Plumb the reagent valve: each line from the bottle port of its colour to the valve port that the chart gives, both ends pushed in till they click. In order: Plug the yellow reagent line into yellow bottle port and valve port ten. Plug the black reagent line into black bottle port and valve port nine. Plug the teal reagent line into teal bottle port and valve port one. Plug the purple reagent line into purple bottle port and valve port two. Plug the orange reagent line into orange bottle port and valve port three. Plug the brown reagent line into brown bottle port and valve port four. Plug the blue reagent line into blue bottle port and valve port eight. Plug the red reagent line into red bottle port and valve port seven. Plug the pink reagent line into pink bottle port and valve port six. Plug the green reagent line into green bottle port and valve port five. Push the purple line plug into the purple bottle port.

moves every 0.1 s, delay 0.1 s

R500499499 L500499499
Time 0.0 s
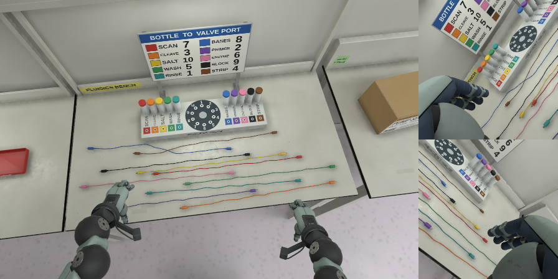C565 R566715280500600500503500600081t513490603i518589604m503590605r489590602e596666195 L441699291500600500498500400081t513510603i518411604m503411605r489410602e415660205

Lm500501500
Li498500500m500516499r500509501
L499500498i496500500m500537488r500536496
Li496500500m501547468r502554473
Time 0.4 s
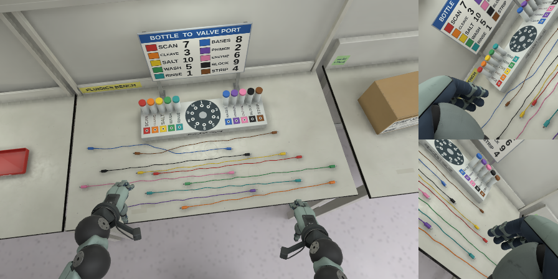C565 R566715280500600500503500600081t513490603i518589604m503590605r489590602e596666195 L441699291500600500498500400078t513510603i516411604m503429603r489424603e415660205

Li497500500m502535463r502544457
Lm501515473r502520462
hold
Lm500501495r500501494
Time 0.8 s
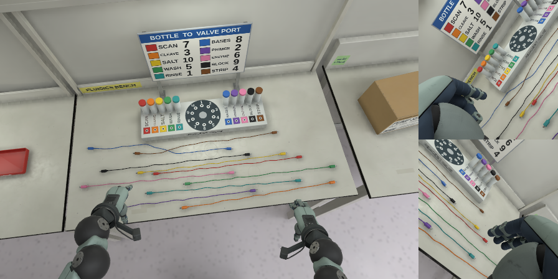C565 R566715280500600500503500600081t513490603i518589604m503590605r489590602e596666195 L441699291500600500498500400061t513511603i513411604m505463566r491467560e415660205

Lm500500496r500499496
Rm500499500
Ri498500500m500484499r500491501
Ri496500500m500463488r500464495
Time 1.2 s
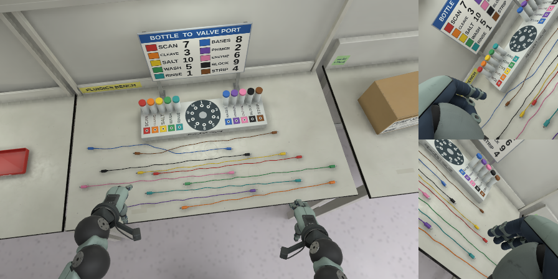C565 R566715280500600500503500600081t513490603i517589604m503585605r489588602e596666195 L441699291500600500498500400061t513511603i513411604m505463562r491466556e415660205

Ri496500500m501453468r502447473
Ri497500500m502465463r502457456
Rr502481464
Rm501496489r501496482
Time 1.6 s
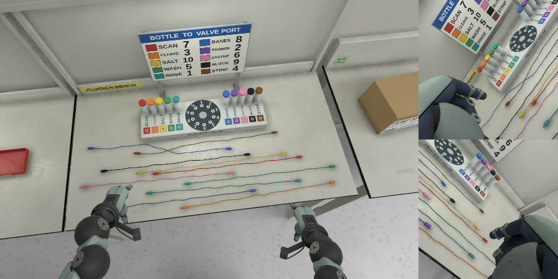C565 R566715280500600500503500600061t513490603i513589604m505537569r491534564e596666195 L441699291500600500498500400061t513511603i513411604m505463562r491466556e415660205

Rm500499494r500499494
Rm500500496r500500495
R495505501t500503501i500497501 L500507498500500503500t500496501i500503501
R488515505500501500500t500507501i500493501 L500520498500500507500t500493501i500507501
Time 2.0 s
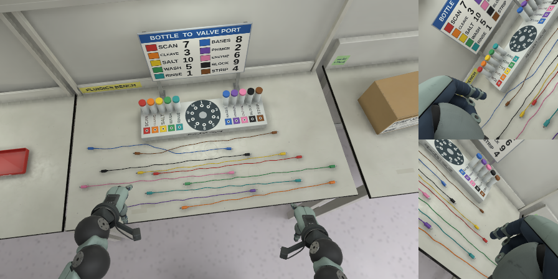C565 R565716281500600500503500600060t513490603i513588604m505536563r491533556e595667196 L441700291498600500498500400060t513510603i513412604m505463562r491466556e415660205

R482524510500502500500t500510501i500491501 L500532498501500511500t500490501i500509501
R478529514500502500500t500511500i500490500 L499541497501500514500t500490500i500510500
R475532515500502500500t500511500i500490500 L499545497500500516500t500490500i500510500
R475533514501503500500t500511500i500490500 L499545496500500516500t500489500i500510500
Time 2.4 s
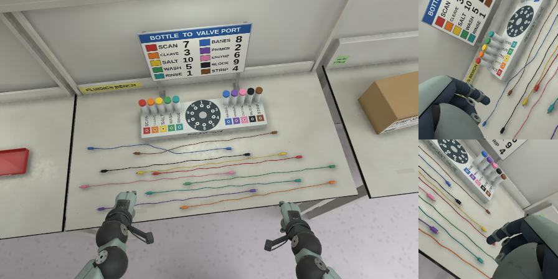C565 R556728287500600499506501600040t513503604i513575605m505536563r491533556e590667205 L440717290478598500498500400041t513497604i513425605m505463562r491466556e417661208

R476532513t500511500i500489500 L500545496501500516500t500489500i500511500
R475532513500502501500t500511500i500489500 L500545495501500517500t500488500i500511500
R475532514500503501500t500510500i500489500 L499545496501500517500t500490500i500511500e523508526
R476533515t500508500i500495500 L499546497501500516500t500492500i500505500
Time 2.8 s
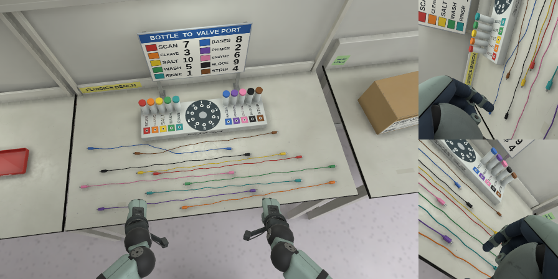C565 R545743293500600500511500599021t513516605i513562605m505536563r491533556e581670218 L439737289454589501498500400021t513484605i513438605m505463562r491466556e425663216

R476533515501502500500t500502500i500495500 L499546497500500515500t500498500i500504500
R476532514501503500500t500503500 L499545496500501516500t500497500i500503500
R478528512t500504499i500495499m500500499 L499541495501500515500t500496499i500505499
R481524510500502500500t501517495i502484495m500500498r500500498 L500534496501500512500t501483495i502517495m500500498r500500498e539520522
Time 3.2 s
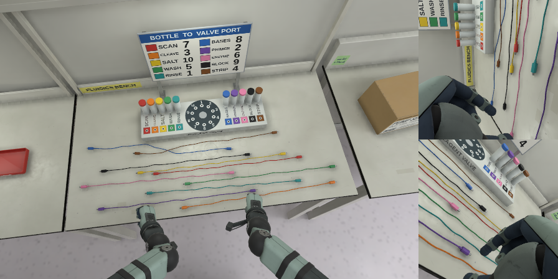C565 R535757301500600500514500599013t513521604i513557605m505536563r491533556e570676229 L438756288434575502497500400014t513479604i513443605m505463562r491466556e440670229

R488516505t500501500i499500500m500501500r500501500 L500522497500500508500t500499500i500501500m501500500r501500500e530513513
R495506501t500506499i500495499m500500499r500500499 Lt500492498i500506498m501500500r500500499e514506505
Rt499493502i498508502m500500501r500500501 L500500498t499507502i498492502m500500501r500500501
Ri499505501
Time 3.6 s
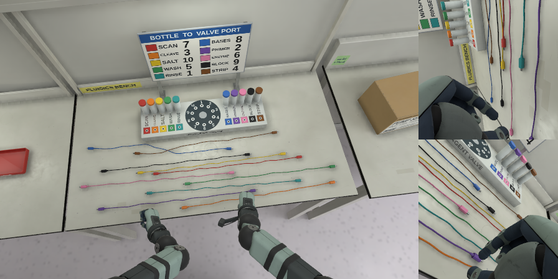C565 R532762302500600500515500599004t513527603i513551604m505537562r491534555e566679232 L438762288429571502497500400003t513472603i513449603m506463562r492466555e448673232

Li499494502
hold
hold
B505499501
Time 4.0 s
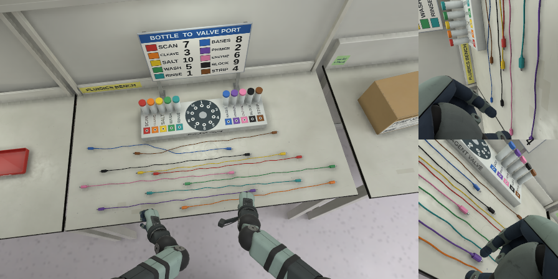C565 R532762302500600500515500599012t512522604i512556605m505537562r491534555e566679232 L438762288429571502497500400012t512478604i513443605m505463562r492466556e448674232

B513497504
B521495507
B528494508
B534492510
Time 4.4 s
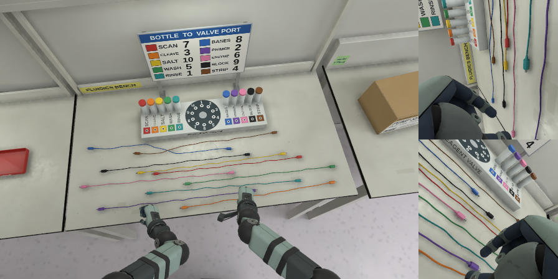C565 R531761311500600500513500599012t512522604i512556605m505537562r491534555e567680242 L438762295429571501499500400012t512478604i513443605m505463562r492466556e449674240

B540491512
B545490514
B547490514
B550489515
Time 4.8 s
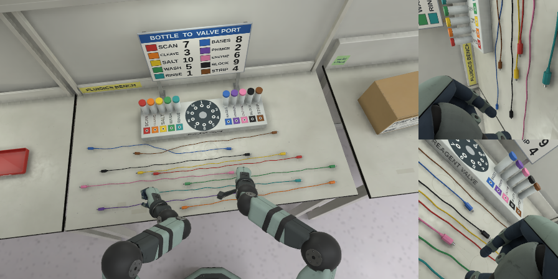C565 R530761332500600500509500600012t512522604i512556605m505537562r491534555e568679263 L437762312429571498503500400012t512478604i513443605m505463562r492466556e450674256

B550489515
B548489515
B546490514
B542491513
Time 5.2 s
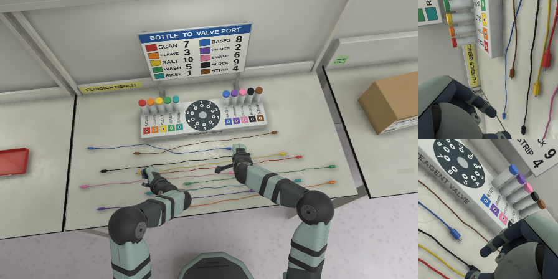C565 R527762355500600500505500600012t512522604i512556605m505537562r491534555e569679288 L435762331429571495508500400012t512478604i513443605m505463562r492466556e451673276

R499498497 B537492511
B530493509
B524494507
B517496505
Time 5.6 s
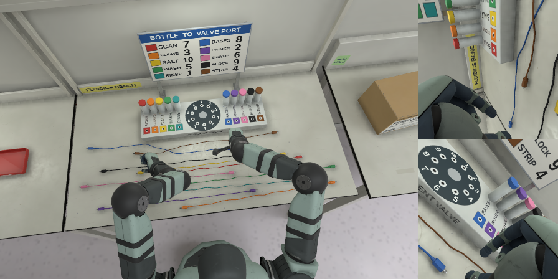C565 R524762369500600500502500600012t512522604i512556605m505537562r491534555e568679304 L433762343430571492511500401012t512478604i513443605m505463562r492466556e451673288

L500499497 B508498503
hold
hold
hold
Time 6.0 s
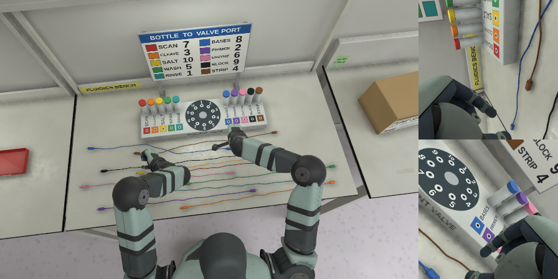C565 R524761371500600500501500600012t512522604i512556605m505537562r491534555e568679306 L433762343430571492511500401012t512478604i513443605m505463562r492466556e451673290

hold
hold
hold
hold
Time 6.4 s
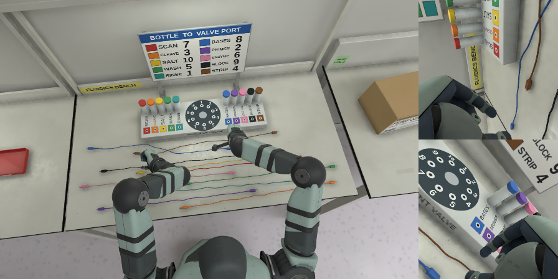C565 R524762371500600500501500600012t512522604i512556605m505537562r491534555e568679306 L433762344430571492511500401012t512478604i513443605m505463562r492466556e451674290

hold
hold
R500501499
R500511500
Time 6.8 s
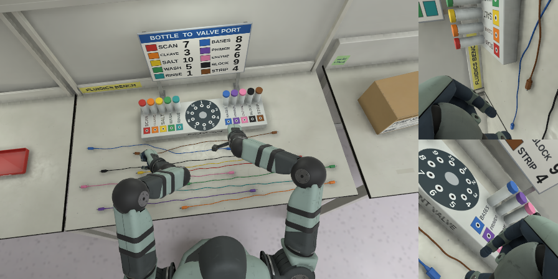C565 R524762371500600500501500600012t512522604i512556605m505537562r491534555e568679306 L433762344430571492511500401012t512478604i513443605m505463562r492466556e451673290

R500522500
R500531500500501500500
R499535499
R499533499
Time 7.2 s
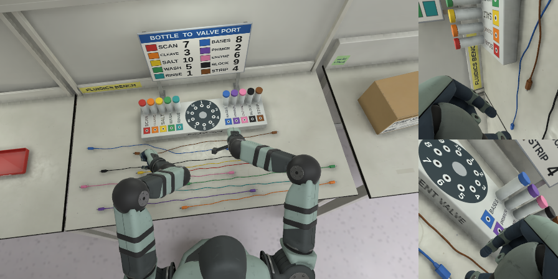C565 R523774372500600500502500600012t512522604i512556605m505537562r491534555e566686311 L433762344430571492511500401012t512478604i513443605m505463562r492466556e451674290

R500526499500501500500
R500514499
hold
hold
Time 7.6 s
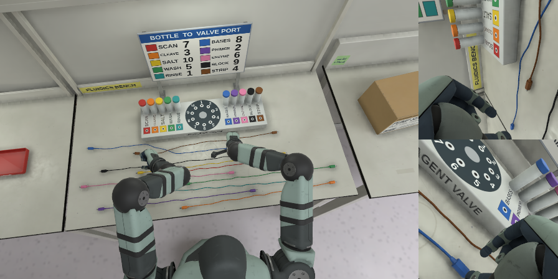C565 R523782372500600499503501600012t512522604i512556605m505537562r491534555e564690313 L433762344430571492511500401012t512478604i513443605m505463562r492466556e451673290

hold
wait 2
R500499498
hold
hold
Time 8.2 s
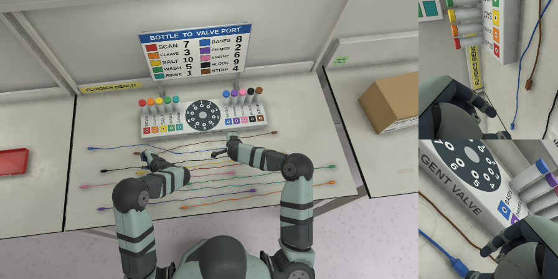C565 R523782371500600500503500600012t512522604i512556605m505537562r491534555e564690313 L433762344430571492511500401012t512478604i513443605m505463562r492466556e451674290

hold
R501514502
R502528504501500500500
R501527502
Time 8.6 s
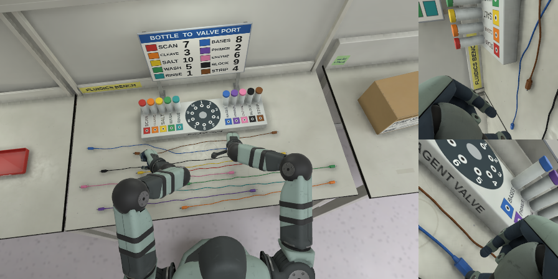C565 R524788373500600500503500600012t512522604i512556605m505537562r491534555e563694315 L433762344430571492511500401012t512478604i513443605m505463562r492466556e451674290

R500516500
R500507498
hold
hold
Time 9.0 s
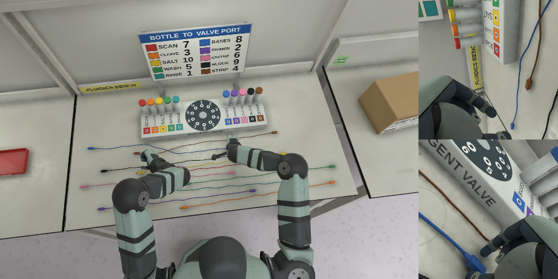C565 R524791373500600501503499600012t512523604i512557605m505537562r491534555e563696316 L433762343430571492511500401012t512478604i513443605m505463562r492466556e451674290

Rt501499501
Rt501501500
Rt501505500i501496500
hold
hold
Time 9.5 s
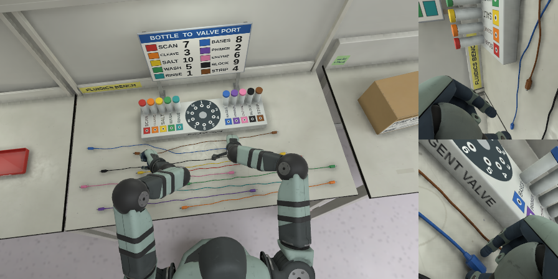C565 R524791373500600501503499600011t512523604i513556605m505537562r491534555e563696315 L433762344430571492511500401012t512478604i513443605m505463562r492466556e451674290

Rt501505500i500496500
Rt501505500i500496500
Rt501505500i500496500
Rt501507500i500495500
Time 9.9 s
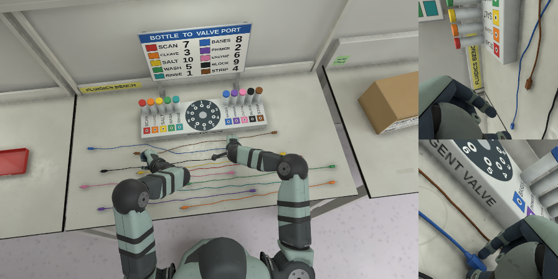C565 R524791373500600500503500600007t512524605i513551605m505537562r491534555e563696315 L433762343430571492511500401012t512478604i513443605m505463562r492466556e451674290

R501505500500500500500i500496500
Rt501508499i500495500
Ri500497499
Rt502513496i501493497m500500499r500500499
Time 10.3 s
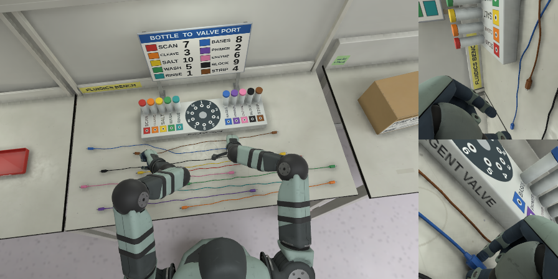C565 R524791373500600500503500600005t511525606i513548606m505537562r491534555e563696315 L433762343430571492511500401012t512478604i513443605m505463562r492466556e451674290

Rt503519494i502489495m500500497r500500497
Rt503520493i502488495
R503505500m500500497
R508499500m500500497r500500498
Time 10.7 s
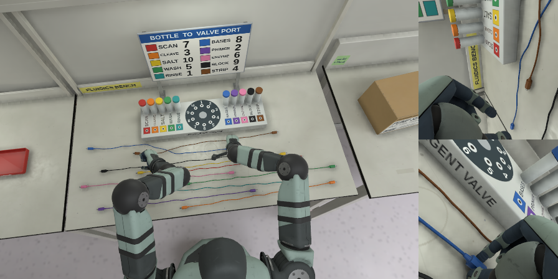C565 R524791373499600500503500600003t511526605i514546605m505537560r491534553e563696315 L433762343430571492511500401012t512478604i513443605m505463562r492466556e451674290

R516492500r500500498
R527488500501499500500i502487495m500500497r500500498
R537488498e535493493
R545492498500498500500m500500498r500501498
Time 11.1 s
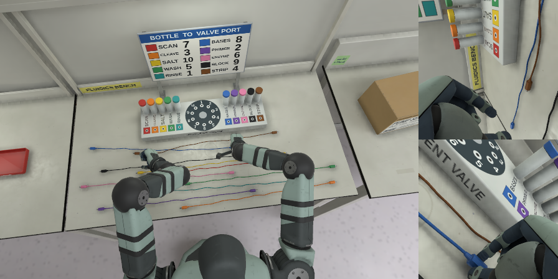C565 R532788373500600500502500600002t511528605i513547605m505537556r491534551e573693313 L433762344430571492511500401012t512478604i513443605m505463562r492466556e451673290

R550497500t503517495m500500498
R551500500500498500500
R551500500500498500500m500500498r500501498
R551499500500498500500
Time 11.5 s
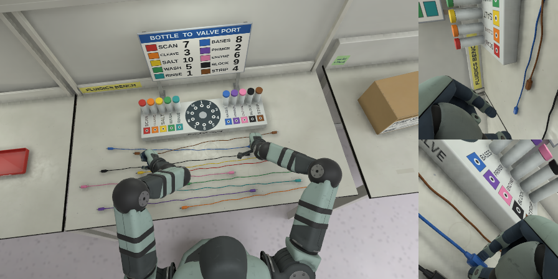C565 R554787373500600500499500600002t511528605i513548605m505537554r491535549e591692307 L433762344430571492511500401012t512478604i513443605m505463562r492466556e451673290

R550499500500498500500
R549499500
R548500500500499500500e527509484
R541504500e522512488
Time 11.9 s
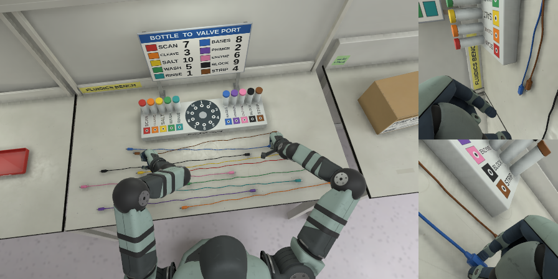C565 R577787373500600500497500600002t511528605i513548605m505537553r491536547e605694299 L433762344430571492511500401012t512478604i513443605m505463562r492466556e451674290

R532507500500499500500
R521509499
R512510499
R504506499
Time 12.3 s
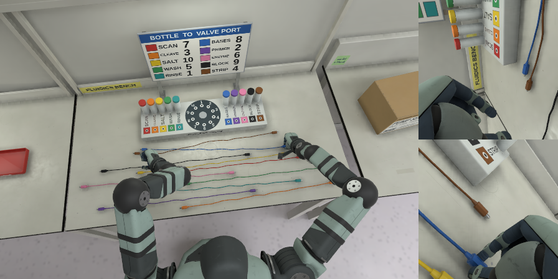C565 R590791374499600499495501600002t511528605i513548605m505537553r491536547e610698297 L433762344430571492511500401012t512478604i513443605m505463562r492466556e451674290

hold
hold
hold
Rt501508498i501493498
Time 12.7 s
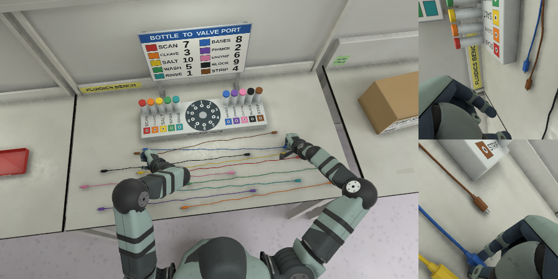C565 R590791374499600500495500600002t512528605i513548605m505537553r491536547e610698297 L433762344430571492511500401012t512478604i513443605m505463562r492466556e451674290

R500502498t500501500i500500501
Rt500499500i500501500
R500500498
R500493498t500499499i500502499
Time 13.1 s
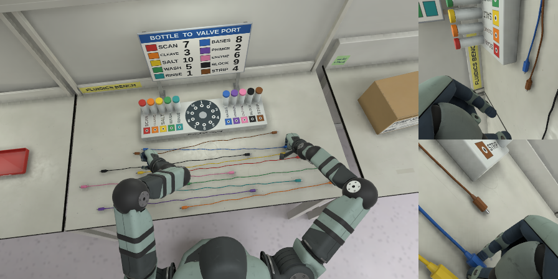C565 R590791374499600500495500600004t512526605i513549606m505537553r491536547e610698297 L433762344430571492511500401012t512478604i513443605m505463562r492466556e451674290

R499485499500500499500t500499500
R497476498500499497500t500496500i499505500m500500501
R494472495501499494500t500494500i499507500m500498503r500499504
R489472493502499487500t500496499m500499506r500498505
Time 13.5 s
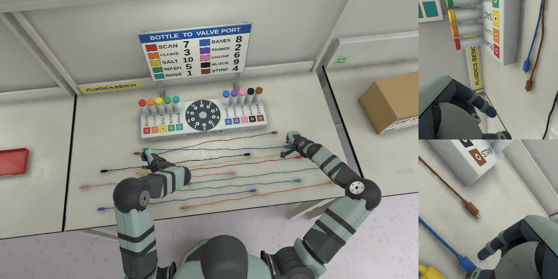C565 R590782373504600500494500600010t512523605i513554606m505536554r491535548e609692294 L433762344430571492511500401012t512478604i513443605m505463562r492466556e451674290

R485475491502498480500i500503500m500500504r500498505
R482477489502497476500t501500500m500500503r500500504
R481478487502496473500t501501500m500500502r500500503
R481478486503496471500i500499500e447478514
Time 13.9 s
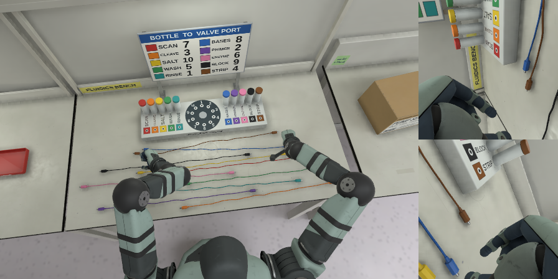C565 R584772369538592504490500599013t512521605i513557606m505535559r491534554e593679297 L433762344430571492511500401012t512478604i513443605m505463562r492466556e451674290

R481479487503496472500m500500502
R483482488502497476500r500500501
R487486491502498481500
R493492494501499489500m500501501
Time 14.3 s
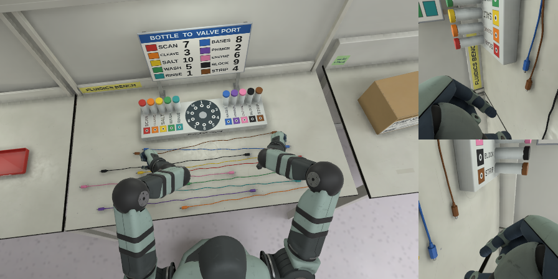C565 R578763365568573510485500599012t513522604i513557606m506535561r491534555e571674301 L433762344430571492511500401012t512478604i513443605m505463562r492466556e451674290

hold
R500500499500500499500m500501501
hold
R500500499
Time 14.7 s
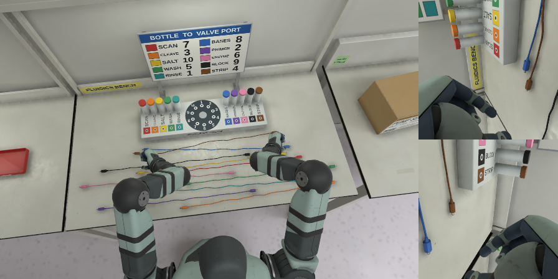C565 R577763364571570511485501599012t513522604i513557606m506536562r491534556e569674302 L433762344430571492511500401012t512478604i513443605m505463562r492466556e451674290

R500501499 L498502499
R503511499500500501500 L495512498
R506523499 L491524498
R509534500 L487535499
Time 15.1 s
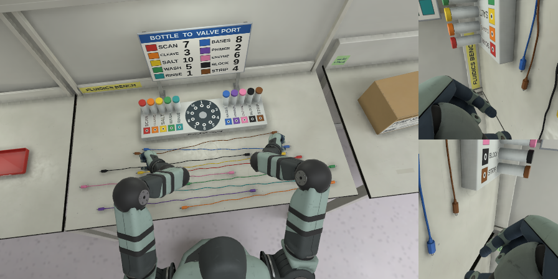C565 R578768364570571511485501599012t513522604i513557606m506536562r491534556e569677304 L431767343430571492511500401012t512478604i513443605m505463562r492466556e450677293

R511539500501501500500 L484542499500499500500
R509535500 L485538498
R507528499 L488530497
R504515497500500501500e505514507 L493516497
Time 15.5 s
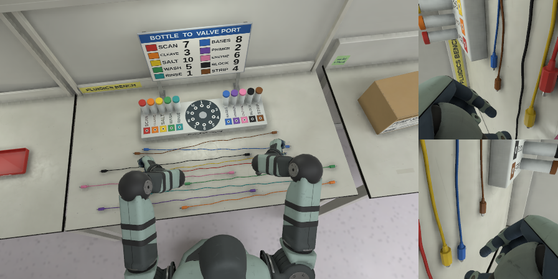C565 R583783365570571510485500599012t513522604i513557606m506536562r491534556e568687311 L425784343430571491512500401012t512478604i513443605m505463562r492466556e449688300

R502504497
hold
hold
L500500499
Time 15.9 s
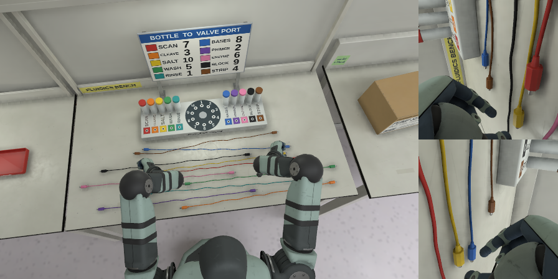C565 R583785365570571510485500599012t513522604i513557606m506536562r491534556e570688312 L425785343430571492512500401012t512478604i513443605m505463562r492466556e449689300

hold
R499499499
R499499499
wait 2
R498507498 L500507499
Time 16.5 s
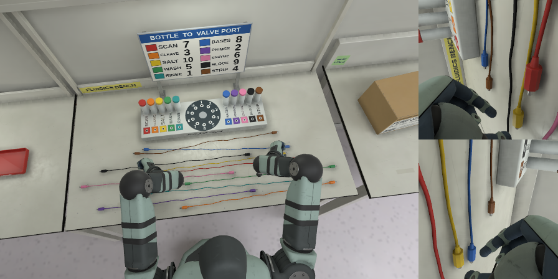C565 R583785365569571510485500599012t513522604i513557606m506536562r491534556e570688312 L425785343430571491512500401012t512478604i513443605m505463562r492466556e449689300

R498514498500499499500 L500515499500501500500
R499515498 L500516499
R500513498 L500513498
R500507499 L500507498
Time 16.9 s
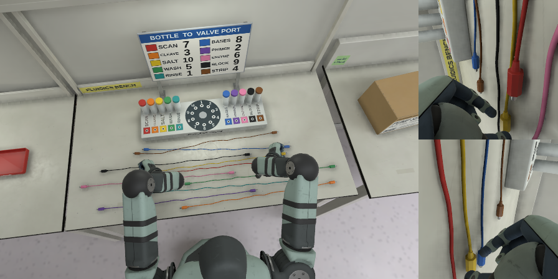C565 R583790365570571511485500599012t513522604i513557606m506536562r491534556e568694314 L425791343430571492511500401012t512478604i513443605m505463562r492466556e450695303

hold
R500500498
hold
Rt500501500i500498500 Lt501498500i501502500
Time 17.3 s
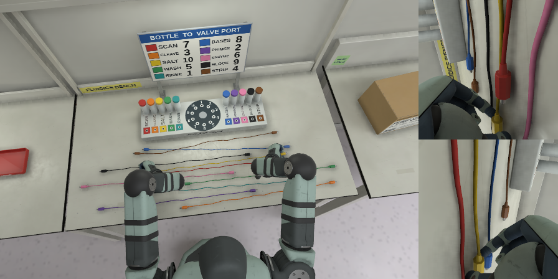C565 R583791364570570511484500599012t512522604i512557606m506536562r491534556e568694314 L425792343430571492511500401012t512478604i512443605m505463562r492466556e450695303

Rt500505500i500494500 Lt501495500i501506500
hold
Ri501493500 L500501499500500499500t500496500i500507500
Rt500504500i501492499 Lt500496500i501507499
Rt500504500i501491499 L500501498t500496500i501508499
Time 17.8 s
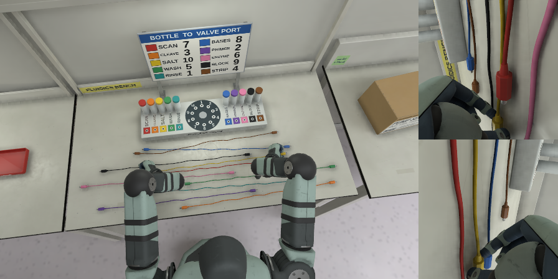C565 R583791365570570511484500599005t512527604i513553606m506537562r491534556e568694314 L425791343430571493511500401006t512473604i513447606m505463562r492466556e450695303

Rt500504500i501491499 L500501498500500500500t500496500i501509499
Rt500504499i501492498 Lt501500500i501505499
Rt501511496i502486494m500500498r500500498 Lt501493498i502510497r500500499
Rt503517493i504480491m500500497 Lt502486495i503516494m500500497r500500497
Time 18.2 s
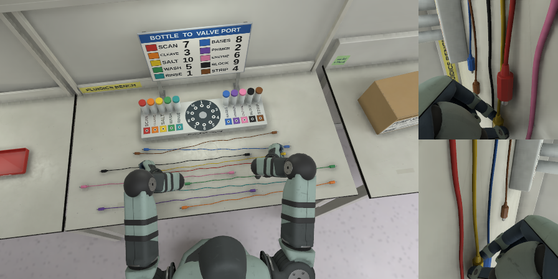C565 R582791365570570511484500599002t512528605i513550607m506537562r491534556e568694314 L425791343430571493511501401003t512472605i513449606m505463562r492466556e450695303

R500499498t503518493r500500497 L500500498t502481492i504519491
R497492498500500501500t503519493i504480492m500500497 L502493498500500499500t502482493
R494483497500501503500t501516494i503483493r500500498 L504483498500500497500t502482493i504520492m500500497r500500498e491485493
R491475496499501509500t501510497i502488496m500500497r500500498 L505475498501499491500t501487496i502514495r500500498
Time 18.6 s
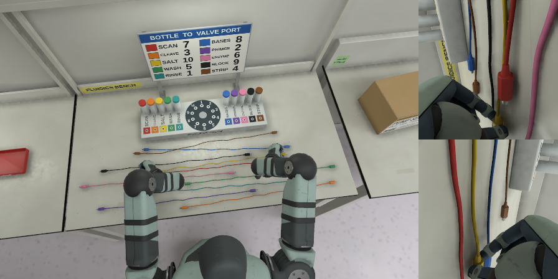C565 R582789365569571511485500599001t513529604i513548606m506537558r491534552e568691313 L425790343430571493511501401001t513471604i513451605m505463559r492466553e449692301

R488472494499501516500t501509497i502490497r500500498 L505472497502499484500t501491497i502509497m500500497r500500498
R486472492498502523500m500500497r500500498 L505473496504499477500r500500498
R484474492497502529500r500500498 L505474496505499471500m500500498r500500498
R483475492497502532500t501510497m500500498r500501498e559492466 L505475497505499468500t501490497i501511497m500500498r500499498
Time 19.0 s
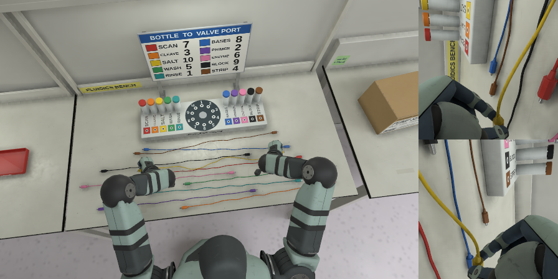C565 R576778362547588507488498599002t512528604i514549606m506537555r491534550e586679301 L428779342453588495513501401002t513471604i514451606m505463556r492466550e429678287

R483476492497502532500t501509497m500501498r500501498 L505476497505499467500t501488496i501513496m500500498r500499498
R484476492497502533500t502511497i502488496 L504476497505498467500t502486496i502515495m500500498
R483477492497502533500t502513496i502486495r500501499 L504477497505499467500t502484495i503516494m500499498r500499499
R484478492497502533500t502515495i502485494 L504478497505499467500t502486495i503514494r500499499e451529456
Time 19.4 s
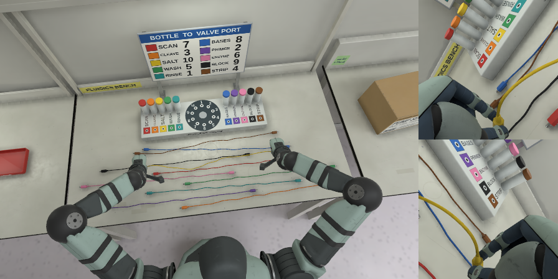C565 R567768358499600503492497600002t512528604i514549606m506538553r491535548e608682287 L432769342501600502516502401002t513471604i513451606m505463554r492465548e403680266

R484478492497502533500t502509497i501490496r500501499 L503479496505498467500t501488496i502512496
R485479492497502533500 L503479496505498467500t501490497i501510497
R485480492498502532500 L504480496505499468500t501491497
R487483492498502528500 L504483497505499472500
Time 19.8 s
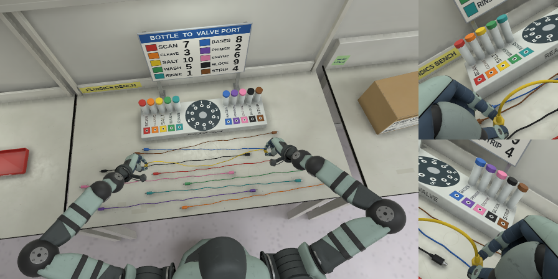C565 R558759355451587499496499600003t513528604i514548606m506538553r491536547e623695276 L436759341549587510519501402002t513471604i514450606m505462553r492464547e387696249

R489487494498501522500i500491497 L503487497504499479500
R494493496499501513500 L502493498502499488500
hold
L500500499500500499500
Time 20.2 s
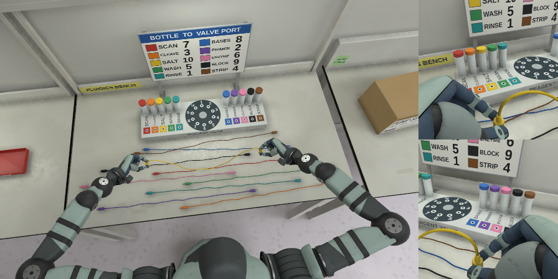C565 R553754353429571499498500600003t513528604i513549606m506538553r491536547e627702273 L438754340570570515520500402003t512471604i514451606m505462552r492464547e384704244

hold
hold
R500499499
hold
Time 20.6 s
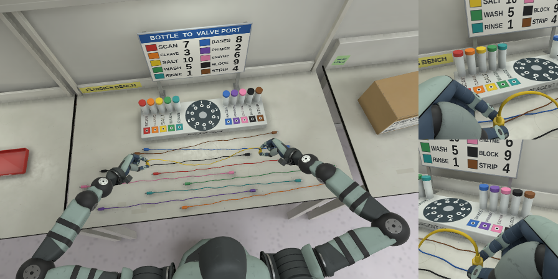C565 R553754353429571499498500600003t513528604i513549606m506538553r491536547e627702273 L438754340570570515520500402003t512471604i514451606m505462552r492464547e384704244

L501499498
Lt503490497
hold
L500499498
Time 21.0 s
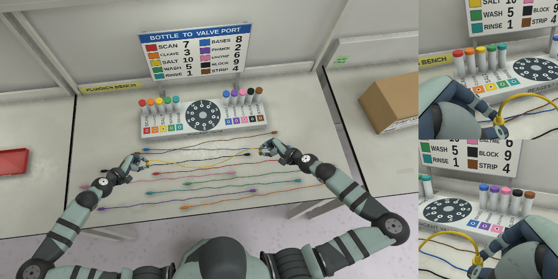C565 R553754353429571499498500600003t513528604i513549606m506538553r491536547e627701273 L438754340570570515520500402003t513471604i514451606m505462552r492464547e384704244

hold
hold
hold
B505502500
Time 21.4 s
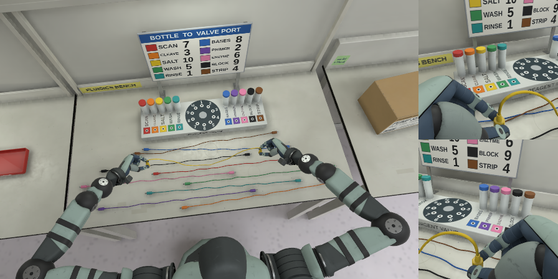C565 R553754353429571499498500600003t513528604i513549606m506538553r491536547e627701273 L438754340570570515520500402003t514471605i514451606m505462552r492464547e384704244

B515506500
B527512500
B537516500
B543519500
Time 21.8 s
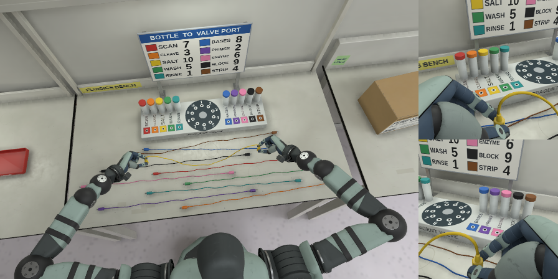C565 R549754360429571499498499600003t513528604i513549606m506538553r491536547e621701283 L434753346570570515520501402003t514471605i514451606m505462552r492464547e378704254

B546520501
B543518500
Lt500490497 B535515500
B525511500
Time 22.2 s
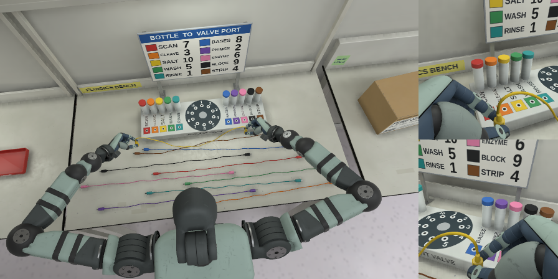C565 R538754380430571499498500600003t513528604i513549606m506538553r491536547e611702300 L422755367570570514520500402003t514471605i514451606m505462552r492464547e368704271

B513505500
hold
hold
hold
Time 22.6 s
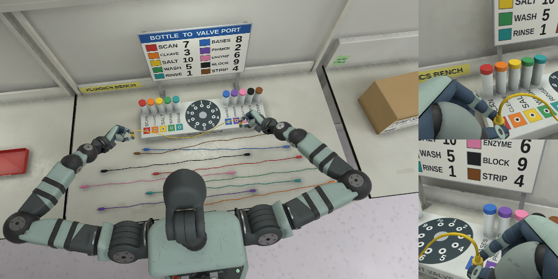C565 R535754384429571499498500600003t513528604i513549606m506538553r491536547e610702303 L420754370570570515520500402003t513471604i514451606m505462552r492464547e367704273

hold
hold
hold
hold
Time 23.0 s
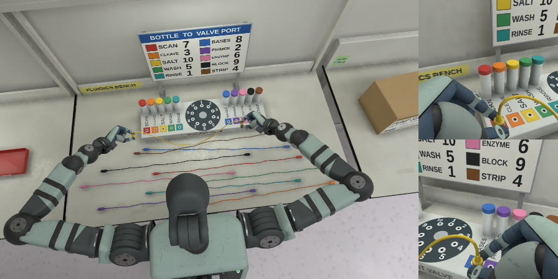C565 R536754384429571499498500600003t513528604i513549606m506538553r491536547e610701303 L420754370570570515520500402003t513471604i514451606m505462552r492464547e367704274

hold
hold
hold
hold
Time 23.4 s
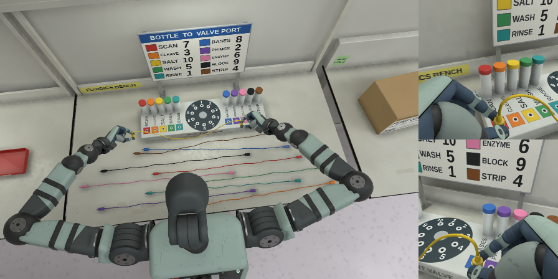C565 R536754384429571499498500600003t513528604i513549606m506538553r491536547e610701303 L421754370570570515520500402003t513471604i514451606m505462552r492464547e367704274

hold
hold
hold
hold
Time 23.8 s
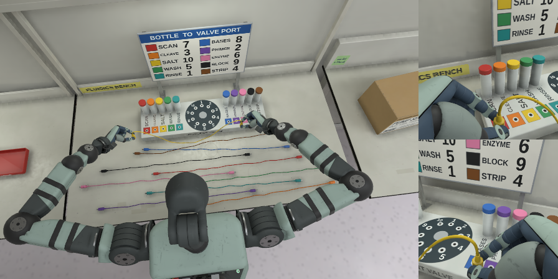C565 R536754384429571499498500600003t513528604i513549606m506538553r491536547e610701303 L420754370570570515520500402003t513471604i514451606m505462552r492464547e367704274

hold
hold
R483502500500501500500 L510501501500499500500
R464504500500502500500 L522504504500498500500
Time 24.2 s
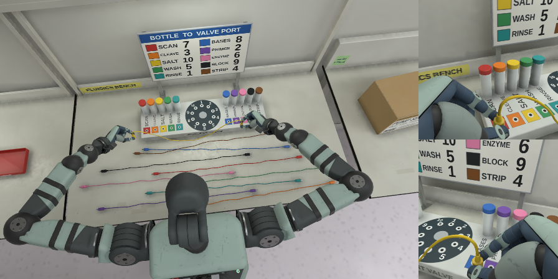C565 R535754384429571499499500600003t513528604i513549606m506538553r491536547e608700305 L421754370570570515521500402003t513471604i514451606m505462552r492464547e367703275

R450506500499503500500 L530506507500497500500
R442507500499504500500 L534507509499496500500
R439508501500504501500 L535507510499495499500
R442507503500503501500t501512496i502489496 L532506511500495499500
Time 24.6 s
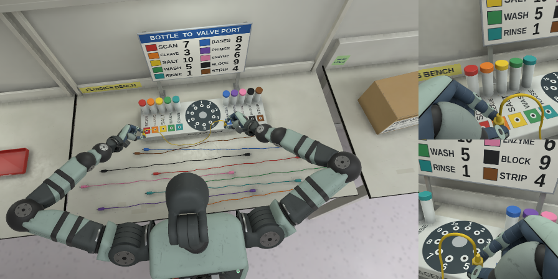C565 R512757385430571502503501600003t513528604i513549606m506538553r491536547e592690323 L435757374569570518526499403003t513471604i514451606m505462552r492464547e373695288

R450506513500504500500t500510497i501491497 L526506515500496500500
R460505525500504500500 L519506520500496500500
R473504540499504501500 L511507525500495499500
R484504551499503501500t501511497i502488496e470515522 L505509527500495500500
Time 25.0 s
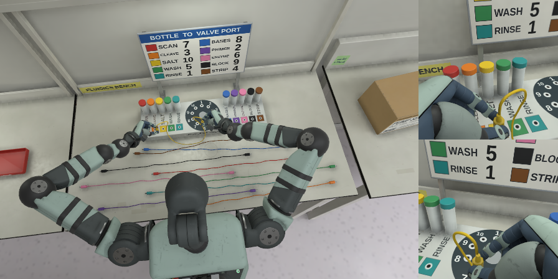C565 R491760394430571505508501600002t513528604i513549606m506538553r491536547e572688336 L444760382568570522532499405003t513471604i514451606m505462552r492464547e381692302

R489506556500503500500t502513496i503487495e470521522 L502515524500496500500
R492510552500504500500t502515495i503485494 L501519518
R494519537t502517494i502483493 L499521509500499500500
R496528523t503518493i502482492 L499522503500499500500
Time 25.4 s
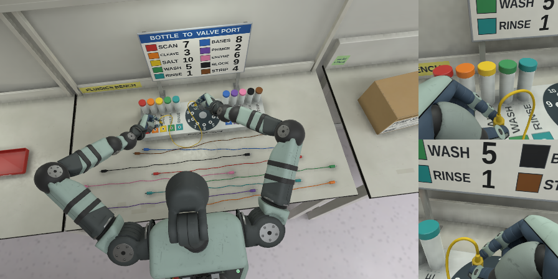C565 R486764417429570508514503599002t512529604i514548606m506538553r491536547e560697345 L445768393567570525536498407003t513471604i514451606m505462552r492464547e386696310

R500528511501501500500t503519492i504481492 L500519500
R501521503t503517494i503484494 L501513499
R502511499t502510497i502489497 L501506498
Rt502509498i502491497
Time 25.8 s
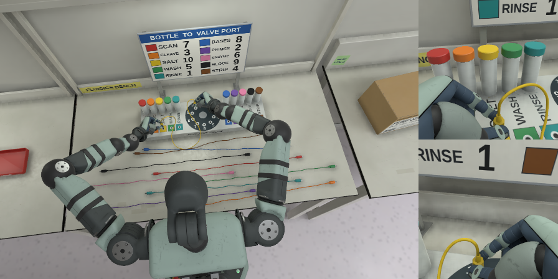C565 R485775422430570508514502599002t513529604i513549606m506538553r491536547e556705347 L445775393567570525537498407003t513471604i514451606m505462552r492464547e386700313

R501500498
Rt501509497
Ri501490497
hold
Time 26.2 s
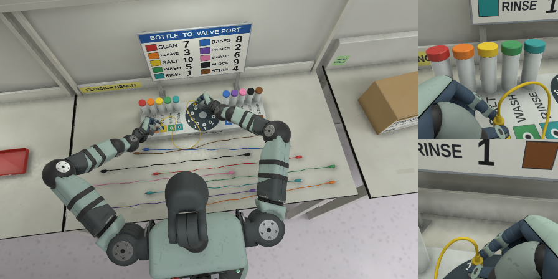C565 R485776422430570509514502599002t513529604i514549606m506538553r491536547e556705347 L445775393567570525537498407003t513471604i514451606m505462552r492464547e386700313

R502499499 L501499500
Lt502490497
hold
L501499499
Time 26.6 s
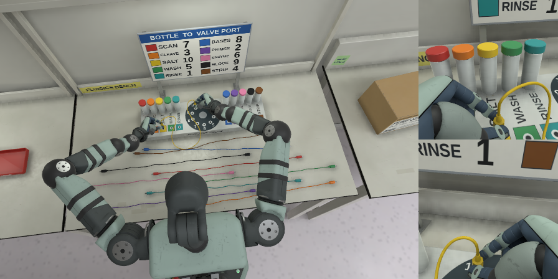C565 R486776422430570509514502599002t513529604i513549606m506538553r491536547e557705347 L445775393567570525537498407003t513471604i514451606m505462552r492464547e387700313

hold
hold
R502500499 L500501498500500502500
R502501499500501499500 L500502497499499504500
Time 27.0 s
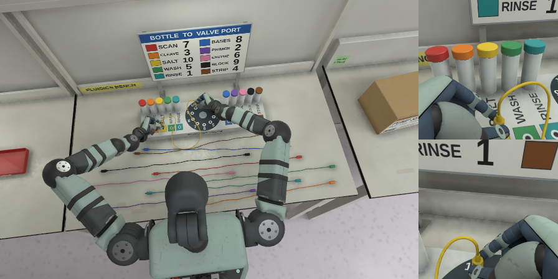C565 R486776422430570509514502599002t513529604i513549606m506538553r491536547e557705347 L445776393566571525537498407003t514471604i514451606m505462552r492464547e387700313

R501503498 L501503498
R500504498 L501504498
R501505498 L500505498
R501504498 L500504498
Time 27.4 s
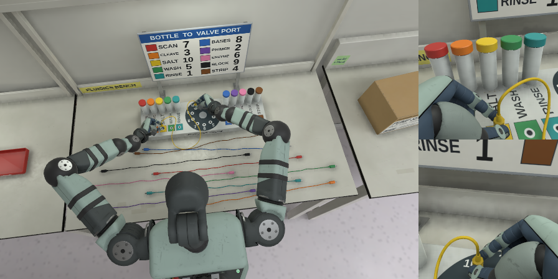C565 R486777422430571509515502599002t513529604i514549606m506538553r491536547e556706348 L445777393564572525538499408002t514471604i514451606m505462552r492464547e388700314

Rt501510497i501489496 L501503498
R501503498t502512496i502487495 L501502498t501489497i501512496
Rt501514496i502485495 Lt501487496i502514495
Rt502515495i503484494 Lt501485495i502515494
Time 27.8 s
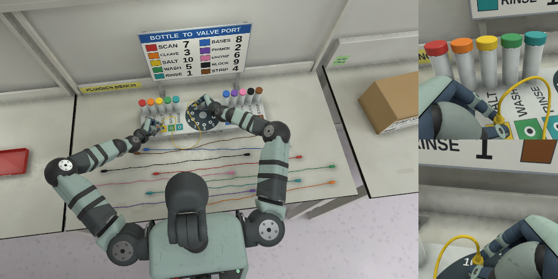C565 R486778422430571510515502599002t514529604i513549606m506538553r491536547e556706348 L445778393564572526538499408002t514471605i513451606m505462552r492464547e388700314

Rt501517494i503482493 Lt501483494i503517493
Rt502521491i505477489 Lt502479491i504521490
R500502497t502524489i505474487 Lt502475489i505525488
L501502497t502475488
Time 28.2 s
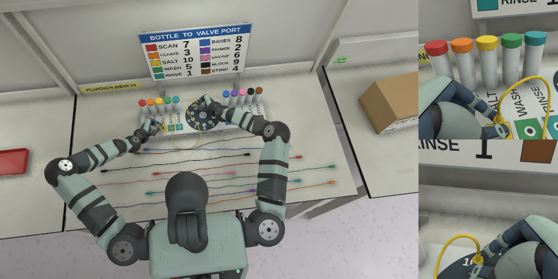C565 R486778422430571510515501599001t514529604i513549606m506538553r491536547e556706348 L445778393564572526538499408001t514470604i513451606m505462552r492464547e388700314

R500503497 L501503497i505525487
R500504496t502524489 L500504497i505526487
R500506496 L500506496
R500507496 L500506496
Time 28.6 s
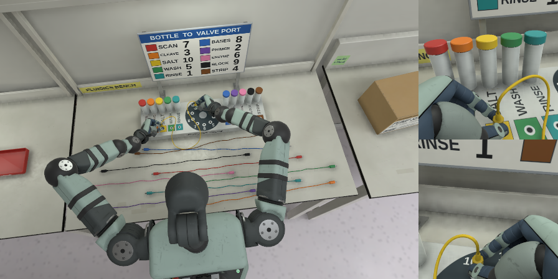C565 R486778421430571510516501599001t514530604i514549606m506538553r491536547e556706348 L445778393564572526538499408001t514469604i514450606m505462552r492464547e387701314

L501506497
L501506497498501500500
hold
hold
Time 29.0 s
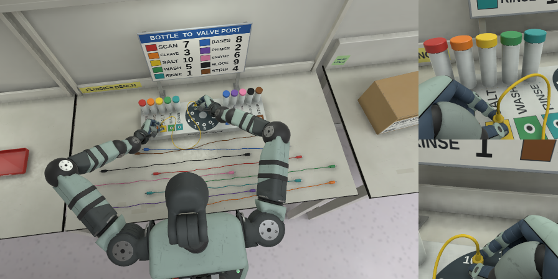C565 R486778421430571510516501599001t514530604i514549606m506538553r491536547e556706348 L445779392565572525538499407001t514469604i514450606m505462552r492464547e387701314

R500507495 L501506497
R500510495 L501509496
R500512495 L501510495
R500513495 L500511495
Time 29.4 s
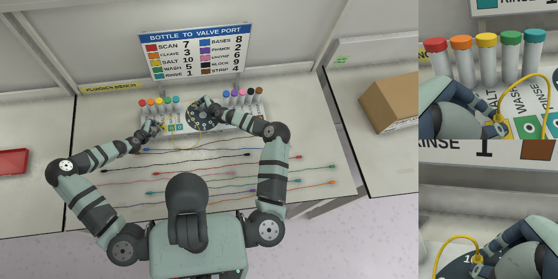C565 R486779421430570511516500599001t514530604i514549606m506538553r491536547e556707348 L445779392565571526538499407000t514469604i514450606m505462552r492464547e387701314

L500511495498500501500
L500511496t501477490
hold
hold
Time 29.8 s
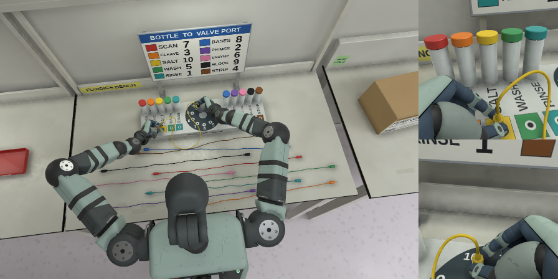C565 R486780421430570511516500599001t514530604i514549606m506538553r491536547e556708348 L445780392565572526538499408001t514469604i514450606m505462552r492464547e387702315

hold
R501504496499500499500t501515494i503481492 L501504497499500500500t500484494i502519493
R501501498500500500500t500504499i500495499 L501501498500500500500t500496499i500505499
R501501498t500499500i501500500 L500501498t501500500i501500500
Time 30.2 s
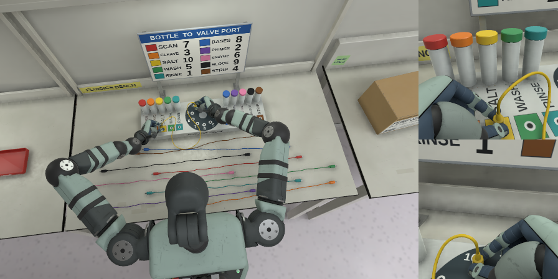C565 R486780421430570511516500599002t513530604i513550606m506538553r491536547e556707348 L445780392565571527538500408002t514470604i513450606m505462552r492464547e387702314

R502500497i501501500 L499500498t501500500i501500500
R508494497t501499500 L494494496t500501499i500500499
R515485496t500499500i500500499 L488485493i500500499e490495487
R521472495t500496500i500503499 L482472491500500501500t500504500i500497500e486488478
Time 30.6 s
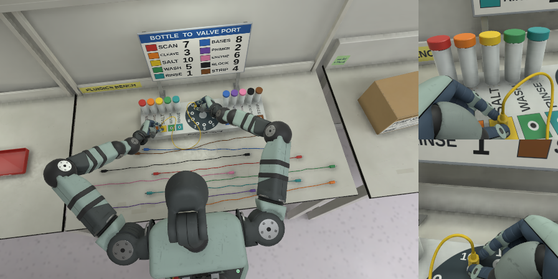C565 R489777421430570511516501599003t514529604i514551606m506538553r491536547e560705347 L442778391565572526538499408003t515471604i514449606m505462552r492464547e385701311

R524464493500499498500t499493500i499507499m500500502r500499504 L479464489499500502500t499507501i499493500m500501504r500501504
R527462491499498493500i499505500m500499506 L476463488498501506500i499495500m500502506
R528467488499498487500t499497500m500499507r500500505 L476468488496503512500m500502505r500501505
R528479483499497478500m500499506r500499505 L476479488494504521500t499501500m500500505r500501504
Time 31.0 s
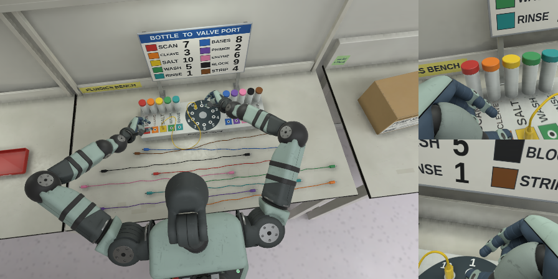C565 R501762417437577509514500599012t513522604i513557606m506537558r491535551e567691339 L431763386558578523536500407012t514477605i513443606m505464558r492465551e380691299

R528492478499496471500m500500504 L476491487493504528500m500500504r500501504
R528498476499495468500r500499503 L476497486492504531500m500499503
R529500474500495466500 L476499485492505533500m500500502
R529500473500495465500e470475489 L477499485492505533500
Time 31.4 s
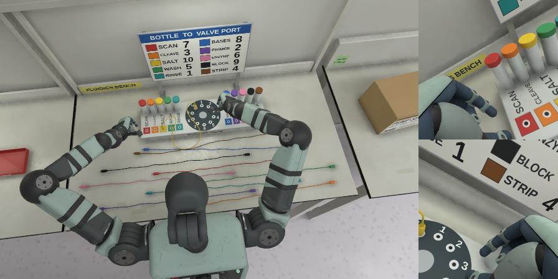C565 R514760406478597505506496600012t513522604i513557606m506537562r492534555e560676332 L419761380518598510529504404012t513477605i513443606m505463561r492466555e390677298

R528501473500495465500 L477500485492505533500
R528502473499495465500 L477502485492505533500e536484517
R528503474499496465500 L477502485492505533500e537490519
R529503474500496465500 L476503485492505533500
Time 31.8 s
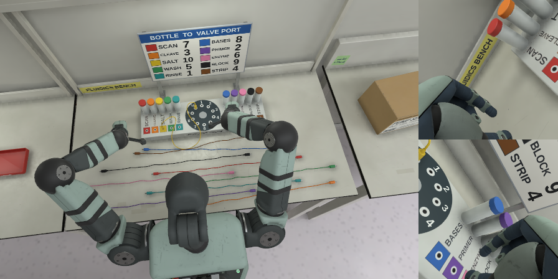C565 R529761395530595505497496600012t513522604i513557606m506537562r492534555e545668327 L407761373469595498519504402012t513477605i513443606m505464562r492466555e406668304

R528503474500495466500 L476503485492504533500
R525503477500496470500 L480503486493504529500
R520503481500497476500 L485502489495504522500
R511502489499498487500 L492501494497502512500
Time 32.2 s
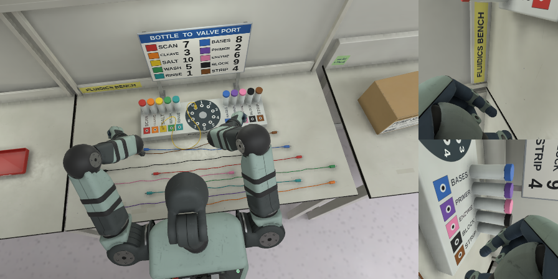C565 R541761385568573508490499599012t513522604i513557606m506537562r492534555e527669325 L396762368432573493511501401012t513477605i513443606m505464562r492466555e421668313

L498500498499500504500
hold
hold
hold
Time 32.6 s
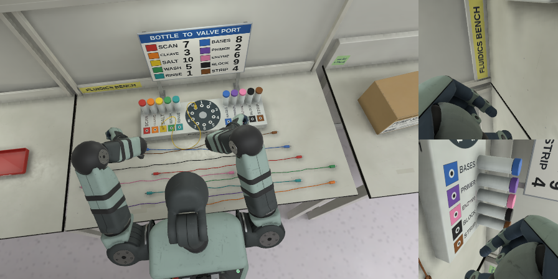C565 R541761385570571507489500599012t513522604i513557606m506537562r492534555e526669325 L396762367430571492511500401012t513477605i513443606m505464562r492466555e423669314

hold
L500500498
R500500498
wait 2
R501500499
L501500499
B496501500
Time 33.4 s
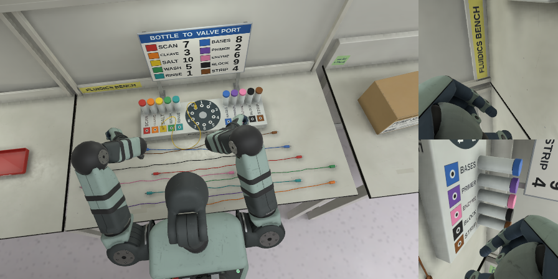C565 R541762384570571507489500599012t513522604i513557606m506537562r492534555e526669325 L395762367430571492511500401012t513477605i513443606m505464562r492466555e423669314

B484504500
B469508500
R499496493 B458512500
B454513500
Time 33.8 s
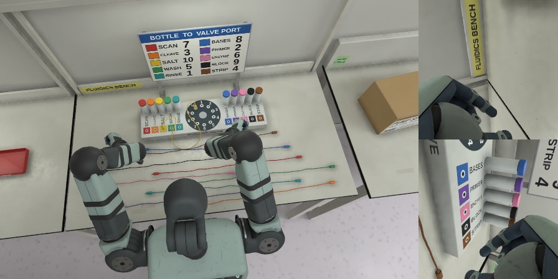C565 R540762373570571507489501599012t513522604i513557606m506537562r492534555e524669313 L394762356430571492511500401012t513477605i513443606m505464562r492466555e421669302

B458511500
B470507500
B487503500
hold
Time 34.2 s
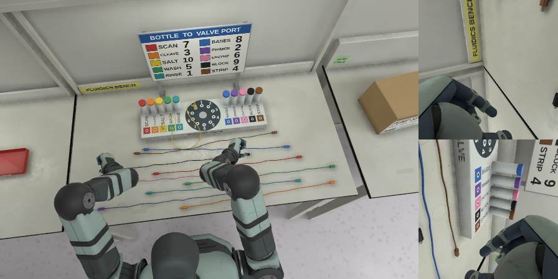C565 R537761357570571508489500599012t513522604i513557606m506537562r492534555e522670300 L391762339430571492511501401012t513477605i513443606m505464562r492466555e419669289

hold
hold
hold
hold
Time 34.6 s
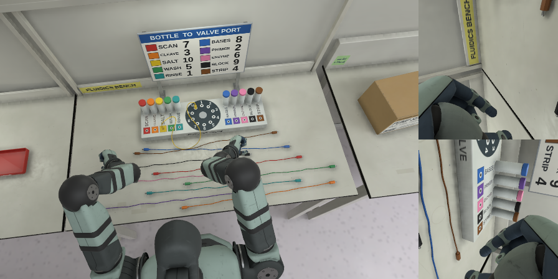C565 R538762360570571507489501599012t513522604i513557606m506537562r492534555e522669300 L392762343430571492511500401012t513477605i513443606m505464562r492466555e419669289

hold
hold
hold
hold
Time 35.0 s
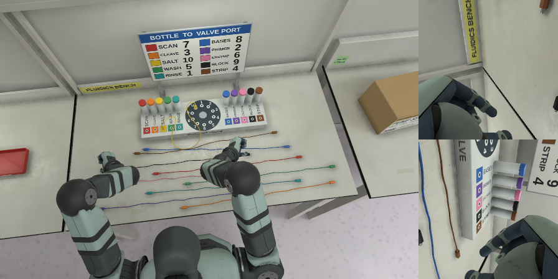C565 R537762359570571507489500599012t513522604i513557606m506537562r492534555e522669300 L392762342430571492511500401012t513477605i513443606m505464562r492466555e419669289

R503512501 L496511500
R506525504 L490525502
R508536509500499500500 L486537506
R509541511 L484542508
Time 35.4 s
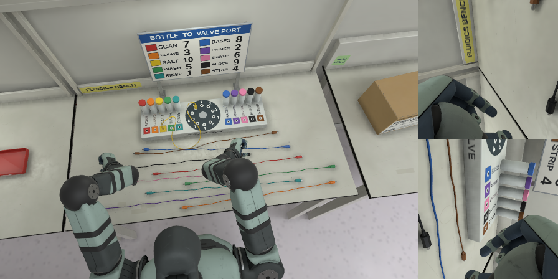C565 R540772361570571508489501599012t513522604i513557606m506537562r492534555e521677307 L388772343430571492511500401012t513477605i513443606m505464562r492466555e417677295

R509538509501499500500 L486537507
R507529505 L489528503
R504515501 L494515499
R502504499 L499504498
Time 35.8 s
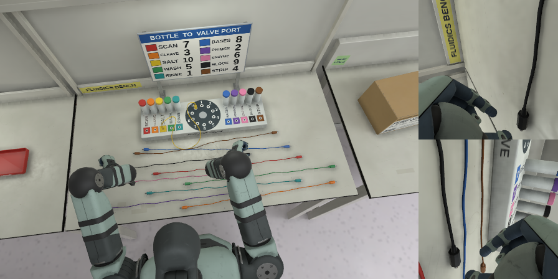C565 R542785365570571509488500599012t513522604i513557606m506537562r492534555e520687313 L383785346430571492511500401012t513477605i513443606m505464562r492466555e415687301

hold
hold
hold
hold
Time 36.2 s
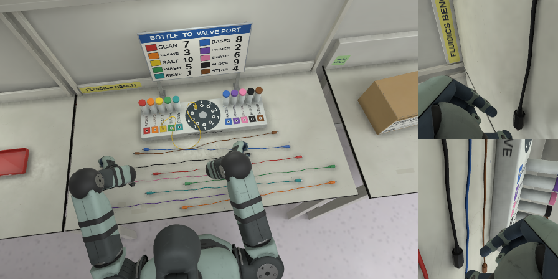C565 R543785365570571509488500599012t513522604i513557606m506537562r492534555e520687314 L383785346430571492511500401012t513477605i513443606m505464562r492466555e415687301

hold
hold
hold
R500506497500499500500 L501506498500499500500
R499513496 L502513498500498500500
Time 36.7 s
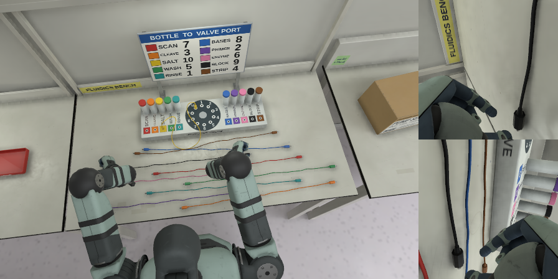C565 R542786365570571509487500599012t513522604i513557606m506537562r492534555e520688314 L383786346430571492512500401012t513477605i513443606m505464562r492466555e415688302

R499515498 L502515498
R499513499 L501513498
R500507498 L500507498
hold
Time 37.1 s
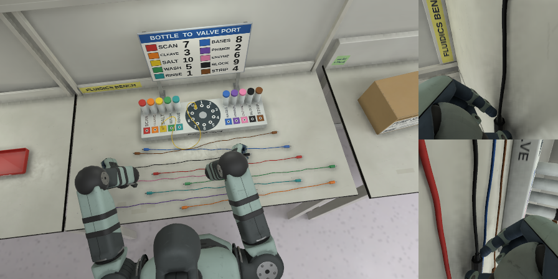C565 R542791364570571509487500599012t513522604i513557606m506537562r492534555e518693316 L383791346430571491513500401012t513477605i513443606m505464562r492466555e416692305

Lt500501500
Li500501499
Ri500497499 Lt500499500i500504499
Rt500504501i500493500 Lt500495500i500506500
Ri500494500
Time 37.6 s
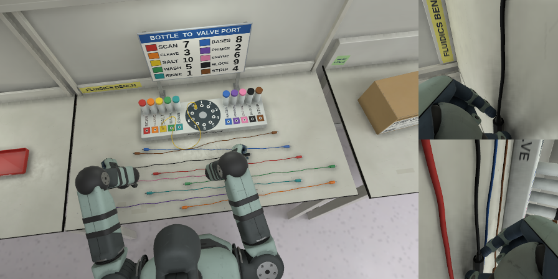C565 R542791364570571509487500599010t513523604i513555605m506537562r492534555e518693316 L383792345430571491513500401010t512477605i512445605m505464562r492466555e416692305

Rt500504500i500495500 Lt501495500i501505500
Rt500506500i501493500 Lt500495500i501508500
Rt500506500i501493500
Rt500503500 Lt500495500i501509499
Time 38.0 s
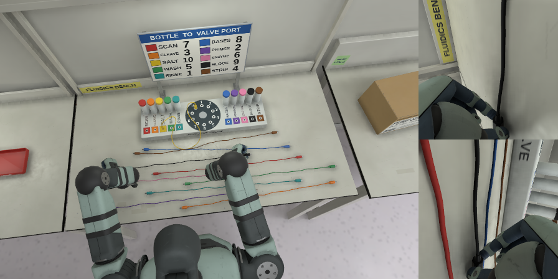C565 R542791364570571510487500599003t512528605i513550607m506537562r492534555e518693316 L383791345430571491513500401003t512472605i513448607m505464562r492466555e416692305

Rt501507497i502491496r500500499 Lt501496498i502509497
R501501499t502514494i503484493m500500498r500500497 Lt502489496i503515494m500500498r500500498
Rt503519492i504480490m500500497 Lt502482493i504521491m500500497
R500499499i503481492 L501500498t502481492r500500497
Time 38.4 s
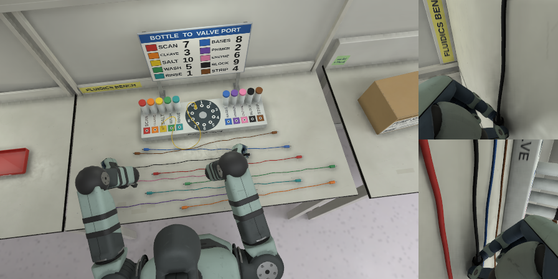C565 R542791364570570510487500599001t513529604i513548606m506537560r492534553e518693316 L383791346430571491513500401001t513471604i513451606m505464560r492466554e416692305

R498492498499500501500t502518493m500500497r500500498 L504492499500500499500m500500497
R496483498499500503500r500500498 L507483499501499497500r500500498
R496476498500500509500t503515495i499483493m500500497r500500498 L510475499502499491500t501488496i502515495m500500497r500500498e486476483
R497472496499501516500t505509498i497488496r500500498 L514472498503498484500t501492498i502510497r500500498e475470473
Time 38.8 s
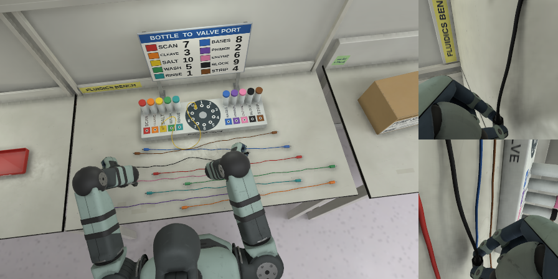C565 R540785364566575509487500599000t509530603i518548606m506537557r492534551e522685313 L386786346435575491514501401001t513471604i513451606m505463557r492466551e414686300

R498472495498502524500t507507498i497490496m500500497r500500498 L518472497505497477500m500500497r500500498e466471465
R499474495498502530500t507508498i499490496r500501498 L521474497507497472500r500500498
R500475495497501532500t505511497i501489496m500500498r500501498 L522475498508497469500t501489497i501511496m500500498r500499498
R500476496497501533500t502514496i502488496m500501498e581490474 L522476498508497468500i501511496m500499498
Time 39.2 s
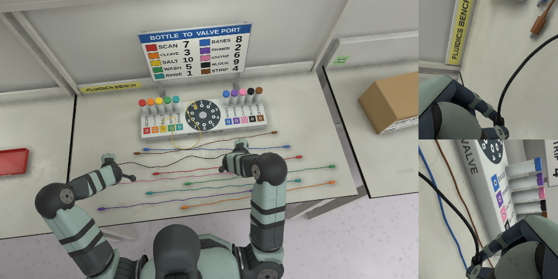C565 R538774362530595504490498599002t515527605i513548606m506537554r492535548e550670304 L396775345470595498520504402002t512472605i513451606m506463555r492466549e397675282

R499477496497502533500t500516495i502487495r500501499e577502472 L521477498508498468500t502487496i502512496r500499499
R500478495497502533500t500517494i503484493r500501499 L520477498507498468500t501490497i501509497r500499499
R500478495497502533500t499514495i502485494r500501499 L519478498507497468500t502488496i502511496
R500478495497502533500t499508497i500491496 L520479497508496468500t501490497i501510497r500499499
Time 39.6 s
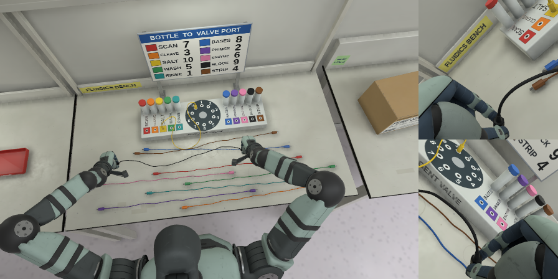C565 R536765360480598500493498600002t514529605i516548606m506538553r492536547e581674290 L406765345518598509525504403002t513471605i513451606m506462553r492464547e379679264

R500479496497502533500i498490496 L521479497508497467500
R500480496498502532500t502509497i501491497 L520480498507497468500
R500483496498502528500 L518483498506497472500i502511496
R500487496498501522500 L514488498505498479500i502510497
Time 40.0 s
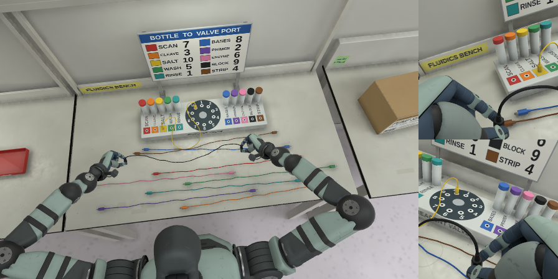C565 R535756358438578498497500600003t514528604i513548606m506538553r492536547e600688280 L417756345559578520532501405002t513471605i513451606m506462553r492464547e368692252

R500493497499501513500 L507493498503499488500
hold
R499499499
L500500499
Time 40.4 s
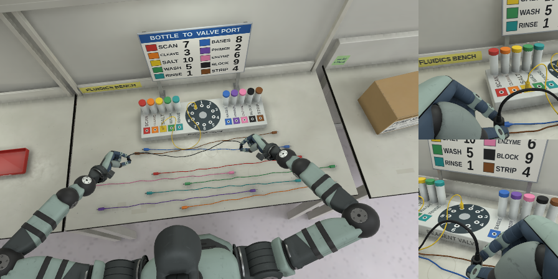C565 R534754358429570498498500600003t515528604i513548606m506538553r492536547e603693277 L419754345567571523533500405002t513471605i514451606m506462553r492464547e366696250

Rt500509497
B501499500
B505492500
R501500499 B512480500
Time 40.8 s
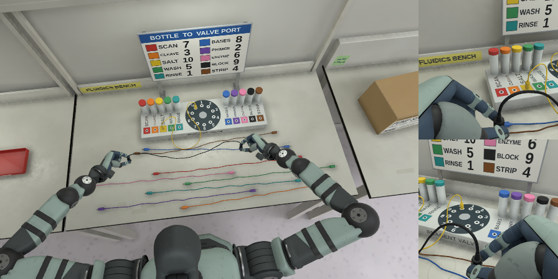C565 R534753358429571498498500600003t514528604i513549606m506538553r492536547e604692279 L419754345567570523532500405002t513471605i514451606m506462553r492464547e367696251

B519468500
B525459500
B529453500
B531450500
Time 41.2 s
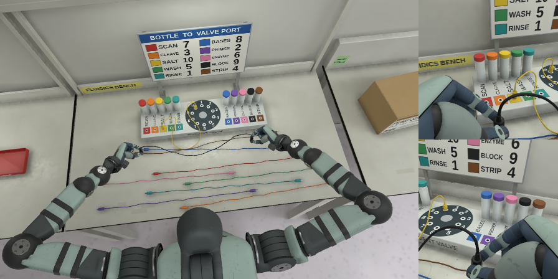C565 R551754371429570498498500600003t514528604i513549606m506538553r492536547e620693291 L436754358567571523532500405002t513471605i514451606m506462553r492464547e383696264

Rt499509498 B531451500
B528455500
B523463500
B517472500
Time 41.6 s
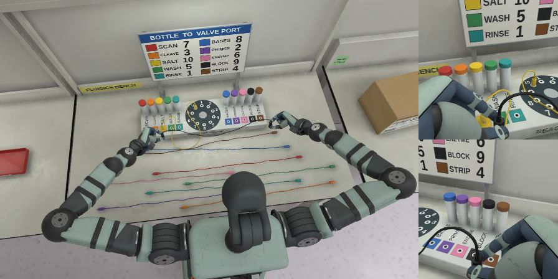C565 R570754386429570498498500600003t513528605i513549606m506538553r492536547e638692305 L455754373567571523533500405002t513471605i514451606m506462553r492464547e401696277

B510483500
hold
hold
hold
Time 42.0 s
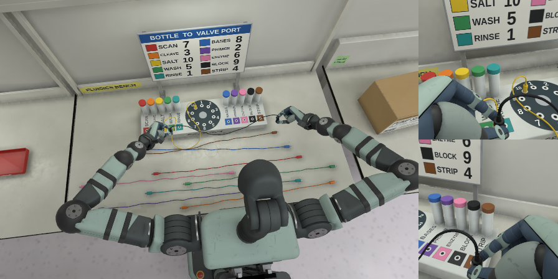C565 R573754388429571498498500600003t513528605i513549606m506538553r492536547e642692308 L458754375567571523532500405002t513471605i514451606m506462553r492464547e404697280

hold
Lt502490497
hold
hold
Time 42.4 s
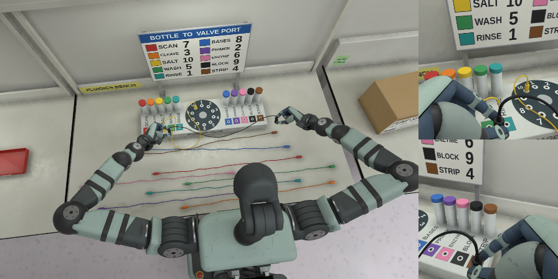C565 R573754389429571498498500600003t513528605i513549606m506538553r492536547e642692308 L458755375567571523532500405002t513471605i514451606m506462553r492464547e405696280

hold
hold
hold
hold
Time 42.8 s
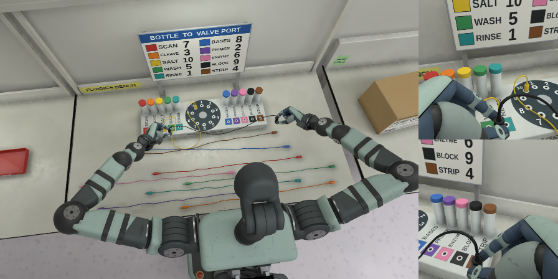C565 R573754388429571498498500600003t513528605i513549606m506538553r492536547e642692308 L458754375567571523533500405002t513471605i514451606m506462553r492464547e404696280

hold
hold
hold
R490502499500502500500 L513502503500496500500
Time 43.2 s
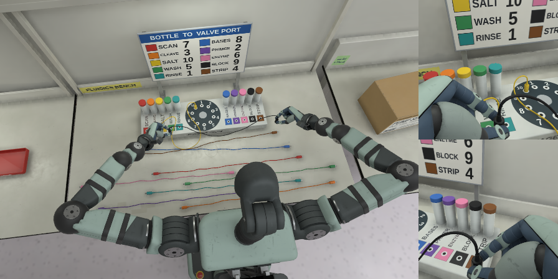C565 R573754389429571498498500600003t513528605i513549606m506538553r492536547e642692308 L458754375567571523533500405002t513471605i514451606m506462553r492464547e405696280

R479506500499503499500 L528505509500492500500
R472509503499504499500 L540508514499489500500
R470510507499506499500 L543509519499487500500
R473509512499506499500 L536509525500488499500
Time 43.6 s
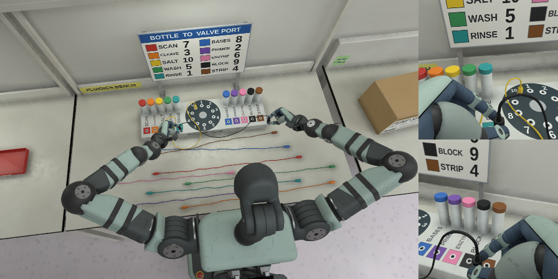C565 R562758390430572502504502600003t513528605i513549606m506538553r492536547e634688318 L473758382562571532547499412002t513471605i514451606m506462553r492464547e416685299

R477508516499505500500 L525507532500489499500
R483508521499505500500 L512505540500489499500
R488510524500505499500 L503504545500490500500
R492514522500504499500 L498508544500491500500t502489496i501511496
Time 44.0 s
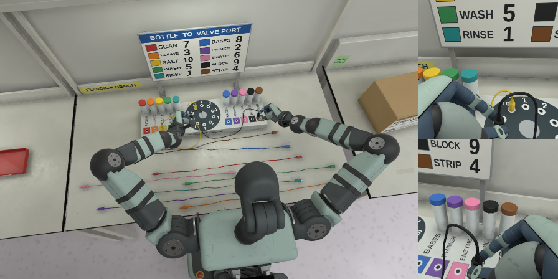C565 R554762400431573506512503599003t513528605i513549606m506538553r492536547e624687329 L479761400557571541560498420002t513471605i514451606m506462553r492464547e432683318

R495519517 L497513539500492500500t502487495i502512495
R498521509500502500500 L497521526500495500500t502486495i502514495
R500521503 L498526513500497500500t501484494i502516494
R500518500 L498525505t501486496i502514495
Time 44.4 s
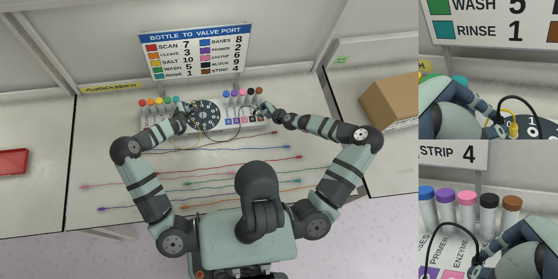C565 R553771406432573508515504599003t513528605i513549606m506538553r492536547e619692336 L478770413553571546567498426002t514471604i513451606m506462553r492464547e440690327

R500513499 L499519500t501491497i502510497
R500507499 L499511498501500500500
L500502499t500491497
hold
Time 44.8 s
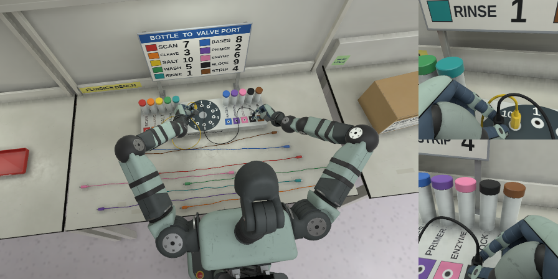C565 R553775406432573508515503599003t513528605i513549606m506538553r492536547e619694338 L478775413553571546567498426002t514471604i514450606m506462553r492464547e440694330

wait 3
L499499498
hold
R499498499
hold
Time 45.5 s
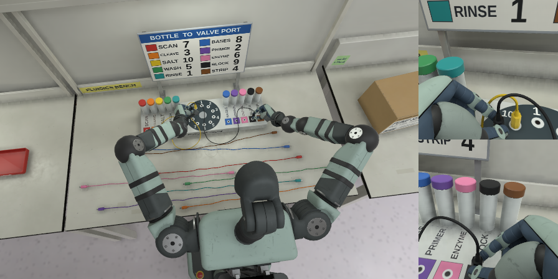C565 R553775406432573508515503599003t513528605i513549606m506538553r492536547e619694338 L478775413553571546567498426002t514471604i514450606m506462553r492464547e440694329

hold
hold
R500502498499500498500 L499502499
R500504498499500497500 L499504500
R500504499499500498500 L499505500
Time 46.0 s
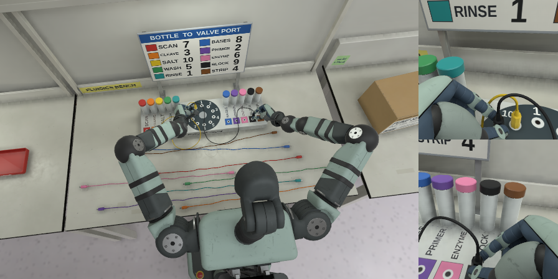C565 R553776406433574507515504599003t513528605i513549606m506538553r492536547e618694338 L478776413553571546567498426002t514471604i514450606m506462553r492464547e440695330

R500505499 L499505499
R500505498 L500505498
R501504498 L501504497t500492498i502512496
R501503498t501511497i502490497 L500503497t500491497
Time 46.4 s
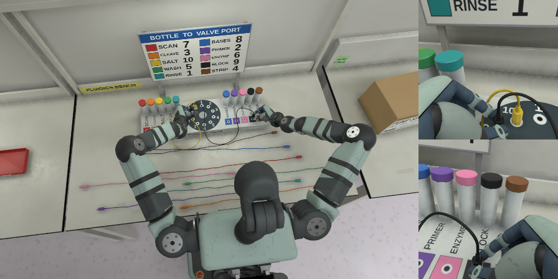C565 R553778406434575507515504599003t513528605i513549606m506538553r492536547e617695339 L478778413553571547567498426002t514471604i514450606m506462553r492464547e440696330

Rt501512496i502488496 Lt500489497i502514495
Rt501514495i503486495 Lt500486496i501516494
Rt500515495i502484494 Lt501485495i502517493
Rt500516494i502482493 Lt501483493i504519492
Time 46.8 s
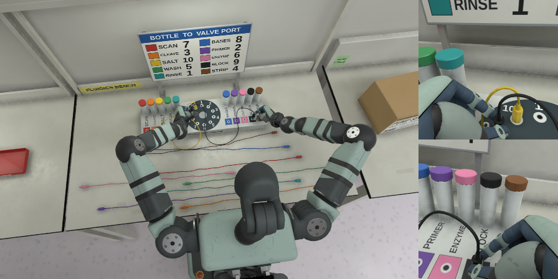C565 R553778406434575507515504599002t514529604i514549606m506538553r492536547e617695339 L478778413553571547567499426002t514471605i513451606m506462553r492464547e440696330

Rt501518493i503480492 Lt501481492i504521491
Rt502518493
Rt503523490i505476488 Lt502476490i505525488
R499502497501500499500t503524489i505475487 L501502498t502475489i505526487
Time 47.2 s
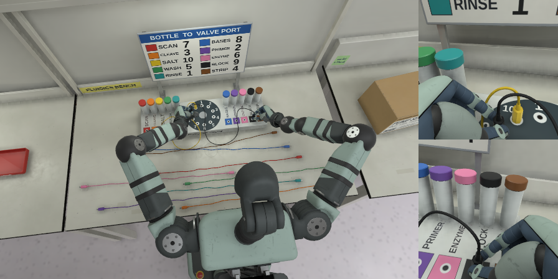C565 R553778406434575507515504599001t513529604i513549606m506538553r492536547e617695339 L478778413553571547567499426001t514471604i513451606m506462553r492464547e440696330

L501503498i505527487
R499503497 L501504497
R500505497500499500500 L500505497
R500506497 L501506497
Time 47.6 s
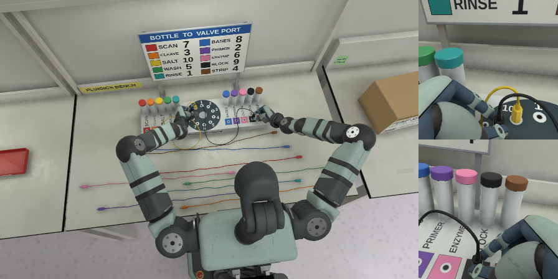C565 R553778406434575508515502599001t513530604i514549606m506538553r492536547e617695339 L478779413553570547567499426001t514471604i514452606m506462553r492464547e440696331

L501506497
hold
hold
R500507497 L501507497
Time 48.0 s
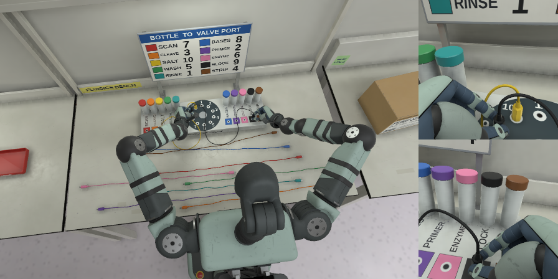C565 R553779406434575508515502599001t513530604i514549606m506538553r492536547e618696339 L478779413553570547567499426001t514471604i514452606m506462553r492464547e440696331

R500509496 L501510496
R500511496 L501511496
R501512496499500499500 L501512496
L502512496
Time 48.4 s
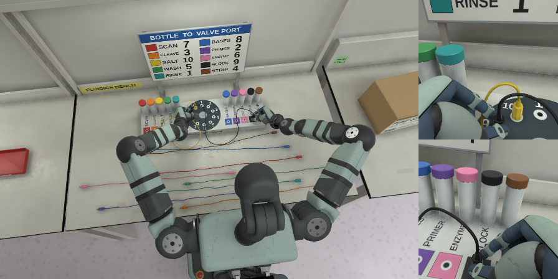C565 R553779406434574509515501599001t514530604i514549606m506538553r492536547e618697340 L478780413553570548567500426001t514470604i514451606m506462553r492464547e440697331

hold
hold
hold
R500507496
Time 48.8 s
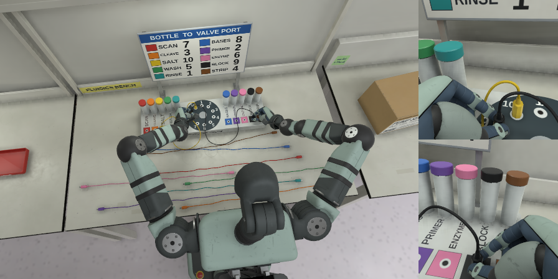C565 R553780406434574509515501599001t514530604i514549606m506538553r492536547e618697340 L478780413553570548567500426001t515470604i514451606m506462553r492464547e440698331

R500506496t500514495i502484494 L501507496t501477490i504527487
R500503497499500500500t500502499i500497499 L500503497499500500500t500487495i502516493m500501503r500501503
R500501498500500500500t500499500i500501500 L499501498t498501499i499501498r500503506
L499501498500500500500t498508500i498493499m500501508r500501505
R502498498t500499500 L498498496t498508500i498492499m500500507r500501505
R507491497i500500499 L494491492t499507501i499492500r500500504
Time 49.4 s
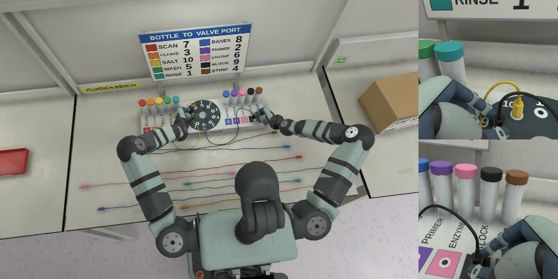C565 R554781406434574509515501599004t514528604i514551606m506538553r492536547e618697339 L478781412553570548567499426009t513476604i513446605m506464560r492466553e440697331

R513482497t500496500i500503500 L489482489t500503500i500497500e486490488
R517474496t499494500i499507500m500500502r500499503 L484472485499500500500t500500501
R519468496500500498500i499505500m500499506r500498505 L483466483498501502500t500499500i500501500
R521466495499499495500m500499507r500498506e511481478 L482464483497502505500
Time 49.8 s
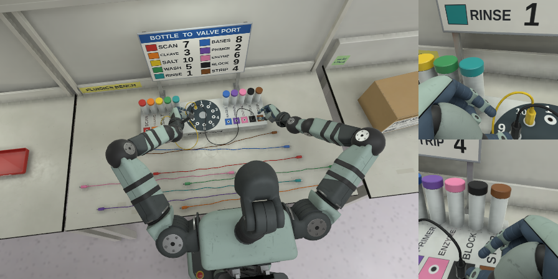C565 R561770404435575509515501599011t514523604i513556606m506537555r492535549e624691332 L472770407553571547567499426013t513479605i513443605m506463562r492466555e433689322

R521470495499498491500t499499500m500498504r500499505 L484469483495504510500
R520479494499498484500m499499503r500500504 L487479482492506517500
R519488493499497477500m499500502 L489490481490508523500
R519495492499497472500 L490496482489510527500
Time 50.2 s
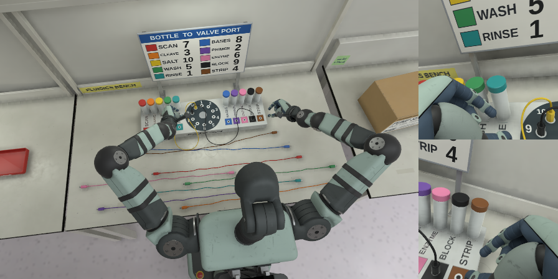C565 R570761402453588506512500599012t513522604i513557606m505536560r492534555e622679325 L465760399537586534560506420012t513478605i513443605m506463562r492466555e435677315

R518499491499496470500m500500502 L491499481488510528500
R517500491499496471500m500500502 L491500481488510528500
R517500490499496471500 L491500481488510528500
R517500490500496470500m500501501 L492500480488510528500
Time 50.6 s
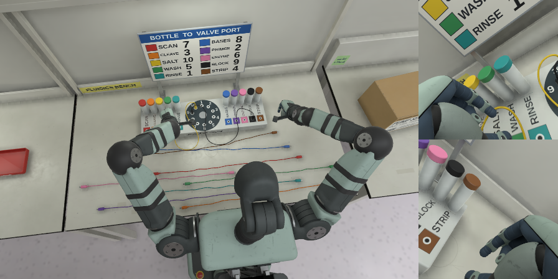C565 R580761398496600503505497600012t513522604i513557606m505536562r492534555e607668324 L460761390500599514542512410012t513478605i513443605m506463562r492466555e449669315

R517502490500497470500 L492501480488510528500
R517502491499497471500 L492502481489510528500
R518503491499496471500 L492503480489510528500
R518503491499496470500 L492503480488510528500
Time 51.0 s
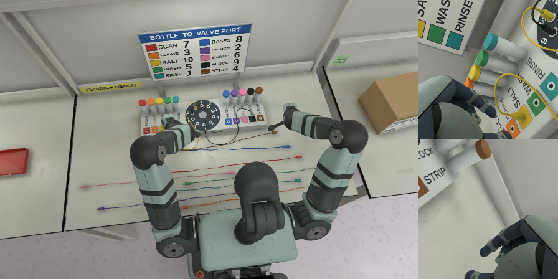C565 R589762394539592503498497600012t513522604i513557606m505536563r492534555e588664327 L455761381460591500522510403012t513478605i513443605m506463562r492466555e465665317

R517502490499497472500 L492502481489509527500
R514502491499497476500e465511512 L493502483491507523500e530508509
R510502494500498483500 L495502487493505516500
R505501496500499491500 L498501493496503508500
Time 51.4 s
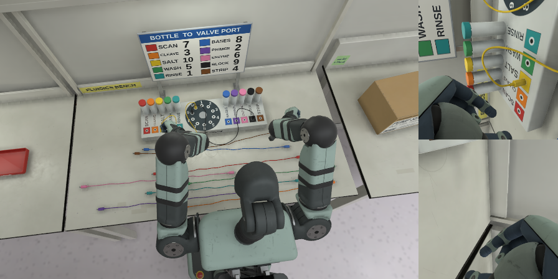C565 R596762391569572505493500600012t513522604i513557606m505536563r492534555e572667331 L451762374431572494509501400012t513478605i513443605m506463562r492466555e479668320

hold
hold
hold
hold
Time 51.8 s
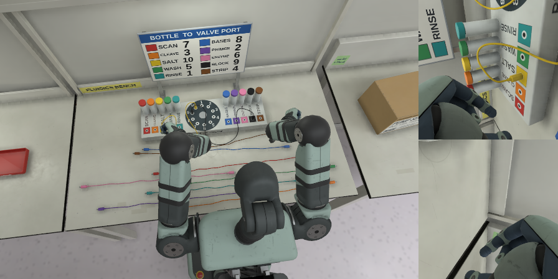C565 R597762391571570505493500600012t513522604i513557606m505536563r492534555e571668332 L451762374429571494508500400012t513478605i513443605m506463562r492466555e479668320

hold
R500500499 L500500499
R500500499 L500500499
R500500499 L500500499
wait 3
B495501500
B485503500
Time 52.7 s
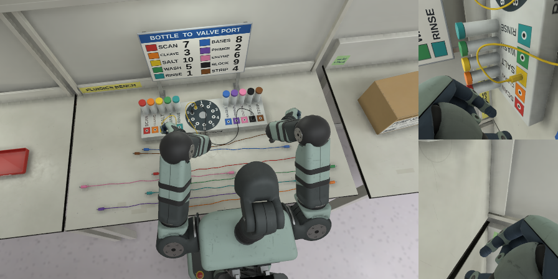C565 R597762391571571505493500600012t513522604i513557606m505536563r492534555e571668331 L451762374429571494508500400012t513478605i513443605m506463562r492466555e479668319

B472506500
B461509500
B452511500
B445512500
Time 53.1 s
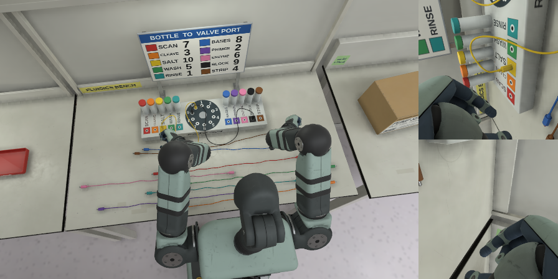C565 R596762377571571504493500600012t513522604i513557606m505536563r492534555e569667314 L450762360429571494508499400012t513478605i513443605m506463562r492466555e478668303

B441513499
B439513499
B440513500
B445512500
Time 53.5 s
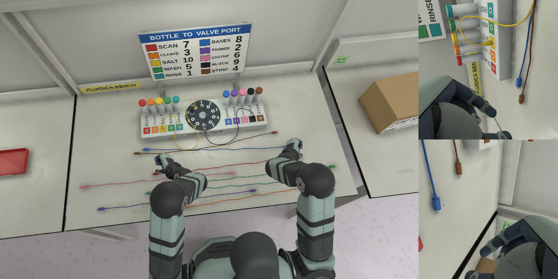C565 R593762350571571504493500600012t513522604i513557606m505537563r492534555e566668288 L447762333429571494508500400012t513478605i513443605m506463562r492466555e475668276

B452511500
B460509500
B471506500
B484504500
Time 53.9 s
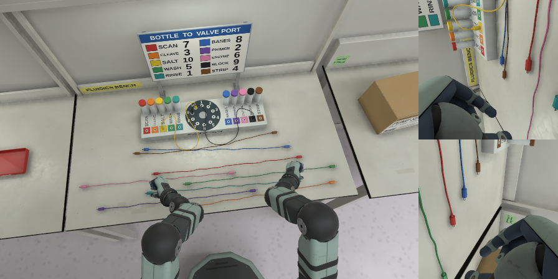C565 R590762329571570505493500600012t513522604i513557606m505537563r492534555e564668270 L445762312429571494508500400012t513478605i513443605m506463562r492466555e473668258

hold
hold
hold
hold
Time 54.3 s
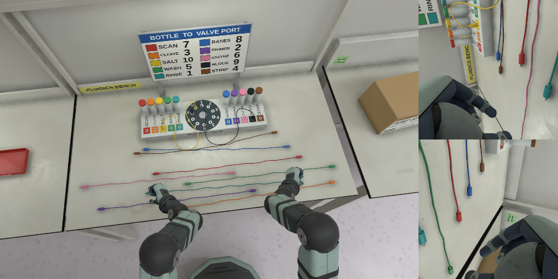C565 R590763328571571504493501600012t513522604i513557606m505536563r492534555e564668269 L444762311429571494508499400012t513478605i513443605m506463562r492466555e473668257

hold
hold
hold
hold
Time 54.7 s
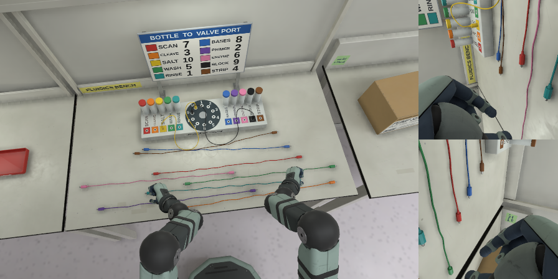C565 R590762327571571505493500600012t513522604i513557606m505537563r492534555e564668268 L444762310429571494508500400012t513478605i513443605m506463562r492466555e473668257

R503512504 L495513506
R507525506500499500500 L491526511500501500500
R509535510 L488536516
R510540511500498500500 L486541518
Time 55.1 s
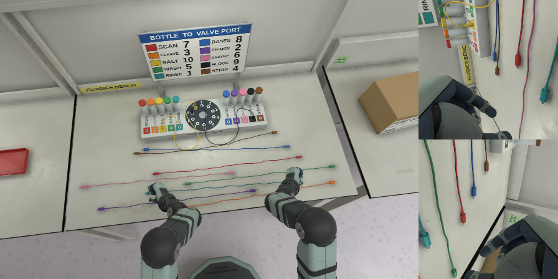C565 R592770330571570505493500600012t513522604i513557606m505537563r492534555e564675275 L442769314429571495507499400012t513478605i513443605m506463562r492466555e472676264

R510537510 L486538516501501500500
R508528507501499500500 L489530512
R504515502501499501500 L494516505
hold
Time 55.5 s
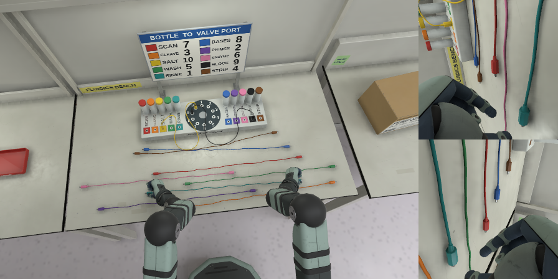C565 R596785334571570506491501600012t513522604i513557606m505537563r492534555e566686282 L436785321429570495506500400012t513478605i513443605m506463562r492466555e470688272

hold
hold
hold
R500500500
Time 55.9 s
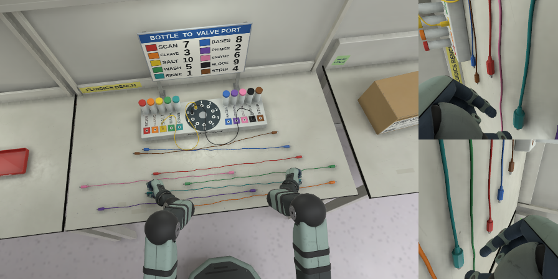C565 R596785334570571507490500600012t513522604i513557606m505537563r492534555e566686282 L436785321429570496506500400012t513478605i513443605m506463562r492466555e470688272

hold
R500499500
hold
hold
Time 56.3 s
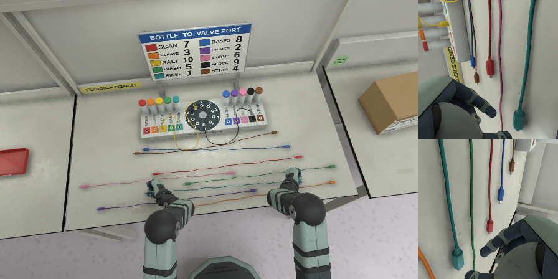C565 R596785335570571507490500600012t513522604i513557606m505537563r492534555e566686282 L436785321429571496506500400012t513478605i513443605m506463562r492466555e470688272

hold
R499506496 L500507498
R498513494 L500515497500501500500
R498514496 L500516498
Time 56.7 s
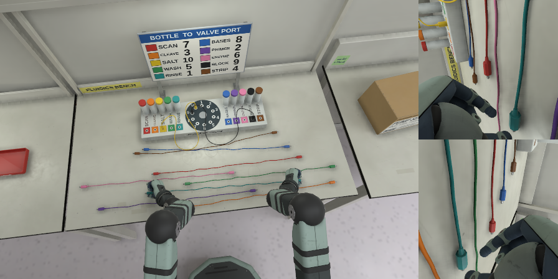C565 R596788333570571507490500600012t513522604i513557606m505537563r492534555e565688284 L436788320429571496506500400012t513478605i513443605m506463562r492466555e470690273

R498512498 L500513499
R499507498 L500507499
hold
L499501498
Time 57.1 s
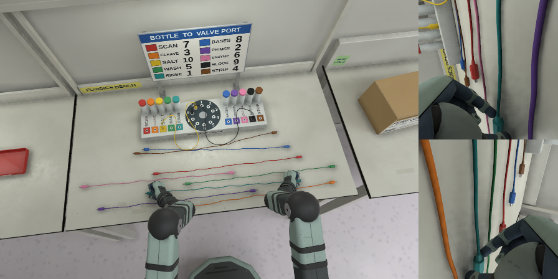C565 R596791333570571507490500600012t513522604i513557606m505537563r492534555e564691285 L437792320429570497505500400012t512478604i512443605m506463562r492466555e470693274

hold
Ri500497500 Lt501499500i500501500
Rt500504501i500494500 Lt501495500i501505500
hold
Rt500505500i501493499 Lt501495500i501505500
Rt500506499i501492499 Lt501495500i501506500
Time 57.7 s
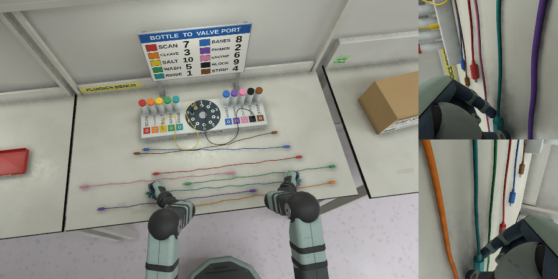C565 R596791333570571507490500600008t512525605i512554606m505537563r492534555e564691285 L436792321429570497505500400008t512474605i512445606m506463562r492466555e470693274

Rt500506500 Lt501495500i501507500
Rt500505500i501494500 Lt501495500i501508500
Rt501504499i501494498m500500499 Lt500495500i501509499
R500501499t501510496i502487495m500500498r500500498 Lt500496498i501509497
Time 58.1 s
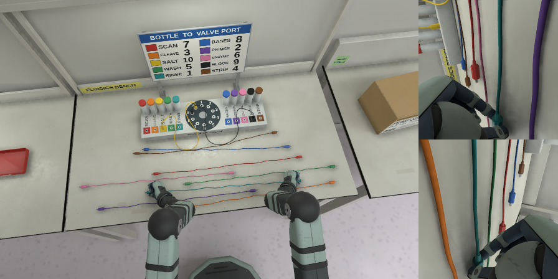C565 R596791333570571507490500600003t512529605i513551607m505537563r492534555e564691285 L436791321429570497505501400003t512470605i513448607m506463562r492466555e470693274

Rt502517493i503481492m500500497 Lt502489496i503515494m500500498r500500498
Rt502518493i503481492r500500498 Lt502483493i504521491m500500497
Rt502518493i504480492m500500497r500500498 L500502497t502481492i504521491r500500497
R499499498r500500498 L501501497m500500497
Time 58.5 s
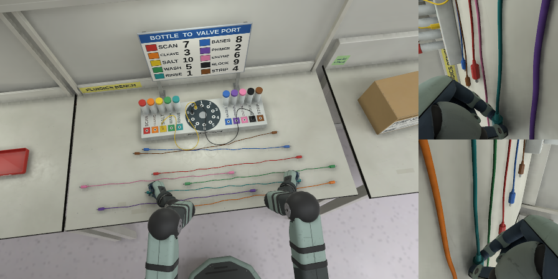C565 R596791334571570507490500600001t512530604i515550606m505537560r492534553e564691285 L436791321429570497505501400000t513469604i513450606m506463560r492466554e470693274

R496494497m500500497r500500498 L502493498499500498500t502482493r500500498
R494483498500500502500t503515494i503483493r500500498 L504484498500499496500m500500497r500500498
R491475497500501509500t503510497i502488496m500500497r500500498 L505475497502498491500t502485494i503518493r500500498
R488472496500501516500t503508498i502490497r500500498 L506472495503498484500t501490497i502512496m500500497r500500498
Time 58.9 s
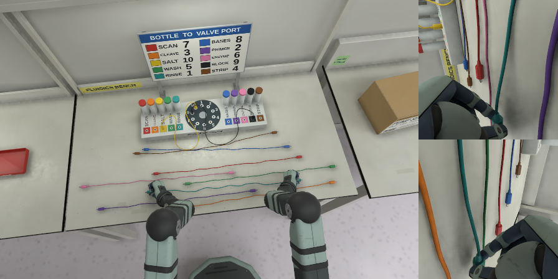C565 R594787333568573507491500600001t511529604i513549606m505537557r492534551e567684281 L438787320432574496506500400000t512469604i513450606m506463557r492466551e468686271

R485473494500502523500m500500498r500501498 L505472494504497477500t501492498i502511497r500500498
R483474494500503529500m500500498r500501498e555471472 L505474494505496471500m500500498r500499498e442470468
R482475495499503533500t501511497 L505475494506495468500t502490496m500500498r500499498
R482477495499502533500t501513496i501488496m500501498r500501499 L504476494506495468500t502487495i502512495m500499498
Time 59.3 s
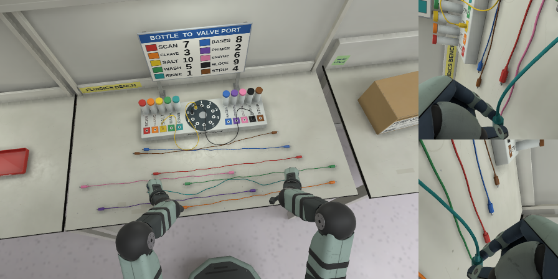C565 R586776331536593505495497600002t513528605i514549606m505537554r492535548e589670269 L441776318464593499512504401002t512471605i513450606m506463554r492465549e445672257

R483477494500502533500t502514495i502486495r500501499 L504477493506496468500t502489496i502511496r500499499
R483477494500503533500t503516494i503484493 L504477493506496467500t502487496i502512496
R483479494499503532500t503517493i503483492 L504478493506496467500t501490497i501511497r500499499
R483479495499502533500t502512496i501488495 L503479493506495468500i500510497
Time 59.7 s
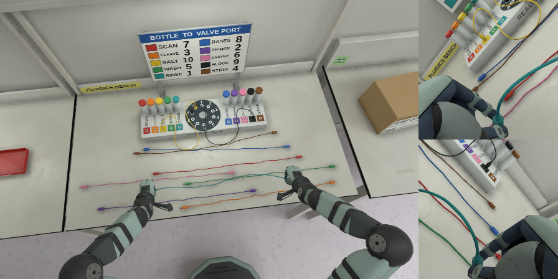C565 R577766329487599504500496600002t513529604i514549606m505538552r492536547e612672256 L445766316513599508522505402002t513470604i514450606m506462553r492464547e420673238

R483480495500503533500t501509497i501491497 L504479493506495468500t501491497
R484481494500503532500 L505480493506496468500
R486483494499502528500 L504483494506496472500
R489487496499502522500 L503487495504497478500
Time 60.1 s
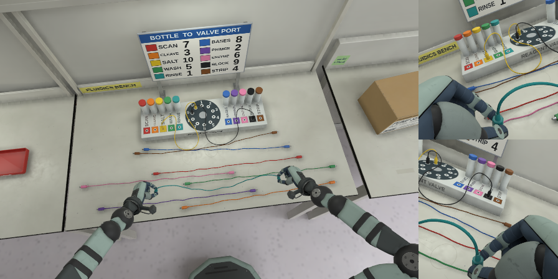C565 R568757327442581505506498600002t513529604i513549606m505538552r492536547e628683248 L448757314556581519530501405002t513470604i513450606m506462553r492464547e404686222

R494493498500501513500 L502493497502498488500
R498498499 L500498499501499496500
hold
hold
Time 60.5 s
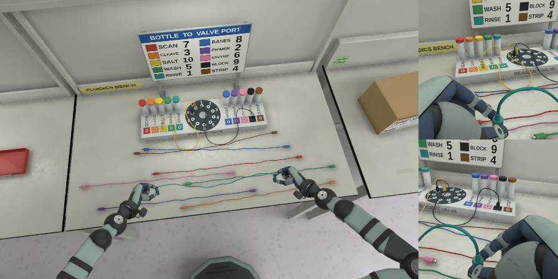C565 R565755326430571505507500600002t513529604i513549606m505538552r492536547e631687247 L450754313567570523532499405002t513470604i513450606m506462553r492464547e401690219

hold
hold
R500499497 L500499498
L500499498
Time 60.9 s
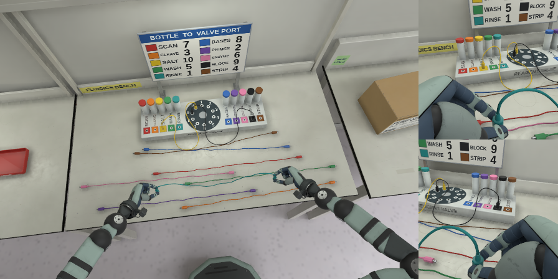C565 R565755326430571505507500600002t513529604i513549606m505538552r492536547e631687246 L449754313567570523532499405002t513470604i513450606m506462553r492464547e401690219

L500499498
hold
hold
B502500500
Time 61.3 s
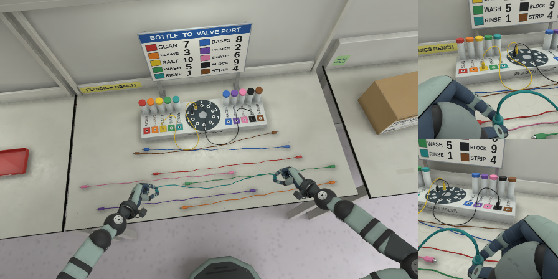C565 R565754326430571505507500600002t513529604i513549606m505538552r492536547e631687246 L449754313567570523532499405002t513470604i513450606m506462553r492464547e401690219

B509501500
R500500499 B518503500
B528504500
R499501503 B537505500
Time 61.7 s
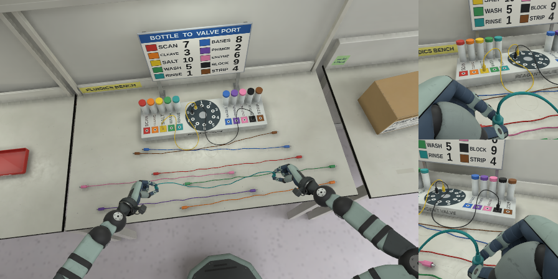C565 R563754332430571505507499600002t513529604i513549606m505538552r492536547e629687254 L448754319567570523532500405002t513470604i513450606m506462553r492464547e399690226

B543506501
B548507501
B551508500
B553508500
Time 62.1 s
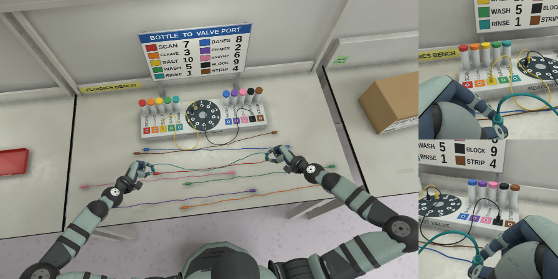C565 R558754353430571505507500600002t513529604i513549606m505538552r492536547e624687274 L442754340567570523532499405002t513470604i513450606m506462553r492464547e394690246

B551507500
B549507501
B545507501
B539506500
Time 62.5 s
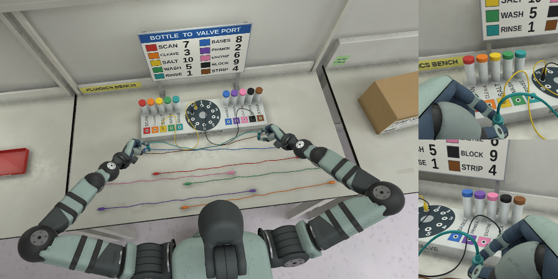C565 R552755375430571504506500600002t513529604i513549606m505538552r492536547e618687295 L436754362567570523533499406002t513470604i513450606m506462553r492464547e388690267

B532504500
B525503500
B515502500
hold
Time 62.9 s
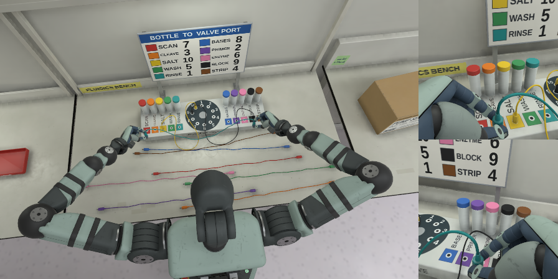C565 R549755386430571505506500600002t513529604i513549606m505538552r492536547e616687306 L433754373567570523533499405002t513470604i513450606m506462553r492464547e385690278

hold
hold
hold
hold
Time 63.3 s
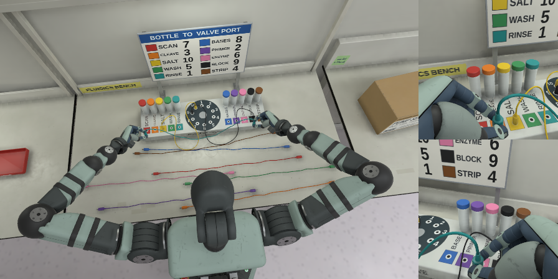C565 R549754384430571505506500600002t513529604i513549606m505538552r492536547e616687306 L434754371567570523533500405002t513470604i513450606m506462553r492464547e385690278

hold
hold
hold
R498499497 L502499498
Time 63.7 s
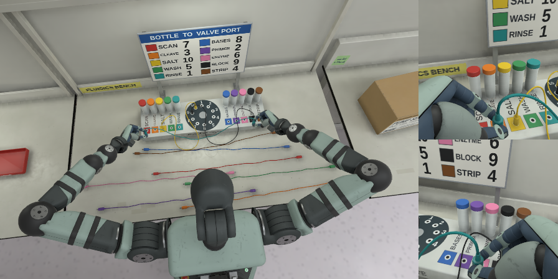C565 R549755385430571505506500600002t513529604i513549606m505538552r492536547e615687306 L433754372567570523533499405002t513470604i513450606m506462553r492464547e385690278

R484500498500502500500 L510501500500498500500
R468502500500504500500 L520503503500496500500
R454504501500505500500 L528504506500494500500
R445505500500506501500 L533505506500493500500
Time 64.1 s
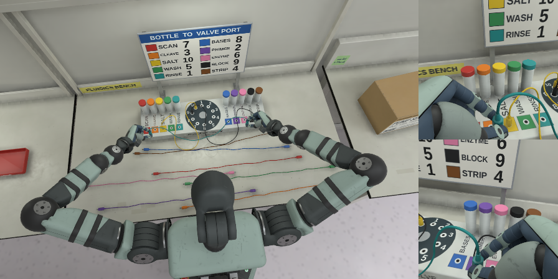C565 R536755386430571508511500599002t513529604i513549606m505538552r492536547e608682315 L441755374566570526538499407002t513470604i513450606m506462553r492464547e389686285

R442505499500506501500 L535505506500492500500
R443504499500506500500 L535504506500492500500
R446504502500507500500 L533504507500493500500
R451504507500507501500 L528505510500492500500
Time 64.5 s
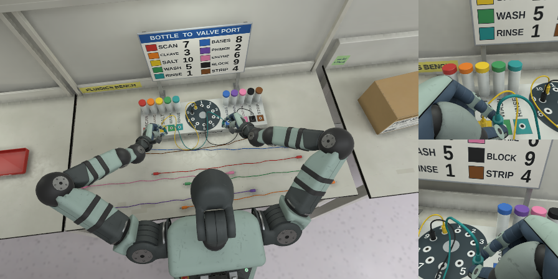C565 R511758387431571515521500598002t513529604i513549606m505538552r492536547e583675329 L456758378562571534548499412002t513470604i513450606m506462553r492464547e401679300

R460503521500507501500 L523505515499491500500
R473503535500507501500 L517506520500491500500
R481503546500507501500i502489496 L512508523500490500500
R488504552500507501500t501511497i502487496 L507511523500491500500
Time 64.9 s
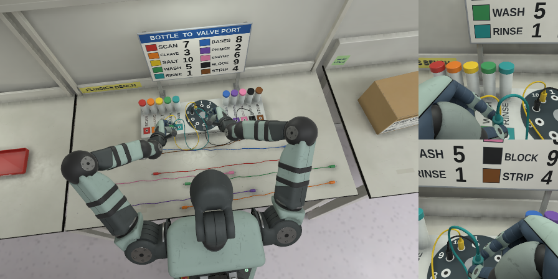C565 R497759402432570522531501595002t513529604i513549606m505538552r492536547e563678338 L463761387557571542560499420002t513470604i513450606m506462553r492464547e417677313

R491506551500506500500t501513496i502485495 L503514519500493500500
R492511545500505500500t502515495i503484494 L500518513500495500500
R494520533500504500500t502518494i503483493 L500521507500496500500
R497527519500503500500t502519493i503481492 L500521502
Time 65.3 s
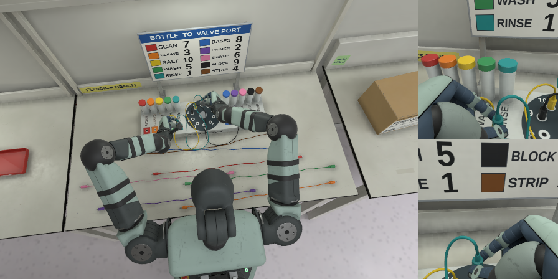C565 R493765422434570526538502592002t513529605i514549606m505538552r492536547e554689344 L464769394553571546567498425002t513470604i513450606m506462553r492464547e423682322

R500526508t502516494i503484493 L500517500
R502520501t501511497i501489496 L500512499
R502511499t503508497i498491496 L501506498i502511496
L501501498
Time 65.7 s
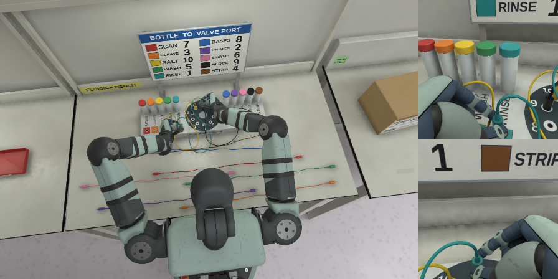C565 R493775424434570527539502592002t511529604i515549606m505538552r492536547e552697347 L464775394553571546567498426002t513470604i513450606m506462553r492464547e424686324

Ri500491497
Rt503510497
hold
hold
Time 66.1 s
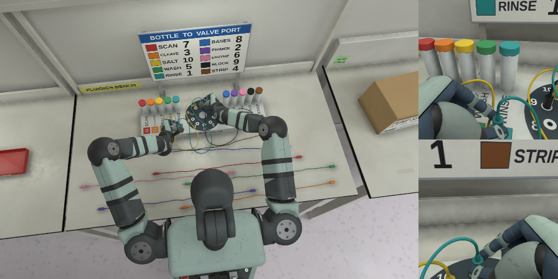C565 R493775424434570527539501592003t513529604i513549606m505538552r492536547e552697347 L464775394553571546567499426002t512471604i513450606m506462553r492464547e424686325

L501499500
hold
hold
hold
R500501500 L500502500500500501500
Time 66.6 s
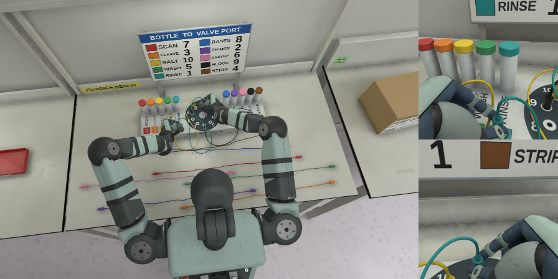C565 R493775424434570527539501592002t513529604i513549606m505538552r492536547e552697347 L464775394553571546567498426002t512471604i513450606m506462553r492464547e424686325

R500504501 L500504501499500501500
R501506500 L501505501
R501506499 L501506499
R501504498 L501505498
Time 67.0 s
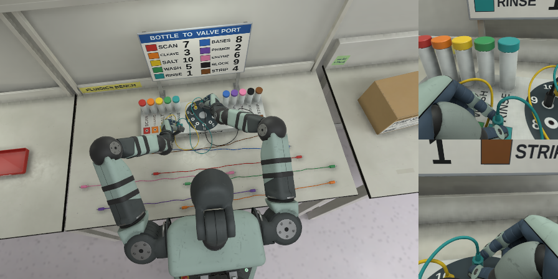C565 R493777425434570527539501592002t513529604i513549606m505538552r492536547e551699348 L464778395553572546567498426002t512471604i513450606m506462553r492464547e425687326

R500503497501501500500 L500503498
L500502498t501490497i502512496
R500502498i502489496 Lt501488496i502514495
Rt501511497i502487496 Lt501486495i502515494
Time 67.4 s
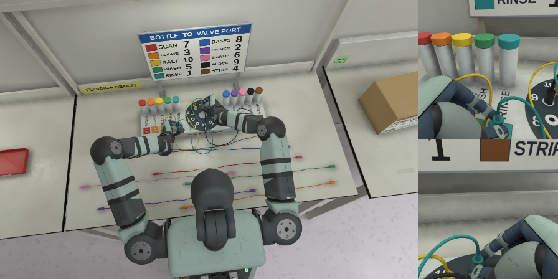C565 R493778425434570529540500592002t513529604i513549606m505538552r492536547e551699348 L464778395553572546567499426002t513471604i513450606m506462553r492464547e425688326

Rt501513496i502486495 Lt502484495i503517494
Rt502518494i503482493 Lt502480492i504521491
R500501498499500500500t502523490i504476488 L501502498t503475489i505526488
R500502499t502525489i503474486 Li504526487
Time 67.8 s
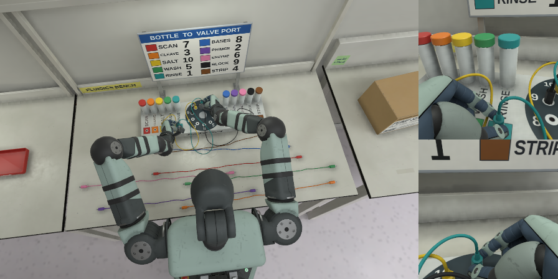C565 R493778424434570528540501592001t513529604i518548606m505538552r492536547e551699348 L464778395553572546567499426001t513470604i514451606m506462553r492464547e425688326

R500502499499500501500t503524489 L501503498t503475489
R501504498i503475487 L501505498
R501506498t505525489 L501506498
R500507497 L501507497
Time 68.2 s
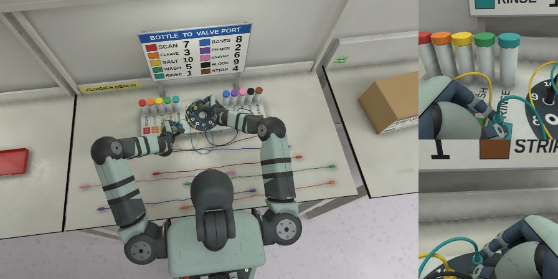C565 R493778424433569528540502591001t513529604i514548605m505538552r492536547e551700348 L464779395553571546567499426001t513470604i513451606m506462553r492464547e425689327

hold
hold
hold
R500508498 L501507497
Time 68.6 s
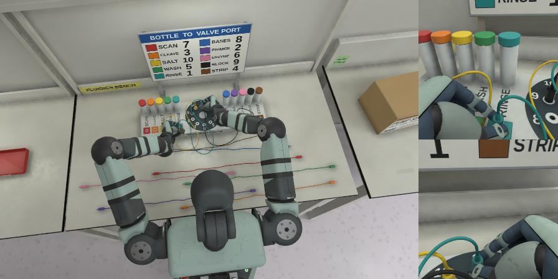C565 R493778424433569528540501591001t513529604i514548605m505538552r492536547e551700348 L464779395553571547567499426001t513470604i513451606m506462553r492464547e425689327

R500510498 L501508497
R500511497 L501510497
R499512497498499499500 L502511497
R499512497
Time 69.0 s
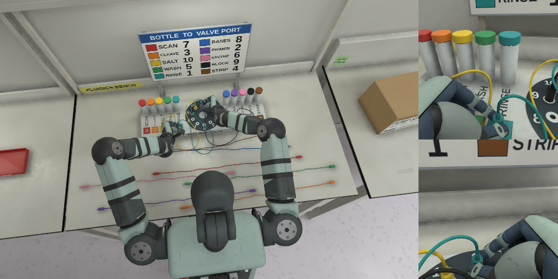C565 R493779425433569529540501591002t515529605i514548605m505538552r492536547e551701349 L464780394552571547567500426001t514470604i513451606m506462553r492464547e425690327

hold
hold
hold
R500504497499500500500t500520492i503482492 L501503498499500500500
R500500498500500500500t500507498i501494498 L500501498500500500500t501483493i504519492m500500502r500501502
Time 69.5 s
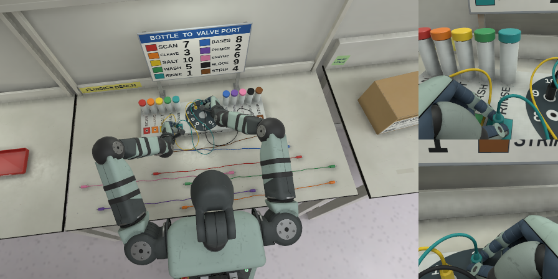C565 R493780425433569528540501592002t516529605i514548605m505538552r492536547e551701349 L464780395552571547567500426001t514470604i513451606m506462553r492464547e425690327

R500500499t500499500i499500500 L501500499t499497498i501504497m500501504r500501504
R501499499i498500500 L500500498t499507500i500494499m500502507r500502508
R506493496i499501500 L496494494t499508500i499492500m499501507
R512485493t500499500 L491486490t499508500i499493500
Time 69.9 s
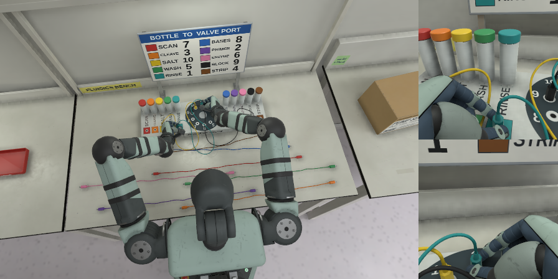C565 R494780424433569528540502592005t516527605i513550606m505538552r492536547e552700348 L464780394552571547567499426005t513473604i513448605m506464558r492466553e424689326

R518474491t500497500i500503500 L487475486t500504500i500496500m500500502r500500502
R522467489500500499500t499494500i500507500m500499504r500499503 L484467483499500501500t500501500i500499500m500500502
R524464488499499496500t498496500i499506500r500498505 L481464483497501504500m500500501
R525465487498497491500m500499506r500498506 L479466485495503508500i500501500
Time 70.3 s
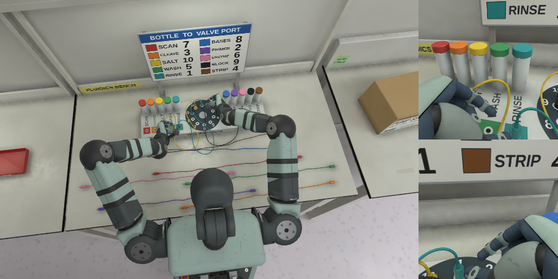C565 R502768421434570528540501592010t515523605i513554606m505537554r492535549e561687343 L457769388552572546567499426013t512479604i513442605m505464562r492466556e418678315

R527476484497495484500t498499500m500500504r500499505 L477476487493505515500i500501500
R529487482496494477500t499500500i500501500m500501503 L475486489491507521500
R530494480496493472500t499500500m500501503r500500502 L474494490488509525500
R530498479496492470500m500500502 L473498490488509527500
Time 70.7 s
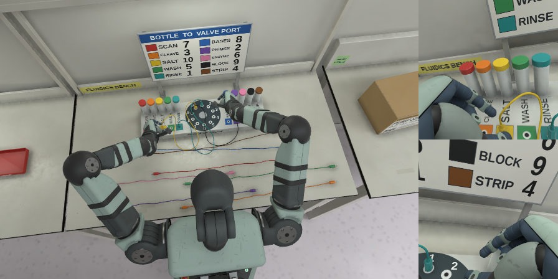C565 R515760413454587520533495594012t513522605i513557606m505537559r492534554e561674335 L446760383535588533559506420013t512478604i513443605m505464562r492466556e420668306

R530500478496492470500 L473499490488509528500e519490500
R530500478496492469500m500500501 L473500490488509528500e521492503
R530500478495492469500m500500501 L474501489488509527500
R530501478495492469500 L474501489487509528500
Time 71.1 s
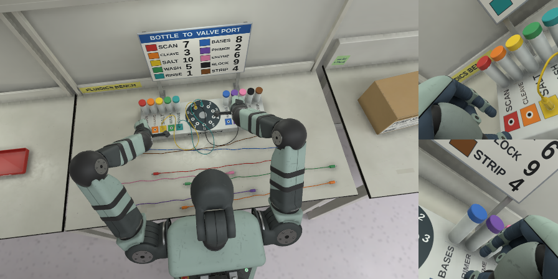C565 R529760404497599511517490598012t513522605i513557606m505537561r492534555e551667328 L433761378498599512543512411013t512478604i513443605m505464562r492466556e429664306

R530502478496492469500m500500501 L475501490487510528500
R530502478496492470500e473499492 L475502490488510528500
R529503477496492470500e473502494 L474502489488509528500
R529503477496492470500e476506498 L474502488488509527500
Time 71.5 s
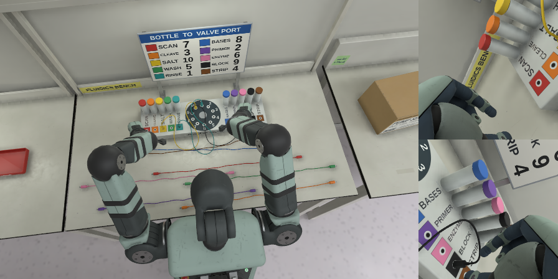C565 R544761394541591507500493600012t513522605i513557606m506537562r492534555e539666323 L420761373457590497525508403013t512478604i513443605m505464562r492466556e441664311

R526502480497493474500e487508504 L477502490490508523500
R520502484497495480500e496509509 L483502492492506518500
R511501491498497488500e499507508 L491501495496503511500
L497500497499501504500
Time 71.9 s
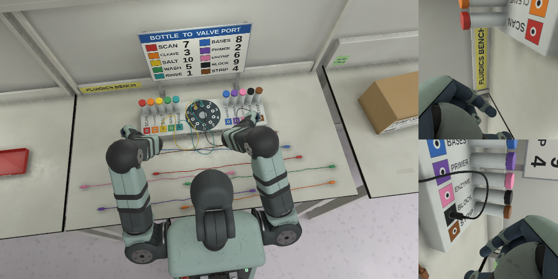C565 R554761386569572508489500599012t513522605i513557606m506537562r492534555e536668325 L410761369431572491513500401013t512478604i513443605m505464562r492466556e448667315

R501500499
hold
L501500499500500500500
hold
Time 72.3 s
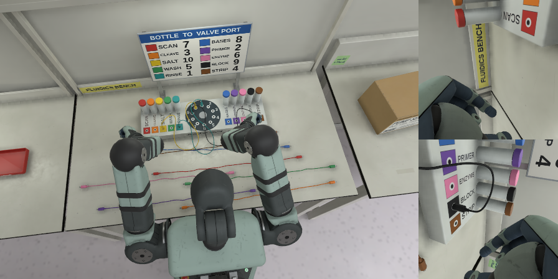C565 R555761386570571508489500599012t513522605i513557606m506537562r492534555e536668325 L409761369430571491512500401013t512478604i513443605m505464562r492466556e448667315

R500501499
hold
hold
hold
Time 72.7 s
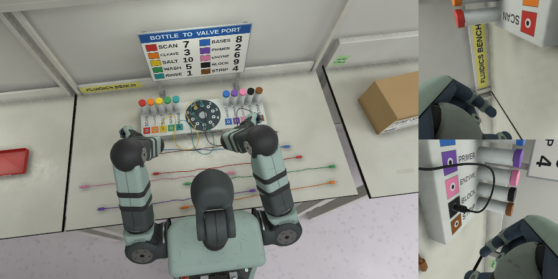C565 R555761386570571508489500599012t513522605i513557606m506537562r492534555e536669325 L409762369430571491512500401013t512478604i513443605m505464562r492466556e448667315

B497501500
B489503500
B478507500
B467511500
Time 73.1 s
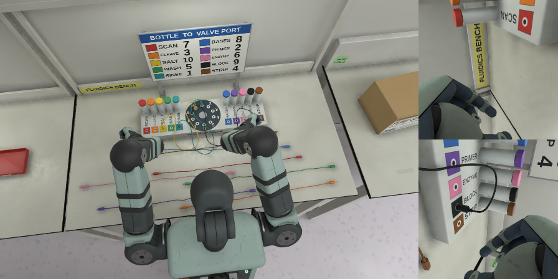C565 R554762383570571507489500599012t513522605i513557606m506537562r492534555e535668320 L409762365430570491512499401013t512478604i513443605m505464562r492466556e447667310

B458514500
B449517500
B444518500
B441519500
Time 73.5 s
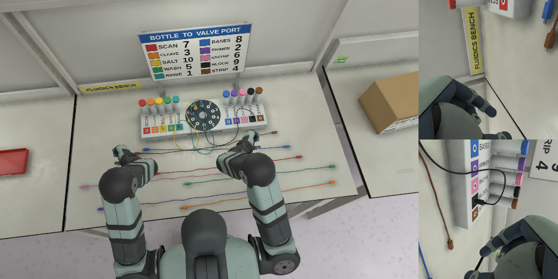C565 R549761359570571508489500599012t513522605i513557606m506537562r492534555e530668298 L404761342430571491512500401013t512478604i513443605m505464562r492466556e443667288

B440519500
B441519500
B444519500
B449517500
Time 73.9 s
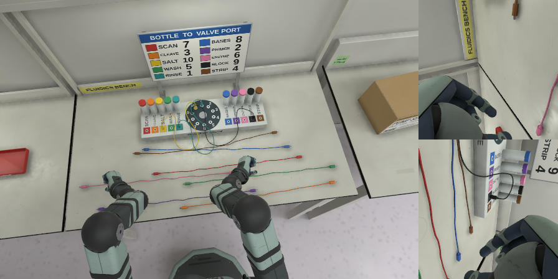C565 R544761332570571508489500599012t513522605i513557606m506537562r492534555e525669272 L399761315430571491512500401013t512478604i513443605m505464562r492466556e438667262

B457514500
B466511500
L502500502 B476508500
B488504500
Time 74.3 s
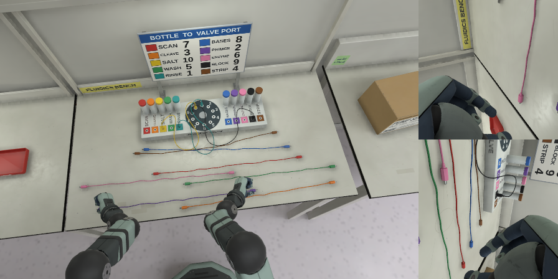C565 R540761316570571508489500599012t513522605i513557606m506537562r492534555e522669256 L395761299430571492512500401013t512478604i513443605m505464562r492466556e434667246

hold
hold
hold
hold
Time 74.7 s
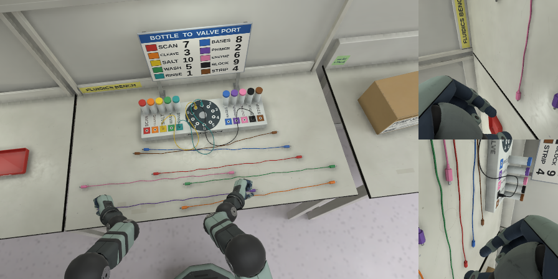C565 R541762317570571508489500599012t513522605i513557606m506537562r492534555e522669255 L395762300430571491512500401013t512478604i513443605m505464562r492466556e434667245

hold
hold
hold
hold
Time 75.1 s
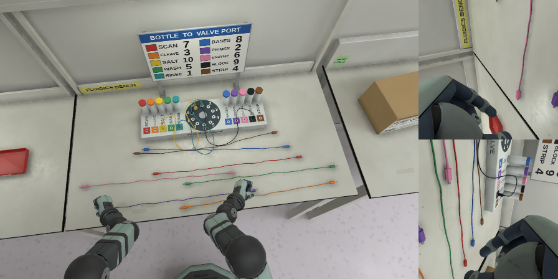C565 R540761315570571508489500599012t513522605i513557606m506537562r492534555e522669255 L395761298430571491512500401013t512478604i513443605m505464562r492466556e434667245

R503513504 L496512503
R506525507500499500500 L491526505500501500500
R508536511 L487537507
R510541512500499500500 L486542509500501500500
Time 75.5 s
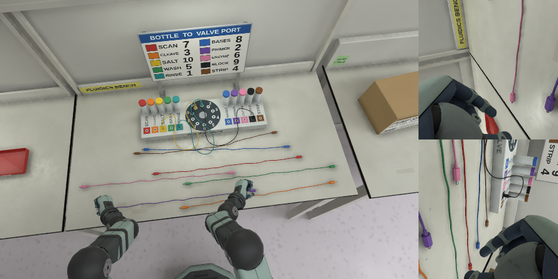C565 R543771319570571508488500599012t513522605i513557606m506537562r492534555e521676262 L392772301430571492512500401013t512478604i513443605m505464562r492466556e432674252

R509538511500498500500 L487538508500502500500
R508529508 L490529505
R505515503 L495515501
R502504499 L499504498
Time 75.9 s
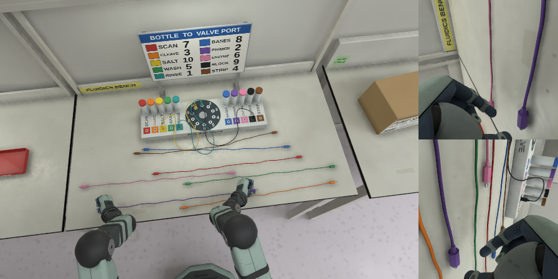C565 R546784323570571509487500599012t513522605i513557606m506537562r492534555e521687269 L387785304429570493510499400013t512478604i513443605m505464562r492466556e429685259

hold
hold
hold
hold
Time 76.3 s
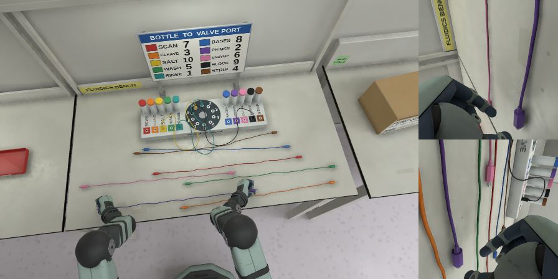C565 R546784323570571510486500599012t513522605i513557606m506537562r492534555e521687269 L387785304429570493510500400013t512478604i513443605m505464562r492466556e429685259

hold
R501499499
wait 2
R500499499
hold
R500503499 L500504499
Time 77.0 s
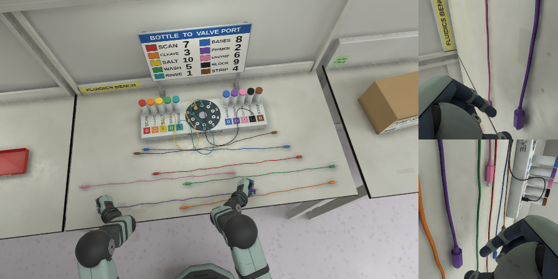C565 R546784323570571509487500599012t513522605i513557606m506537562r492534555e521687269 L387785304429571493510500400013t512478604i513443605m505464562r492466556e429685259

R499511498 L500512498
R499516497 L500516498500501500500
R500515498 L500515499
R500510499 L501510499
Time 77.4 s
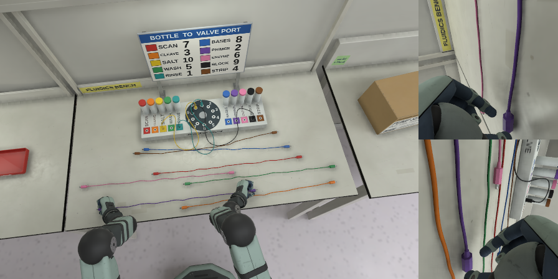C565 R546789323570571509487500599012t513522605i513557606m506537562r492534555e519692271 L387790304429571493509500400013t512478604i513443605m505464562r492466556e429691262

R500504499
L501501498
hold
hold
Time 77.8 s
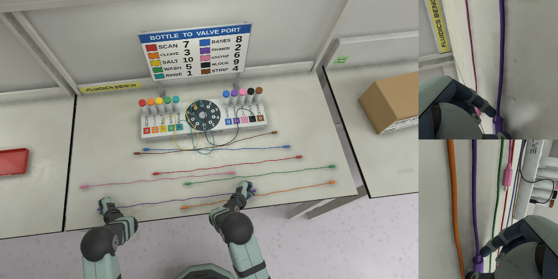C565 R545791323570570510487500599012t512522605i513557606m506537562r492534555e519693271 L387792304429570494509500400013t512478604i512443605m505464562r492466556e429691262

Rt501504500i500495500 Lt501497500i500503500
Rt501506500i500493500 Lt501496500i501505500
Ri501493500
Rt501507500i501492500 Lt501496500i501506500
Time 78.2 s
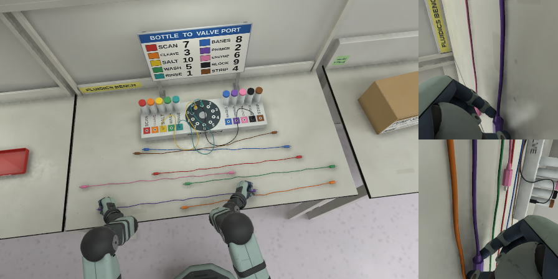C565 R545791323570570510487500599007t511525605i513552606m506537562r492534555e519693271 L387792304429570494509500400009t512476604i512444606m505464562r492466556e429691262

Rt501506499i501492499 Lt501496500i501507500
Rt501507500i501491499 Li501507499
Rt502507498i502490497 Lt500496500i501509499
Rt502514495i503483494m500500498r500500498 Lt500496500i501509499
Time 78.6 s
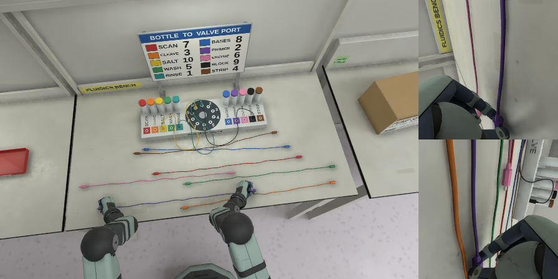C565 R545791323570570510487500599003t511528606i513549607m506537562r492534555e519693271 L387791304429570494509501400004t512472604i513448606m505464562r492466556e429691262

Rt503522491i504476490m500500497 Lt500498500i501507499
Rt503523492i504476490r500500497 Lt501494498i502509497r500500499
Rm500500497 Lt502487495i503516493m500500498r500500497
Rr500500498 Lt502482493i504520491m500500497
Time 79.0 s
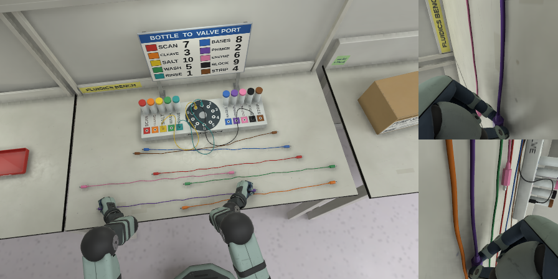C565 R546791323570570510487500599001t511529605i514548607m506537559r492534552e519693271 L387791304429570494509501400002t513471604i513450606m505464562r492466555e429691262

R499497498500500501500m500500497r500500498 L502497497500499499500
R497488497500500502500 L505488498500499498500t502482493m500500497r500500498
R496479497500501506500t504519493i503479491m500500497r500500498 L508478499502499494500t501485495i503516494r500500498
R496473496500502513500t503514496i501485495r500501498 L513473498505497488500t501490497i502511496m500500497r500500498
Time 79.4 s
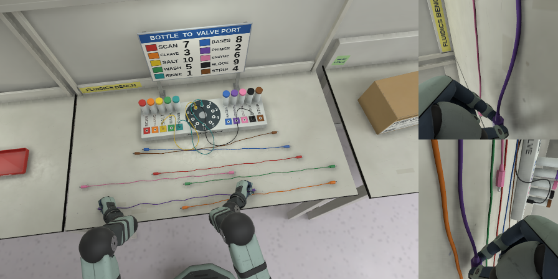C565 R544786323567573509487499599001t511528605i514547607m506537556r492534550e521687269 L389787304433574494510501401001t513471604i513451606m505463558r492466552e428686259

R496472494500503520500t503512496i501487495m500500498r500501498 L516472497507494481500t501492497i502509497r500500498
R497473493500503527500m500501498r500501498 L518472497510492474500m500500497r500500498
R498475493500504531500 L520474497511491471500i501509497r500500498e458474464
R498476494499504533500t503519494i502489496r500501499e574480478 L520476497512491470500m500500498r500499498e457482463
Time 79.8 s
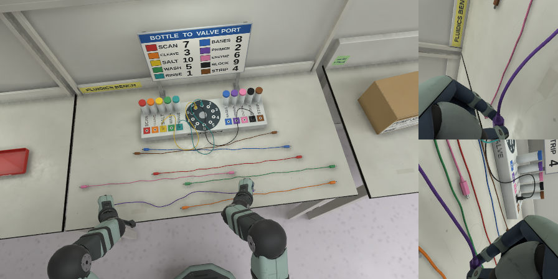C565 R542775320536593507493495600004t511525606i514544606m506538553r492535548e543671262 L397776303463593500523509403002t513471604i514451606m505463555r492466549e415672246

R498476494499504533500t503522493i502488496e577490475 L519477496512491469500m500499498
R499477493500504533500t503520494i502491497e572500473 L519477496512491469500
R499477493500505534500t503517495i501492497e568509471 L520477496512491468500r500499499
R498478493500505533500 L519478495512491469500
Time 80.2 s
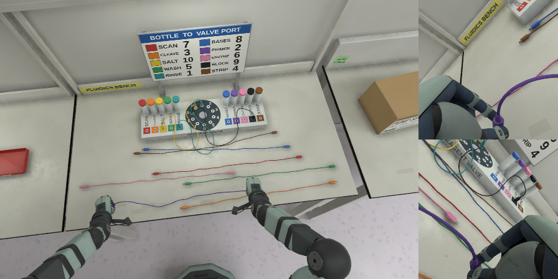C565 R539766317486599506503495600003t511526606i514545606m506538553r492536547e575670249 L408766302509598516542511410003t513472604i513451606m505462553r492465548e397669228

R498479493500504533500i501491497 L518479495512491470500
R498480494500504533500 L519480496512491470500
R498482494500504530500t503517495i502490497 L518482497511491471500
R499485494500503525500i501491497 L515485497509493476500
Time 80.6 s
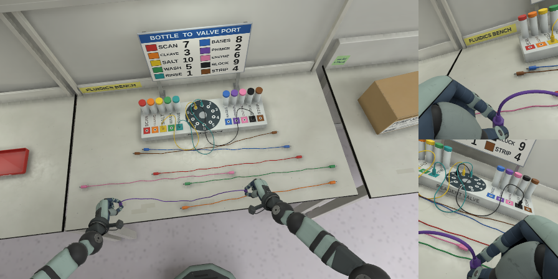C565 R536757315441581508511498599003t511526606i514545606m506538553r492536547e597682237 L417757301547580537558504418003t513472604i513451606m505462553r492464547e383675215

R499490496500502518500t503516495 L510490497506495484500
R499495498 L504495498
L500499499501500498500
hold
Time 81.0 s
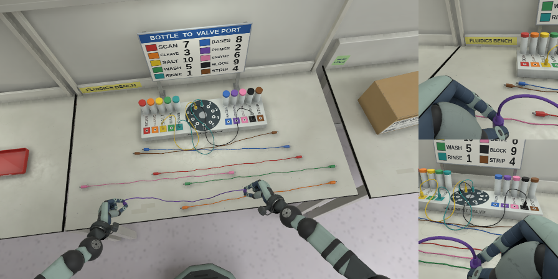C565 R536754314429570509513500599003t511526605i513546606m506538553r492536547e603687233 L421754301556570543561499421003t513472604i513451606m505462553r492464547e379678212

hold
hold
hold
R501499497
hold
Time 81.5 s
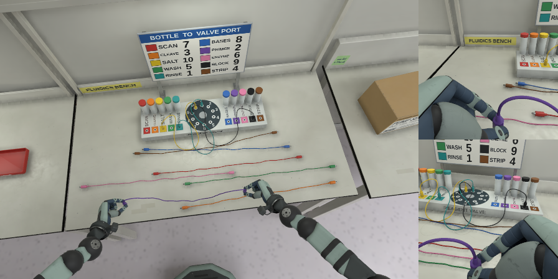C565 R536754314430570509513500599003t511526605i513546606m506538553r492536547e603687233 L420754301557570543561499421003t513472604i513451606m505462553r492464547e379679212

hold
hold
hold
B502498500
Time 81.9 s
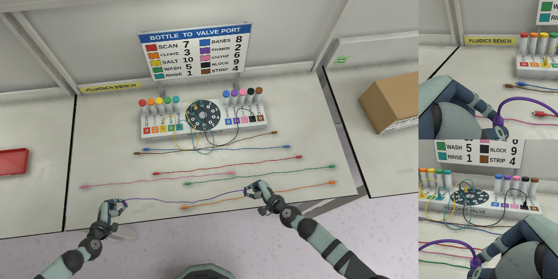C565 R536754314430570509513500599003t511526605i513546606m506538553r492536547e603687233 L420754301557570543561499421003t513472604i513451606m505462553r492464547e379679212

B507492500
B514485500
B521478500
L504500502 B527472500
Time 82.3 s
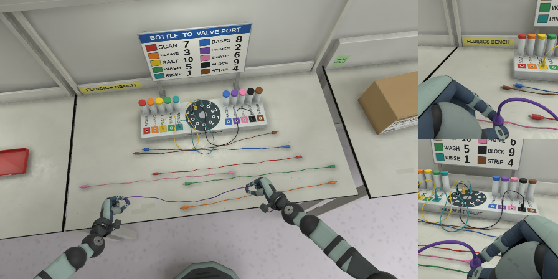C565 R540753319430571510513499599003t511526605i513546606m506538553r492536547e608687239 L425754307557570543561499421003t513472604i513451606m505462553r492464547e384679219

B532466500
B536461500
B540457500
B543454500
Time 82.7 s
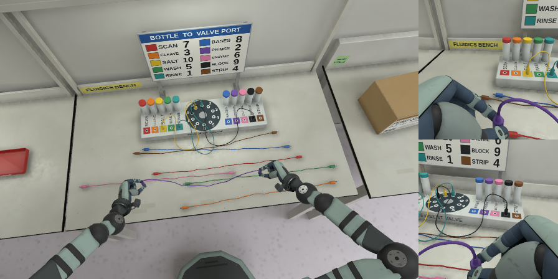C565 R556753337430571509513500599003t511526605i513546606m506538553r492536547e623687257 L440754325557570543561499421003t513472604i513451606m505462553r492464547e399679236

B544452500
B545451500
B547451500
B546452500
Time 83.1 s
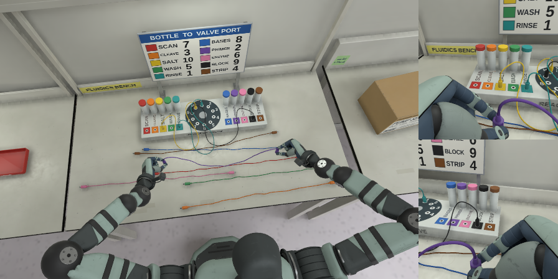C565 R575754360430570509513500599003t511526605i513546606m506538553r492536547e642687279 L460754347557570543561499421003t513472604i513451606m505462553r492464547e418679258

B543454500
R499499498 B540457500
R498498496500500500500 B537461500
B532466500
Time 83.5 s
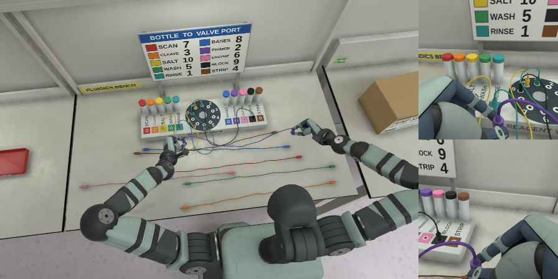C565 R592754380429570509513500599003t511526605i513546606m506538553r492536547e659687299 L477754368556571543561499421003t513472604i513451606m505462553r492464547e435679278

B527470500
B521477500
B515484500
B509491500
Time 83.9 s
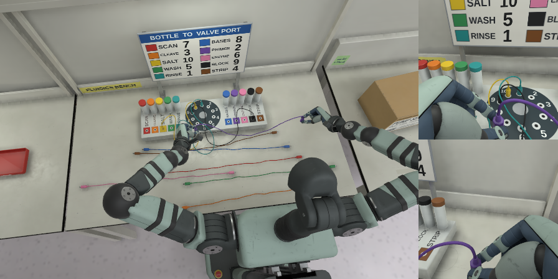C565 R602754391429570509513500599003t511526605i513546606m506538553r492536547e668687310 L486754379556571543561499421003t513472604i513451606m505462553r492464547e444679289

hold
hold
hold
Lt502491497
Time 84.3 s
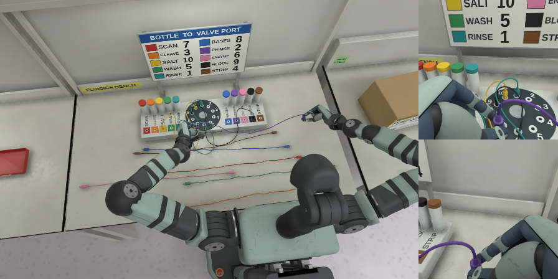C565 R601753391430570509513500599003t511526605i513546606m506538553r492536547e669687311 L486754379557570543561499421003t513472604i513451606m505462553r492464547e445679290

hold
hold
hold
hold
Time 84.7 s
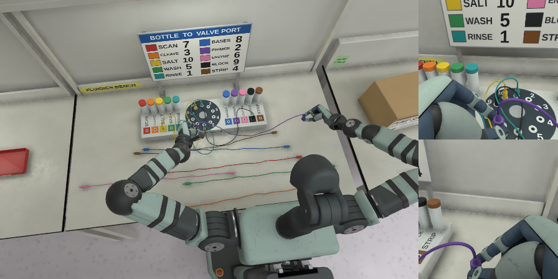C565 R602754392430570509513500599003t511526605i513546606m506538553r492536547e669687311 L487754379557570543561499421003t513472604i513451606m505462553r492464547e445679290

hold
hold
hold
hold
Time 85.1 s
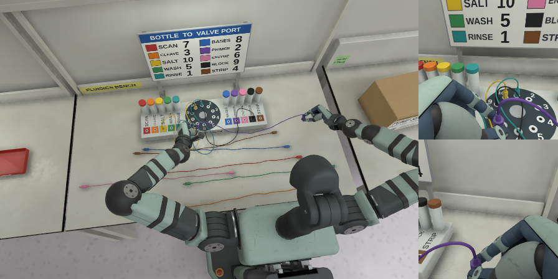C565 R602754392430570509513500599003t511526605i513546606m506538553r492536547e669687311 L486754379557570543561499421003t513472604i513451606m505462553r492464547e445679290

hold
hold
R492500499500503500500 L508502502499491500500
R484501499499505500500 L516506506499481500500
R483503501499506501500 L521508509499478500500t501490497i502510497e560473556
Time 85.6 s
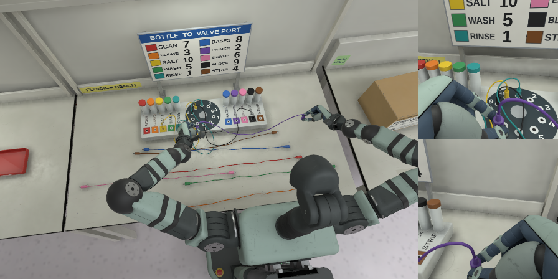C565 R599754392430571511516500599003t511526605i513546606m506538553r492536547e667685314 L488755380552571548569498427003t513472604i513451606m505462553r492464547e454672300

R484503501499506501500 L522507510500479500500e566484554
R483501499499506501500 L521505511500479500500t501487496i502512496e570493550
R478501498499507500500 L518505518500475500500t501485495i502514494e577502547
R473502499498509500500 L515505528500472500500t501484495i502516494
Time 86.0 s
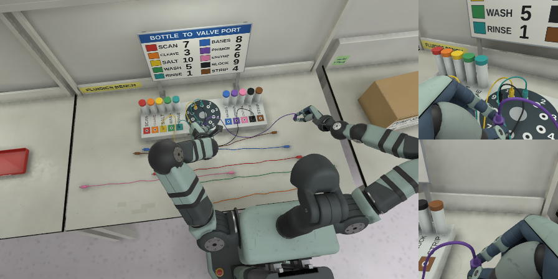C565 R592755393430570516525502597003t511526605i513546606m506538553r492536547e659681321 L497758386534571561588499453002t513471604i514451606m505462553r492464547e484668321

R471503499498509501500 L509506541500472500500t501486495i502514494m500500499
R471503500499509501500 L501505551500474500500t502484494i503516494
R471503500499509500500 L496506551500478499500t502483494i503518493
R472503499498509500500 L495508547500480500500t502484495i503516494
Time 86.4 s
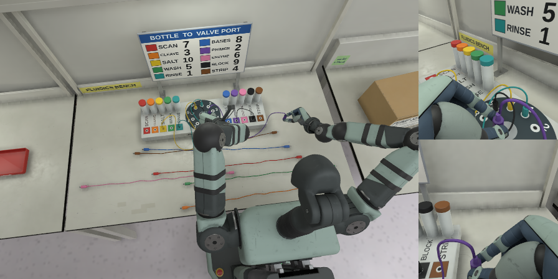C565 R580757394433570524538505592003t511526605i513546606m506538553r492536547e641673331 L499761406507572569600499491002t513471604i513451606m505462553r492464547e505680335

R473502499498509501500 L496515536500484500500t502483494i503518493
R473502499498509501500 L499525524501490500500t502482493i503519492
R475503499499508501500 L499527513501495500500
R478502499499507501500 L499524505i502519492
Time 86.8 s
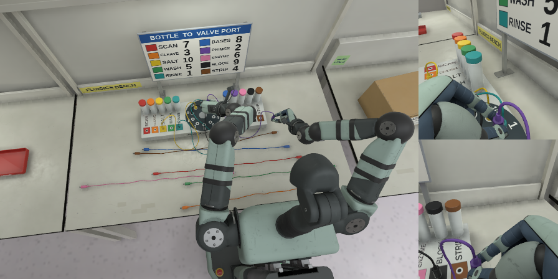C565 R568758394435570531550508586003t511527605i513546606m506538553r492536547e620668336 L498770420493572569599499511001t513470604i518451606m505462552r492464547e514698342

R485501499499505500500 L498515500t504488496i496514494r500499499
Lt507493498i494509496
L500500498t508493498i497509496
Li499509497
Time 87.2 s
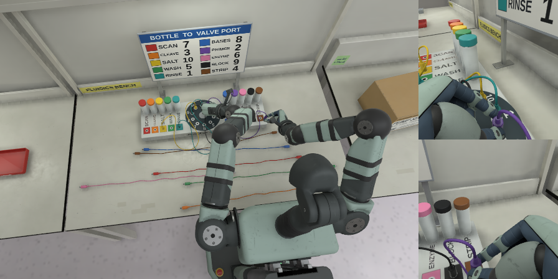C565 R563759394437570534555509583003t511527605i513546606m506538553r492536547e613668337 L497775421493572569599498512002t512471604i514451606m505462552r492463546e514701343

Li501508497r500500501
R499499499
hold
L498499499
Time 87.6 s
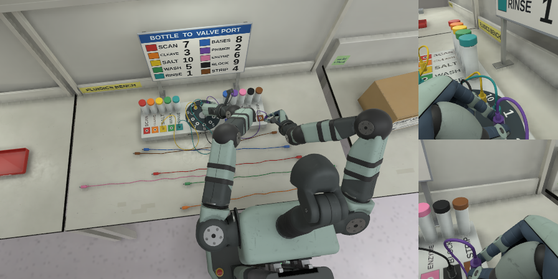C565 R563759394437570534554509583003t511527605i513546606m506538553r492536547e613668336 L498775421493572569599498512002t516471604i513451606m505462552r492463547e514701343

hold
Lt499491497
hold
hold
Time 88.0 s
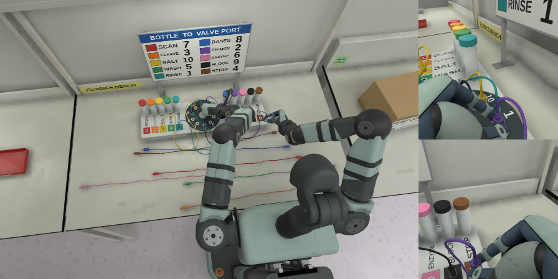C565 R563759394437570534554509583003t511527605i513546606m506538553r492536547e613668336 L497775421493572569599498512002t515471604i513451606m505462552r492463547e514701343

hold
L500500499498499501500
L500502499496499501500
L501504499497500500500
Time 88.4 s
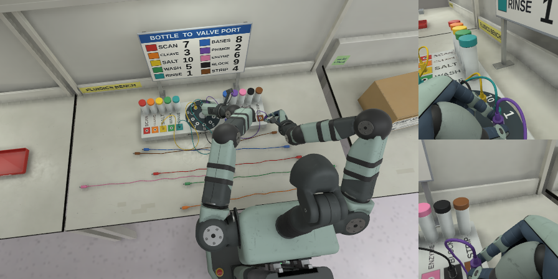C565 R563759394437570534554509583003t511527605i513546606m506538553r492536547e613668336 L497776421492573568599499513002t515471604i513450606m505462552r492463547e515702344

L500505498
L501505498
L502504498
Lt499491498i502511497
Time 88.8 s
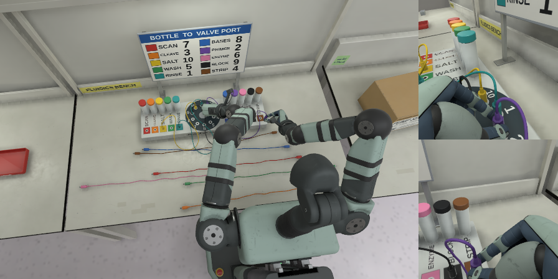C565 R563759394437570534554509583003t511527605i513546606m506538553r492536547e613668336 L498778421492574567599500513002t515471604i513450606m505462552r492463547e516704344

Lt499490497i502513496
Lt500488496i503515495
Lt500485495i503517494
Lt501481493i504521491
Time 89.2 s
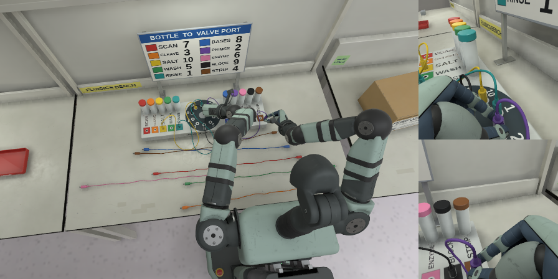C565 R563759394437570534554509583003t511527605i513546606m506538553r492536547e613668337 L498778421492574567599500513002t514471604i514451606m505462552r492463547e516704344

L501502499t501476489i503526487
Rt502516495i502490497 Lt501475489i504526487
L502503499t502475489i505526487
L502505499499500499500
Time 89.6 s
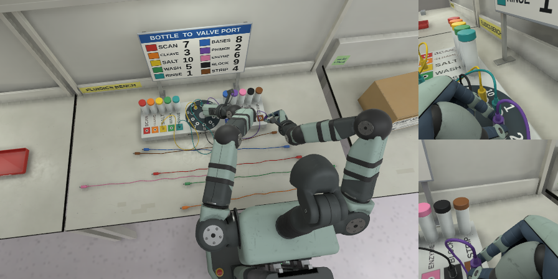C565 R563759394437570534554509583003t511527605i514546606m506538553r492536547e613668337 L498778421492574567599500513001t514470604i514451606m505462552r492463547e516704344

L502506499
L503507499
L503506499500501499500
hold
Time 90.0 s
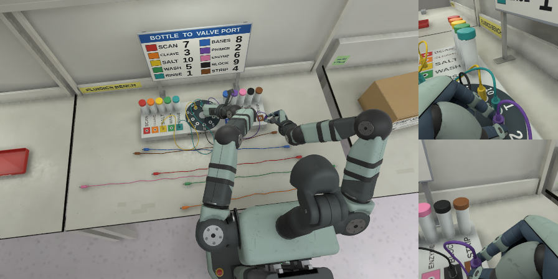C565 R563758394437570534554509583003t510527605i514546606m506538553r492536547e613668337 L498779421491574567599500513001t514470604i514451606m505462552r492463547e516705344

hold
L502508498
L502510498
L503511498
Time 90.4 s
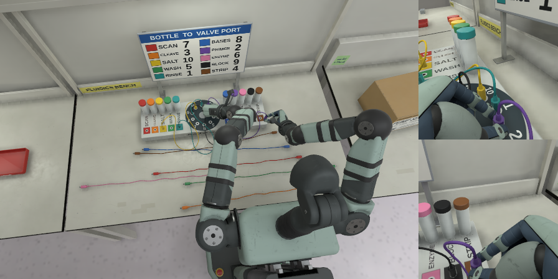C565 R563758394437570534554509583003t510527605i514546606m506538553r492536547e613668337 L498779421492573567599499513001t514470604i514451606m505462552r492463547e516705344

L503512498
L503512498
L503509499
hold
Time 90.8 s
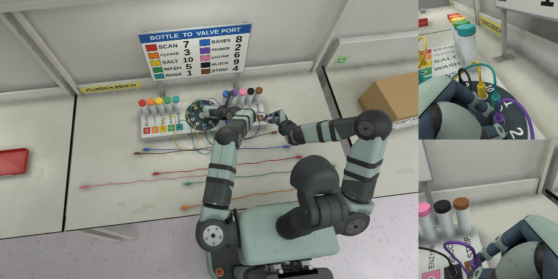C565 R563759394437570534554509583003t510527605i514546606m506538553r492536547e613668337 L498780421492573568599499513001t515470604i514451606m505462552r492463547e516706344

hold
L502504499499500499500t501478490i504524488m500500501r500501500
Rt504516496 L500501499500500500500t499489496i501512495m500500502r500502503
L500501498t498503500i499498499m500501506r500501504
L501500497500500500500t499507500i499492500m500501508r500502506
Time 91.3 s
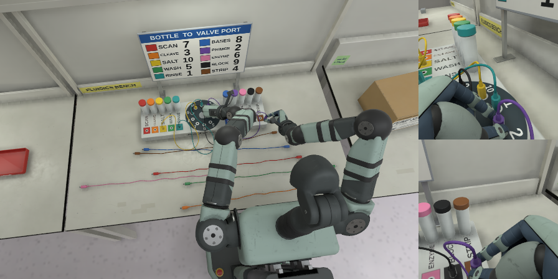C565 R563759394437570534554509583003t510527605i514546606m506538553r492536547e613668337 L498780421491573568599500513002t514471604i513451606m505463554r492465549e516706344

L501494491t499508500i499492500r500501506
L502484485i499493500m500500504
L501471479t500502500i500498500
L500463475499501499500m500500501
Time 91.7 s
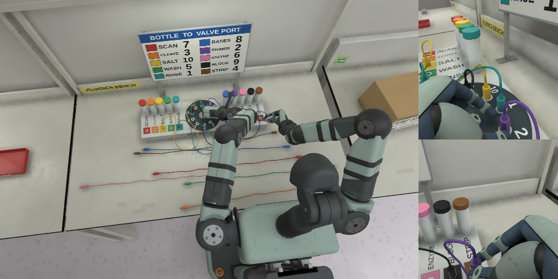C565 R563759395437570534554509583003t511527606i514547606m506538553r492536547e613668336 L499776417491573568599500513013t512479604i512442605m505464561r492466555e515697342

L495459472499506499500
R497500499 L489461470499513499500
R485501503 L481469468500522500500
R470502508 L474479466500529500500
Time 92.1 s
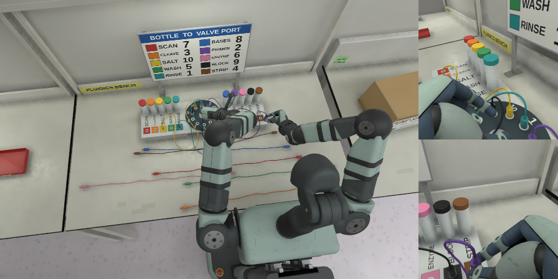C565 R562759395437570534554509583003t511527606i514547606m506538553r492536547e610668337 L497759405502574568600499498013t513478604i513443605m505464562r492466556e500676331

R458504512500501500500 L469484464500532499500
R452505513 L469487465501533499500e413484442
R456508512 L472488467501531499500e418497434
R463511511 L475487469501530499500e429507428
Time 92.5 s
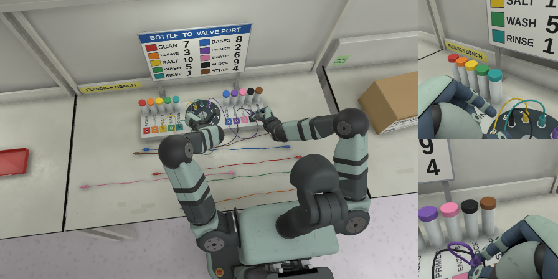C565 R544761400437570534555509583003t511527606i514547606m506538553r492536547e594674340 L485752390533573560588498453013t513478604i513443605m505464562r492466556e465667306

R475510507 L483488475501525500500e450513440
R490508503 L492492484501516500500e473511465
R499508502t504515495 L496495491501510500500e484508479
R501507501 L496496493500508501500
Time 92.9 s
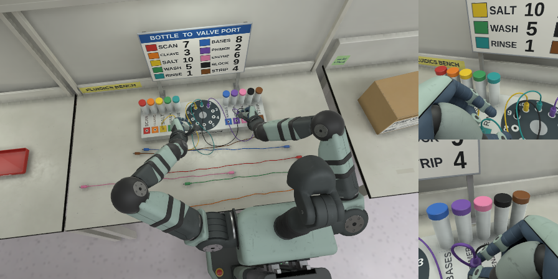C565 R534765403437570534555509583003t511527606i514547606m506538553r492536547e587679343 L478748381551571548570499428013t513478604i513443605m505464562r492466556e450671287

R499507500 L495498493500508500500e493504488
R497506499 L494501492500508499500e522480507
R498506499 L493498491500508500500e554460526
R501507500 L495492492501508501500e544472522
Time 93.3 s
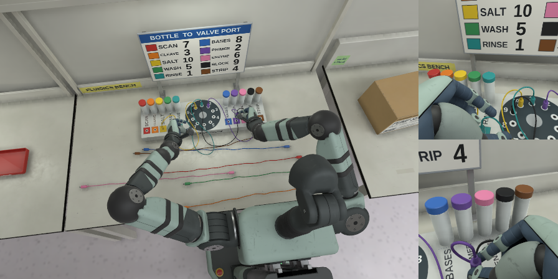C565 R533768404437570534555508583003t511527605i514547606m506538553r492536547e585682344 L475748377557571541560498420013t513478604i513443605m505464562r492466556e460663289

R501508501 L497491493501508500500e515492506
R498510500 L492493488501512499500e496502497
R497514498 L484492481501518499500e492504497
R499512498 L486493484501515499500e494504499
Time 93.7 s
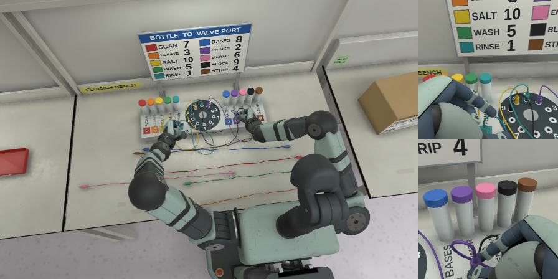C565 R533773404437570534555509583003t511527605i514547606m506538553r492536547e583686345 L472745373563571532546500411013t513478604i513443605m505464562r492466556e463661289

L495496492501507500500e496503501
hold
hold
hold
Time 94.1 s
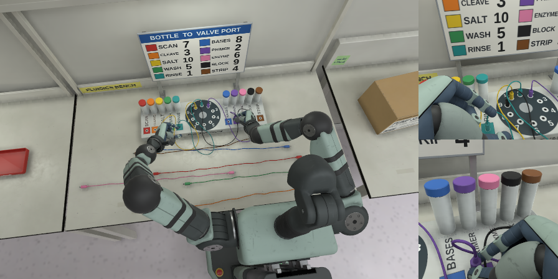C565 R532775404437570534555509583003t511527605i514547606m506538553r492536547e583687346 L470743370566571526537500407013t513478604i513443605m505464562r492466556e462661289

hold
hold
R500499499 L502500499
hold
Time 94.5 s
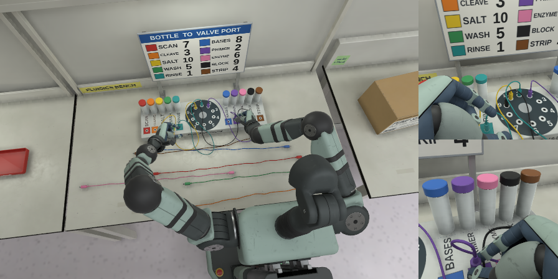C565 R532775404437570534555509583003t511527605i514547606m506538553r492536547e583687346 L469744370566571527537500407013t513478604i513443605m505464562r492466556e462662289

hold
hold
hold
R500499499
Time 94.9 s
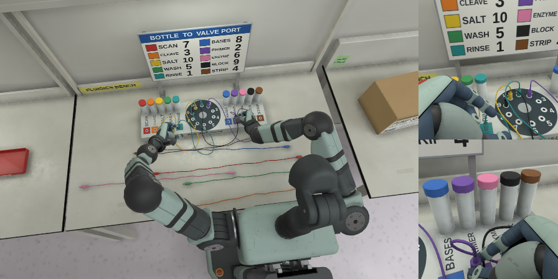C565 R532775404437570534555509583003t511527605i514547606m506538553r492536547e583687346 L470744370566571526537500407013t513478604i513443605m505464562r492466556e462662289

R500499498500500499500
R500501498
R501502499
R505501499
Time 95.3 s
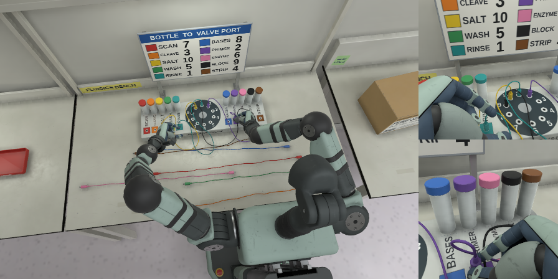C565 R532776404438571534555508583003t511527605i514547606m506538553r492536547e582687346 L470744370566571526537500407013t513478604i513443605m505464562r492466556e462662289

R509500499
R507500499
R503501499
R501503499
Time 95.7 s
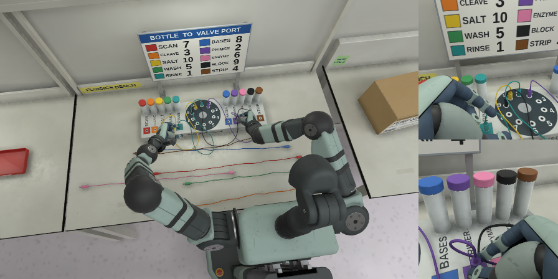C565 R534776404438571534555508583003t511527605i514547606m506538553r492536547e584687346 L470744370566571526537500407013t513478604i513443605m505464562r492466556e462662289

R501504498
hold
Rt502517495i501488496
Rt503519494i502486495
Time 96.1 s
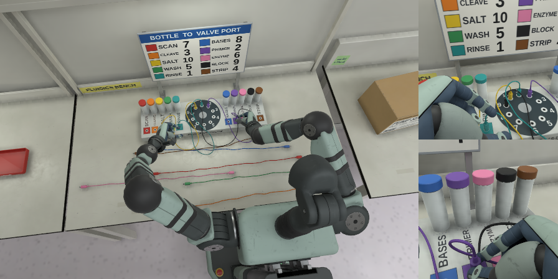C565 R534777404438570535555508583003t512527605i514547606m506538553r492536547e583687346 L470744370566571527537500407013t513478604i513443605m505464562r492466556e462662289

Rt503520493i502484494
Rt503523491i502483493
Rt504524491i502482492
Rt505530487i503477489
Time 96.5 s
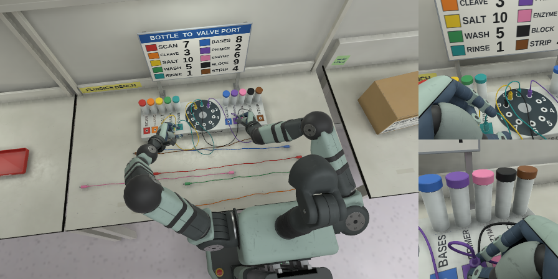C565 R534777404438570534555508583002t511527605i515546606m506538553r492536547e583687346 L470744370566571526537500407013t513478604i513443605m505464562r492466556e462662289

R501501499t505531485i503475487
R501502499t505530486i504473486
R501503499i505472486
R502504498
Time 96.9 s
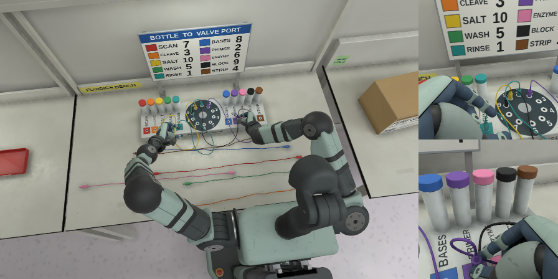C565 R534777404438570535555508583001t511529605i514548607m506538553r492536547e583688346 L470744370566571527537500407013t513478604i513443605m505464562r492466556e462662289

R502506498500500499500
R501507498
hold
hold
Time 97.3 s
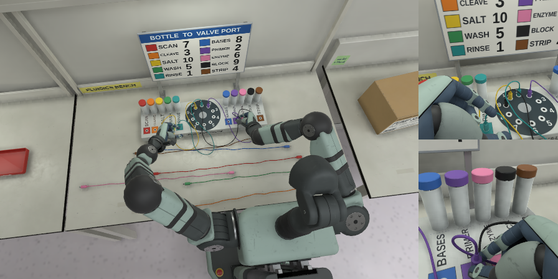C565 R534778404438570535555507583001t512529605i513548607m506538553r492536547e583688347 L470744370566571527537500407013t513478604i513443605m505464562r492466556e462662289

R500505497
R499506496
hold
R499506496
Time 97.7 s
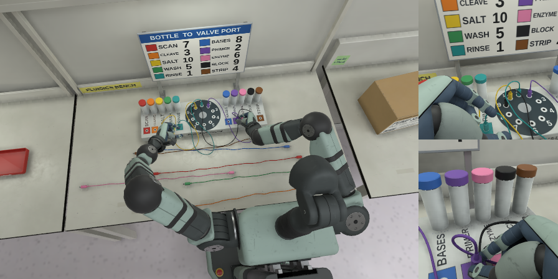C565 R534778404438570536555507583001t513530605i513548607m506538553r492536547e583688347 L470744370566571527537500407013t513478604i513443605m505464562r492466556e462662289

L501499499
R499506496499499500500
Rt502528487
hold
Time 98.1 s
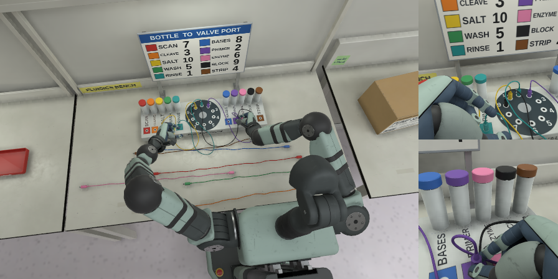C565 R534778404438570536555507583001t513530605i513548607m506538553r492536547e583689347 L470744370566571526537500407013t513478604i513443605m505464562r492466556e462662289

hold
R499508495
R499509495
R499510494
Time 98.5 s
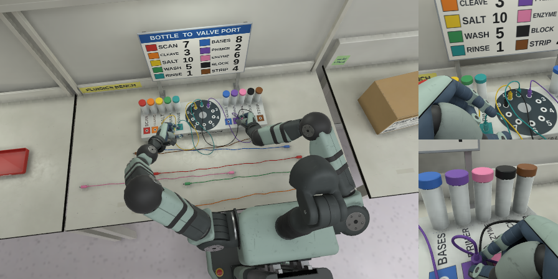C565 R534779404438570536555506583001t512530605i513548607m506538553r492536547e582689347 L470743370566571527537500407013t513478604i513443605m505464562r492466556e462662289

R499511494
R499510495
hold
hold
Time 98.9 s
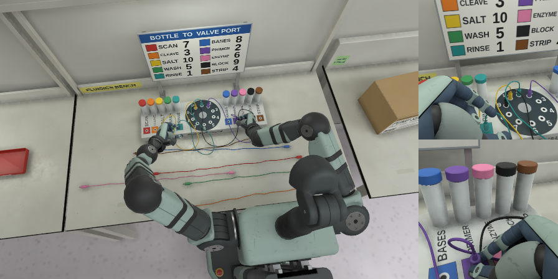C565 R534780403438570536555506583001t512530605i513548607m506538553r492536547e582690347 L470743370566571527537500407013t513478604i513443605m505464562r492466556e462662289

R500504498499500500500t500515495i502484494
R500501499500500500500t500499500i500499500 L501500500500500501500
R500500499i500501500 L503501501498501505500e514495511
R501500498 L505503501497502510500e529489521
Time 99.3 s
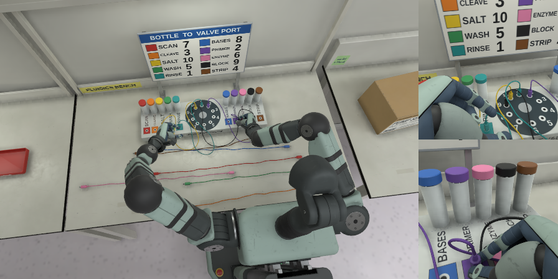C565 R534780403438570536555506583003t512528605i513550607m506538553r492536547e582690347 L470744370564573525537500407013t513478604i513443605m505464562r492466556e465661291

R507494496t500500499i500500499 L508504503496502515500e541487528
R513485492t500499500i500501500 L509505503495502519500e546488526
R518474489t500495500i499507499 L509505502495502519500e543492520
R522467487499499499500t500493500i499511499m500499504r500499504 L509505502495502519500
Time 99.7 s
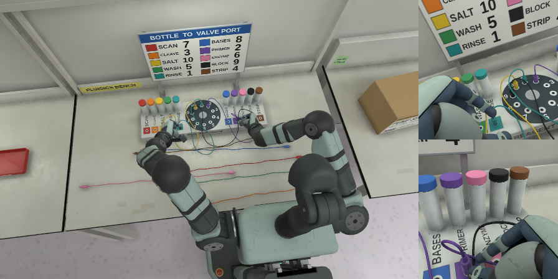C565 R539774401438570536555506583004t512527605i513549607m506538553r492536547e586683345 L472747371543588518533503406013t513478604i513443605m505464562r492466556e484655300

R527464488498498495500t500493500m500498504r500498505 L508506502495502520500
R532466491498496490500t501497500m500499506r500498506 L508507503495502520500
R540478495497493483500i500501500r500499504 L509507504495502519500
R547489498495490476500t500501500m500500504r500500503 L509507504495502519500e539505511
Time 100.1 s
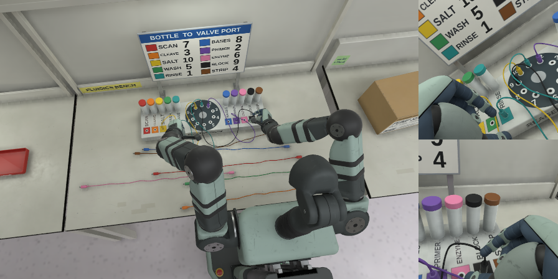C565 R553761397447580530550501586013t513521605i512557605m506536559r492534553e599669337 L475750373516598509529504404013t513478604i513443605m505464562r492466556e503655306

R550495499495489472500 L508507504495502519500e535506507
R551498499495488471500 L508507503495503519500e530506505
R551499499495487470500m500500502r500500501 L508507503495503520500e526507504
R550500499495488470500 L507507502495502518500e522507504
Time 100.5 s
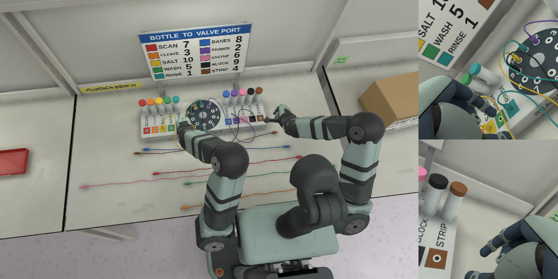C565 R576760396482597516532490594012t512522605i513557605m506536561r492534555e606663331 L477754375487599501524504403013t513478604i513443605m505464562r492466556e516658308

R551501499495488469500 L505505501497501512500e516507504
R547501499495488471500 L502501500499500505500e507504503
R528500499497492482500
R509499498
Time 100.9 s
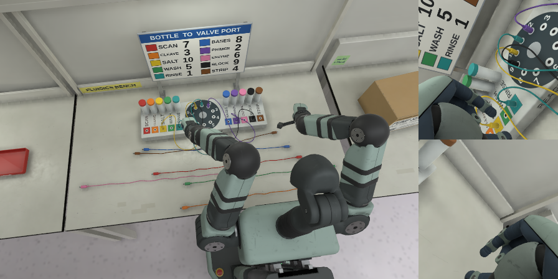C565 R596761396518598509512488599012t512522605i513557605m506536563r492534556e605662329 L478755375476597498522504403013t513478604i513443605m505464562r492466556e521659308

L499500499
hold
hold
Le483495499
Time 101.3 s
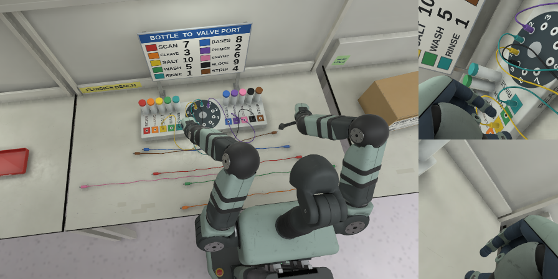C565 R596761396519598509512488599012t512522605i513557605m506536563r492534556e605662329 L478755375476597499522504403013t513478604i513443605m505464562r492466556e521659309

Le467490496
R499499499 Le460491495
Le459495496
Le459498497
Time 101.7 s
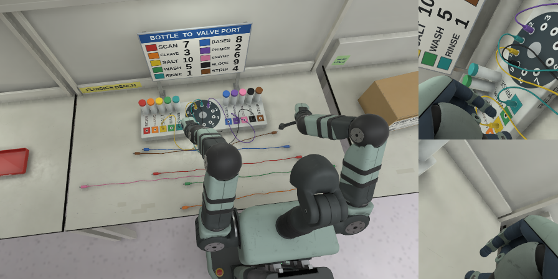C565 R596761396519598509512488599012t512522605i513557605m506536563r492534556e605662329 L478755375476597498522504403013t513478604i513443605m505464562r492466556e505655306

Le459501498
L501499499e459505500
Le459508501
Le461511503
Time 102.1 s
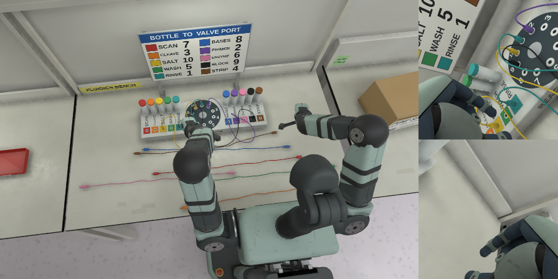C565 R596761396519598509512488599012t512522605i513557605m506536563r492534556e605662329 L478755375476597498522504403013t513478604i513443605m505464562r492466556e486657305

Le463514504
Le464517504
R504500499500500498500 L501500500500501503500e476516508
R513500499499497492500 L504504501498501509500e505508518
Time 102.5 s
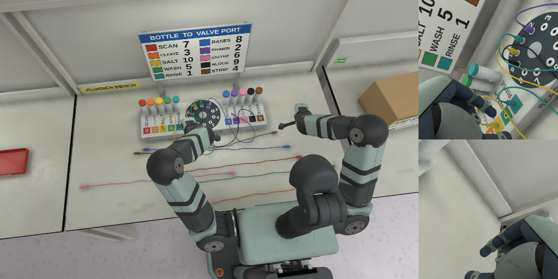C565 R596761396520598509512488599012t512522605i513557605m506536563r492534556e605662329 L478755375475597498522504402013t513478604i513443605m505464562r492466556e472663306

R523500499498495487500 L506507502497502514500
R527501499498494485500 L508506502497502514500
R527501499498494485500e497503504 L507504501497501511500
R525500498498494485500e498504505 L504504501497501510500
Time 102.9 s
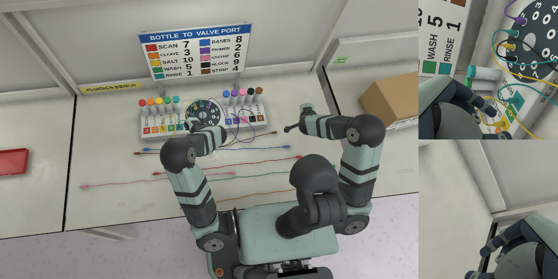C565 R608761396539591509501490599012t512522605i513557605m506536563r492534556e603662330 L480758376456590495519503402013t513478604i513443605m505464562r492466556e484664315

R524500497498494485500 L503504500498501510500
R525501498498494485500 L503504500498501510500
R524501499497495486500 L504504501497501509500
R521501499498495487500 L504504501497501509500
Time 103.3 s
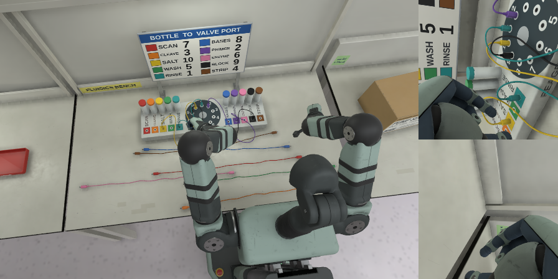C565 R619761395558581509491495599012t512522605i513557605m506536563r492534556e602664331 L481759377444582492517502401013t513478604i513443605m505464562r492466556e494666321

R518500499499495489500 L504505501498501510500
R517501498498496490500 L504505501497501512500
R515501497498497492500 L504504501497501511500
R508500498
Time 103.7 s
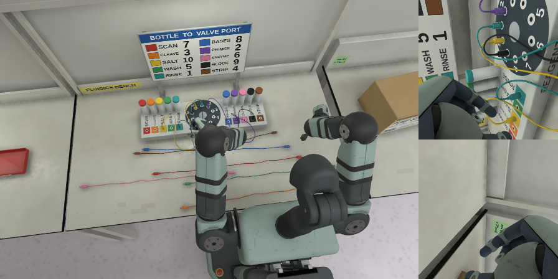C565 R627761395569571512484500599012t512522605i513557605m506536563r492534556e601665333 L482761378431572489515500401013t513478604i513443605m505464562r492466556e505670326

R502499499500500499500 L500500499
L499500498
hold
hold
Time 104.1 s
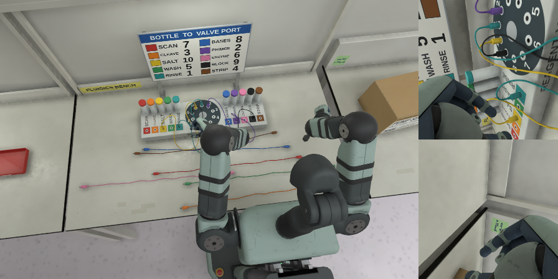C565 R628761395570571512484500599012t512522605i513557605m506536563r492534556e601665333 L482761378430571490515500401013t513478604i513443605m505464562r492466556e506670326

hold
B496500500
B487501500
B476503500
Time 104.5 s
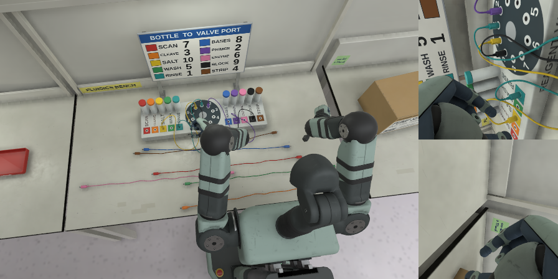C565 R628762394570571511484500599012t512522605i513557605m506536563r492534556e601665331 L482762377430571489515500401013t513478604i513443605m505464562r492466556e506670324

B465504500
B455505500
B446506500
B440506500
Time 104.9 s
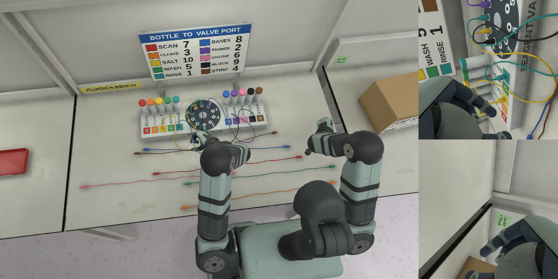C565 R628761374570571511484500599012t512522605i513557605m506536563r492534556e601665311 L483761356430571490515500401013t513478604i513443605m505464562r492466556e506670305

B438506500
B436507500
B437507500
B439506500
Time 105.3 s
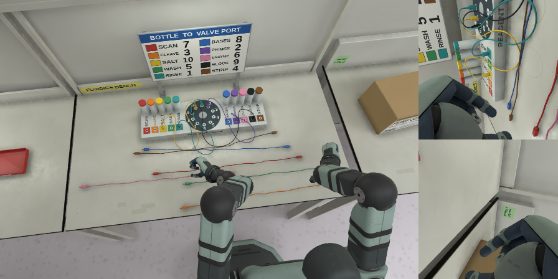C565 R628761345570571511484500599012t512522605i513557605m506536563r492534556e601665283 L483761328430571490515500401013t513478604i513443605m505464562r492466556e507670277

B444506500
B450505500
B459504500
B470503500
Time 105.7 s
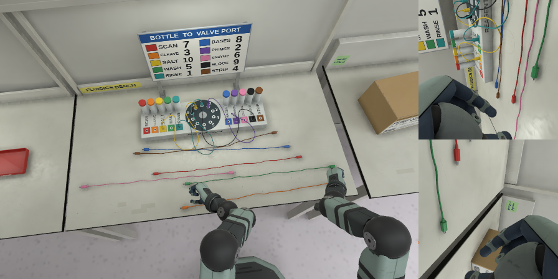C565 R628761322570571512484500599012t512522605i513557605m506536563r492534556e602666261 L483761305430571490515501401013t513478604i513443605m505464562r492466556e507670255

B480502500
B491501500
hold
hold
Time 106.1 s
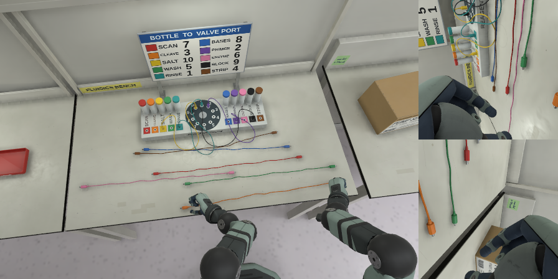C565 R629761318570571512484500599012t512522605i513557605m506536563r492534556e602666256 L483761301430571490515500401013t513478604i513443605m505464562r492466556e507671249

R502512507 L496512502 B500500500
R505524512500499500500 L491525502
R507535519 L488535504
R509541524500499500500 L486541507500501500500
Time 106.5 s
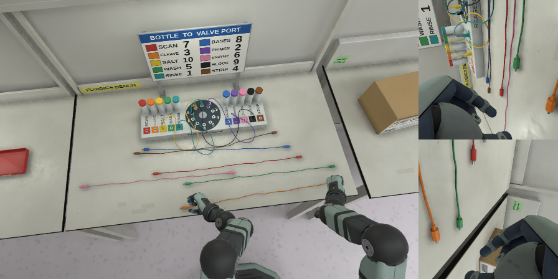C565 R631771324570571512483500599012t512522605i513557605m506536563r492534556e602674264 L480771302430571489515500401013t513478604i513443605m505464562r492466556e507678255

R508538522 L487538508
R506530517501499500500 L490530505
R503515507501499500500 L494516500
hold
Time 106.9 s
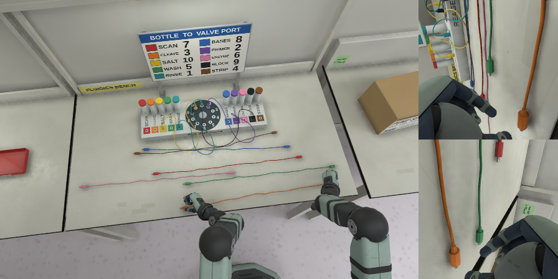C565 R633785332570571512482501598012t512522605i513557605m506536563r492534556e603686273 L476785305430571490514499401013t513478604i513443605m505464562r492466556e505688262

R499498498
hold
R499501500 L500501500
R499507499 L500508500
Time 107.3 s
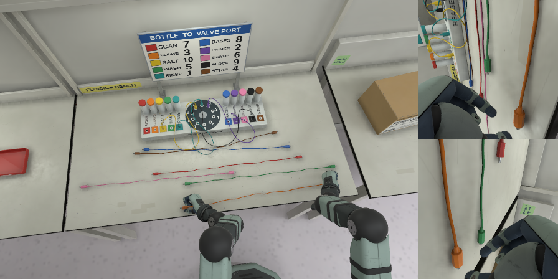C565 R633785332570571513482500598012t512522605i513557605m506536563r492534556e603686273 L475785305430571490514500401013t513478604i513443605m505464562r492466556e505688262

R498513497 L500514498
R498514497 L499515497
R499512497 L499513498
R500507498 L500507498
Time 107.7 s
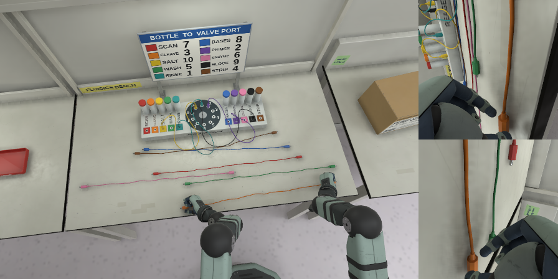C565 R633791331570571513482500598012t512522605i513557605m506536563r492534556e602691275 L475791305430571490514500401013t513478604i513443605m505464562r492466556e506694264

hold
hold
L500501499i500501500
Rt500502500i500498500 Lt500499500i500503500
Rt500505500i500495500 Lt500495500i500506500
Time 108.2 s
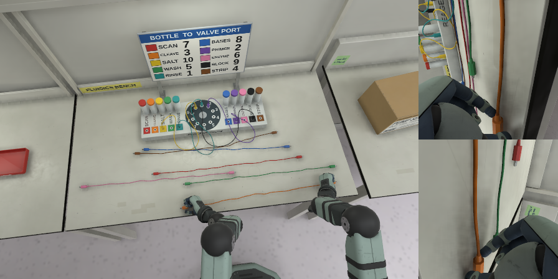C565 R633791331570571513482500598011t512522605i512557605m506536563r492534556e602692276 L475792305430571490514500401012t512478604i512443606m505464562r492466556e506694265

Ri501494500 Li501506500
Rt501505500i501494500 Li501507499
Rt500505500i501493500 Lt500496500i501508499
Rt500505500i501492500 Lt500496500i501508499
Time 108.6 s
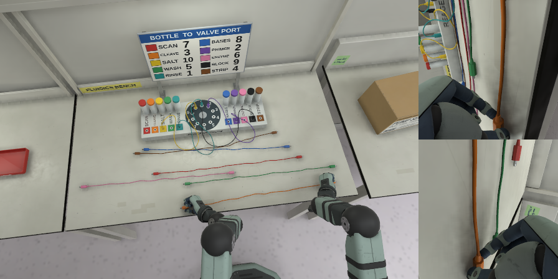C565 R633791331570570513482500598004t513528605i513553606m506536563r492534556e602692276 L475791305430571490514500401005t512473604i513448606m505464562r492466556e506694265

Rt500505500i501491499 Lt500496500
Rt501504498i502491497m500500499 Lt501498499
Rt502511495i503485494m500500498r500500498 L500501498t501492497i502512496m500500499r500500498
Rt502518492i504480491m500500497 Lt502485494i503518492m500500497
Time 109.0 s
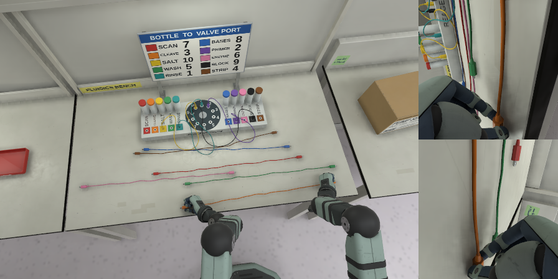C565 R633791331570570513482500598002t513529605i513550606m506536562r492534555e602692276 L475791305430571490514500401002t513471604i513449606m505464562r492466555e506694265

R500499498t502519492r500500497 L500499498t502483493i504520491r500500497
R497492498500500501500t502519493i504481492m500500497 L502492498m500500497
R494482497500500503500t502516494i503483493r500500498 L504483499500500498500t502485495i503515494m500500497r500500498
R491474495500501509500t501510497i502489496m500500497r500500498 L505475499502500491500t501491498i502510497r500500498
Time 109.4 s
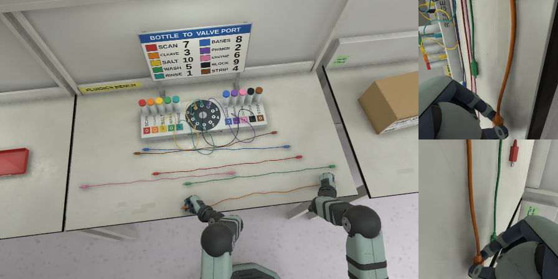C565 R632788331568572513482500598001t513529604i513549606m506536558r492534552e603688274 L476788305431572490514500401001t513471604i513451605m506463558r492466552e506690263

R488472493499502516500t501509498i502491497r500500498 L505472498503500484500t500493498i501508498m500500497r500500498e466466480
R484472491499503524500m500500497r500500498 L504472497504499477500t501492498r500500498e449465472
R482474490498504529500t501510497r500500498 L503474497505499471500m500500498r500500498
R482475489498505532500i501490496m500500498r500501498 L503475497505499468500t502490497i502511496m500500498r500500498
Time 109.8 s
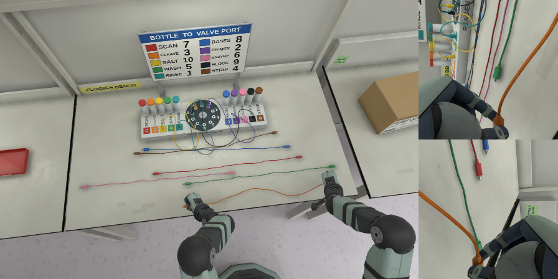C565 R624777327541591509487496599002t512529605i514549606m506537555r492534550e617673263 L479777304458591495515501401002t512472604i513451606m506463555r492466550e486675250

R482476489498505533500t502513496i501488496m500501498r500501498 L503476497505499468500t501488496i502512495r500499498
R482476489498505533500t502514495i502486495e555495472 L503476498506499468500t502486495i503514494m500499498
R483477489499505533500t503516494i503484494r500501499 L503477498506499467500t502484494i503515494
R483478489499504533500t502514495i502486495m500501499r500501499 L503478497506499467500t502486495i502513495r500499499
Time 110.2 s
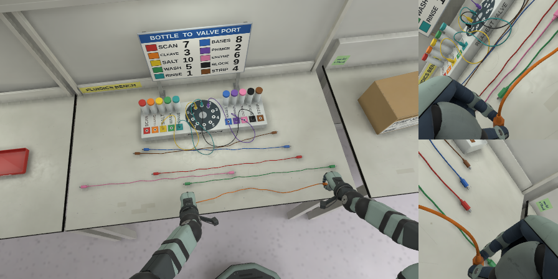C565 R615767323492600506497494600001t513529604i513549606m506538553r492535548e641669250 L482767304506600502517501402002t513471604i515451605m506462553r492465548e458675230

R483478489498504533500t502512496i502488496 L502478497506499467500t501492498i500508498
R483479489498505533500t501509497i501490497r500501499 L502479497506499468500
R483480489499505532500 L502480497505499468500i501509497
R486483490499504528500 L503483498504499472500
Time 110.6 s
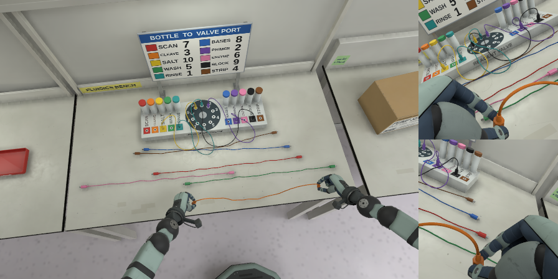C565 R605757318446584506507497600002t513529604i513550606m506538553r492536547e659677240 L485758303553584511519501402003t512472604i513451606m506462553r492464547e440689213

R489487492499503523500 L502486498504499478500
R494492496499501513500 L501493498502500488500i501508497
L501498499t502491497
hold
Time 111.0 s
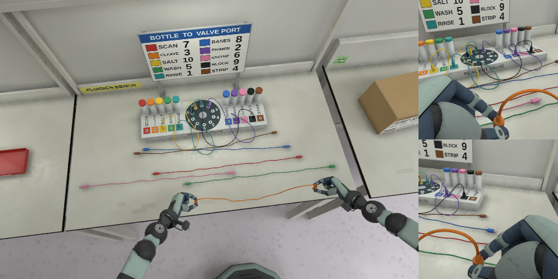C565 R601753316429570506509500600002t513529604i513550606m506538553r492536546e666683237 L486754303569571514520500402003t512472604i513451605m506462553r492464547e435696208

hold
hold
L500499498
R501500498
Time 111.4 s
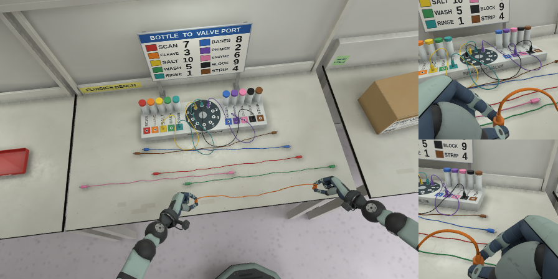C565 R601753316429570506509500600002t513529604i513550606m506538553r492536546e666683237 L486754303569571514520500402003t513471604i513451606m506462553r492464547e435696208

hold
hold
hold
hold
B502502500
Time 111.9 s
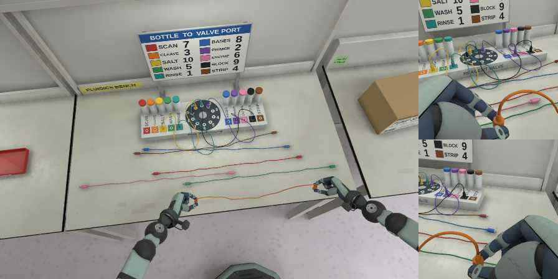C565 R602753316429570506509500600002t513529604i513550606m506538553r492536546e666683237 L486754303569571514520500402003t513471604i513451606m506462553r492464547e435696208

B509507500
B517513500
B525520500
B533525501
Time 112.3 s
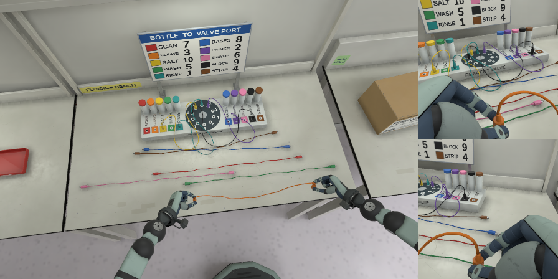C565 R598753320429570507509500600002t513529604i513550606m506538553r492536546e659683243 L483753307569571514520500402003t513471604i513451606m506462553r492464547e429696215

B539530501
B544534501
B548537500
B551539500
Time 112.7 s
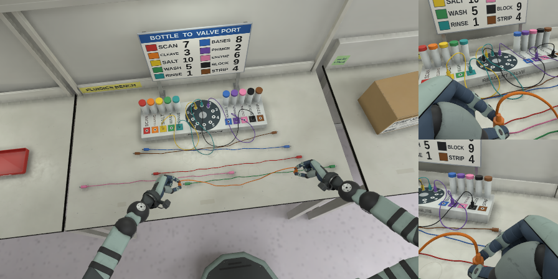C565 R581754337429570506509500600002t513529604i513550606m506538553r492536546e643683261 L466754324569571514520500402003t513471604i513451606m506462553r492464547e412696232

B552540500
B552540501
B552540501
B549538501
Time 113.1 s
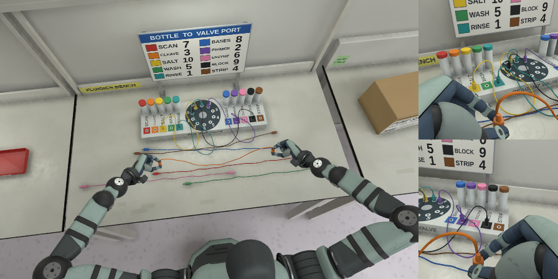C565 R560754358429571506509500600002t513529604i513550606m506538553r492536546e622683282 L445754345569571514520500402003t513471604i513451606m506462553r492464547e392696252

B546535500
B541531500
B535527500
Lt500492497 B529522501
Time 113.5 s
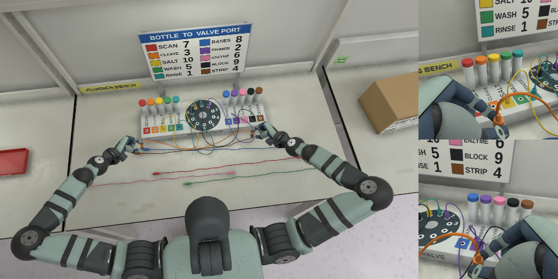C565 R542754376429571506509500600002t513529604i513550606m506538553r492536546e606683298 L427754362569571514520500402003t513471604i513451606m506462553r492464547e376696268

B521516501
B513511500
B505504500
hold
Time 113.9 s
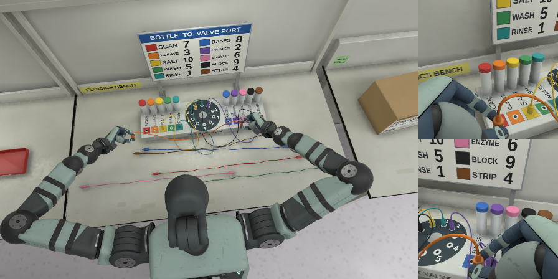C565 R535754383429571506509500600002t513529604i513550606m506538553r492536546e600683304 L420754370569571514520499402003t512472604i513451605m506462553r492464547e370696274

hold
hold
hold
hold
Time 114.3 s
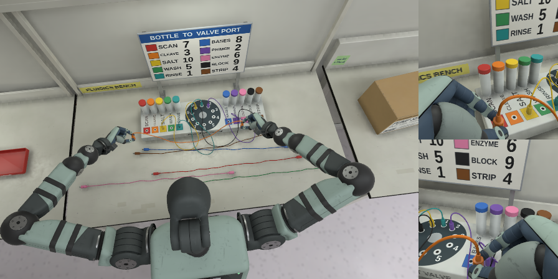C565 R536753383429570506509500600002t513529604i513550606m506538553r492536546e600683304 L421753369569571514521500402003t512472604i513451605m506462553r492464547e370696274

hold
hold
hold
hold
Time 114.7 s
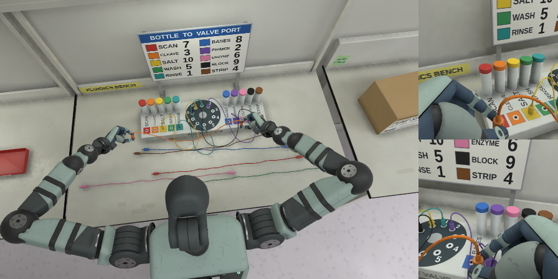C565 R536753383429571506509500600002t513529604i513550606m506538553r492536546e600683304 L420754369569571514521500402003t512472604i513451605m506462553r492464547e370696274

hold
hold
hold
hold
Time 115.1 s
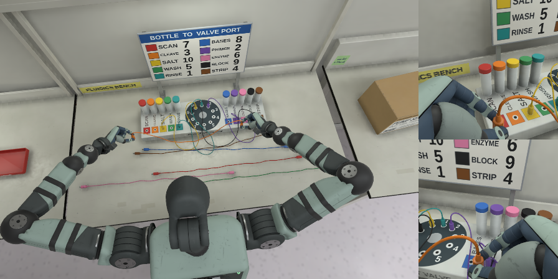C565 R536754383429571506509500600002t513529604i513550606m506538553r492536546e600683304 L421754369569571514521500402003t512472604i513451605m506462553r492464547e370696274

R485502500500504500500 L510502502500498500500
R469505502500508500500 L521506506500496500500
R458509505499511500500 L526509510500495499500
R454510509499513500500 L527510514500495499500
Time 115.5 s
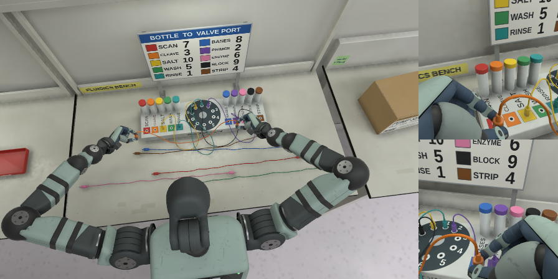C565 R527755384430571511517501599002t513529604i513550606m506538553r492536546e591679313 L426756371568571517524500403003t512472604i513451605m506462553r492464547e373693281

R459508516500513500500 L523510519500494499500
R468506526500512500500t502510497i502489496 L516509523500494499500
R478505537500511500500t502509497i502490497 L510508526500495499500
R487505545500509500500t502510497 L504509527500496499500
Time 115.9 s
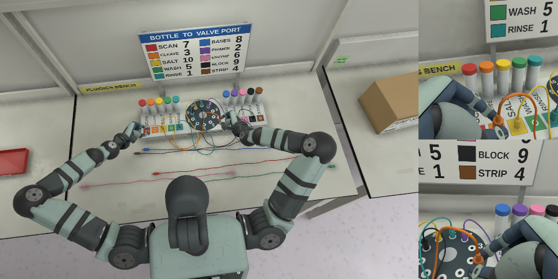C565 R510759395434571524535501594002t513529604i513549606m506538553r492536546e569676328 L435760381568570522532499405003t512472604i513451605m506462553r492464547e380691295

R492508546500508500500t501512496i502488496 L502513524500496499500
R494513541500508500500t501514495i502486494 L500518518500497500500
R495521529500506500500t501516494i502484493 L500521511
R498527515500503500500t502518493i503483493 L500522504501499500500
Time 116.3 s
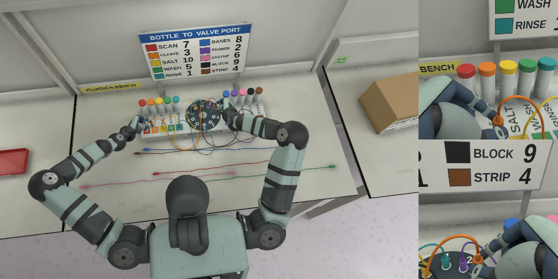C565 R506764414437571531546502589002t513529604i513549606m506538553r492536546e558684337 L435767391567570525537498407003t512472604i513451605m506462553r492464547e384695305

R500525505t502516494i503485494 L500519500
R501519500t501510497i501490497 L501514498
R501510499t501509497 L501507498t502492498
Ri500490497
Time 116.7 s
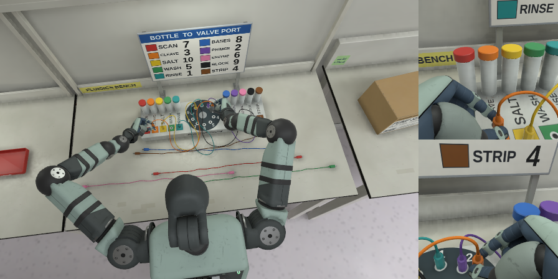C565 R506774417438571532547502588002t513530604i514550606m506538553r492536546e556690341 L435775392567569526537498407003t512472604i513451605m506462553r492464547e384699307

hold
hold
hold
hold
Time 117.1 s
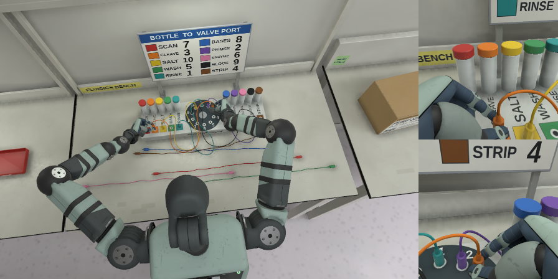C565 R506774417438571532547501588002t513530604i513550606m506538553r492536546e556690341 L435775392567569526537498407003t513472604i513451605m506462553r492464547e384699307

R502499500 L501498500
hold
R501499499
hold
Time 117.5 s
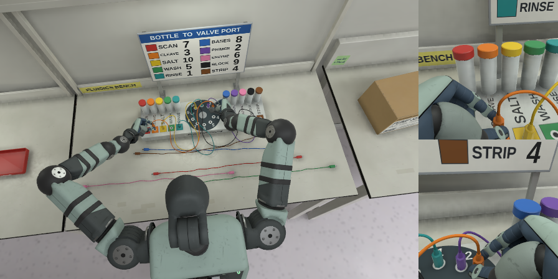C565 R506774417438571532547502588002t513530604i513550606m506538553r492536546e556690341 L435775392567569526537498407003t513472604i513451605m506462553r492464547e385699307

hold
R500502498500501499500 L501502498499500502500
R500505497 L501505498499500503500
R500506498 L501506499499500502500
R501506499 L500505499
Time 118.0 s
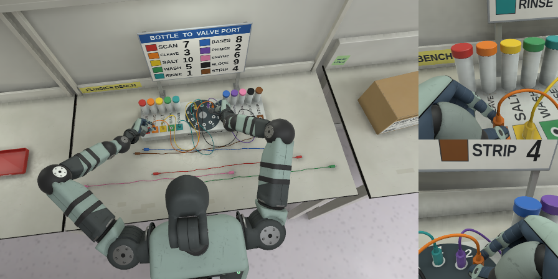C565 R506776417439572533548501588002t513530604i513550606m506538553r492536546e555691342 L435777392565571525537498407003t513472604i513451605m506462553r492464547e386699308

R501505498 L500504498
R501504497 L500504497
Ri502489496
Rt501511496i502487495 L501502498t500489497i501510497
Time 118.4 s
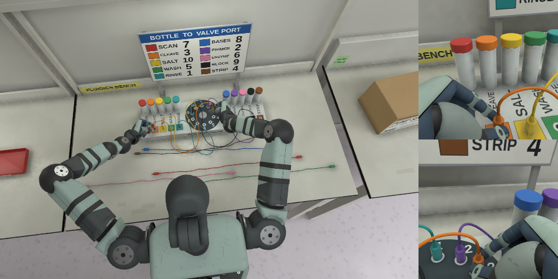C565 R506777417438571533548501588002t513530604i513550606m506538553r492536546e555692342 L435778392565571525538498407003t513472604i513451605m506462553r492464547e385700309

Rt502513496i503485495 Lt501488496i502512496
Rt502515495i503484494 Lt501486495i503514495
Rt502517494i503482493 Lt501485495i503516494
Rt501519493i502480492 Lt501483494i503517493
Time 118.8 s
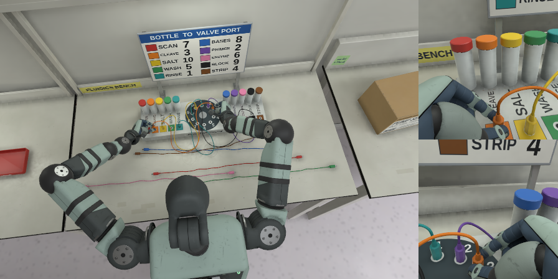C565 R506778417438572533548501588002t514530604i514550606m506538553r492536546e555692342 L435778392565571525538498407002t513471604i514451606m506462553r492464547e386700309

Lt501483493i502518492
Rt503523490i503475488 Lt502478491i502523489
R500501499499500500500t503524489i501474487 Lt503477490i500524488
R501502500 L501502500
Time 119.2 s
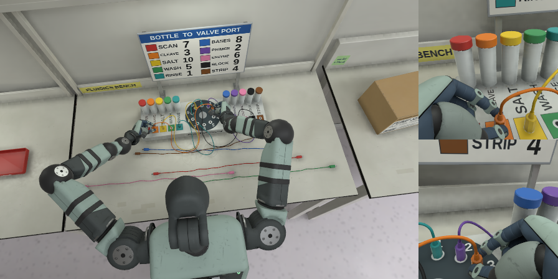C565 R506778416438572533548501588001t513530604i515549606m506538553r492536546e555692342 L435778391565572525537498407001t512470604i516451606m506462553r492464547e386700309

R501504499i504475487 L501504499
R501506497499500500500 L500505497
R501506497 L500506497
R500507497
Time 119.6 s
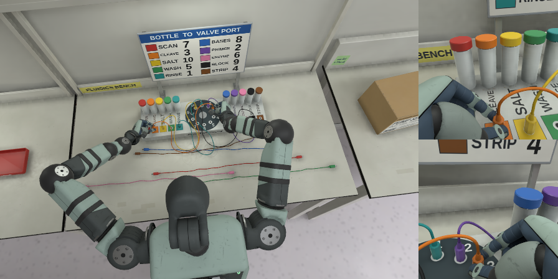C565 R506778417438571533548502588001t514530604i513549606m506538553r492536546e555693342 L435779391565571526538499407001t513471604i513451605m506462553r492464547e385700309

L501505497
hold
R500505497
hold
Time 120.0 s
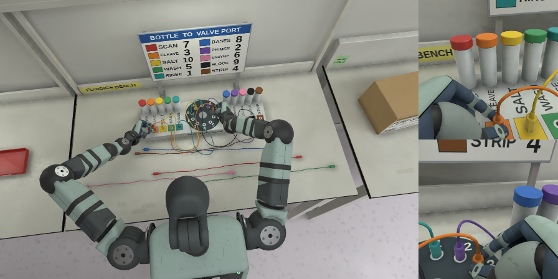C565 R506778417438571533548501588001t514530604i513549606m506538553r492536546e555693343 L435779391565571526538499407001t513471604i513451605m506462553r492464547e385700309

R500506497 L501506498
R500508497 L501508497
R500510496 L501510497
R500511496 L501511496
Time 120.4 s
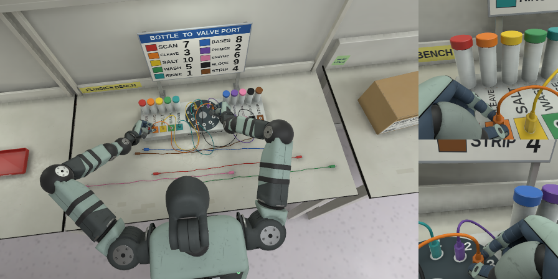C565 R506779417438571533548501588001t514530604i513549606m506538553r492536546e555694343 L435779391565571526538499407001t514470604i513451605m506462553r492464547e385701309

R500511496 L501511496
hold
hold
Lt501476489
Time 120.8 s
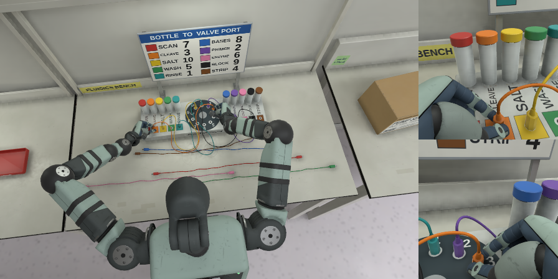C565 R506780417438571533548501588001t515530604i513549606m506538553r492536546e555694343 L435781392565571526538499407001t515470604i513451605m506462553r492464547e386701310

Rt500523490i504476489 Lt500477490i504523489
R500505497t500511496i502488496 L501505497t500489496i502511496
R500501498500500500500t500499500i499500500 L501501498500500500500t500501500i499500500
R500500499i499500500 L501500499i499500500
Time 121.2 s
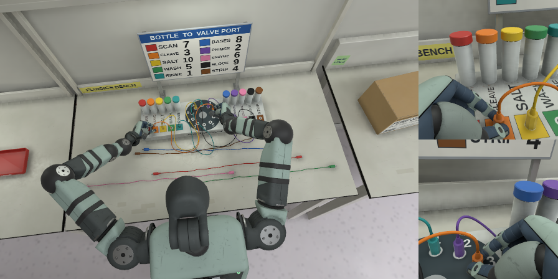C565 R506780416438571533548501588002t515530604i514550606m506538553r492536546e555694343 L435781391565571526538499407002t515470604i514450606m506462553r492464547e385701309

R500500499i499500500 Lt500501500i499500500
R504495497t500499500i500500499 L497496497t500501500
R509488494i500501500 L492489495t500501500i500499500
R515478491t500495500i500505499m500500501r500500501 L486479493t500505500i500495499m500500501r500500501
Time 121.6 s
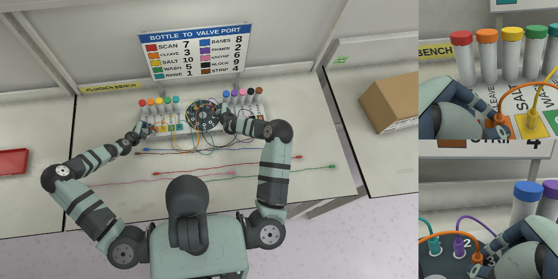C565 R507779416438571533548501588004t515528604i513551606m506538553r492536546e557692342 L434780391565571526538499407004t515473604i513449606m506462553r492464547e384700307

R519470488t499494500i500506500m500498503r500499504 L482470491500500501500t499505500i500494499m500501504r500501504
R521466487499499497500t498495500m500499506r500497505 L480465489499501503500m500501503r500501504e490483475
R521465487498497493500m500499503r500498506 L479463490498501506500t498502500m500501506r500501505e493481475
R519472486497495487500t498499500m499500505 L480471489497503512500m500500504r500501504e501477482
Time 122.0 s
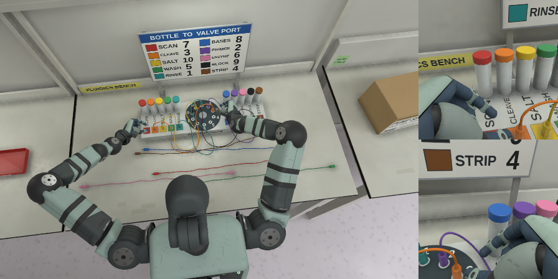C565 R516766411440573532547500588012t514523604i513557606m506537557r492534551e564680333 L426767387563573525537499407011t514477604i513444605m506463556r492465551e380693296

R516484485496493479500m499500502r500500503 L482482489496505519500m500500505r500501504
R514492485495491474500r500500502 L483491489495505525500m500500503
R513497484495490471500i500499500m500500502 L484496488495506529500
R512499483496490471500m500500503r500500501 L486498487495507530500
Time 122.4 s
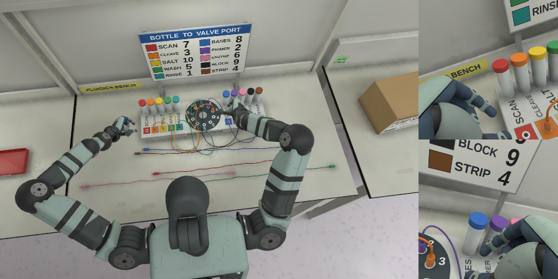C565 R523760404464591521536493593013t513522604i513557606m505537559r492534555e557670326 L417761382539591516530504405012t513478604i513443605m506464561r492466555e386680293

R513500482496490470500m500500502 L486499487495507530500m499500501
R513501482495490470500m500500501 L485500486495506530500
R512502483495490470500m500500501 L485501486495506531500
R512502483495490470500 L486502487495507530500
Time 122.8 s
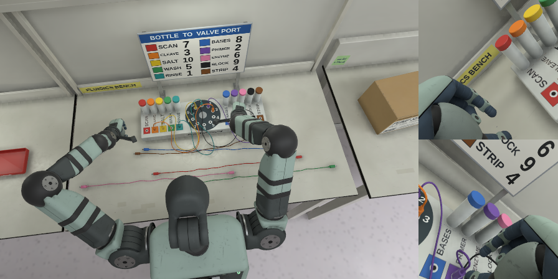C565 R530761397506599512516488598012t513522604i513557606m505536562r492534555e541665322 L408761376496600507517508402012t513478604i513443605m505464562r492466555e399669297

R512502483495490470500 L486501487495507530500
R512502482496490471500 L485502486495506530500e533493518
R512503482496490471500e468507498 L486503486495506530500
R511503483496491473500e479510504 L487503487495506527500
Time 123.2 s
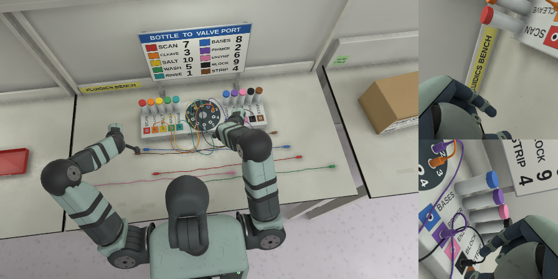C565 R536761389547588509496492600012t513522604i513556606m505536562r492534555e525666320 L400761371452588502504505400012t513478604i513443605m505464562r492466555e414665303

R510503486496492477500e490511508 L489502489496505523500
R507501491497494485500e496508508 L494501493498503515500
R503501495499498494500e499504505 L498500497499501506500
hold
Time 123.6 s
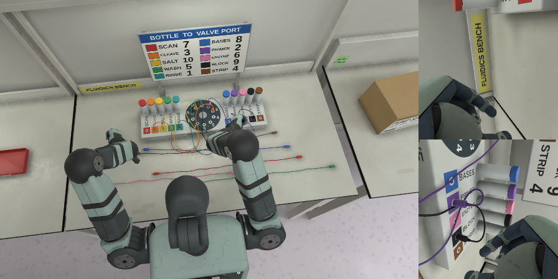C565 R540761385570571511484500599012t513522604i513556606m505536562r492534555e523668322 L395762367429571502497500400012t513478604i513443605m505464562r492466555e422666309

L500500498500500500500
R500499499
hold
hold
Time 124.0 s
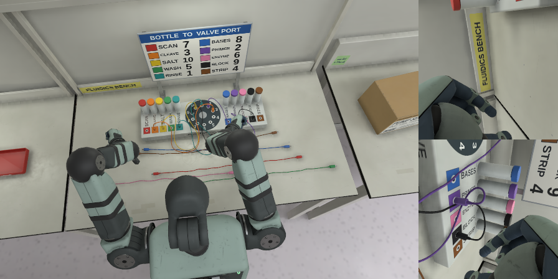C565 R540761384570571511484500599012t513522604i513556606m505536562r492534555e523668322 L395762367429571502497500400012t513478604i513443605m505464562r492466555e422666309

B499499500
B494492500
B486479500
B478467500
B473459500
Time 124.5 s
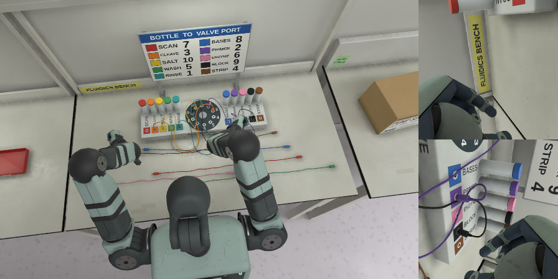C565 R545762382570570511484500599012t513522604i513556606m505536562r492534555e532668317 L400763364430571502497500400012t513478604i513443605m505464562r492466555e431666304

B471456500
B471457500
B476464500
B483475500
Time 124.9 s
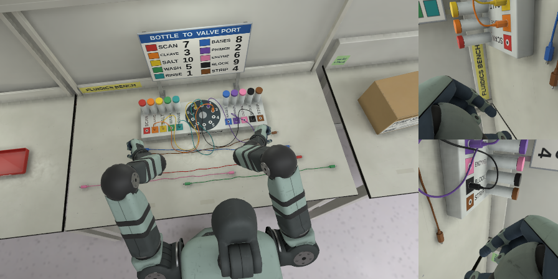C565 R568761370569571511484499599012t513522604i513556606m505536562r492534555e551669308 L423761353429570502497500400012t513478604i513443605m505464562r492466555e451666294

B492489500
hold
hold
hold
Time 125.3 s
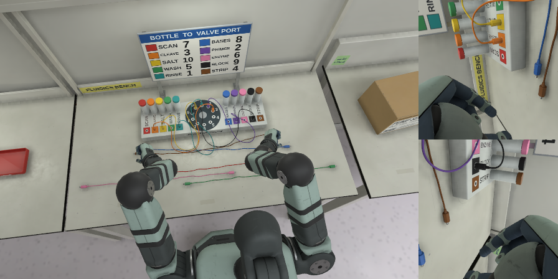C565 R572762369570571511484500599012t513522604i513556606m505536562r492534555e554669306 L427762351429571502497500400012t513478604i513443605m505464562r492466555e453667293

hold
hold
hold
hold
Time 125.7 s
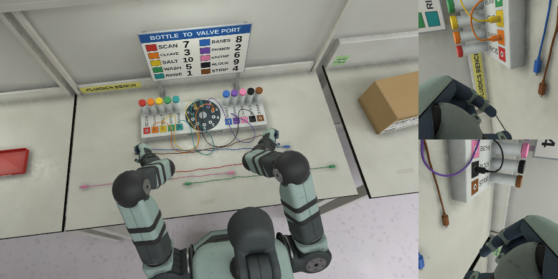C565 R572761368570571511484500599012t513522604i513556606m505536562r492534555e554668306 L427761351429571502497500400012t513478604i513443605m505464562r492466555e454666293

hold
hold
R502508508 L498508504
R504517517500499500500 L495517510500499500500
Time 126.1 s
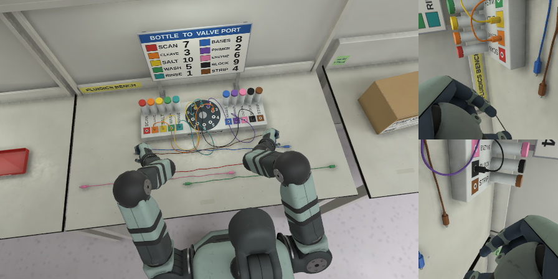C565 R571762369570571511484500599012t513522604i513556606m505536562r492534555e554670308 L426762352429571502497500400012t513478604i513443605m505464562r492466555e453668294

R506525526500498500500 L492525517
R506530531500498500500 L491530520500499500500
R506531532500498500500 L490532520
R506529530 L490530518501499500500
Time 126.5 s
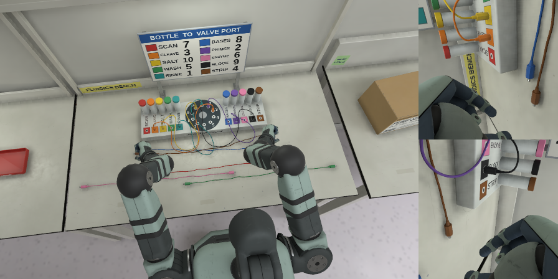C565 R574774381570571512482500598012t513522604i513556606m505536562r492534555e555682318 L422774359429571501499499400012t513478604i513443605m505464562r492466555e452679304

R505525525501498501500 L492525514501499500500
R504519519 L494519511
R503511510500499500500 L497511506
hold
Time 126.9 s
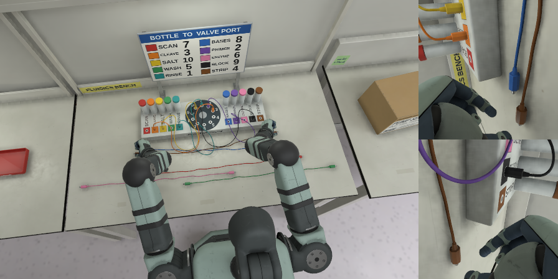C565 R576784392569571514480500598012t513522604i513556606m505536562r492534555e556692324 L419785366429571500500500400012t513478604i513443605m505464562r492466555e451688309

hold
hold
hold
hold
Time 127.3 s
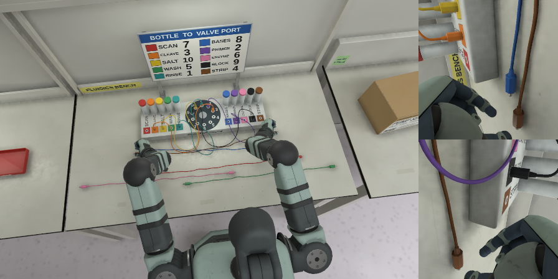C565 R576784392569571514480500598012t513522604i513556606m505536562r492534555e556692324 L419785366429571501499500400012t513478604i513443605m505464562r492466555e451688309

R501507499 L501507499
R501514498501501500500 L502514499
R501515498 L501515499
R500514498 L501513499
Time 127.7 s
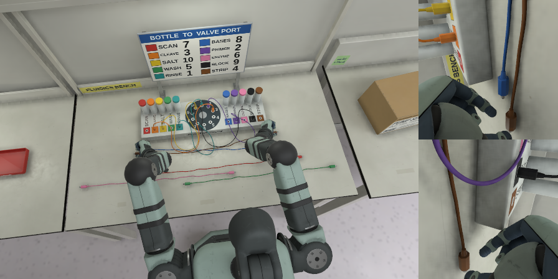C565 R576788392569571514481499598011t513522604i513555606m505536562r492534555e555696325 L419789366429571500499500400012t513478604i513443605m505464562r492466555e452692311

R501508499i499502500 L501507499
hold
Lt501496500i500502500
L500501499t501491498i501508498m500500498r500500498
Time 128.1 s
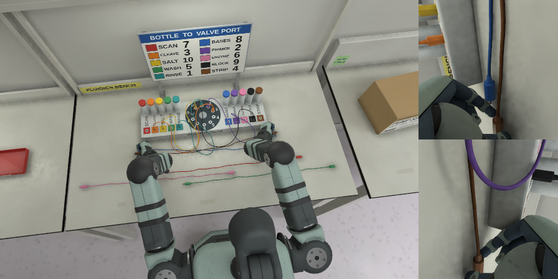C565 R576791392570570514481500598012t512522604i513556606m505537563r492534555e555697326 L419792366429571501499500400012t512478604i513443605m505464562r492466555e452693312

Rt500502500i500498500 Lt502485496i502514496m501500497
Rt500505500i500494500 Lt502484495i502516495r500500497
Li502513496m500500497
R500500499t500505500i501494500 Lt502488496m500500497r500500498
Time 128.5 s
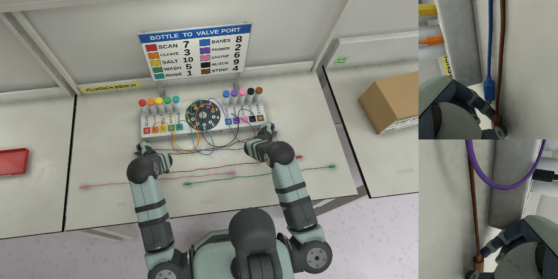C565 R576791392570571514481500598008t512525604i513554606m505537563r492534555e555697326 L419792366429571501499500400001t512470603i513449604m506464559r492466553e452693312

Rt500504500i501493500 Li502513496r500500498
Rt500504500i501493500 Lt502487495m500500497r500500498
Rt501501500i501495499 Li503514495r500500498
Rt501508498i502489496m500500499r500500499
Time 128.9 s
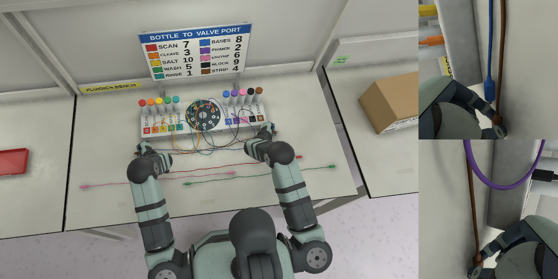C565 R576791392570570514481499598003t512528605i513550607m505537563r492534555e555697326 L419792366429571501499501400000t512469603i513449604m506464556r492466550e452693312

Rt502515494i503483492m500500497r500500497 Lt502487496m500499498r500499498
Rt502519492i504481491 L501501498
R500499499m500500497 L501500498
R499492497t502519493i504481492m500500497r500500498 L503494497
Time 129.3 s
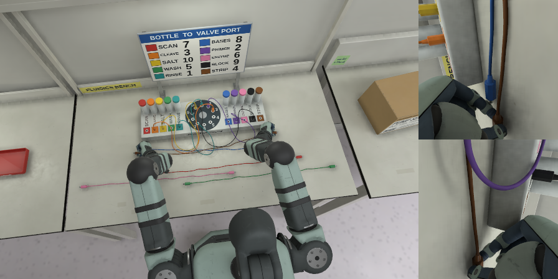C565 R576791392570570514481499598001t513529604i513548606m505537560r492534553e555697326 L419791366429570501499501400001t512469603i515449604m506463554r492465548e452693312

R497485494t502516495i503483494r500500498 L505486494t502486495i501516494m500499499r500499499
R497480483t501511497i502489496m500500497r500500498 L507480486t502488496i500513496
R499481470t501509497i502490497r500500498 L509480475t502493498i500507498
R502485458m500500497r500500498 L510484463t502495499i501505499e499481489
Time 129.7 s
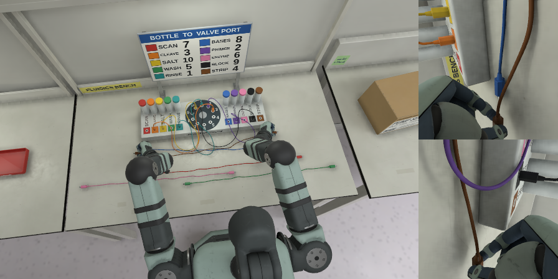C565 R574785387569571514481500598002t512528605i513548606m505537557r492534550e554689322 L421786362429571501499500400002t512470604i513450605m506462553r492464547e453686308

R503489450r500501498 L511488456500500499500
R504491449499500502500t501511497m500500498r500501498 L511489458500499496500t501493498i501506498
R504491454499501505500t502513496i502487495m500501498 L511488466501498492500t500491497i501508497
R502488468498502512500t502514495i502485494r500501499 L512486481501497484500t500493498i501506498
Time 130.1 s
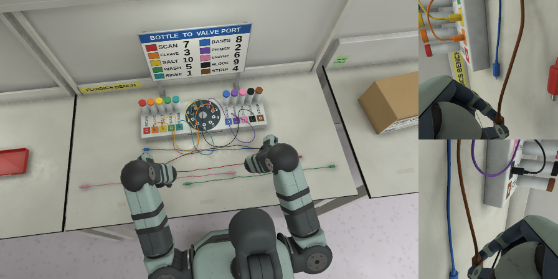C565 R575780366568572514480500598002t512528604i514549606m505537554r492535548e553679315 L426780344433574501500501400003t513471604i513450605m506462552r492464547e451677302

R500485483497502519500t502512496i502487495e547469489 L514483495502497477500t500494498
R498482496497502526500t502514496i502486495r500501499 L515481505503497473500t501492497i501507497
R498480504497503530500t501510497i501491497 L515480509504496471500t501494498i501505498
R498479508496503531500i501490497 L515479511504496470500t501493498i501506498
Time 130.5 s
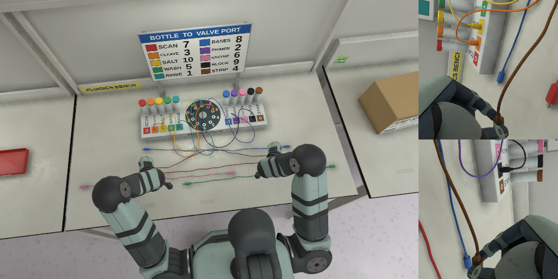C565 R574774360542590509484497599002t513528604i514548606m505538553r492536547e580666308 L432774343463593501506504400002t513470604i513449604m506462552r492464547e432670283

R498480509496502532500 L515480510504497470500t500494498e458512463
R498480509497502532500t502510497 L514481510504497470500
R498481509497503531500t502509497 L513482510503496470500
R498481509496503532500 L513483510503496470500
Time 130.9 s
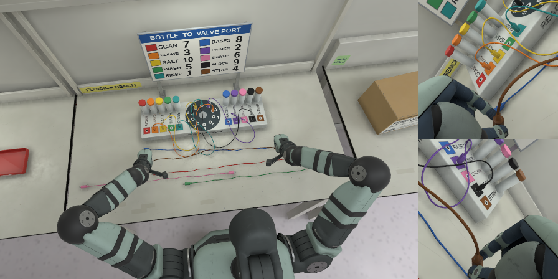C565 R571766364496600503489496599003t513528604i514549606m505538553r492536547e611669298 L440766348507600506513505401002t513470604i514449604m506462552r492464547e416676269

R497482509496502532500 L514483510504496470500
R498483508496502532500 L514483509504496470500
R498484507496503531500 L513484509504497471500
R498485506497503527500 L512487508503497474500t501493498
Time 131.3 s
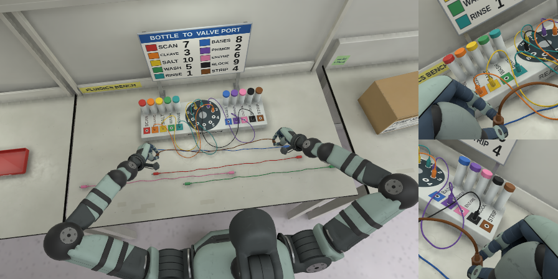C565 R569758367450586498494499600003t513528604i514549606m505538553r492536547e630683292 L448758353550586513521502402002t513470604i514449604m506462552r492464547e406687262

R498488505498502521500 L509490506502497480500t501494498
R499494503499501512500 L505494503502498489500
R500498500 L502498499501500496500
hold
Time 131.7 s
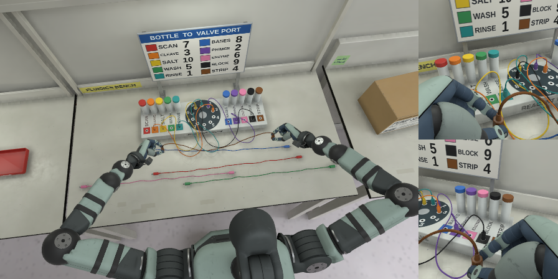C565 R567754370429571498497500600003t513528604i514549606m505538553r492536547e635689290 L452754356569571517525500403002t513470604i514449604m506462552r492464547e403692261

hold
hold
hold
R500500499 L500500499
R499500499
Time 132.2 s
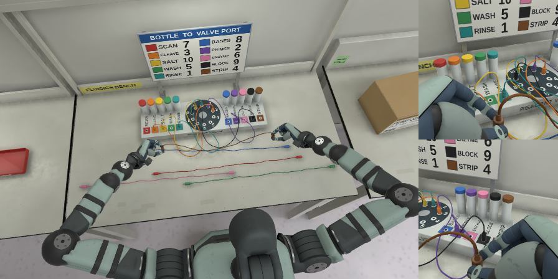C565 R567754370429571498497500600003t513528604i514549606m505538553r492536547e635689290 L452754355569571517524499403002t513470604i514449604m506462552r492464547e403692261

L500500499
hold
hold
hold
B502498500
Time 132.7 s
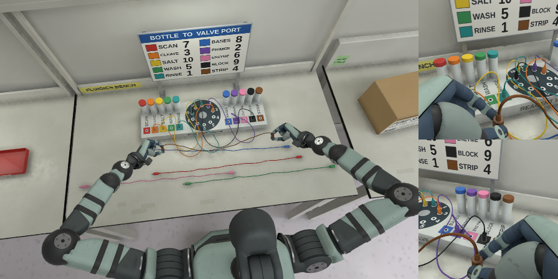C565 R567754370429571498497500600003t513528604i514549606m505538553r492536547e635689290 L452754355569571517524499403002t513470604i514449604m506462552r492464547e403692261

B509490500
B519479500
B527469500
B533463499
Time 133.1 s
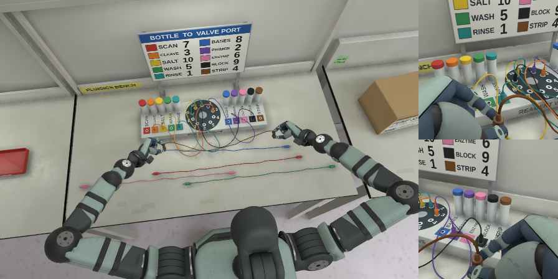C565 R571753375430571498497500600003t513528604i514549606m505538553r492536547e642689299 L456754360569570517524500403002t513470604i514449604m506462552r492464547e411692270

B534462499
B530467500
B522476500
B512487500
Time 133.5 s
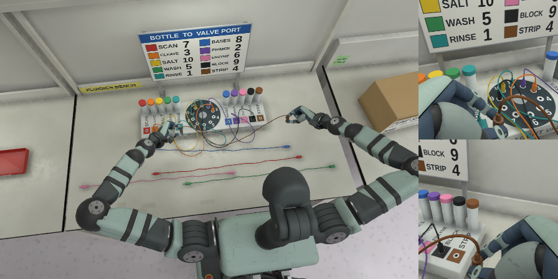C565 R587755393429570497497501600003t513528604i514549606m505538553r492536547e655689313 L473755379568571516524499403002t513470604i514449604m506462552r492464547e423692284

hold
hold
hold
hold
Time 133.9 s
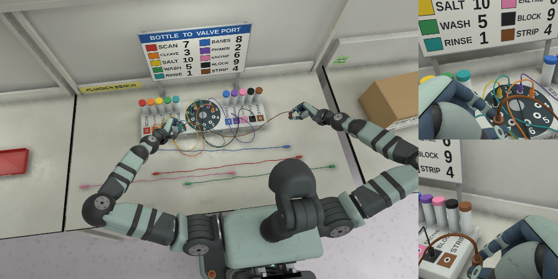C565 R587753393429571498497500600003t513528604i514549606m505538553r492536547e656689314 L472754379569570517524500403002t513470604i514449604m506462552r492464547e424693285

hold
hold
hold
hold
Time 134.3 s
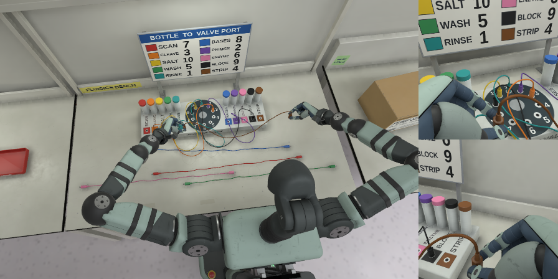C565 R588754394429571498497500600003t513528604i514549606m505538553r492536547e655689314 L473755380569571516524499403002t513470604i514449604m506462552r492464547e424692285

hold
hold
hold
hold
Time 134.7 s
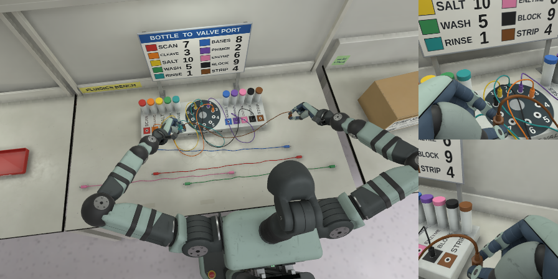C565 R588754393429571498497500600003t513528604i514549606m505538553r492536547e655689314 L473754379569571517524500403002t513470604i514449604m506462552r492464547e424692285

hold
R487502498500502500500 L517501502500498500500
R472505498500503500500 L535504507500496500500
R462508500500504500500 L550507511500494499500
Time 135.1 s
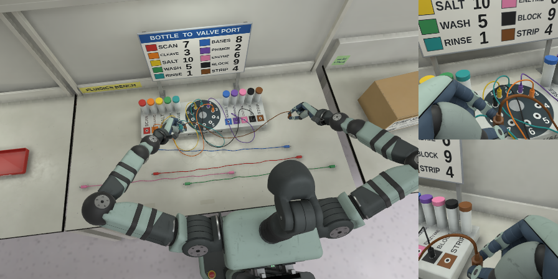C565 R584754393429571499499500600003t513528604i514549606m505538553r492536547e653688318 L478755380568571518526499403002t513470604i514449604m506462552r492464547e427690291

R459509504499506500500t503510497 L556508515500493499500
R462509510499507500500 L551508521500493499500t501493498
R469509517500507501500 L541508528500493499500
R479513523500506501500 L524509538500492499500t501494498
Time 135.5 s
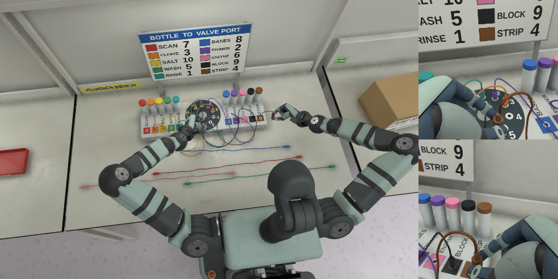C565 R567759397430571505508501600003t514528604i514549606m505538553r492536547e639685331 L500759389567570524535499407002t513470604i514449604m506462552r492464547e442684312

R488518525500505500500 L509512544500492500500
R494524518500503500500 L502521537500494500500t501492498i501508498
R497527510500502500500t500510497 L500529524500496499500t501490497i501509497
R499523503 L498529511t501489496i501511496
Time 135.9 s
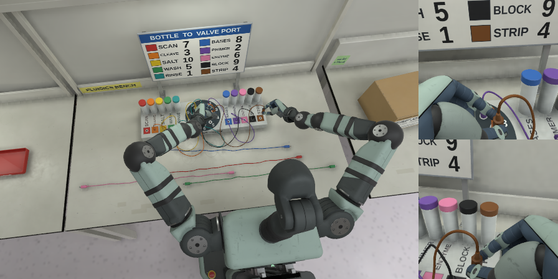C565 R562768407430571508514502599003t515528604i514549606m505538553r492536547e632691340 L504767407565570531545498411002t513470604i514449605m506462552r492464547e452691325

R500516499 L498522502t501491497i501509497
R500509498 L499512498t501495498i501506498
hold
Lt501494498
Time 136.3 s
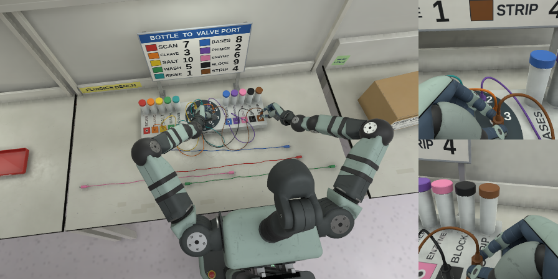C565 R562775408430571509515502599003t514528604i514549606m505538553r492536547e631694342 L504775409565569531546498411002t513471604i513450605m506462552r492464547e453695328

hold
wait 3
L499498499
hold
hold
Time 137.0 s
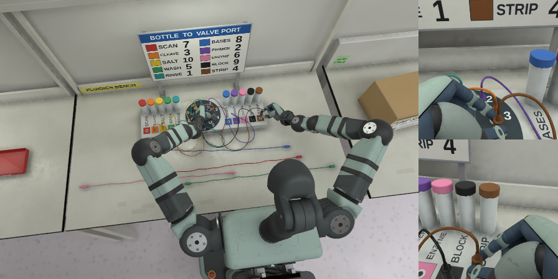C565 R562775408430571509515502599003t514528604i514549606m505538553r492536547e631694343 L504775409565569531546498411003t513471604i513450604m506462552r492464547e453695328

hold
R501503499500500499500 L500502497500500502500
R501506499500500498500 L500505496500500503500
R501507499 L500506498
R501506499 L500506499
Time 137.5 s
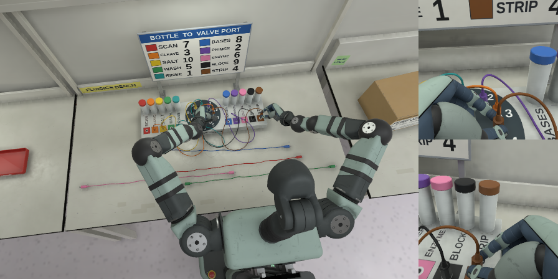C565 R562777408431572509515502599003t514528604i514549606m505538553r492536547e630695343 L503776408563571531546499411003t513471604i513450604m506462552r492464547e453696328

R500504498 L500505499
R500503497 L500504498
R500503496 L499503497t500493498
Rt500511497i501488495 Lt499491497i501508497
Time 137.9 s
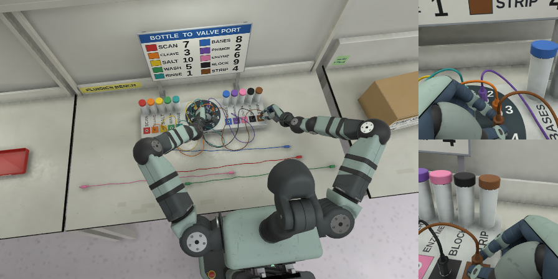C565 R563778407431572509515501599003t514528604i514549606m505538553r492536547e630696344 L503778408563571532546499411003t514471604i513450604m506462552r492464547e453697329

Rt501513496i502486494 Lt499489497i501510497
Rt501515495i502484493 Lt500487496i502512496
Rt502519493i503481492 L501502499t501483494i503516494
Rt503525489i505475488 L501502499499500500500t501479491i504521491
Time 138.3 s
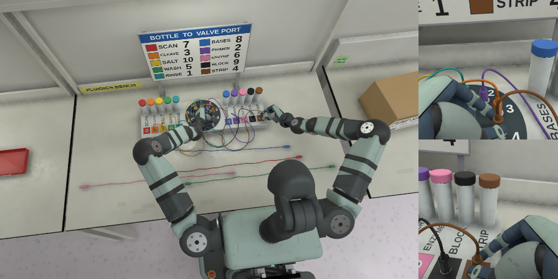C565 R563778407431572509515501599002t513528604i513548606m505538553r492536547e630696344 L503778408563571532546499411001t513470604i513450604m506462552r492464547e453697329

R500502499t503526489 Li504521490
R499503499i504475487 L500503498t502478490i504522490
R499504498 L500505498499500500500t502478490
R500505497 L500506498
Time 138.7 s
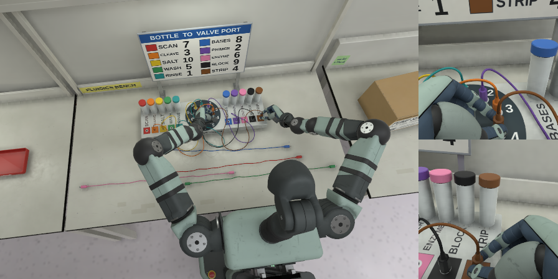C565 R562779407431572509515501599002t514529604i513548606m505538553r492536547e630696344 L503778408563571532546499411000t513469604i513450604m506462552r492464547e453697329

R500507497499500499500 L501506498
L501506498
hold
hold
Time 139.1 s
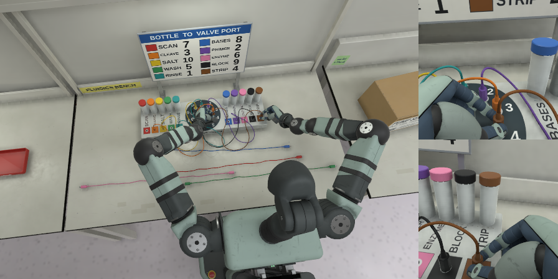C565 R563779407431572510515501599002t514529604i513548606m505538553r492536547e630696344 L503779408563571532546499411000t513469603i513450604m506462552r492464547e454697329

R500507497 L500507497
R500509496 L500509496
R500510496 L500510496
R500512496 L501511496
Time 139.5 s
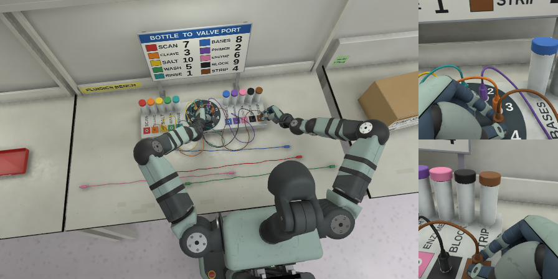C565 R562780407431572510515500599001t514529604i513548606m505538553r492536547e630697344 L503779408563571532546499411000t514469603i513450604m506462552r492464547e453698329

L501511496
Rt500525489
hold
hold
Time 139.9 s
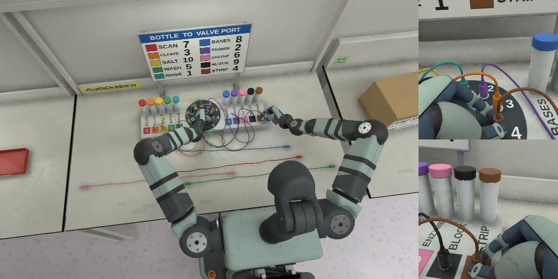C565 R562781407431572510515500599001t515529604i513548606m505538553r492536547e630698345 L503780408563571532546499411000t514469603i513450605m506462552r492464547e453698330

R500504497499500500500t500519492i504480491 L500504497499500500500
R500501498500500500500t500506498i501493498 L500501498500500500500t501485494i503516494m500500502r500500501
R500501499t501500500i500501500 L500501498t500499499i501504499m500501505r500501504
R501500498t501500500 L499500497t499508501i500495501m500503507r500500506
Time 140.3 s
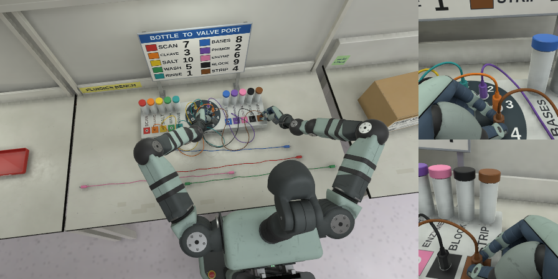C565 R563780407431571510515500599003t514528605i513549606m505538553r492536547e630697344 L503780408563570533546500411001t514469604i513450605m506462553r492464548e453698329

R506494497t501500500i500501500 L495495495t499509501i499493501m500501507r500500506
R512486497t500499500 L489487492t499509501i499494500r500501504
R517476496t500497500i500502500 L484475490t499504500m500499503r500501503
R521470495500500499500t499494500i499507500m500500503r500499503 L480467488500501501500t500501500i500499500e483482478
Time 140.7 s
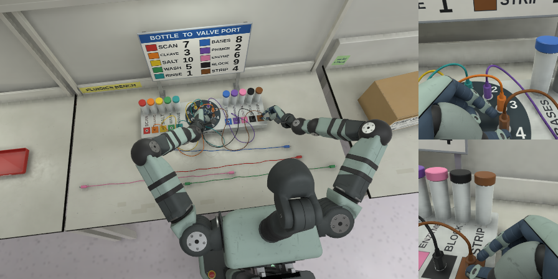C565 R566777407431572510515501599004t515527605i513550606m505538553r492536547e634694340 L500777406563571532546499411012t513478605i513443605m506464561r492466554e449694325

R522465495499499496500t498495500m500499506r500498505 L479464487498502504500i500501500e486477475
R522467495498499492500t498497500m500499503r500498506 L480467487497502508500i500501500
R521476494499498485500m500499505r500499505 L482476487496504515500
R521487493499497478500m500500504r500500504e487473488 L483486485494506522500
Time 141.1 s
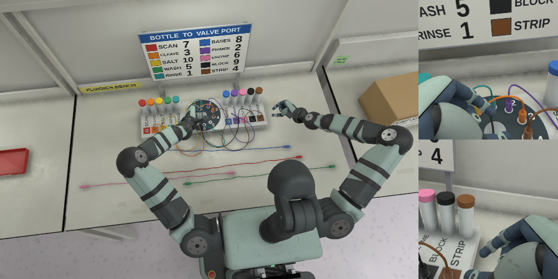C565 R576763405437577508514501599012t513522605i512557606m505537557r492534552e638682330 L491762400557577528544501410013t513478604i513443605m506463562r492466556e446682314

R521493493499497473500m500500504 L484494484493507527500
R520497492499497471500 L486498483494507529500
R520499491499497470500m500500502 L486499482494507530500
R520501491499497470500m500500501 L486500482493507530500
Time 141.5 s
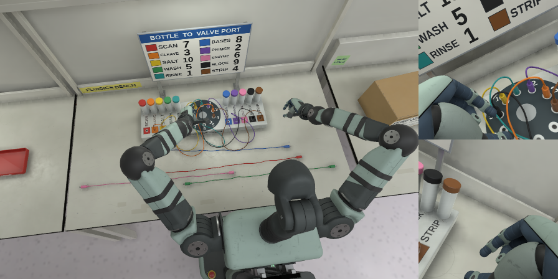C565 R586761401473596505509498600013t513522605i512557606m505537561r492534555e626670327 L483761393524596516532507406013t513478604i513443605m506463562r492466556e458670312

R519501491499497469500 L486501483493508530500
R520501491499497469500 L486501483494508530500
R520501491499497469500 L486501482494507530500
R519502490499497470500 L487502482494507529500
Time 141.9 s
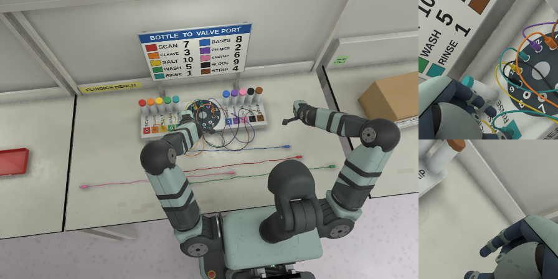C565 R597761398519598503503496600013t513522605i512557606m505536562r492534555e606664328 L475761385479598506517509402013t513478604i513443605m506463562r492466556e475664314

R519503490498497470500 L487503482493507530500
R520504491498497471500 L486503482493507529500e539505512
R517503492499497475500 L488503485494507525500e532508512
R513502493500498479500 L491502487496505520500e528509511
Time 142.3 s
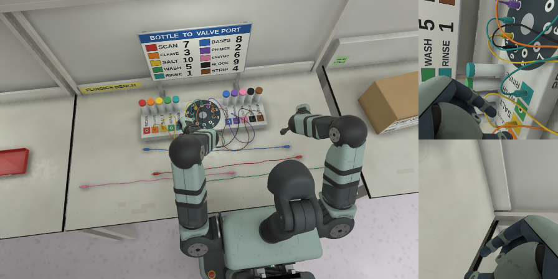C565 R607762394559581502497499600013t513522605i512557606m505536562r492534555e587666331 L468761378440580501503503400013t513478604i513443605m506463562r492466556e491665318

R507501495500499488500 L495501492498503512500
L499500497
hold
hold
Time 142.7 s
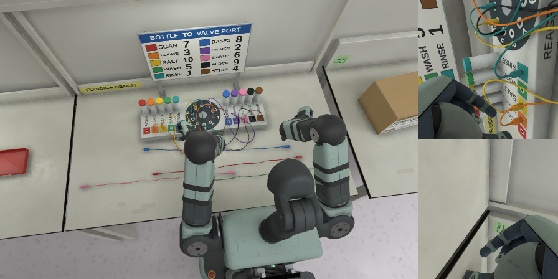C565 R610762393570571503496500600013t513522605i512557606m505536562r492534555e582668333 L466762375429570502498500400013t513478604i513443605m506463562r492466556e496666319

L500500499
hold
hold
L500501499
hold
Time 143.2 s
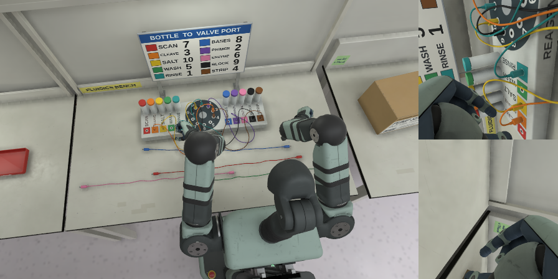C565 R610762393570571503496500600013t513522605i512557606m505536562r492534555e582668333 L466762375429571501498500400013t513478604i513443605m506463562r492466556e496666320

hold
hold
B498503500
B492512500
B483525500
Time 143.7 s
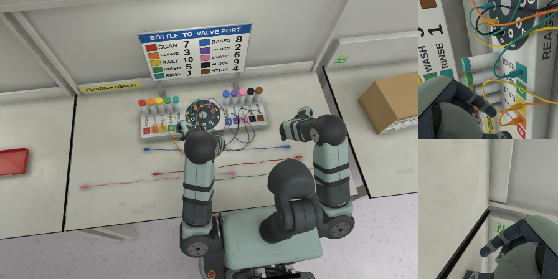C565 R609763393570571503496500600013t513522605i512557606m505536562r492534555e580668331 L465762375429570501498500400013t513478604i513443605m506463562r492466556e494667318

R496496496 B475536500
B471543500
B470545500
B471543500
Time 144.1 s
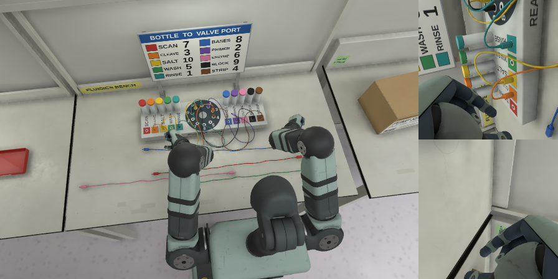C565 R594761379570571504496500600013t513522605i512557606m505536562r492534555e564668316 L450762361429571502498501400013t513478604i513443605m506463562r492466556e477666304

B476535499
B483525499
B492512500
hold
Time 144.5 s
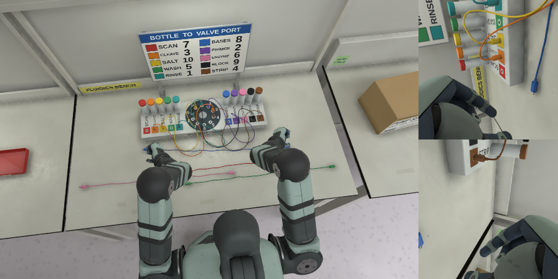C565 R581762368571571503496500600013t513522605i512557606m505536562r492534555e554669308 L437762350429571502498501400013t513478604i513443605m506463562r492466556e467667295

R504502501
hold
hold
hold
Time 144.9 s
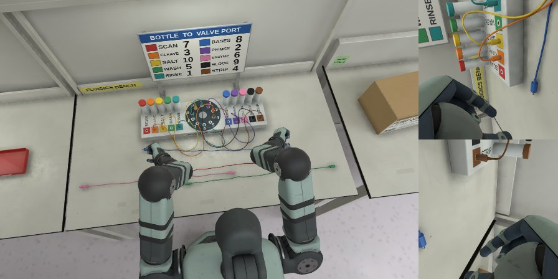C565 R582763369570571503496500600013t513522605i512557606m505536562r492534555e554668308 L438762352429570501498500400013t513478604i513443605m506463562r492466556e468667295

hold
hold
hold
hold
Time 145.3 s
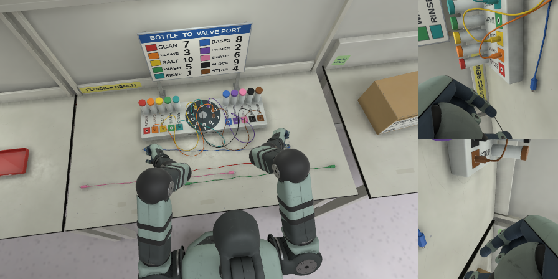C565 R581762368570571503496500600013t513522605i512557606m505536562r492534555e554668308 L437762351429571502498501400013t513478604i513443605m506463562r492466556e467667295

R504512502 L495512510
R508524505500499500500 L490525521
R511535510 L485536532
R513541512500498500500 L484541538
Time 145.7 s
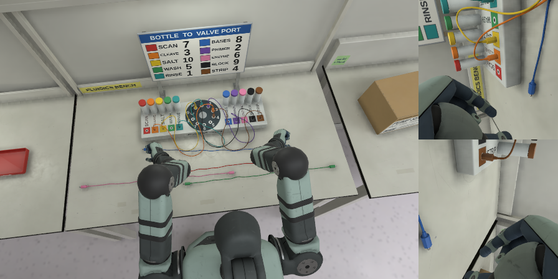C565 R584769370570571504495500600013t513522605i512557606m505536562r492534555e554676315 L435769357429571501498500400013t513478604i513443605m506463562r492466556e465676304

R512537510 L485537533
R510528506 L489528524
R506514501501499500500 L494515512
R502503498
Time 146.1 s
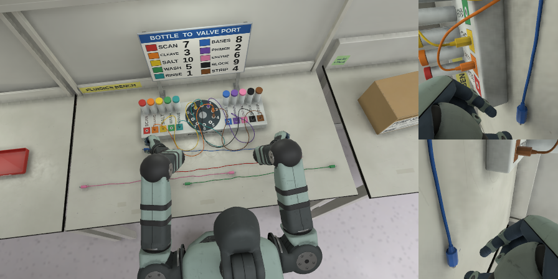C565 R589785375571571504493500600013t513522605i512557606m505536562r492534555e556686322 L429785371429570501499500400013t513478604i513443605m506463562r492466556e463689312

hold
hold
hold
hold
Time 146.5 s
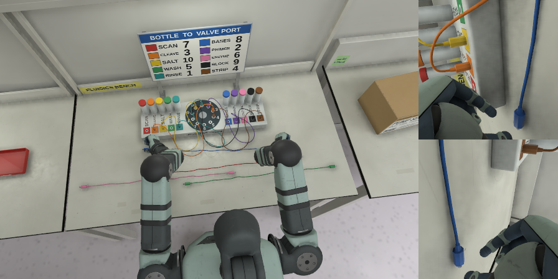C565 R589785374570571505493500600013t513522605i512557606m505536562r492534555e556686322 L429785371429570502498500400013t513478604i513443605m506463562r492466556e463690312

R499499500
hold
hold
hold
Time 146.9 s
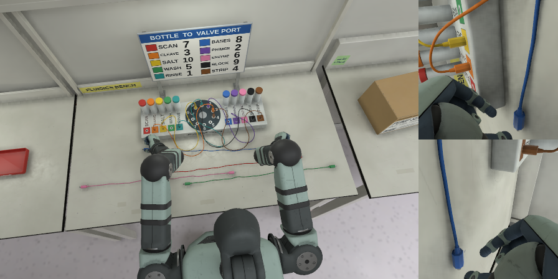C565 R589785375570571505493500600013t513522605i512557606m505536562r492534555e556686322 L429785371429570502498500400013t513478604i513443605m506463562r492466556e462690312

hold
R498506497 L500507498499500499500
R497513496 L500515497499501499500
R498515497 L499516498
R499513498 L499513499
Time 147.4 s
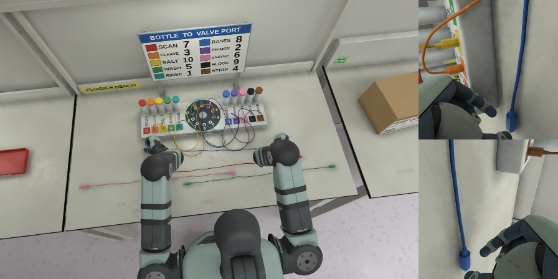C565 R588788374570571505493500600013t513522605i512557606m505536562r492534555e555690324 L429789371430571501497499400013t513478604i513443605m506463562r492466556e462693314

R500507498 L500507498
R500501499500500500500
Ri500500499
hold
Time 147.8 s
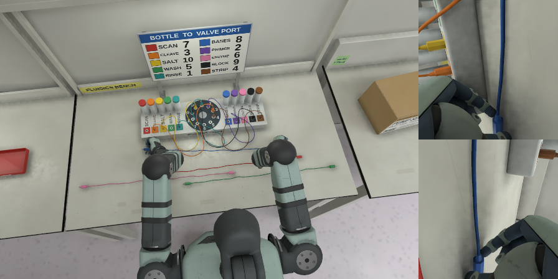C565 R588791374571571505493500600013t512522605i512557606m505536562r492534555e554692325 L429792371429571502497500400013t512478604i512443605m506463562r492466556e462695315

L500501499
hold
Rt501504500i500497500 Lt500497500i500503500
Rt500506500 Lt500495500i500505500
R500500499t501506500i501496501
Rt501506500i501496500 Lt501495500i501506500
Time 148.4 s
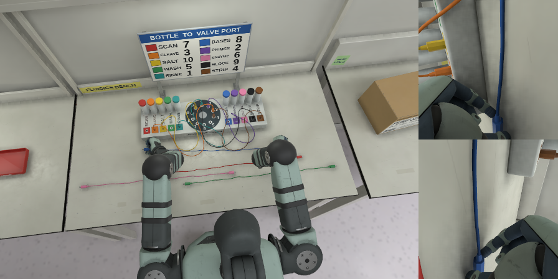C565 R588791374571571505493500600008t512525605i513555605m505537562r492534555e554692325 L429792371429571502497500400009t512475604i512444606m506463562r492466556e462695315

Rt501505500i501495500 Lt501496500i501507500
Rt500505500i500493500 Lt500496500i501508499
Rt500506500 Lt500496500i501509499
Rt501505498i501494498 Lt500496500i501509499
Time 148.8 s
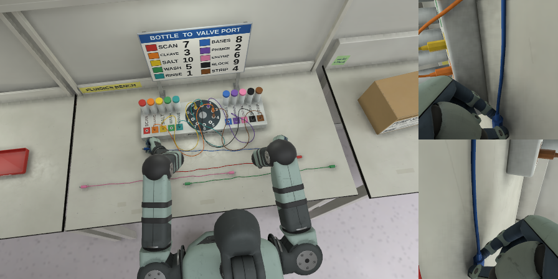C565 R588791374571571506493500600002t512530605i513552607m505537562r492534555e554692325 L429791371429571502497500400003t512471605i513447606m506463562r492466556e462695315

Rt501512495i502488495m500500498r500500498 Lt501494498i502510497r500500499
Rt502518492i503481492m500500497 Lt502487495i503516494m500500497r500500497
Rt502518492i503481492r500500498 Lt502482492i504521490
Rt502518493i504480492m500500497r500500498
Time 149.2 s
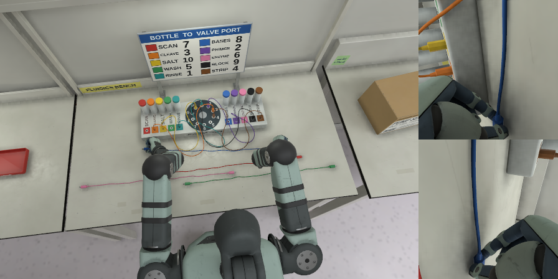C565 R588791374571571506493500600000t512532604i513551606m505537560r492534553e554692325 L429791371429571502497500400001t513469604i513449606m506463561r492466554e462695315

R499496497r500500498 L501497497t502482493i504522491m500500497r500500498
R497490496m500500497r500500498 L504490495r500500498
R495485492t503517493r500500498 L506483490t502485494i503518493m500500497r500500498
R496479485t506514495i497484493m500500497r500500498 L508480479t501490497i502512496m500500497r500500498
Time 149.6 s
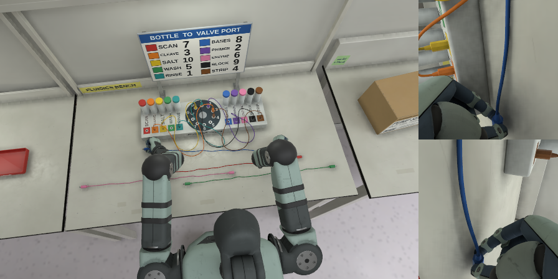C565 R587788373570571505493500600000t509533604i520550606m505537557r492534551e554688323 L430789370430571502497500400000t513470604i513450606m506463557r492466551e463691313

R497479476500500501500t508508498i495489496r500500498 L509483466t501491498i501511497r500500498
R497482469501501503500t509507498i496491496m500500498r500501498 L509487454m500500498r500500498
R495483472502503508500i498491497m500501498r500501498 L509490449500499499500t502489496m500500498r500499498e506483490
R493484483502504515500i500492497 L509491453500499497500t502489496i502511496m500499498
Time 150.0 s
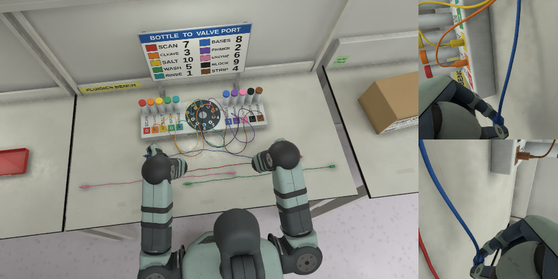C565 R585780362568573505494499600001t514530605i514550606m506537554r492535549e554678317 L434782354430571502497500400002t512471605i513450606m506463554r492466549e466681308

R490484493503505521500t501510497r500501499 L508489465501498491500t502487495i502513495r500499499
R488483499504506524500 L506485480502497483500t502486495i503515494r500499499
R487483503504507526500t499510497e549481481 L504483493502496476500t502488496i502513496
R486483504505507527500e552487481 L502481503503496472500t501490497i501510497
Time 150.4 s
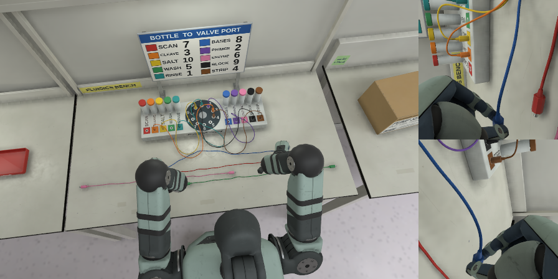C565 R580774360541591505503493600002t516530605i513551606m506538553r492536547e572667308 L437777341444583501501502400002t513470604i514450606m506462553r492464547e454670298

R485483504505507527500e549492480 L501480508503496469500i500511496
R486483504505507526500 L502480509504497469500i501511496
R487484504505507526500 L502480509504496469500i502510497
R488484504505507527500t499509497 L502480510504496469500
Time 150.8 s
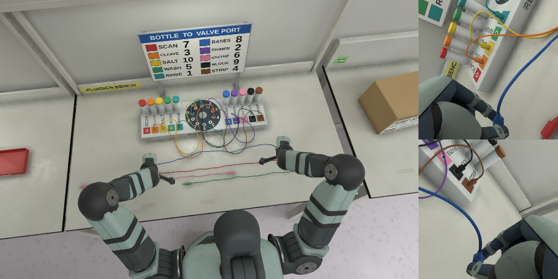C565 R573767362503599510518489598001t515531605i513551606m506538553r492536547e592664299 L440769345487599504509505401002t513471605i513450606m506462553r492464547e424667278

R489485504505506527500 L503481509503496469500
R488485504505507527500 L502482508503496469500
R488485504504507527500 L502482509504496469500
R487486504505507527500 L502483509504496469500
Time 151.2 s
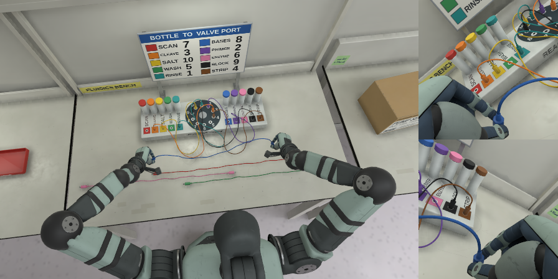C565 R566760365464591519532493595001t514531605i513551606m506538553r492536547e608670293 L442761349533594510517504402002t513470605i514450606m506462553r492464547e406678265

R488488504505506525500 L502485507503496471500
R490489503504505521500 L502488506502496476500
R494492501502504514500 L502491504502497484500e486522493
R498496500501502506500 L501495501501499492500e493512497
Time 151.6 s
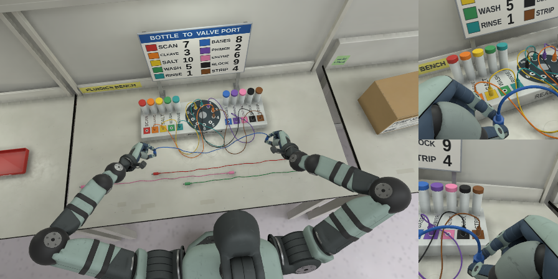C565 R560755367438573528541500591001t514531605i513551606m506538553r492536547e618677290 L444755353566573516524500403002t513470605i514450606m506462553r492464547e397689260

R499499499501500502500t499509497i502490497
hold
hold
hold
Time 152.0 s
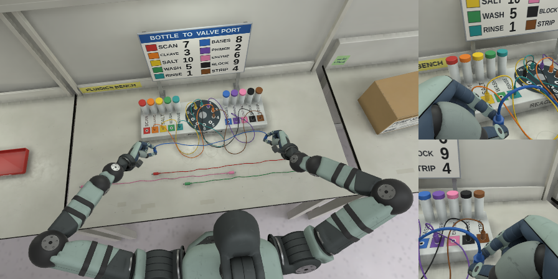C565 R559754367436571530542500591001t513531605i513551606m506538553r492536547e619678290 L444754353569570517524499403002t513470605i514450606m506462553r492464547e397690260

hold
R501500498 L501499498
hold
L501499499
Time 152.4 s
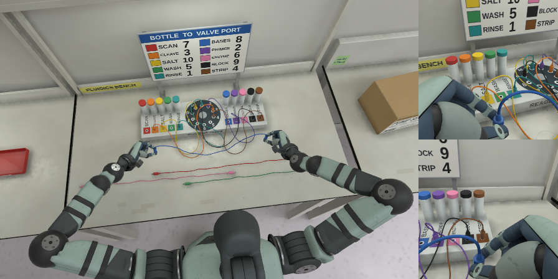C565 R560755367436571529542500591001t512531604i514551606m506538553r492536547e619678290 L445754353569570517524499403002t513470605i514450606m506462553r492464547e397690260

hold
hold
hold
B501501500
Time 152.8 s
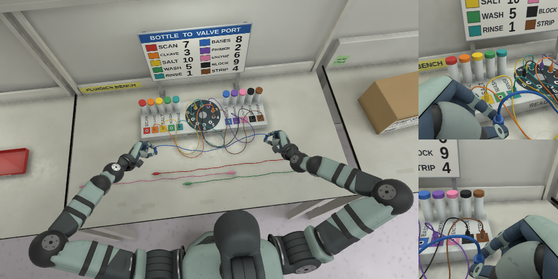C565 R560755367436571529542500591001t512531604i514551606m506538553r492536547e619678290 L445754353569570517524499403002t513470605i514450606m506462553r492464547e397690260

B508508500
B519519500
L497502502500500500500 B529529500
L493504503 B535536500
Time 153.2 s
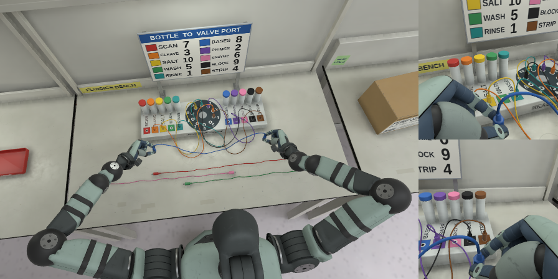C565 R555754371435570530542500591001t512531604i514551606m506538553r492536547e610678297 L440753357568571517524500403002t513470605i514450606m506462553r492464547e389690267

B535537500
R499499498 Lt502490497 B532533500
Rt502509497i501490497 B524524500
B513513500
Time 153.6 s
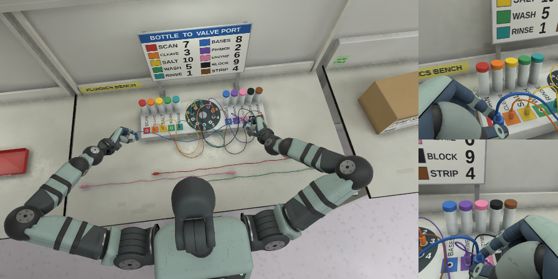C565 R535755385436571529542500591001t512531604i514551606m506538553r492536547e595678308 L420755372569570517524499403002t513470605i514450606m506462553r492464547e373690278

hold
hold
hold
hold
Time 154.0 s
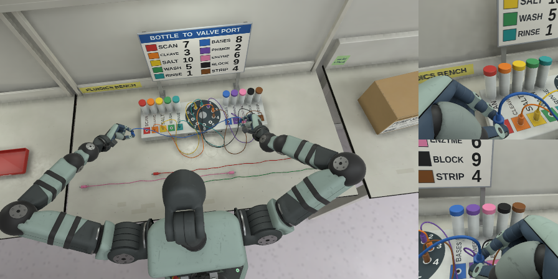C565 R535754385435570530542500591001t513531605i513551606m506538553r492536547e595678309 L421753372569571517524500403002t514470605i514450606m506462553r492464547e372690279

hold
hold
hold
hold
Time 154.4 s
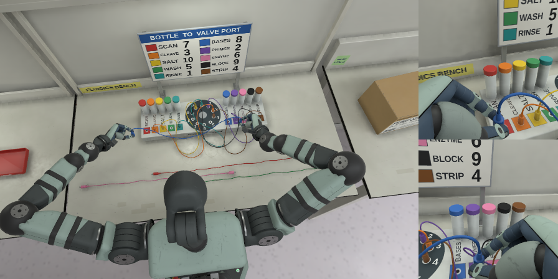C565 R534755386436571529542500591001t513531605i513551606m506538553r492536547e594678309 L419754373569571517524499403002t514470605i514450606m506462553r492464547e372690279

hold
hold
hold
R498500500500501500500 L517501502500499500500
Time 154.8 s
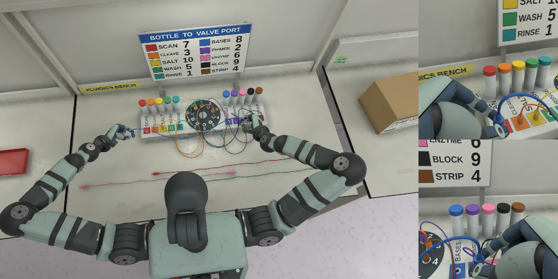C565 R535755386436571529542500591001t513531605i513551606m506538553r492536547e594678309 L420754372569571517524500403002t514470605i514450606m506462553r492464547e372690279

R496501500500502500500 L536503505500498500500
R496502501499504499500 L551504508500497500500
R497502501499504499500 L558504510500496500500
R495502501499504499500 L561505510500496500500
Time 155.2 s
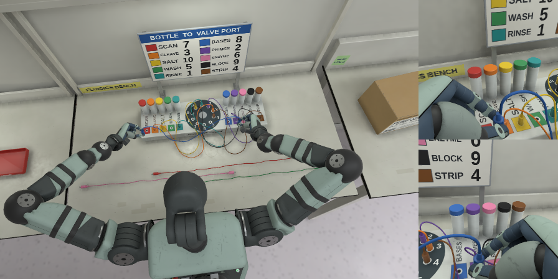C565 R533755387438572531546500589001t513531605i513551606m506538553r492536547e589675312 L436755376568571519528500404002t514470605i514450606m506462553r492464547e381684294

R495502501499504499500 L562505509500496500500
R494501501500504499500 L561505509500496500500
R494501500500505499500 L558505511500496500500
R494502500499505499500 L549505519500495500500
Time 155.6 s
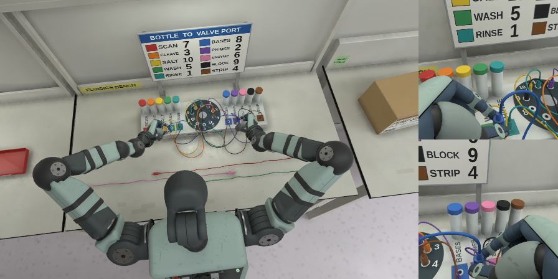C565 R531756388441573535551501586001t513531605i513551606m506538553r492536547e582672317 L463758381567571523533499406002t514470605i514450606m506462553r492464547e403678313

R494502501499504499500 L539505527499494500500
R493502501499504499500 L524508538499494500500
R493501501499504499500 L510512544500494500500t502488496i502512496
R492501501499504499500 L502521535500495500500t501489496i501511496
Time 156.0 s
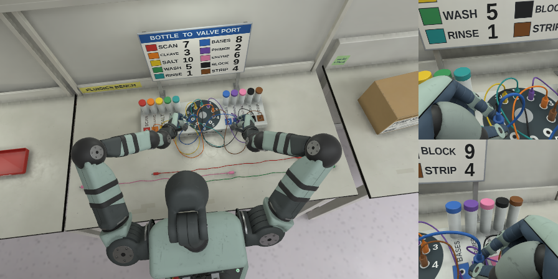C565 R528757389444574537557501582001t513531605i513551606m506538553r492536547e573669320 L478762396564571528541498409002t514470605i514450606m506462553r492464547e420682325

R492501500500504499500 L499529523500496500500t501488496i501513495
R494501500500504499500 L498529511t502486495i502515495
R496501499 L498522502501499500500t501491497i502510497
R497500499500501500500 L499511498
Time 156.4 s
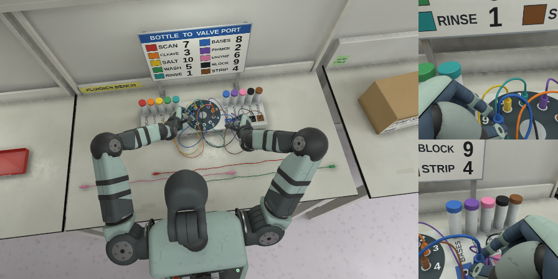C565 R526758390447575540561501579001t513531605i513551606m506538553r492536547e566667323 L478773405563572530545498411002t514470604i513450606m506462553r492464547e424692331

R499499498500501500500 L500503498t499491497i501512496
hold
hold
hold
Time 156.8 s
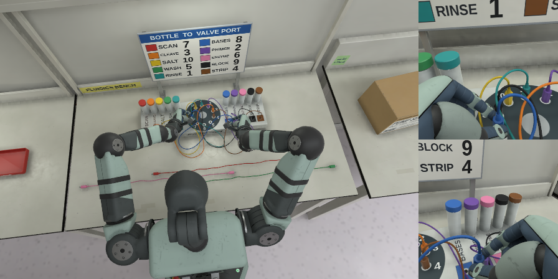C565 R525758390448575540562501578001t513531605i513551606m506538553r492536547e565667323 L478775405563571531546498411002t513470604i513450606m506462553r492464547e424692331

hold
R499499500 L498499499
hold
hold
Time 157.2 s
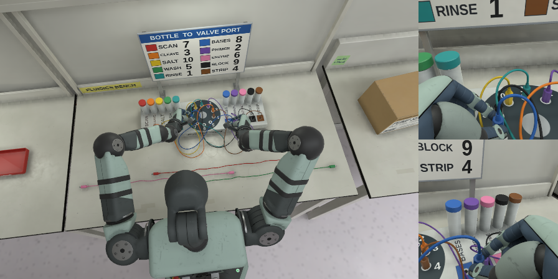C565 R525758390448575540562501578001t513531605i513551606m506538553r492536547e565667323 L478775405563571531546498411002t513470604i513450606m506462553r492464547e424692331

L499499499
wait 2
L500501499
L500503499501500499500
L500504499
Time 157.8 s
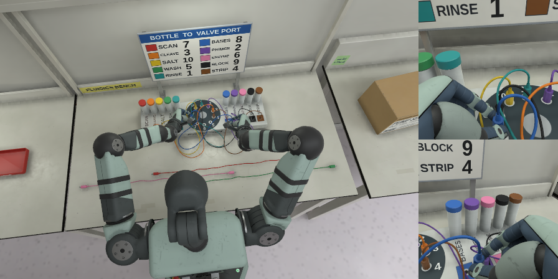C565 R525758390448575540562501578001t513531605i513551606m506538553r492536547e565667323 L478776405563571531545499411002t513470604i513450606m506462553r492464547e424693332

L500503499
L501501500
L502500501
L502500500
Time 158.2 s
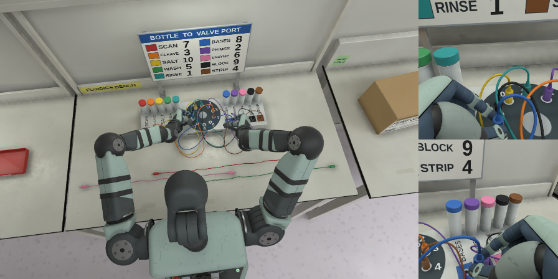C565 R525758390448575540562501578001t513531605i513551606m506538553r492536547e565667323 L479777406563571531546499411002t513470604i513450606m506462553r492464547e424694332

L501502499
L500503498
L499503498
L499503498t501490497i502512496
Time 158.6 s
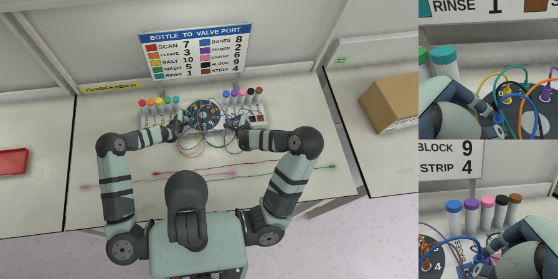C565 R525758390448575540562501578001t513531605i513551606m506538553r492536547e565667323 L479778406563571532546499411002t513470604i513450606m506462553r492464547e425695333

Lt501488496i503514495
Lt501486495i503516494
Lt501485494i503518493
Lt501483494i502519492
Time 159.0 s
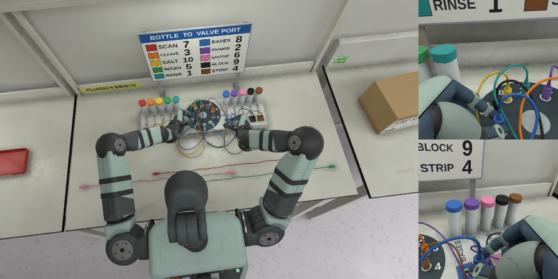C565 R525758390448575540562501578001t513531605i513551606m506538553r492536547e565667323 L479778405563571532546499411001t513470604i515450606m506462553r492464547e425695333

Lt502478491i503524489
Lt502475489i501526487
L499501499
L499503498499500500500i503526487
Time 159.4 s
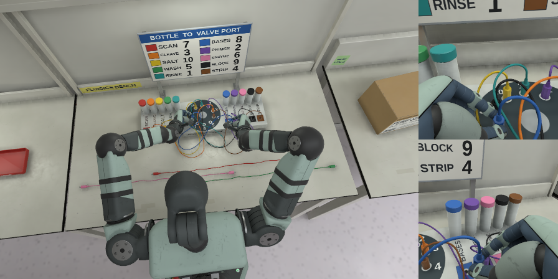C565 R525758390448575540562501578001t513531605i513551606m506538553r492536547e565667323 L479778405563571532545499411001t512470604i514451606m506462553r492464547e425695333

L499505497
L499506497
L499507497
hold
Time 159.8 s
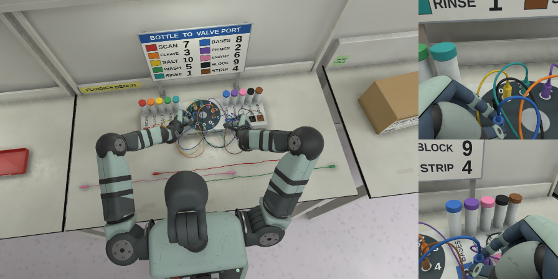C565 R525758390448575540562501578001t513531605i513551606m506538553r492536547e565667323 L479779405564570531546499411001t512470604i514451606m506462553r492464547e425695333

hold
L500507498
L500508498
L499510497
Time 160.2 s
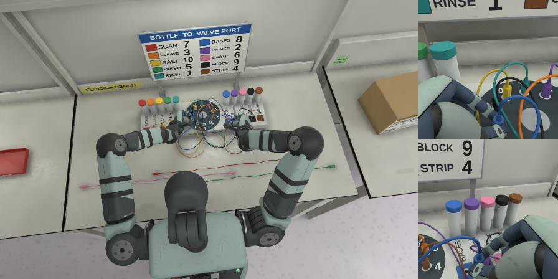C565 R525758390448575540562501578001t513531605i513551606m506538553r492536547e565667323 L479779405564570532546499411001t513470604i514451606m506462553r492464547e425696333

L499511497
hold
hold
hold
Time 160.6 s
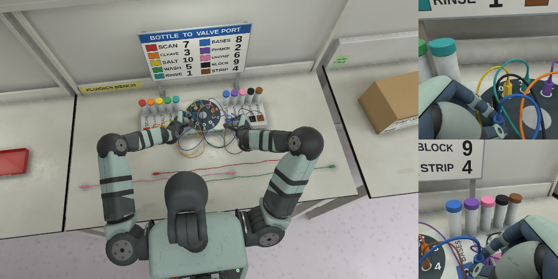C565 R525758390448575540562501578001t513531605i513551606m506538553r492536547e565667323 L479780405564570532546499411001t513470604i514451606m506462553r492464547e425697333

hold
L499503497t502477490i504523488m500500501
L499501498500500500500t501489496i501512495m500500503r500501503
L500501499t500503500i500498499m500502506r500501504
L498500498t500507500i499492500m500501504r500503506
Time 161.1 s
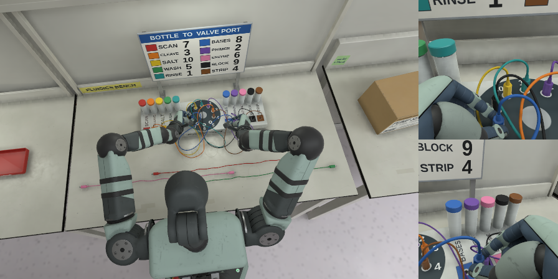C565 R525758390448575540562501578001t513531605i513551606m506538553r492536547e565667323 L479780405564570532546499411002t513471604i513451606m506462555r492465549e425696333

L494494495t500508500i499492500r500502506
L488485493i499493500m499500502r500501504
L482475490t500502500i500498500
L478467488
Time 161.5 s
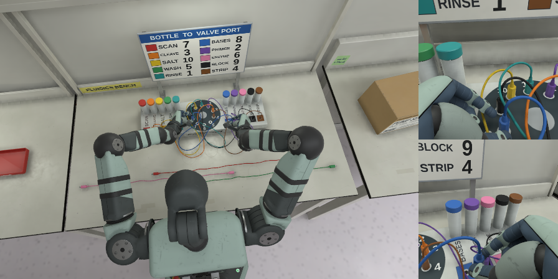C565 R525758390448575540562501578001t513531605i513551606m506538553r492536547e565667323 L475776404564570532546499411013t513479604i512442605m505464559r492467555e420691330

L474461486500501500500i500501500m500500502
R499499499500501500500 L469463482499501501500e469475473
R498500502500508500500 L463470478m500500502
R497502507500516500500 L457478474500502500500
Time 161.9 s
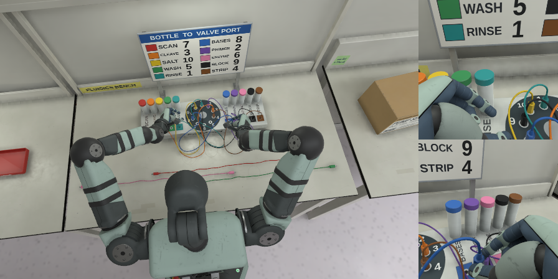C565 R526758390448575541564502577001t513531605i513551606m506538553r492536547e561666324 L463761397563571531545499411012t513478604i513443605m505464561r492467555e407680318

R495503510500522500500 L452484471
R494504512500526499500t501508498 L450486471500502500500
R495504513500529499500t502510497i502488496 L451486470500502500500
R496505513501529500500t502512496i502486495 L452486469501503501500
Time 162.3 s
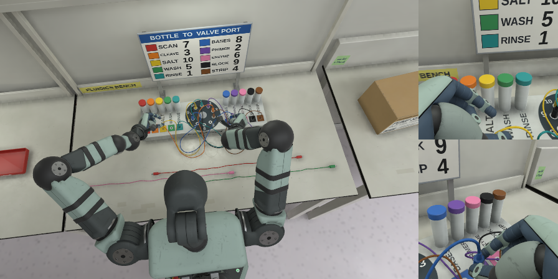C565 R524760396466575556586501551002t513530605i513551606m506538553r492536547e536669329 L442754385564571529543499410012t513478604i513443605m505464562r492467555e388678298

R498508511501526500500t502515495i502485495 L453486469
R499512509500521500500t502513496i502487496 L456488471500502500500
R500513506500513500500t501509497i501491497 L468491478
R501511502500506500500 L480494486500501501500
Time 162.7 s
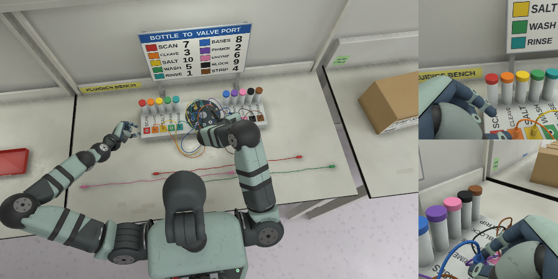C565 R523764401488575565598501517001t513530605i513551606m506538553r492536547e523678334 L422748372565570528540500408012t513478604i513443605m505464562r492467555e375684276

R502510501500503500500 L487495491500501501500e486523481
R502510501 L488495491e474553479
R500509500501501500500 L485495490e475565482
R499508499501501500500 L483495489e485555487
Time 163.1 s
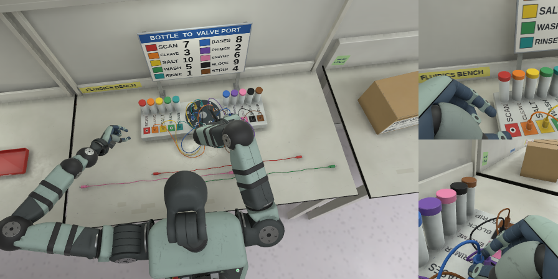C565 R524768402490575566599501513002t513530605i513551606m506538553r492536547e521682336 L416746368565571527539500408012t513478604i513443605m505464562r492467555e366703266

R500511499500501500500 L480495487500501500500e492551489
R502514500 L476493484
R502513499 L479493485500501501500
R502507499 L490497491
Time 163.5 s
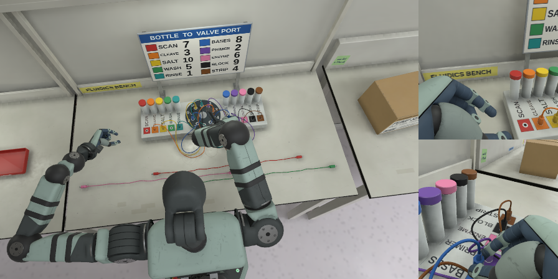C565 R523774402491575566599501512002t513530605i513551606m506538553r492536547e520686338 L406744362566570527538500407012t513478604i513443605m505464562r492467555e364725261

L499499496
hold
R501499499
hold
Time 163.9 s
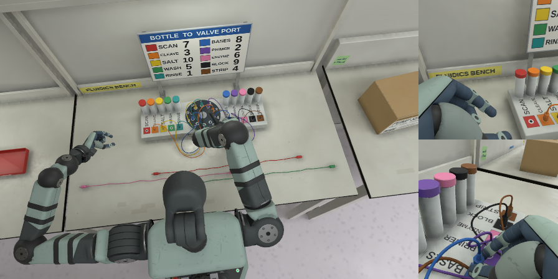C565 R523775402491575566599501512002t513530605i513551606m506538553r492536547e520687338 L404744361566571526537500407012t513478604i513443605m505464562r492467555e364725261

hold
R502499499 L502499499
R502499499 L503499499
hold
hold
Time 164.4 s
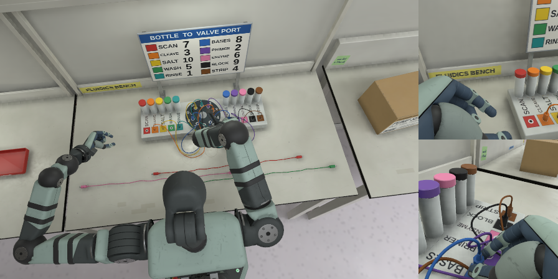C565 R523775402491575566599501512002t513530605i513551606m506538553r492536547e520687338 L405744361565571526537500407012t513478604i513443605m505464562r492467555e364725261

hold
R501500498500501501500
R501501498
R502502498
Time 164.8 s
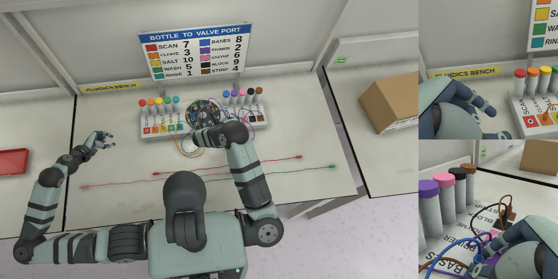C565 R523775402491575566599502511002t513530605i513551606m506538553r492536547e520687339 L405744361565571526537500407012t513478604i513443605m505464562r492467555e364725261

R501503498
R497502498
R494500497
R496500497
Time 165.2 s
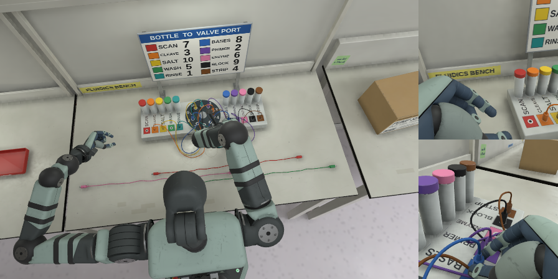C565 R522776401491575566599502511002t513530605i513551606m506538553r492536547e519688339 L405744361565571526537500407012t513478604i513443605m505464562r492467555e364725261

hold
R504499500
R508499501
R506500501
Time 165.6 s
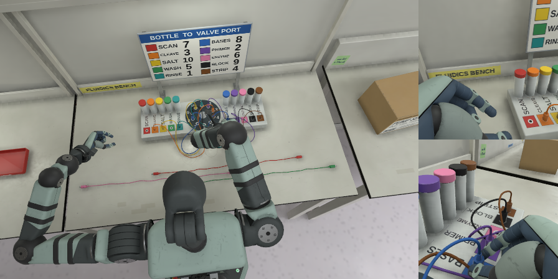C565 R523776401491575566599502511002t513530605i513551606m506538553r492536547e519688339 L405744361566571526537500407012t513478604i513443605m505464562r492467555e364725261

R503502500
R501503499
R500503498
R500503498
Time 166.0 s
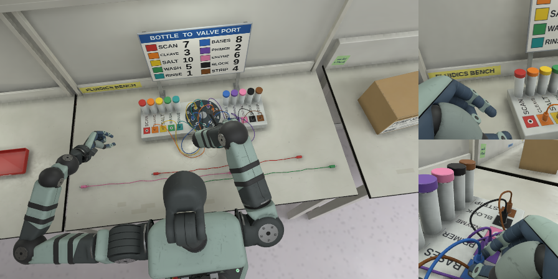C565 R523777401492574566599502511002t513530605i513551605m506538553r492536547e519688339 L405744361565571526537500407012t513478604i513443605m505464562r492467555e364725261

Rt501512496i502489496
Rt501513496i502487496
R500501499499500500500t501515495i503486495
Rt501517494i503484494
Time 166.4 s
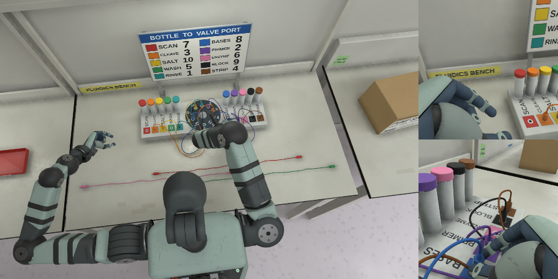C565 R523777401492575566599501511001t513531605i513551606m506538553r492536547e519689339 L405744361565571526537500407012t513478604i513443605m505464562r492467555e364725261

Rt501518493i503482493
Rt501519492i502481492
Rt502523490i503477490
R501501499500500501500t503525488i504475488
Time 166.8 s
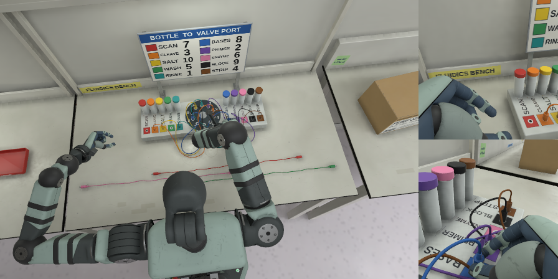C565 R523777401492575566599501511000t512531604i513551605m506538553r492536547e519689339 L405744361565571526537500407012t513478604i513443605m505464562r492467555e364725261

R501502500i505475488
R500504499500500501500
R500505499
R500506498499500501500
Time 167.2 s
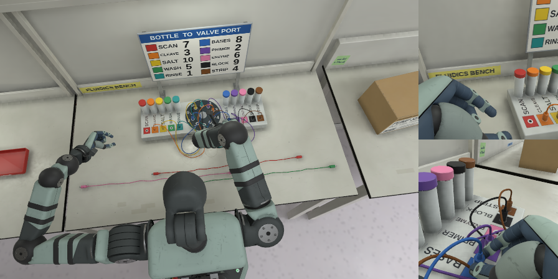C565 R523778401491574566599502511000t513532604i513551606m506538553r492536547e519689339 L405744361565571526537500407012t513478604i513443605m505464562r492467555e364725261

R500507499
R500506499
hold
hold
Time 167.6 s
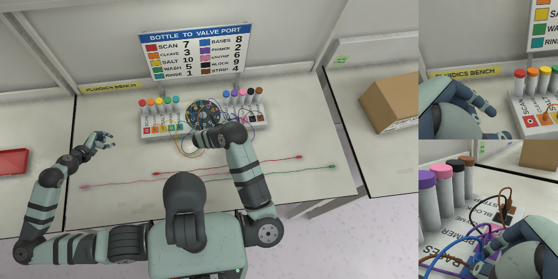C565 R523778401491574566599502510000t514532604i513551606m506538553r492536547e519689340 L405744361565571526537500407012t513478604i513443605m505464562r492467555e364725261

R499507499
R498509499
R497510498
R497511498
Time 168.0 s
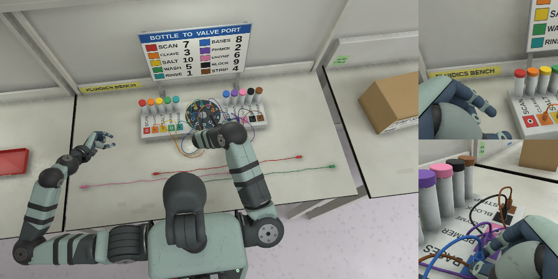C565 R523779401492574567599502510000t514532604i513551606m506538553r492536547e519690340 L405744360565571526537500407012t513478604i513443605m505464562r492467555e364725261

hold
hold
hold
R500504498499500501500
R501501499500500500500t501519491i504478490m500500501
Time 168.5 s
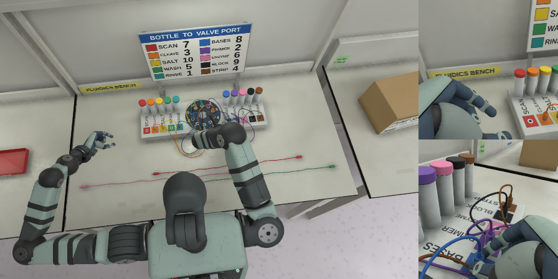C565 R523779401492574567599502510000t514532604i514551606m506538553r492536547e518691340 L405744361565571526537500407012t513478604i513443605m505464562r492467555e364725261

R501501499t499506497i501490496m500499504r500499504 L503501501499501505500
R500500497t499494500i500503500m500499507r500500506 L505502501497501510500
R501494492t499491500i499506500m500499504r500498507 L507503502496502514500e501465511
R502485485t499490500i499506500 L508504502496503516500e503467516
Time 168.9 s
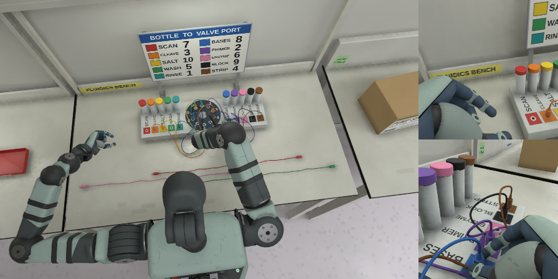C565 R523779401492574567599502510003t513529604i513553605m506536558r492535552e518689339 L405745362558578523536501407012t513478604i513443605m505464562r492467555e364715264

R504472480t500494501i500504500m500500502 L509506502496503518500e505467520
R505464477499499500500i500501500r500500501 L508504503497502518500
R509463479496496497500 L508505503496502518500
R512468483493492493500t500501500m500500502 L508505503496503518500
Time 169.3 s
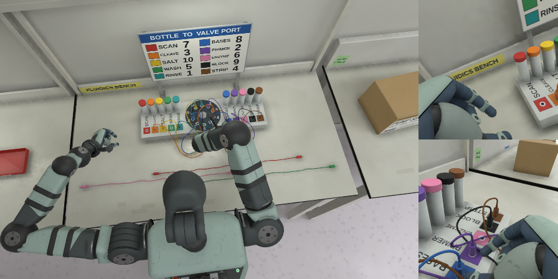C565 R524767392491575565599501512013t513521605i513557605m506536560r492534555e523676332 L407748363536592516531504405012t513478604i513443605m505464562r492467555e367700273

R516480491489487487500 L509506503496503518500
R519491496486482482500 L508507504495502518500
R521497499485480480500 L507507504495502517500
R522499500484479479500 L508506504496503517500
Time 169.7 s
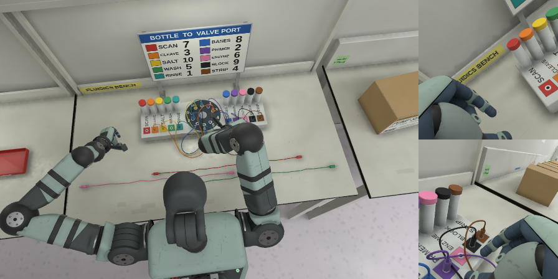C565 R531760388496587549593484535012t513522605i513557605m506536562r492534555e528669327 L410751365511599508526505404012t513478604i513443605m505464562r492467555e375686284

R521500500484479478500e511497500 L508506503496503518500
R520499499484479478500 L509506502496502518500
R521500499484479479500 L508507502496502517500
R521501499484479479500 L508507503496503517500
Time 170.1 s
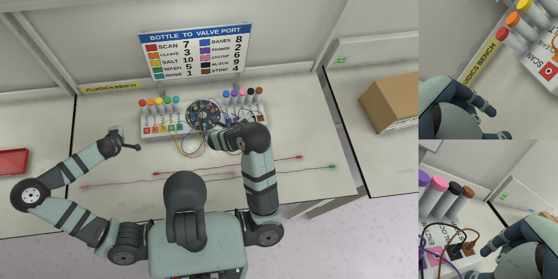C565 R541760388514595528568470567012t513522605i513557605m506536562r492534555e533667326 L412754366484599502521505402012t513478604i513443605m505464562r492467555e388676297

R520501499484479478500 L508507503496503518500
R520501499484479479500 L508507503496503518500
R520501499484479479500 L507508503496502518500
R520501499484479479500 L508508503496502517500e548495526
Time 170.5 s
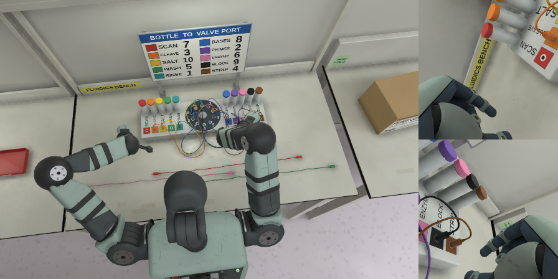C565 R550760388539591513533473590012t513522605i513557605m506536562r492534555e535666326 L414757368458591497515504401012t513478604i513443605m505464562r492467555e406672310

R520502498484479478500 L508508502496503518500e552496523
R519502497485480479500 L507507502496503517500e552500520
R517501497487482482500 L506507502496502515500e548502516
R513501498489486486500 L504505501497501512500e541504511
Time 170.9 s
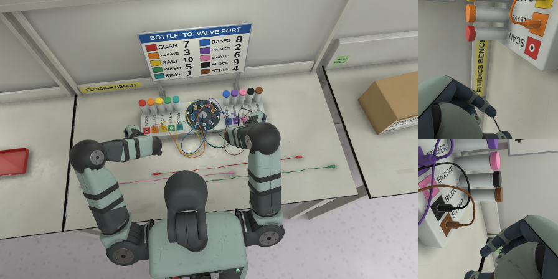C565 R560761387563577508498491600012t513522605i513557605m506536562r492534555e537666326 L416761370436577494510501401012t513478604i513443605m505464562r492467555e428671318

R507500498493492491500 L502503500499501507500e524503506
hold
R499499499
hold
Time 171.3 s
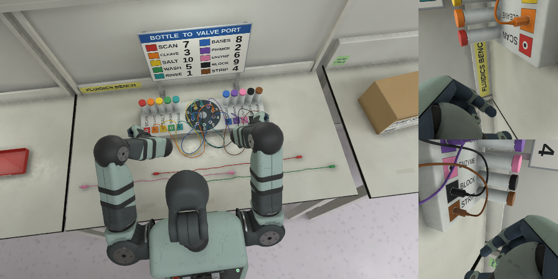C565 R563761387570571509487501599012t513522605i513557605m506536562r492534555e538666326 L417761370429571493509500400012t513478604i513443605m505464562r492467555e434672319

hold
hold
B497498500
B489491500
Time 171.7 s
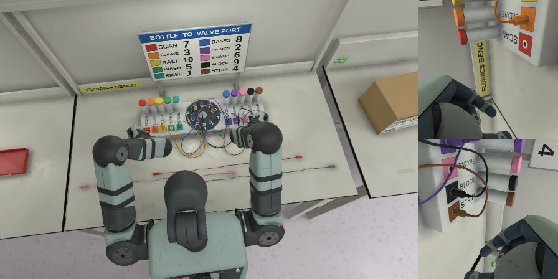C565 R563761387570571509487500599012t513522605i513557605m506536562r492534555e538666326 L417762370430571493509500400012t513478604i513443605m505464562r492467555e435672319

B478482500
B467474500
B459468500
B454464500
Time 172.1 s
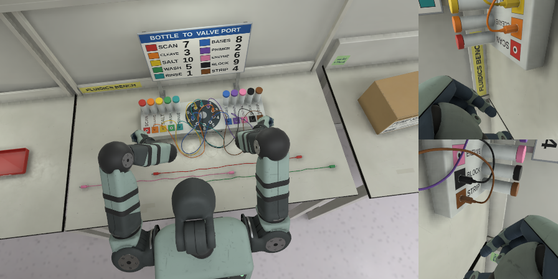C565 R572761377570571509487501599012t513522605i513557605m506536562r492534555e551665313 L426762360430571493509500400012t513478604i513443605m505464562r492467555e447671306

B456465501
B458467501
B465472500
B474479500
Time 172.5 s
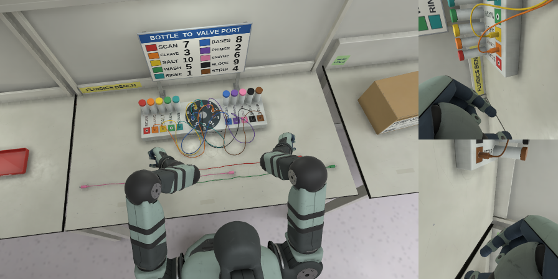C565 R590761360570571509487500599012t513522605i513557605m506536562r492534555e567666298 L445761342429570493509500400012t513478604i513443605m505464562r492467555e463672291

B485488500
hold
hold
hold
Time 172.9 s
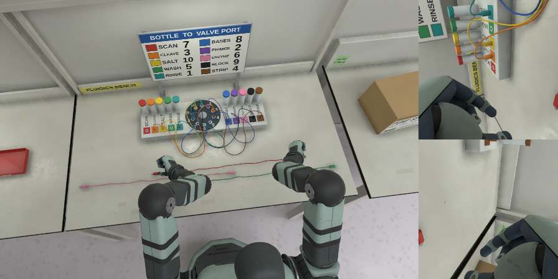C565 R595761355570571509487500599012t513522605i513557605m506536562r492534555e570666294 L450761338429571493509500400012t513478604i513443605m505464562r492467555e466672287

R500499498
hold
hold
hold
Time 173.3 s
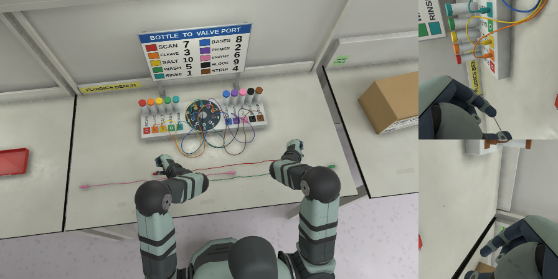C565 R595761355570571509487500599012t513522605i513557605m506536562r492534555e570666294 L449761338430571493509500400012t513478604i513443605m505464562r492467555e466671287

hold
hold
hold
R503512501 L496512500
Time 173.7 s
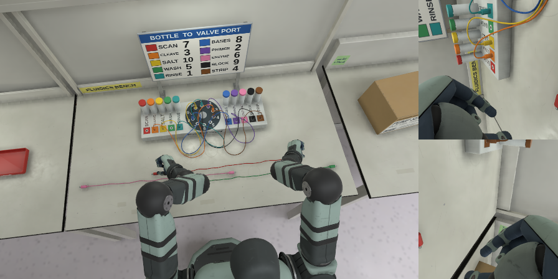C565 R595761355570571509487500599012t513522605i513557605m506536562r492534555e570666294 L449762338430571493509500400012t513478604i513443605m505464562r492467555e466672287

R507525504 L492525503
R510536509 L489537507
R510541512 L487542508
R509538509 L488538506
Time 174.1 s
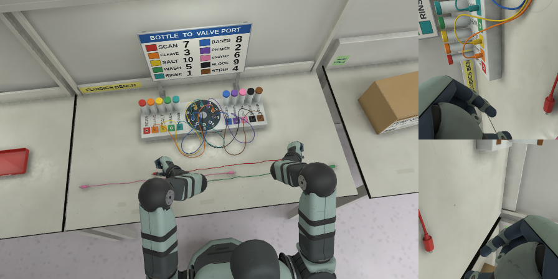C565 R598773358570571509487501599012t513522605i513557605m506536562r492534555e570677305 L445774340430571493509500400012t513478604i513443605m505464562r492467555e466683295

R507529505 L490529503
R504515501 L494516500
R501504499
hold
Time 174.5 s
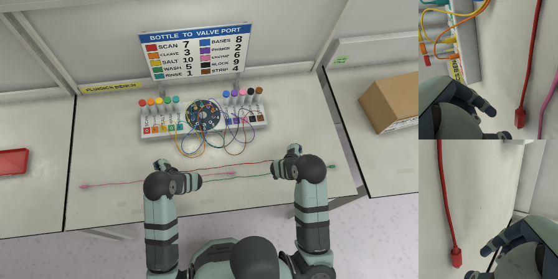C565 R601784361570571509487501599012t513522605i513557605m506536562r492534555e571684309 L442785342429570493509500400012t513478604i513443605m505464562r492467555e466689299

R500499499
R500501500 L500501499
R500507500501499500500 L501508499
R500513499 L501515498500500499500
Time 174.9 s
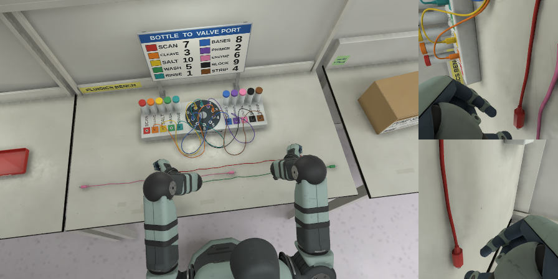C565 R601785361570571509487500599012t513522605i513557605m506536562r492534555e571686310 L442785342430571493509500400012t513478604i513443605m505464562r492467555e466690300

R500515498 L501516499
R500513499 L500513499
R500507498 L500507498
R500502498
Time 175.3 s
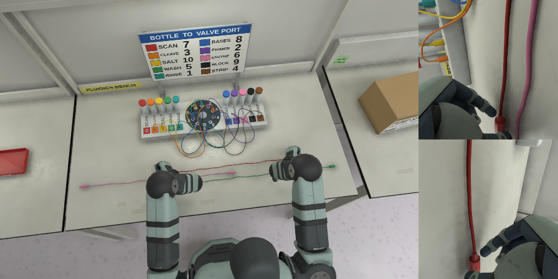C565 R601791361570571510486500599012t512522605i513557605m506536562r492534555e570690313 L442792342430571493509500400012t512478604i512443605m505464562r492467555e467695302

hold
hold
Rt501502500i500498500 Lt501499500i500503500
Rt501505500i501495500 Lt501496500i501506500
hold
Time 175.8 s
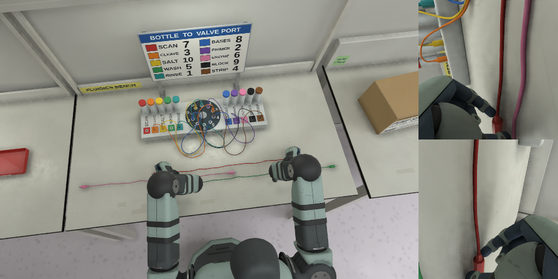C565 R601791361570570510486500599010t512524605i512556606m506536562r492534555e570691313 L442792342430571494509500400011t512477604i512443606m505464562r492467555e467695302

Rt501506500i501494500 Lt501496500i501507499
Rt501505500i501493500 Lt500496500i501508499
Rt501505500i501493500 Lt500496500
Rt500505500i501492500 Lt501496500i501507500
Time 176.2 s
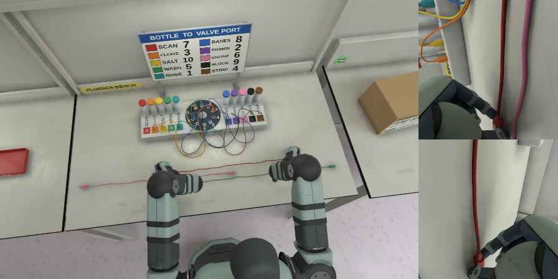C565 R601791361570570511486499599003t512529605i513553607m506536562r492534555e570691313 L442791342430571494509500400005t512472604i513447606m505464562r492467555e467695302

Rt500504499i501493498 Lt500496500i501508499
Rt501510496i502487495m500500499r500500499 Lt500498500i501509499
Rt502517493i503480491m500500497r500500497 Lt501496498i502509497
Rt503519492i504479491 Lt502489496i503515494m500500498r500499498
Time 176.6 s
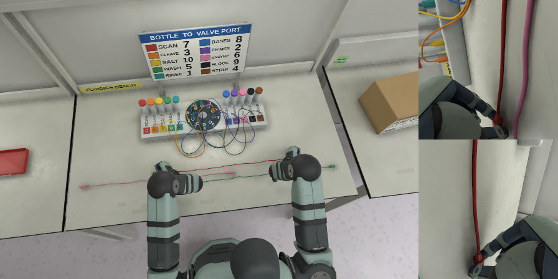C565 R601791361570570511486499599001t512530605i513550606m506536561r492534554e570691313 L442791342430571494509501400002t512471605i513449607m505464562r492467555e467695302

Rm500500497 Lt502482493i504521491m500500497r500500497
R499499498m500500497r500500498 L500501497t502482493
R497492498500500501500t502518493r500500498 L502493498m500500497r500500498
R494483498500500503500m500500497r500500498 L504484498500500497500r500500498e492486494
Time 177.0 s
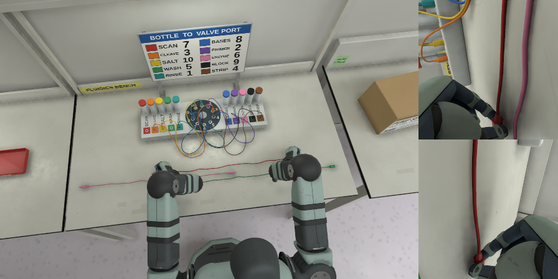C565 R600790361570571510486499599000t513531604i513550606m506537557r492534551e570689312 L443791342430571493509500400000t513470604i513450606m505464559r492466552e467694301

R491475496499501509500t501513496i502486495r500500498 L505475498502499491500t501485495i503517494m500500497r500500498e479475487
R487472495498501516500t501508497i502490497m500500497r500500498 L505473497502498484500t501491497i502511496r500500498
R484472494498501523500r500500498 L504473496503498477500t501492498i502509497m500500497r500500498
R482473494498502529500t501510496i502489496m500501498r500501498e555471469 L503473497505499471500i501509497r500500498
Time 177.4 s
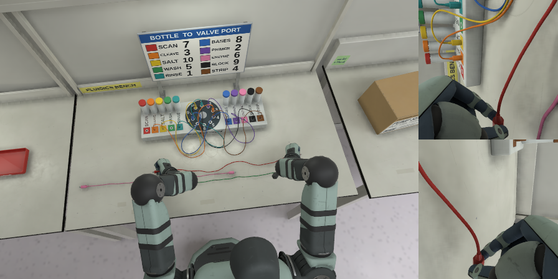C565 R594779360552585508488498599001t512530604i513550606m506537554r492534549e581675303 L445780341448585495512501401002t513471604i514450606m505463556r492466550e453681292

R481474494497502532500t502512496i502487496 L503475497505499468500t501491497m500500498r500499498
R480475495497501533500t502514495i502486494 L503476497505498467500t501489496i501511496m500499498
R481476494497501533500t502516494i502484494r500501499 L503476497505498467500t501487495i502512495
R482477494497502533500t502514495i502486495 L502477496505498468500t501489496i502511496r499499499
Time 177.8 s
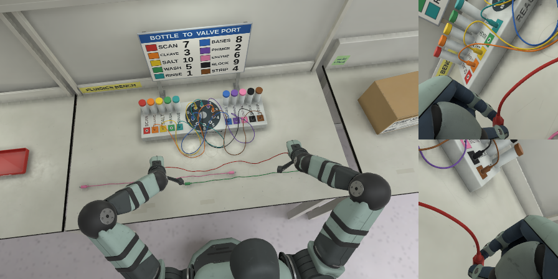C565 R584769357505600503491497600001t513530604i513549606m506538553r492535547e606669288 L448770341495600502515502401002t513471604i513451606m505463553r492465548e425677271

R482477495497502533500t502513496i502489496 L502478496505498468500t501490497i501509497
R482478494497502533500t501509497i501491497 L502478496505498467500t501491497
R482479494497502533500 L502479497505498467500r500499500
R482480494497501533500 L502480497505498468500
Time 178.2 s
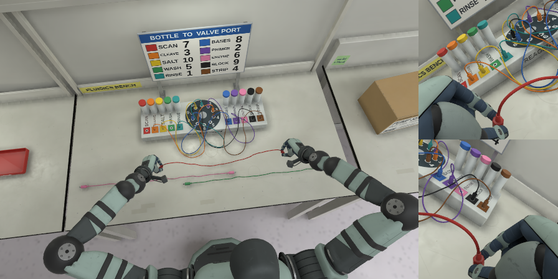C565 R574759355457590499495498600002t513530604i513550606m506538553r492536547e625677278 L451760340542590510519501402002t513471604i513450606m505462553r491464547e406690252

R485483495497501529500 L502483497504498472500
R489486496498501522500 L502487497503499478500
R494492497499501512500 L502493498502499488500
L501497498501499496500
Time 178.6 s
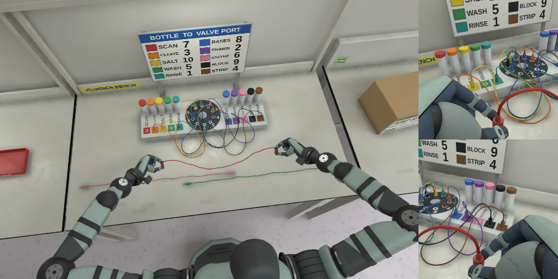C565 R568753353430571498497500600002t513529604i513550606m506538553r492536547e634686274 L453754339569571515521500402002t513471604i513450606m505462553r491464547e399701244

R500499499500500501500
R500500499
L500500499
hold
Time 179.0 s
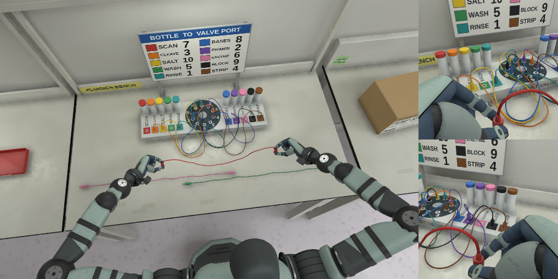C565 R568753353429570498497500600002t513529604i513550606m506538553r492536547e634687274 L453754339569571515522500402002t513471604i513450606m505462553r491464547e399701243

hold
R500500498
hold
hold
hold
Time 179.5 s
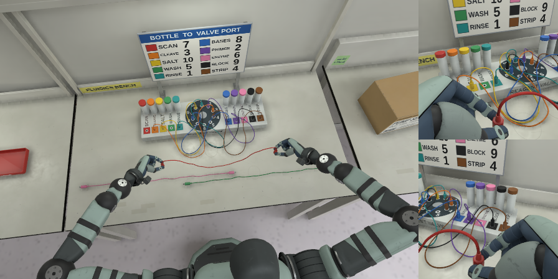C565 R568753353429570498497500600002t513529604i513550606m506538553r492536547e634687274 L453754339569571515522500402002t513471604i513450606m505462553r491464547e399701244

B502502500
B509510500
B518520500
B526530500
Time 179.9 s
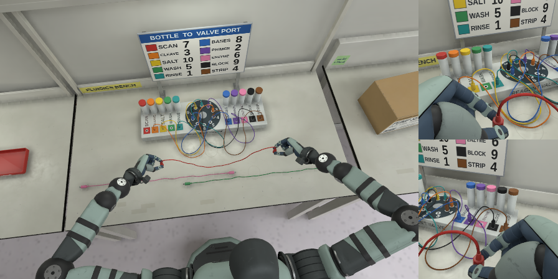C565 R565753355429570498497500600002t513529604i513550606m506538553r492536547e629687278 L450753341568571515522500402002t513471604i513450606m505462553r491464547e395701247

B533537500
B537542499
B539545499
B538544500
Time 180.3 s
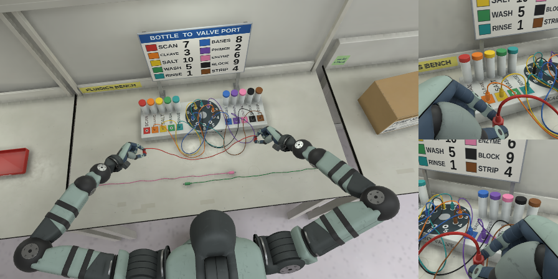C565 R543754370429571498497501600002t513529604i513550606m506538553r492536547e610686291 L428755356569571515522500402002t513471604i513450606m505462553r491464547e375701261

B536541500
B531535500
B524527500
B516518500
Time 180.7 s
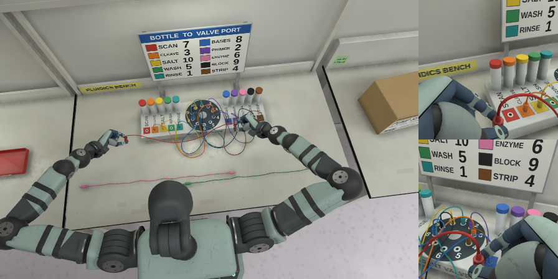C565 R525753382429571498497500600002t513529604i513550606m506538553r492536547e592687302 L410755368569571515522500402002t513471604i513450606m505462553r491464547e358702272

B507508500
hold
R504499497
hold
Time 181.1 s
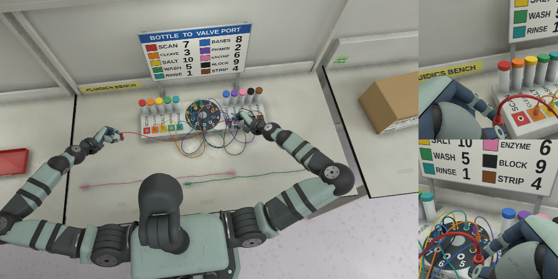C565 R525753382429570498497500600002t513529604i513550606m506538553r492536547e590687304 L410754369569571515522500402002t513471604i513450606m505462553r491464547e355702274

hold
hold
hold
hold
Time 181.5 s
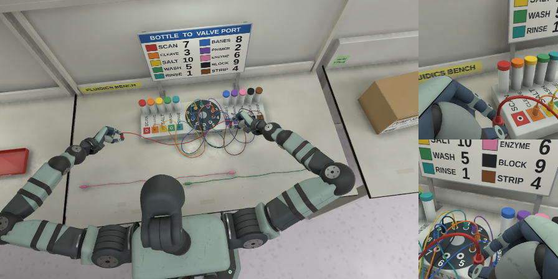C565 R524753383429571498497500600002t513529604i513550606m506538553r492536547e590687304 L409754370569571515522500402002t513471604i513450606m505462553r491464547e355701274

hold
Lt502491497i501508497
hold
hold
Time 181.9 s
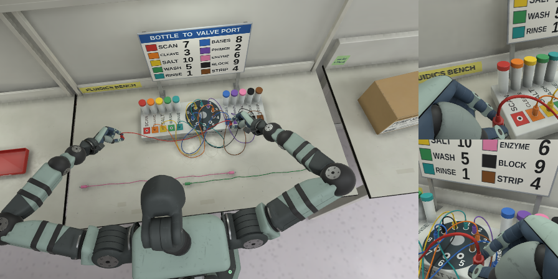C565 R524753383429570498497500600002t513529604i513550606m506538553r492536547e590687304 L409754369569571515522500402002t513471604i513450605m505462553r491464547e355701274

hold
hold
hold
hold
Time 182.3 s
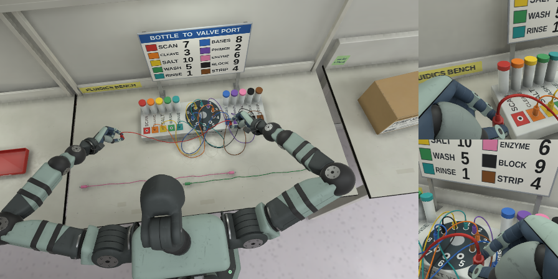C565 R524753383429570498497500600002t513529604i513550606m506538553r492536547e590687304 L409754369569571515522500402002t513470604i513450605m505462553r491464547e355701274

hold
hold
hold
hold
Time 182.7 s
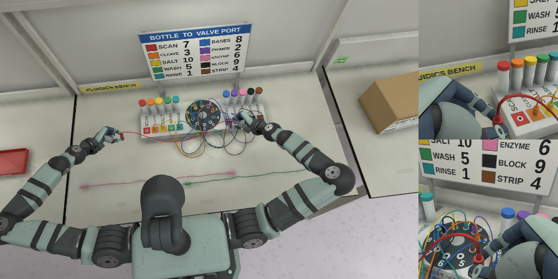C565 R524753383429570498497500600002t513529604i513550606m506538553r492536547e590687304 L409754369569571515522500402002t513470604i513450605m505462553r491464547e355701274

hold
R483502498500501500500 L512503502500498500500
R465505498500503500500 L525506506500496500500
R452509498499504500500 L532509512500495500500
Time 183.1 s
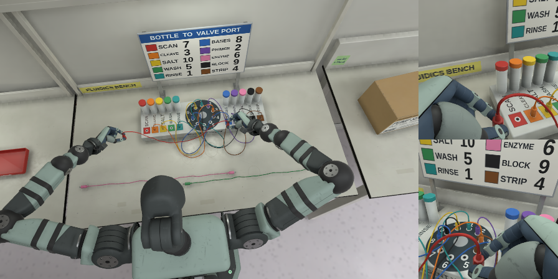C565 R517754383429570499499500600002t513529604i513550606m506538553r492536547e587685309 L415755371568571517524500403002t513470604i513450605m505462553r491464547e357699278

R445510499499505500500 L532511517499494499500
R446509505499506500500 L526511524499494499500
R452509512500506500500t502512496i502489496 L517510529500494499500
R465511525500506500500t502510497i502491497 L508513529501495499500t500490497i502510497
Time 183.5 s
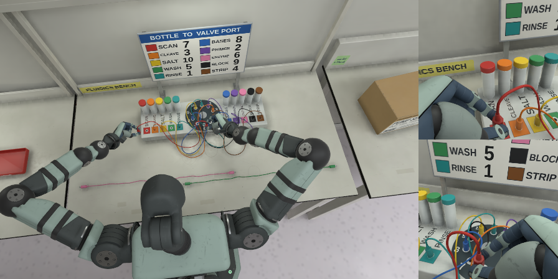C565 R494759386430571504507502600002t513530604i513550606m506538553r492536547e569681325 L425761382567571522533498406002t514470604i513450605m505462553r491464547e366693296

R478514535500506500500t502511496i502489496 L503518527501496500500t500488496i502512496
R488523531500505500500t501511497i501490497 L501523519500497500500t500490497i502510497
R495530520500503500500t501512496i501488496 L500526509500498500500t500491498i501509498
R499528509t501514495i502486495 L500522502
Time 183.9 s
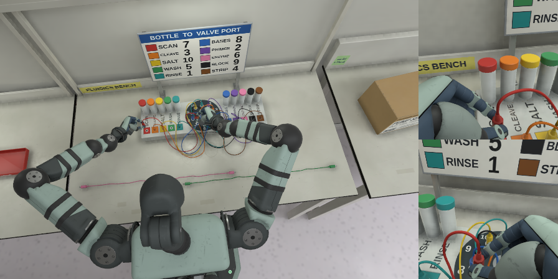C565 R487769400430571508514502599002t513530604i513550606m506538553r492536547e557687336 L426771391566570525537498407002t513470604i513449606m505462553r491464547e371698306

R501521501t501509497i502490497 L500516499
R501511498 L500508498
R501503499 L500502499t501492497
hold
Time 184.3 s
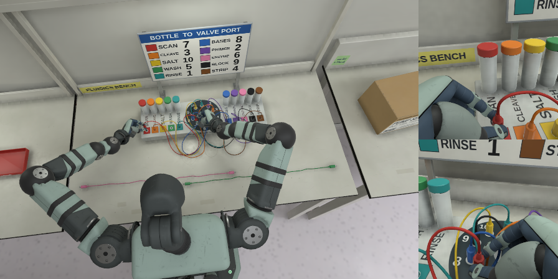C565 R487775400430571509514502599002t513530604i514550606m506538553r492536547e556692339 L426775391566570526537499407002t513470604i513449606m505462553r491464547e371700308

hold
hold
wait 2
R501498499
hold
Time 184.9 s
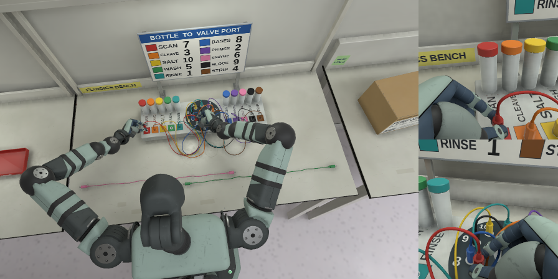C565 R487775400430571509514502599002t513530604i514550606m506538553r492536547e556692339 L426776391566570525537498407002t513470604i513449606m505462553r491464547e371700308

hold
hold
R500502499500501498500 L501500498
R500505498500501497500 L502502498500499501500
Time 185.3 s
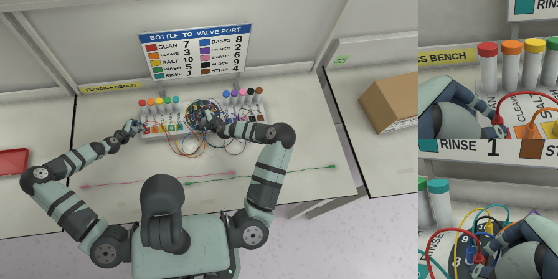C565 R487775400431572509515502599002t513530604i514550606m506538553r492536547e555691339 L426776391566570526537499407002t513470604i513449606m505462553r491464547e371700308

R500505498500500498500 L502504498
R501504499 L501505498
R502501500 L501504498
R504500500 L500504497
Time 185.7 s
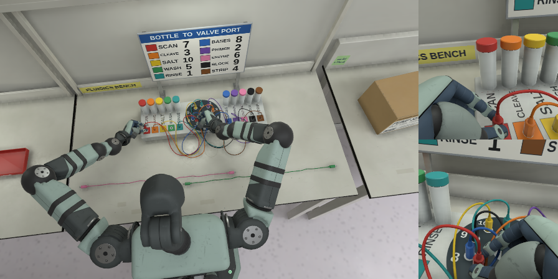C565 R487777400432573509515502599002t513530604i514550606m506538553r492536547e554692340 L426778391565571526538499408002t513470604i513449606m505462553r491464547e371701309

R503500499
R502502499 Lt501490497i502512496
R501503499 Lt501488496i502514495
R501504498 Lt501486495i503515494
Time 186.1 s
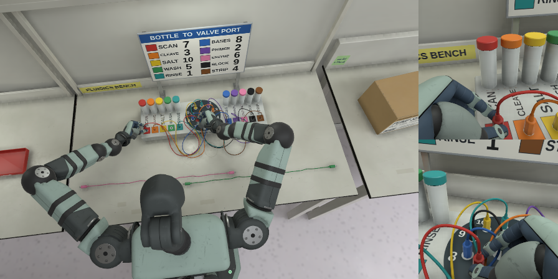C565 R488778400432573509515501599002t513530604i514550606m506538553r492536547e555693340 L426778390565571526538499408001t513470604i513450606m505462553r491464547e371701308

Ri501488496 Lt501484494i503517494
Rt500511496i501487495 Lt502482493i503518493
Rt500513496i502485495
Rt501515495i503483494 L501501499i503519492
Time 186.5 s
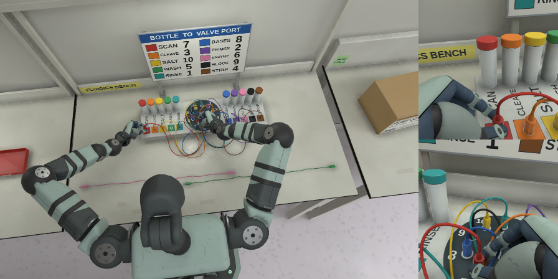C565 R488778400432573510515501599001t513530604i513550606m506538553r492536547e555693340 L426778390565571526538499408001t513470604i513450606m505462553r491464547e371702308

Rt502519492i504479491 Lt502479491i504522490
R500502498t502524489i505475487 Lt503476489i505524488
R500503498499500500500t502525489i505474487 L501502498499500500500i505525488
R500504497 L501503498t503476488
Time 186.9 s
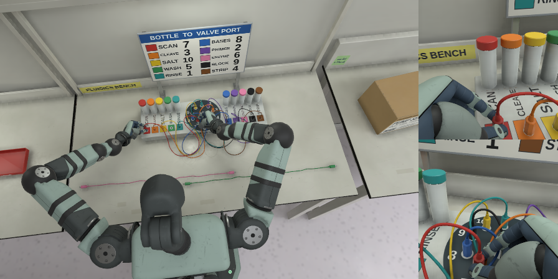C565 R488778400432573509515501599001t513530604i513549606m506538553r492536547e555693340 L426778390565571526538499408000t513470604i513451606m505462553r491464547e371701309

R501505497 L501504498
R501506497 L501506497499501500500
R501507496 L501507497
hold
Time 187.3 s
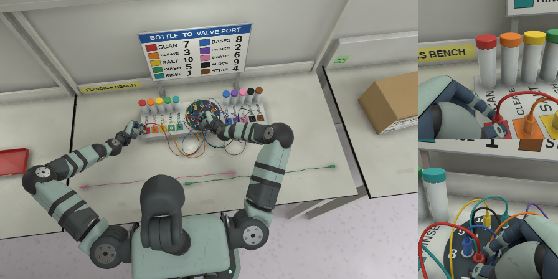C565 R488779400432572510515501599000t513530604i514549606m506538553r492536547e555694340 L426779390566571526538499407000t513469603i513450606m505462553r491464547e371702309

hold
L500505497
hold
R500506497
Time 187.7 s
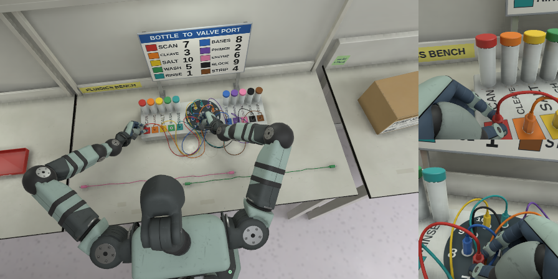C565 R488779400432572510515501599001t513530604i514549606m506538553r492536547e555694340 L426779390566571526538499407000t513469603i513450606m505462553r491464547e371702309

R500507497 L501507497
R500509497 L500509496
R501511497 L500511495
R501512497 L500512495
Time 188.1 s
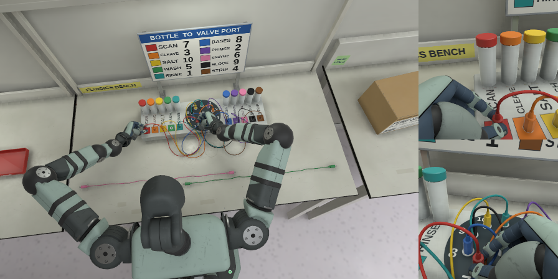C565 R488779400431572510515501599000t514530604i514549606m506538553r492536547e555694340 L426779390566570527538500407000t514469603i513450606m505462553r491464547e371703309

hold
Lt502478490
hold
hold
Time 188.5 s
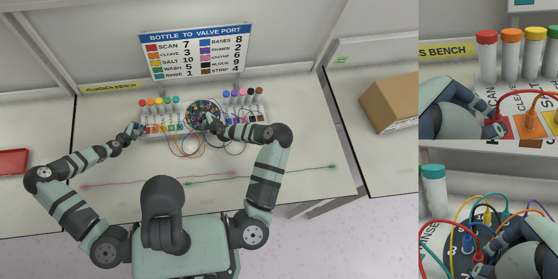C565 R488780400431572510515501599000t514530604i514549606m506538553r492536547e554695341 L426780390566570527538499407000t514468603i513449606m505462553r491464547e371703309

hold
hold
hold
R501504497499500499500 L501504497499500500500t501482493i504522491
R501501498500500500500t501518492i503481491m500500501r500500501 L501501498500500500500t500493498i501509498
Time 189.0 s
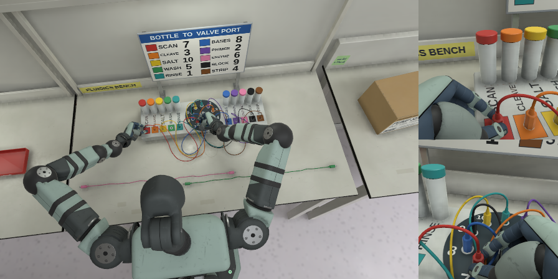C565 R488780400432572510515501599000t514530604i514549606m506538553r492536547e554695341 L426780390566570527538499407000t514469603i513450606m505462553r491464547e371703309

R501501498t500504498i501494497m500498503r500499504 L501500498t501500500i501500500
R502500498t499494500i499505500m499499508r500499504 L500500497t501500500i501499500
R507494497t499492500i499507500m499500505r500498506 L494494495t500500499
R514485496t499491500i499507500m500500503r500499505 L488484493t500501499i500500499
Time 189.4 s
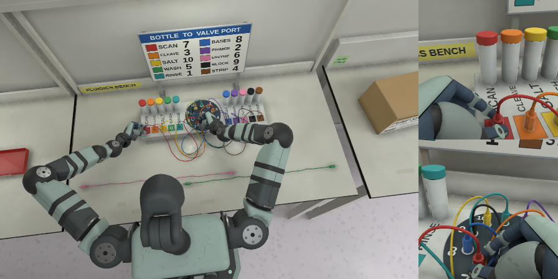C565 R488780400432572510515501599004t513528604i513552605m505536558r492535551e556694340 L426780390566570527538499407003t514470604i514447607m505462553r491464547e370703308

R520472496500500499500t499494500i499506500m500500502 L483471491500500500500t500503500i499498500e488488478
R524464495500500498500t500498500i499504500m500500502r500500502 L478464489499500502500t499507501i499494500m500500502r500501504e487485472
R524462494499499494500t500501500i499501500m500500502 L476463488497501507500i499495500m500501506r500502505
R523466494499498488500i500499500m500500502 L476467488496502513500t499505501i499498499m500501504r500502506
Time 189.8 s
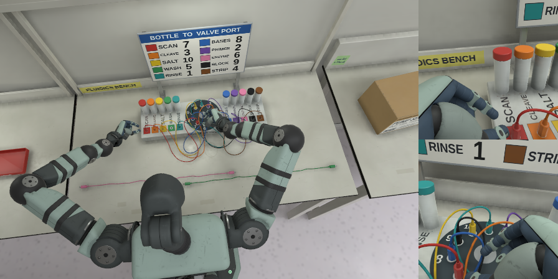C565 R497768398433574510515501599014t512521604i512559605m505536561r492534555e563683330 L417768386564572526538499407008t513474604i513444606m505463554r491464549e365695296

R521478492499497479500i500498500 L478479488494504521500m500502504
R519491490499496472500 L480491487493505528500m500501503r500501503
R517497489499496468500 L480497487492505532500m500501503
R517499489499496466500 L480499486492505533500m500500502
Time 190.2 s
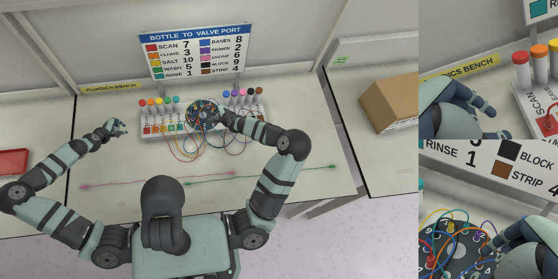C565 R507760395461592506510498599012t512522604i512557605m505536562r492534555e552669323 L407761380537592515532503405011t513478605i512443605m505465559r491466555e372682293

R518500488499495465500e452482495 L480500486492505534500
R518501487499495466500 L481500485492505534500m500499501
R518502487499495466500 L482501485492505534500m500499501
R518503488500495466500 L482502485493506534500m500499501e539487521
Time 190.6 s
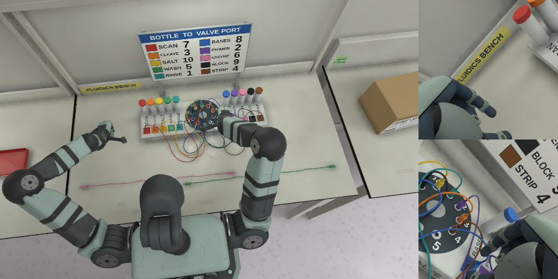C565 R516761390512599503502497600012t512522604i512557605m505536562r492534555e531662320 L396761374488599502522505403012t513478605i512443605m505465561r491467555e388670299

R517503488500496467500 L482503485492506533500m500499501
R516503487499496467500 L481503486492505532500m500499501
R515503489499496471500e463516506 L484503487494504528500
R513502491500497477500e480516511 L488502490495503523500
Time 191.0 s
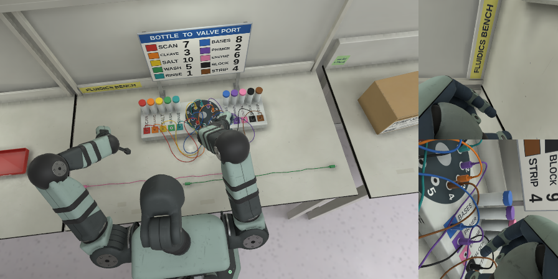C565 R525761385559581505494499600012t512522604i512557605m505536562r492534555e510666320 L386762367442581495512502401012t513478605i512443605m505464562r491467555e405668309

R508502495500498488500e491511509 L495501494497502513500
R503501498500499496500e497505504
hold
hold
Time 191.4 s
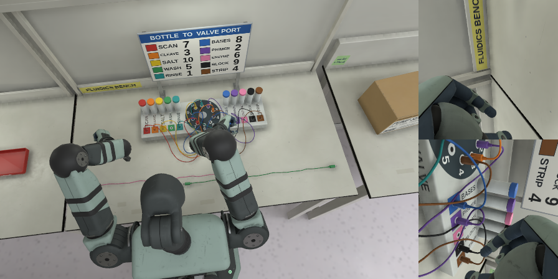C565 R528761383570571506491500600012t512522604i512557605m505536562r492534555e508669322 L383762366429571494509500400012t513478605i512443605m505463562r491467555e409669312

hold
hold
R501501499 L500500500
R501501499
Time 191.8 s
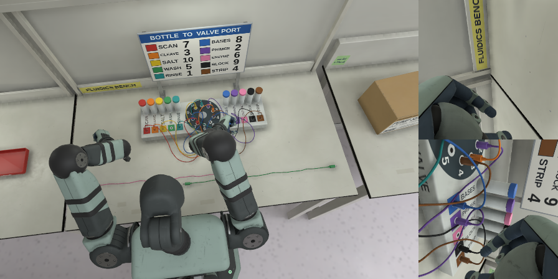C565 R528761383570571506491500600012t512522604i512557605m505536562r492534555e508669322 L383762366430571494509500400012t513478605i512443605m505463562r491467555e409669312

hold
hold
B499500500
R501500499 L501500499 B493503500
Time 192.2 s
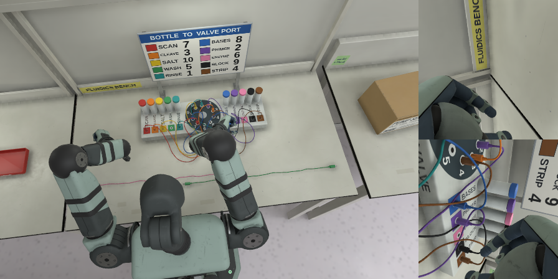C565 R528762383570571506491500600012t512522604i512557605m505536562r492534555e508669322 L383762366430571493509500400012t513478605i512443605m505463562r491467555e409669312

B481508500
B467513500
B457516500
B449519500
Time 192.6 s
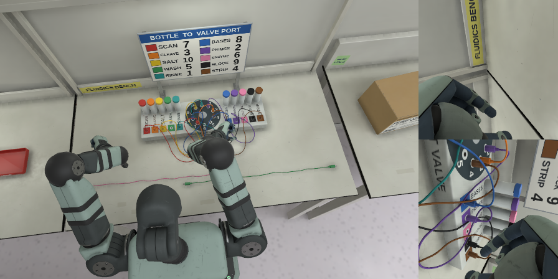C565 R525762370570571506491500600012t512522604i512557605m505536562r492534555e504669308 L379762353430571493509500400012t513478605i512443605m505463562r491467555e406668298

B445521500
B447521500
B452519500
B460515500
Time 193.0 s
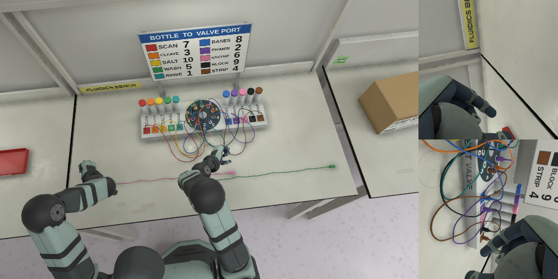C565 R518761345570571506491500600012t512522604i512557605m505536562r492534555e498669284 L373762327430571494509500400012t513478605i512443605m505463562r491467555e399669274

B472511500
B485506500
hold
hold
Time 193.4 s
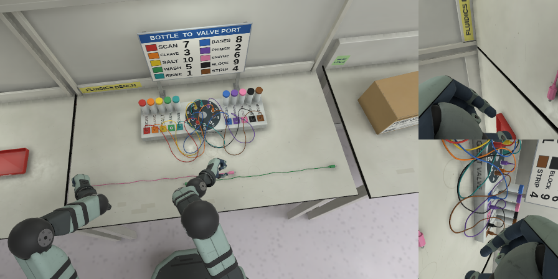C565 R516761337570571506491500600012t512522604i512557605m505536562r492534555e496669276 L371762319430571494509500400012t513478605i512443605m505463562r491467555e398669266

hold
hold
hold
hold
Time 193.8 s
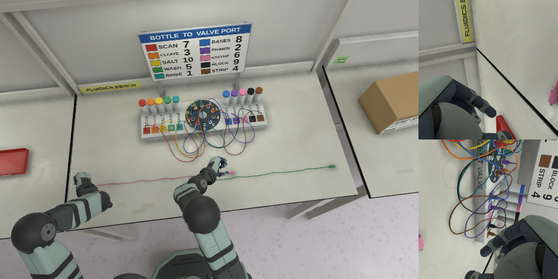C565 R517762338570571506491500600012t512522604i512557605m505536562r492534555e496669276 L371762320430571493509500400012t513478605i512443605m505463562r491467555e398669266

hold
hold
hold
L501499499
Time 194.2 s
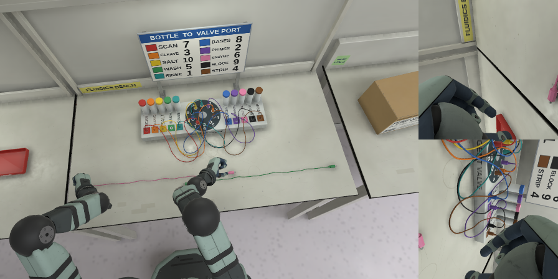C565 R516762338570571506491500600012t512522604i512557605m505536562r492534555e496669276 L371762320430571493509500400012t513478605i512443605m505463562r491467555e397669266

R503505500e505506508 L499505500
R506517502e510515520 L495517504
R509530507500499500500e508524527 L491531510
R512540511500498500500 L489540515500501500500
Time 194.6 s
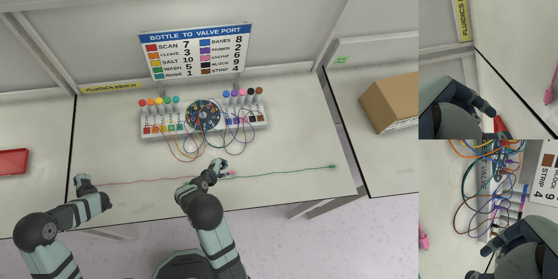C565 R519769339570571506491500600012t512522604i512557605m505536562r492534555e499675283 L369769322430571493509500400012t513478605i512443605m505463562r491467555e396675272

R513540510 L489541514
R511534507 L490534510500501500500
R507522503 L493521505
R504509499 L498509500
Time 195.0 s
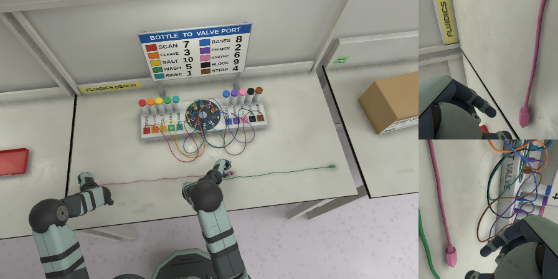C565 R523784343571571507490500599012t512522604i512557605m505536562r492534555e499686292 L364785328430571494508499400012t513478605i512443605m505463562r491467555e395687279

hold
hold
hold
hold
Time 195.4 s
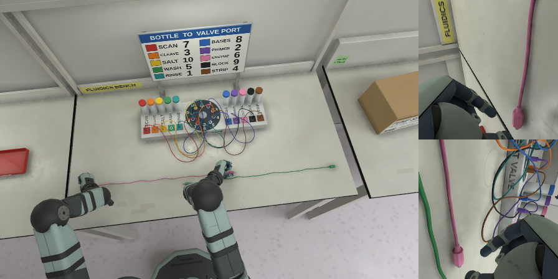C565 R523784343570571507489500599012t512522604i512557605m505536562r492534555e499687292 L364785327430571494508500400012t513478605i512443605m505463562r491467555e395687280

hold
R500499500
hold
hold
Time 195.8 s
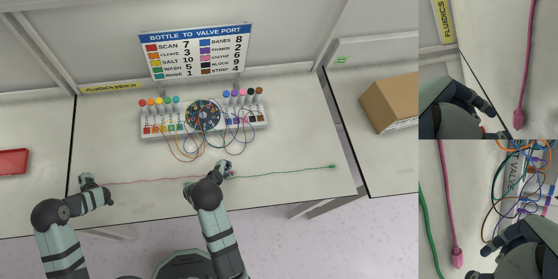C565 R523784343570571507489500599012t512522604i512557605m505536562r492534555e499687292 L364785328430571494508500400012t513478605i512443605m505463562r491467555e395687280

hold
R500507498500499501500 L500507499
R500514497 L500514498500501500500
R501516497500499500500 L500516498
R500514498 L500513499
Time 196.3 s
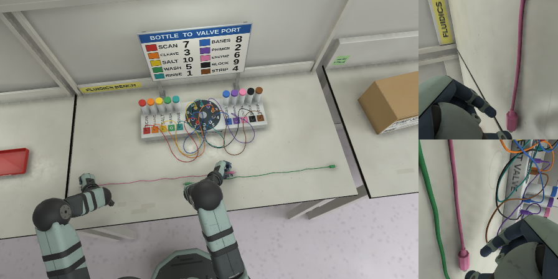C565 R523788343570571508488500599012t512522604i512557605m505536562r492534555e498691293 L364789327430571495507500400012t513478605i512443605m505463562r491467555e395691282

R500507499 L501507499
hold
hold
L501500498500500500500
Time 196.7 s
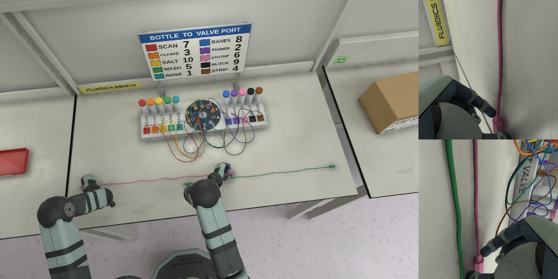C565 R523791343570571508488500599012t512522604i512557605m505536562r492534555e498692294 L364792327429571495507500400012t512478604i512443605m505463562r491467555e395693282

Ri500498500 Lt501498500i500502500
Rt500504500i500495500 Lt501495500i501505500
hold
Ri501494500 Lt501495500i501506500
Rt500503500i501494500 L500501499t501495500i501506500
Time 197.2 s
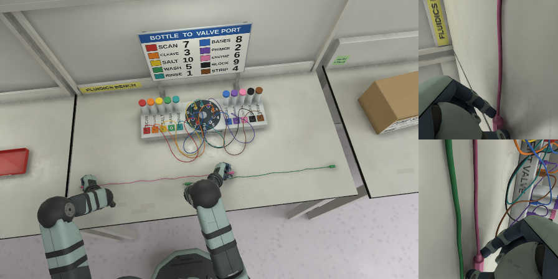C565 R523791343570571508488500599007t513525604i513554606m505536562r492534555e498692294 L364792327429571495507500400007t512474605i513445606m505463562r491467555e395693282

Rt500503501i501494500 L500501499500500500500i501507500
Rt500503501i501493500 L500501498t500495500i501508500
Rt500500499i500497499 Lt500499500
Rt501507497i502491496m500500499r500500499 Lt501493497i502510496
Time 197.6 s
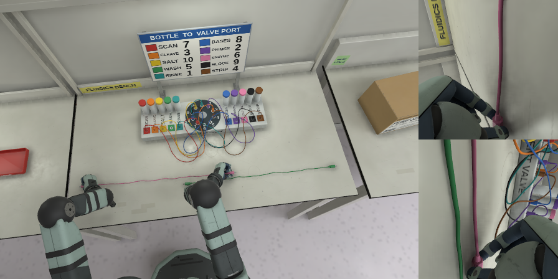C565 R523791343570571509488500599004t512527605i513550607m505536563r492534555e498692294 L364791328429570495507501400003t512471605i513448607m505463562r491467555e395693283

Rt502514494i503485493m500500497r500500497 Lt502486495i503517493m500500497r500500498
R500499498t501514496i502487495 L500500498t502480492i504521490
R498491498501500501500t501514495i502486494m500500497 L503492498500500499500t502481493r500500497
R496482498501501503500t501512496i502487495m500500497r500500498 L506483498501499497500m500500497
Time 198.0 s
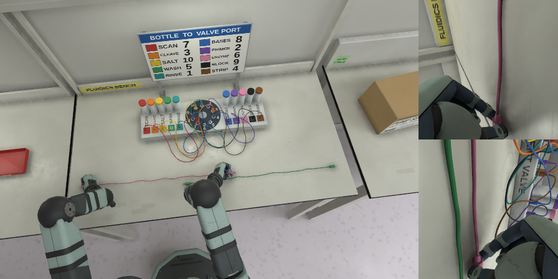C565 R523791343570571508488500599002t513528604i513548605m505536560r492534553e498691294 L364791328429571495507500400001t512470604i513451606m505463560r491467553e395691282

R495475497502503509500t501507498i501492497r500500498 L510475497503497491500t502486495i502513495r500500498
R495472496503505517500m500500497r500500498 L515471496506495484500t502491497i501508497m500500497r500500498
R496473495503507524500i501492498r500500498 L518471496509493477500t502490497m500500497r500500498e470474469
R497475495504508529500m500500497r500500498 L519474496511491472500i500509497r500499498e462480465
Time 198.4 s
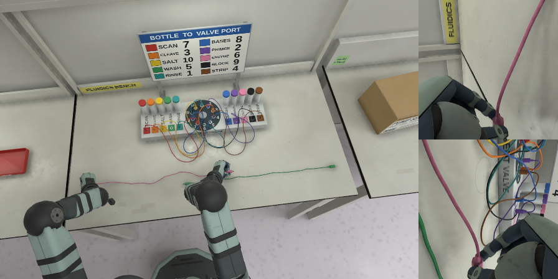C565 R520780342556583508494495600002t512527604i513548605m505537557r492534551e509677288 L370781327444583497513505401002t512470605i514450606m506463556r491467551e387680272

R497476495505508532500 L519476496511491470500m500500498r500499498e461486463
R497476496506509533500 L519476495512491469500e461492461
R498477495505509533500m500501498r500501499 L519477494512491470500m500499498r500499498e462499462
R498477494505509533500 L519477494512490469500e463506463
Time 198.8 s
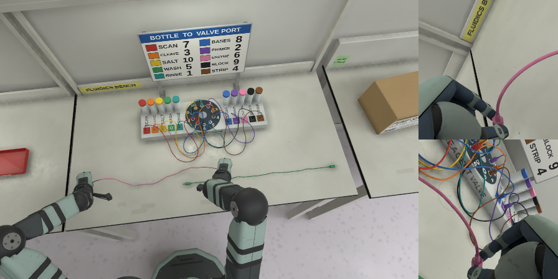C565 R517771340513599510511488599003t512527604i513548606m505537554r492534549e536668278 L379771325485599508531513406002t513470605i513450606m506463554r491466549e370675254

R498478493505509533500r500501499 L520478494512490469500r500499499
R498479494505509532500r500501499 L519479494512491469500r500499499
R497479495505509533500 L519479495512491469500
R497480494505509532500 L519481495511491470500
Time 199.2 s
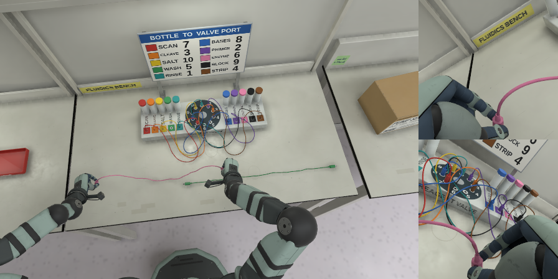C565 R514761338466592520530491595003t512527604i513548606m505538553r492535548e562672266 L389762324529592527550510414002t513470605i513450606m506462553r491464547e356682239

R498483494504508528500e544530478 L517484495510492474500
R498487496504506522500e533528484 L513487495508494479500
R499493498502503512500 L507492497504496488500
R499498498501501504500 L502497499501499496500
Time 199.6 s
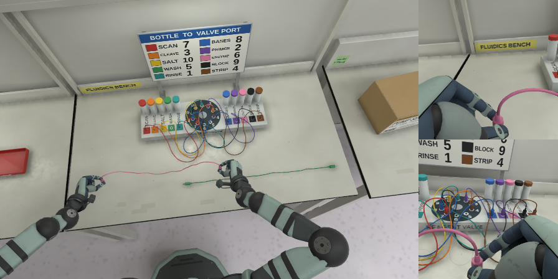C565 R512754336437571530542499591003t512527604i513548606m505538553r492535547e576683259 L397754323555572543561500421002t513470605i513450606m506462553r491464547e349690231

hold
hold
L500500498
hold
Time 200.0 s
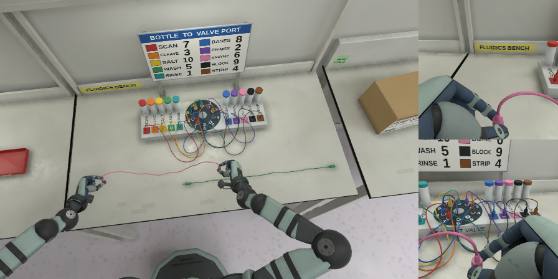C565 R512754336436570530543500590003t512527604i513548606m505538553r492535547e576683259 L397754323556571543562500421002t513470605i513450606m506462553r491464547e349690231

R501499498
R501499498 L500499498
hold
hold
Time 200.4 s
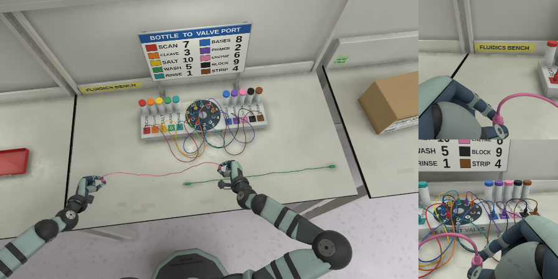C565 R512754336436570530543500591003t512527604i513548606m505538553r492535547e576683258 L397754323556571543562500421002t513470605i513450606m506462553r491464547e349690231

hold
B500499500
B502494500
B506487500
Rt502508498r500501499 B510478500
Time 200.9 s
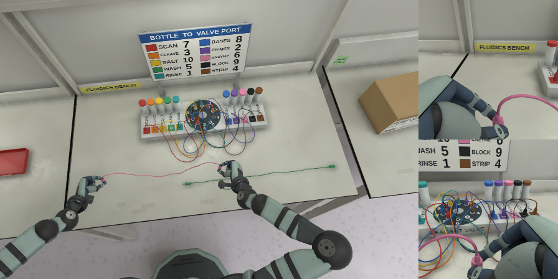C565 R513753336436571531543499591003t512527604i513548606m505538553r492535547e579683260 L398754323556571543562500421002t513470605i513450606m506462553r491464547e351690232

B514470499
B518462499
B520456500
B522450500
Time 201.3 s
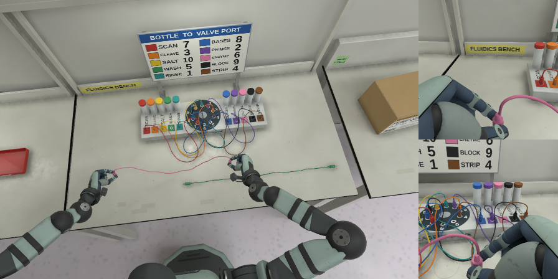C565 R527754345436570531543500590003t513527604i513548606m505538553r492536547e594683269 L412754332556571543561500421002t513470605i513450606m506462553r491464547e367690242

B524446499
B526442499
B528439499
B528438499
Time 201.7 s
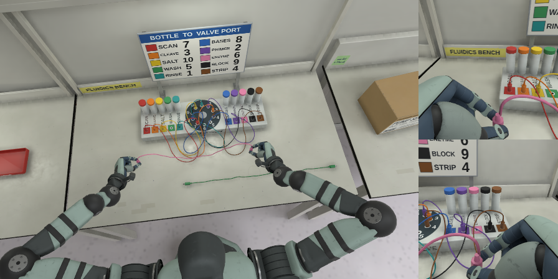C565 R550754359436570531543499590003t513527604i513548606m505538553r492536547e618683283 L435754345556571543561500421002t513470605i513450606m506462553r491464547e390690256

B528438499
B528439500
L500499497 B527441500
B525445499
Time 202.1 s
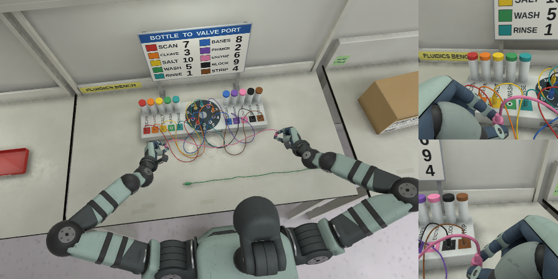C565 R577754374436570531543500590003t513527604i513548606m505538553r492536547e643683298 L462754361556571543561500421002t513470605i513450606m506462553r491464547e415690271

B522450499
B520456499
B517461499
B514469500
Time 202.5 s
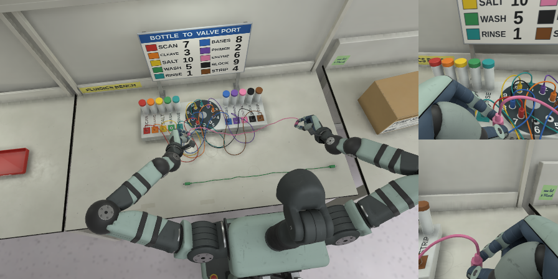C565 R598754386436570531543500590003t513527604i513548606m505538553r492536547e662683309 L482754373556571543561500421002t513470605i513450606m506462553r491464547e434690283

B510477500
B506486500
B503494500
hold
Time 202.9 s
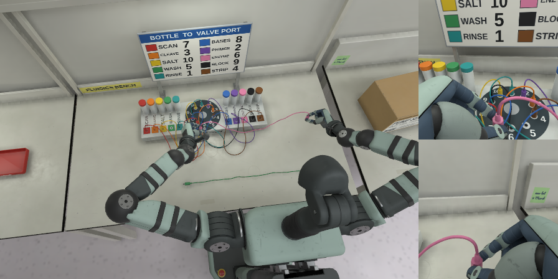C565 R606754391436570531543500590003t513527604i513548606m505538553r492536547e669683313 L491754379556571543561500421002t513470605i513450606m506462553r491464547e441691286

hold
hold
hold
hold
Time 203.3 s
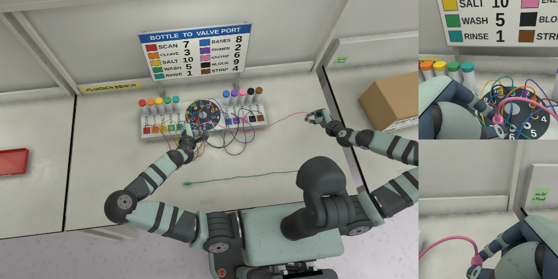C565 R605754391436570531543500590003t513527604i513548606m505538553r492536547e669683313 L490754378556571543561500421002t513470605i513450606m506462553r491464547e441690287

hold
hold
hold
R492500499500501500500 L503502500500492500500
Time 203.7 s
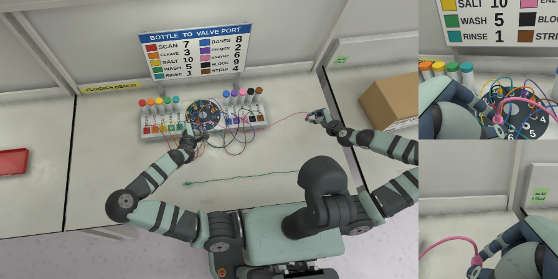C565 R605754391436570531543500590003t513527604i513548606m505538553r492536547e669683313 L490754378556571543561500421002t513470605i513450606m506462553r491464547e441690287

R484501500500503500500 L507505502499483500500
R480503501500503500500 L509507503499479500500e540465547
R479503501500503501500 L509506503500479500500t502489496
R478502500500503501500 L510505504500478499500t502488496i502511497
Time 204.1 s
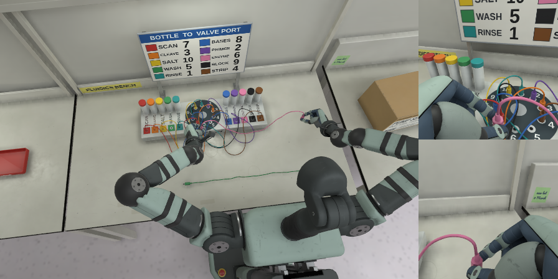C565 R598755392437570533547500588003t513527604i513548606m505538553r492536547e659677321 L492757380544572554578499438002t513470605i513450606m506462553r491464547e458676305

R477502499500504500500 L509505507500477499500t501486495i502513496
R476502500500504500500 L508505510500475500500t501485495i502516495
R473502500499504500500 L504505518500473500500t502483494i503517494
R471502500499504500500 L501506525501471499500t502482493i503519493
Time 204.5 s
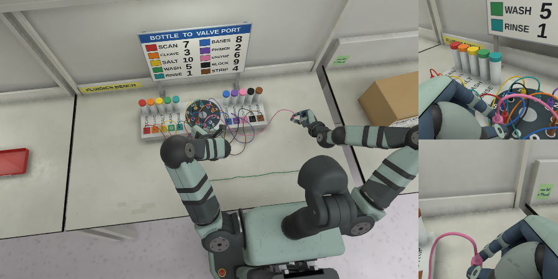C565 R588756393439570537552500586003t513527604i513548606m505538553r492536547e640670330 L496759385523572566595499468001t513470604i513450606m506462553r491464547e490671324

R469502501500505500500 L499510528501472499500t502484493i503517493
R469503501500505500500 L499514526500476500500t502485494i503516494
R469503500500505501500t500508498 L499521519500484500500t501487495i502513495
R471502500500505501500 L500527510500491500500t501485495i502515495
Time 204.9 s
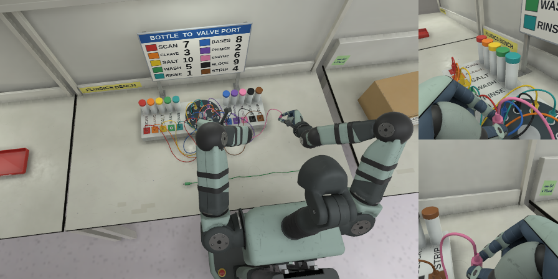C565 R575757394441570541557501582003t513527604i513548606m505538553r492536547e617667335 L495765397497571570600499506001t513470604i513450606m506462553r491464547e506682335

R474502500500504500500 L500526503500496500500t501487495i502513495
R479501500500503500500 L499520500t501491497i502510497
R488500499500502500500 L500511499
hold
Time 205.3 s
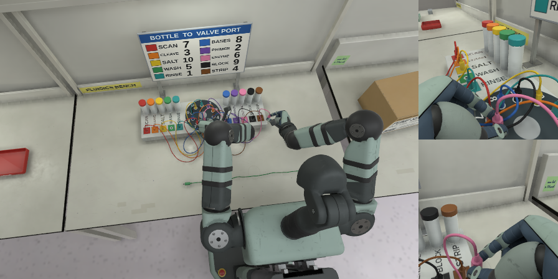C565 R564758395443570544562501579003t513527604i513548606m505538553r492536547e604668336 L494775399493571570599499512002t513470604i513450606m506462553r491464547e509690340

hold
L500498499500499500500
hold
hold
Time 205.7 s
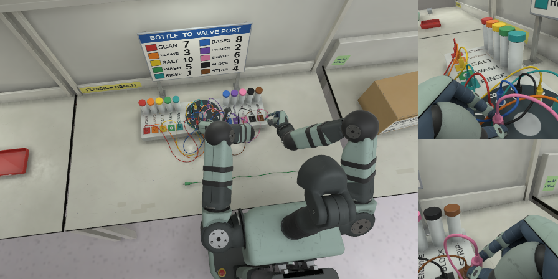C565 R564758394443570544562501578003t513527604i513548606m505538553r492536547e604668336 L494775399492571570599499513002t513470604i514449606m506462553r491464547e509690340

hold
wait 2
L500499500
hold
hold
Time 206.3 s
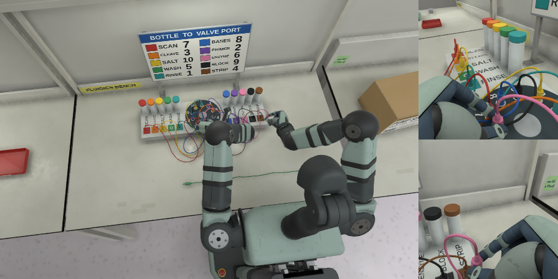C565 R564758394443570544562501578003t513527604i513548606m505538553r492536547e604668336 L494775399492571570599499513002t513470604i514449606m506462553r491464547e509690340

hold
L500501497
L500503497500501500500
L500503498
L499503497
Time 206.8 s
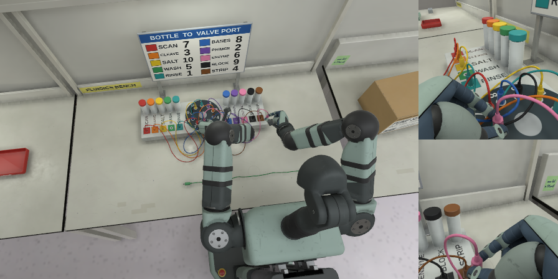C565 R564758394443570544562501578003t513527604i513548606m505538553r492536547e604668336 L494776399493571570599499512002t513470604i514449606m506462553r491464547e508690340

L496502492
L493500488
L495499491
hold
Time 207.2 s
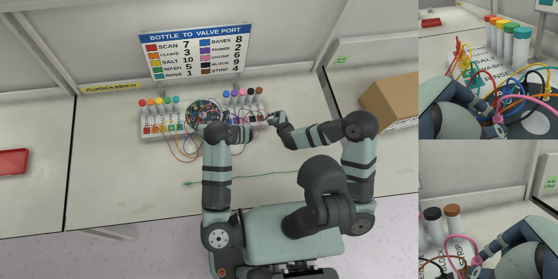C565 R564758395443570544562501578003t513527604i513548606m505538553r492536547e604668336 L492777396493571570599498512002t513470604i514450606m506462553r491464547e507690340

L502499502
L504499504
L503500503
L501501500
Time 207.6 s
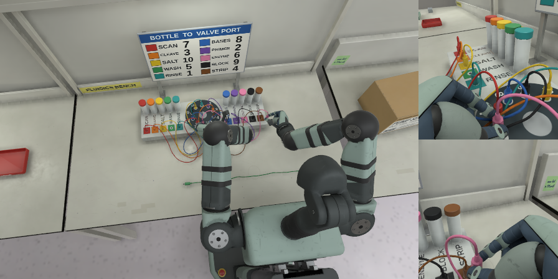C565 R564758395443570544562501578003t513527604i513548606m505538553r492536547e604668336 L493777397493571570599499512002t513470604i514449606m506462553r491464547e508690340

L501503499
L502504498
Li501512496
L501502499t500489496i501514495
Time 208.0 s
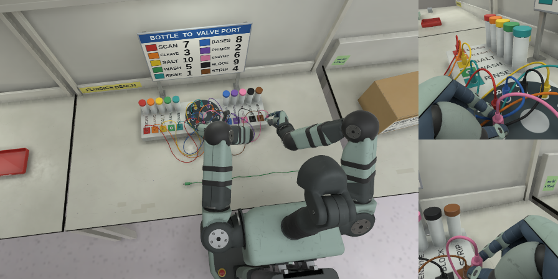C565 R564758394443570544562501578003t513527604i513548606m505538553r492536547e604668336 L494778397493571570599499512002t514470604i514449606m506462553r491464547e508691340

Lt500487495i502516494
Lt501485495i503517494
Lt501481493i504521491
Lt502476489i505526487
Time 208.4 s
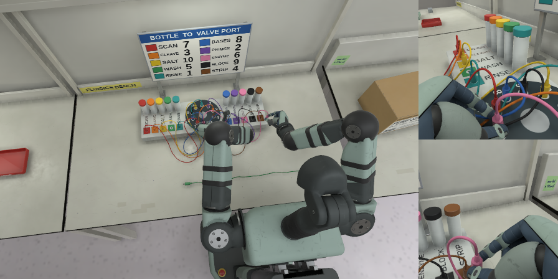C565 R564758394443570544562501578003t513527604i513548606m505538553r492536547e604668336 L493778397493571570599499512001t513470604i513450606m506462553r491464547e508691340

L502502499
L502504500t502476489i505526487
L502505500500500499500
L503505499
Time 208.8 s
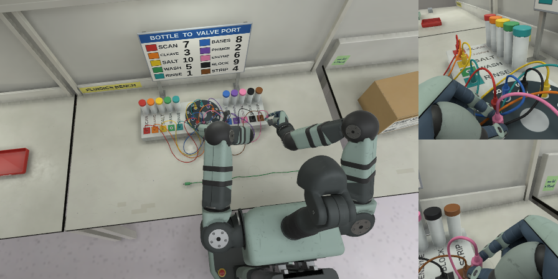C565 R564758394443570544562501578003t513527604i513548606m505538553r492536547e604668336 L494778397492571570599499512000t513469604i514450606m506462553r491464547e509692341

L503506499
L502506499
hold
hold
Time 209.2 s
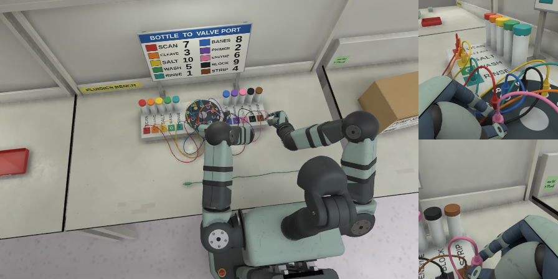C565 R564758394443570544562501578003t513527604i513548606m505538553r492536547e604668336 L494779397492571570599499512000t513469604i514450606m506462553r491464547e509692341

L502507499
L502509499
L503510499
L503510499
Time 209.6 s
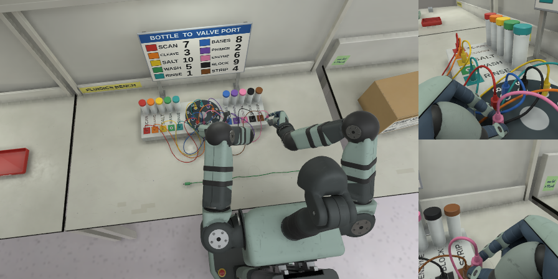C565 R564758394443570544562501578003t513527604i513548606m505538553r492536547e604668336 L494779397492570571599499512000t514469604i514450606m506462553r491464547e509693341

L503510499
hold
hold
hold
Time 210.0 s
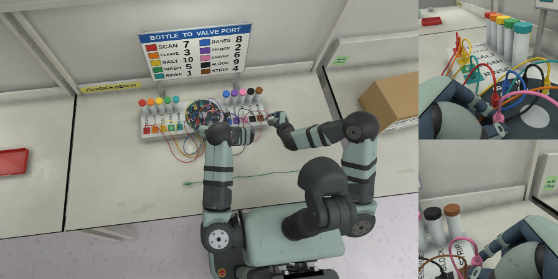C565 R564758394443570544562501578003t513527604i513548606m505538553r492536547e604669336 L494780397492570571599499512001t515469604i514450606m506462553r491464547e509693341

hold
hold
hold
hold
L502504498t501477490i504525488
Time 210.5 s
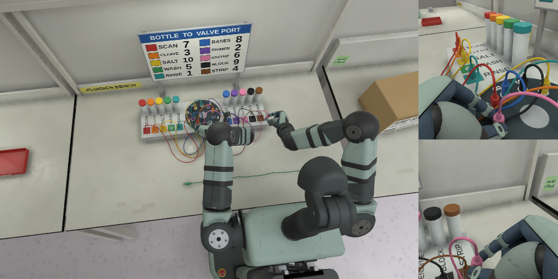C565 R564758394443570544562501578003t513527604i513548606m505538553r492536547e604668336 L494780397492570571599499512001t515469604i514450606m506462553r491464547e509693341

L502501498499500499500t501479491i504522490
L501498499t500481492i503521491
L501495498500500500500t500482493i503519492
L500493498t501483494
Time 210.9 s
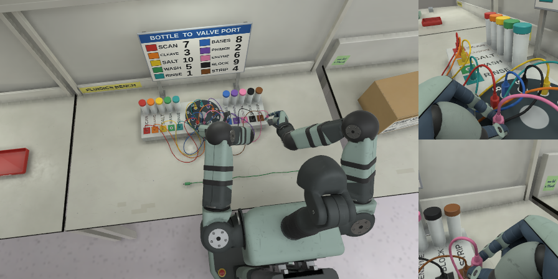C565 R564758395443570544562501578003t513527604i513548606m505538553r492536547e604668336 L494779397492571570599499512001t513470604i514451606m506462553r491464547e509692341

L500490498t502485495i501516494
L500491498501500500500t503484494i498517493
hold
Lt504488497i500512496
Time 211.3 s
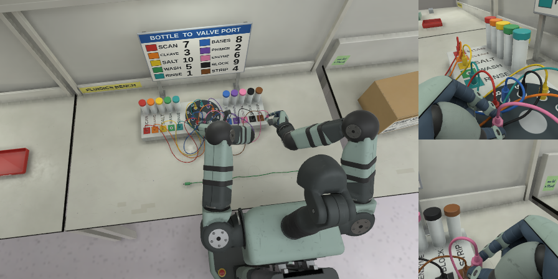C565 R564758394443570544562501578003t513527604i513548606m505538553r492536547e604668335 L494776397492570571599499512001t509470604i514451606m506462553r491464547e509690340

Lt504492498i501508497
Lm500500501r500500501
hold
hold
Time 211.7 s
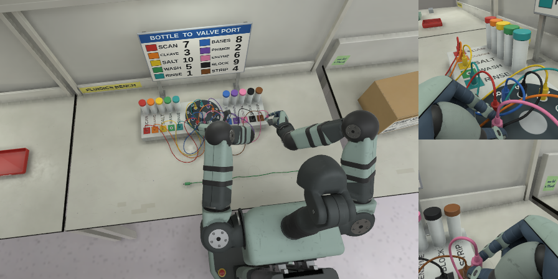C565 R564758395443570544562501578003t513527604i513548606m505538553r492536547e604668336 L494777397492570571599499512003t510471605i513451606m506462553r491464547e509690340

L498499499500500495500
L496499501500501488500
L496499501500501489500
L498500499500500495500
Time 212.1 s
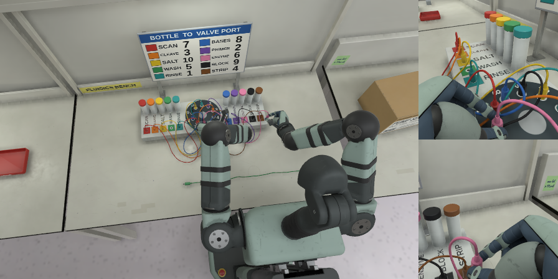C565 R564758394443570544562501578003t513527604i513548606m505538553r492536547e604668336 L493776398500571571599488512003t511471605i513451606m506462554r491464548e501687338

L500500496
L502500493
L499499495m500501501r500501501
L495499499
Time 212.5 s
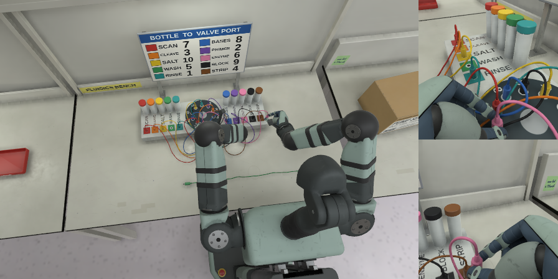C565 R564758395443570544562501578003t513527604i513548606m505538553r492536547e604668336 L493777396502571571598486512003t511471605i513451606m506462554r491464548e501687338

L494500503
L497500506
L501499506
L505499505
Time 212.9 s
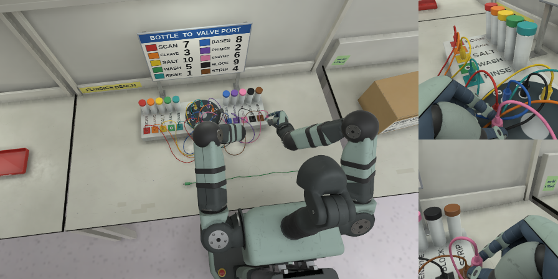C565 R564758394444570544562501578003t513527604i513548606m505538553r492536547e604668336 L491777398502571571598486512002t511471605i513451606m506463554r491465548e500687338

L508499502
L508499497
L506499494
L503499492
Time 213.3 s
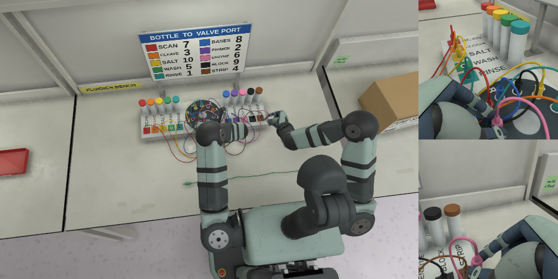C565 R564758394443570544562501578003t513527604i513548606m505538553r492536547e604668336 L494777399501571571598486512002t511471605i513451606m506463554r491465548e502687338

L499499492
L495500493
L495499497
L498496503
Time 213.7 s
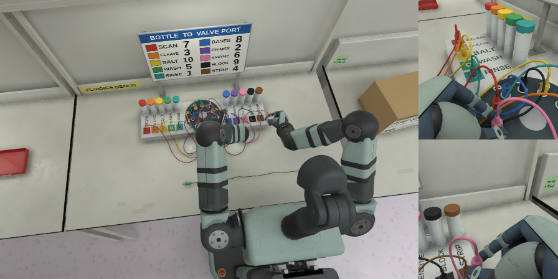C565 R564758394443570544562501578003t513527604i513548606m505538553r492536547e604668336 L493777396502571571598486512002t511471605i513451606m506463554r491465548e501687338

L499496504
L500498502
hold
hold
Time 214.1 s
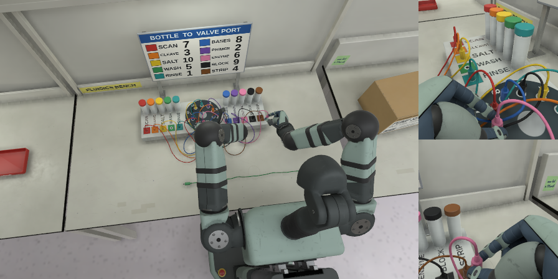C565 R564758395443570544562501578003t513527604i513548606m505538553r492536547e604668336 L493776398501571571598486512002t511471605i513451606m506463554r491465548e501686338

L501500498500500502500
L502500498500500503500
L501502499500500502500
L500504499500500501500
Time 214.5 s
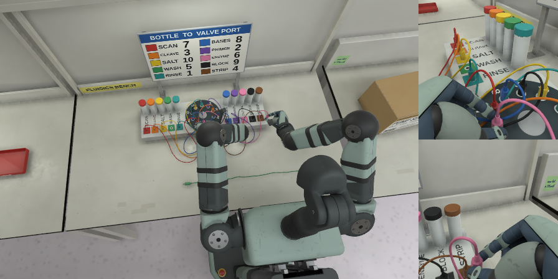C565 R564758394443570544562501578003t513527604i513548606m505538553r492536547e604668336 L493776398500571570599489512002t511471605i513451606m506463554r491465548e503687338

L500505499
L501504498
L501503498t502490497i502510497
Lt501488496i502511496m500499499r500499499
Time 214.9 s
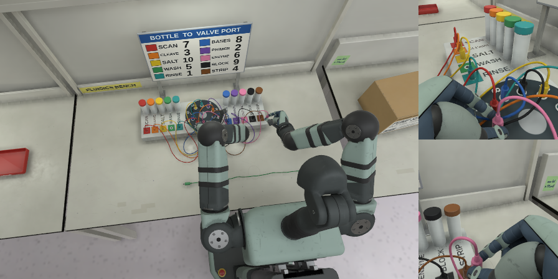C565 R564758394443570544562501578003t513527604i513548606m505538553r492536547e604668336 L493777397499571571599489512002t512471605i513451606m506463554r491465548e503688339

Lt501487496i502513496
Lt501486495i502514495
Lt502482494i503518493
L501502499499500501500t503475489i505525488
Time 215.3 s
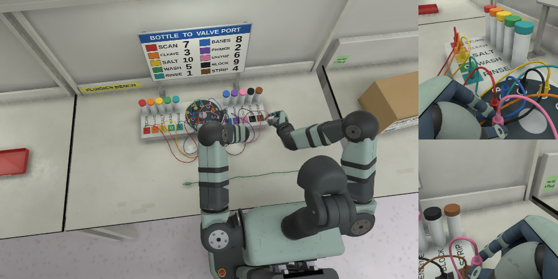C565 R564758394443570544562501578003t513527604i513548606m505538553r492536547e604668336 L493777397499571571599489512002t513471605i514451606m506462553r491464548e503688339

L502503499499500503500t503474488i503526487
L502503499500500503500t503477490i501524489m500500499
L502504498500500502500t504474488i504526487r500500499
L502504498499500502500
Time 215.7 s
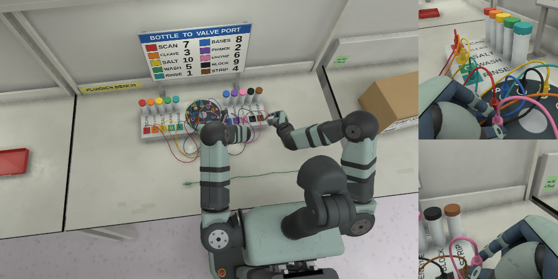C565 R564758394443570544562501578003t513527604i513548606m505538553r492536547e604668336 L493778398496571571599493512001t511470604i514451606m506462553r491464547e506690340

L502505498
Rt500509497i501493497
hold
hold
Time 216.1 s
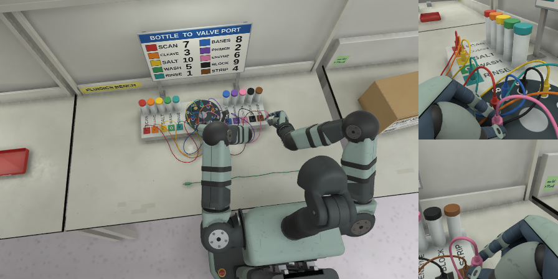C565 R564758394443570544562501578003t513528604i513548606m505538553r492536547e604668336 L494778397495571570599495512000t511470604i514451606m506462553r491464547e507691340

hold
L501506499
L501509499
L502510498
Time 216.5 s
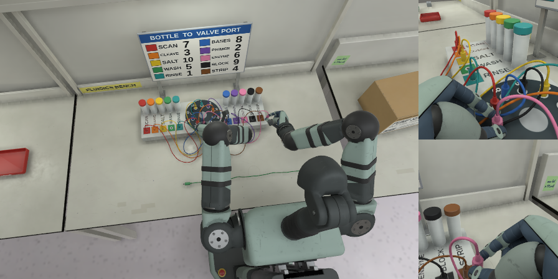C565 R564758394443570544562501578003t512528604i513549605m505538553r492536547e604668336 L494778398495571571599495512000t511470604i514451606m506462553r491464547e507691340

L502511498
hold
hold
hold
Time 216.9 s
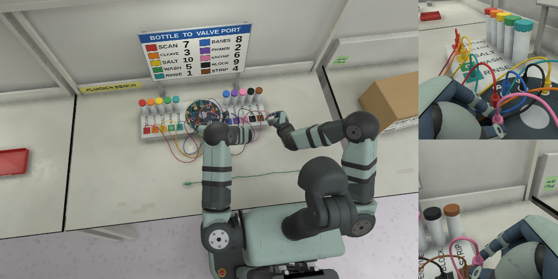C565 R564758394443570544562501578003t512528604i513549605m505538553r492536547e604669336 L494780397495571571599495512000t512470604i514451606m506462553r491464547e507692341

hold
L501504498t503477490i504524488m500500501r500500501
L501501499500500500500t501489496i501512495m500500502r500501504
L501501499t500503500i499498499m500500505r500502506
L501500497t501508500i499493500m500501505r500501505
L501494491t501509500i499492500r500500505
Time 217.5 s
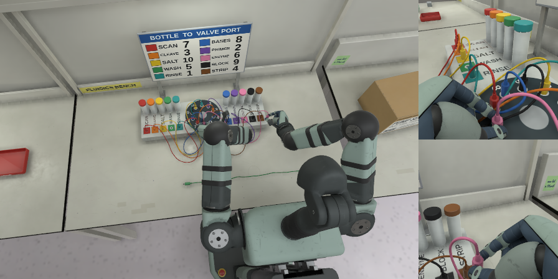C565 R564758395443570544562501578003t512528604i513549605m505538553r492536547e604668336 L494780397494570571599496512004t512472604i513449605m506462556r491466551e508692341

L501484485i499493500m500500502r500501504
L501472479500501500500t500502500i500497500m500500502e506470484
L501464475500502500500i500501500e505461477
L498460474500506500500m499500502
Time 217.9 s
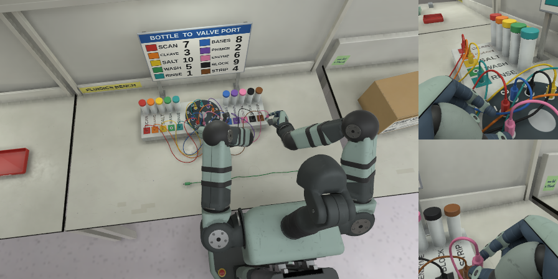C565 R564758395443570544562501578003t512528604i513549605m505538553r492536547e604668335 L494771391496571571599495511014t513479604i513442605m506463559r491467556e509680334

Rt502508498 L493462477499512500500i500501500
L486471482499521500500m500500502e451471468
L481480486500528500500e429483464
L481486488501528501500e421494459
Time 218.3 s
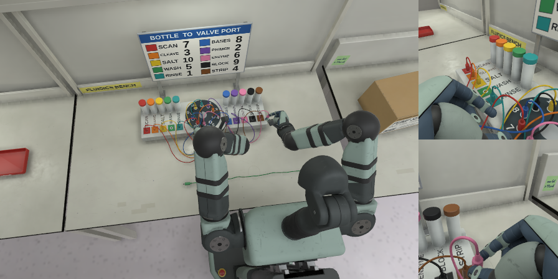C565 R565758394443570544562501578003t513528604i513549605m505538553r492536547e604668336 L491757382513571569599495487013t513478604i513443606m505463561r491467556e488666319

L484488489501525501500
L486489491501523501500
L487489491501523501500
L486489491501524501500
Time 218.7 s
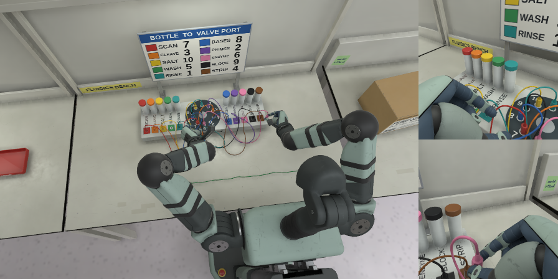C565 R564758394443570544562501578003t513528604i513549605m505538553r492536547e604668336 L484752377536571561587497452013t513478604i513443606m506463562r491467556e454675295

L487490492501523501500e444563441
L491491494501521501500e458576458
L493492495501517501500e472577474
L493494495500515501500e485563484
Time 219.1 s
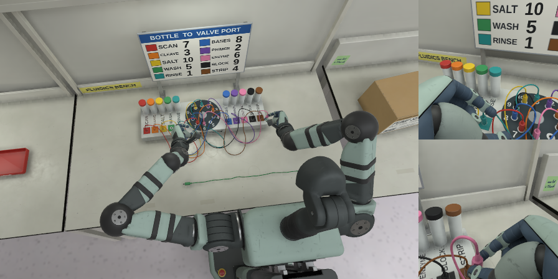C565 R564758394444570544562501578003t513528604i513549605m505538553r492536547e604669336 L480748374554570547567498426013t513478604i513443606m506463562r491467556e434706275

L493494495500515501500
L492493493501516501500
L490491492501519501500
L490491493501518501500
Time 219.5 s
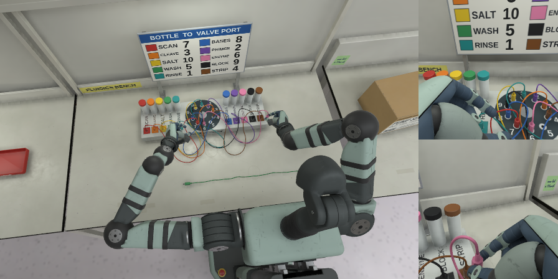C565 R564758394443570544562501578003t513528604i513549605m505538553r492536547e604668336 L476745372563570534548499412013t513478604i513443606m506463562r491467556e432723271

L495495496501510501500
L500498498
hold
hold
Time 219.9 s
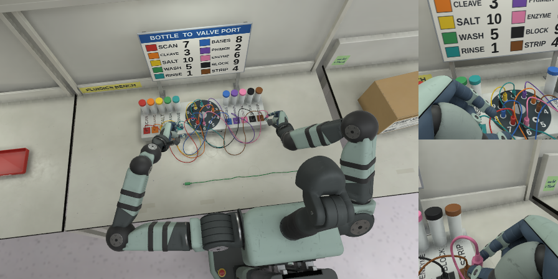C565 R564758394444570544562501578003t513528604i513549605m505538553r492536547e604668336 L474743370566570526536501407013t513478604i513443606m506463562r491467556e433724270

hold
hold
L501500499
L502500499499500500500
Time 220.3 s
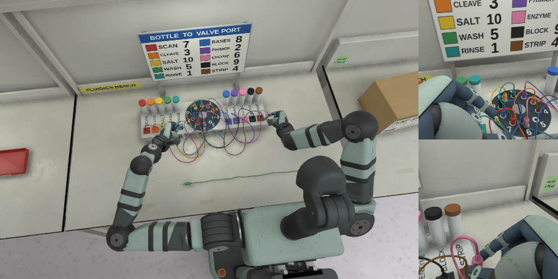C565 R564758394444570544562501578003t513528604i513549605m505538553r492536547e604668336 L474744370566570526536501407013t513478604i513443606m506463562r491467556e433724270

L502500499
hold
hold
hold
B500504500
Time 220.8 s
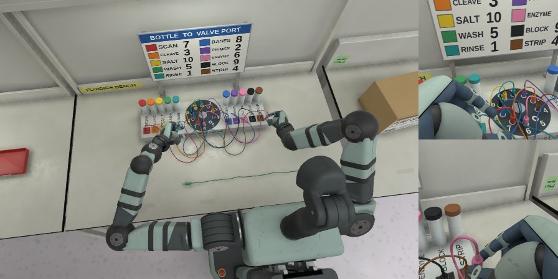C565 R564758394444570544562501578003t513528604i513549605m505538553r492536547e604668336 L474744370566571525536500407013t513478604i513443606m506463562r491467556e432723271

B500514500
B500525500
Rt500508498 B499535500
B499544500
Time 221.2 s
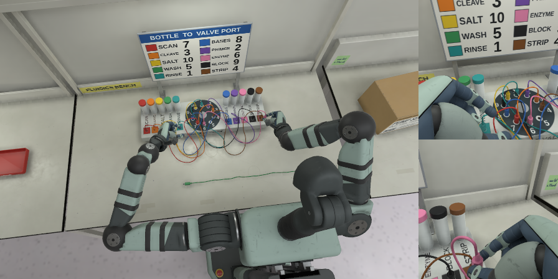C565 R558758394443570544562501578003t513528604i513549605m505538553r492536547e594668334 L468743370566571525536500407013t513478604i513443606m506463562r491467556e423724269

B499549500
B499552500
B499553500
B499552500
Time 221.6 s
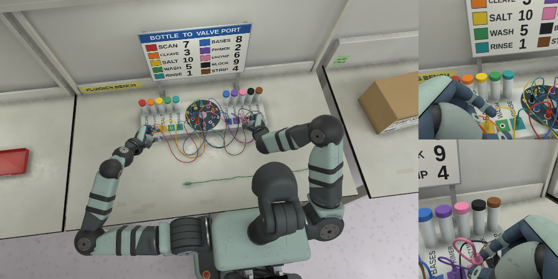C565 R534758390444570544562501578003t513528604i513549605m505538553r492536547e572668331 L445744366566571525536500407013t513478604i513443606m506463562r491467556e400724266

B499547501
B499540501
B499531500
B500521500
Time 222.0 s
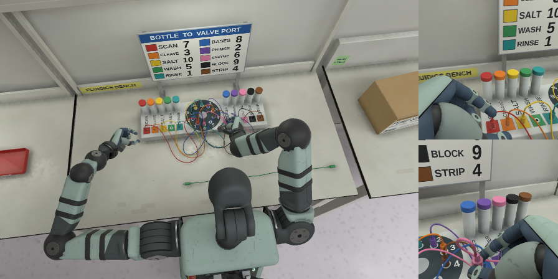C565 R514758388444570544562501579003t513528604i513549605m505538553r492536547e555668329 L424744363566570525536499407013t513478604i513443606m506463562r491467556e382723264

B500511500
hold
hold
hold
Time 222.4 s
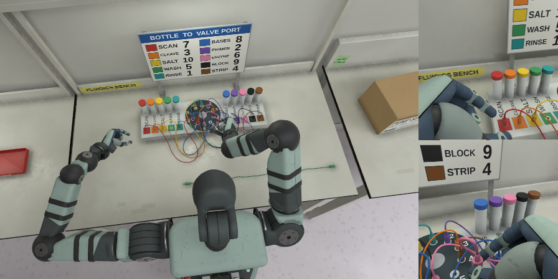C565 R511758388443570544562501578003t513528604i513549605m505538553r492536547e552668329 L421744363566571525536500407013t513478604i513443606m506463562r491467556e380723263

hold
hold
hold
hold
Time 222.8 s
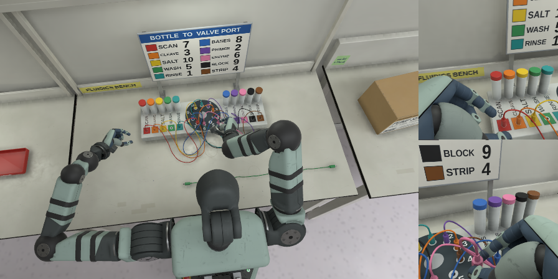C565 R511758387444570544562501579003t513528604i513549605m505538553r492536547e551668329 L421744363566571525536500407013t513478604i513443606m506463562r491467556e380724263

hold
hold
hold
hold
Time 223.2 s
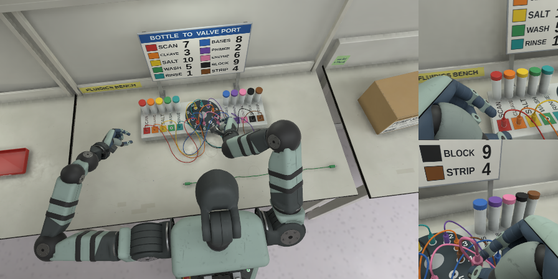C565 R511758387443570544562501578003t513528604i513549605m505538553r492536547e552668329 L421744363566571525536500407013t513478604i513443606m506463562r491467556e380723263

hold
hold
hold
hold
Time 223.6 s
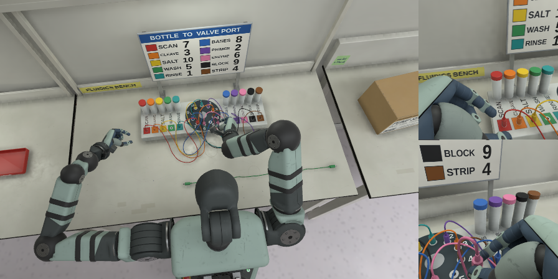C565 R511758387444570544562501578003t513528604i513549605m505538553r492536547e551668329 L421744363566571525536500407013t513478604i513443606m506463562r491467556e380723263

hold
hold
hold
R512500504500508500500
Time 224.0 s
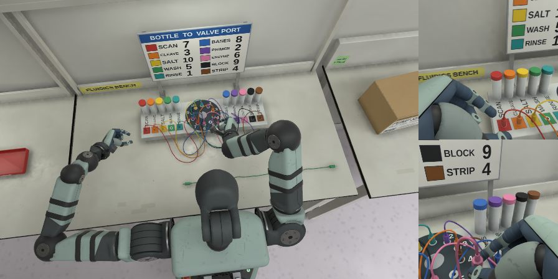C565 R511758387443570544562501578003t513528604i513549605m505538553r492536547e551668329 L421744363566571525536500407013t513478604i513443606m506463562r491467556e380723263

R523501510500517500500
R530501515500523500500
R535502518500527500500
R538502519501528500500
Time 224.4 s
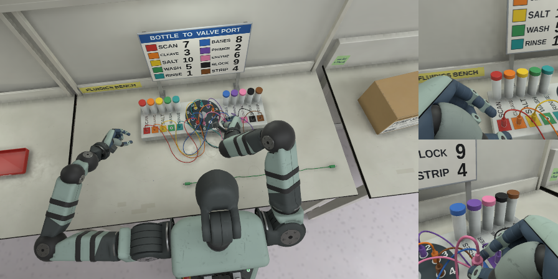C565 R522758393457570557581501559003t513528604i513549605m505538553r492536547e546671330 L421744363566571525536500407013t513478604i513443606m506463562r491467556e380723263

R537503518501528500500t501510496i502490497
R534507517500526500500t501508497i501492498
R529512514500522500500t501509497i501491497
R521521510500515500500t501508498
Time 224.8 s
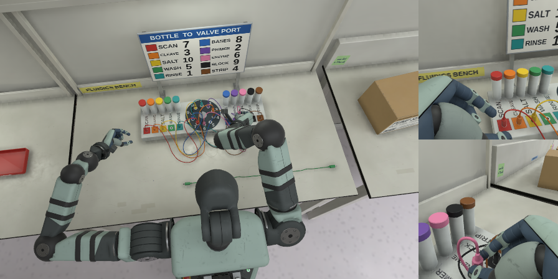C565 R538761402483570570597501523002t513529604i513549606m505538553r492536547e542678335 L421744363566571525536500407013t513478604i513443606m506463562r491467556e380723263

R511527505500508500500
R505525501i501492498
R502518499501501500500
R501509499
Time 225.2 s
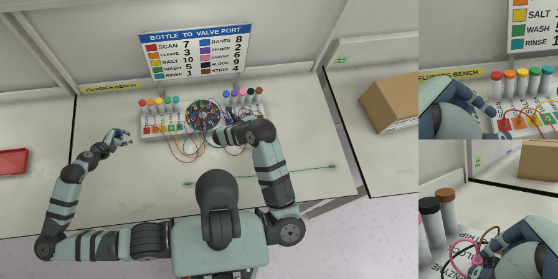C565 R542772404491570571599501512003t513528604i513549606m505538553r492536547e539687340 L421744363566571525536500407013t513478604i513443606m506463562r491467556e380724263

R501503499i502489496
hold
hold
hold
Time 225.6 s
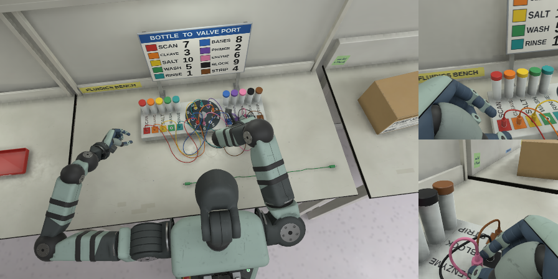C565 R542773404491569572599501511003t513528604i513548606m506538553r492536547e539688340 L421744363566571525536500407013t513478604i513443606m506463562r491467556e380724263

hold
hold
R502499500
hold
hold
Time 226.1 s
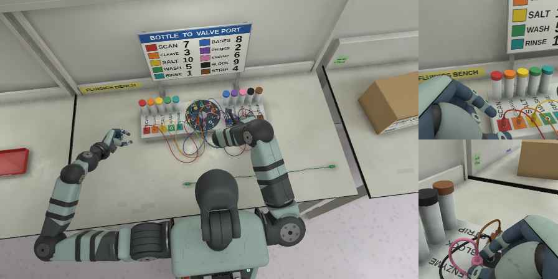C565 R542773404491569572599501511003t513528604i514548606m506538553r492536547e539688340 L421744363566571525536500407013t513478604i513443606m506463562r491467556e380723263

hold
R502504497
R502507496
R502508498
R502506499
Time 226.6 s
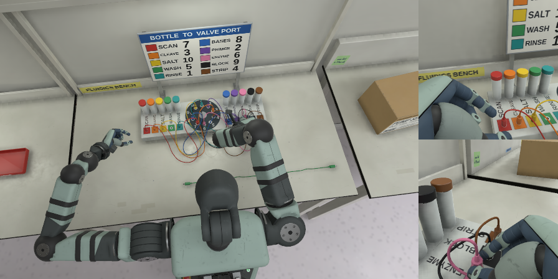C565 R542776404491569571599501512003t513528604i514548606m506538553r492536547e538689341 L421744363566571525536500407013t513478604i513443606m506463562r491467556e380723263

R501505499
R501504498
R501503498i502489496
Rt501511497i502487496
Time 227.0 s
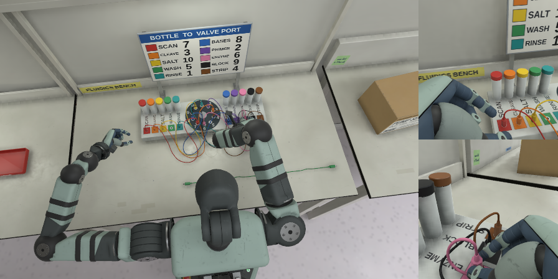C565 R543777404491569572599501511003t513528604i514548606m506538553r492536547e538691342 L421744363566571525536500407013t513478604i513443606m506463562r491467556e380723263

Rt501513496i502486495
Rt501515495i502484494
Rt501520493i503480491
R500502499499500501500t502525489i504475487
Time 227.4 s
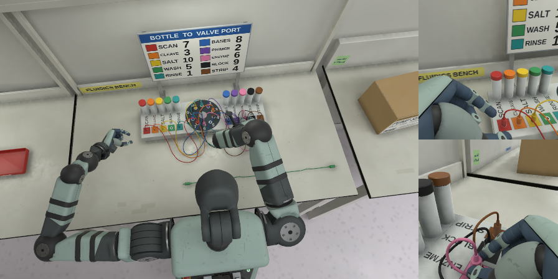C565 R543777404491569572599501511002t513527604i514547606m505538553r492536547e538691342 L421744363566571525536500407013t513478604i513443606m506463562r491467556e380723263

Ri505475487
R500503499499500502500t502525489
R501504499
R500506498
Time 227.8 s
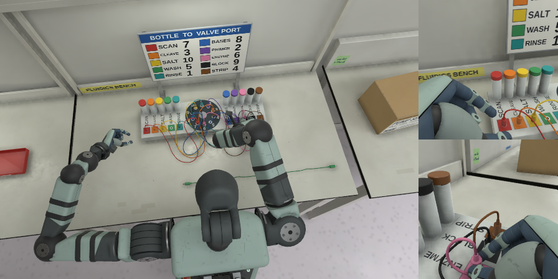C565 R543778404490569571599503511001t513528604i514547606m506538553r492536547e539690342 L421744363566571525536500407013t513478604i513443606m506463562r491467556e380723263

R500507498499499501500
hold
hold
R499505499499500501500
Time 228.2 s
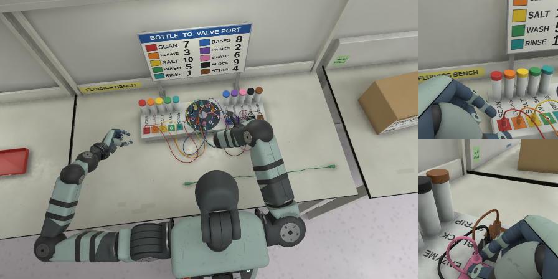C565 R543778403489569572599503512001t514529604i514547606m506538553r492536547e539691342 L421744363566571525536500407013t513478604i513443606m506463562r491467556e380723263

hold
hold
R498506498
R498508498
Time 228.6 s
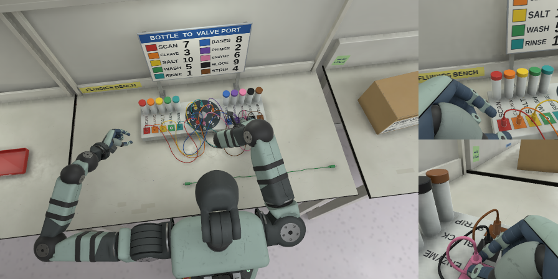C565 R543778403489569572599504511001t514529604i514547606m506538553r492536547e539691342 L421744363566571525536500407013t513478604i513443606m506463562r491467556e380723263

R497509498
R497510498
R497510499
hold
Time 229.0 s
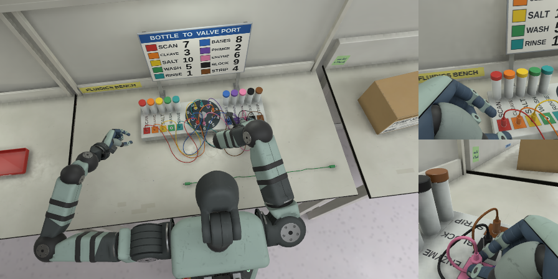C565 R543779403490568572599503511001t515529604i514547606m506538553r492536547e538692342 L421744363566571525536500407013t513478604i513443606m506463562r491467556e380723263

hold
hold
R497510499
hold
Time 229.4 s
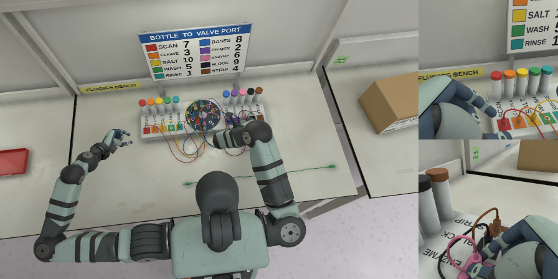C565 R543779403490568572599503511001t515529604i514547606m505538553r492536547e538692342 L421744363566571525536500407013t513478604i513443606m506463562r491467556e380723263

hold
R497510499
hold
hold
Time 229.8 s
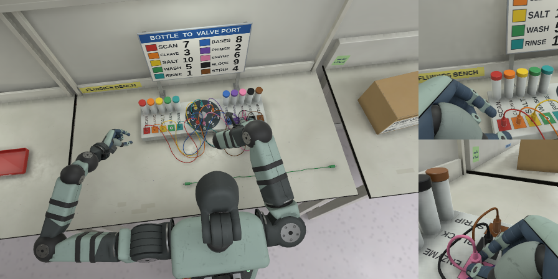C565 R542779403490568572599503511001t516529604i514547606m506538553r492536547e538692342 L421744363566571525536500407013t513478604i513443606m506463562r491467556e380723263

R498506499t500522491i504476489
R499503499499499501500t500520492i504478490
R499500499t499518493i503479491
R500497498500500500500t499517494i503480492
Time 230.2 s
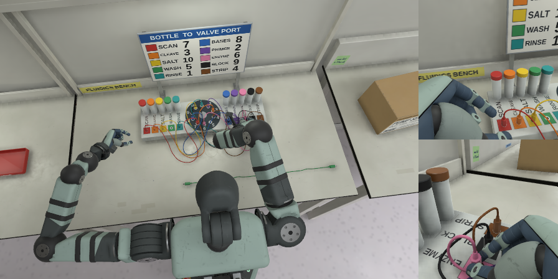C565 R542779403489569572599503511001t515529604i514548606m506538553r492536547e538691342 L421744363566571525536500407013t513478604i513443606m506463562r491467556e380723263

R500494498i503481492
R501492499t500517494
R502494499t501512497i502486495
Rt501510497i502488496
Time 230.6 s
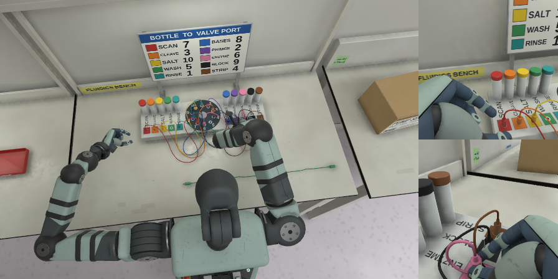C565 R542776403490569572599503511002t512528604i514547606m506538553r492536547e539689341 L421744363566571525536500407013t513478604i513443606m506463562r491467556e380724263

Rt501508498i501491497r500500501
Rt501509498i500490497m500500501
Rr500499501
Rr500499501
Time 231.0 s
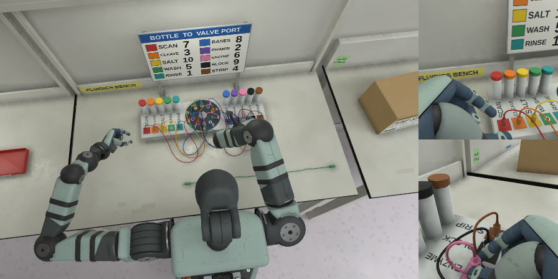C565 R542776403490569572599503511003t512527605i514548606m505538553r492536547e539689341 L421744363566571525536500407013t513478604i513443606m506463562r491467556e380723263

hold
R502499499501500500500
R503499500502500500500
R502500500
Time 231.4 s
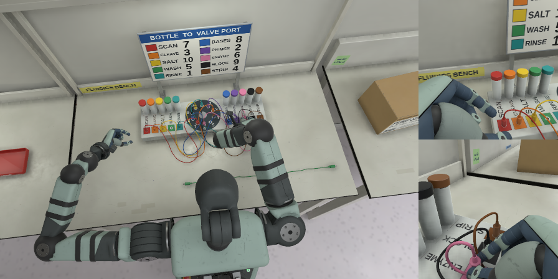C565 R543776403490568573599503511003t512527605i513547606m505538554r492535548e539689341 L421744363566571525536500407013t513478604i513443606m506463562r491467556e380723263

R502501498
R502501495
R503500493
R505499497
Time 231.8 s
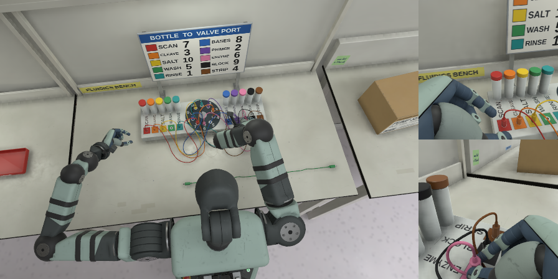C565 R543777402490568573599503511003t512527605i513547606m505538554r492535548e539689341 L421744363566571525536500407013t513478604i513443606m506463562r491467556e380723263

R506499503
R504500506
R500500507
R496500505
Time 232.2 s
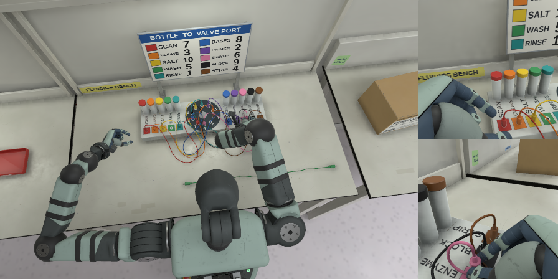C565 R545776404490567573599503511003t512527605i513547606m505538554r492535548e540690342 L421744363566571525536500407013t513478604i513443606m506463562r491467556e380723263

R494500501
R493499497
R495499495
R499499493
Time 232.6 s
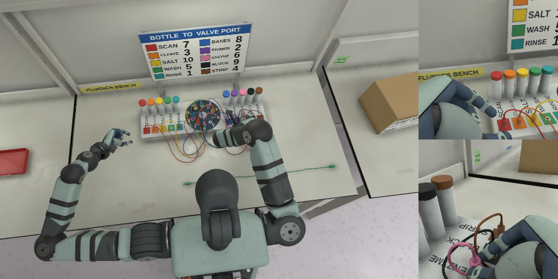C565 R541776404490567573599503511003t512527605i513547606m505538554r492535548e538690341 L421744363566571525536500407013t513478604i513443606m506463562r491467556e380724263

R503500492
R506500493
R507499496
R504497502
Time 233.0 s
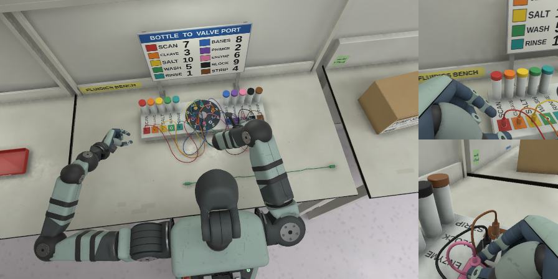C565 R542777402490567573599503512003t512527605i513547606m505538554r492535548e538689341 L421744363566571525536500407013t513478604i513443606m506463562r491467556e380723263

R501496505
R501497503
hold
hold
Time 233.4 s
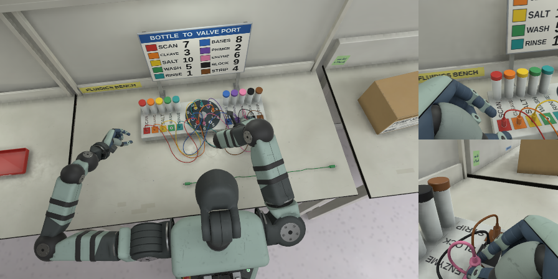C565 R543776403490567573599503511003t512527605i513547606m505538554r492535548e539689341 L421744363566571525536500407013t513478604i513443606m506463562r491467556e380723263

R502500499499500504500
R502500499497500507500
R502502499
R501505499499499502500
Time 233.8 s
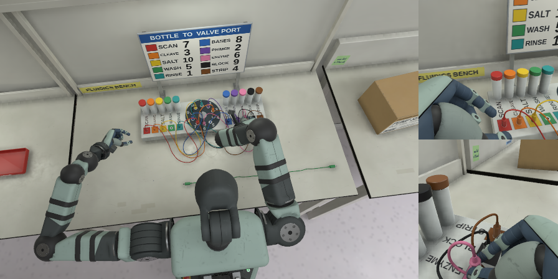C565 R543776403486569571599509511003t512527605i513547606m505538554r492535548e543687341 L421744363566571525536500407013t513478604i513443606m506463562r491467556e380723263

R500506499
R501504498
R501503498t501511497i502489496m500500501
Rt500512497i502488496
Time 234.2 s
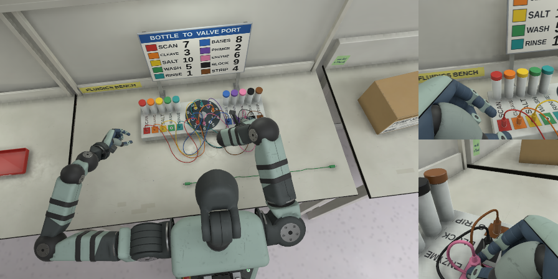C565 R543777403485569571599510512003t513527605i513547606m505538554r492535548e543688342 L421744363566571525536500407013t513478604i513443606m506463562r491467556e380724263

Rt500514496i502486495m500500499
Rt500515495i502485494r500501499
Rt501517495i503484494
Rt501522492i504479491
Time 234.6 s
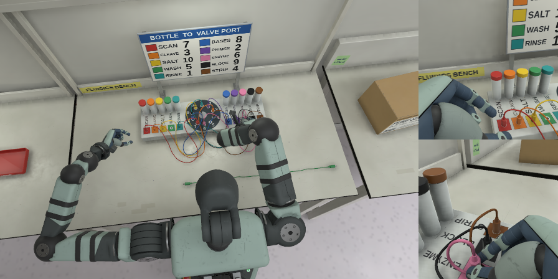C565 R543778403485569571599510512002t513527605i513547606m506538553r492536548e543688342 L421744363566571525536500407013t513478604i513443606m506463562r491467556e380723263

R500502500500500499500t502528488i505473486
R500502500500500498500i505472485
R500503499500500497500t502528487
R500504499
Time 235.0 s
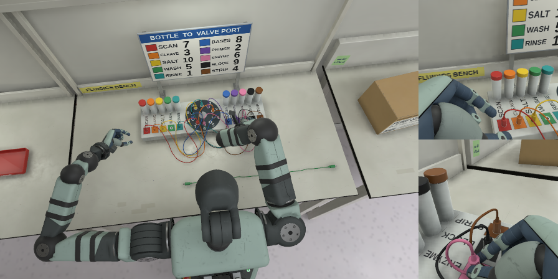C565 R543778403486569571599508512001t513528605i514546606m506538553r492536547e541689342 L421744363566571525536500407013t513478604i513443606m506463562r491467556e380723263

R500505499500500499500
R500506499
R500506499
R500505499499500500500
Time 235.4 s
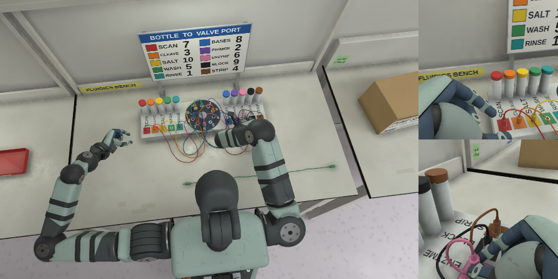C565 R543778403488568572599506512001t514529605i514546606m506538553r492536547e540690342 L421744363566571525536500407013t513478604i513443606m506463562r491467556e380723263

hold
hold
R500506499
R500508498
R499510498
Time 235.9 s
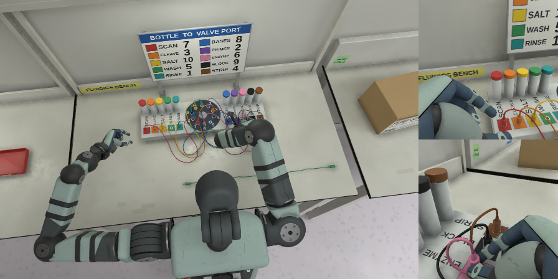C565 R543779403488568572599506512001t514529605i514546606m506538553r492536547e540691342 L421744363566571525536500407013t513478604i513443606m506463562r491467556e380723263

R499510498
R499510499
hold
hold
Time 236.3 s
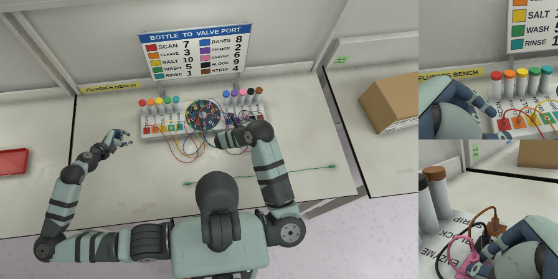C565 R543780403488568572599505511001t516529605i514546606m506538553r492536547e539692343 L421744363566571525536500407013t513478604i513443606m506463562r491467556e380723263

hold
hold
R500503499500500500500t500526488i505473486
R501501499t499517493i503483492m500500503r500499502 L501499500500500501500
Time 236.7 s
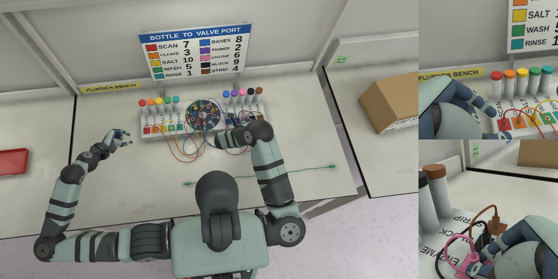C565 R543780403488568572599505511001t515529605i514546606m506538553r492536547e539692342 L421744363566571525536500407013t513478604i513443606m506463562r491467556e380723263

R501501499500500501500t498502498i500500498m500498506r500499504 L502501501499500505500
R501500498t497494499i499510499m500499505r500497506 L505502501498501509500
R502495492t497493500i499510499r500498506 L507503501497502513500e502469510
R504486486i499510500m500500502 L507504502496502515500e504466515
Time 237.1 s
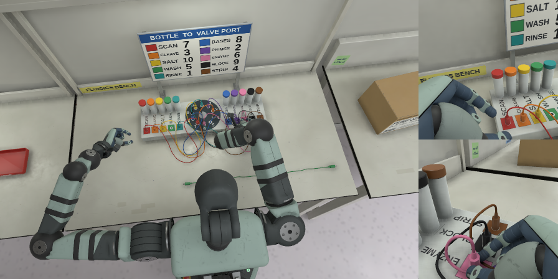C565 R543779402488568572599506511008t513524604i513553605m506536558r492534553e540690342 L422745364557579522535501406013t513478604i513443606m506463562r491467556e380715266

R505475480500500500500t500497500i500505500 L507504502496502516500e505468517
R505468477499499499500i500501500m500500502 L507504502496502516500e507469519
R507465478497497497500i500499500m500500502 L508505502496502516500e510468521
R509467482495495494500t500501500 L508504503496502516500e512469522
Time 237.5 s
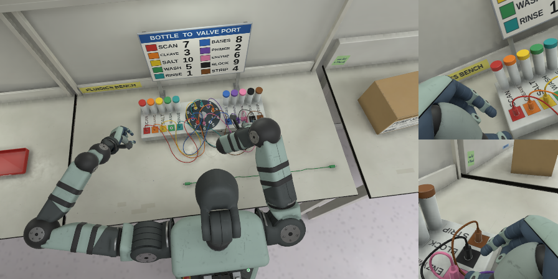C565 R545767393487570571599504513013t513522604i513558605m506536561r492534555e543678335 L424748365537592515531503405013t513478604i513443606m506463562r491467556e383701273

R513476488492491489500i500499500m500500502 L508505503496502516500e515470524
R515487494489486485500 L507505503496502516500
R516495499486484482500 L507506503496502517500
R517498501485482479500 L507506503496502517500
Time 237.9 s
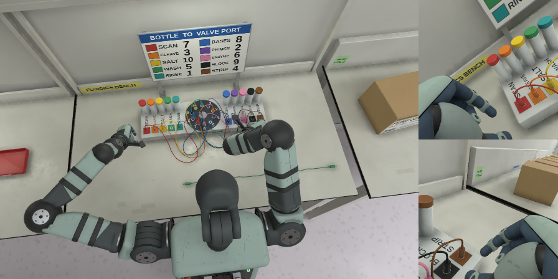C565 R551760389492582556594487532012t513522604i513557605m506536562r492534555e549670330 L426751367513599508527505404013t513478604i513443606m506463562r491467556e390688284

R517499501485482479500e512497499 L507506503496502516500
R517499500485481479500e512497499 L507505503496502516500
R517500500485481480500 L508505502496502516500
R517500500485482480500 L508506502497502516500
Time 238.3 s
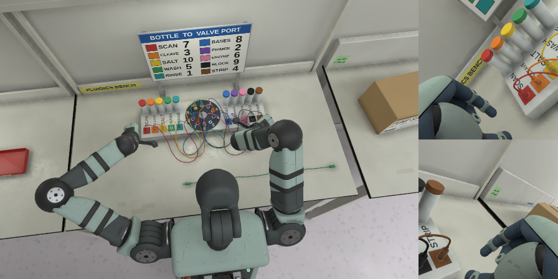C565 R558760389507593535573471562012t513522604i513557605m506536562r492534555e554668329 L428754368488599502523504403013t513478604i513443606m506463562r491467556e402677295

R516500500485482479500 L508506503497502516500e536483527
R515500500484481479500 L507506503496502516500
R516501500484481479500 L507506502496502516500
R516501500485481479500 L506507502496502516500
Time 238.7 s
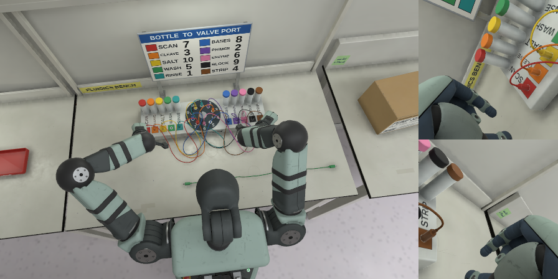C565 R566761389530594517543470585012t513522604i513557605m506536562r492534555e556667328 L430756370465594497518504402013t513478604i513443606m506463562r491467556e418671306

R515501500485481479500 L506507502496502516500
R515501499485482479500 L506508502496502517500e544499525
R515501499485482480500 L506508502496502517500e549499522
R515502499485482480500 L506507502496502516500e550501518
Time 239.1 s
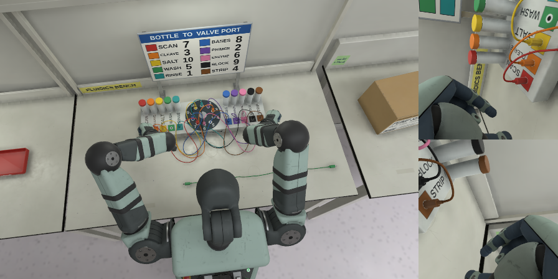C565 R573761389555583509509484598012t513522604i513557605m506536562r492534555e556667328 L431759371442581493514502401013t513478604i513443606m506463562r491467556e436670316

R514502498487484482500 L506506502497501513500e545504514
R511501498490487486500 L505504501498501511500
R505500498494493492500 L502502500499501506500
hold
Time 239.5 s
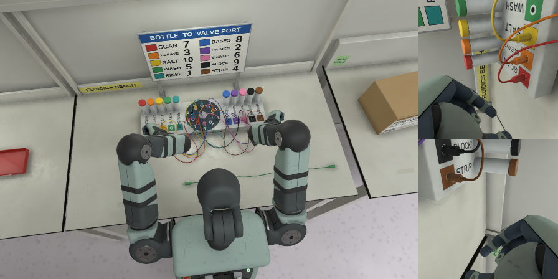C565 R579762389570571508489500599012t513522604i513557605m506536562r492534555e556667328 L433761372430571491513500401013t513478604i513443606m506463562r491467556e451672321

L498500498500500500500
R499499499
L500499499
hold
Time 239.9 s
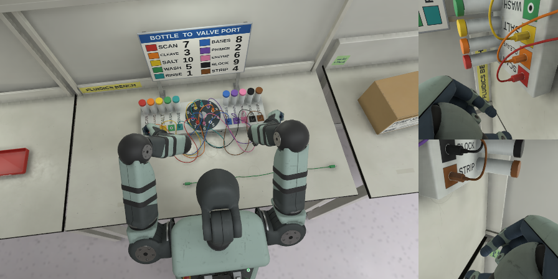C565 R579761389570571508489500599012t513522604i513557605m506536562r492534555e556667328 L433761372430571491513500401013t513478604i513443606m506463562r491467556e451672321

B498498500
B492492500
B483484500
B474476500
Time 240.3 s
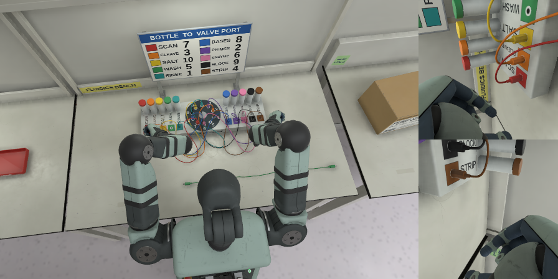C565 R581762387570571508489500599012t513522604i513557605m506536562r492534555e560667325 L435762370430571491513500401013t513478604i513443606m506463562r491467556e454672318

B467468501
B461463501
B457460500
B454457500
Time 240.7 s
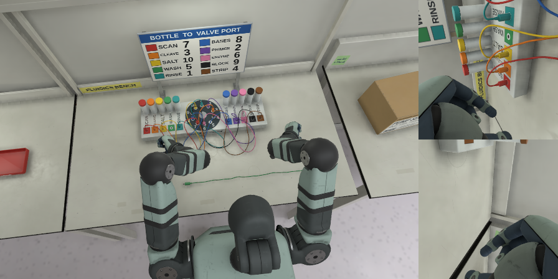C565 R600761371570571508489500599012t513522604i513557605m506536562r492534555e578667310 L454761354430571491513500401013t513478604i513443606m506463562r491467556e472672303

B455457501
B456458501
B459461500
B464465500
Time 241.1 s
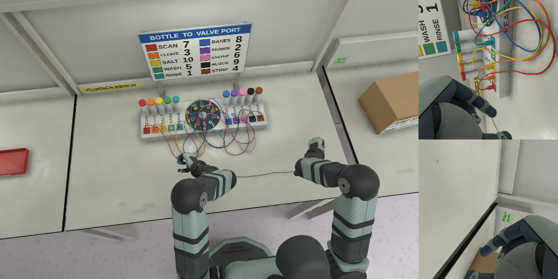C565 R621761354570571508488500599012t513522604i513557605m506536562r492534555e598667293 L475761336430571491513500401013t513478604i513443606m506463562r491467556e493672285

B471472500
B478479500
B486487500
hold
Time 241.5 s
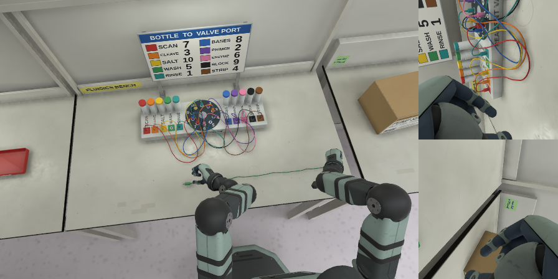C565 R632762345570571508488500599012t513522604i513557605m506536562r492534555e609667284 L486761327430571491513500401013t513478604i513443606m506463562r491467556e503672277

hold
hold
hold
hold
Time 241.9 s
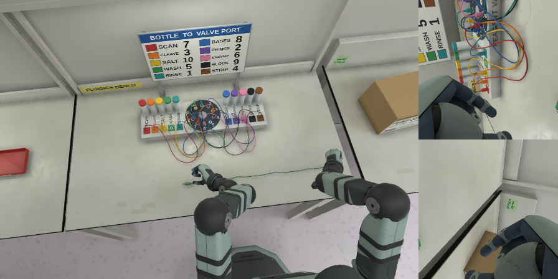C565 R631762346570571508488500599012t513522604i513557605m506536562r492534555e609667284 L485762328430571491513500401013t513478604i513443606m506463562r491467556e503672277

hold
hold
hold
hold
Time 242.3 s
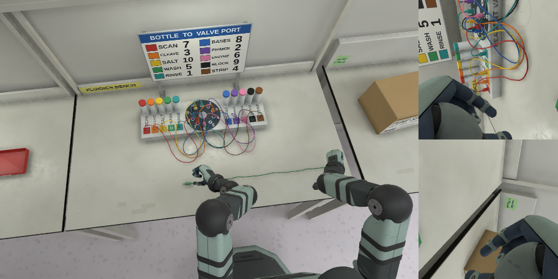C565 R631761345570571508488500599012t513522604i513557605m506536562r492534555e609667284 L486761327430571491513500401013t513478604i513443606m506463562r491467556e503672276

hold
R503511501 L496512500
R506525503 L491526501500501500500
R508536507500499500500 L487537504500502500500
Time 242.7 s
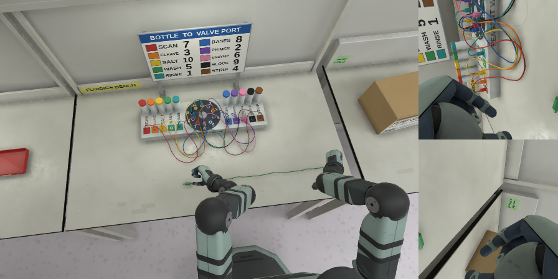C565 R633767346570571508488500599012t513522604i513557605m506536562r492534555e609671288 L484767328430571491512500401013t513478604i513443606m506463562r491467556e503676279

R508540509 L485542506500502500500
R508537507500499500500 L486539505
R506529505 L489530502500501500500
R503516501 L494516499
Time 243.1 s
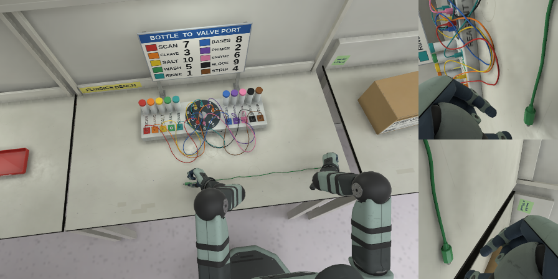C565 R636783350570571509487500599012t513522604i513557605m506536562r492534555e609683297 L478783331430571492510500401013t513478604i513443606m506463562r491467556e502688287

hold
hold
hold
hold
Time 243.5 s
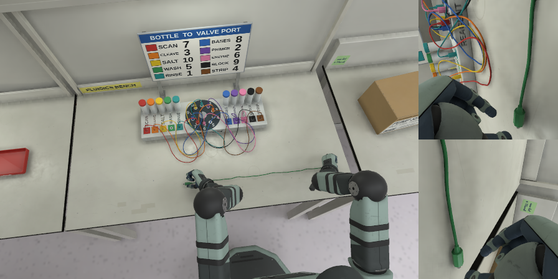C565 R636784349570571509487500599012t513522604i513557605m506536562r492534555e609685298 L477784330430571493510500401013t513478604i513443606m506463562r491467556e501689287

hold
hold
R499499499 L500499499
hold
hold
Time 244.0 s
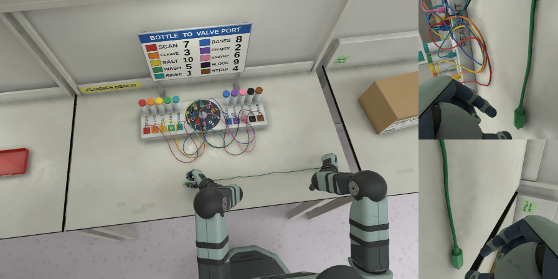C565 R636784350570571509487500599012t513522604i513557605m506536562r492534555e609685298 L477784331430571493510500401013t513478604i513443606m506463562r491467556e501689287

hold
R500507499500499499500 L500509499500501500500
R500514498 L499517499
R500516498 L499518499
R500513499 L500513499501500500500
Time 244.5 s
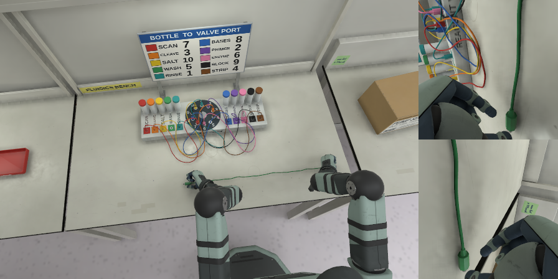C565 R636788350570570510486500599012t513522604i513557605m506536562r492534555e608689300 L477789331430571493509500400013t513478604i513443606m506463562r491467556e502693290

R500508499 L501507498
R500502498 L500502498
hold
Rt501506499i501494499m500501499r500500499
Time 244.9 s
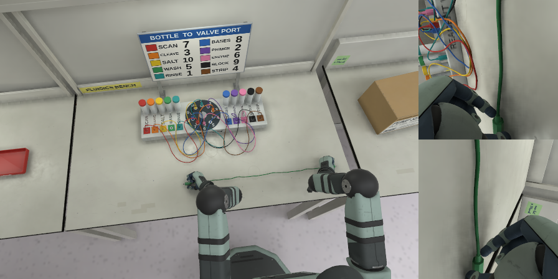C565 R636791349570570510486500599012t512522604i513557605m506536562r492534555e607691301 L477792331429570494509501400012t512478604i512443606m506463562r491467556e503695290

Rt501507499i501493499m500500497r500500497 Lt501499500i500503500
Rt501507499i501493499 Lt501496500i501506500
Rt501505499i501494499m500500497
Rt501506498i501494498m500500497r500500498 Lt501495500i501508499
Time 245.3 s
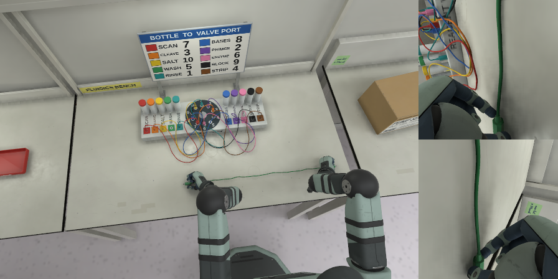C565 R636791350570570510486500599003t513528603i513552604m506536560r492534552e607691301 L477792331429570494509501400010t512476604i512444606m506463562r491467556e503695290

Rt500507498i501493498r500500498 Lt501496500i501509499
Rt500508498i501491497m500500497r500500498 Lt501496500
Rt501509497i502490496r500500498 Lt500496500i501508499
Rt501507497i501492497m500500497r500500498 Lt500496500i501509499
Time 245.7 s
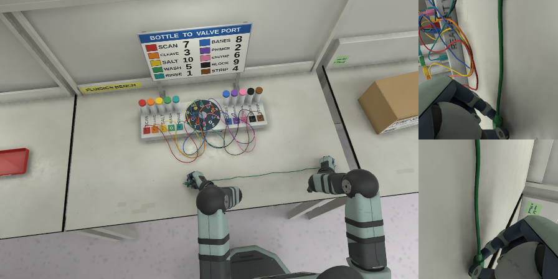C565 R636791350570570510486500599001t513530603i513551604m506536556r492534550e607691301 L477791331429570494509501400004t512472605i513448606m506463562r491467556e503695290

Rt500502499i500497499r500501498 Lt500499500i501507499
Rt500504499i500495499m500501498 Lt501493498i502512496r500499499
Rt500503500i500497500 Lt502486495i503518493m500500497r500500497
Rt501504499i501496499r500501499 Lt503481492i504521490
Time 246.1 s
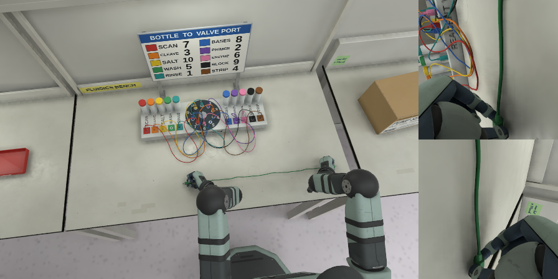C565 R636791349570570510486500599002t513529603i513551604m506537554r492534548e607691301 L477791331429570494509501400002t512471605i513450607m506463562r491466555e503695290

R500498499t501506499i501495499 L500501497r500500498
R498491499500500501500t501505499i501496499 L502493498t502482493i504522491m500500497r500500498e494496498
R494482498500501503500t500505499i500495499r500501500 L505484498500499497500r500500498e492487494
R490475497501502509500t500506498i500494498 L505475498503497491500t502485495i503519493m500500497r500500498
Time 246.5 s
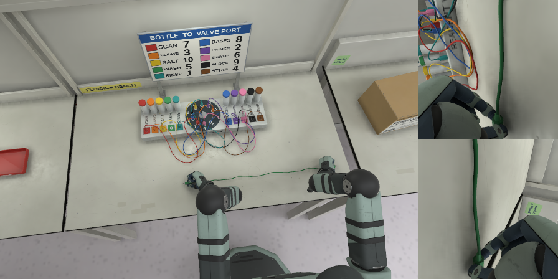C565 R635789349569571509486500599002t513529604i513551605m506537553r492535547e608687299 L478790331430571494509501400001t512470604i514450606m506463558r491466552e501692289

R487471495501503516500 L506471497506495484500t502490497i502513496m500500497r500500498
R485472494501504524500 L505472496509493477500t502491497i500511496r500500498
R483474494501505530500e552473472 L504474496511492472500t504490497m500500498r500499498
R482475494501506532500t501508498i501492498e556482471 L504475496512491470500t504490497m500499498r500499498
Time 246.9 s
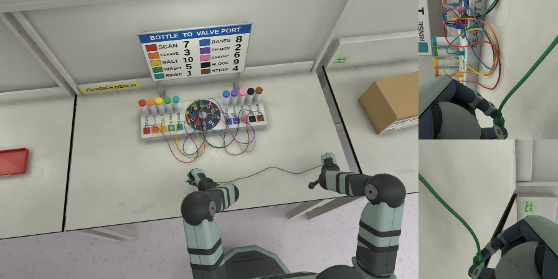C565 R629778348547588508492496600002t513529603i513551605m506537553r492536547e624673288 L481779330453588497519507402002t511471604i515451606m506463555r491466550e485679278

R481475494501506533500t501509497i501490497 L504476497512491469500
R481477493501506533500t501507498i501492498 L503477496512491469500
R482478493501506533500t501505498i501494498 L503478495512491469500i501510497r500499499
R483478493502506533500 L503478495512491469500
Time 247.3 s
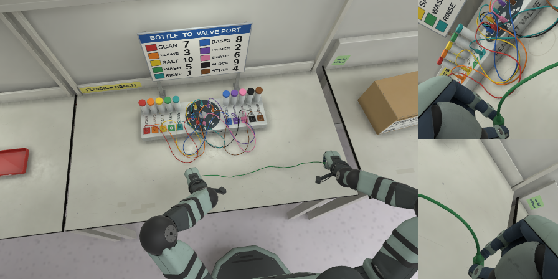C565 R619768345499600507505493600002t513530604i513551605m506537553r492536547e647671275 L484769329497599512537512408003t513471605i514451606m506462553r491465548e461677259

R483478493502506533500 L504478495512490469500
R483478493501506533500 L504479495512490469500
R483480493501505532500 L504480496511491470500e464535463
R485483494501505528500 L503483496510493474500
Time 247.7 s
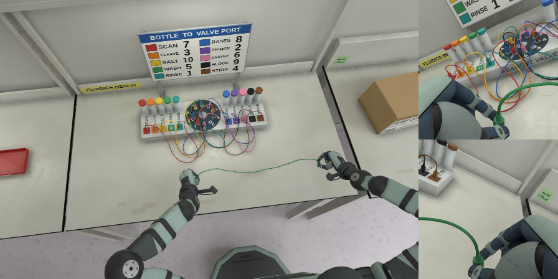C565 R609758342452587512517496598002t513529603i513550605m506537553r492536547e665680264 L487759328539587532555506417003t513471605i514451606m506462553r491464547e444688241

R488486496501504523500 L503486497508494479500
R493492497501502513500 L502492498505496489500
hold
hold
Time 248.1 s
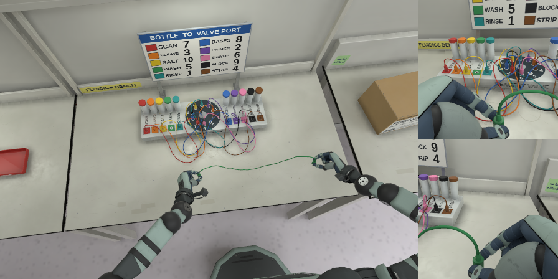C565 R604753341431570516522500598002t513529603i513550605m506537553r492536547e671686261 L489754328556571543562500421003t513471605i514451606m506462553r491464547e439696235

hold
hold
hold
R501500498 L500499498
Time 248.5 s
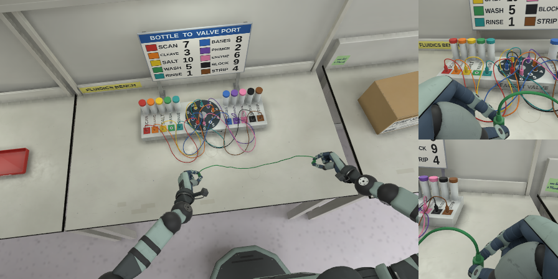C565 R604753341431570516522500598002t513529603i513550605m506537553r492536547e671686261 L489754328556571543562500421003t513471605i514451606m506462553r491464547e439696235

R501500497 L500499497
hold
hold
hold
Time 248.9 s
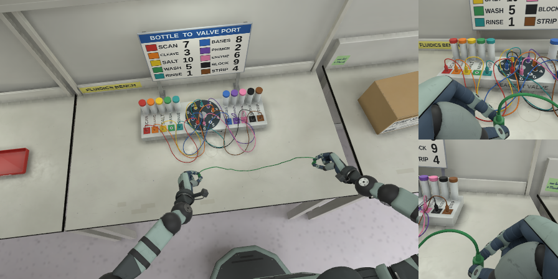C565 R604753341431571516522500598002t513529603i513550605m506537553r492536547e672686260 L489754327556571543562500421003t513471605i514451606m506462553r491464547e438696234

B502501500
B510506500
B521512500
B531518500
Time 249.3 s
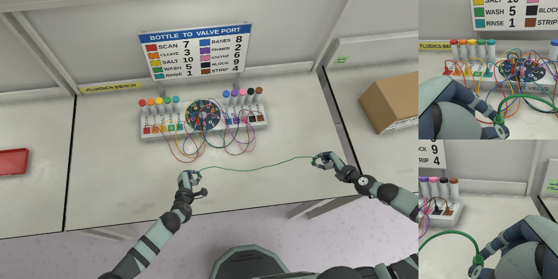C565 R602753344430570516522500598002t513529603i513550605m506537553r492536547e668686265 L487753330555571544562500421003t513471605i514451606m506462553r491464547e435696239

B539522500
B546526500
L499500500500500499500 B550528500
B550528499
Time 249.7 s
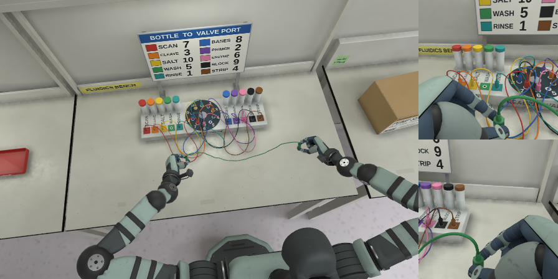C565 R588754363431571515522500598002t513529603i513550605m506537553r492536547e655686283 L473754350556571543562499421003t513471605i514451606m506462553r491464547e422696257

B550528499
B546527500
B540523500
B532518500
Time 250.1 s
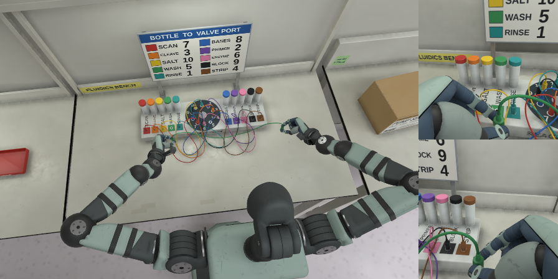C565 R574754382431571515522500598002t513529603i513550605m506537553r492536547e642686301 L459754369556571543562499421003t513471605i514451606m506462553r491464547e408697275

B523513500
B512507500
hold
hold
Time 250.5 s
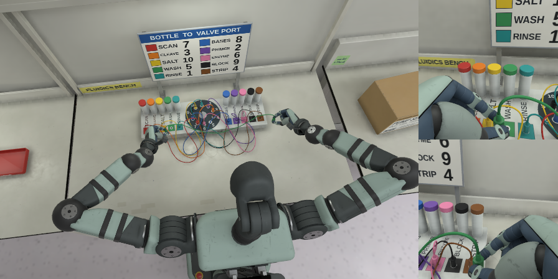C565 R570753388431571516522500598002t513529603i513550605m506537553r492536547e638686307 L454754375556571543562499421003t513471605i514451606m506462553r491464547e404697281

R502499498
hold
hold
hold
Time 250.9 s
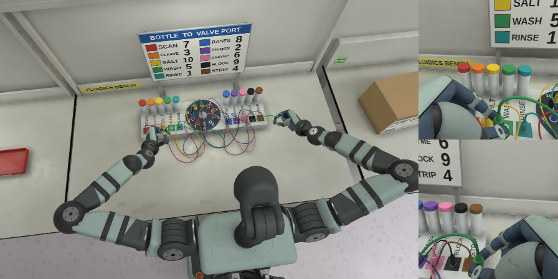C565 R570753388431570516522500598002t513529603i513550605m506537553r492536547e637686307 L455754374556571543562499421003t513471605i514451606m506462553r491464547e404696281

hold
hold
R485500497500502500500 L501499499500499500500
R468502497500505500500 L501501501500498500500
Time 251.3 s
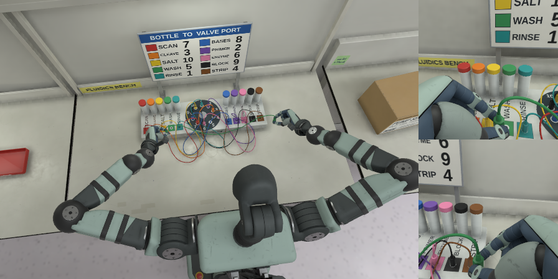C565 R568753387431570517523500597002t513529603i513550605m506537553r492536547e636685309 L455754374556571544562499422003t513471605i514451606m506462553r491464547e404696282

R454505496500507500500 L499503503500497500500
R446505495500509501500 L499503503500496500500t500490497r500499500
R444504494500509501500 L500501502500496500500
R445504493500508501500 L501501501500497500500
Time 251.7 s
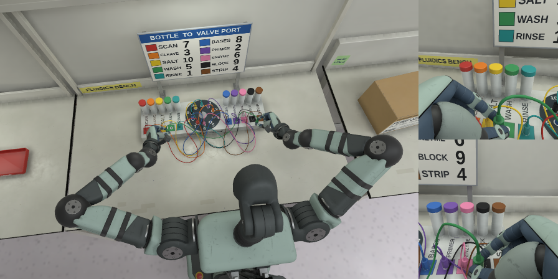C565 R546756387433570525535500594002t513529603i513550605m506537553r492536547e612673325 L455755376553571546566499425003t513471605i514451606m506462553r491464547e406693285

R445505492500508501500 L501501501500497500500
R444505494500509501500 L502502501500496500500
R445504496500510501500 L501502502500496500500
R448505499500511501500 L502501502500496500500
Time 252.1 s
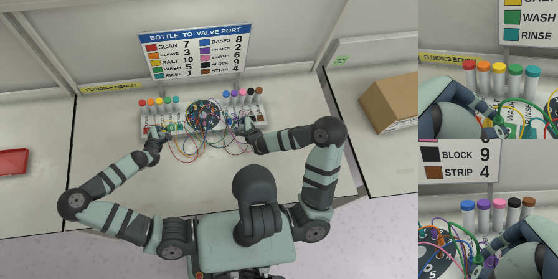C565 R521758385436570533546500589002t513529603i513550605m506537553r492536547e572668331 L455756377551571549570499429003t512471605i514451606m506462553r491464547e409690289

R455505508500513501500 L502501502500496500500
R464506518500515501500e451524504 L503502502499496501500
R474510528501517501500e469535517 L503501503499496501500
R483515534501517502500e481544525 L504501503500496500500
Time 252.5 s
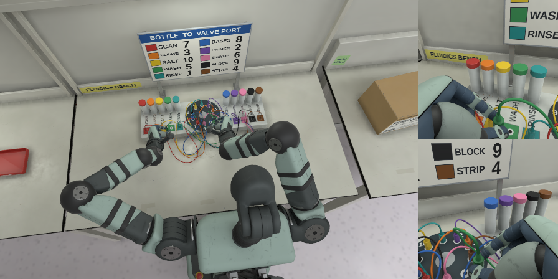C565 R504761393444569547565501576002t513529603i513550605m506537553r492536547e550678333 L455757379547572551575499433002t512471605i514450606m506462553r491464547e413686294

R491523527500513501500t500507499i501493498e489545524 L503502503500496500500
R496528516500507500500t500509498i501491497e493542520 L502502502500497500500
R499525506501503500500t500507498i501493498e497534515 L502501501500497501500
R501519500t500506498i501494498e498523509 L502500500500497501500t502490497
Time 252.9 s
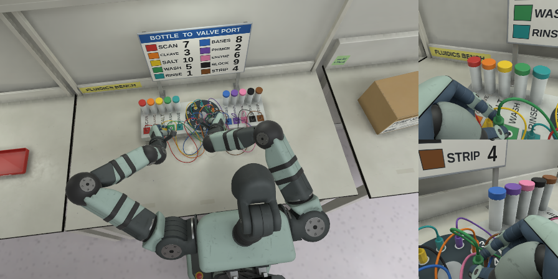C565 R501772402451568554574501567002t512529604i513550605m506537553r492536547e547695342 L456758381544572554578499437002t512471605i514450606m506462553r491464547e416684298

R502510499t501506498
R501503499
hold
hold
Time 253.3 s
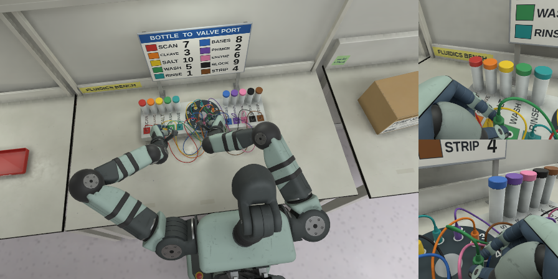C565 R501775402451568554574501567002t513529604i513550605m506537553r492536547e546698343 L456758381543572554579499438003t513471605i514451606m506462553r491464547e417684299

hold
hold
R503499500 L502499500
L503499500
R502499500
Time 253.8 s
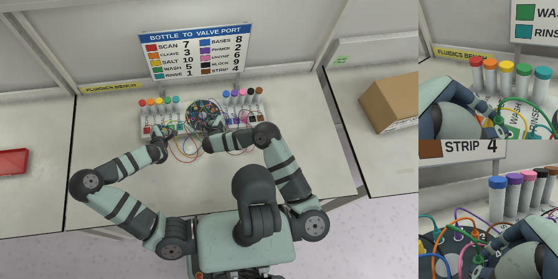C565 R502775402451568554574501567002t513529604i513550605m506537553r492536547e547698343 L456758381543572554579499439003t513471605i514451606m506462553r491464547e417684300

hold
hold
hold
R500500498499501500500
R499501498
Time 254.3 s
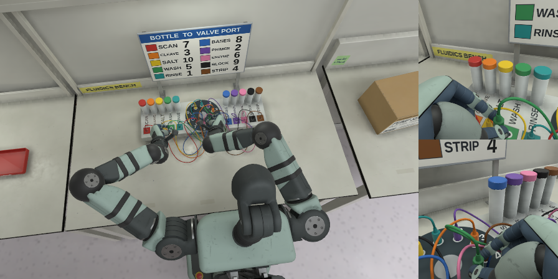C565 R502775402451568554574501567002t513529604i513550605m506537553r492536547e547698343 L456759381543572554579499438003t513471605i514451606m506462553r491464547e417683300

R499502499499501500500
R501502499
R505501498
R507500497
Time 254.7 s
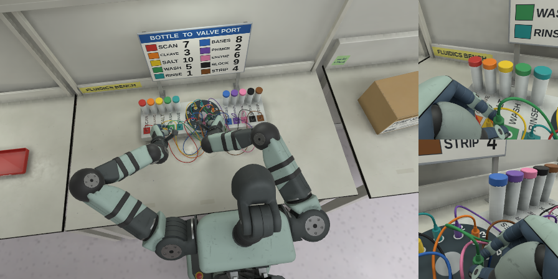C565 R501776402451569554575502566002t513529604i513550605m506537553r492536547e546699343 L456759381543572554579499438003t513471605i514451606m506462553r491464547e417683300

R506500497
R503501498
R501503498
R500503498
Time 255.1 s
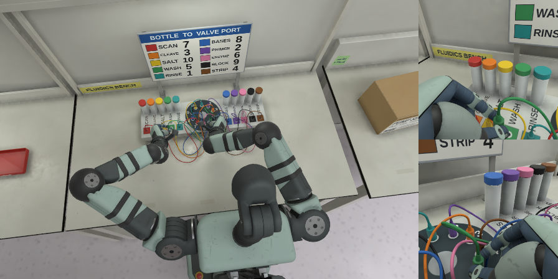C565 R503777402451569554575502566002t513529604i513550605m506537553r492536547e547699343 L456758381543572554579499438003t513471605i514451606m506462553r491464547e417683300

R501502498
R501502499t500508498i501493498 L501499499
Rt501510497i502491497
Rt501512496i502489496
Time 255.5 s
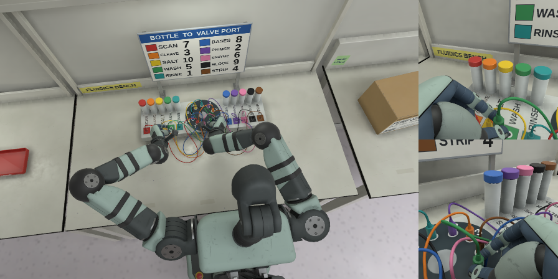C565 R503777401451569554575502566002t513529604i513550605m506537553r492536547e547699344 L456758381543572554579499438003t513471605i514451606m506462553r491464547e417684300

Rt501515494i502485494
Rt502521491i503479491
R501501499499500501500t502521490i504479490
R500502498t502521490
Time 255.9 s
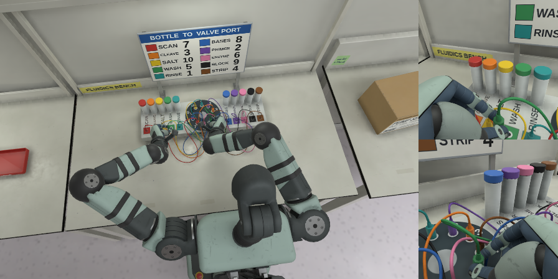C565 R503777402451569554575502566001t514530604i513550604m506537553r492536547e547699344 L456758381543572554579499438003t513471605i514451606m506462553r491464547e417684300

R500503498i504479490
R500505498
R500505498
R500505498
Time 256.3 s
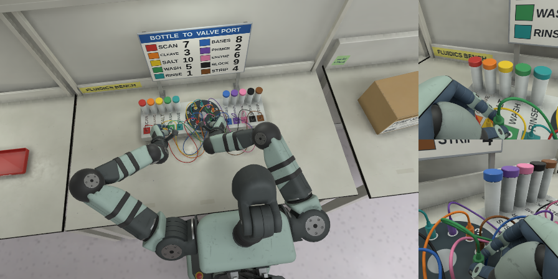C565 R503778402451569554576503565000t514531603i514550604m506537553r492536547e547700344 L456758381543572554579499438003t513471605i514451606m506462553r491464547e417684300

hold
hold
R499506497
R498508496
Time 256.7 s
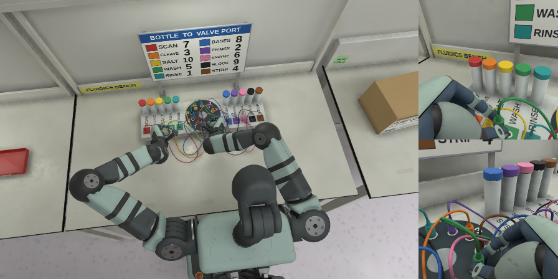C565 R503778402451568554576503565000t514531603i514550604m506537553r492536547e546700344 L456758381543572554579499438003t513471605i514451606m506462553r491464547e417684300

R498509496
R498510496 Lt503489497
R498510496
hold
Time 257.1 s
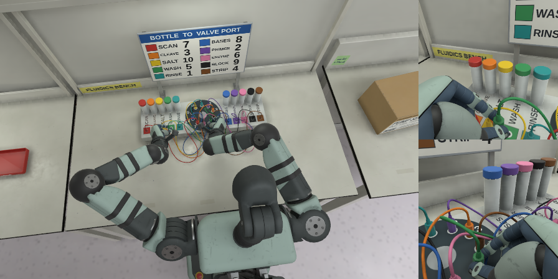C565 R503780401451568554576502565000t515531603i514551605m506537553r492536547e546702344 L456758381543572554579499438002t514471605i514450606m506462553r491464547e417684300

hold
hold
R500503497499500501500t501520491
R501500498500501501500t500514495i502484494m500500502r500499501
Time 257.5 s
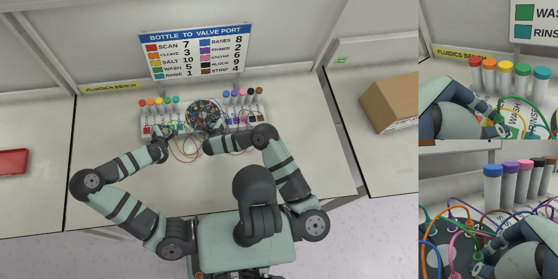C565 R503780401451568555576502565000t515531603i514551605m506537553r492536547e546701344 L456758381543572554579499438002t514471605i513450606m506462553r491464547e417684300

Rt499501500i500496499m499500505r500498505 Lt500490497
R501499497t498492501i499505500m499499507
R505494493t499491501i499506501m500500504r500499505
R510486488t499491501i499506501m500500502r500500504
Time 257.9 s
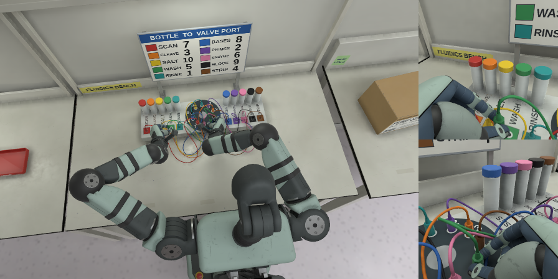C565 R503779401451568555576502565005t513527604i513553605m505537559r492534552e546700344 L456759381543572554579499439002t514471605i513450606m506462553r491464547e417684300

R515474484500499500500t499496500i499503500m500500502r500500503
R519466482m500500502
R525462483499497500500i500499500m500500502e524460489
R532463485499494499500e534457487 L501499500500499500500
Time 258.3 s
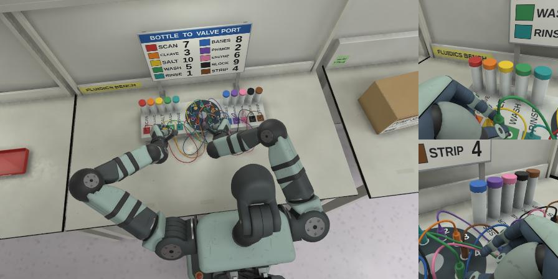C565 R510767394450568554575503566013t512522604i513557605m505537561r492534555e554686341 L456758381543572554579499438002t514471605i513450606m506462553r491464547e417684300

R543471487499491499500m500500501e556469495 L501500503500492500500
R552479491500488499500e577482500 L502502507499484500500
R557485494500486500500 L504503511499479500500t501489496i502512496
R556489494500486500500 L505503512500476500500t501487496i502514495
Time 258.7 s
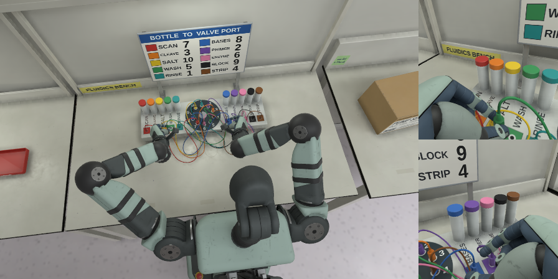C565 R528756389444569545564502577012t512522604i513557606m505537562r492534555e586676338 L455759383535572560588498452002t514471605i513450606m506462553r491464547e431678311

R552489493500487500500 L503503510500475500500t501485495i502516494
R548488493501488499500 L500503509500476500500t501483494i502518493
R546488493501488499500 L499504509500478500500t501481493i503520492e545506524
R547488494501487499500 L500508509500479500500t501485494i503516494r500500499e548507521
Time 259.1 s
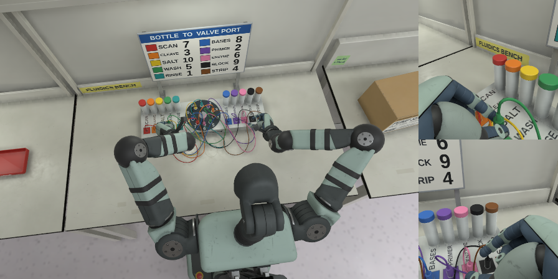C565 R551751386437569534548502587012t512522604i513556606m505537562r492534555e627686323 L456761389512572568599498485002t513470605i513451606m506462553r491464547e453678325

R550488495501486499500 L501512508500481500500t500490497i501511497e546510518
R554488495501486499500 L501519506501486500500t503491497i498511496e539514515
R555488494501485498500 L500526503500492500500e529519514
R549489493500486498500 L498526501500496500500
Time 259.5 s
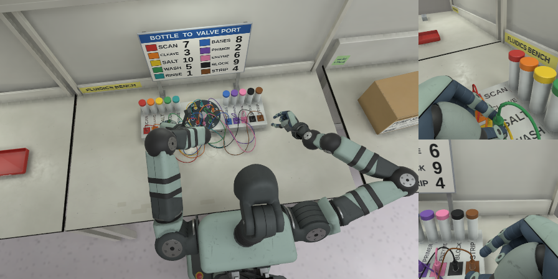C565 R574747383431570521529501596012t512522604i513556606m505537562r492534555e650714299 L456768393495572569599498510002t512471605i513450606m506462553r491464546e470683331

R540490494500489499500 L497521500
R524494496500493499500e503516490 L497512499
R509498498e501501496 L498504498
R501500498
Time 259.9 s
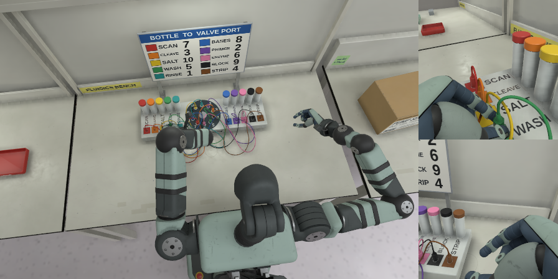C565 R589743381430570511515500599012t512522604i513556606m505537562r492534555e651724293 L455775393493572569599498512003t513471605i513451606m506462553r491464546e471688334

hold
hold
hold
R498499499
R497499498 L497500499
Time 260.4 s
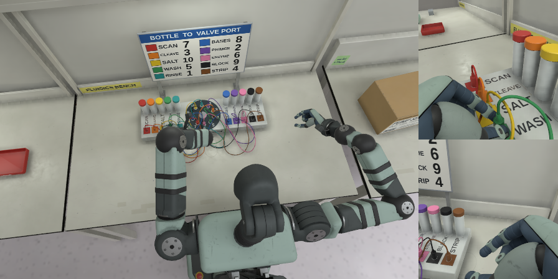C565 R589744381430570511515500599012t512522604i513556606m505537562r492534555e651724293 L456775393493572569599498512003t514471605i513451606m506462553r491464546e472688334

R497499498
hold
hold
Lt500489497i501510497
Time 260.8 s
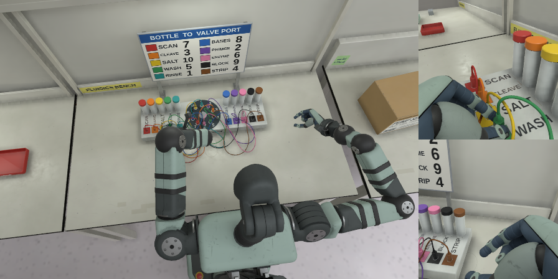C565 R588744381430570511515500599012t512522604i513556606m505537562r492534555e651724293 L455775393493572569599498512003t514471605i513451606m506462553r491464546e471688334

hold
L499501499
L499502500
L499504500
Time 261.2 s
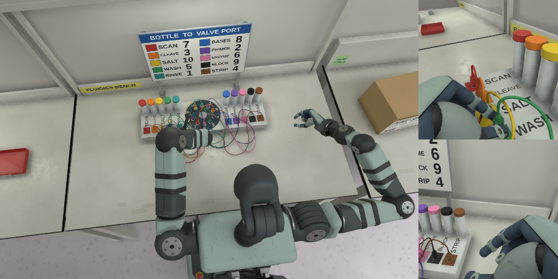C565 R588744381430570511515500599012t512522604i513556606m505537562r492534555e651724293 L455776393493572569599498512002t513471605i513450607m506462553r491464546e471688334

L499505499
L500505498t501490497i502513496
L501504498
L501503499499500500500i503514495
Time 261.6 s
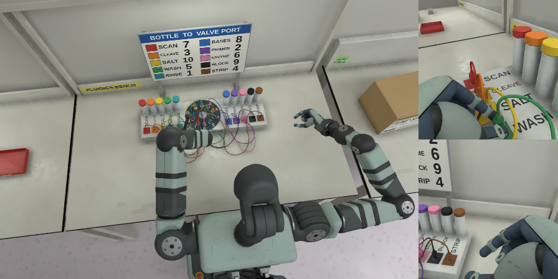C565 R588744381430570511515500599012t512522604i513556606m505537562r492534555e651724293 L455778393493572569599498512002t513471605i513450607m506462553r491464546e472690335

Lt501487496i503516495
L500502499t501485495i503517493
Lt501483494i502519492
Lt501481493i502521491
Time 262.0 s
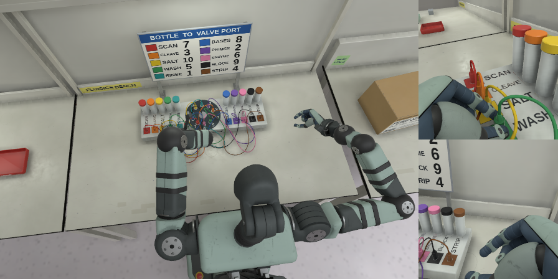C565 R588744381430570511515500599012t512522604i513556606m505537562r492534555e651724293 L455778393493572569599499512002t513471605i516452606m506462553r491464546e472690335

L499501499500500500500t502479492i502522490
hold
L500502499500500499500t503474488i504527486
L500502499500500498500t503473488
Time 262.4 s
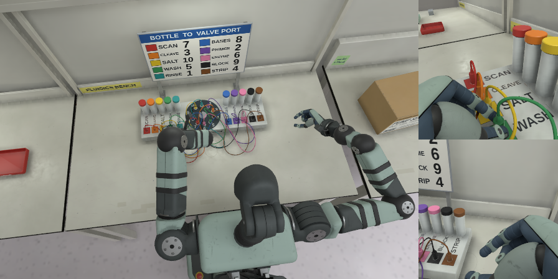C565 R588744381430570511515500599012t512522604i513556606m505537562r492534555e651724293 L455778393493572569599498512002t512471605i513452606m506462553r491464546e472690335

L500503498500500498500
L500504498500500498500i505528486
L500505498
L500506498
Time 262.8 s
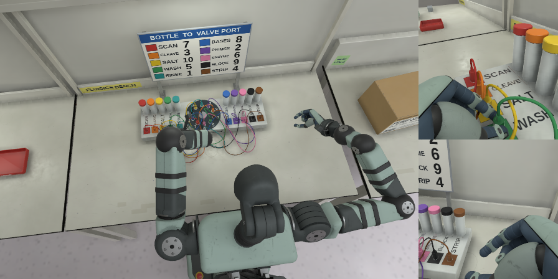C565 R588744381430570511515500599012t512522604i513556606m505537562r492534555e651724293 L455778393494572569599496512001t512471605i514452606m506462553r491464546e471690335

L500506499
hold
hold
L501507499499501498500
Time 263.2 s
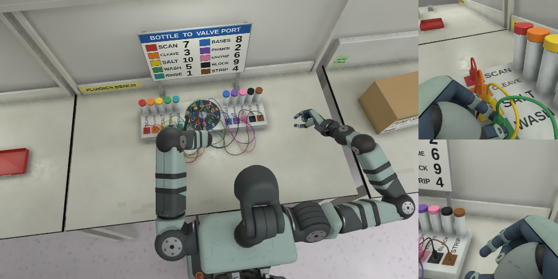C565 R588744381430570511515500599012t512522604i513556606m505537562r492534555e651723293 L455779393494572570599497512001t513471605i514452606m506462553r491464546e471690335

L501508500
L502509500499500499500
L502510499
L502510499
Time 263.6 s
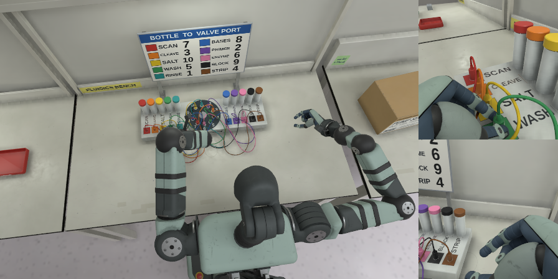C565 R588744381430570511515500599012t512522604i513556606m505537562r492534555e651723293 L455780393494572570599496512001t513470605i514452606m506462553r491464546e471691336

R499500500
hold
hold
L501503499t503476490i505525488r500500501
L500501499500500500500t501488495i502513494m500500502r500501504
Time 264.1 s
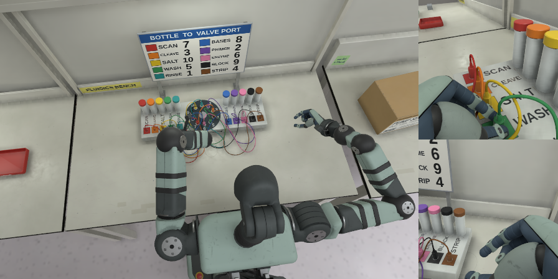C565 R588744381430570511515500599012t512522604i513556606m505537562r492534555e651723293 L455780393494572570599496512001t513470605i513452606m506462553r491464546e471691336

L500501499t500502499i500498498m500501505r500502506
L500500497t500507500i499492499m500501505r500501505
L500493491t500508500i499491500r500501505
L500483485i499492500m500500502r500501504
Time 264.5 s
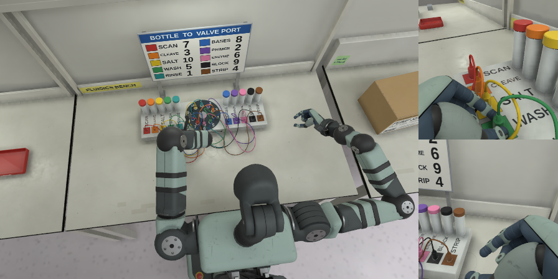C565 R588744381430570511515500599012t512522604i513556606m505537562r492534555e651724293 L456780393494572570599496512007t513475604i513447605m506463558r491465552e471690335

L500472479t500502500i500498500m500500502
L500465475500502500500
L497461475500507500500m499500502
L493464477499512499500
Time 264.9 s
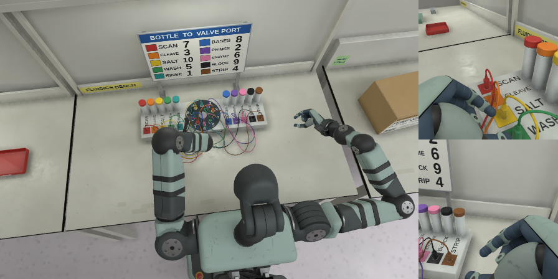C565 R588744381430570511515500599012t512522604i513556606m505537562r492534555e651724293 L456767383496571570599496509013t512478604i513443605m506463560r491466556e467676326

L487472481500521499500m500500502
L483480484500528500500
L482485486501528501500
L484488488501525501500m500500501
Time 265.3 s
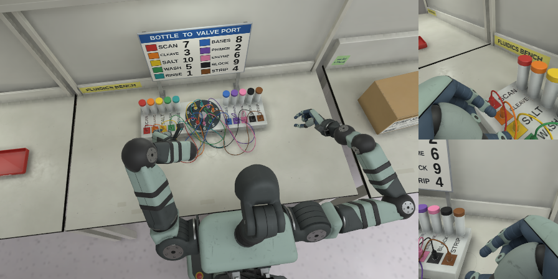C565 R588744381430570511515500599012t512522604i513556606m505537562r492534555e651723293 L451755376520572567597496476013t512478604i513443605m505463562r491466556e442667307

L487490490501523501500
L489490492501521501500
L490491492501519501500
L490492493501517500500
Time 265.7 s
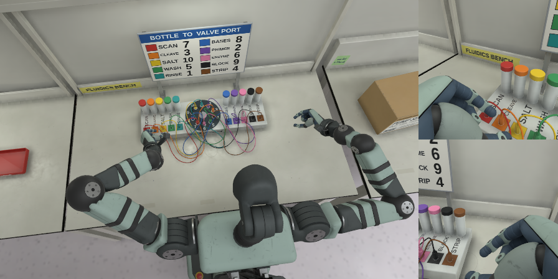C565 R588744381430570511515500599012t512522604i513556606m505537562r492534555e651724293 L447751372540571558584497446013t512478604i513443605m505463562r491466556e413679283

L492493494500517500500e461559460
L494494494500517501500e464581470
L492495494501515501500e477577480
L490494494501514501500e489559485
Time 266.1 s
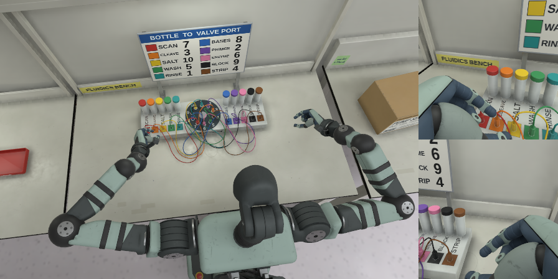C565 R588744381430570511515500599012t512522604i513556606m505537562r492534555e651724293 L444748369553571547568498426013t512478604i513443605m505463562r491466556e399709269

L492493494501514501500
L493493493500514500500
L491491492501517500500
L490492492501519501500e500510495
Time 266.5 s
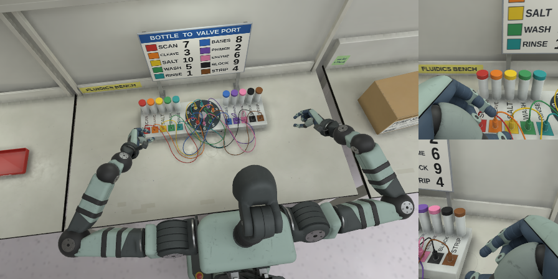C565 R588744381430570511515500599012t512522604i513556606m505537562r492534555e651724293 L440745366562571535550499413013t512478604i513443605m505463562r491466556e398725265

L494495495501512501500
hold
hold
hold
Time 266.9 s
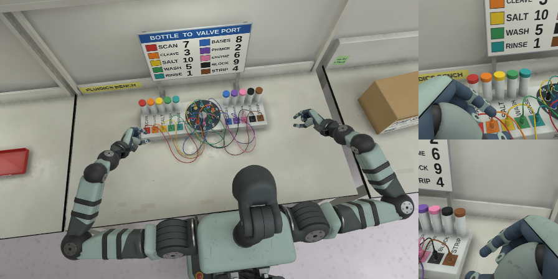C565 R588744381430571511515500599012t512522604i513556606m505537562r492534555e651724293 L438744364566571526537501407013t512478604i513443605m505463562r491466556e398725265

hold
hold
hold
hold
R486501502500509500500 L501500499499500500500
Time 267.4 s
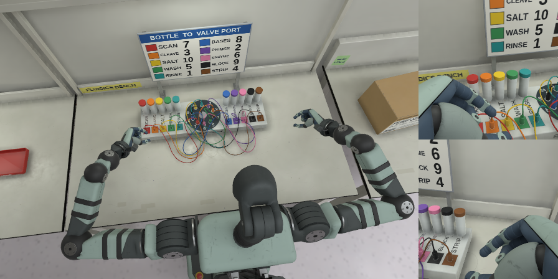C565 R588744381430571511515500599012t512522604i513556606m505537562r492534555e651724293 L438744364566571527537501407013t512478604i513443605m505463562r491466556e398725265

R472503505500518500500
R466505506500521500500
R464504507500522501500e479445540
R464505507499523501500e463436552 L499500498
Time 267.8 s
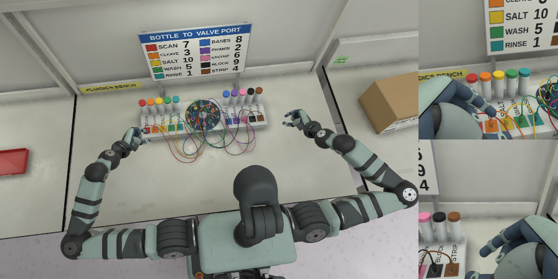C565 R575745385436571531544500590012t512522604i513556606m505537562r492534555e646706305 L439744364565571526537500407013t512478604i513443605m505463562r491466556e398724265

R466505506499521501500
R468504506500520501500
R470503506500519500500 L500499499
R469503507500520500500
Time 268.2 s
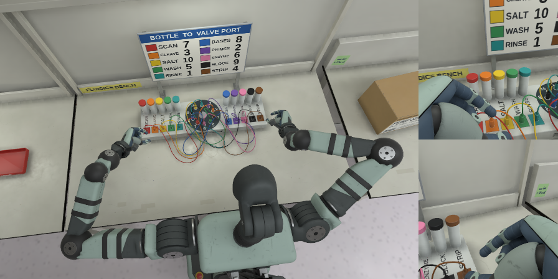C565 R561748389449571548569501572012t512522604i513556606m505537562r492534555e617680327 L438744365566571526537500407013t512478604i513443605m505463562r491466556e398725265

R467503507500521500500
R466504507500522500500
R464506508500524501500e409499511
R461509509500526500500e406506501
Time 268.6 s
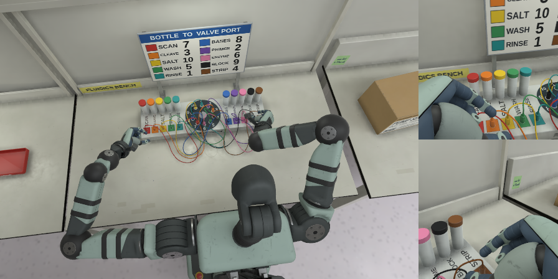C565 R546749394467571562589501546012t512522604i513556606m505537562r492534555e577673336 L438744364566571526537500407013t512478604i513443605m505463562r491466556e398725265

R465519508500523500500e413514493
R473531505500516500500e429522491
R485536503500509500500e452526497
R496536500500504501500
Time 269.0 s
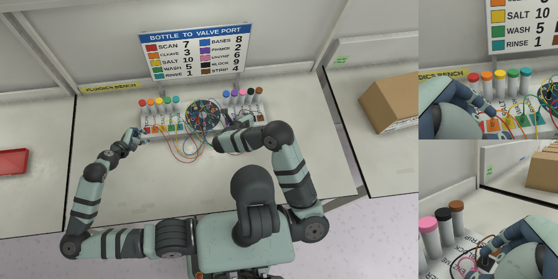C565 R534761397485571569598501521012t512522604i513556606m505537562r492534555e547682334 L438744364566571526537500407013t512478604i513443605m505463562r491466556e398725265

R502526499
R502511499
hold
hold
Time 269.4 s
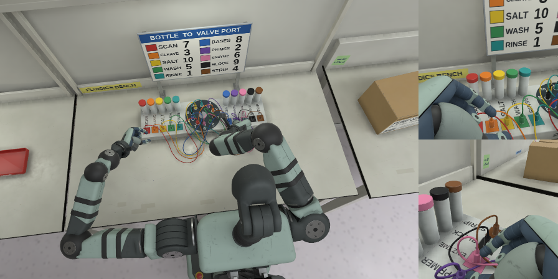C565 R534768397485571569598502520012t512522604i513556606m505537562r492534555e544686336 L438744365566571526537500407013t512478604i513443605m505463562r491466556e398725265

hold
hold
hold
R504500500
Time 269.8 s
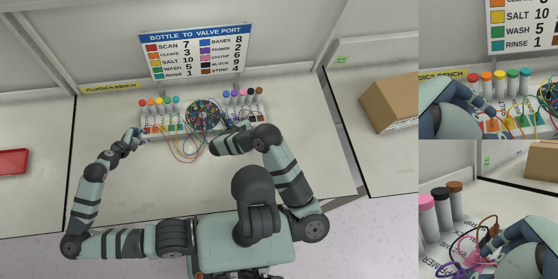C565 R534768397485571569598501520012t512522604i513556606m505537562r492534555e544686336 L438744364566571526537500407013t512478604i513443605m505463562r491466556e398725265

hold
hold
hold
R500505502
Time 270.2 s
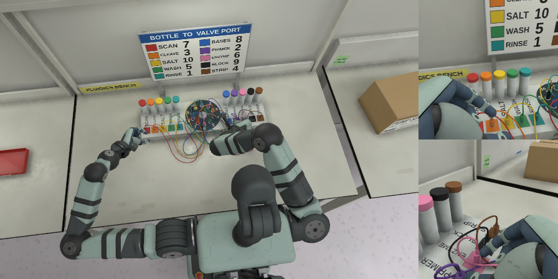C565 R534768397485571569598502520012t512522604i513556606m505537562r492534555e545686336 L438744364566571526537500407013t512478604i513443605m505463562r491466556e398725265

R499512506
R498514508
R498514507501500500500
R498514507
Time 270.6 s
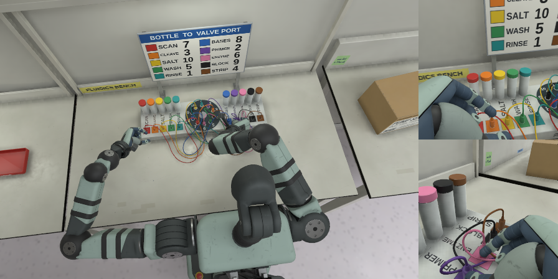C565 R533774401485570569598501520012t512522604i513556606m505537562r492534555e542692338 L438744365566571526537500407013t512478604i513443605m505463562r491466556e398725265

R498513506
R500507503
hold
hold
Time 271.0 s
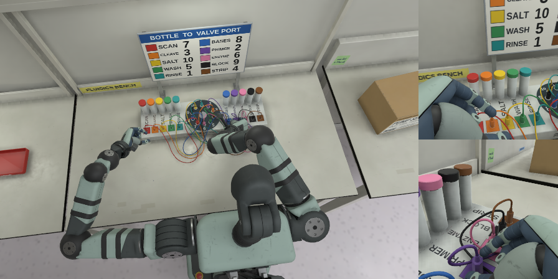C565 R532778402485570570598501520012t512522604i513556606m505537562r492534555e541696339 L438744364566571526537500407013t512478604i513443605m505463562r491466556e398725265

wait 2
Rt500502501i500496500
Rt500504501i500494500
Rt500504500i500494500
Rt500506500i500494500
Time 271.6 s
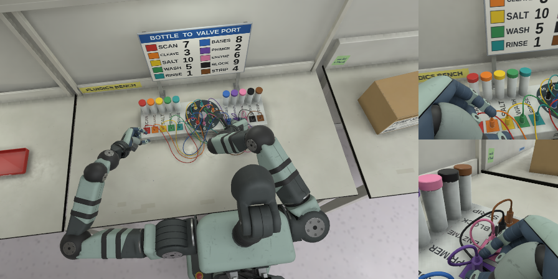C565 R532778402485570570598501520007t512524605i513552606m505537562r492534555e541696339 L438744364566571526537500407013t512478604i513443605m505463562r491466556e398725265

Rt500506500i501494500
Ri500499499
Rt500504499i501493498
Rt501512495i502485494m500500498r500500499
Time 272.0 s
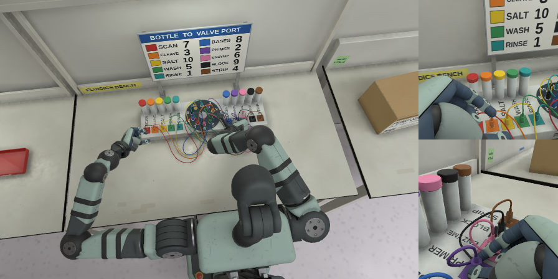C565 R533778402485570570598501520003t512528605i513550606m505537562r492534555e541696339 L438744364566571526537500407013t512478604i513443605m505463562r491466556e398725265

Rt502519492i504478491m500500497r500500497
Rt502512496i503485495
R501501499t502509497i502488496m500500497
R500502499r500500498
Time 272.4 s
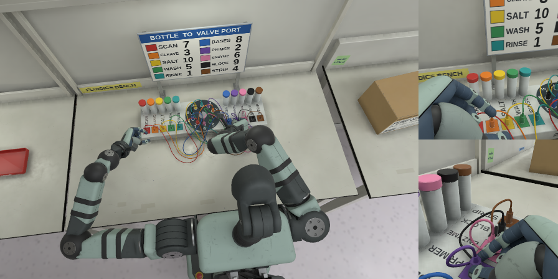C565 R533778402485570570598501520001t513529604i514548606m505537559r492534552e541696339 L438744364566571526537500407013t512478604i513443605m505463562r491466556e398725265

R500504499m500500497r500500498
R500506499t501512496i502486495r500500498
R500508499499500500500t501515495i503484494m500500497r500500498e501510505
R499509499t500517494i503482493r500500498e503512507
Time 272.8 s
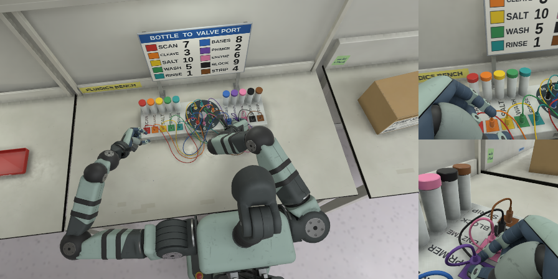C565 R533779402486570570598500520001t514528604i514548606m505537556r492534550e541697340 L438744364566571526537500407013t512478604i513443605m505463562r491466556e398725265

R499508499t500519493i503480491m500500498r500500498e502510505
Rt501520492i502477489m500501498r500501498
Rt501521491i500476488
R499506499i502477489
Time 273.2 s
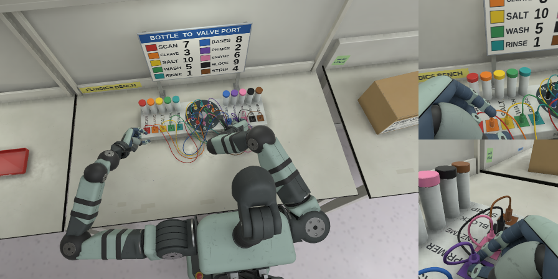C565 R533779402486570570598500520001t513529604i514548606m505538553r492535548e542699341 L438744364566571526537500407013t512478604i513443605m505463562r491466556e398724265

Rr500501499
R499505500499500500500t501511496i501488495
R500502500t499500500i499500500r500499500
R501500499500500500500t500499500r500499501
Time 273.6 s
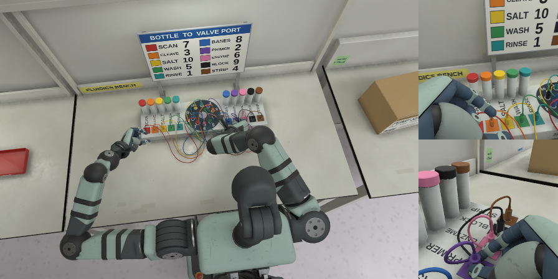C565 R533779402486570570598500519002t514529604i514549606m505538553r492535547e542699341 L438744364566571526537500407013t512478604i513443605m505463562r491466556e398724265

Rt500499500i500500499
R502496496t500499500i500500499
R503489490t500499500i500501500
R505480483t500495500i500505500m500500501
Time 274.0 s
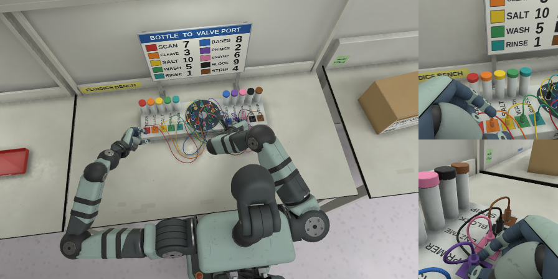C565 R533778400486570570598500519004t513527604i514550606m505538553r492535548e543696340 L438744365566571526537500407013t512478604i513443605m505463562r491466556e398725265

R506471478t499494500i499507500m500501503r500499504e504470488
R511464477500497500500m500499505r500499505e509460482
R517462478499492500500m500499503r500499505e521456482
R527466482499486500500m500498504r500500504e543460491
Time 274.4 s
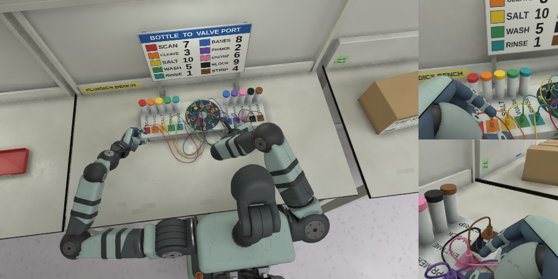C565 R537763391482570569597500525013t513522604i513557606m505537557r492534552e548680333 L438744364566571526537500407013t512478604i513443605m505463562r491466556e398725265

R540473488499478500500m500499504e565465497
R543482493499475500500m500500504e576473496
R539487494500477501500m500500502r500500501
R533489495500479500500m500500502
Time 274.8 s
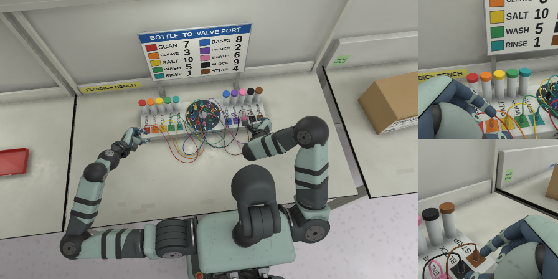C565 R553754387460571558583501556013t512522604i513557606m506536561r492534555e580668331 L439744365566571526537500407013t512478604i513443605m505463562r491466556e398725265

R530490495500480500500
R529490495500481500500
R529491496501483500500
R528491497501484500500
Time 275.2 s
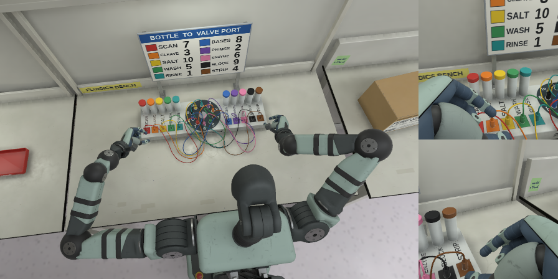C565 R565750385445571545564501577013t512522604i513557606m506536563r492534555e622676319 L438744364566571526537500407013t512478604i513443605m505463562r491466556e398725265

R528491497500483499500
R530490497500480499500
R531490497501479499500
R530490497501479499500
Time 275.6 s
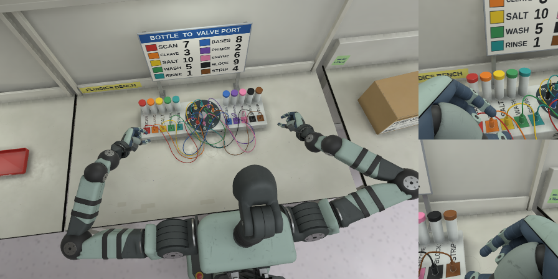C565 R578746383435571528540500592013t512522604i513557606m506536563r492534555e648705299 L438744364566571526537500407013t512478604i513443605m505463562r491466556e398725265

R530491497500479499500
R528493497500481500500
R516496497500489500500
hold
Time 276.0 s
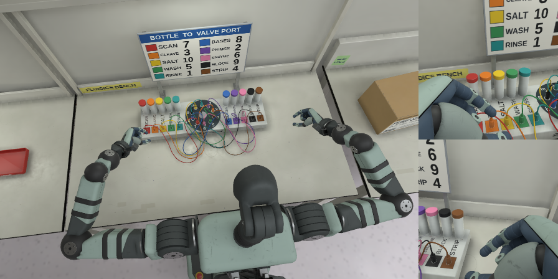C565 R588743382430570511515500599013t512522604i513557606m506536563r492534555e651725294 L439744365566571526537500407013t512478604i513443605m505463562r491466556e398725265

hold
R500499498
hold
hold
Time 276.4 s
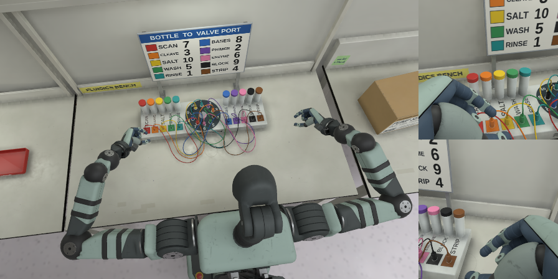C565 R588743382430571511515500599013t512522604i513557606m506536563r492534555e651725294 L438744364566571526537500407013t512478604i513443605m505463562r491466556e398725265

hold
hold
R499499498
hold
R499500499
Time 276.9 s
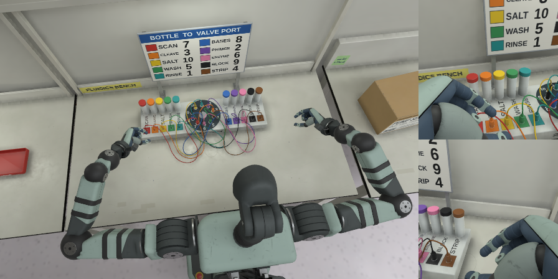C565 R588743382430571511515500599013t512522604i513557606m506536563r492534555e651725294 L438744364566571526537500407013t512478604i513443605m505463562r491466556e398725265

R500500499
hold
hold
hold
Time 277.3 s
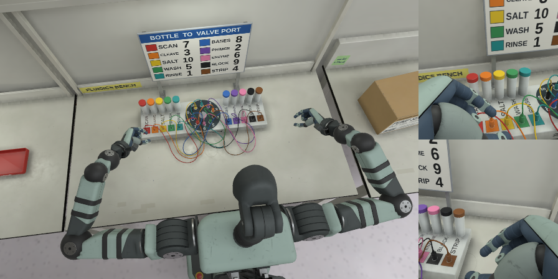C565 R588743382430571511515500599013t512522604i513557606m506536563r492534555e651725294 L438744364566571526537500407013t512478604i513443605m505463562r491466556e398725265

hold
hold
hold
hold
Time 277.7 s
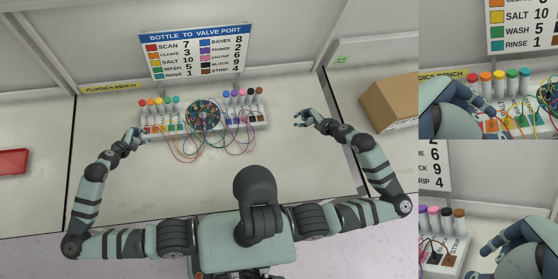C565 R588743382430571511515500599013t512522604i513557606m506536563r492534555e651725294 L438744364566571526537500407013t512478604i513443605m505463562r491466556e398725265

hold
hold
hold
hold
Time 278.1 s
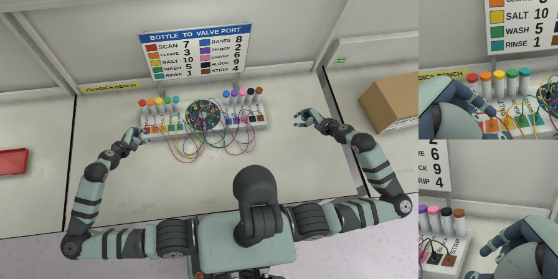C565 R588743382430571511515500599013t512522604i513557606m506536563r492534555e651725294 L438744364566571526537500407013t512478604i513443605m505463562r491466556e398725265

done
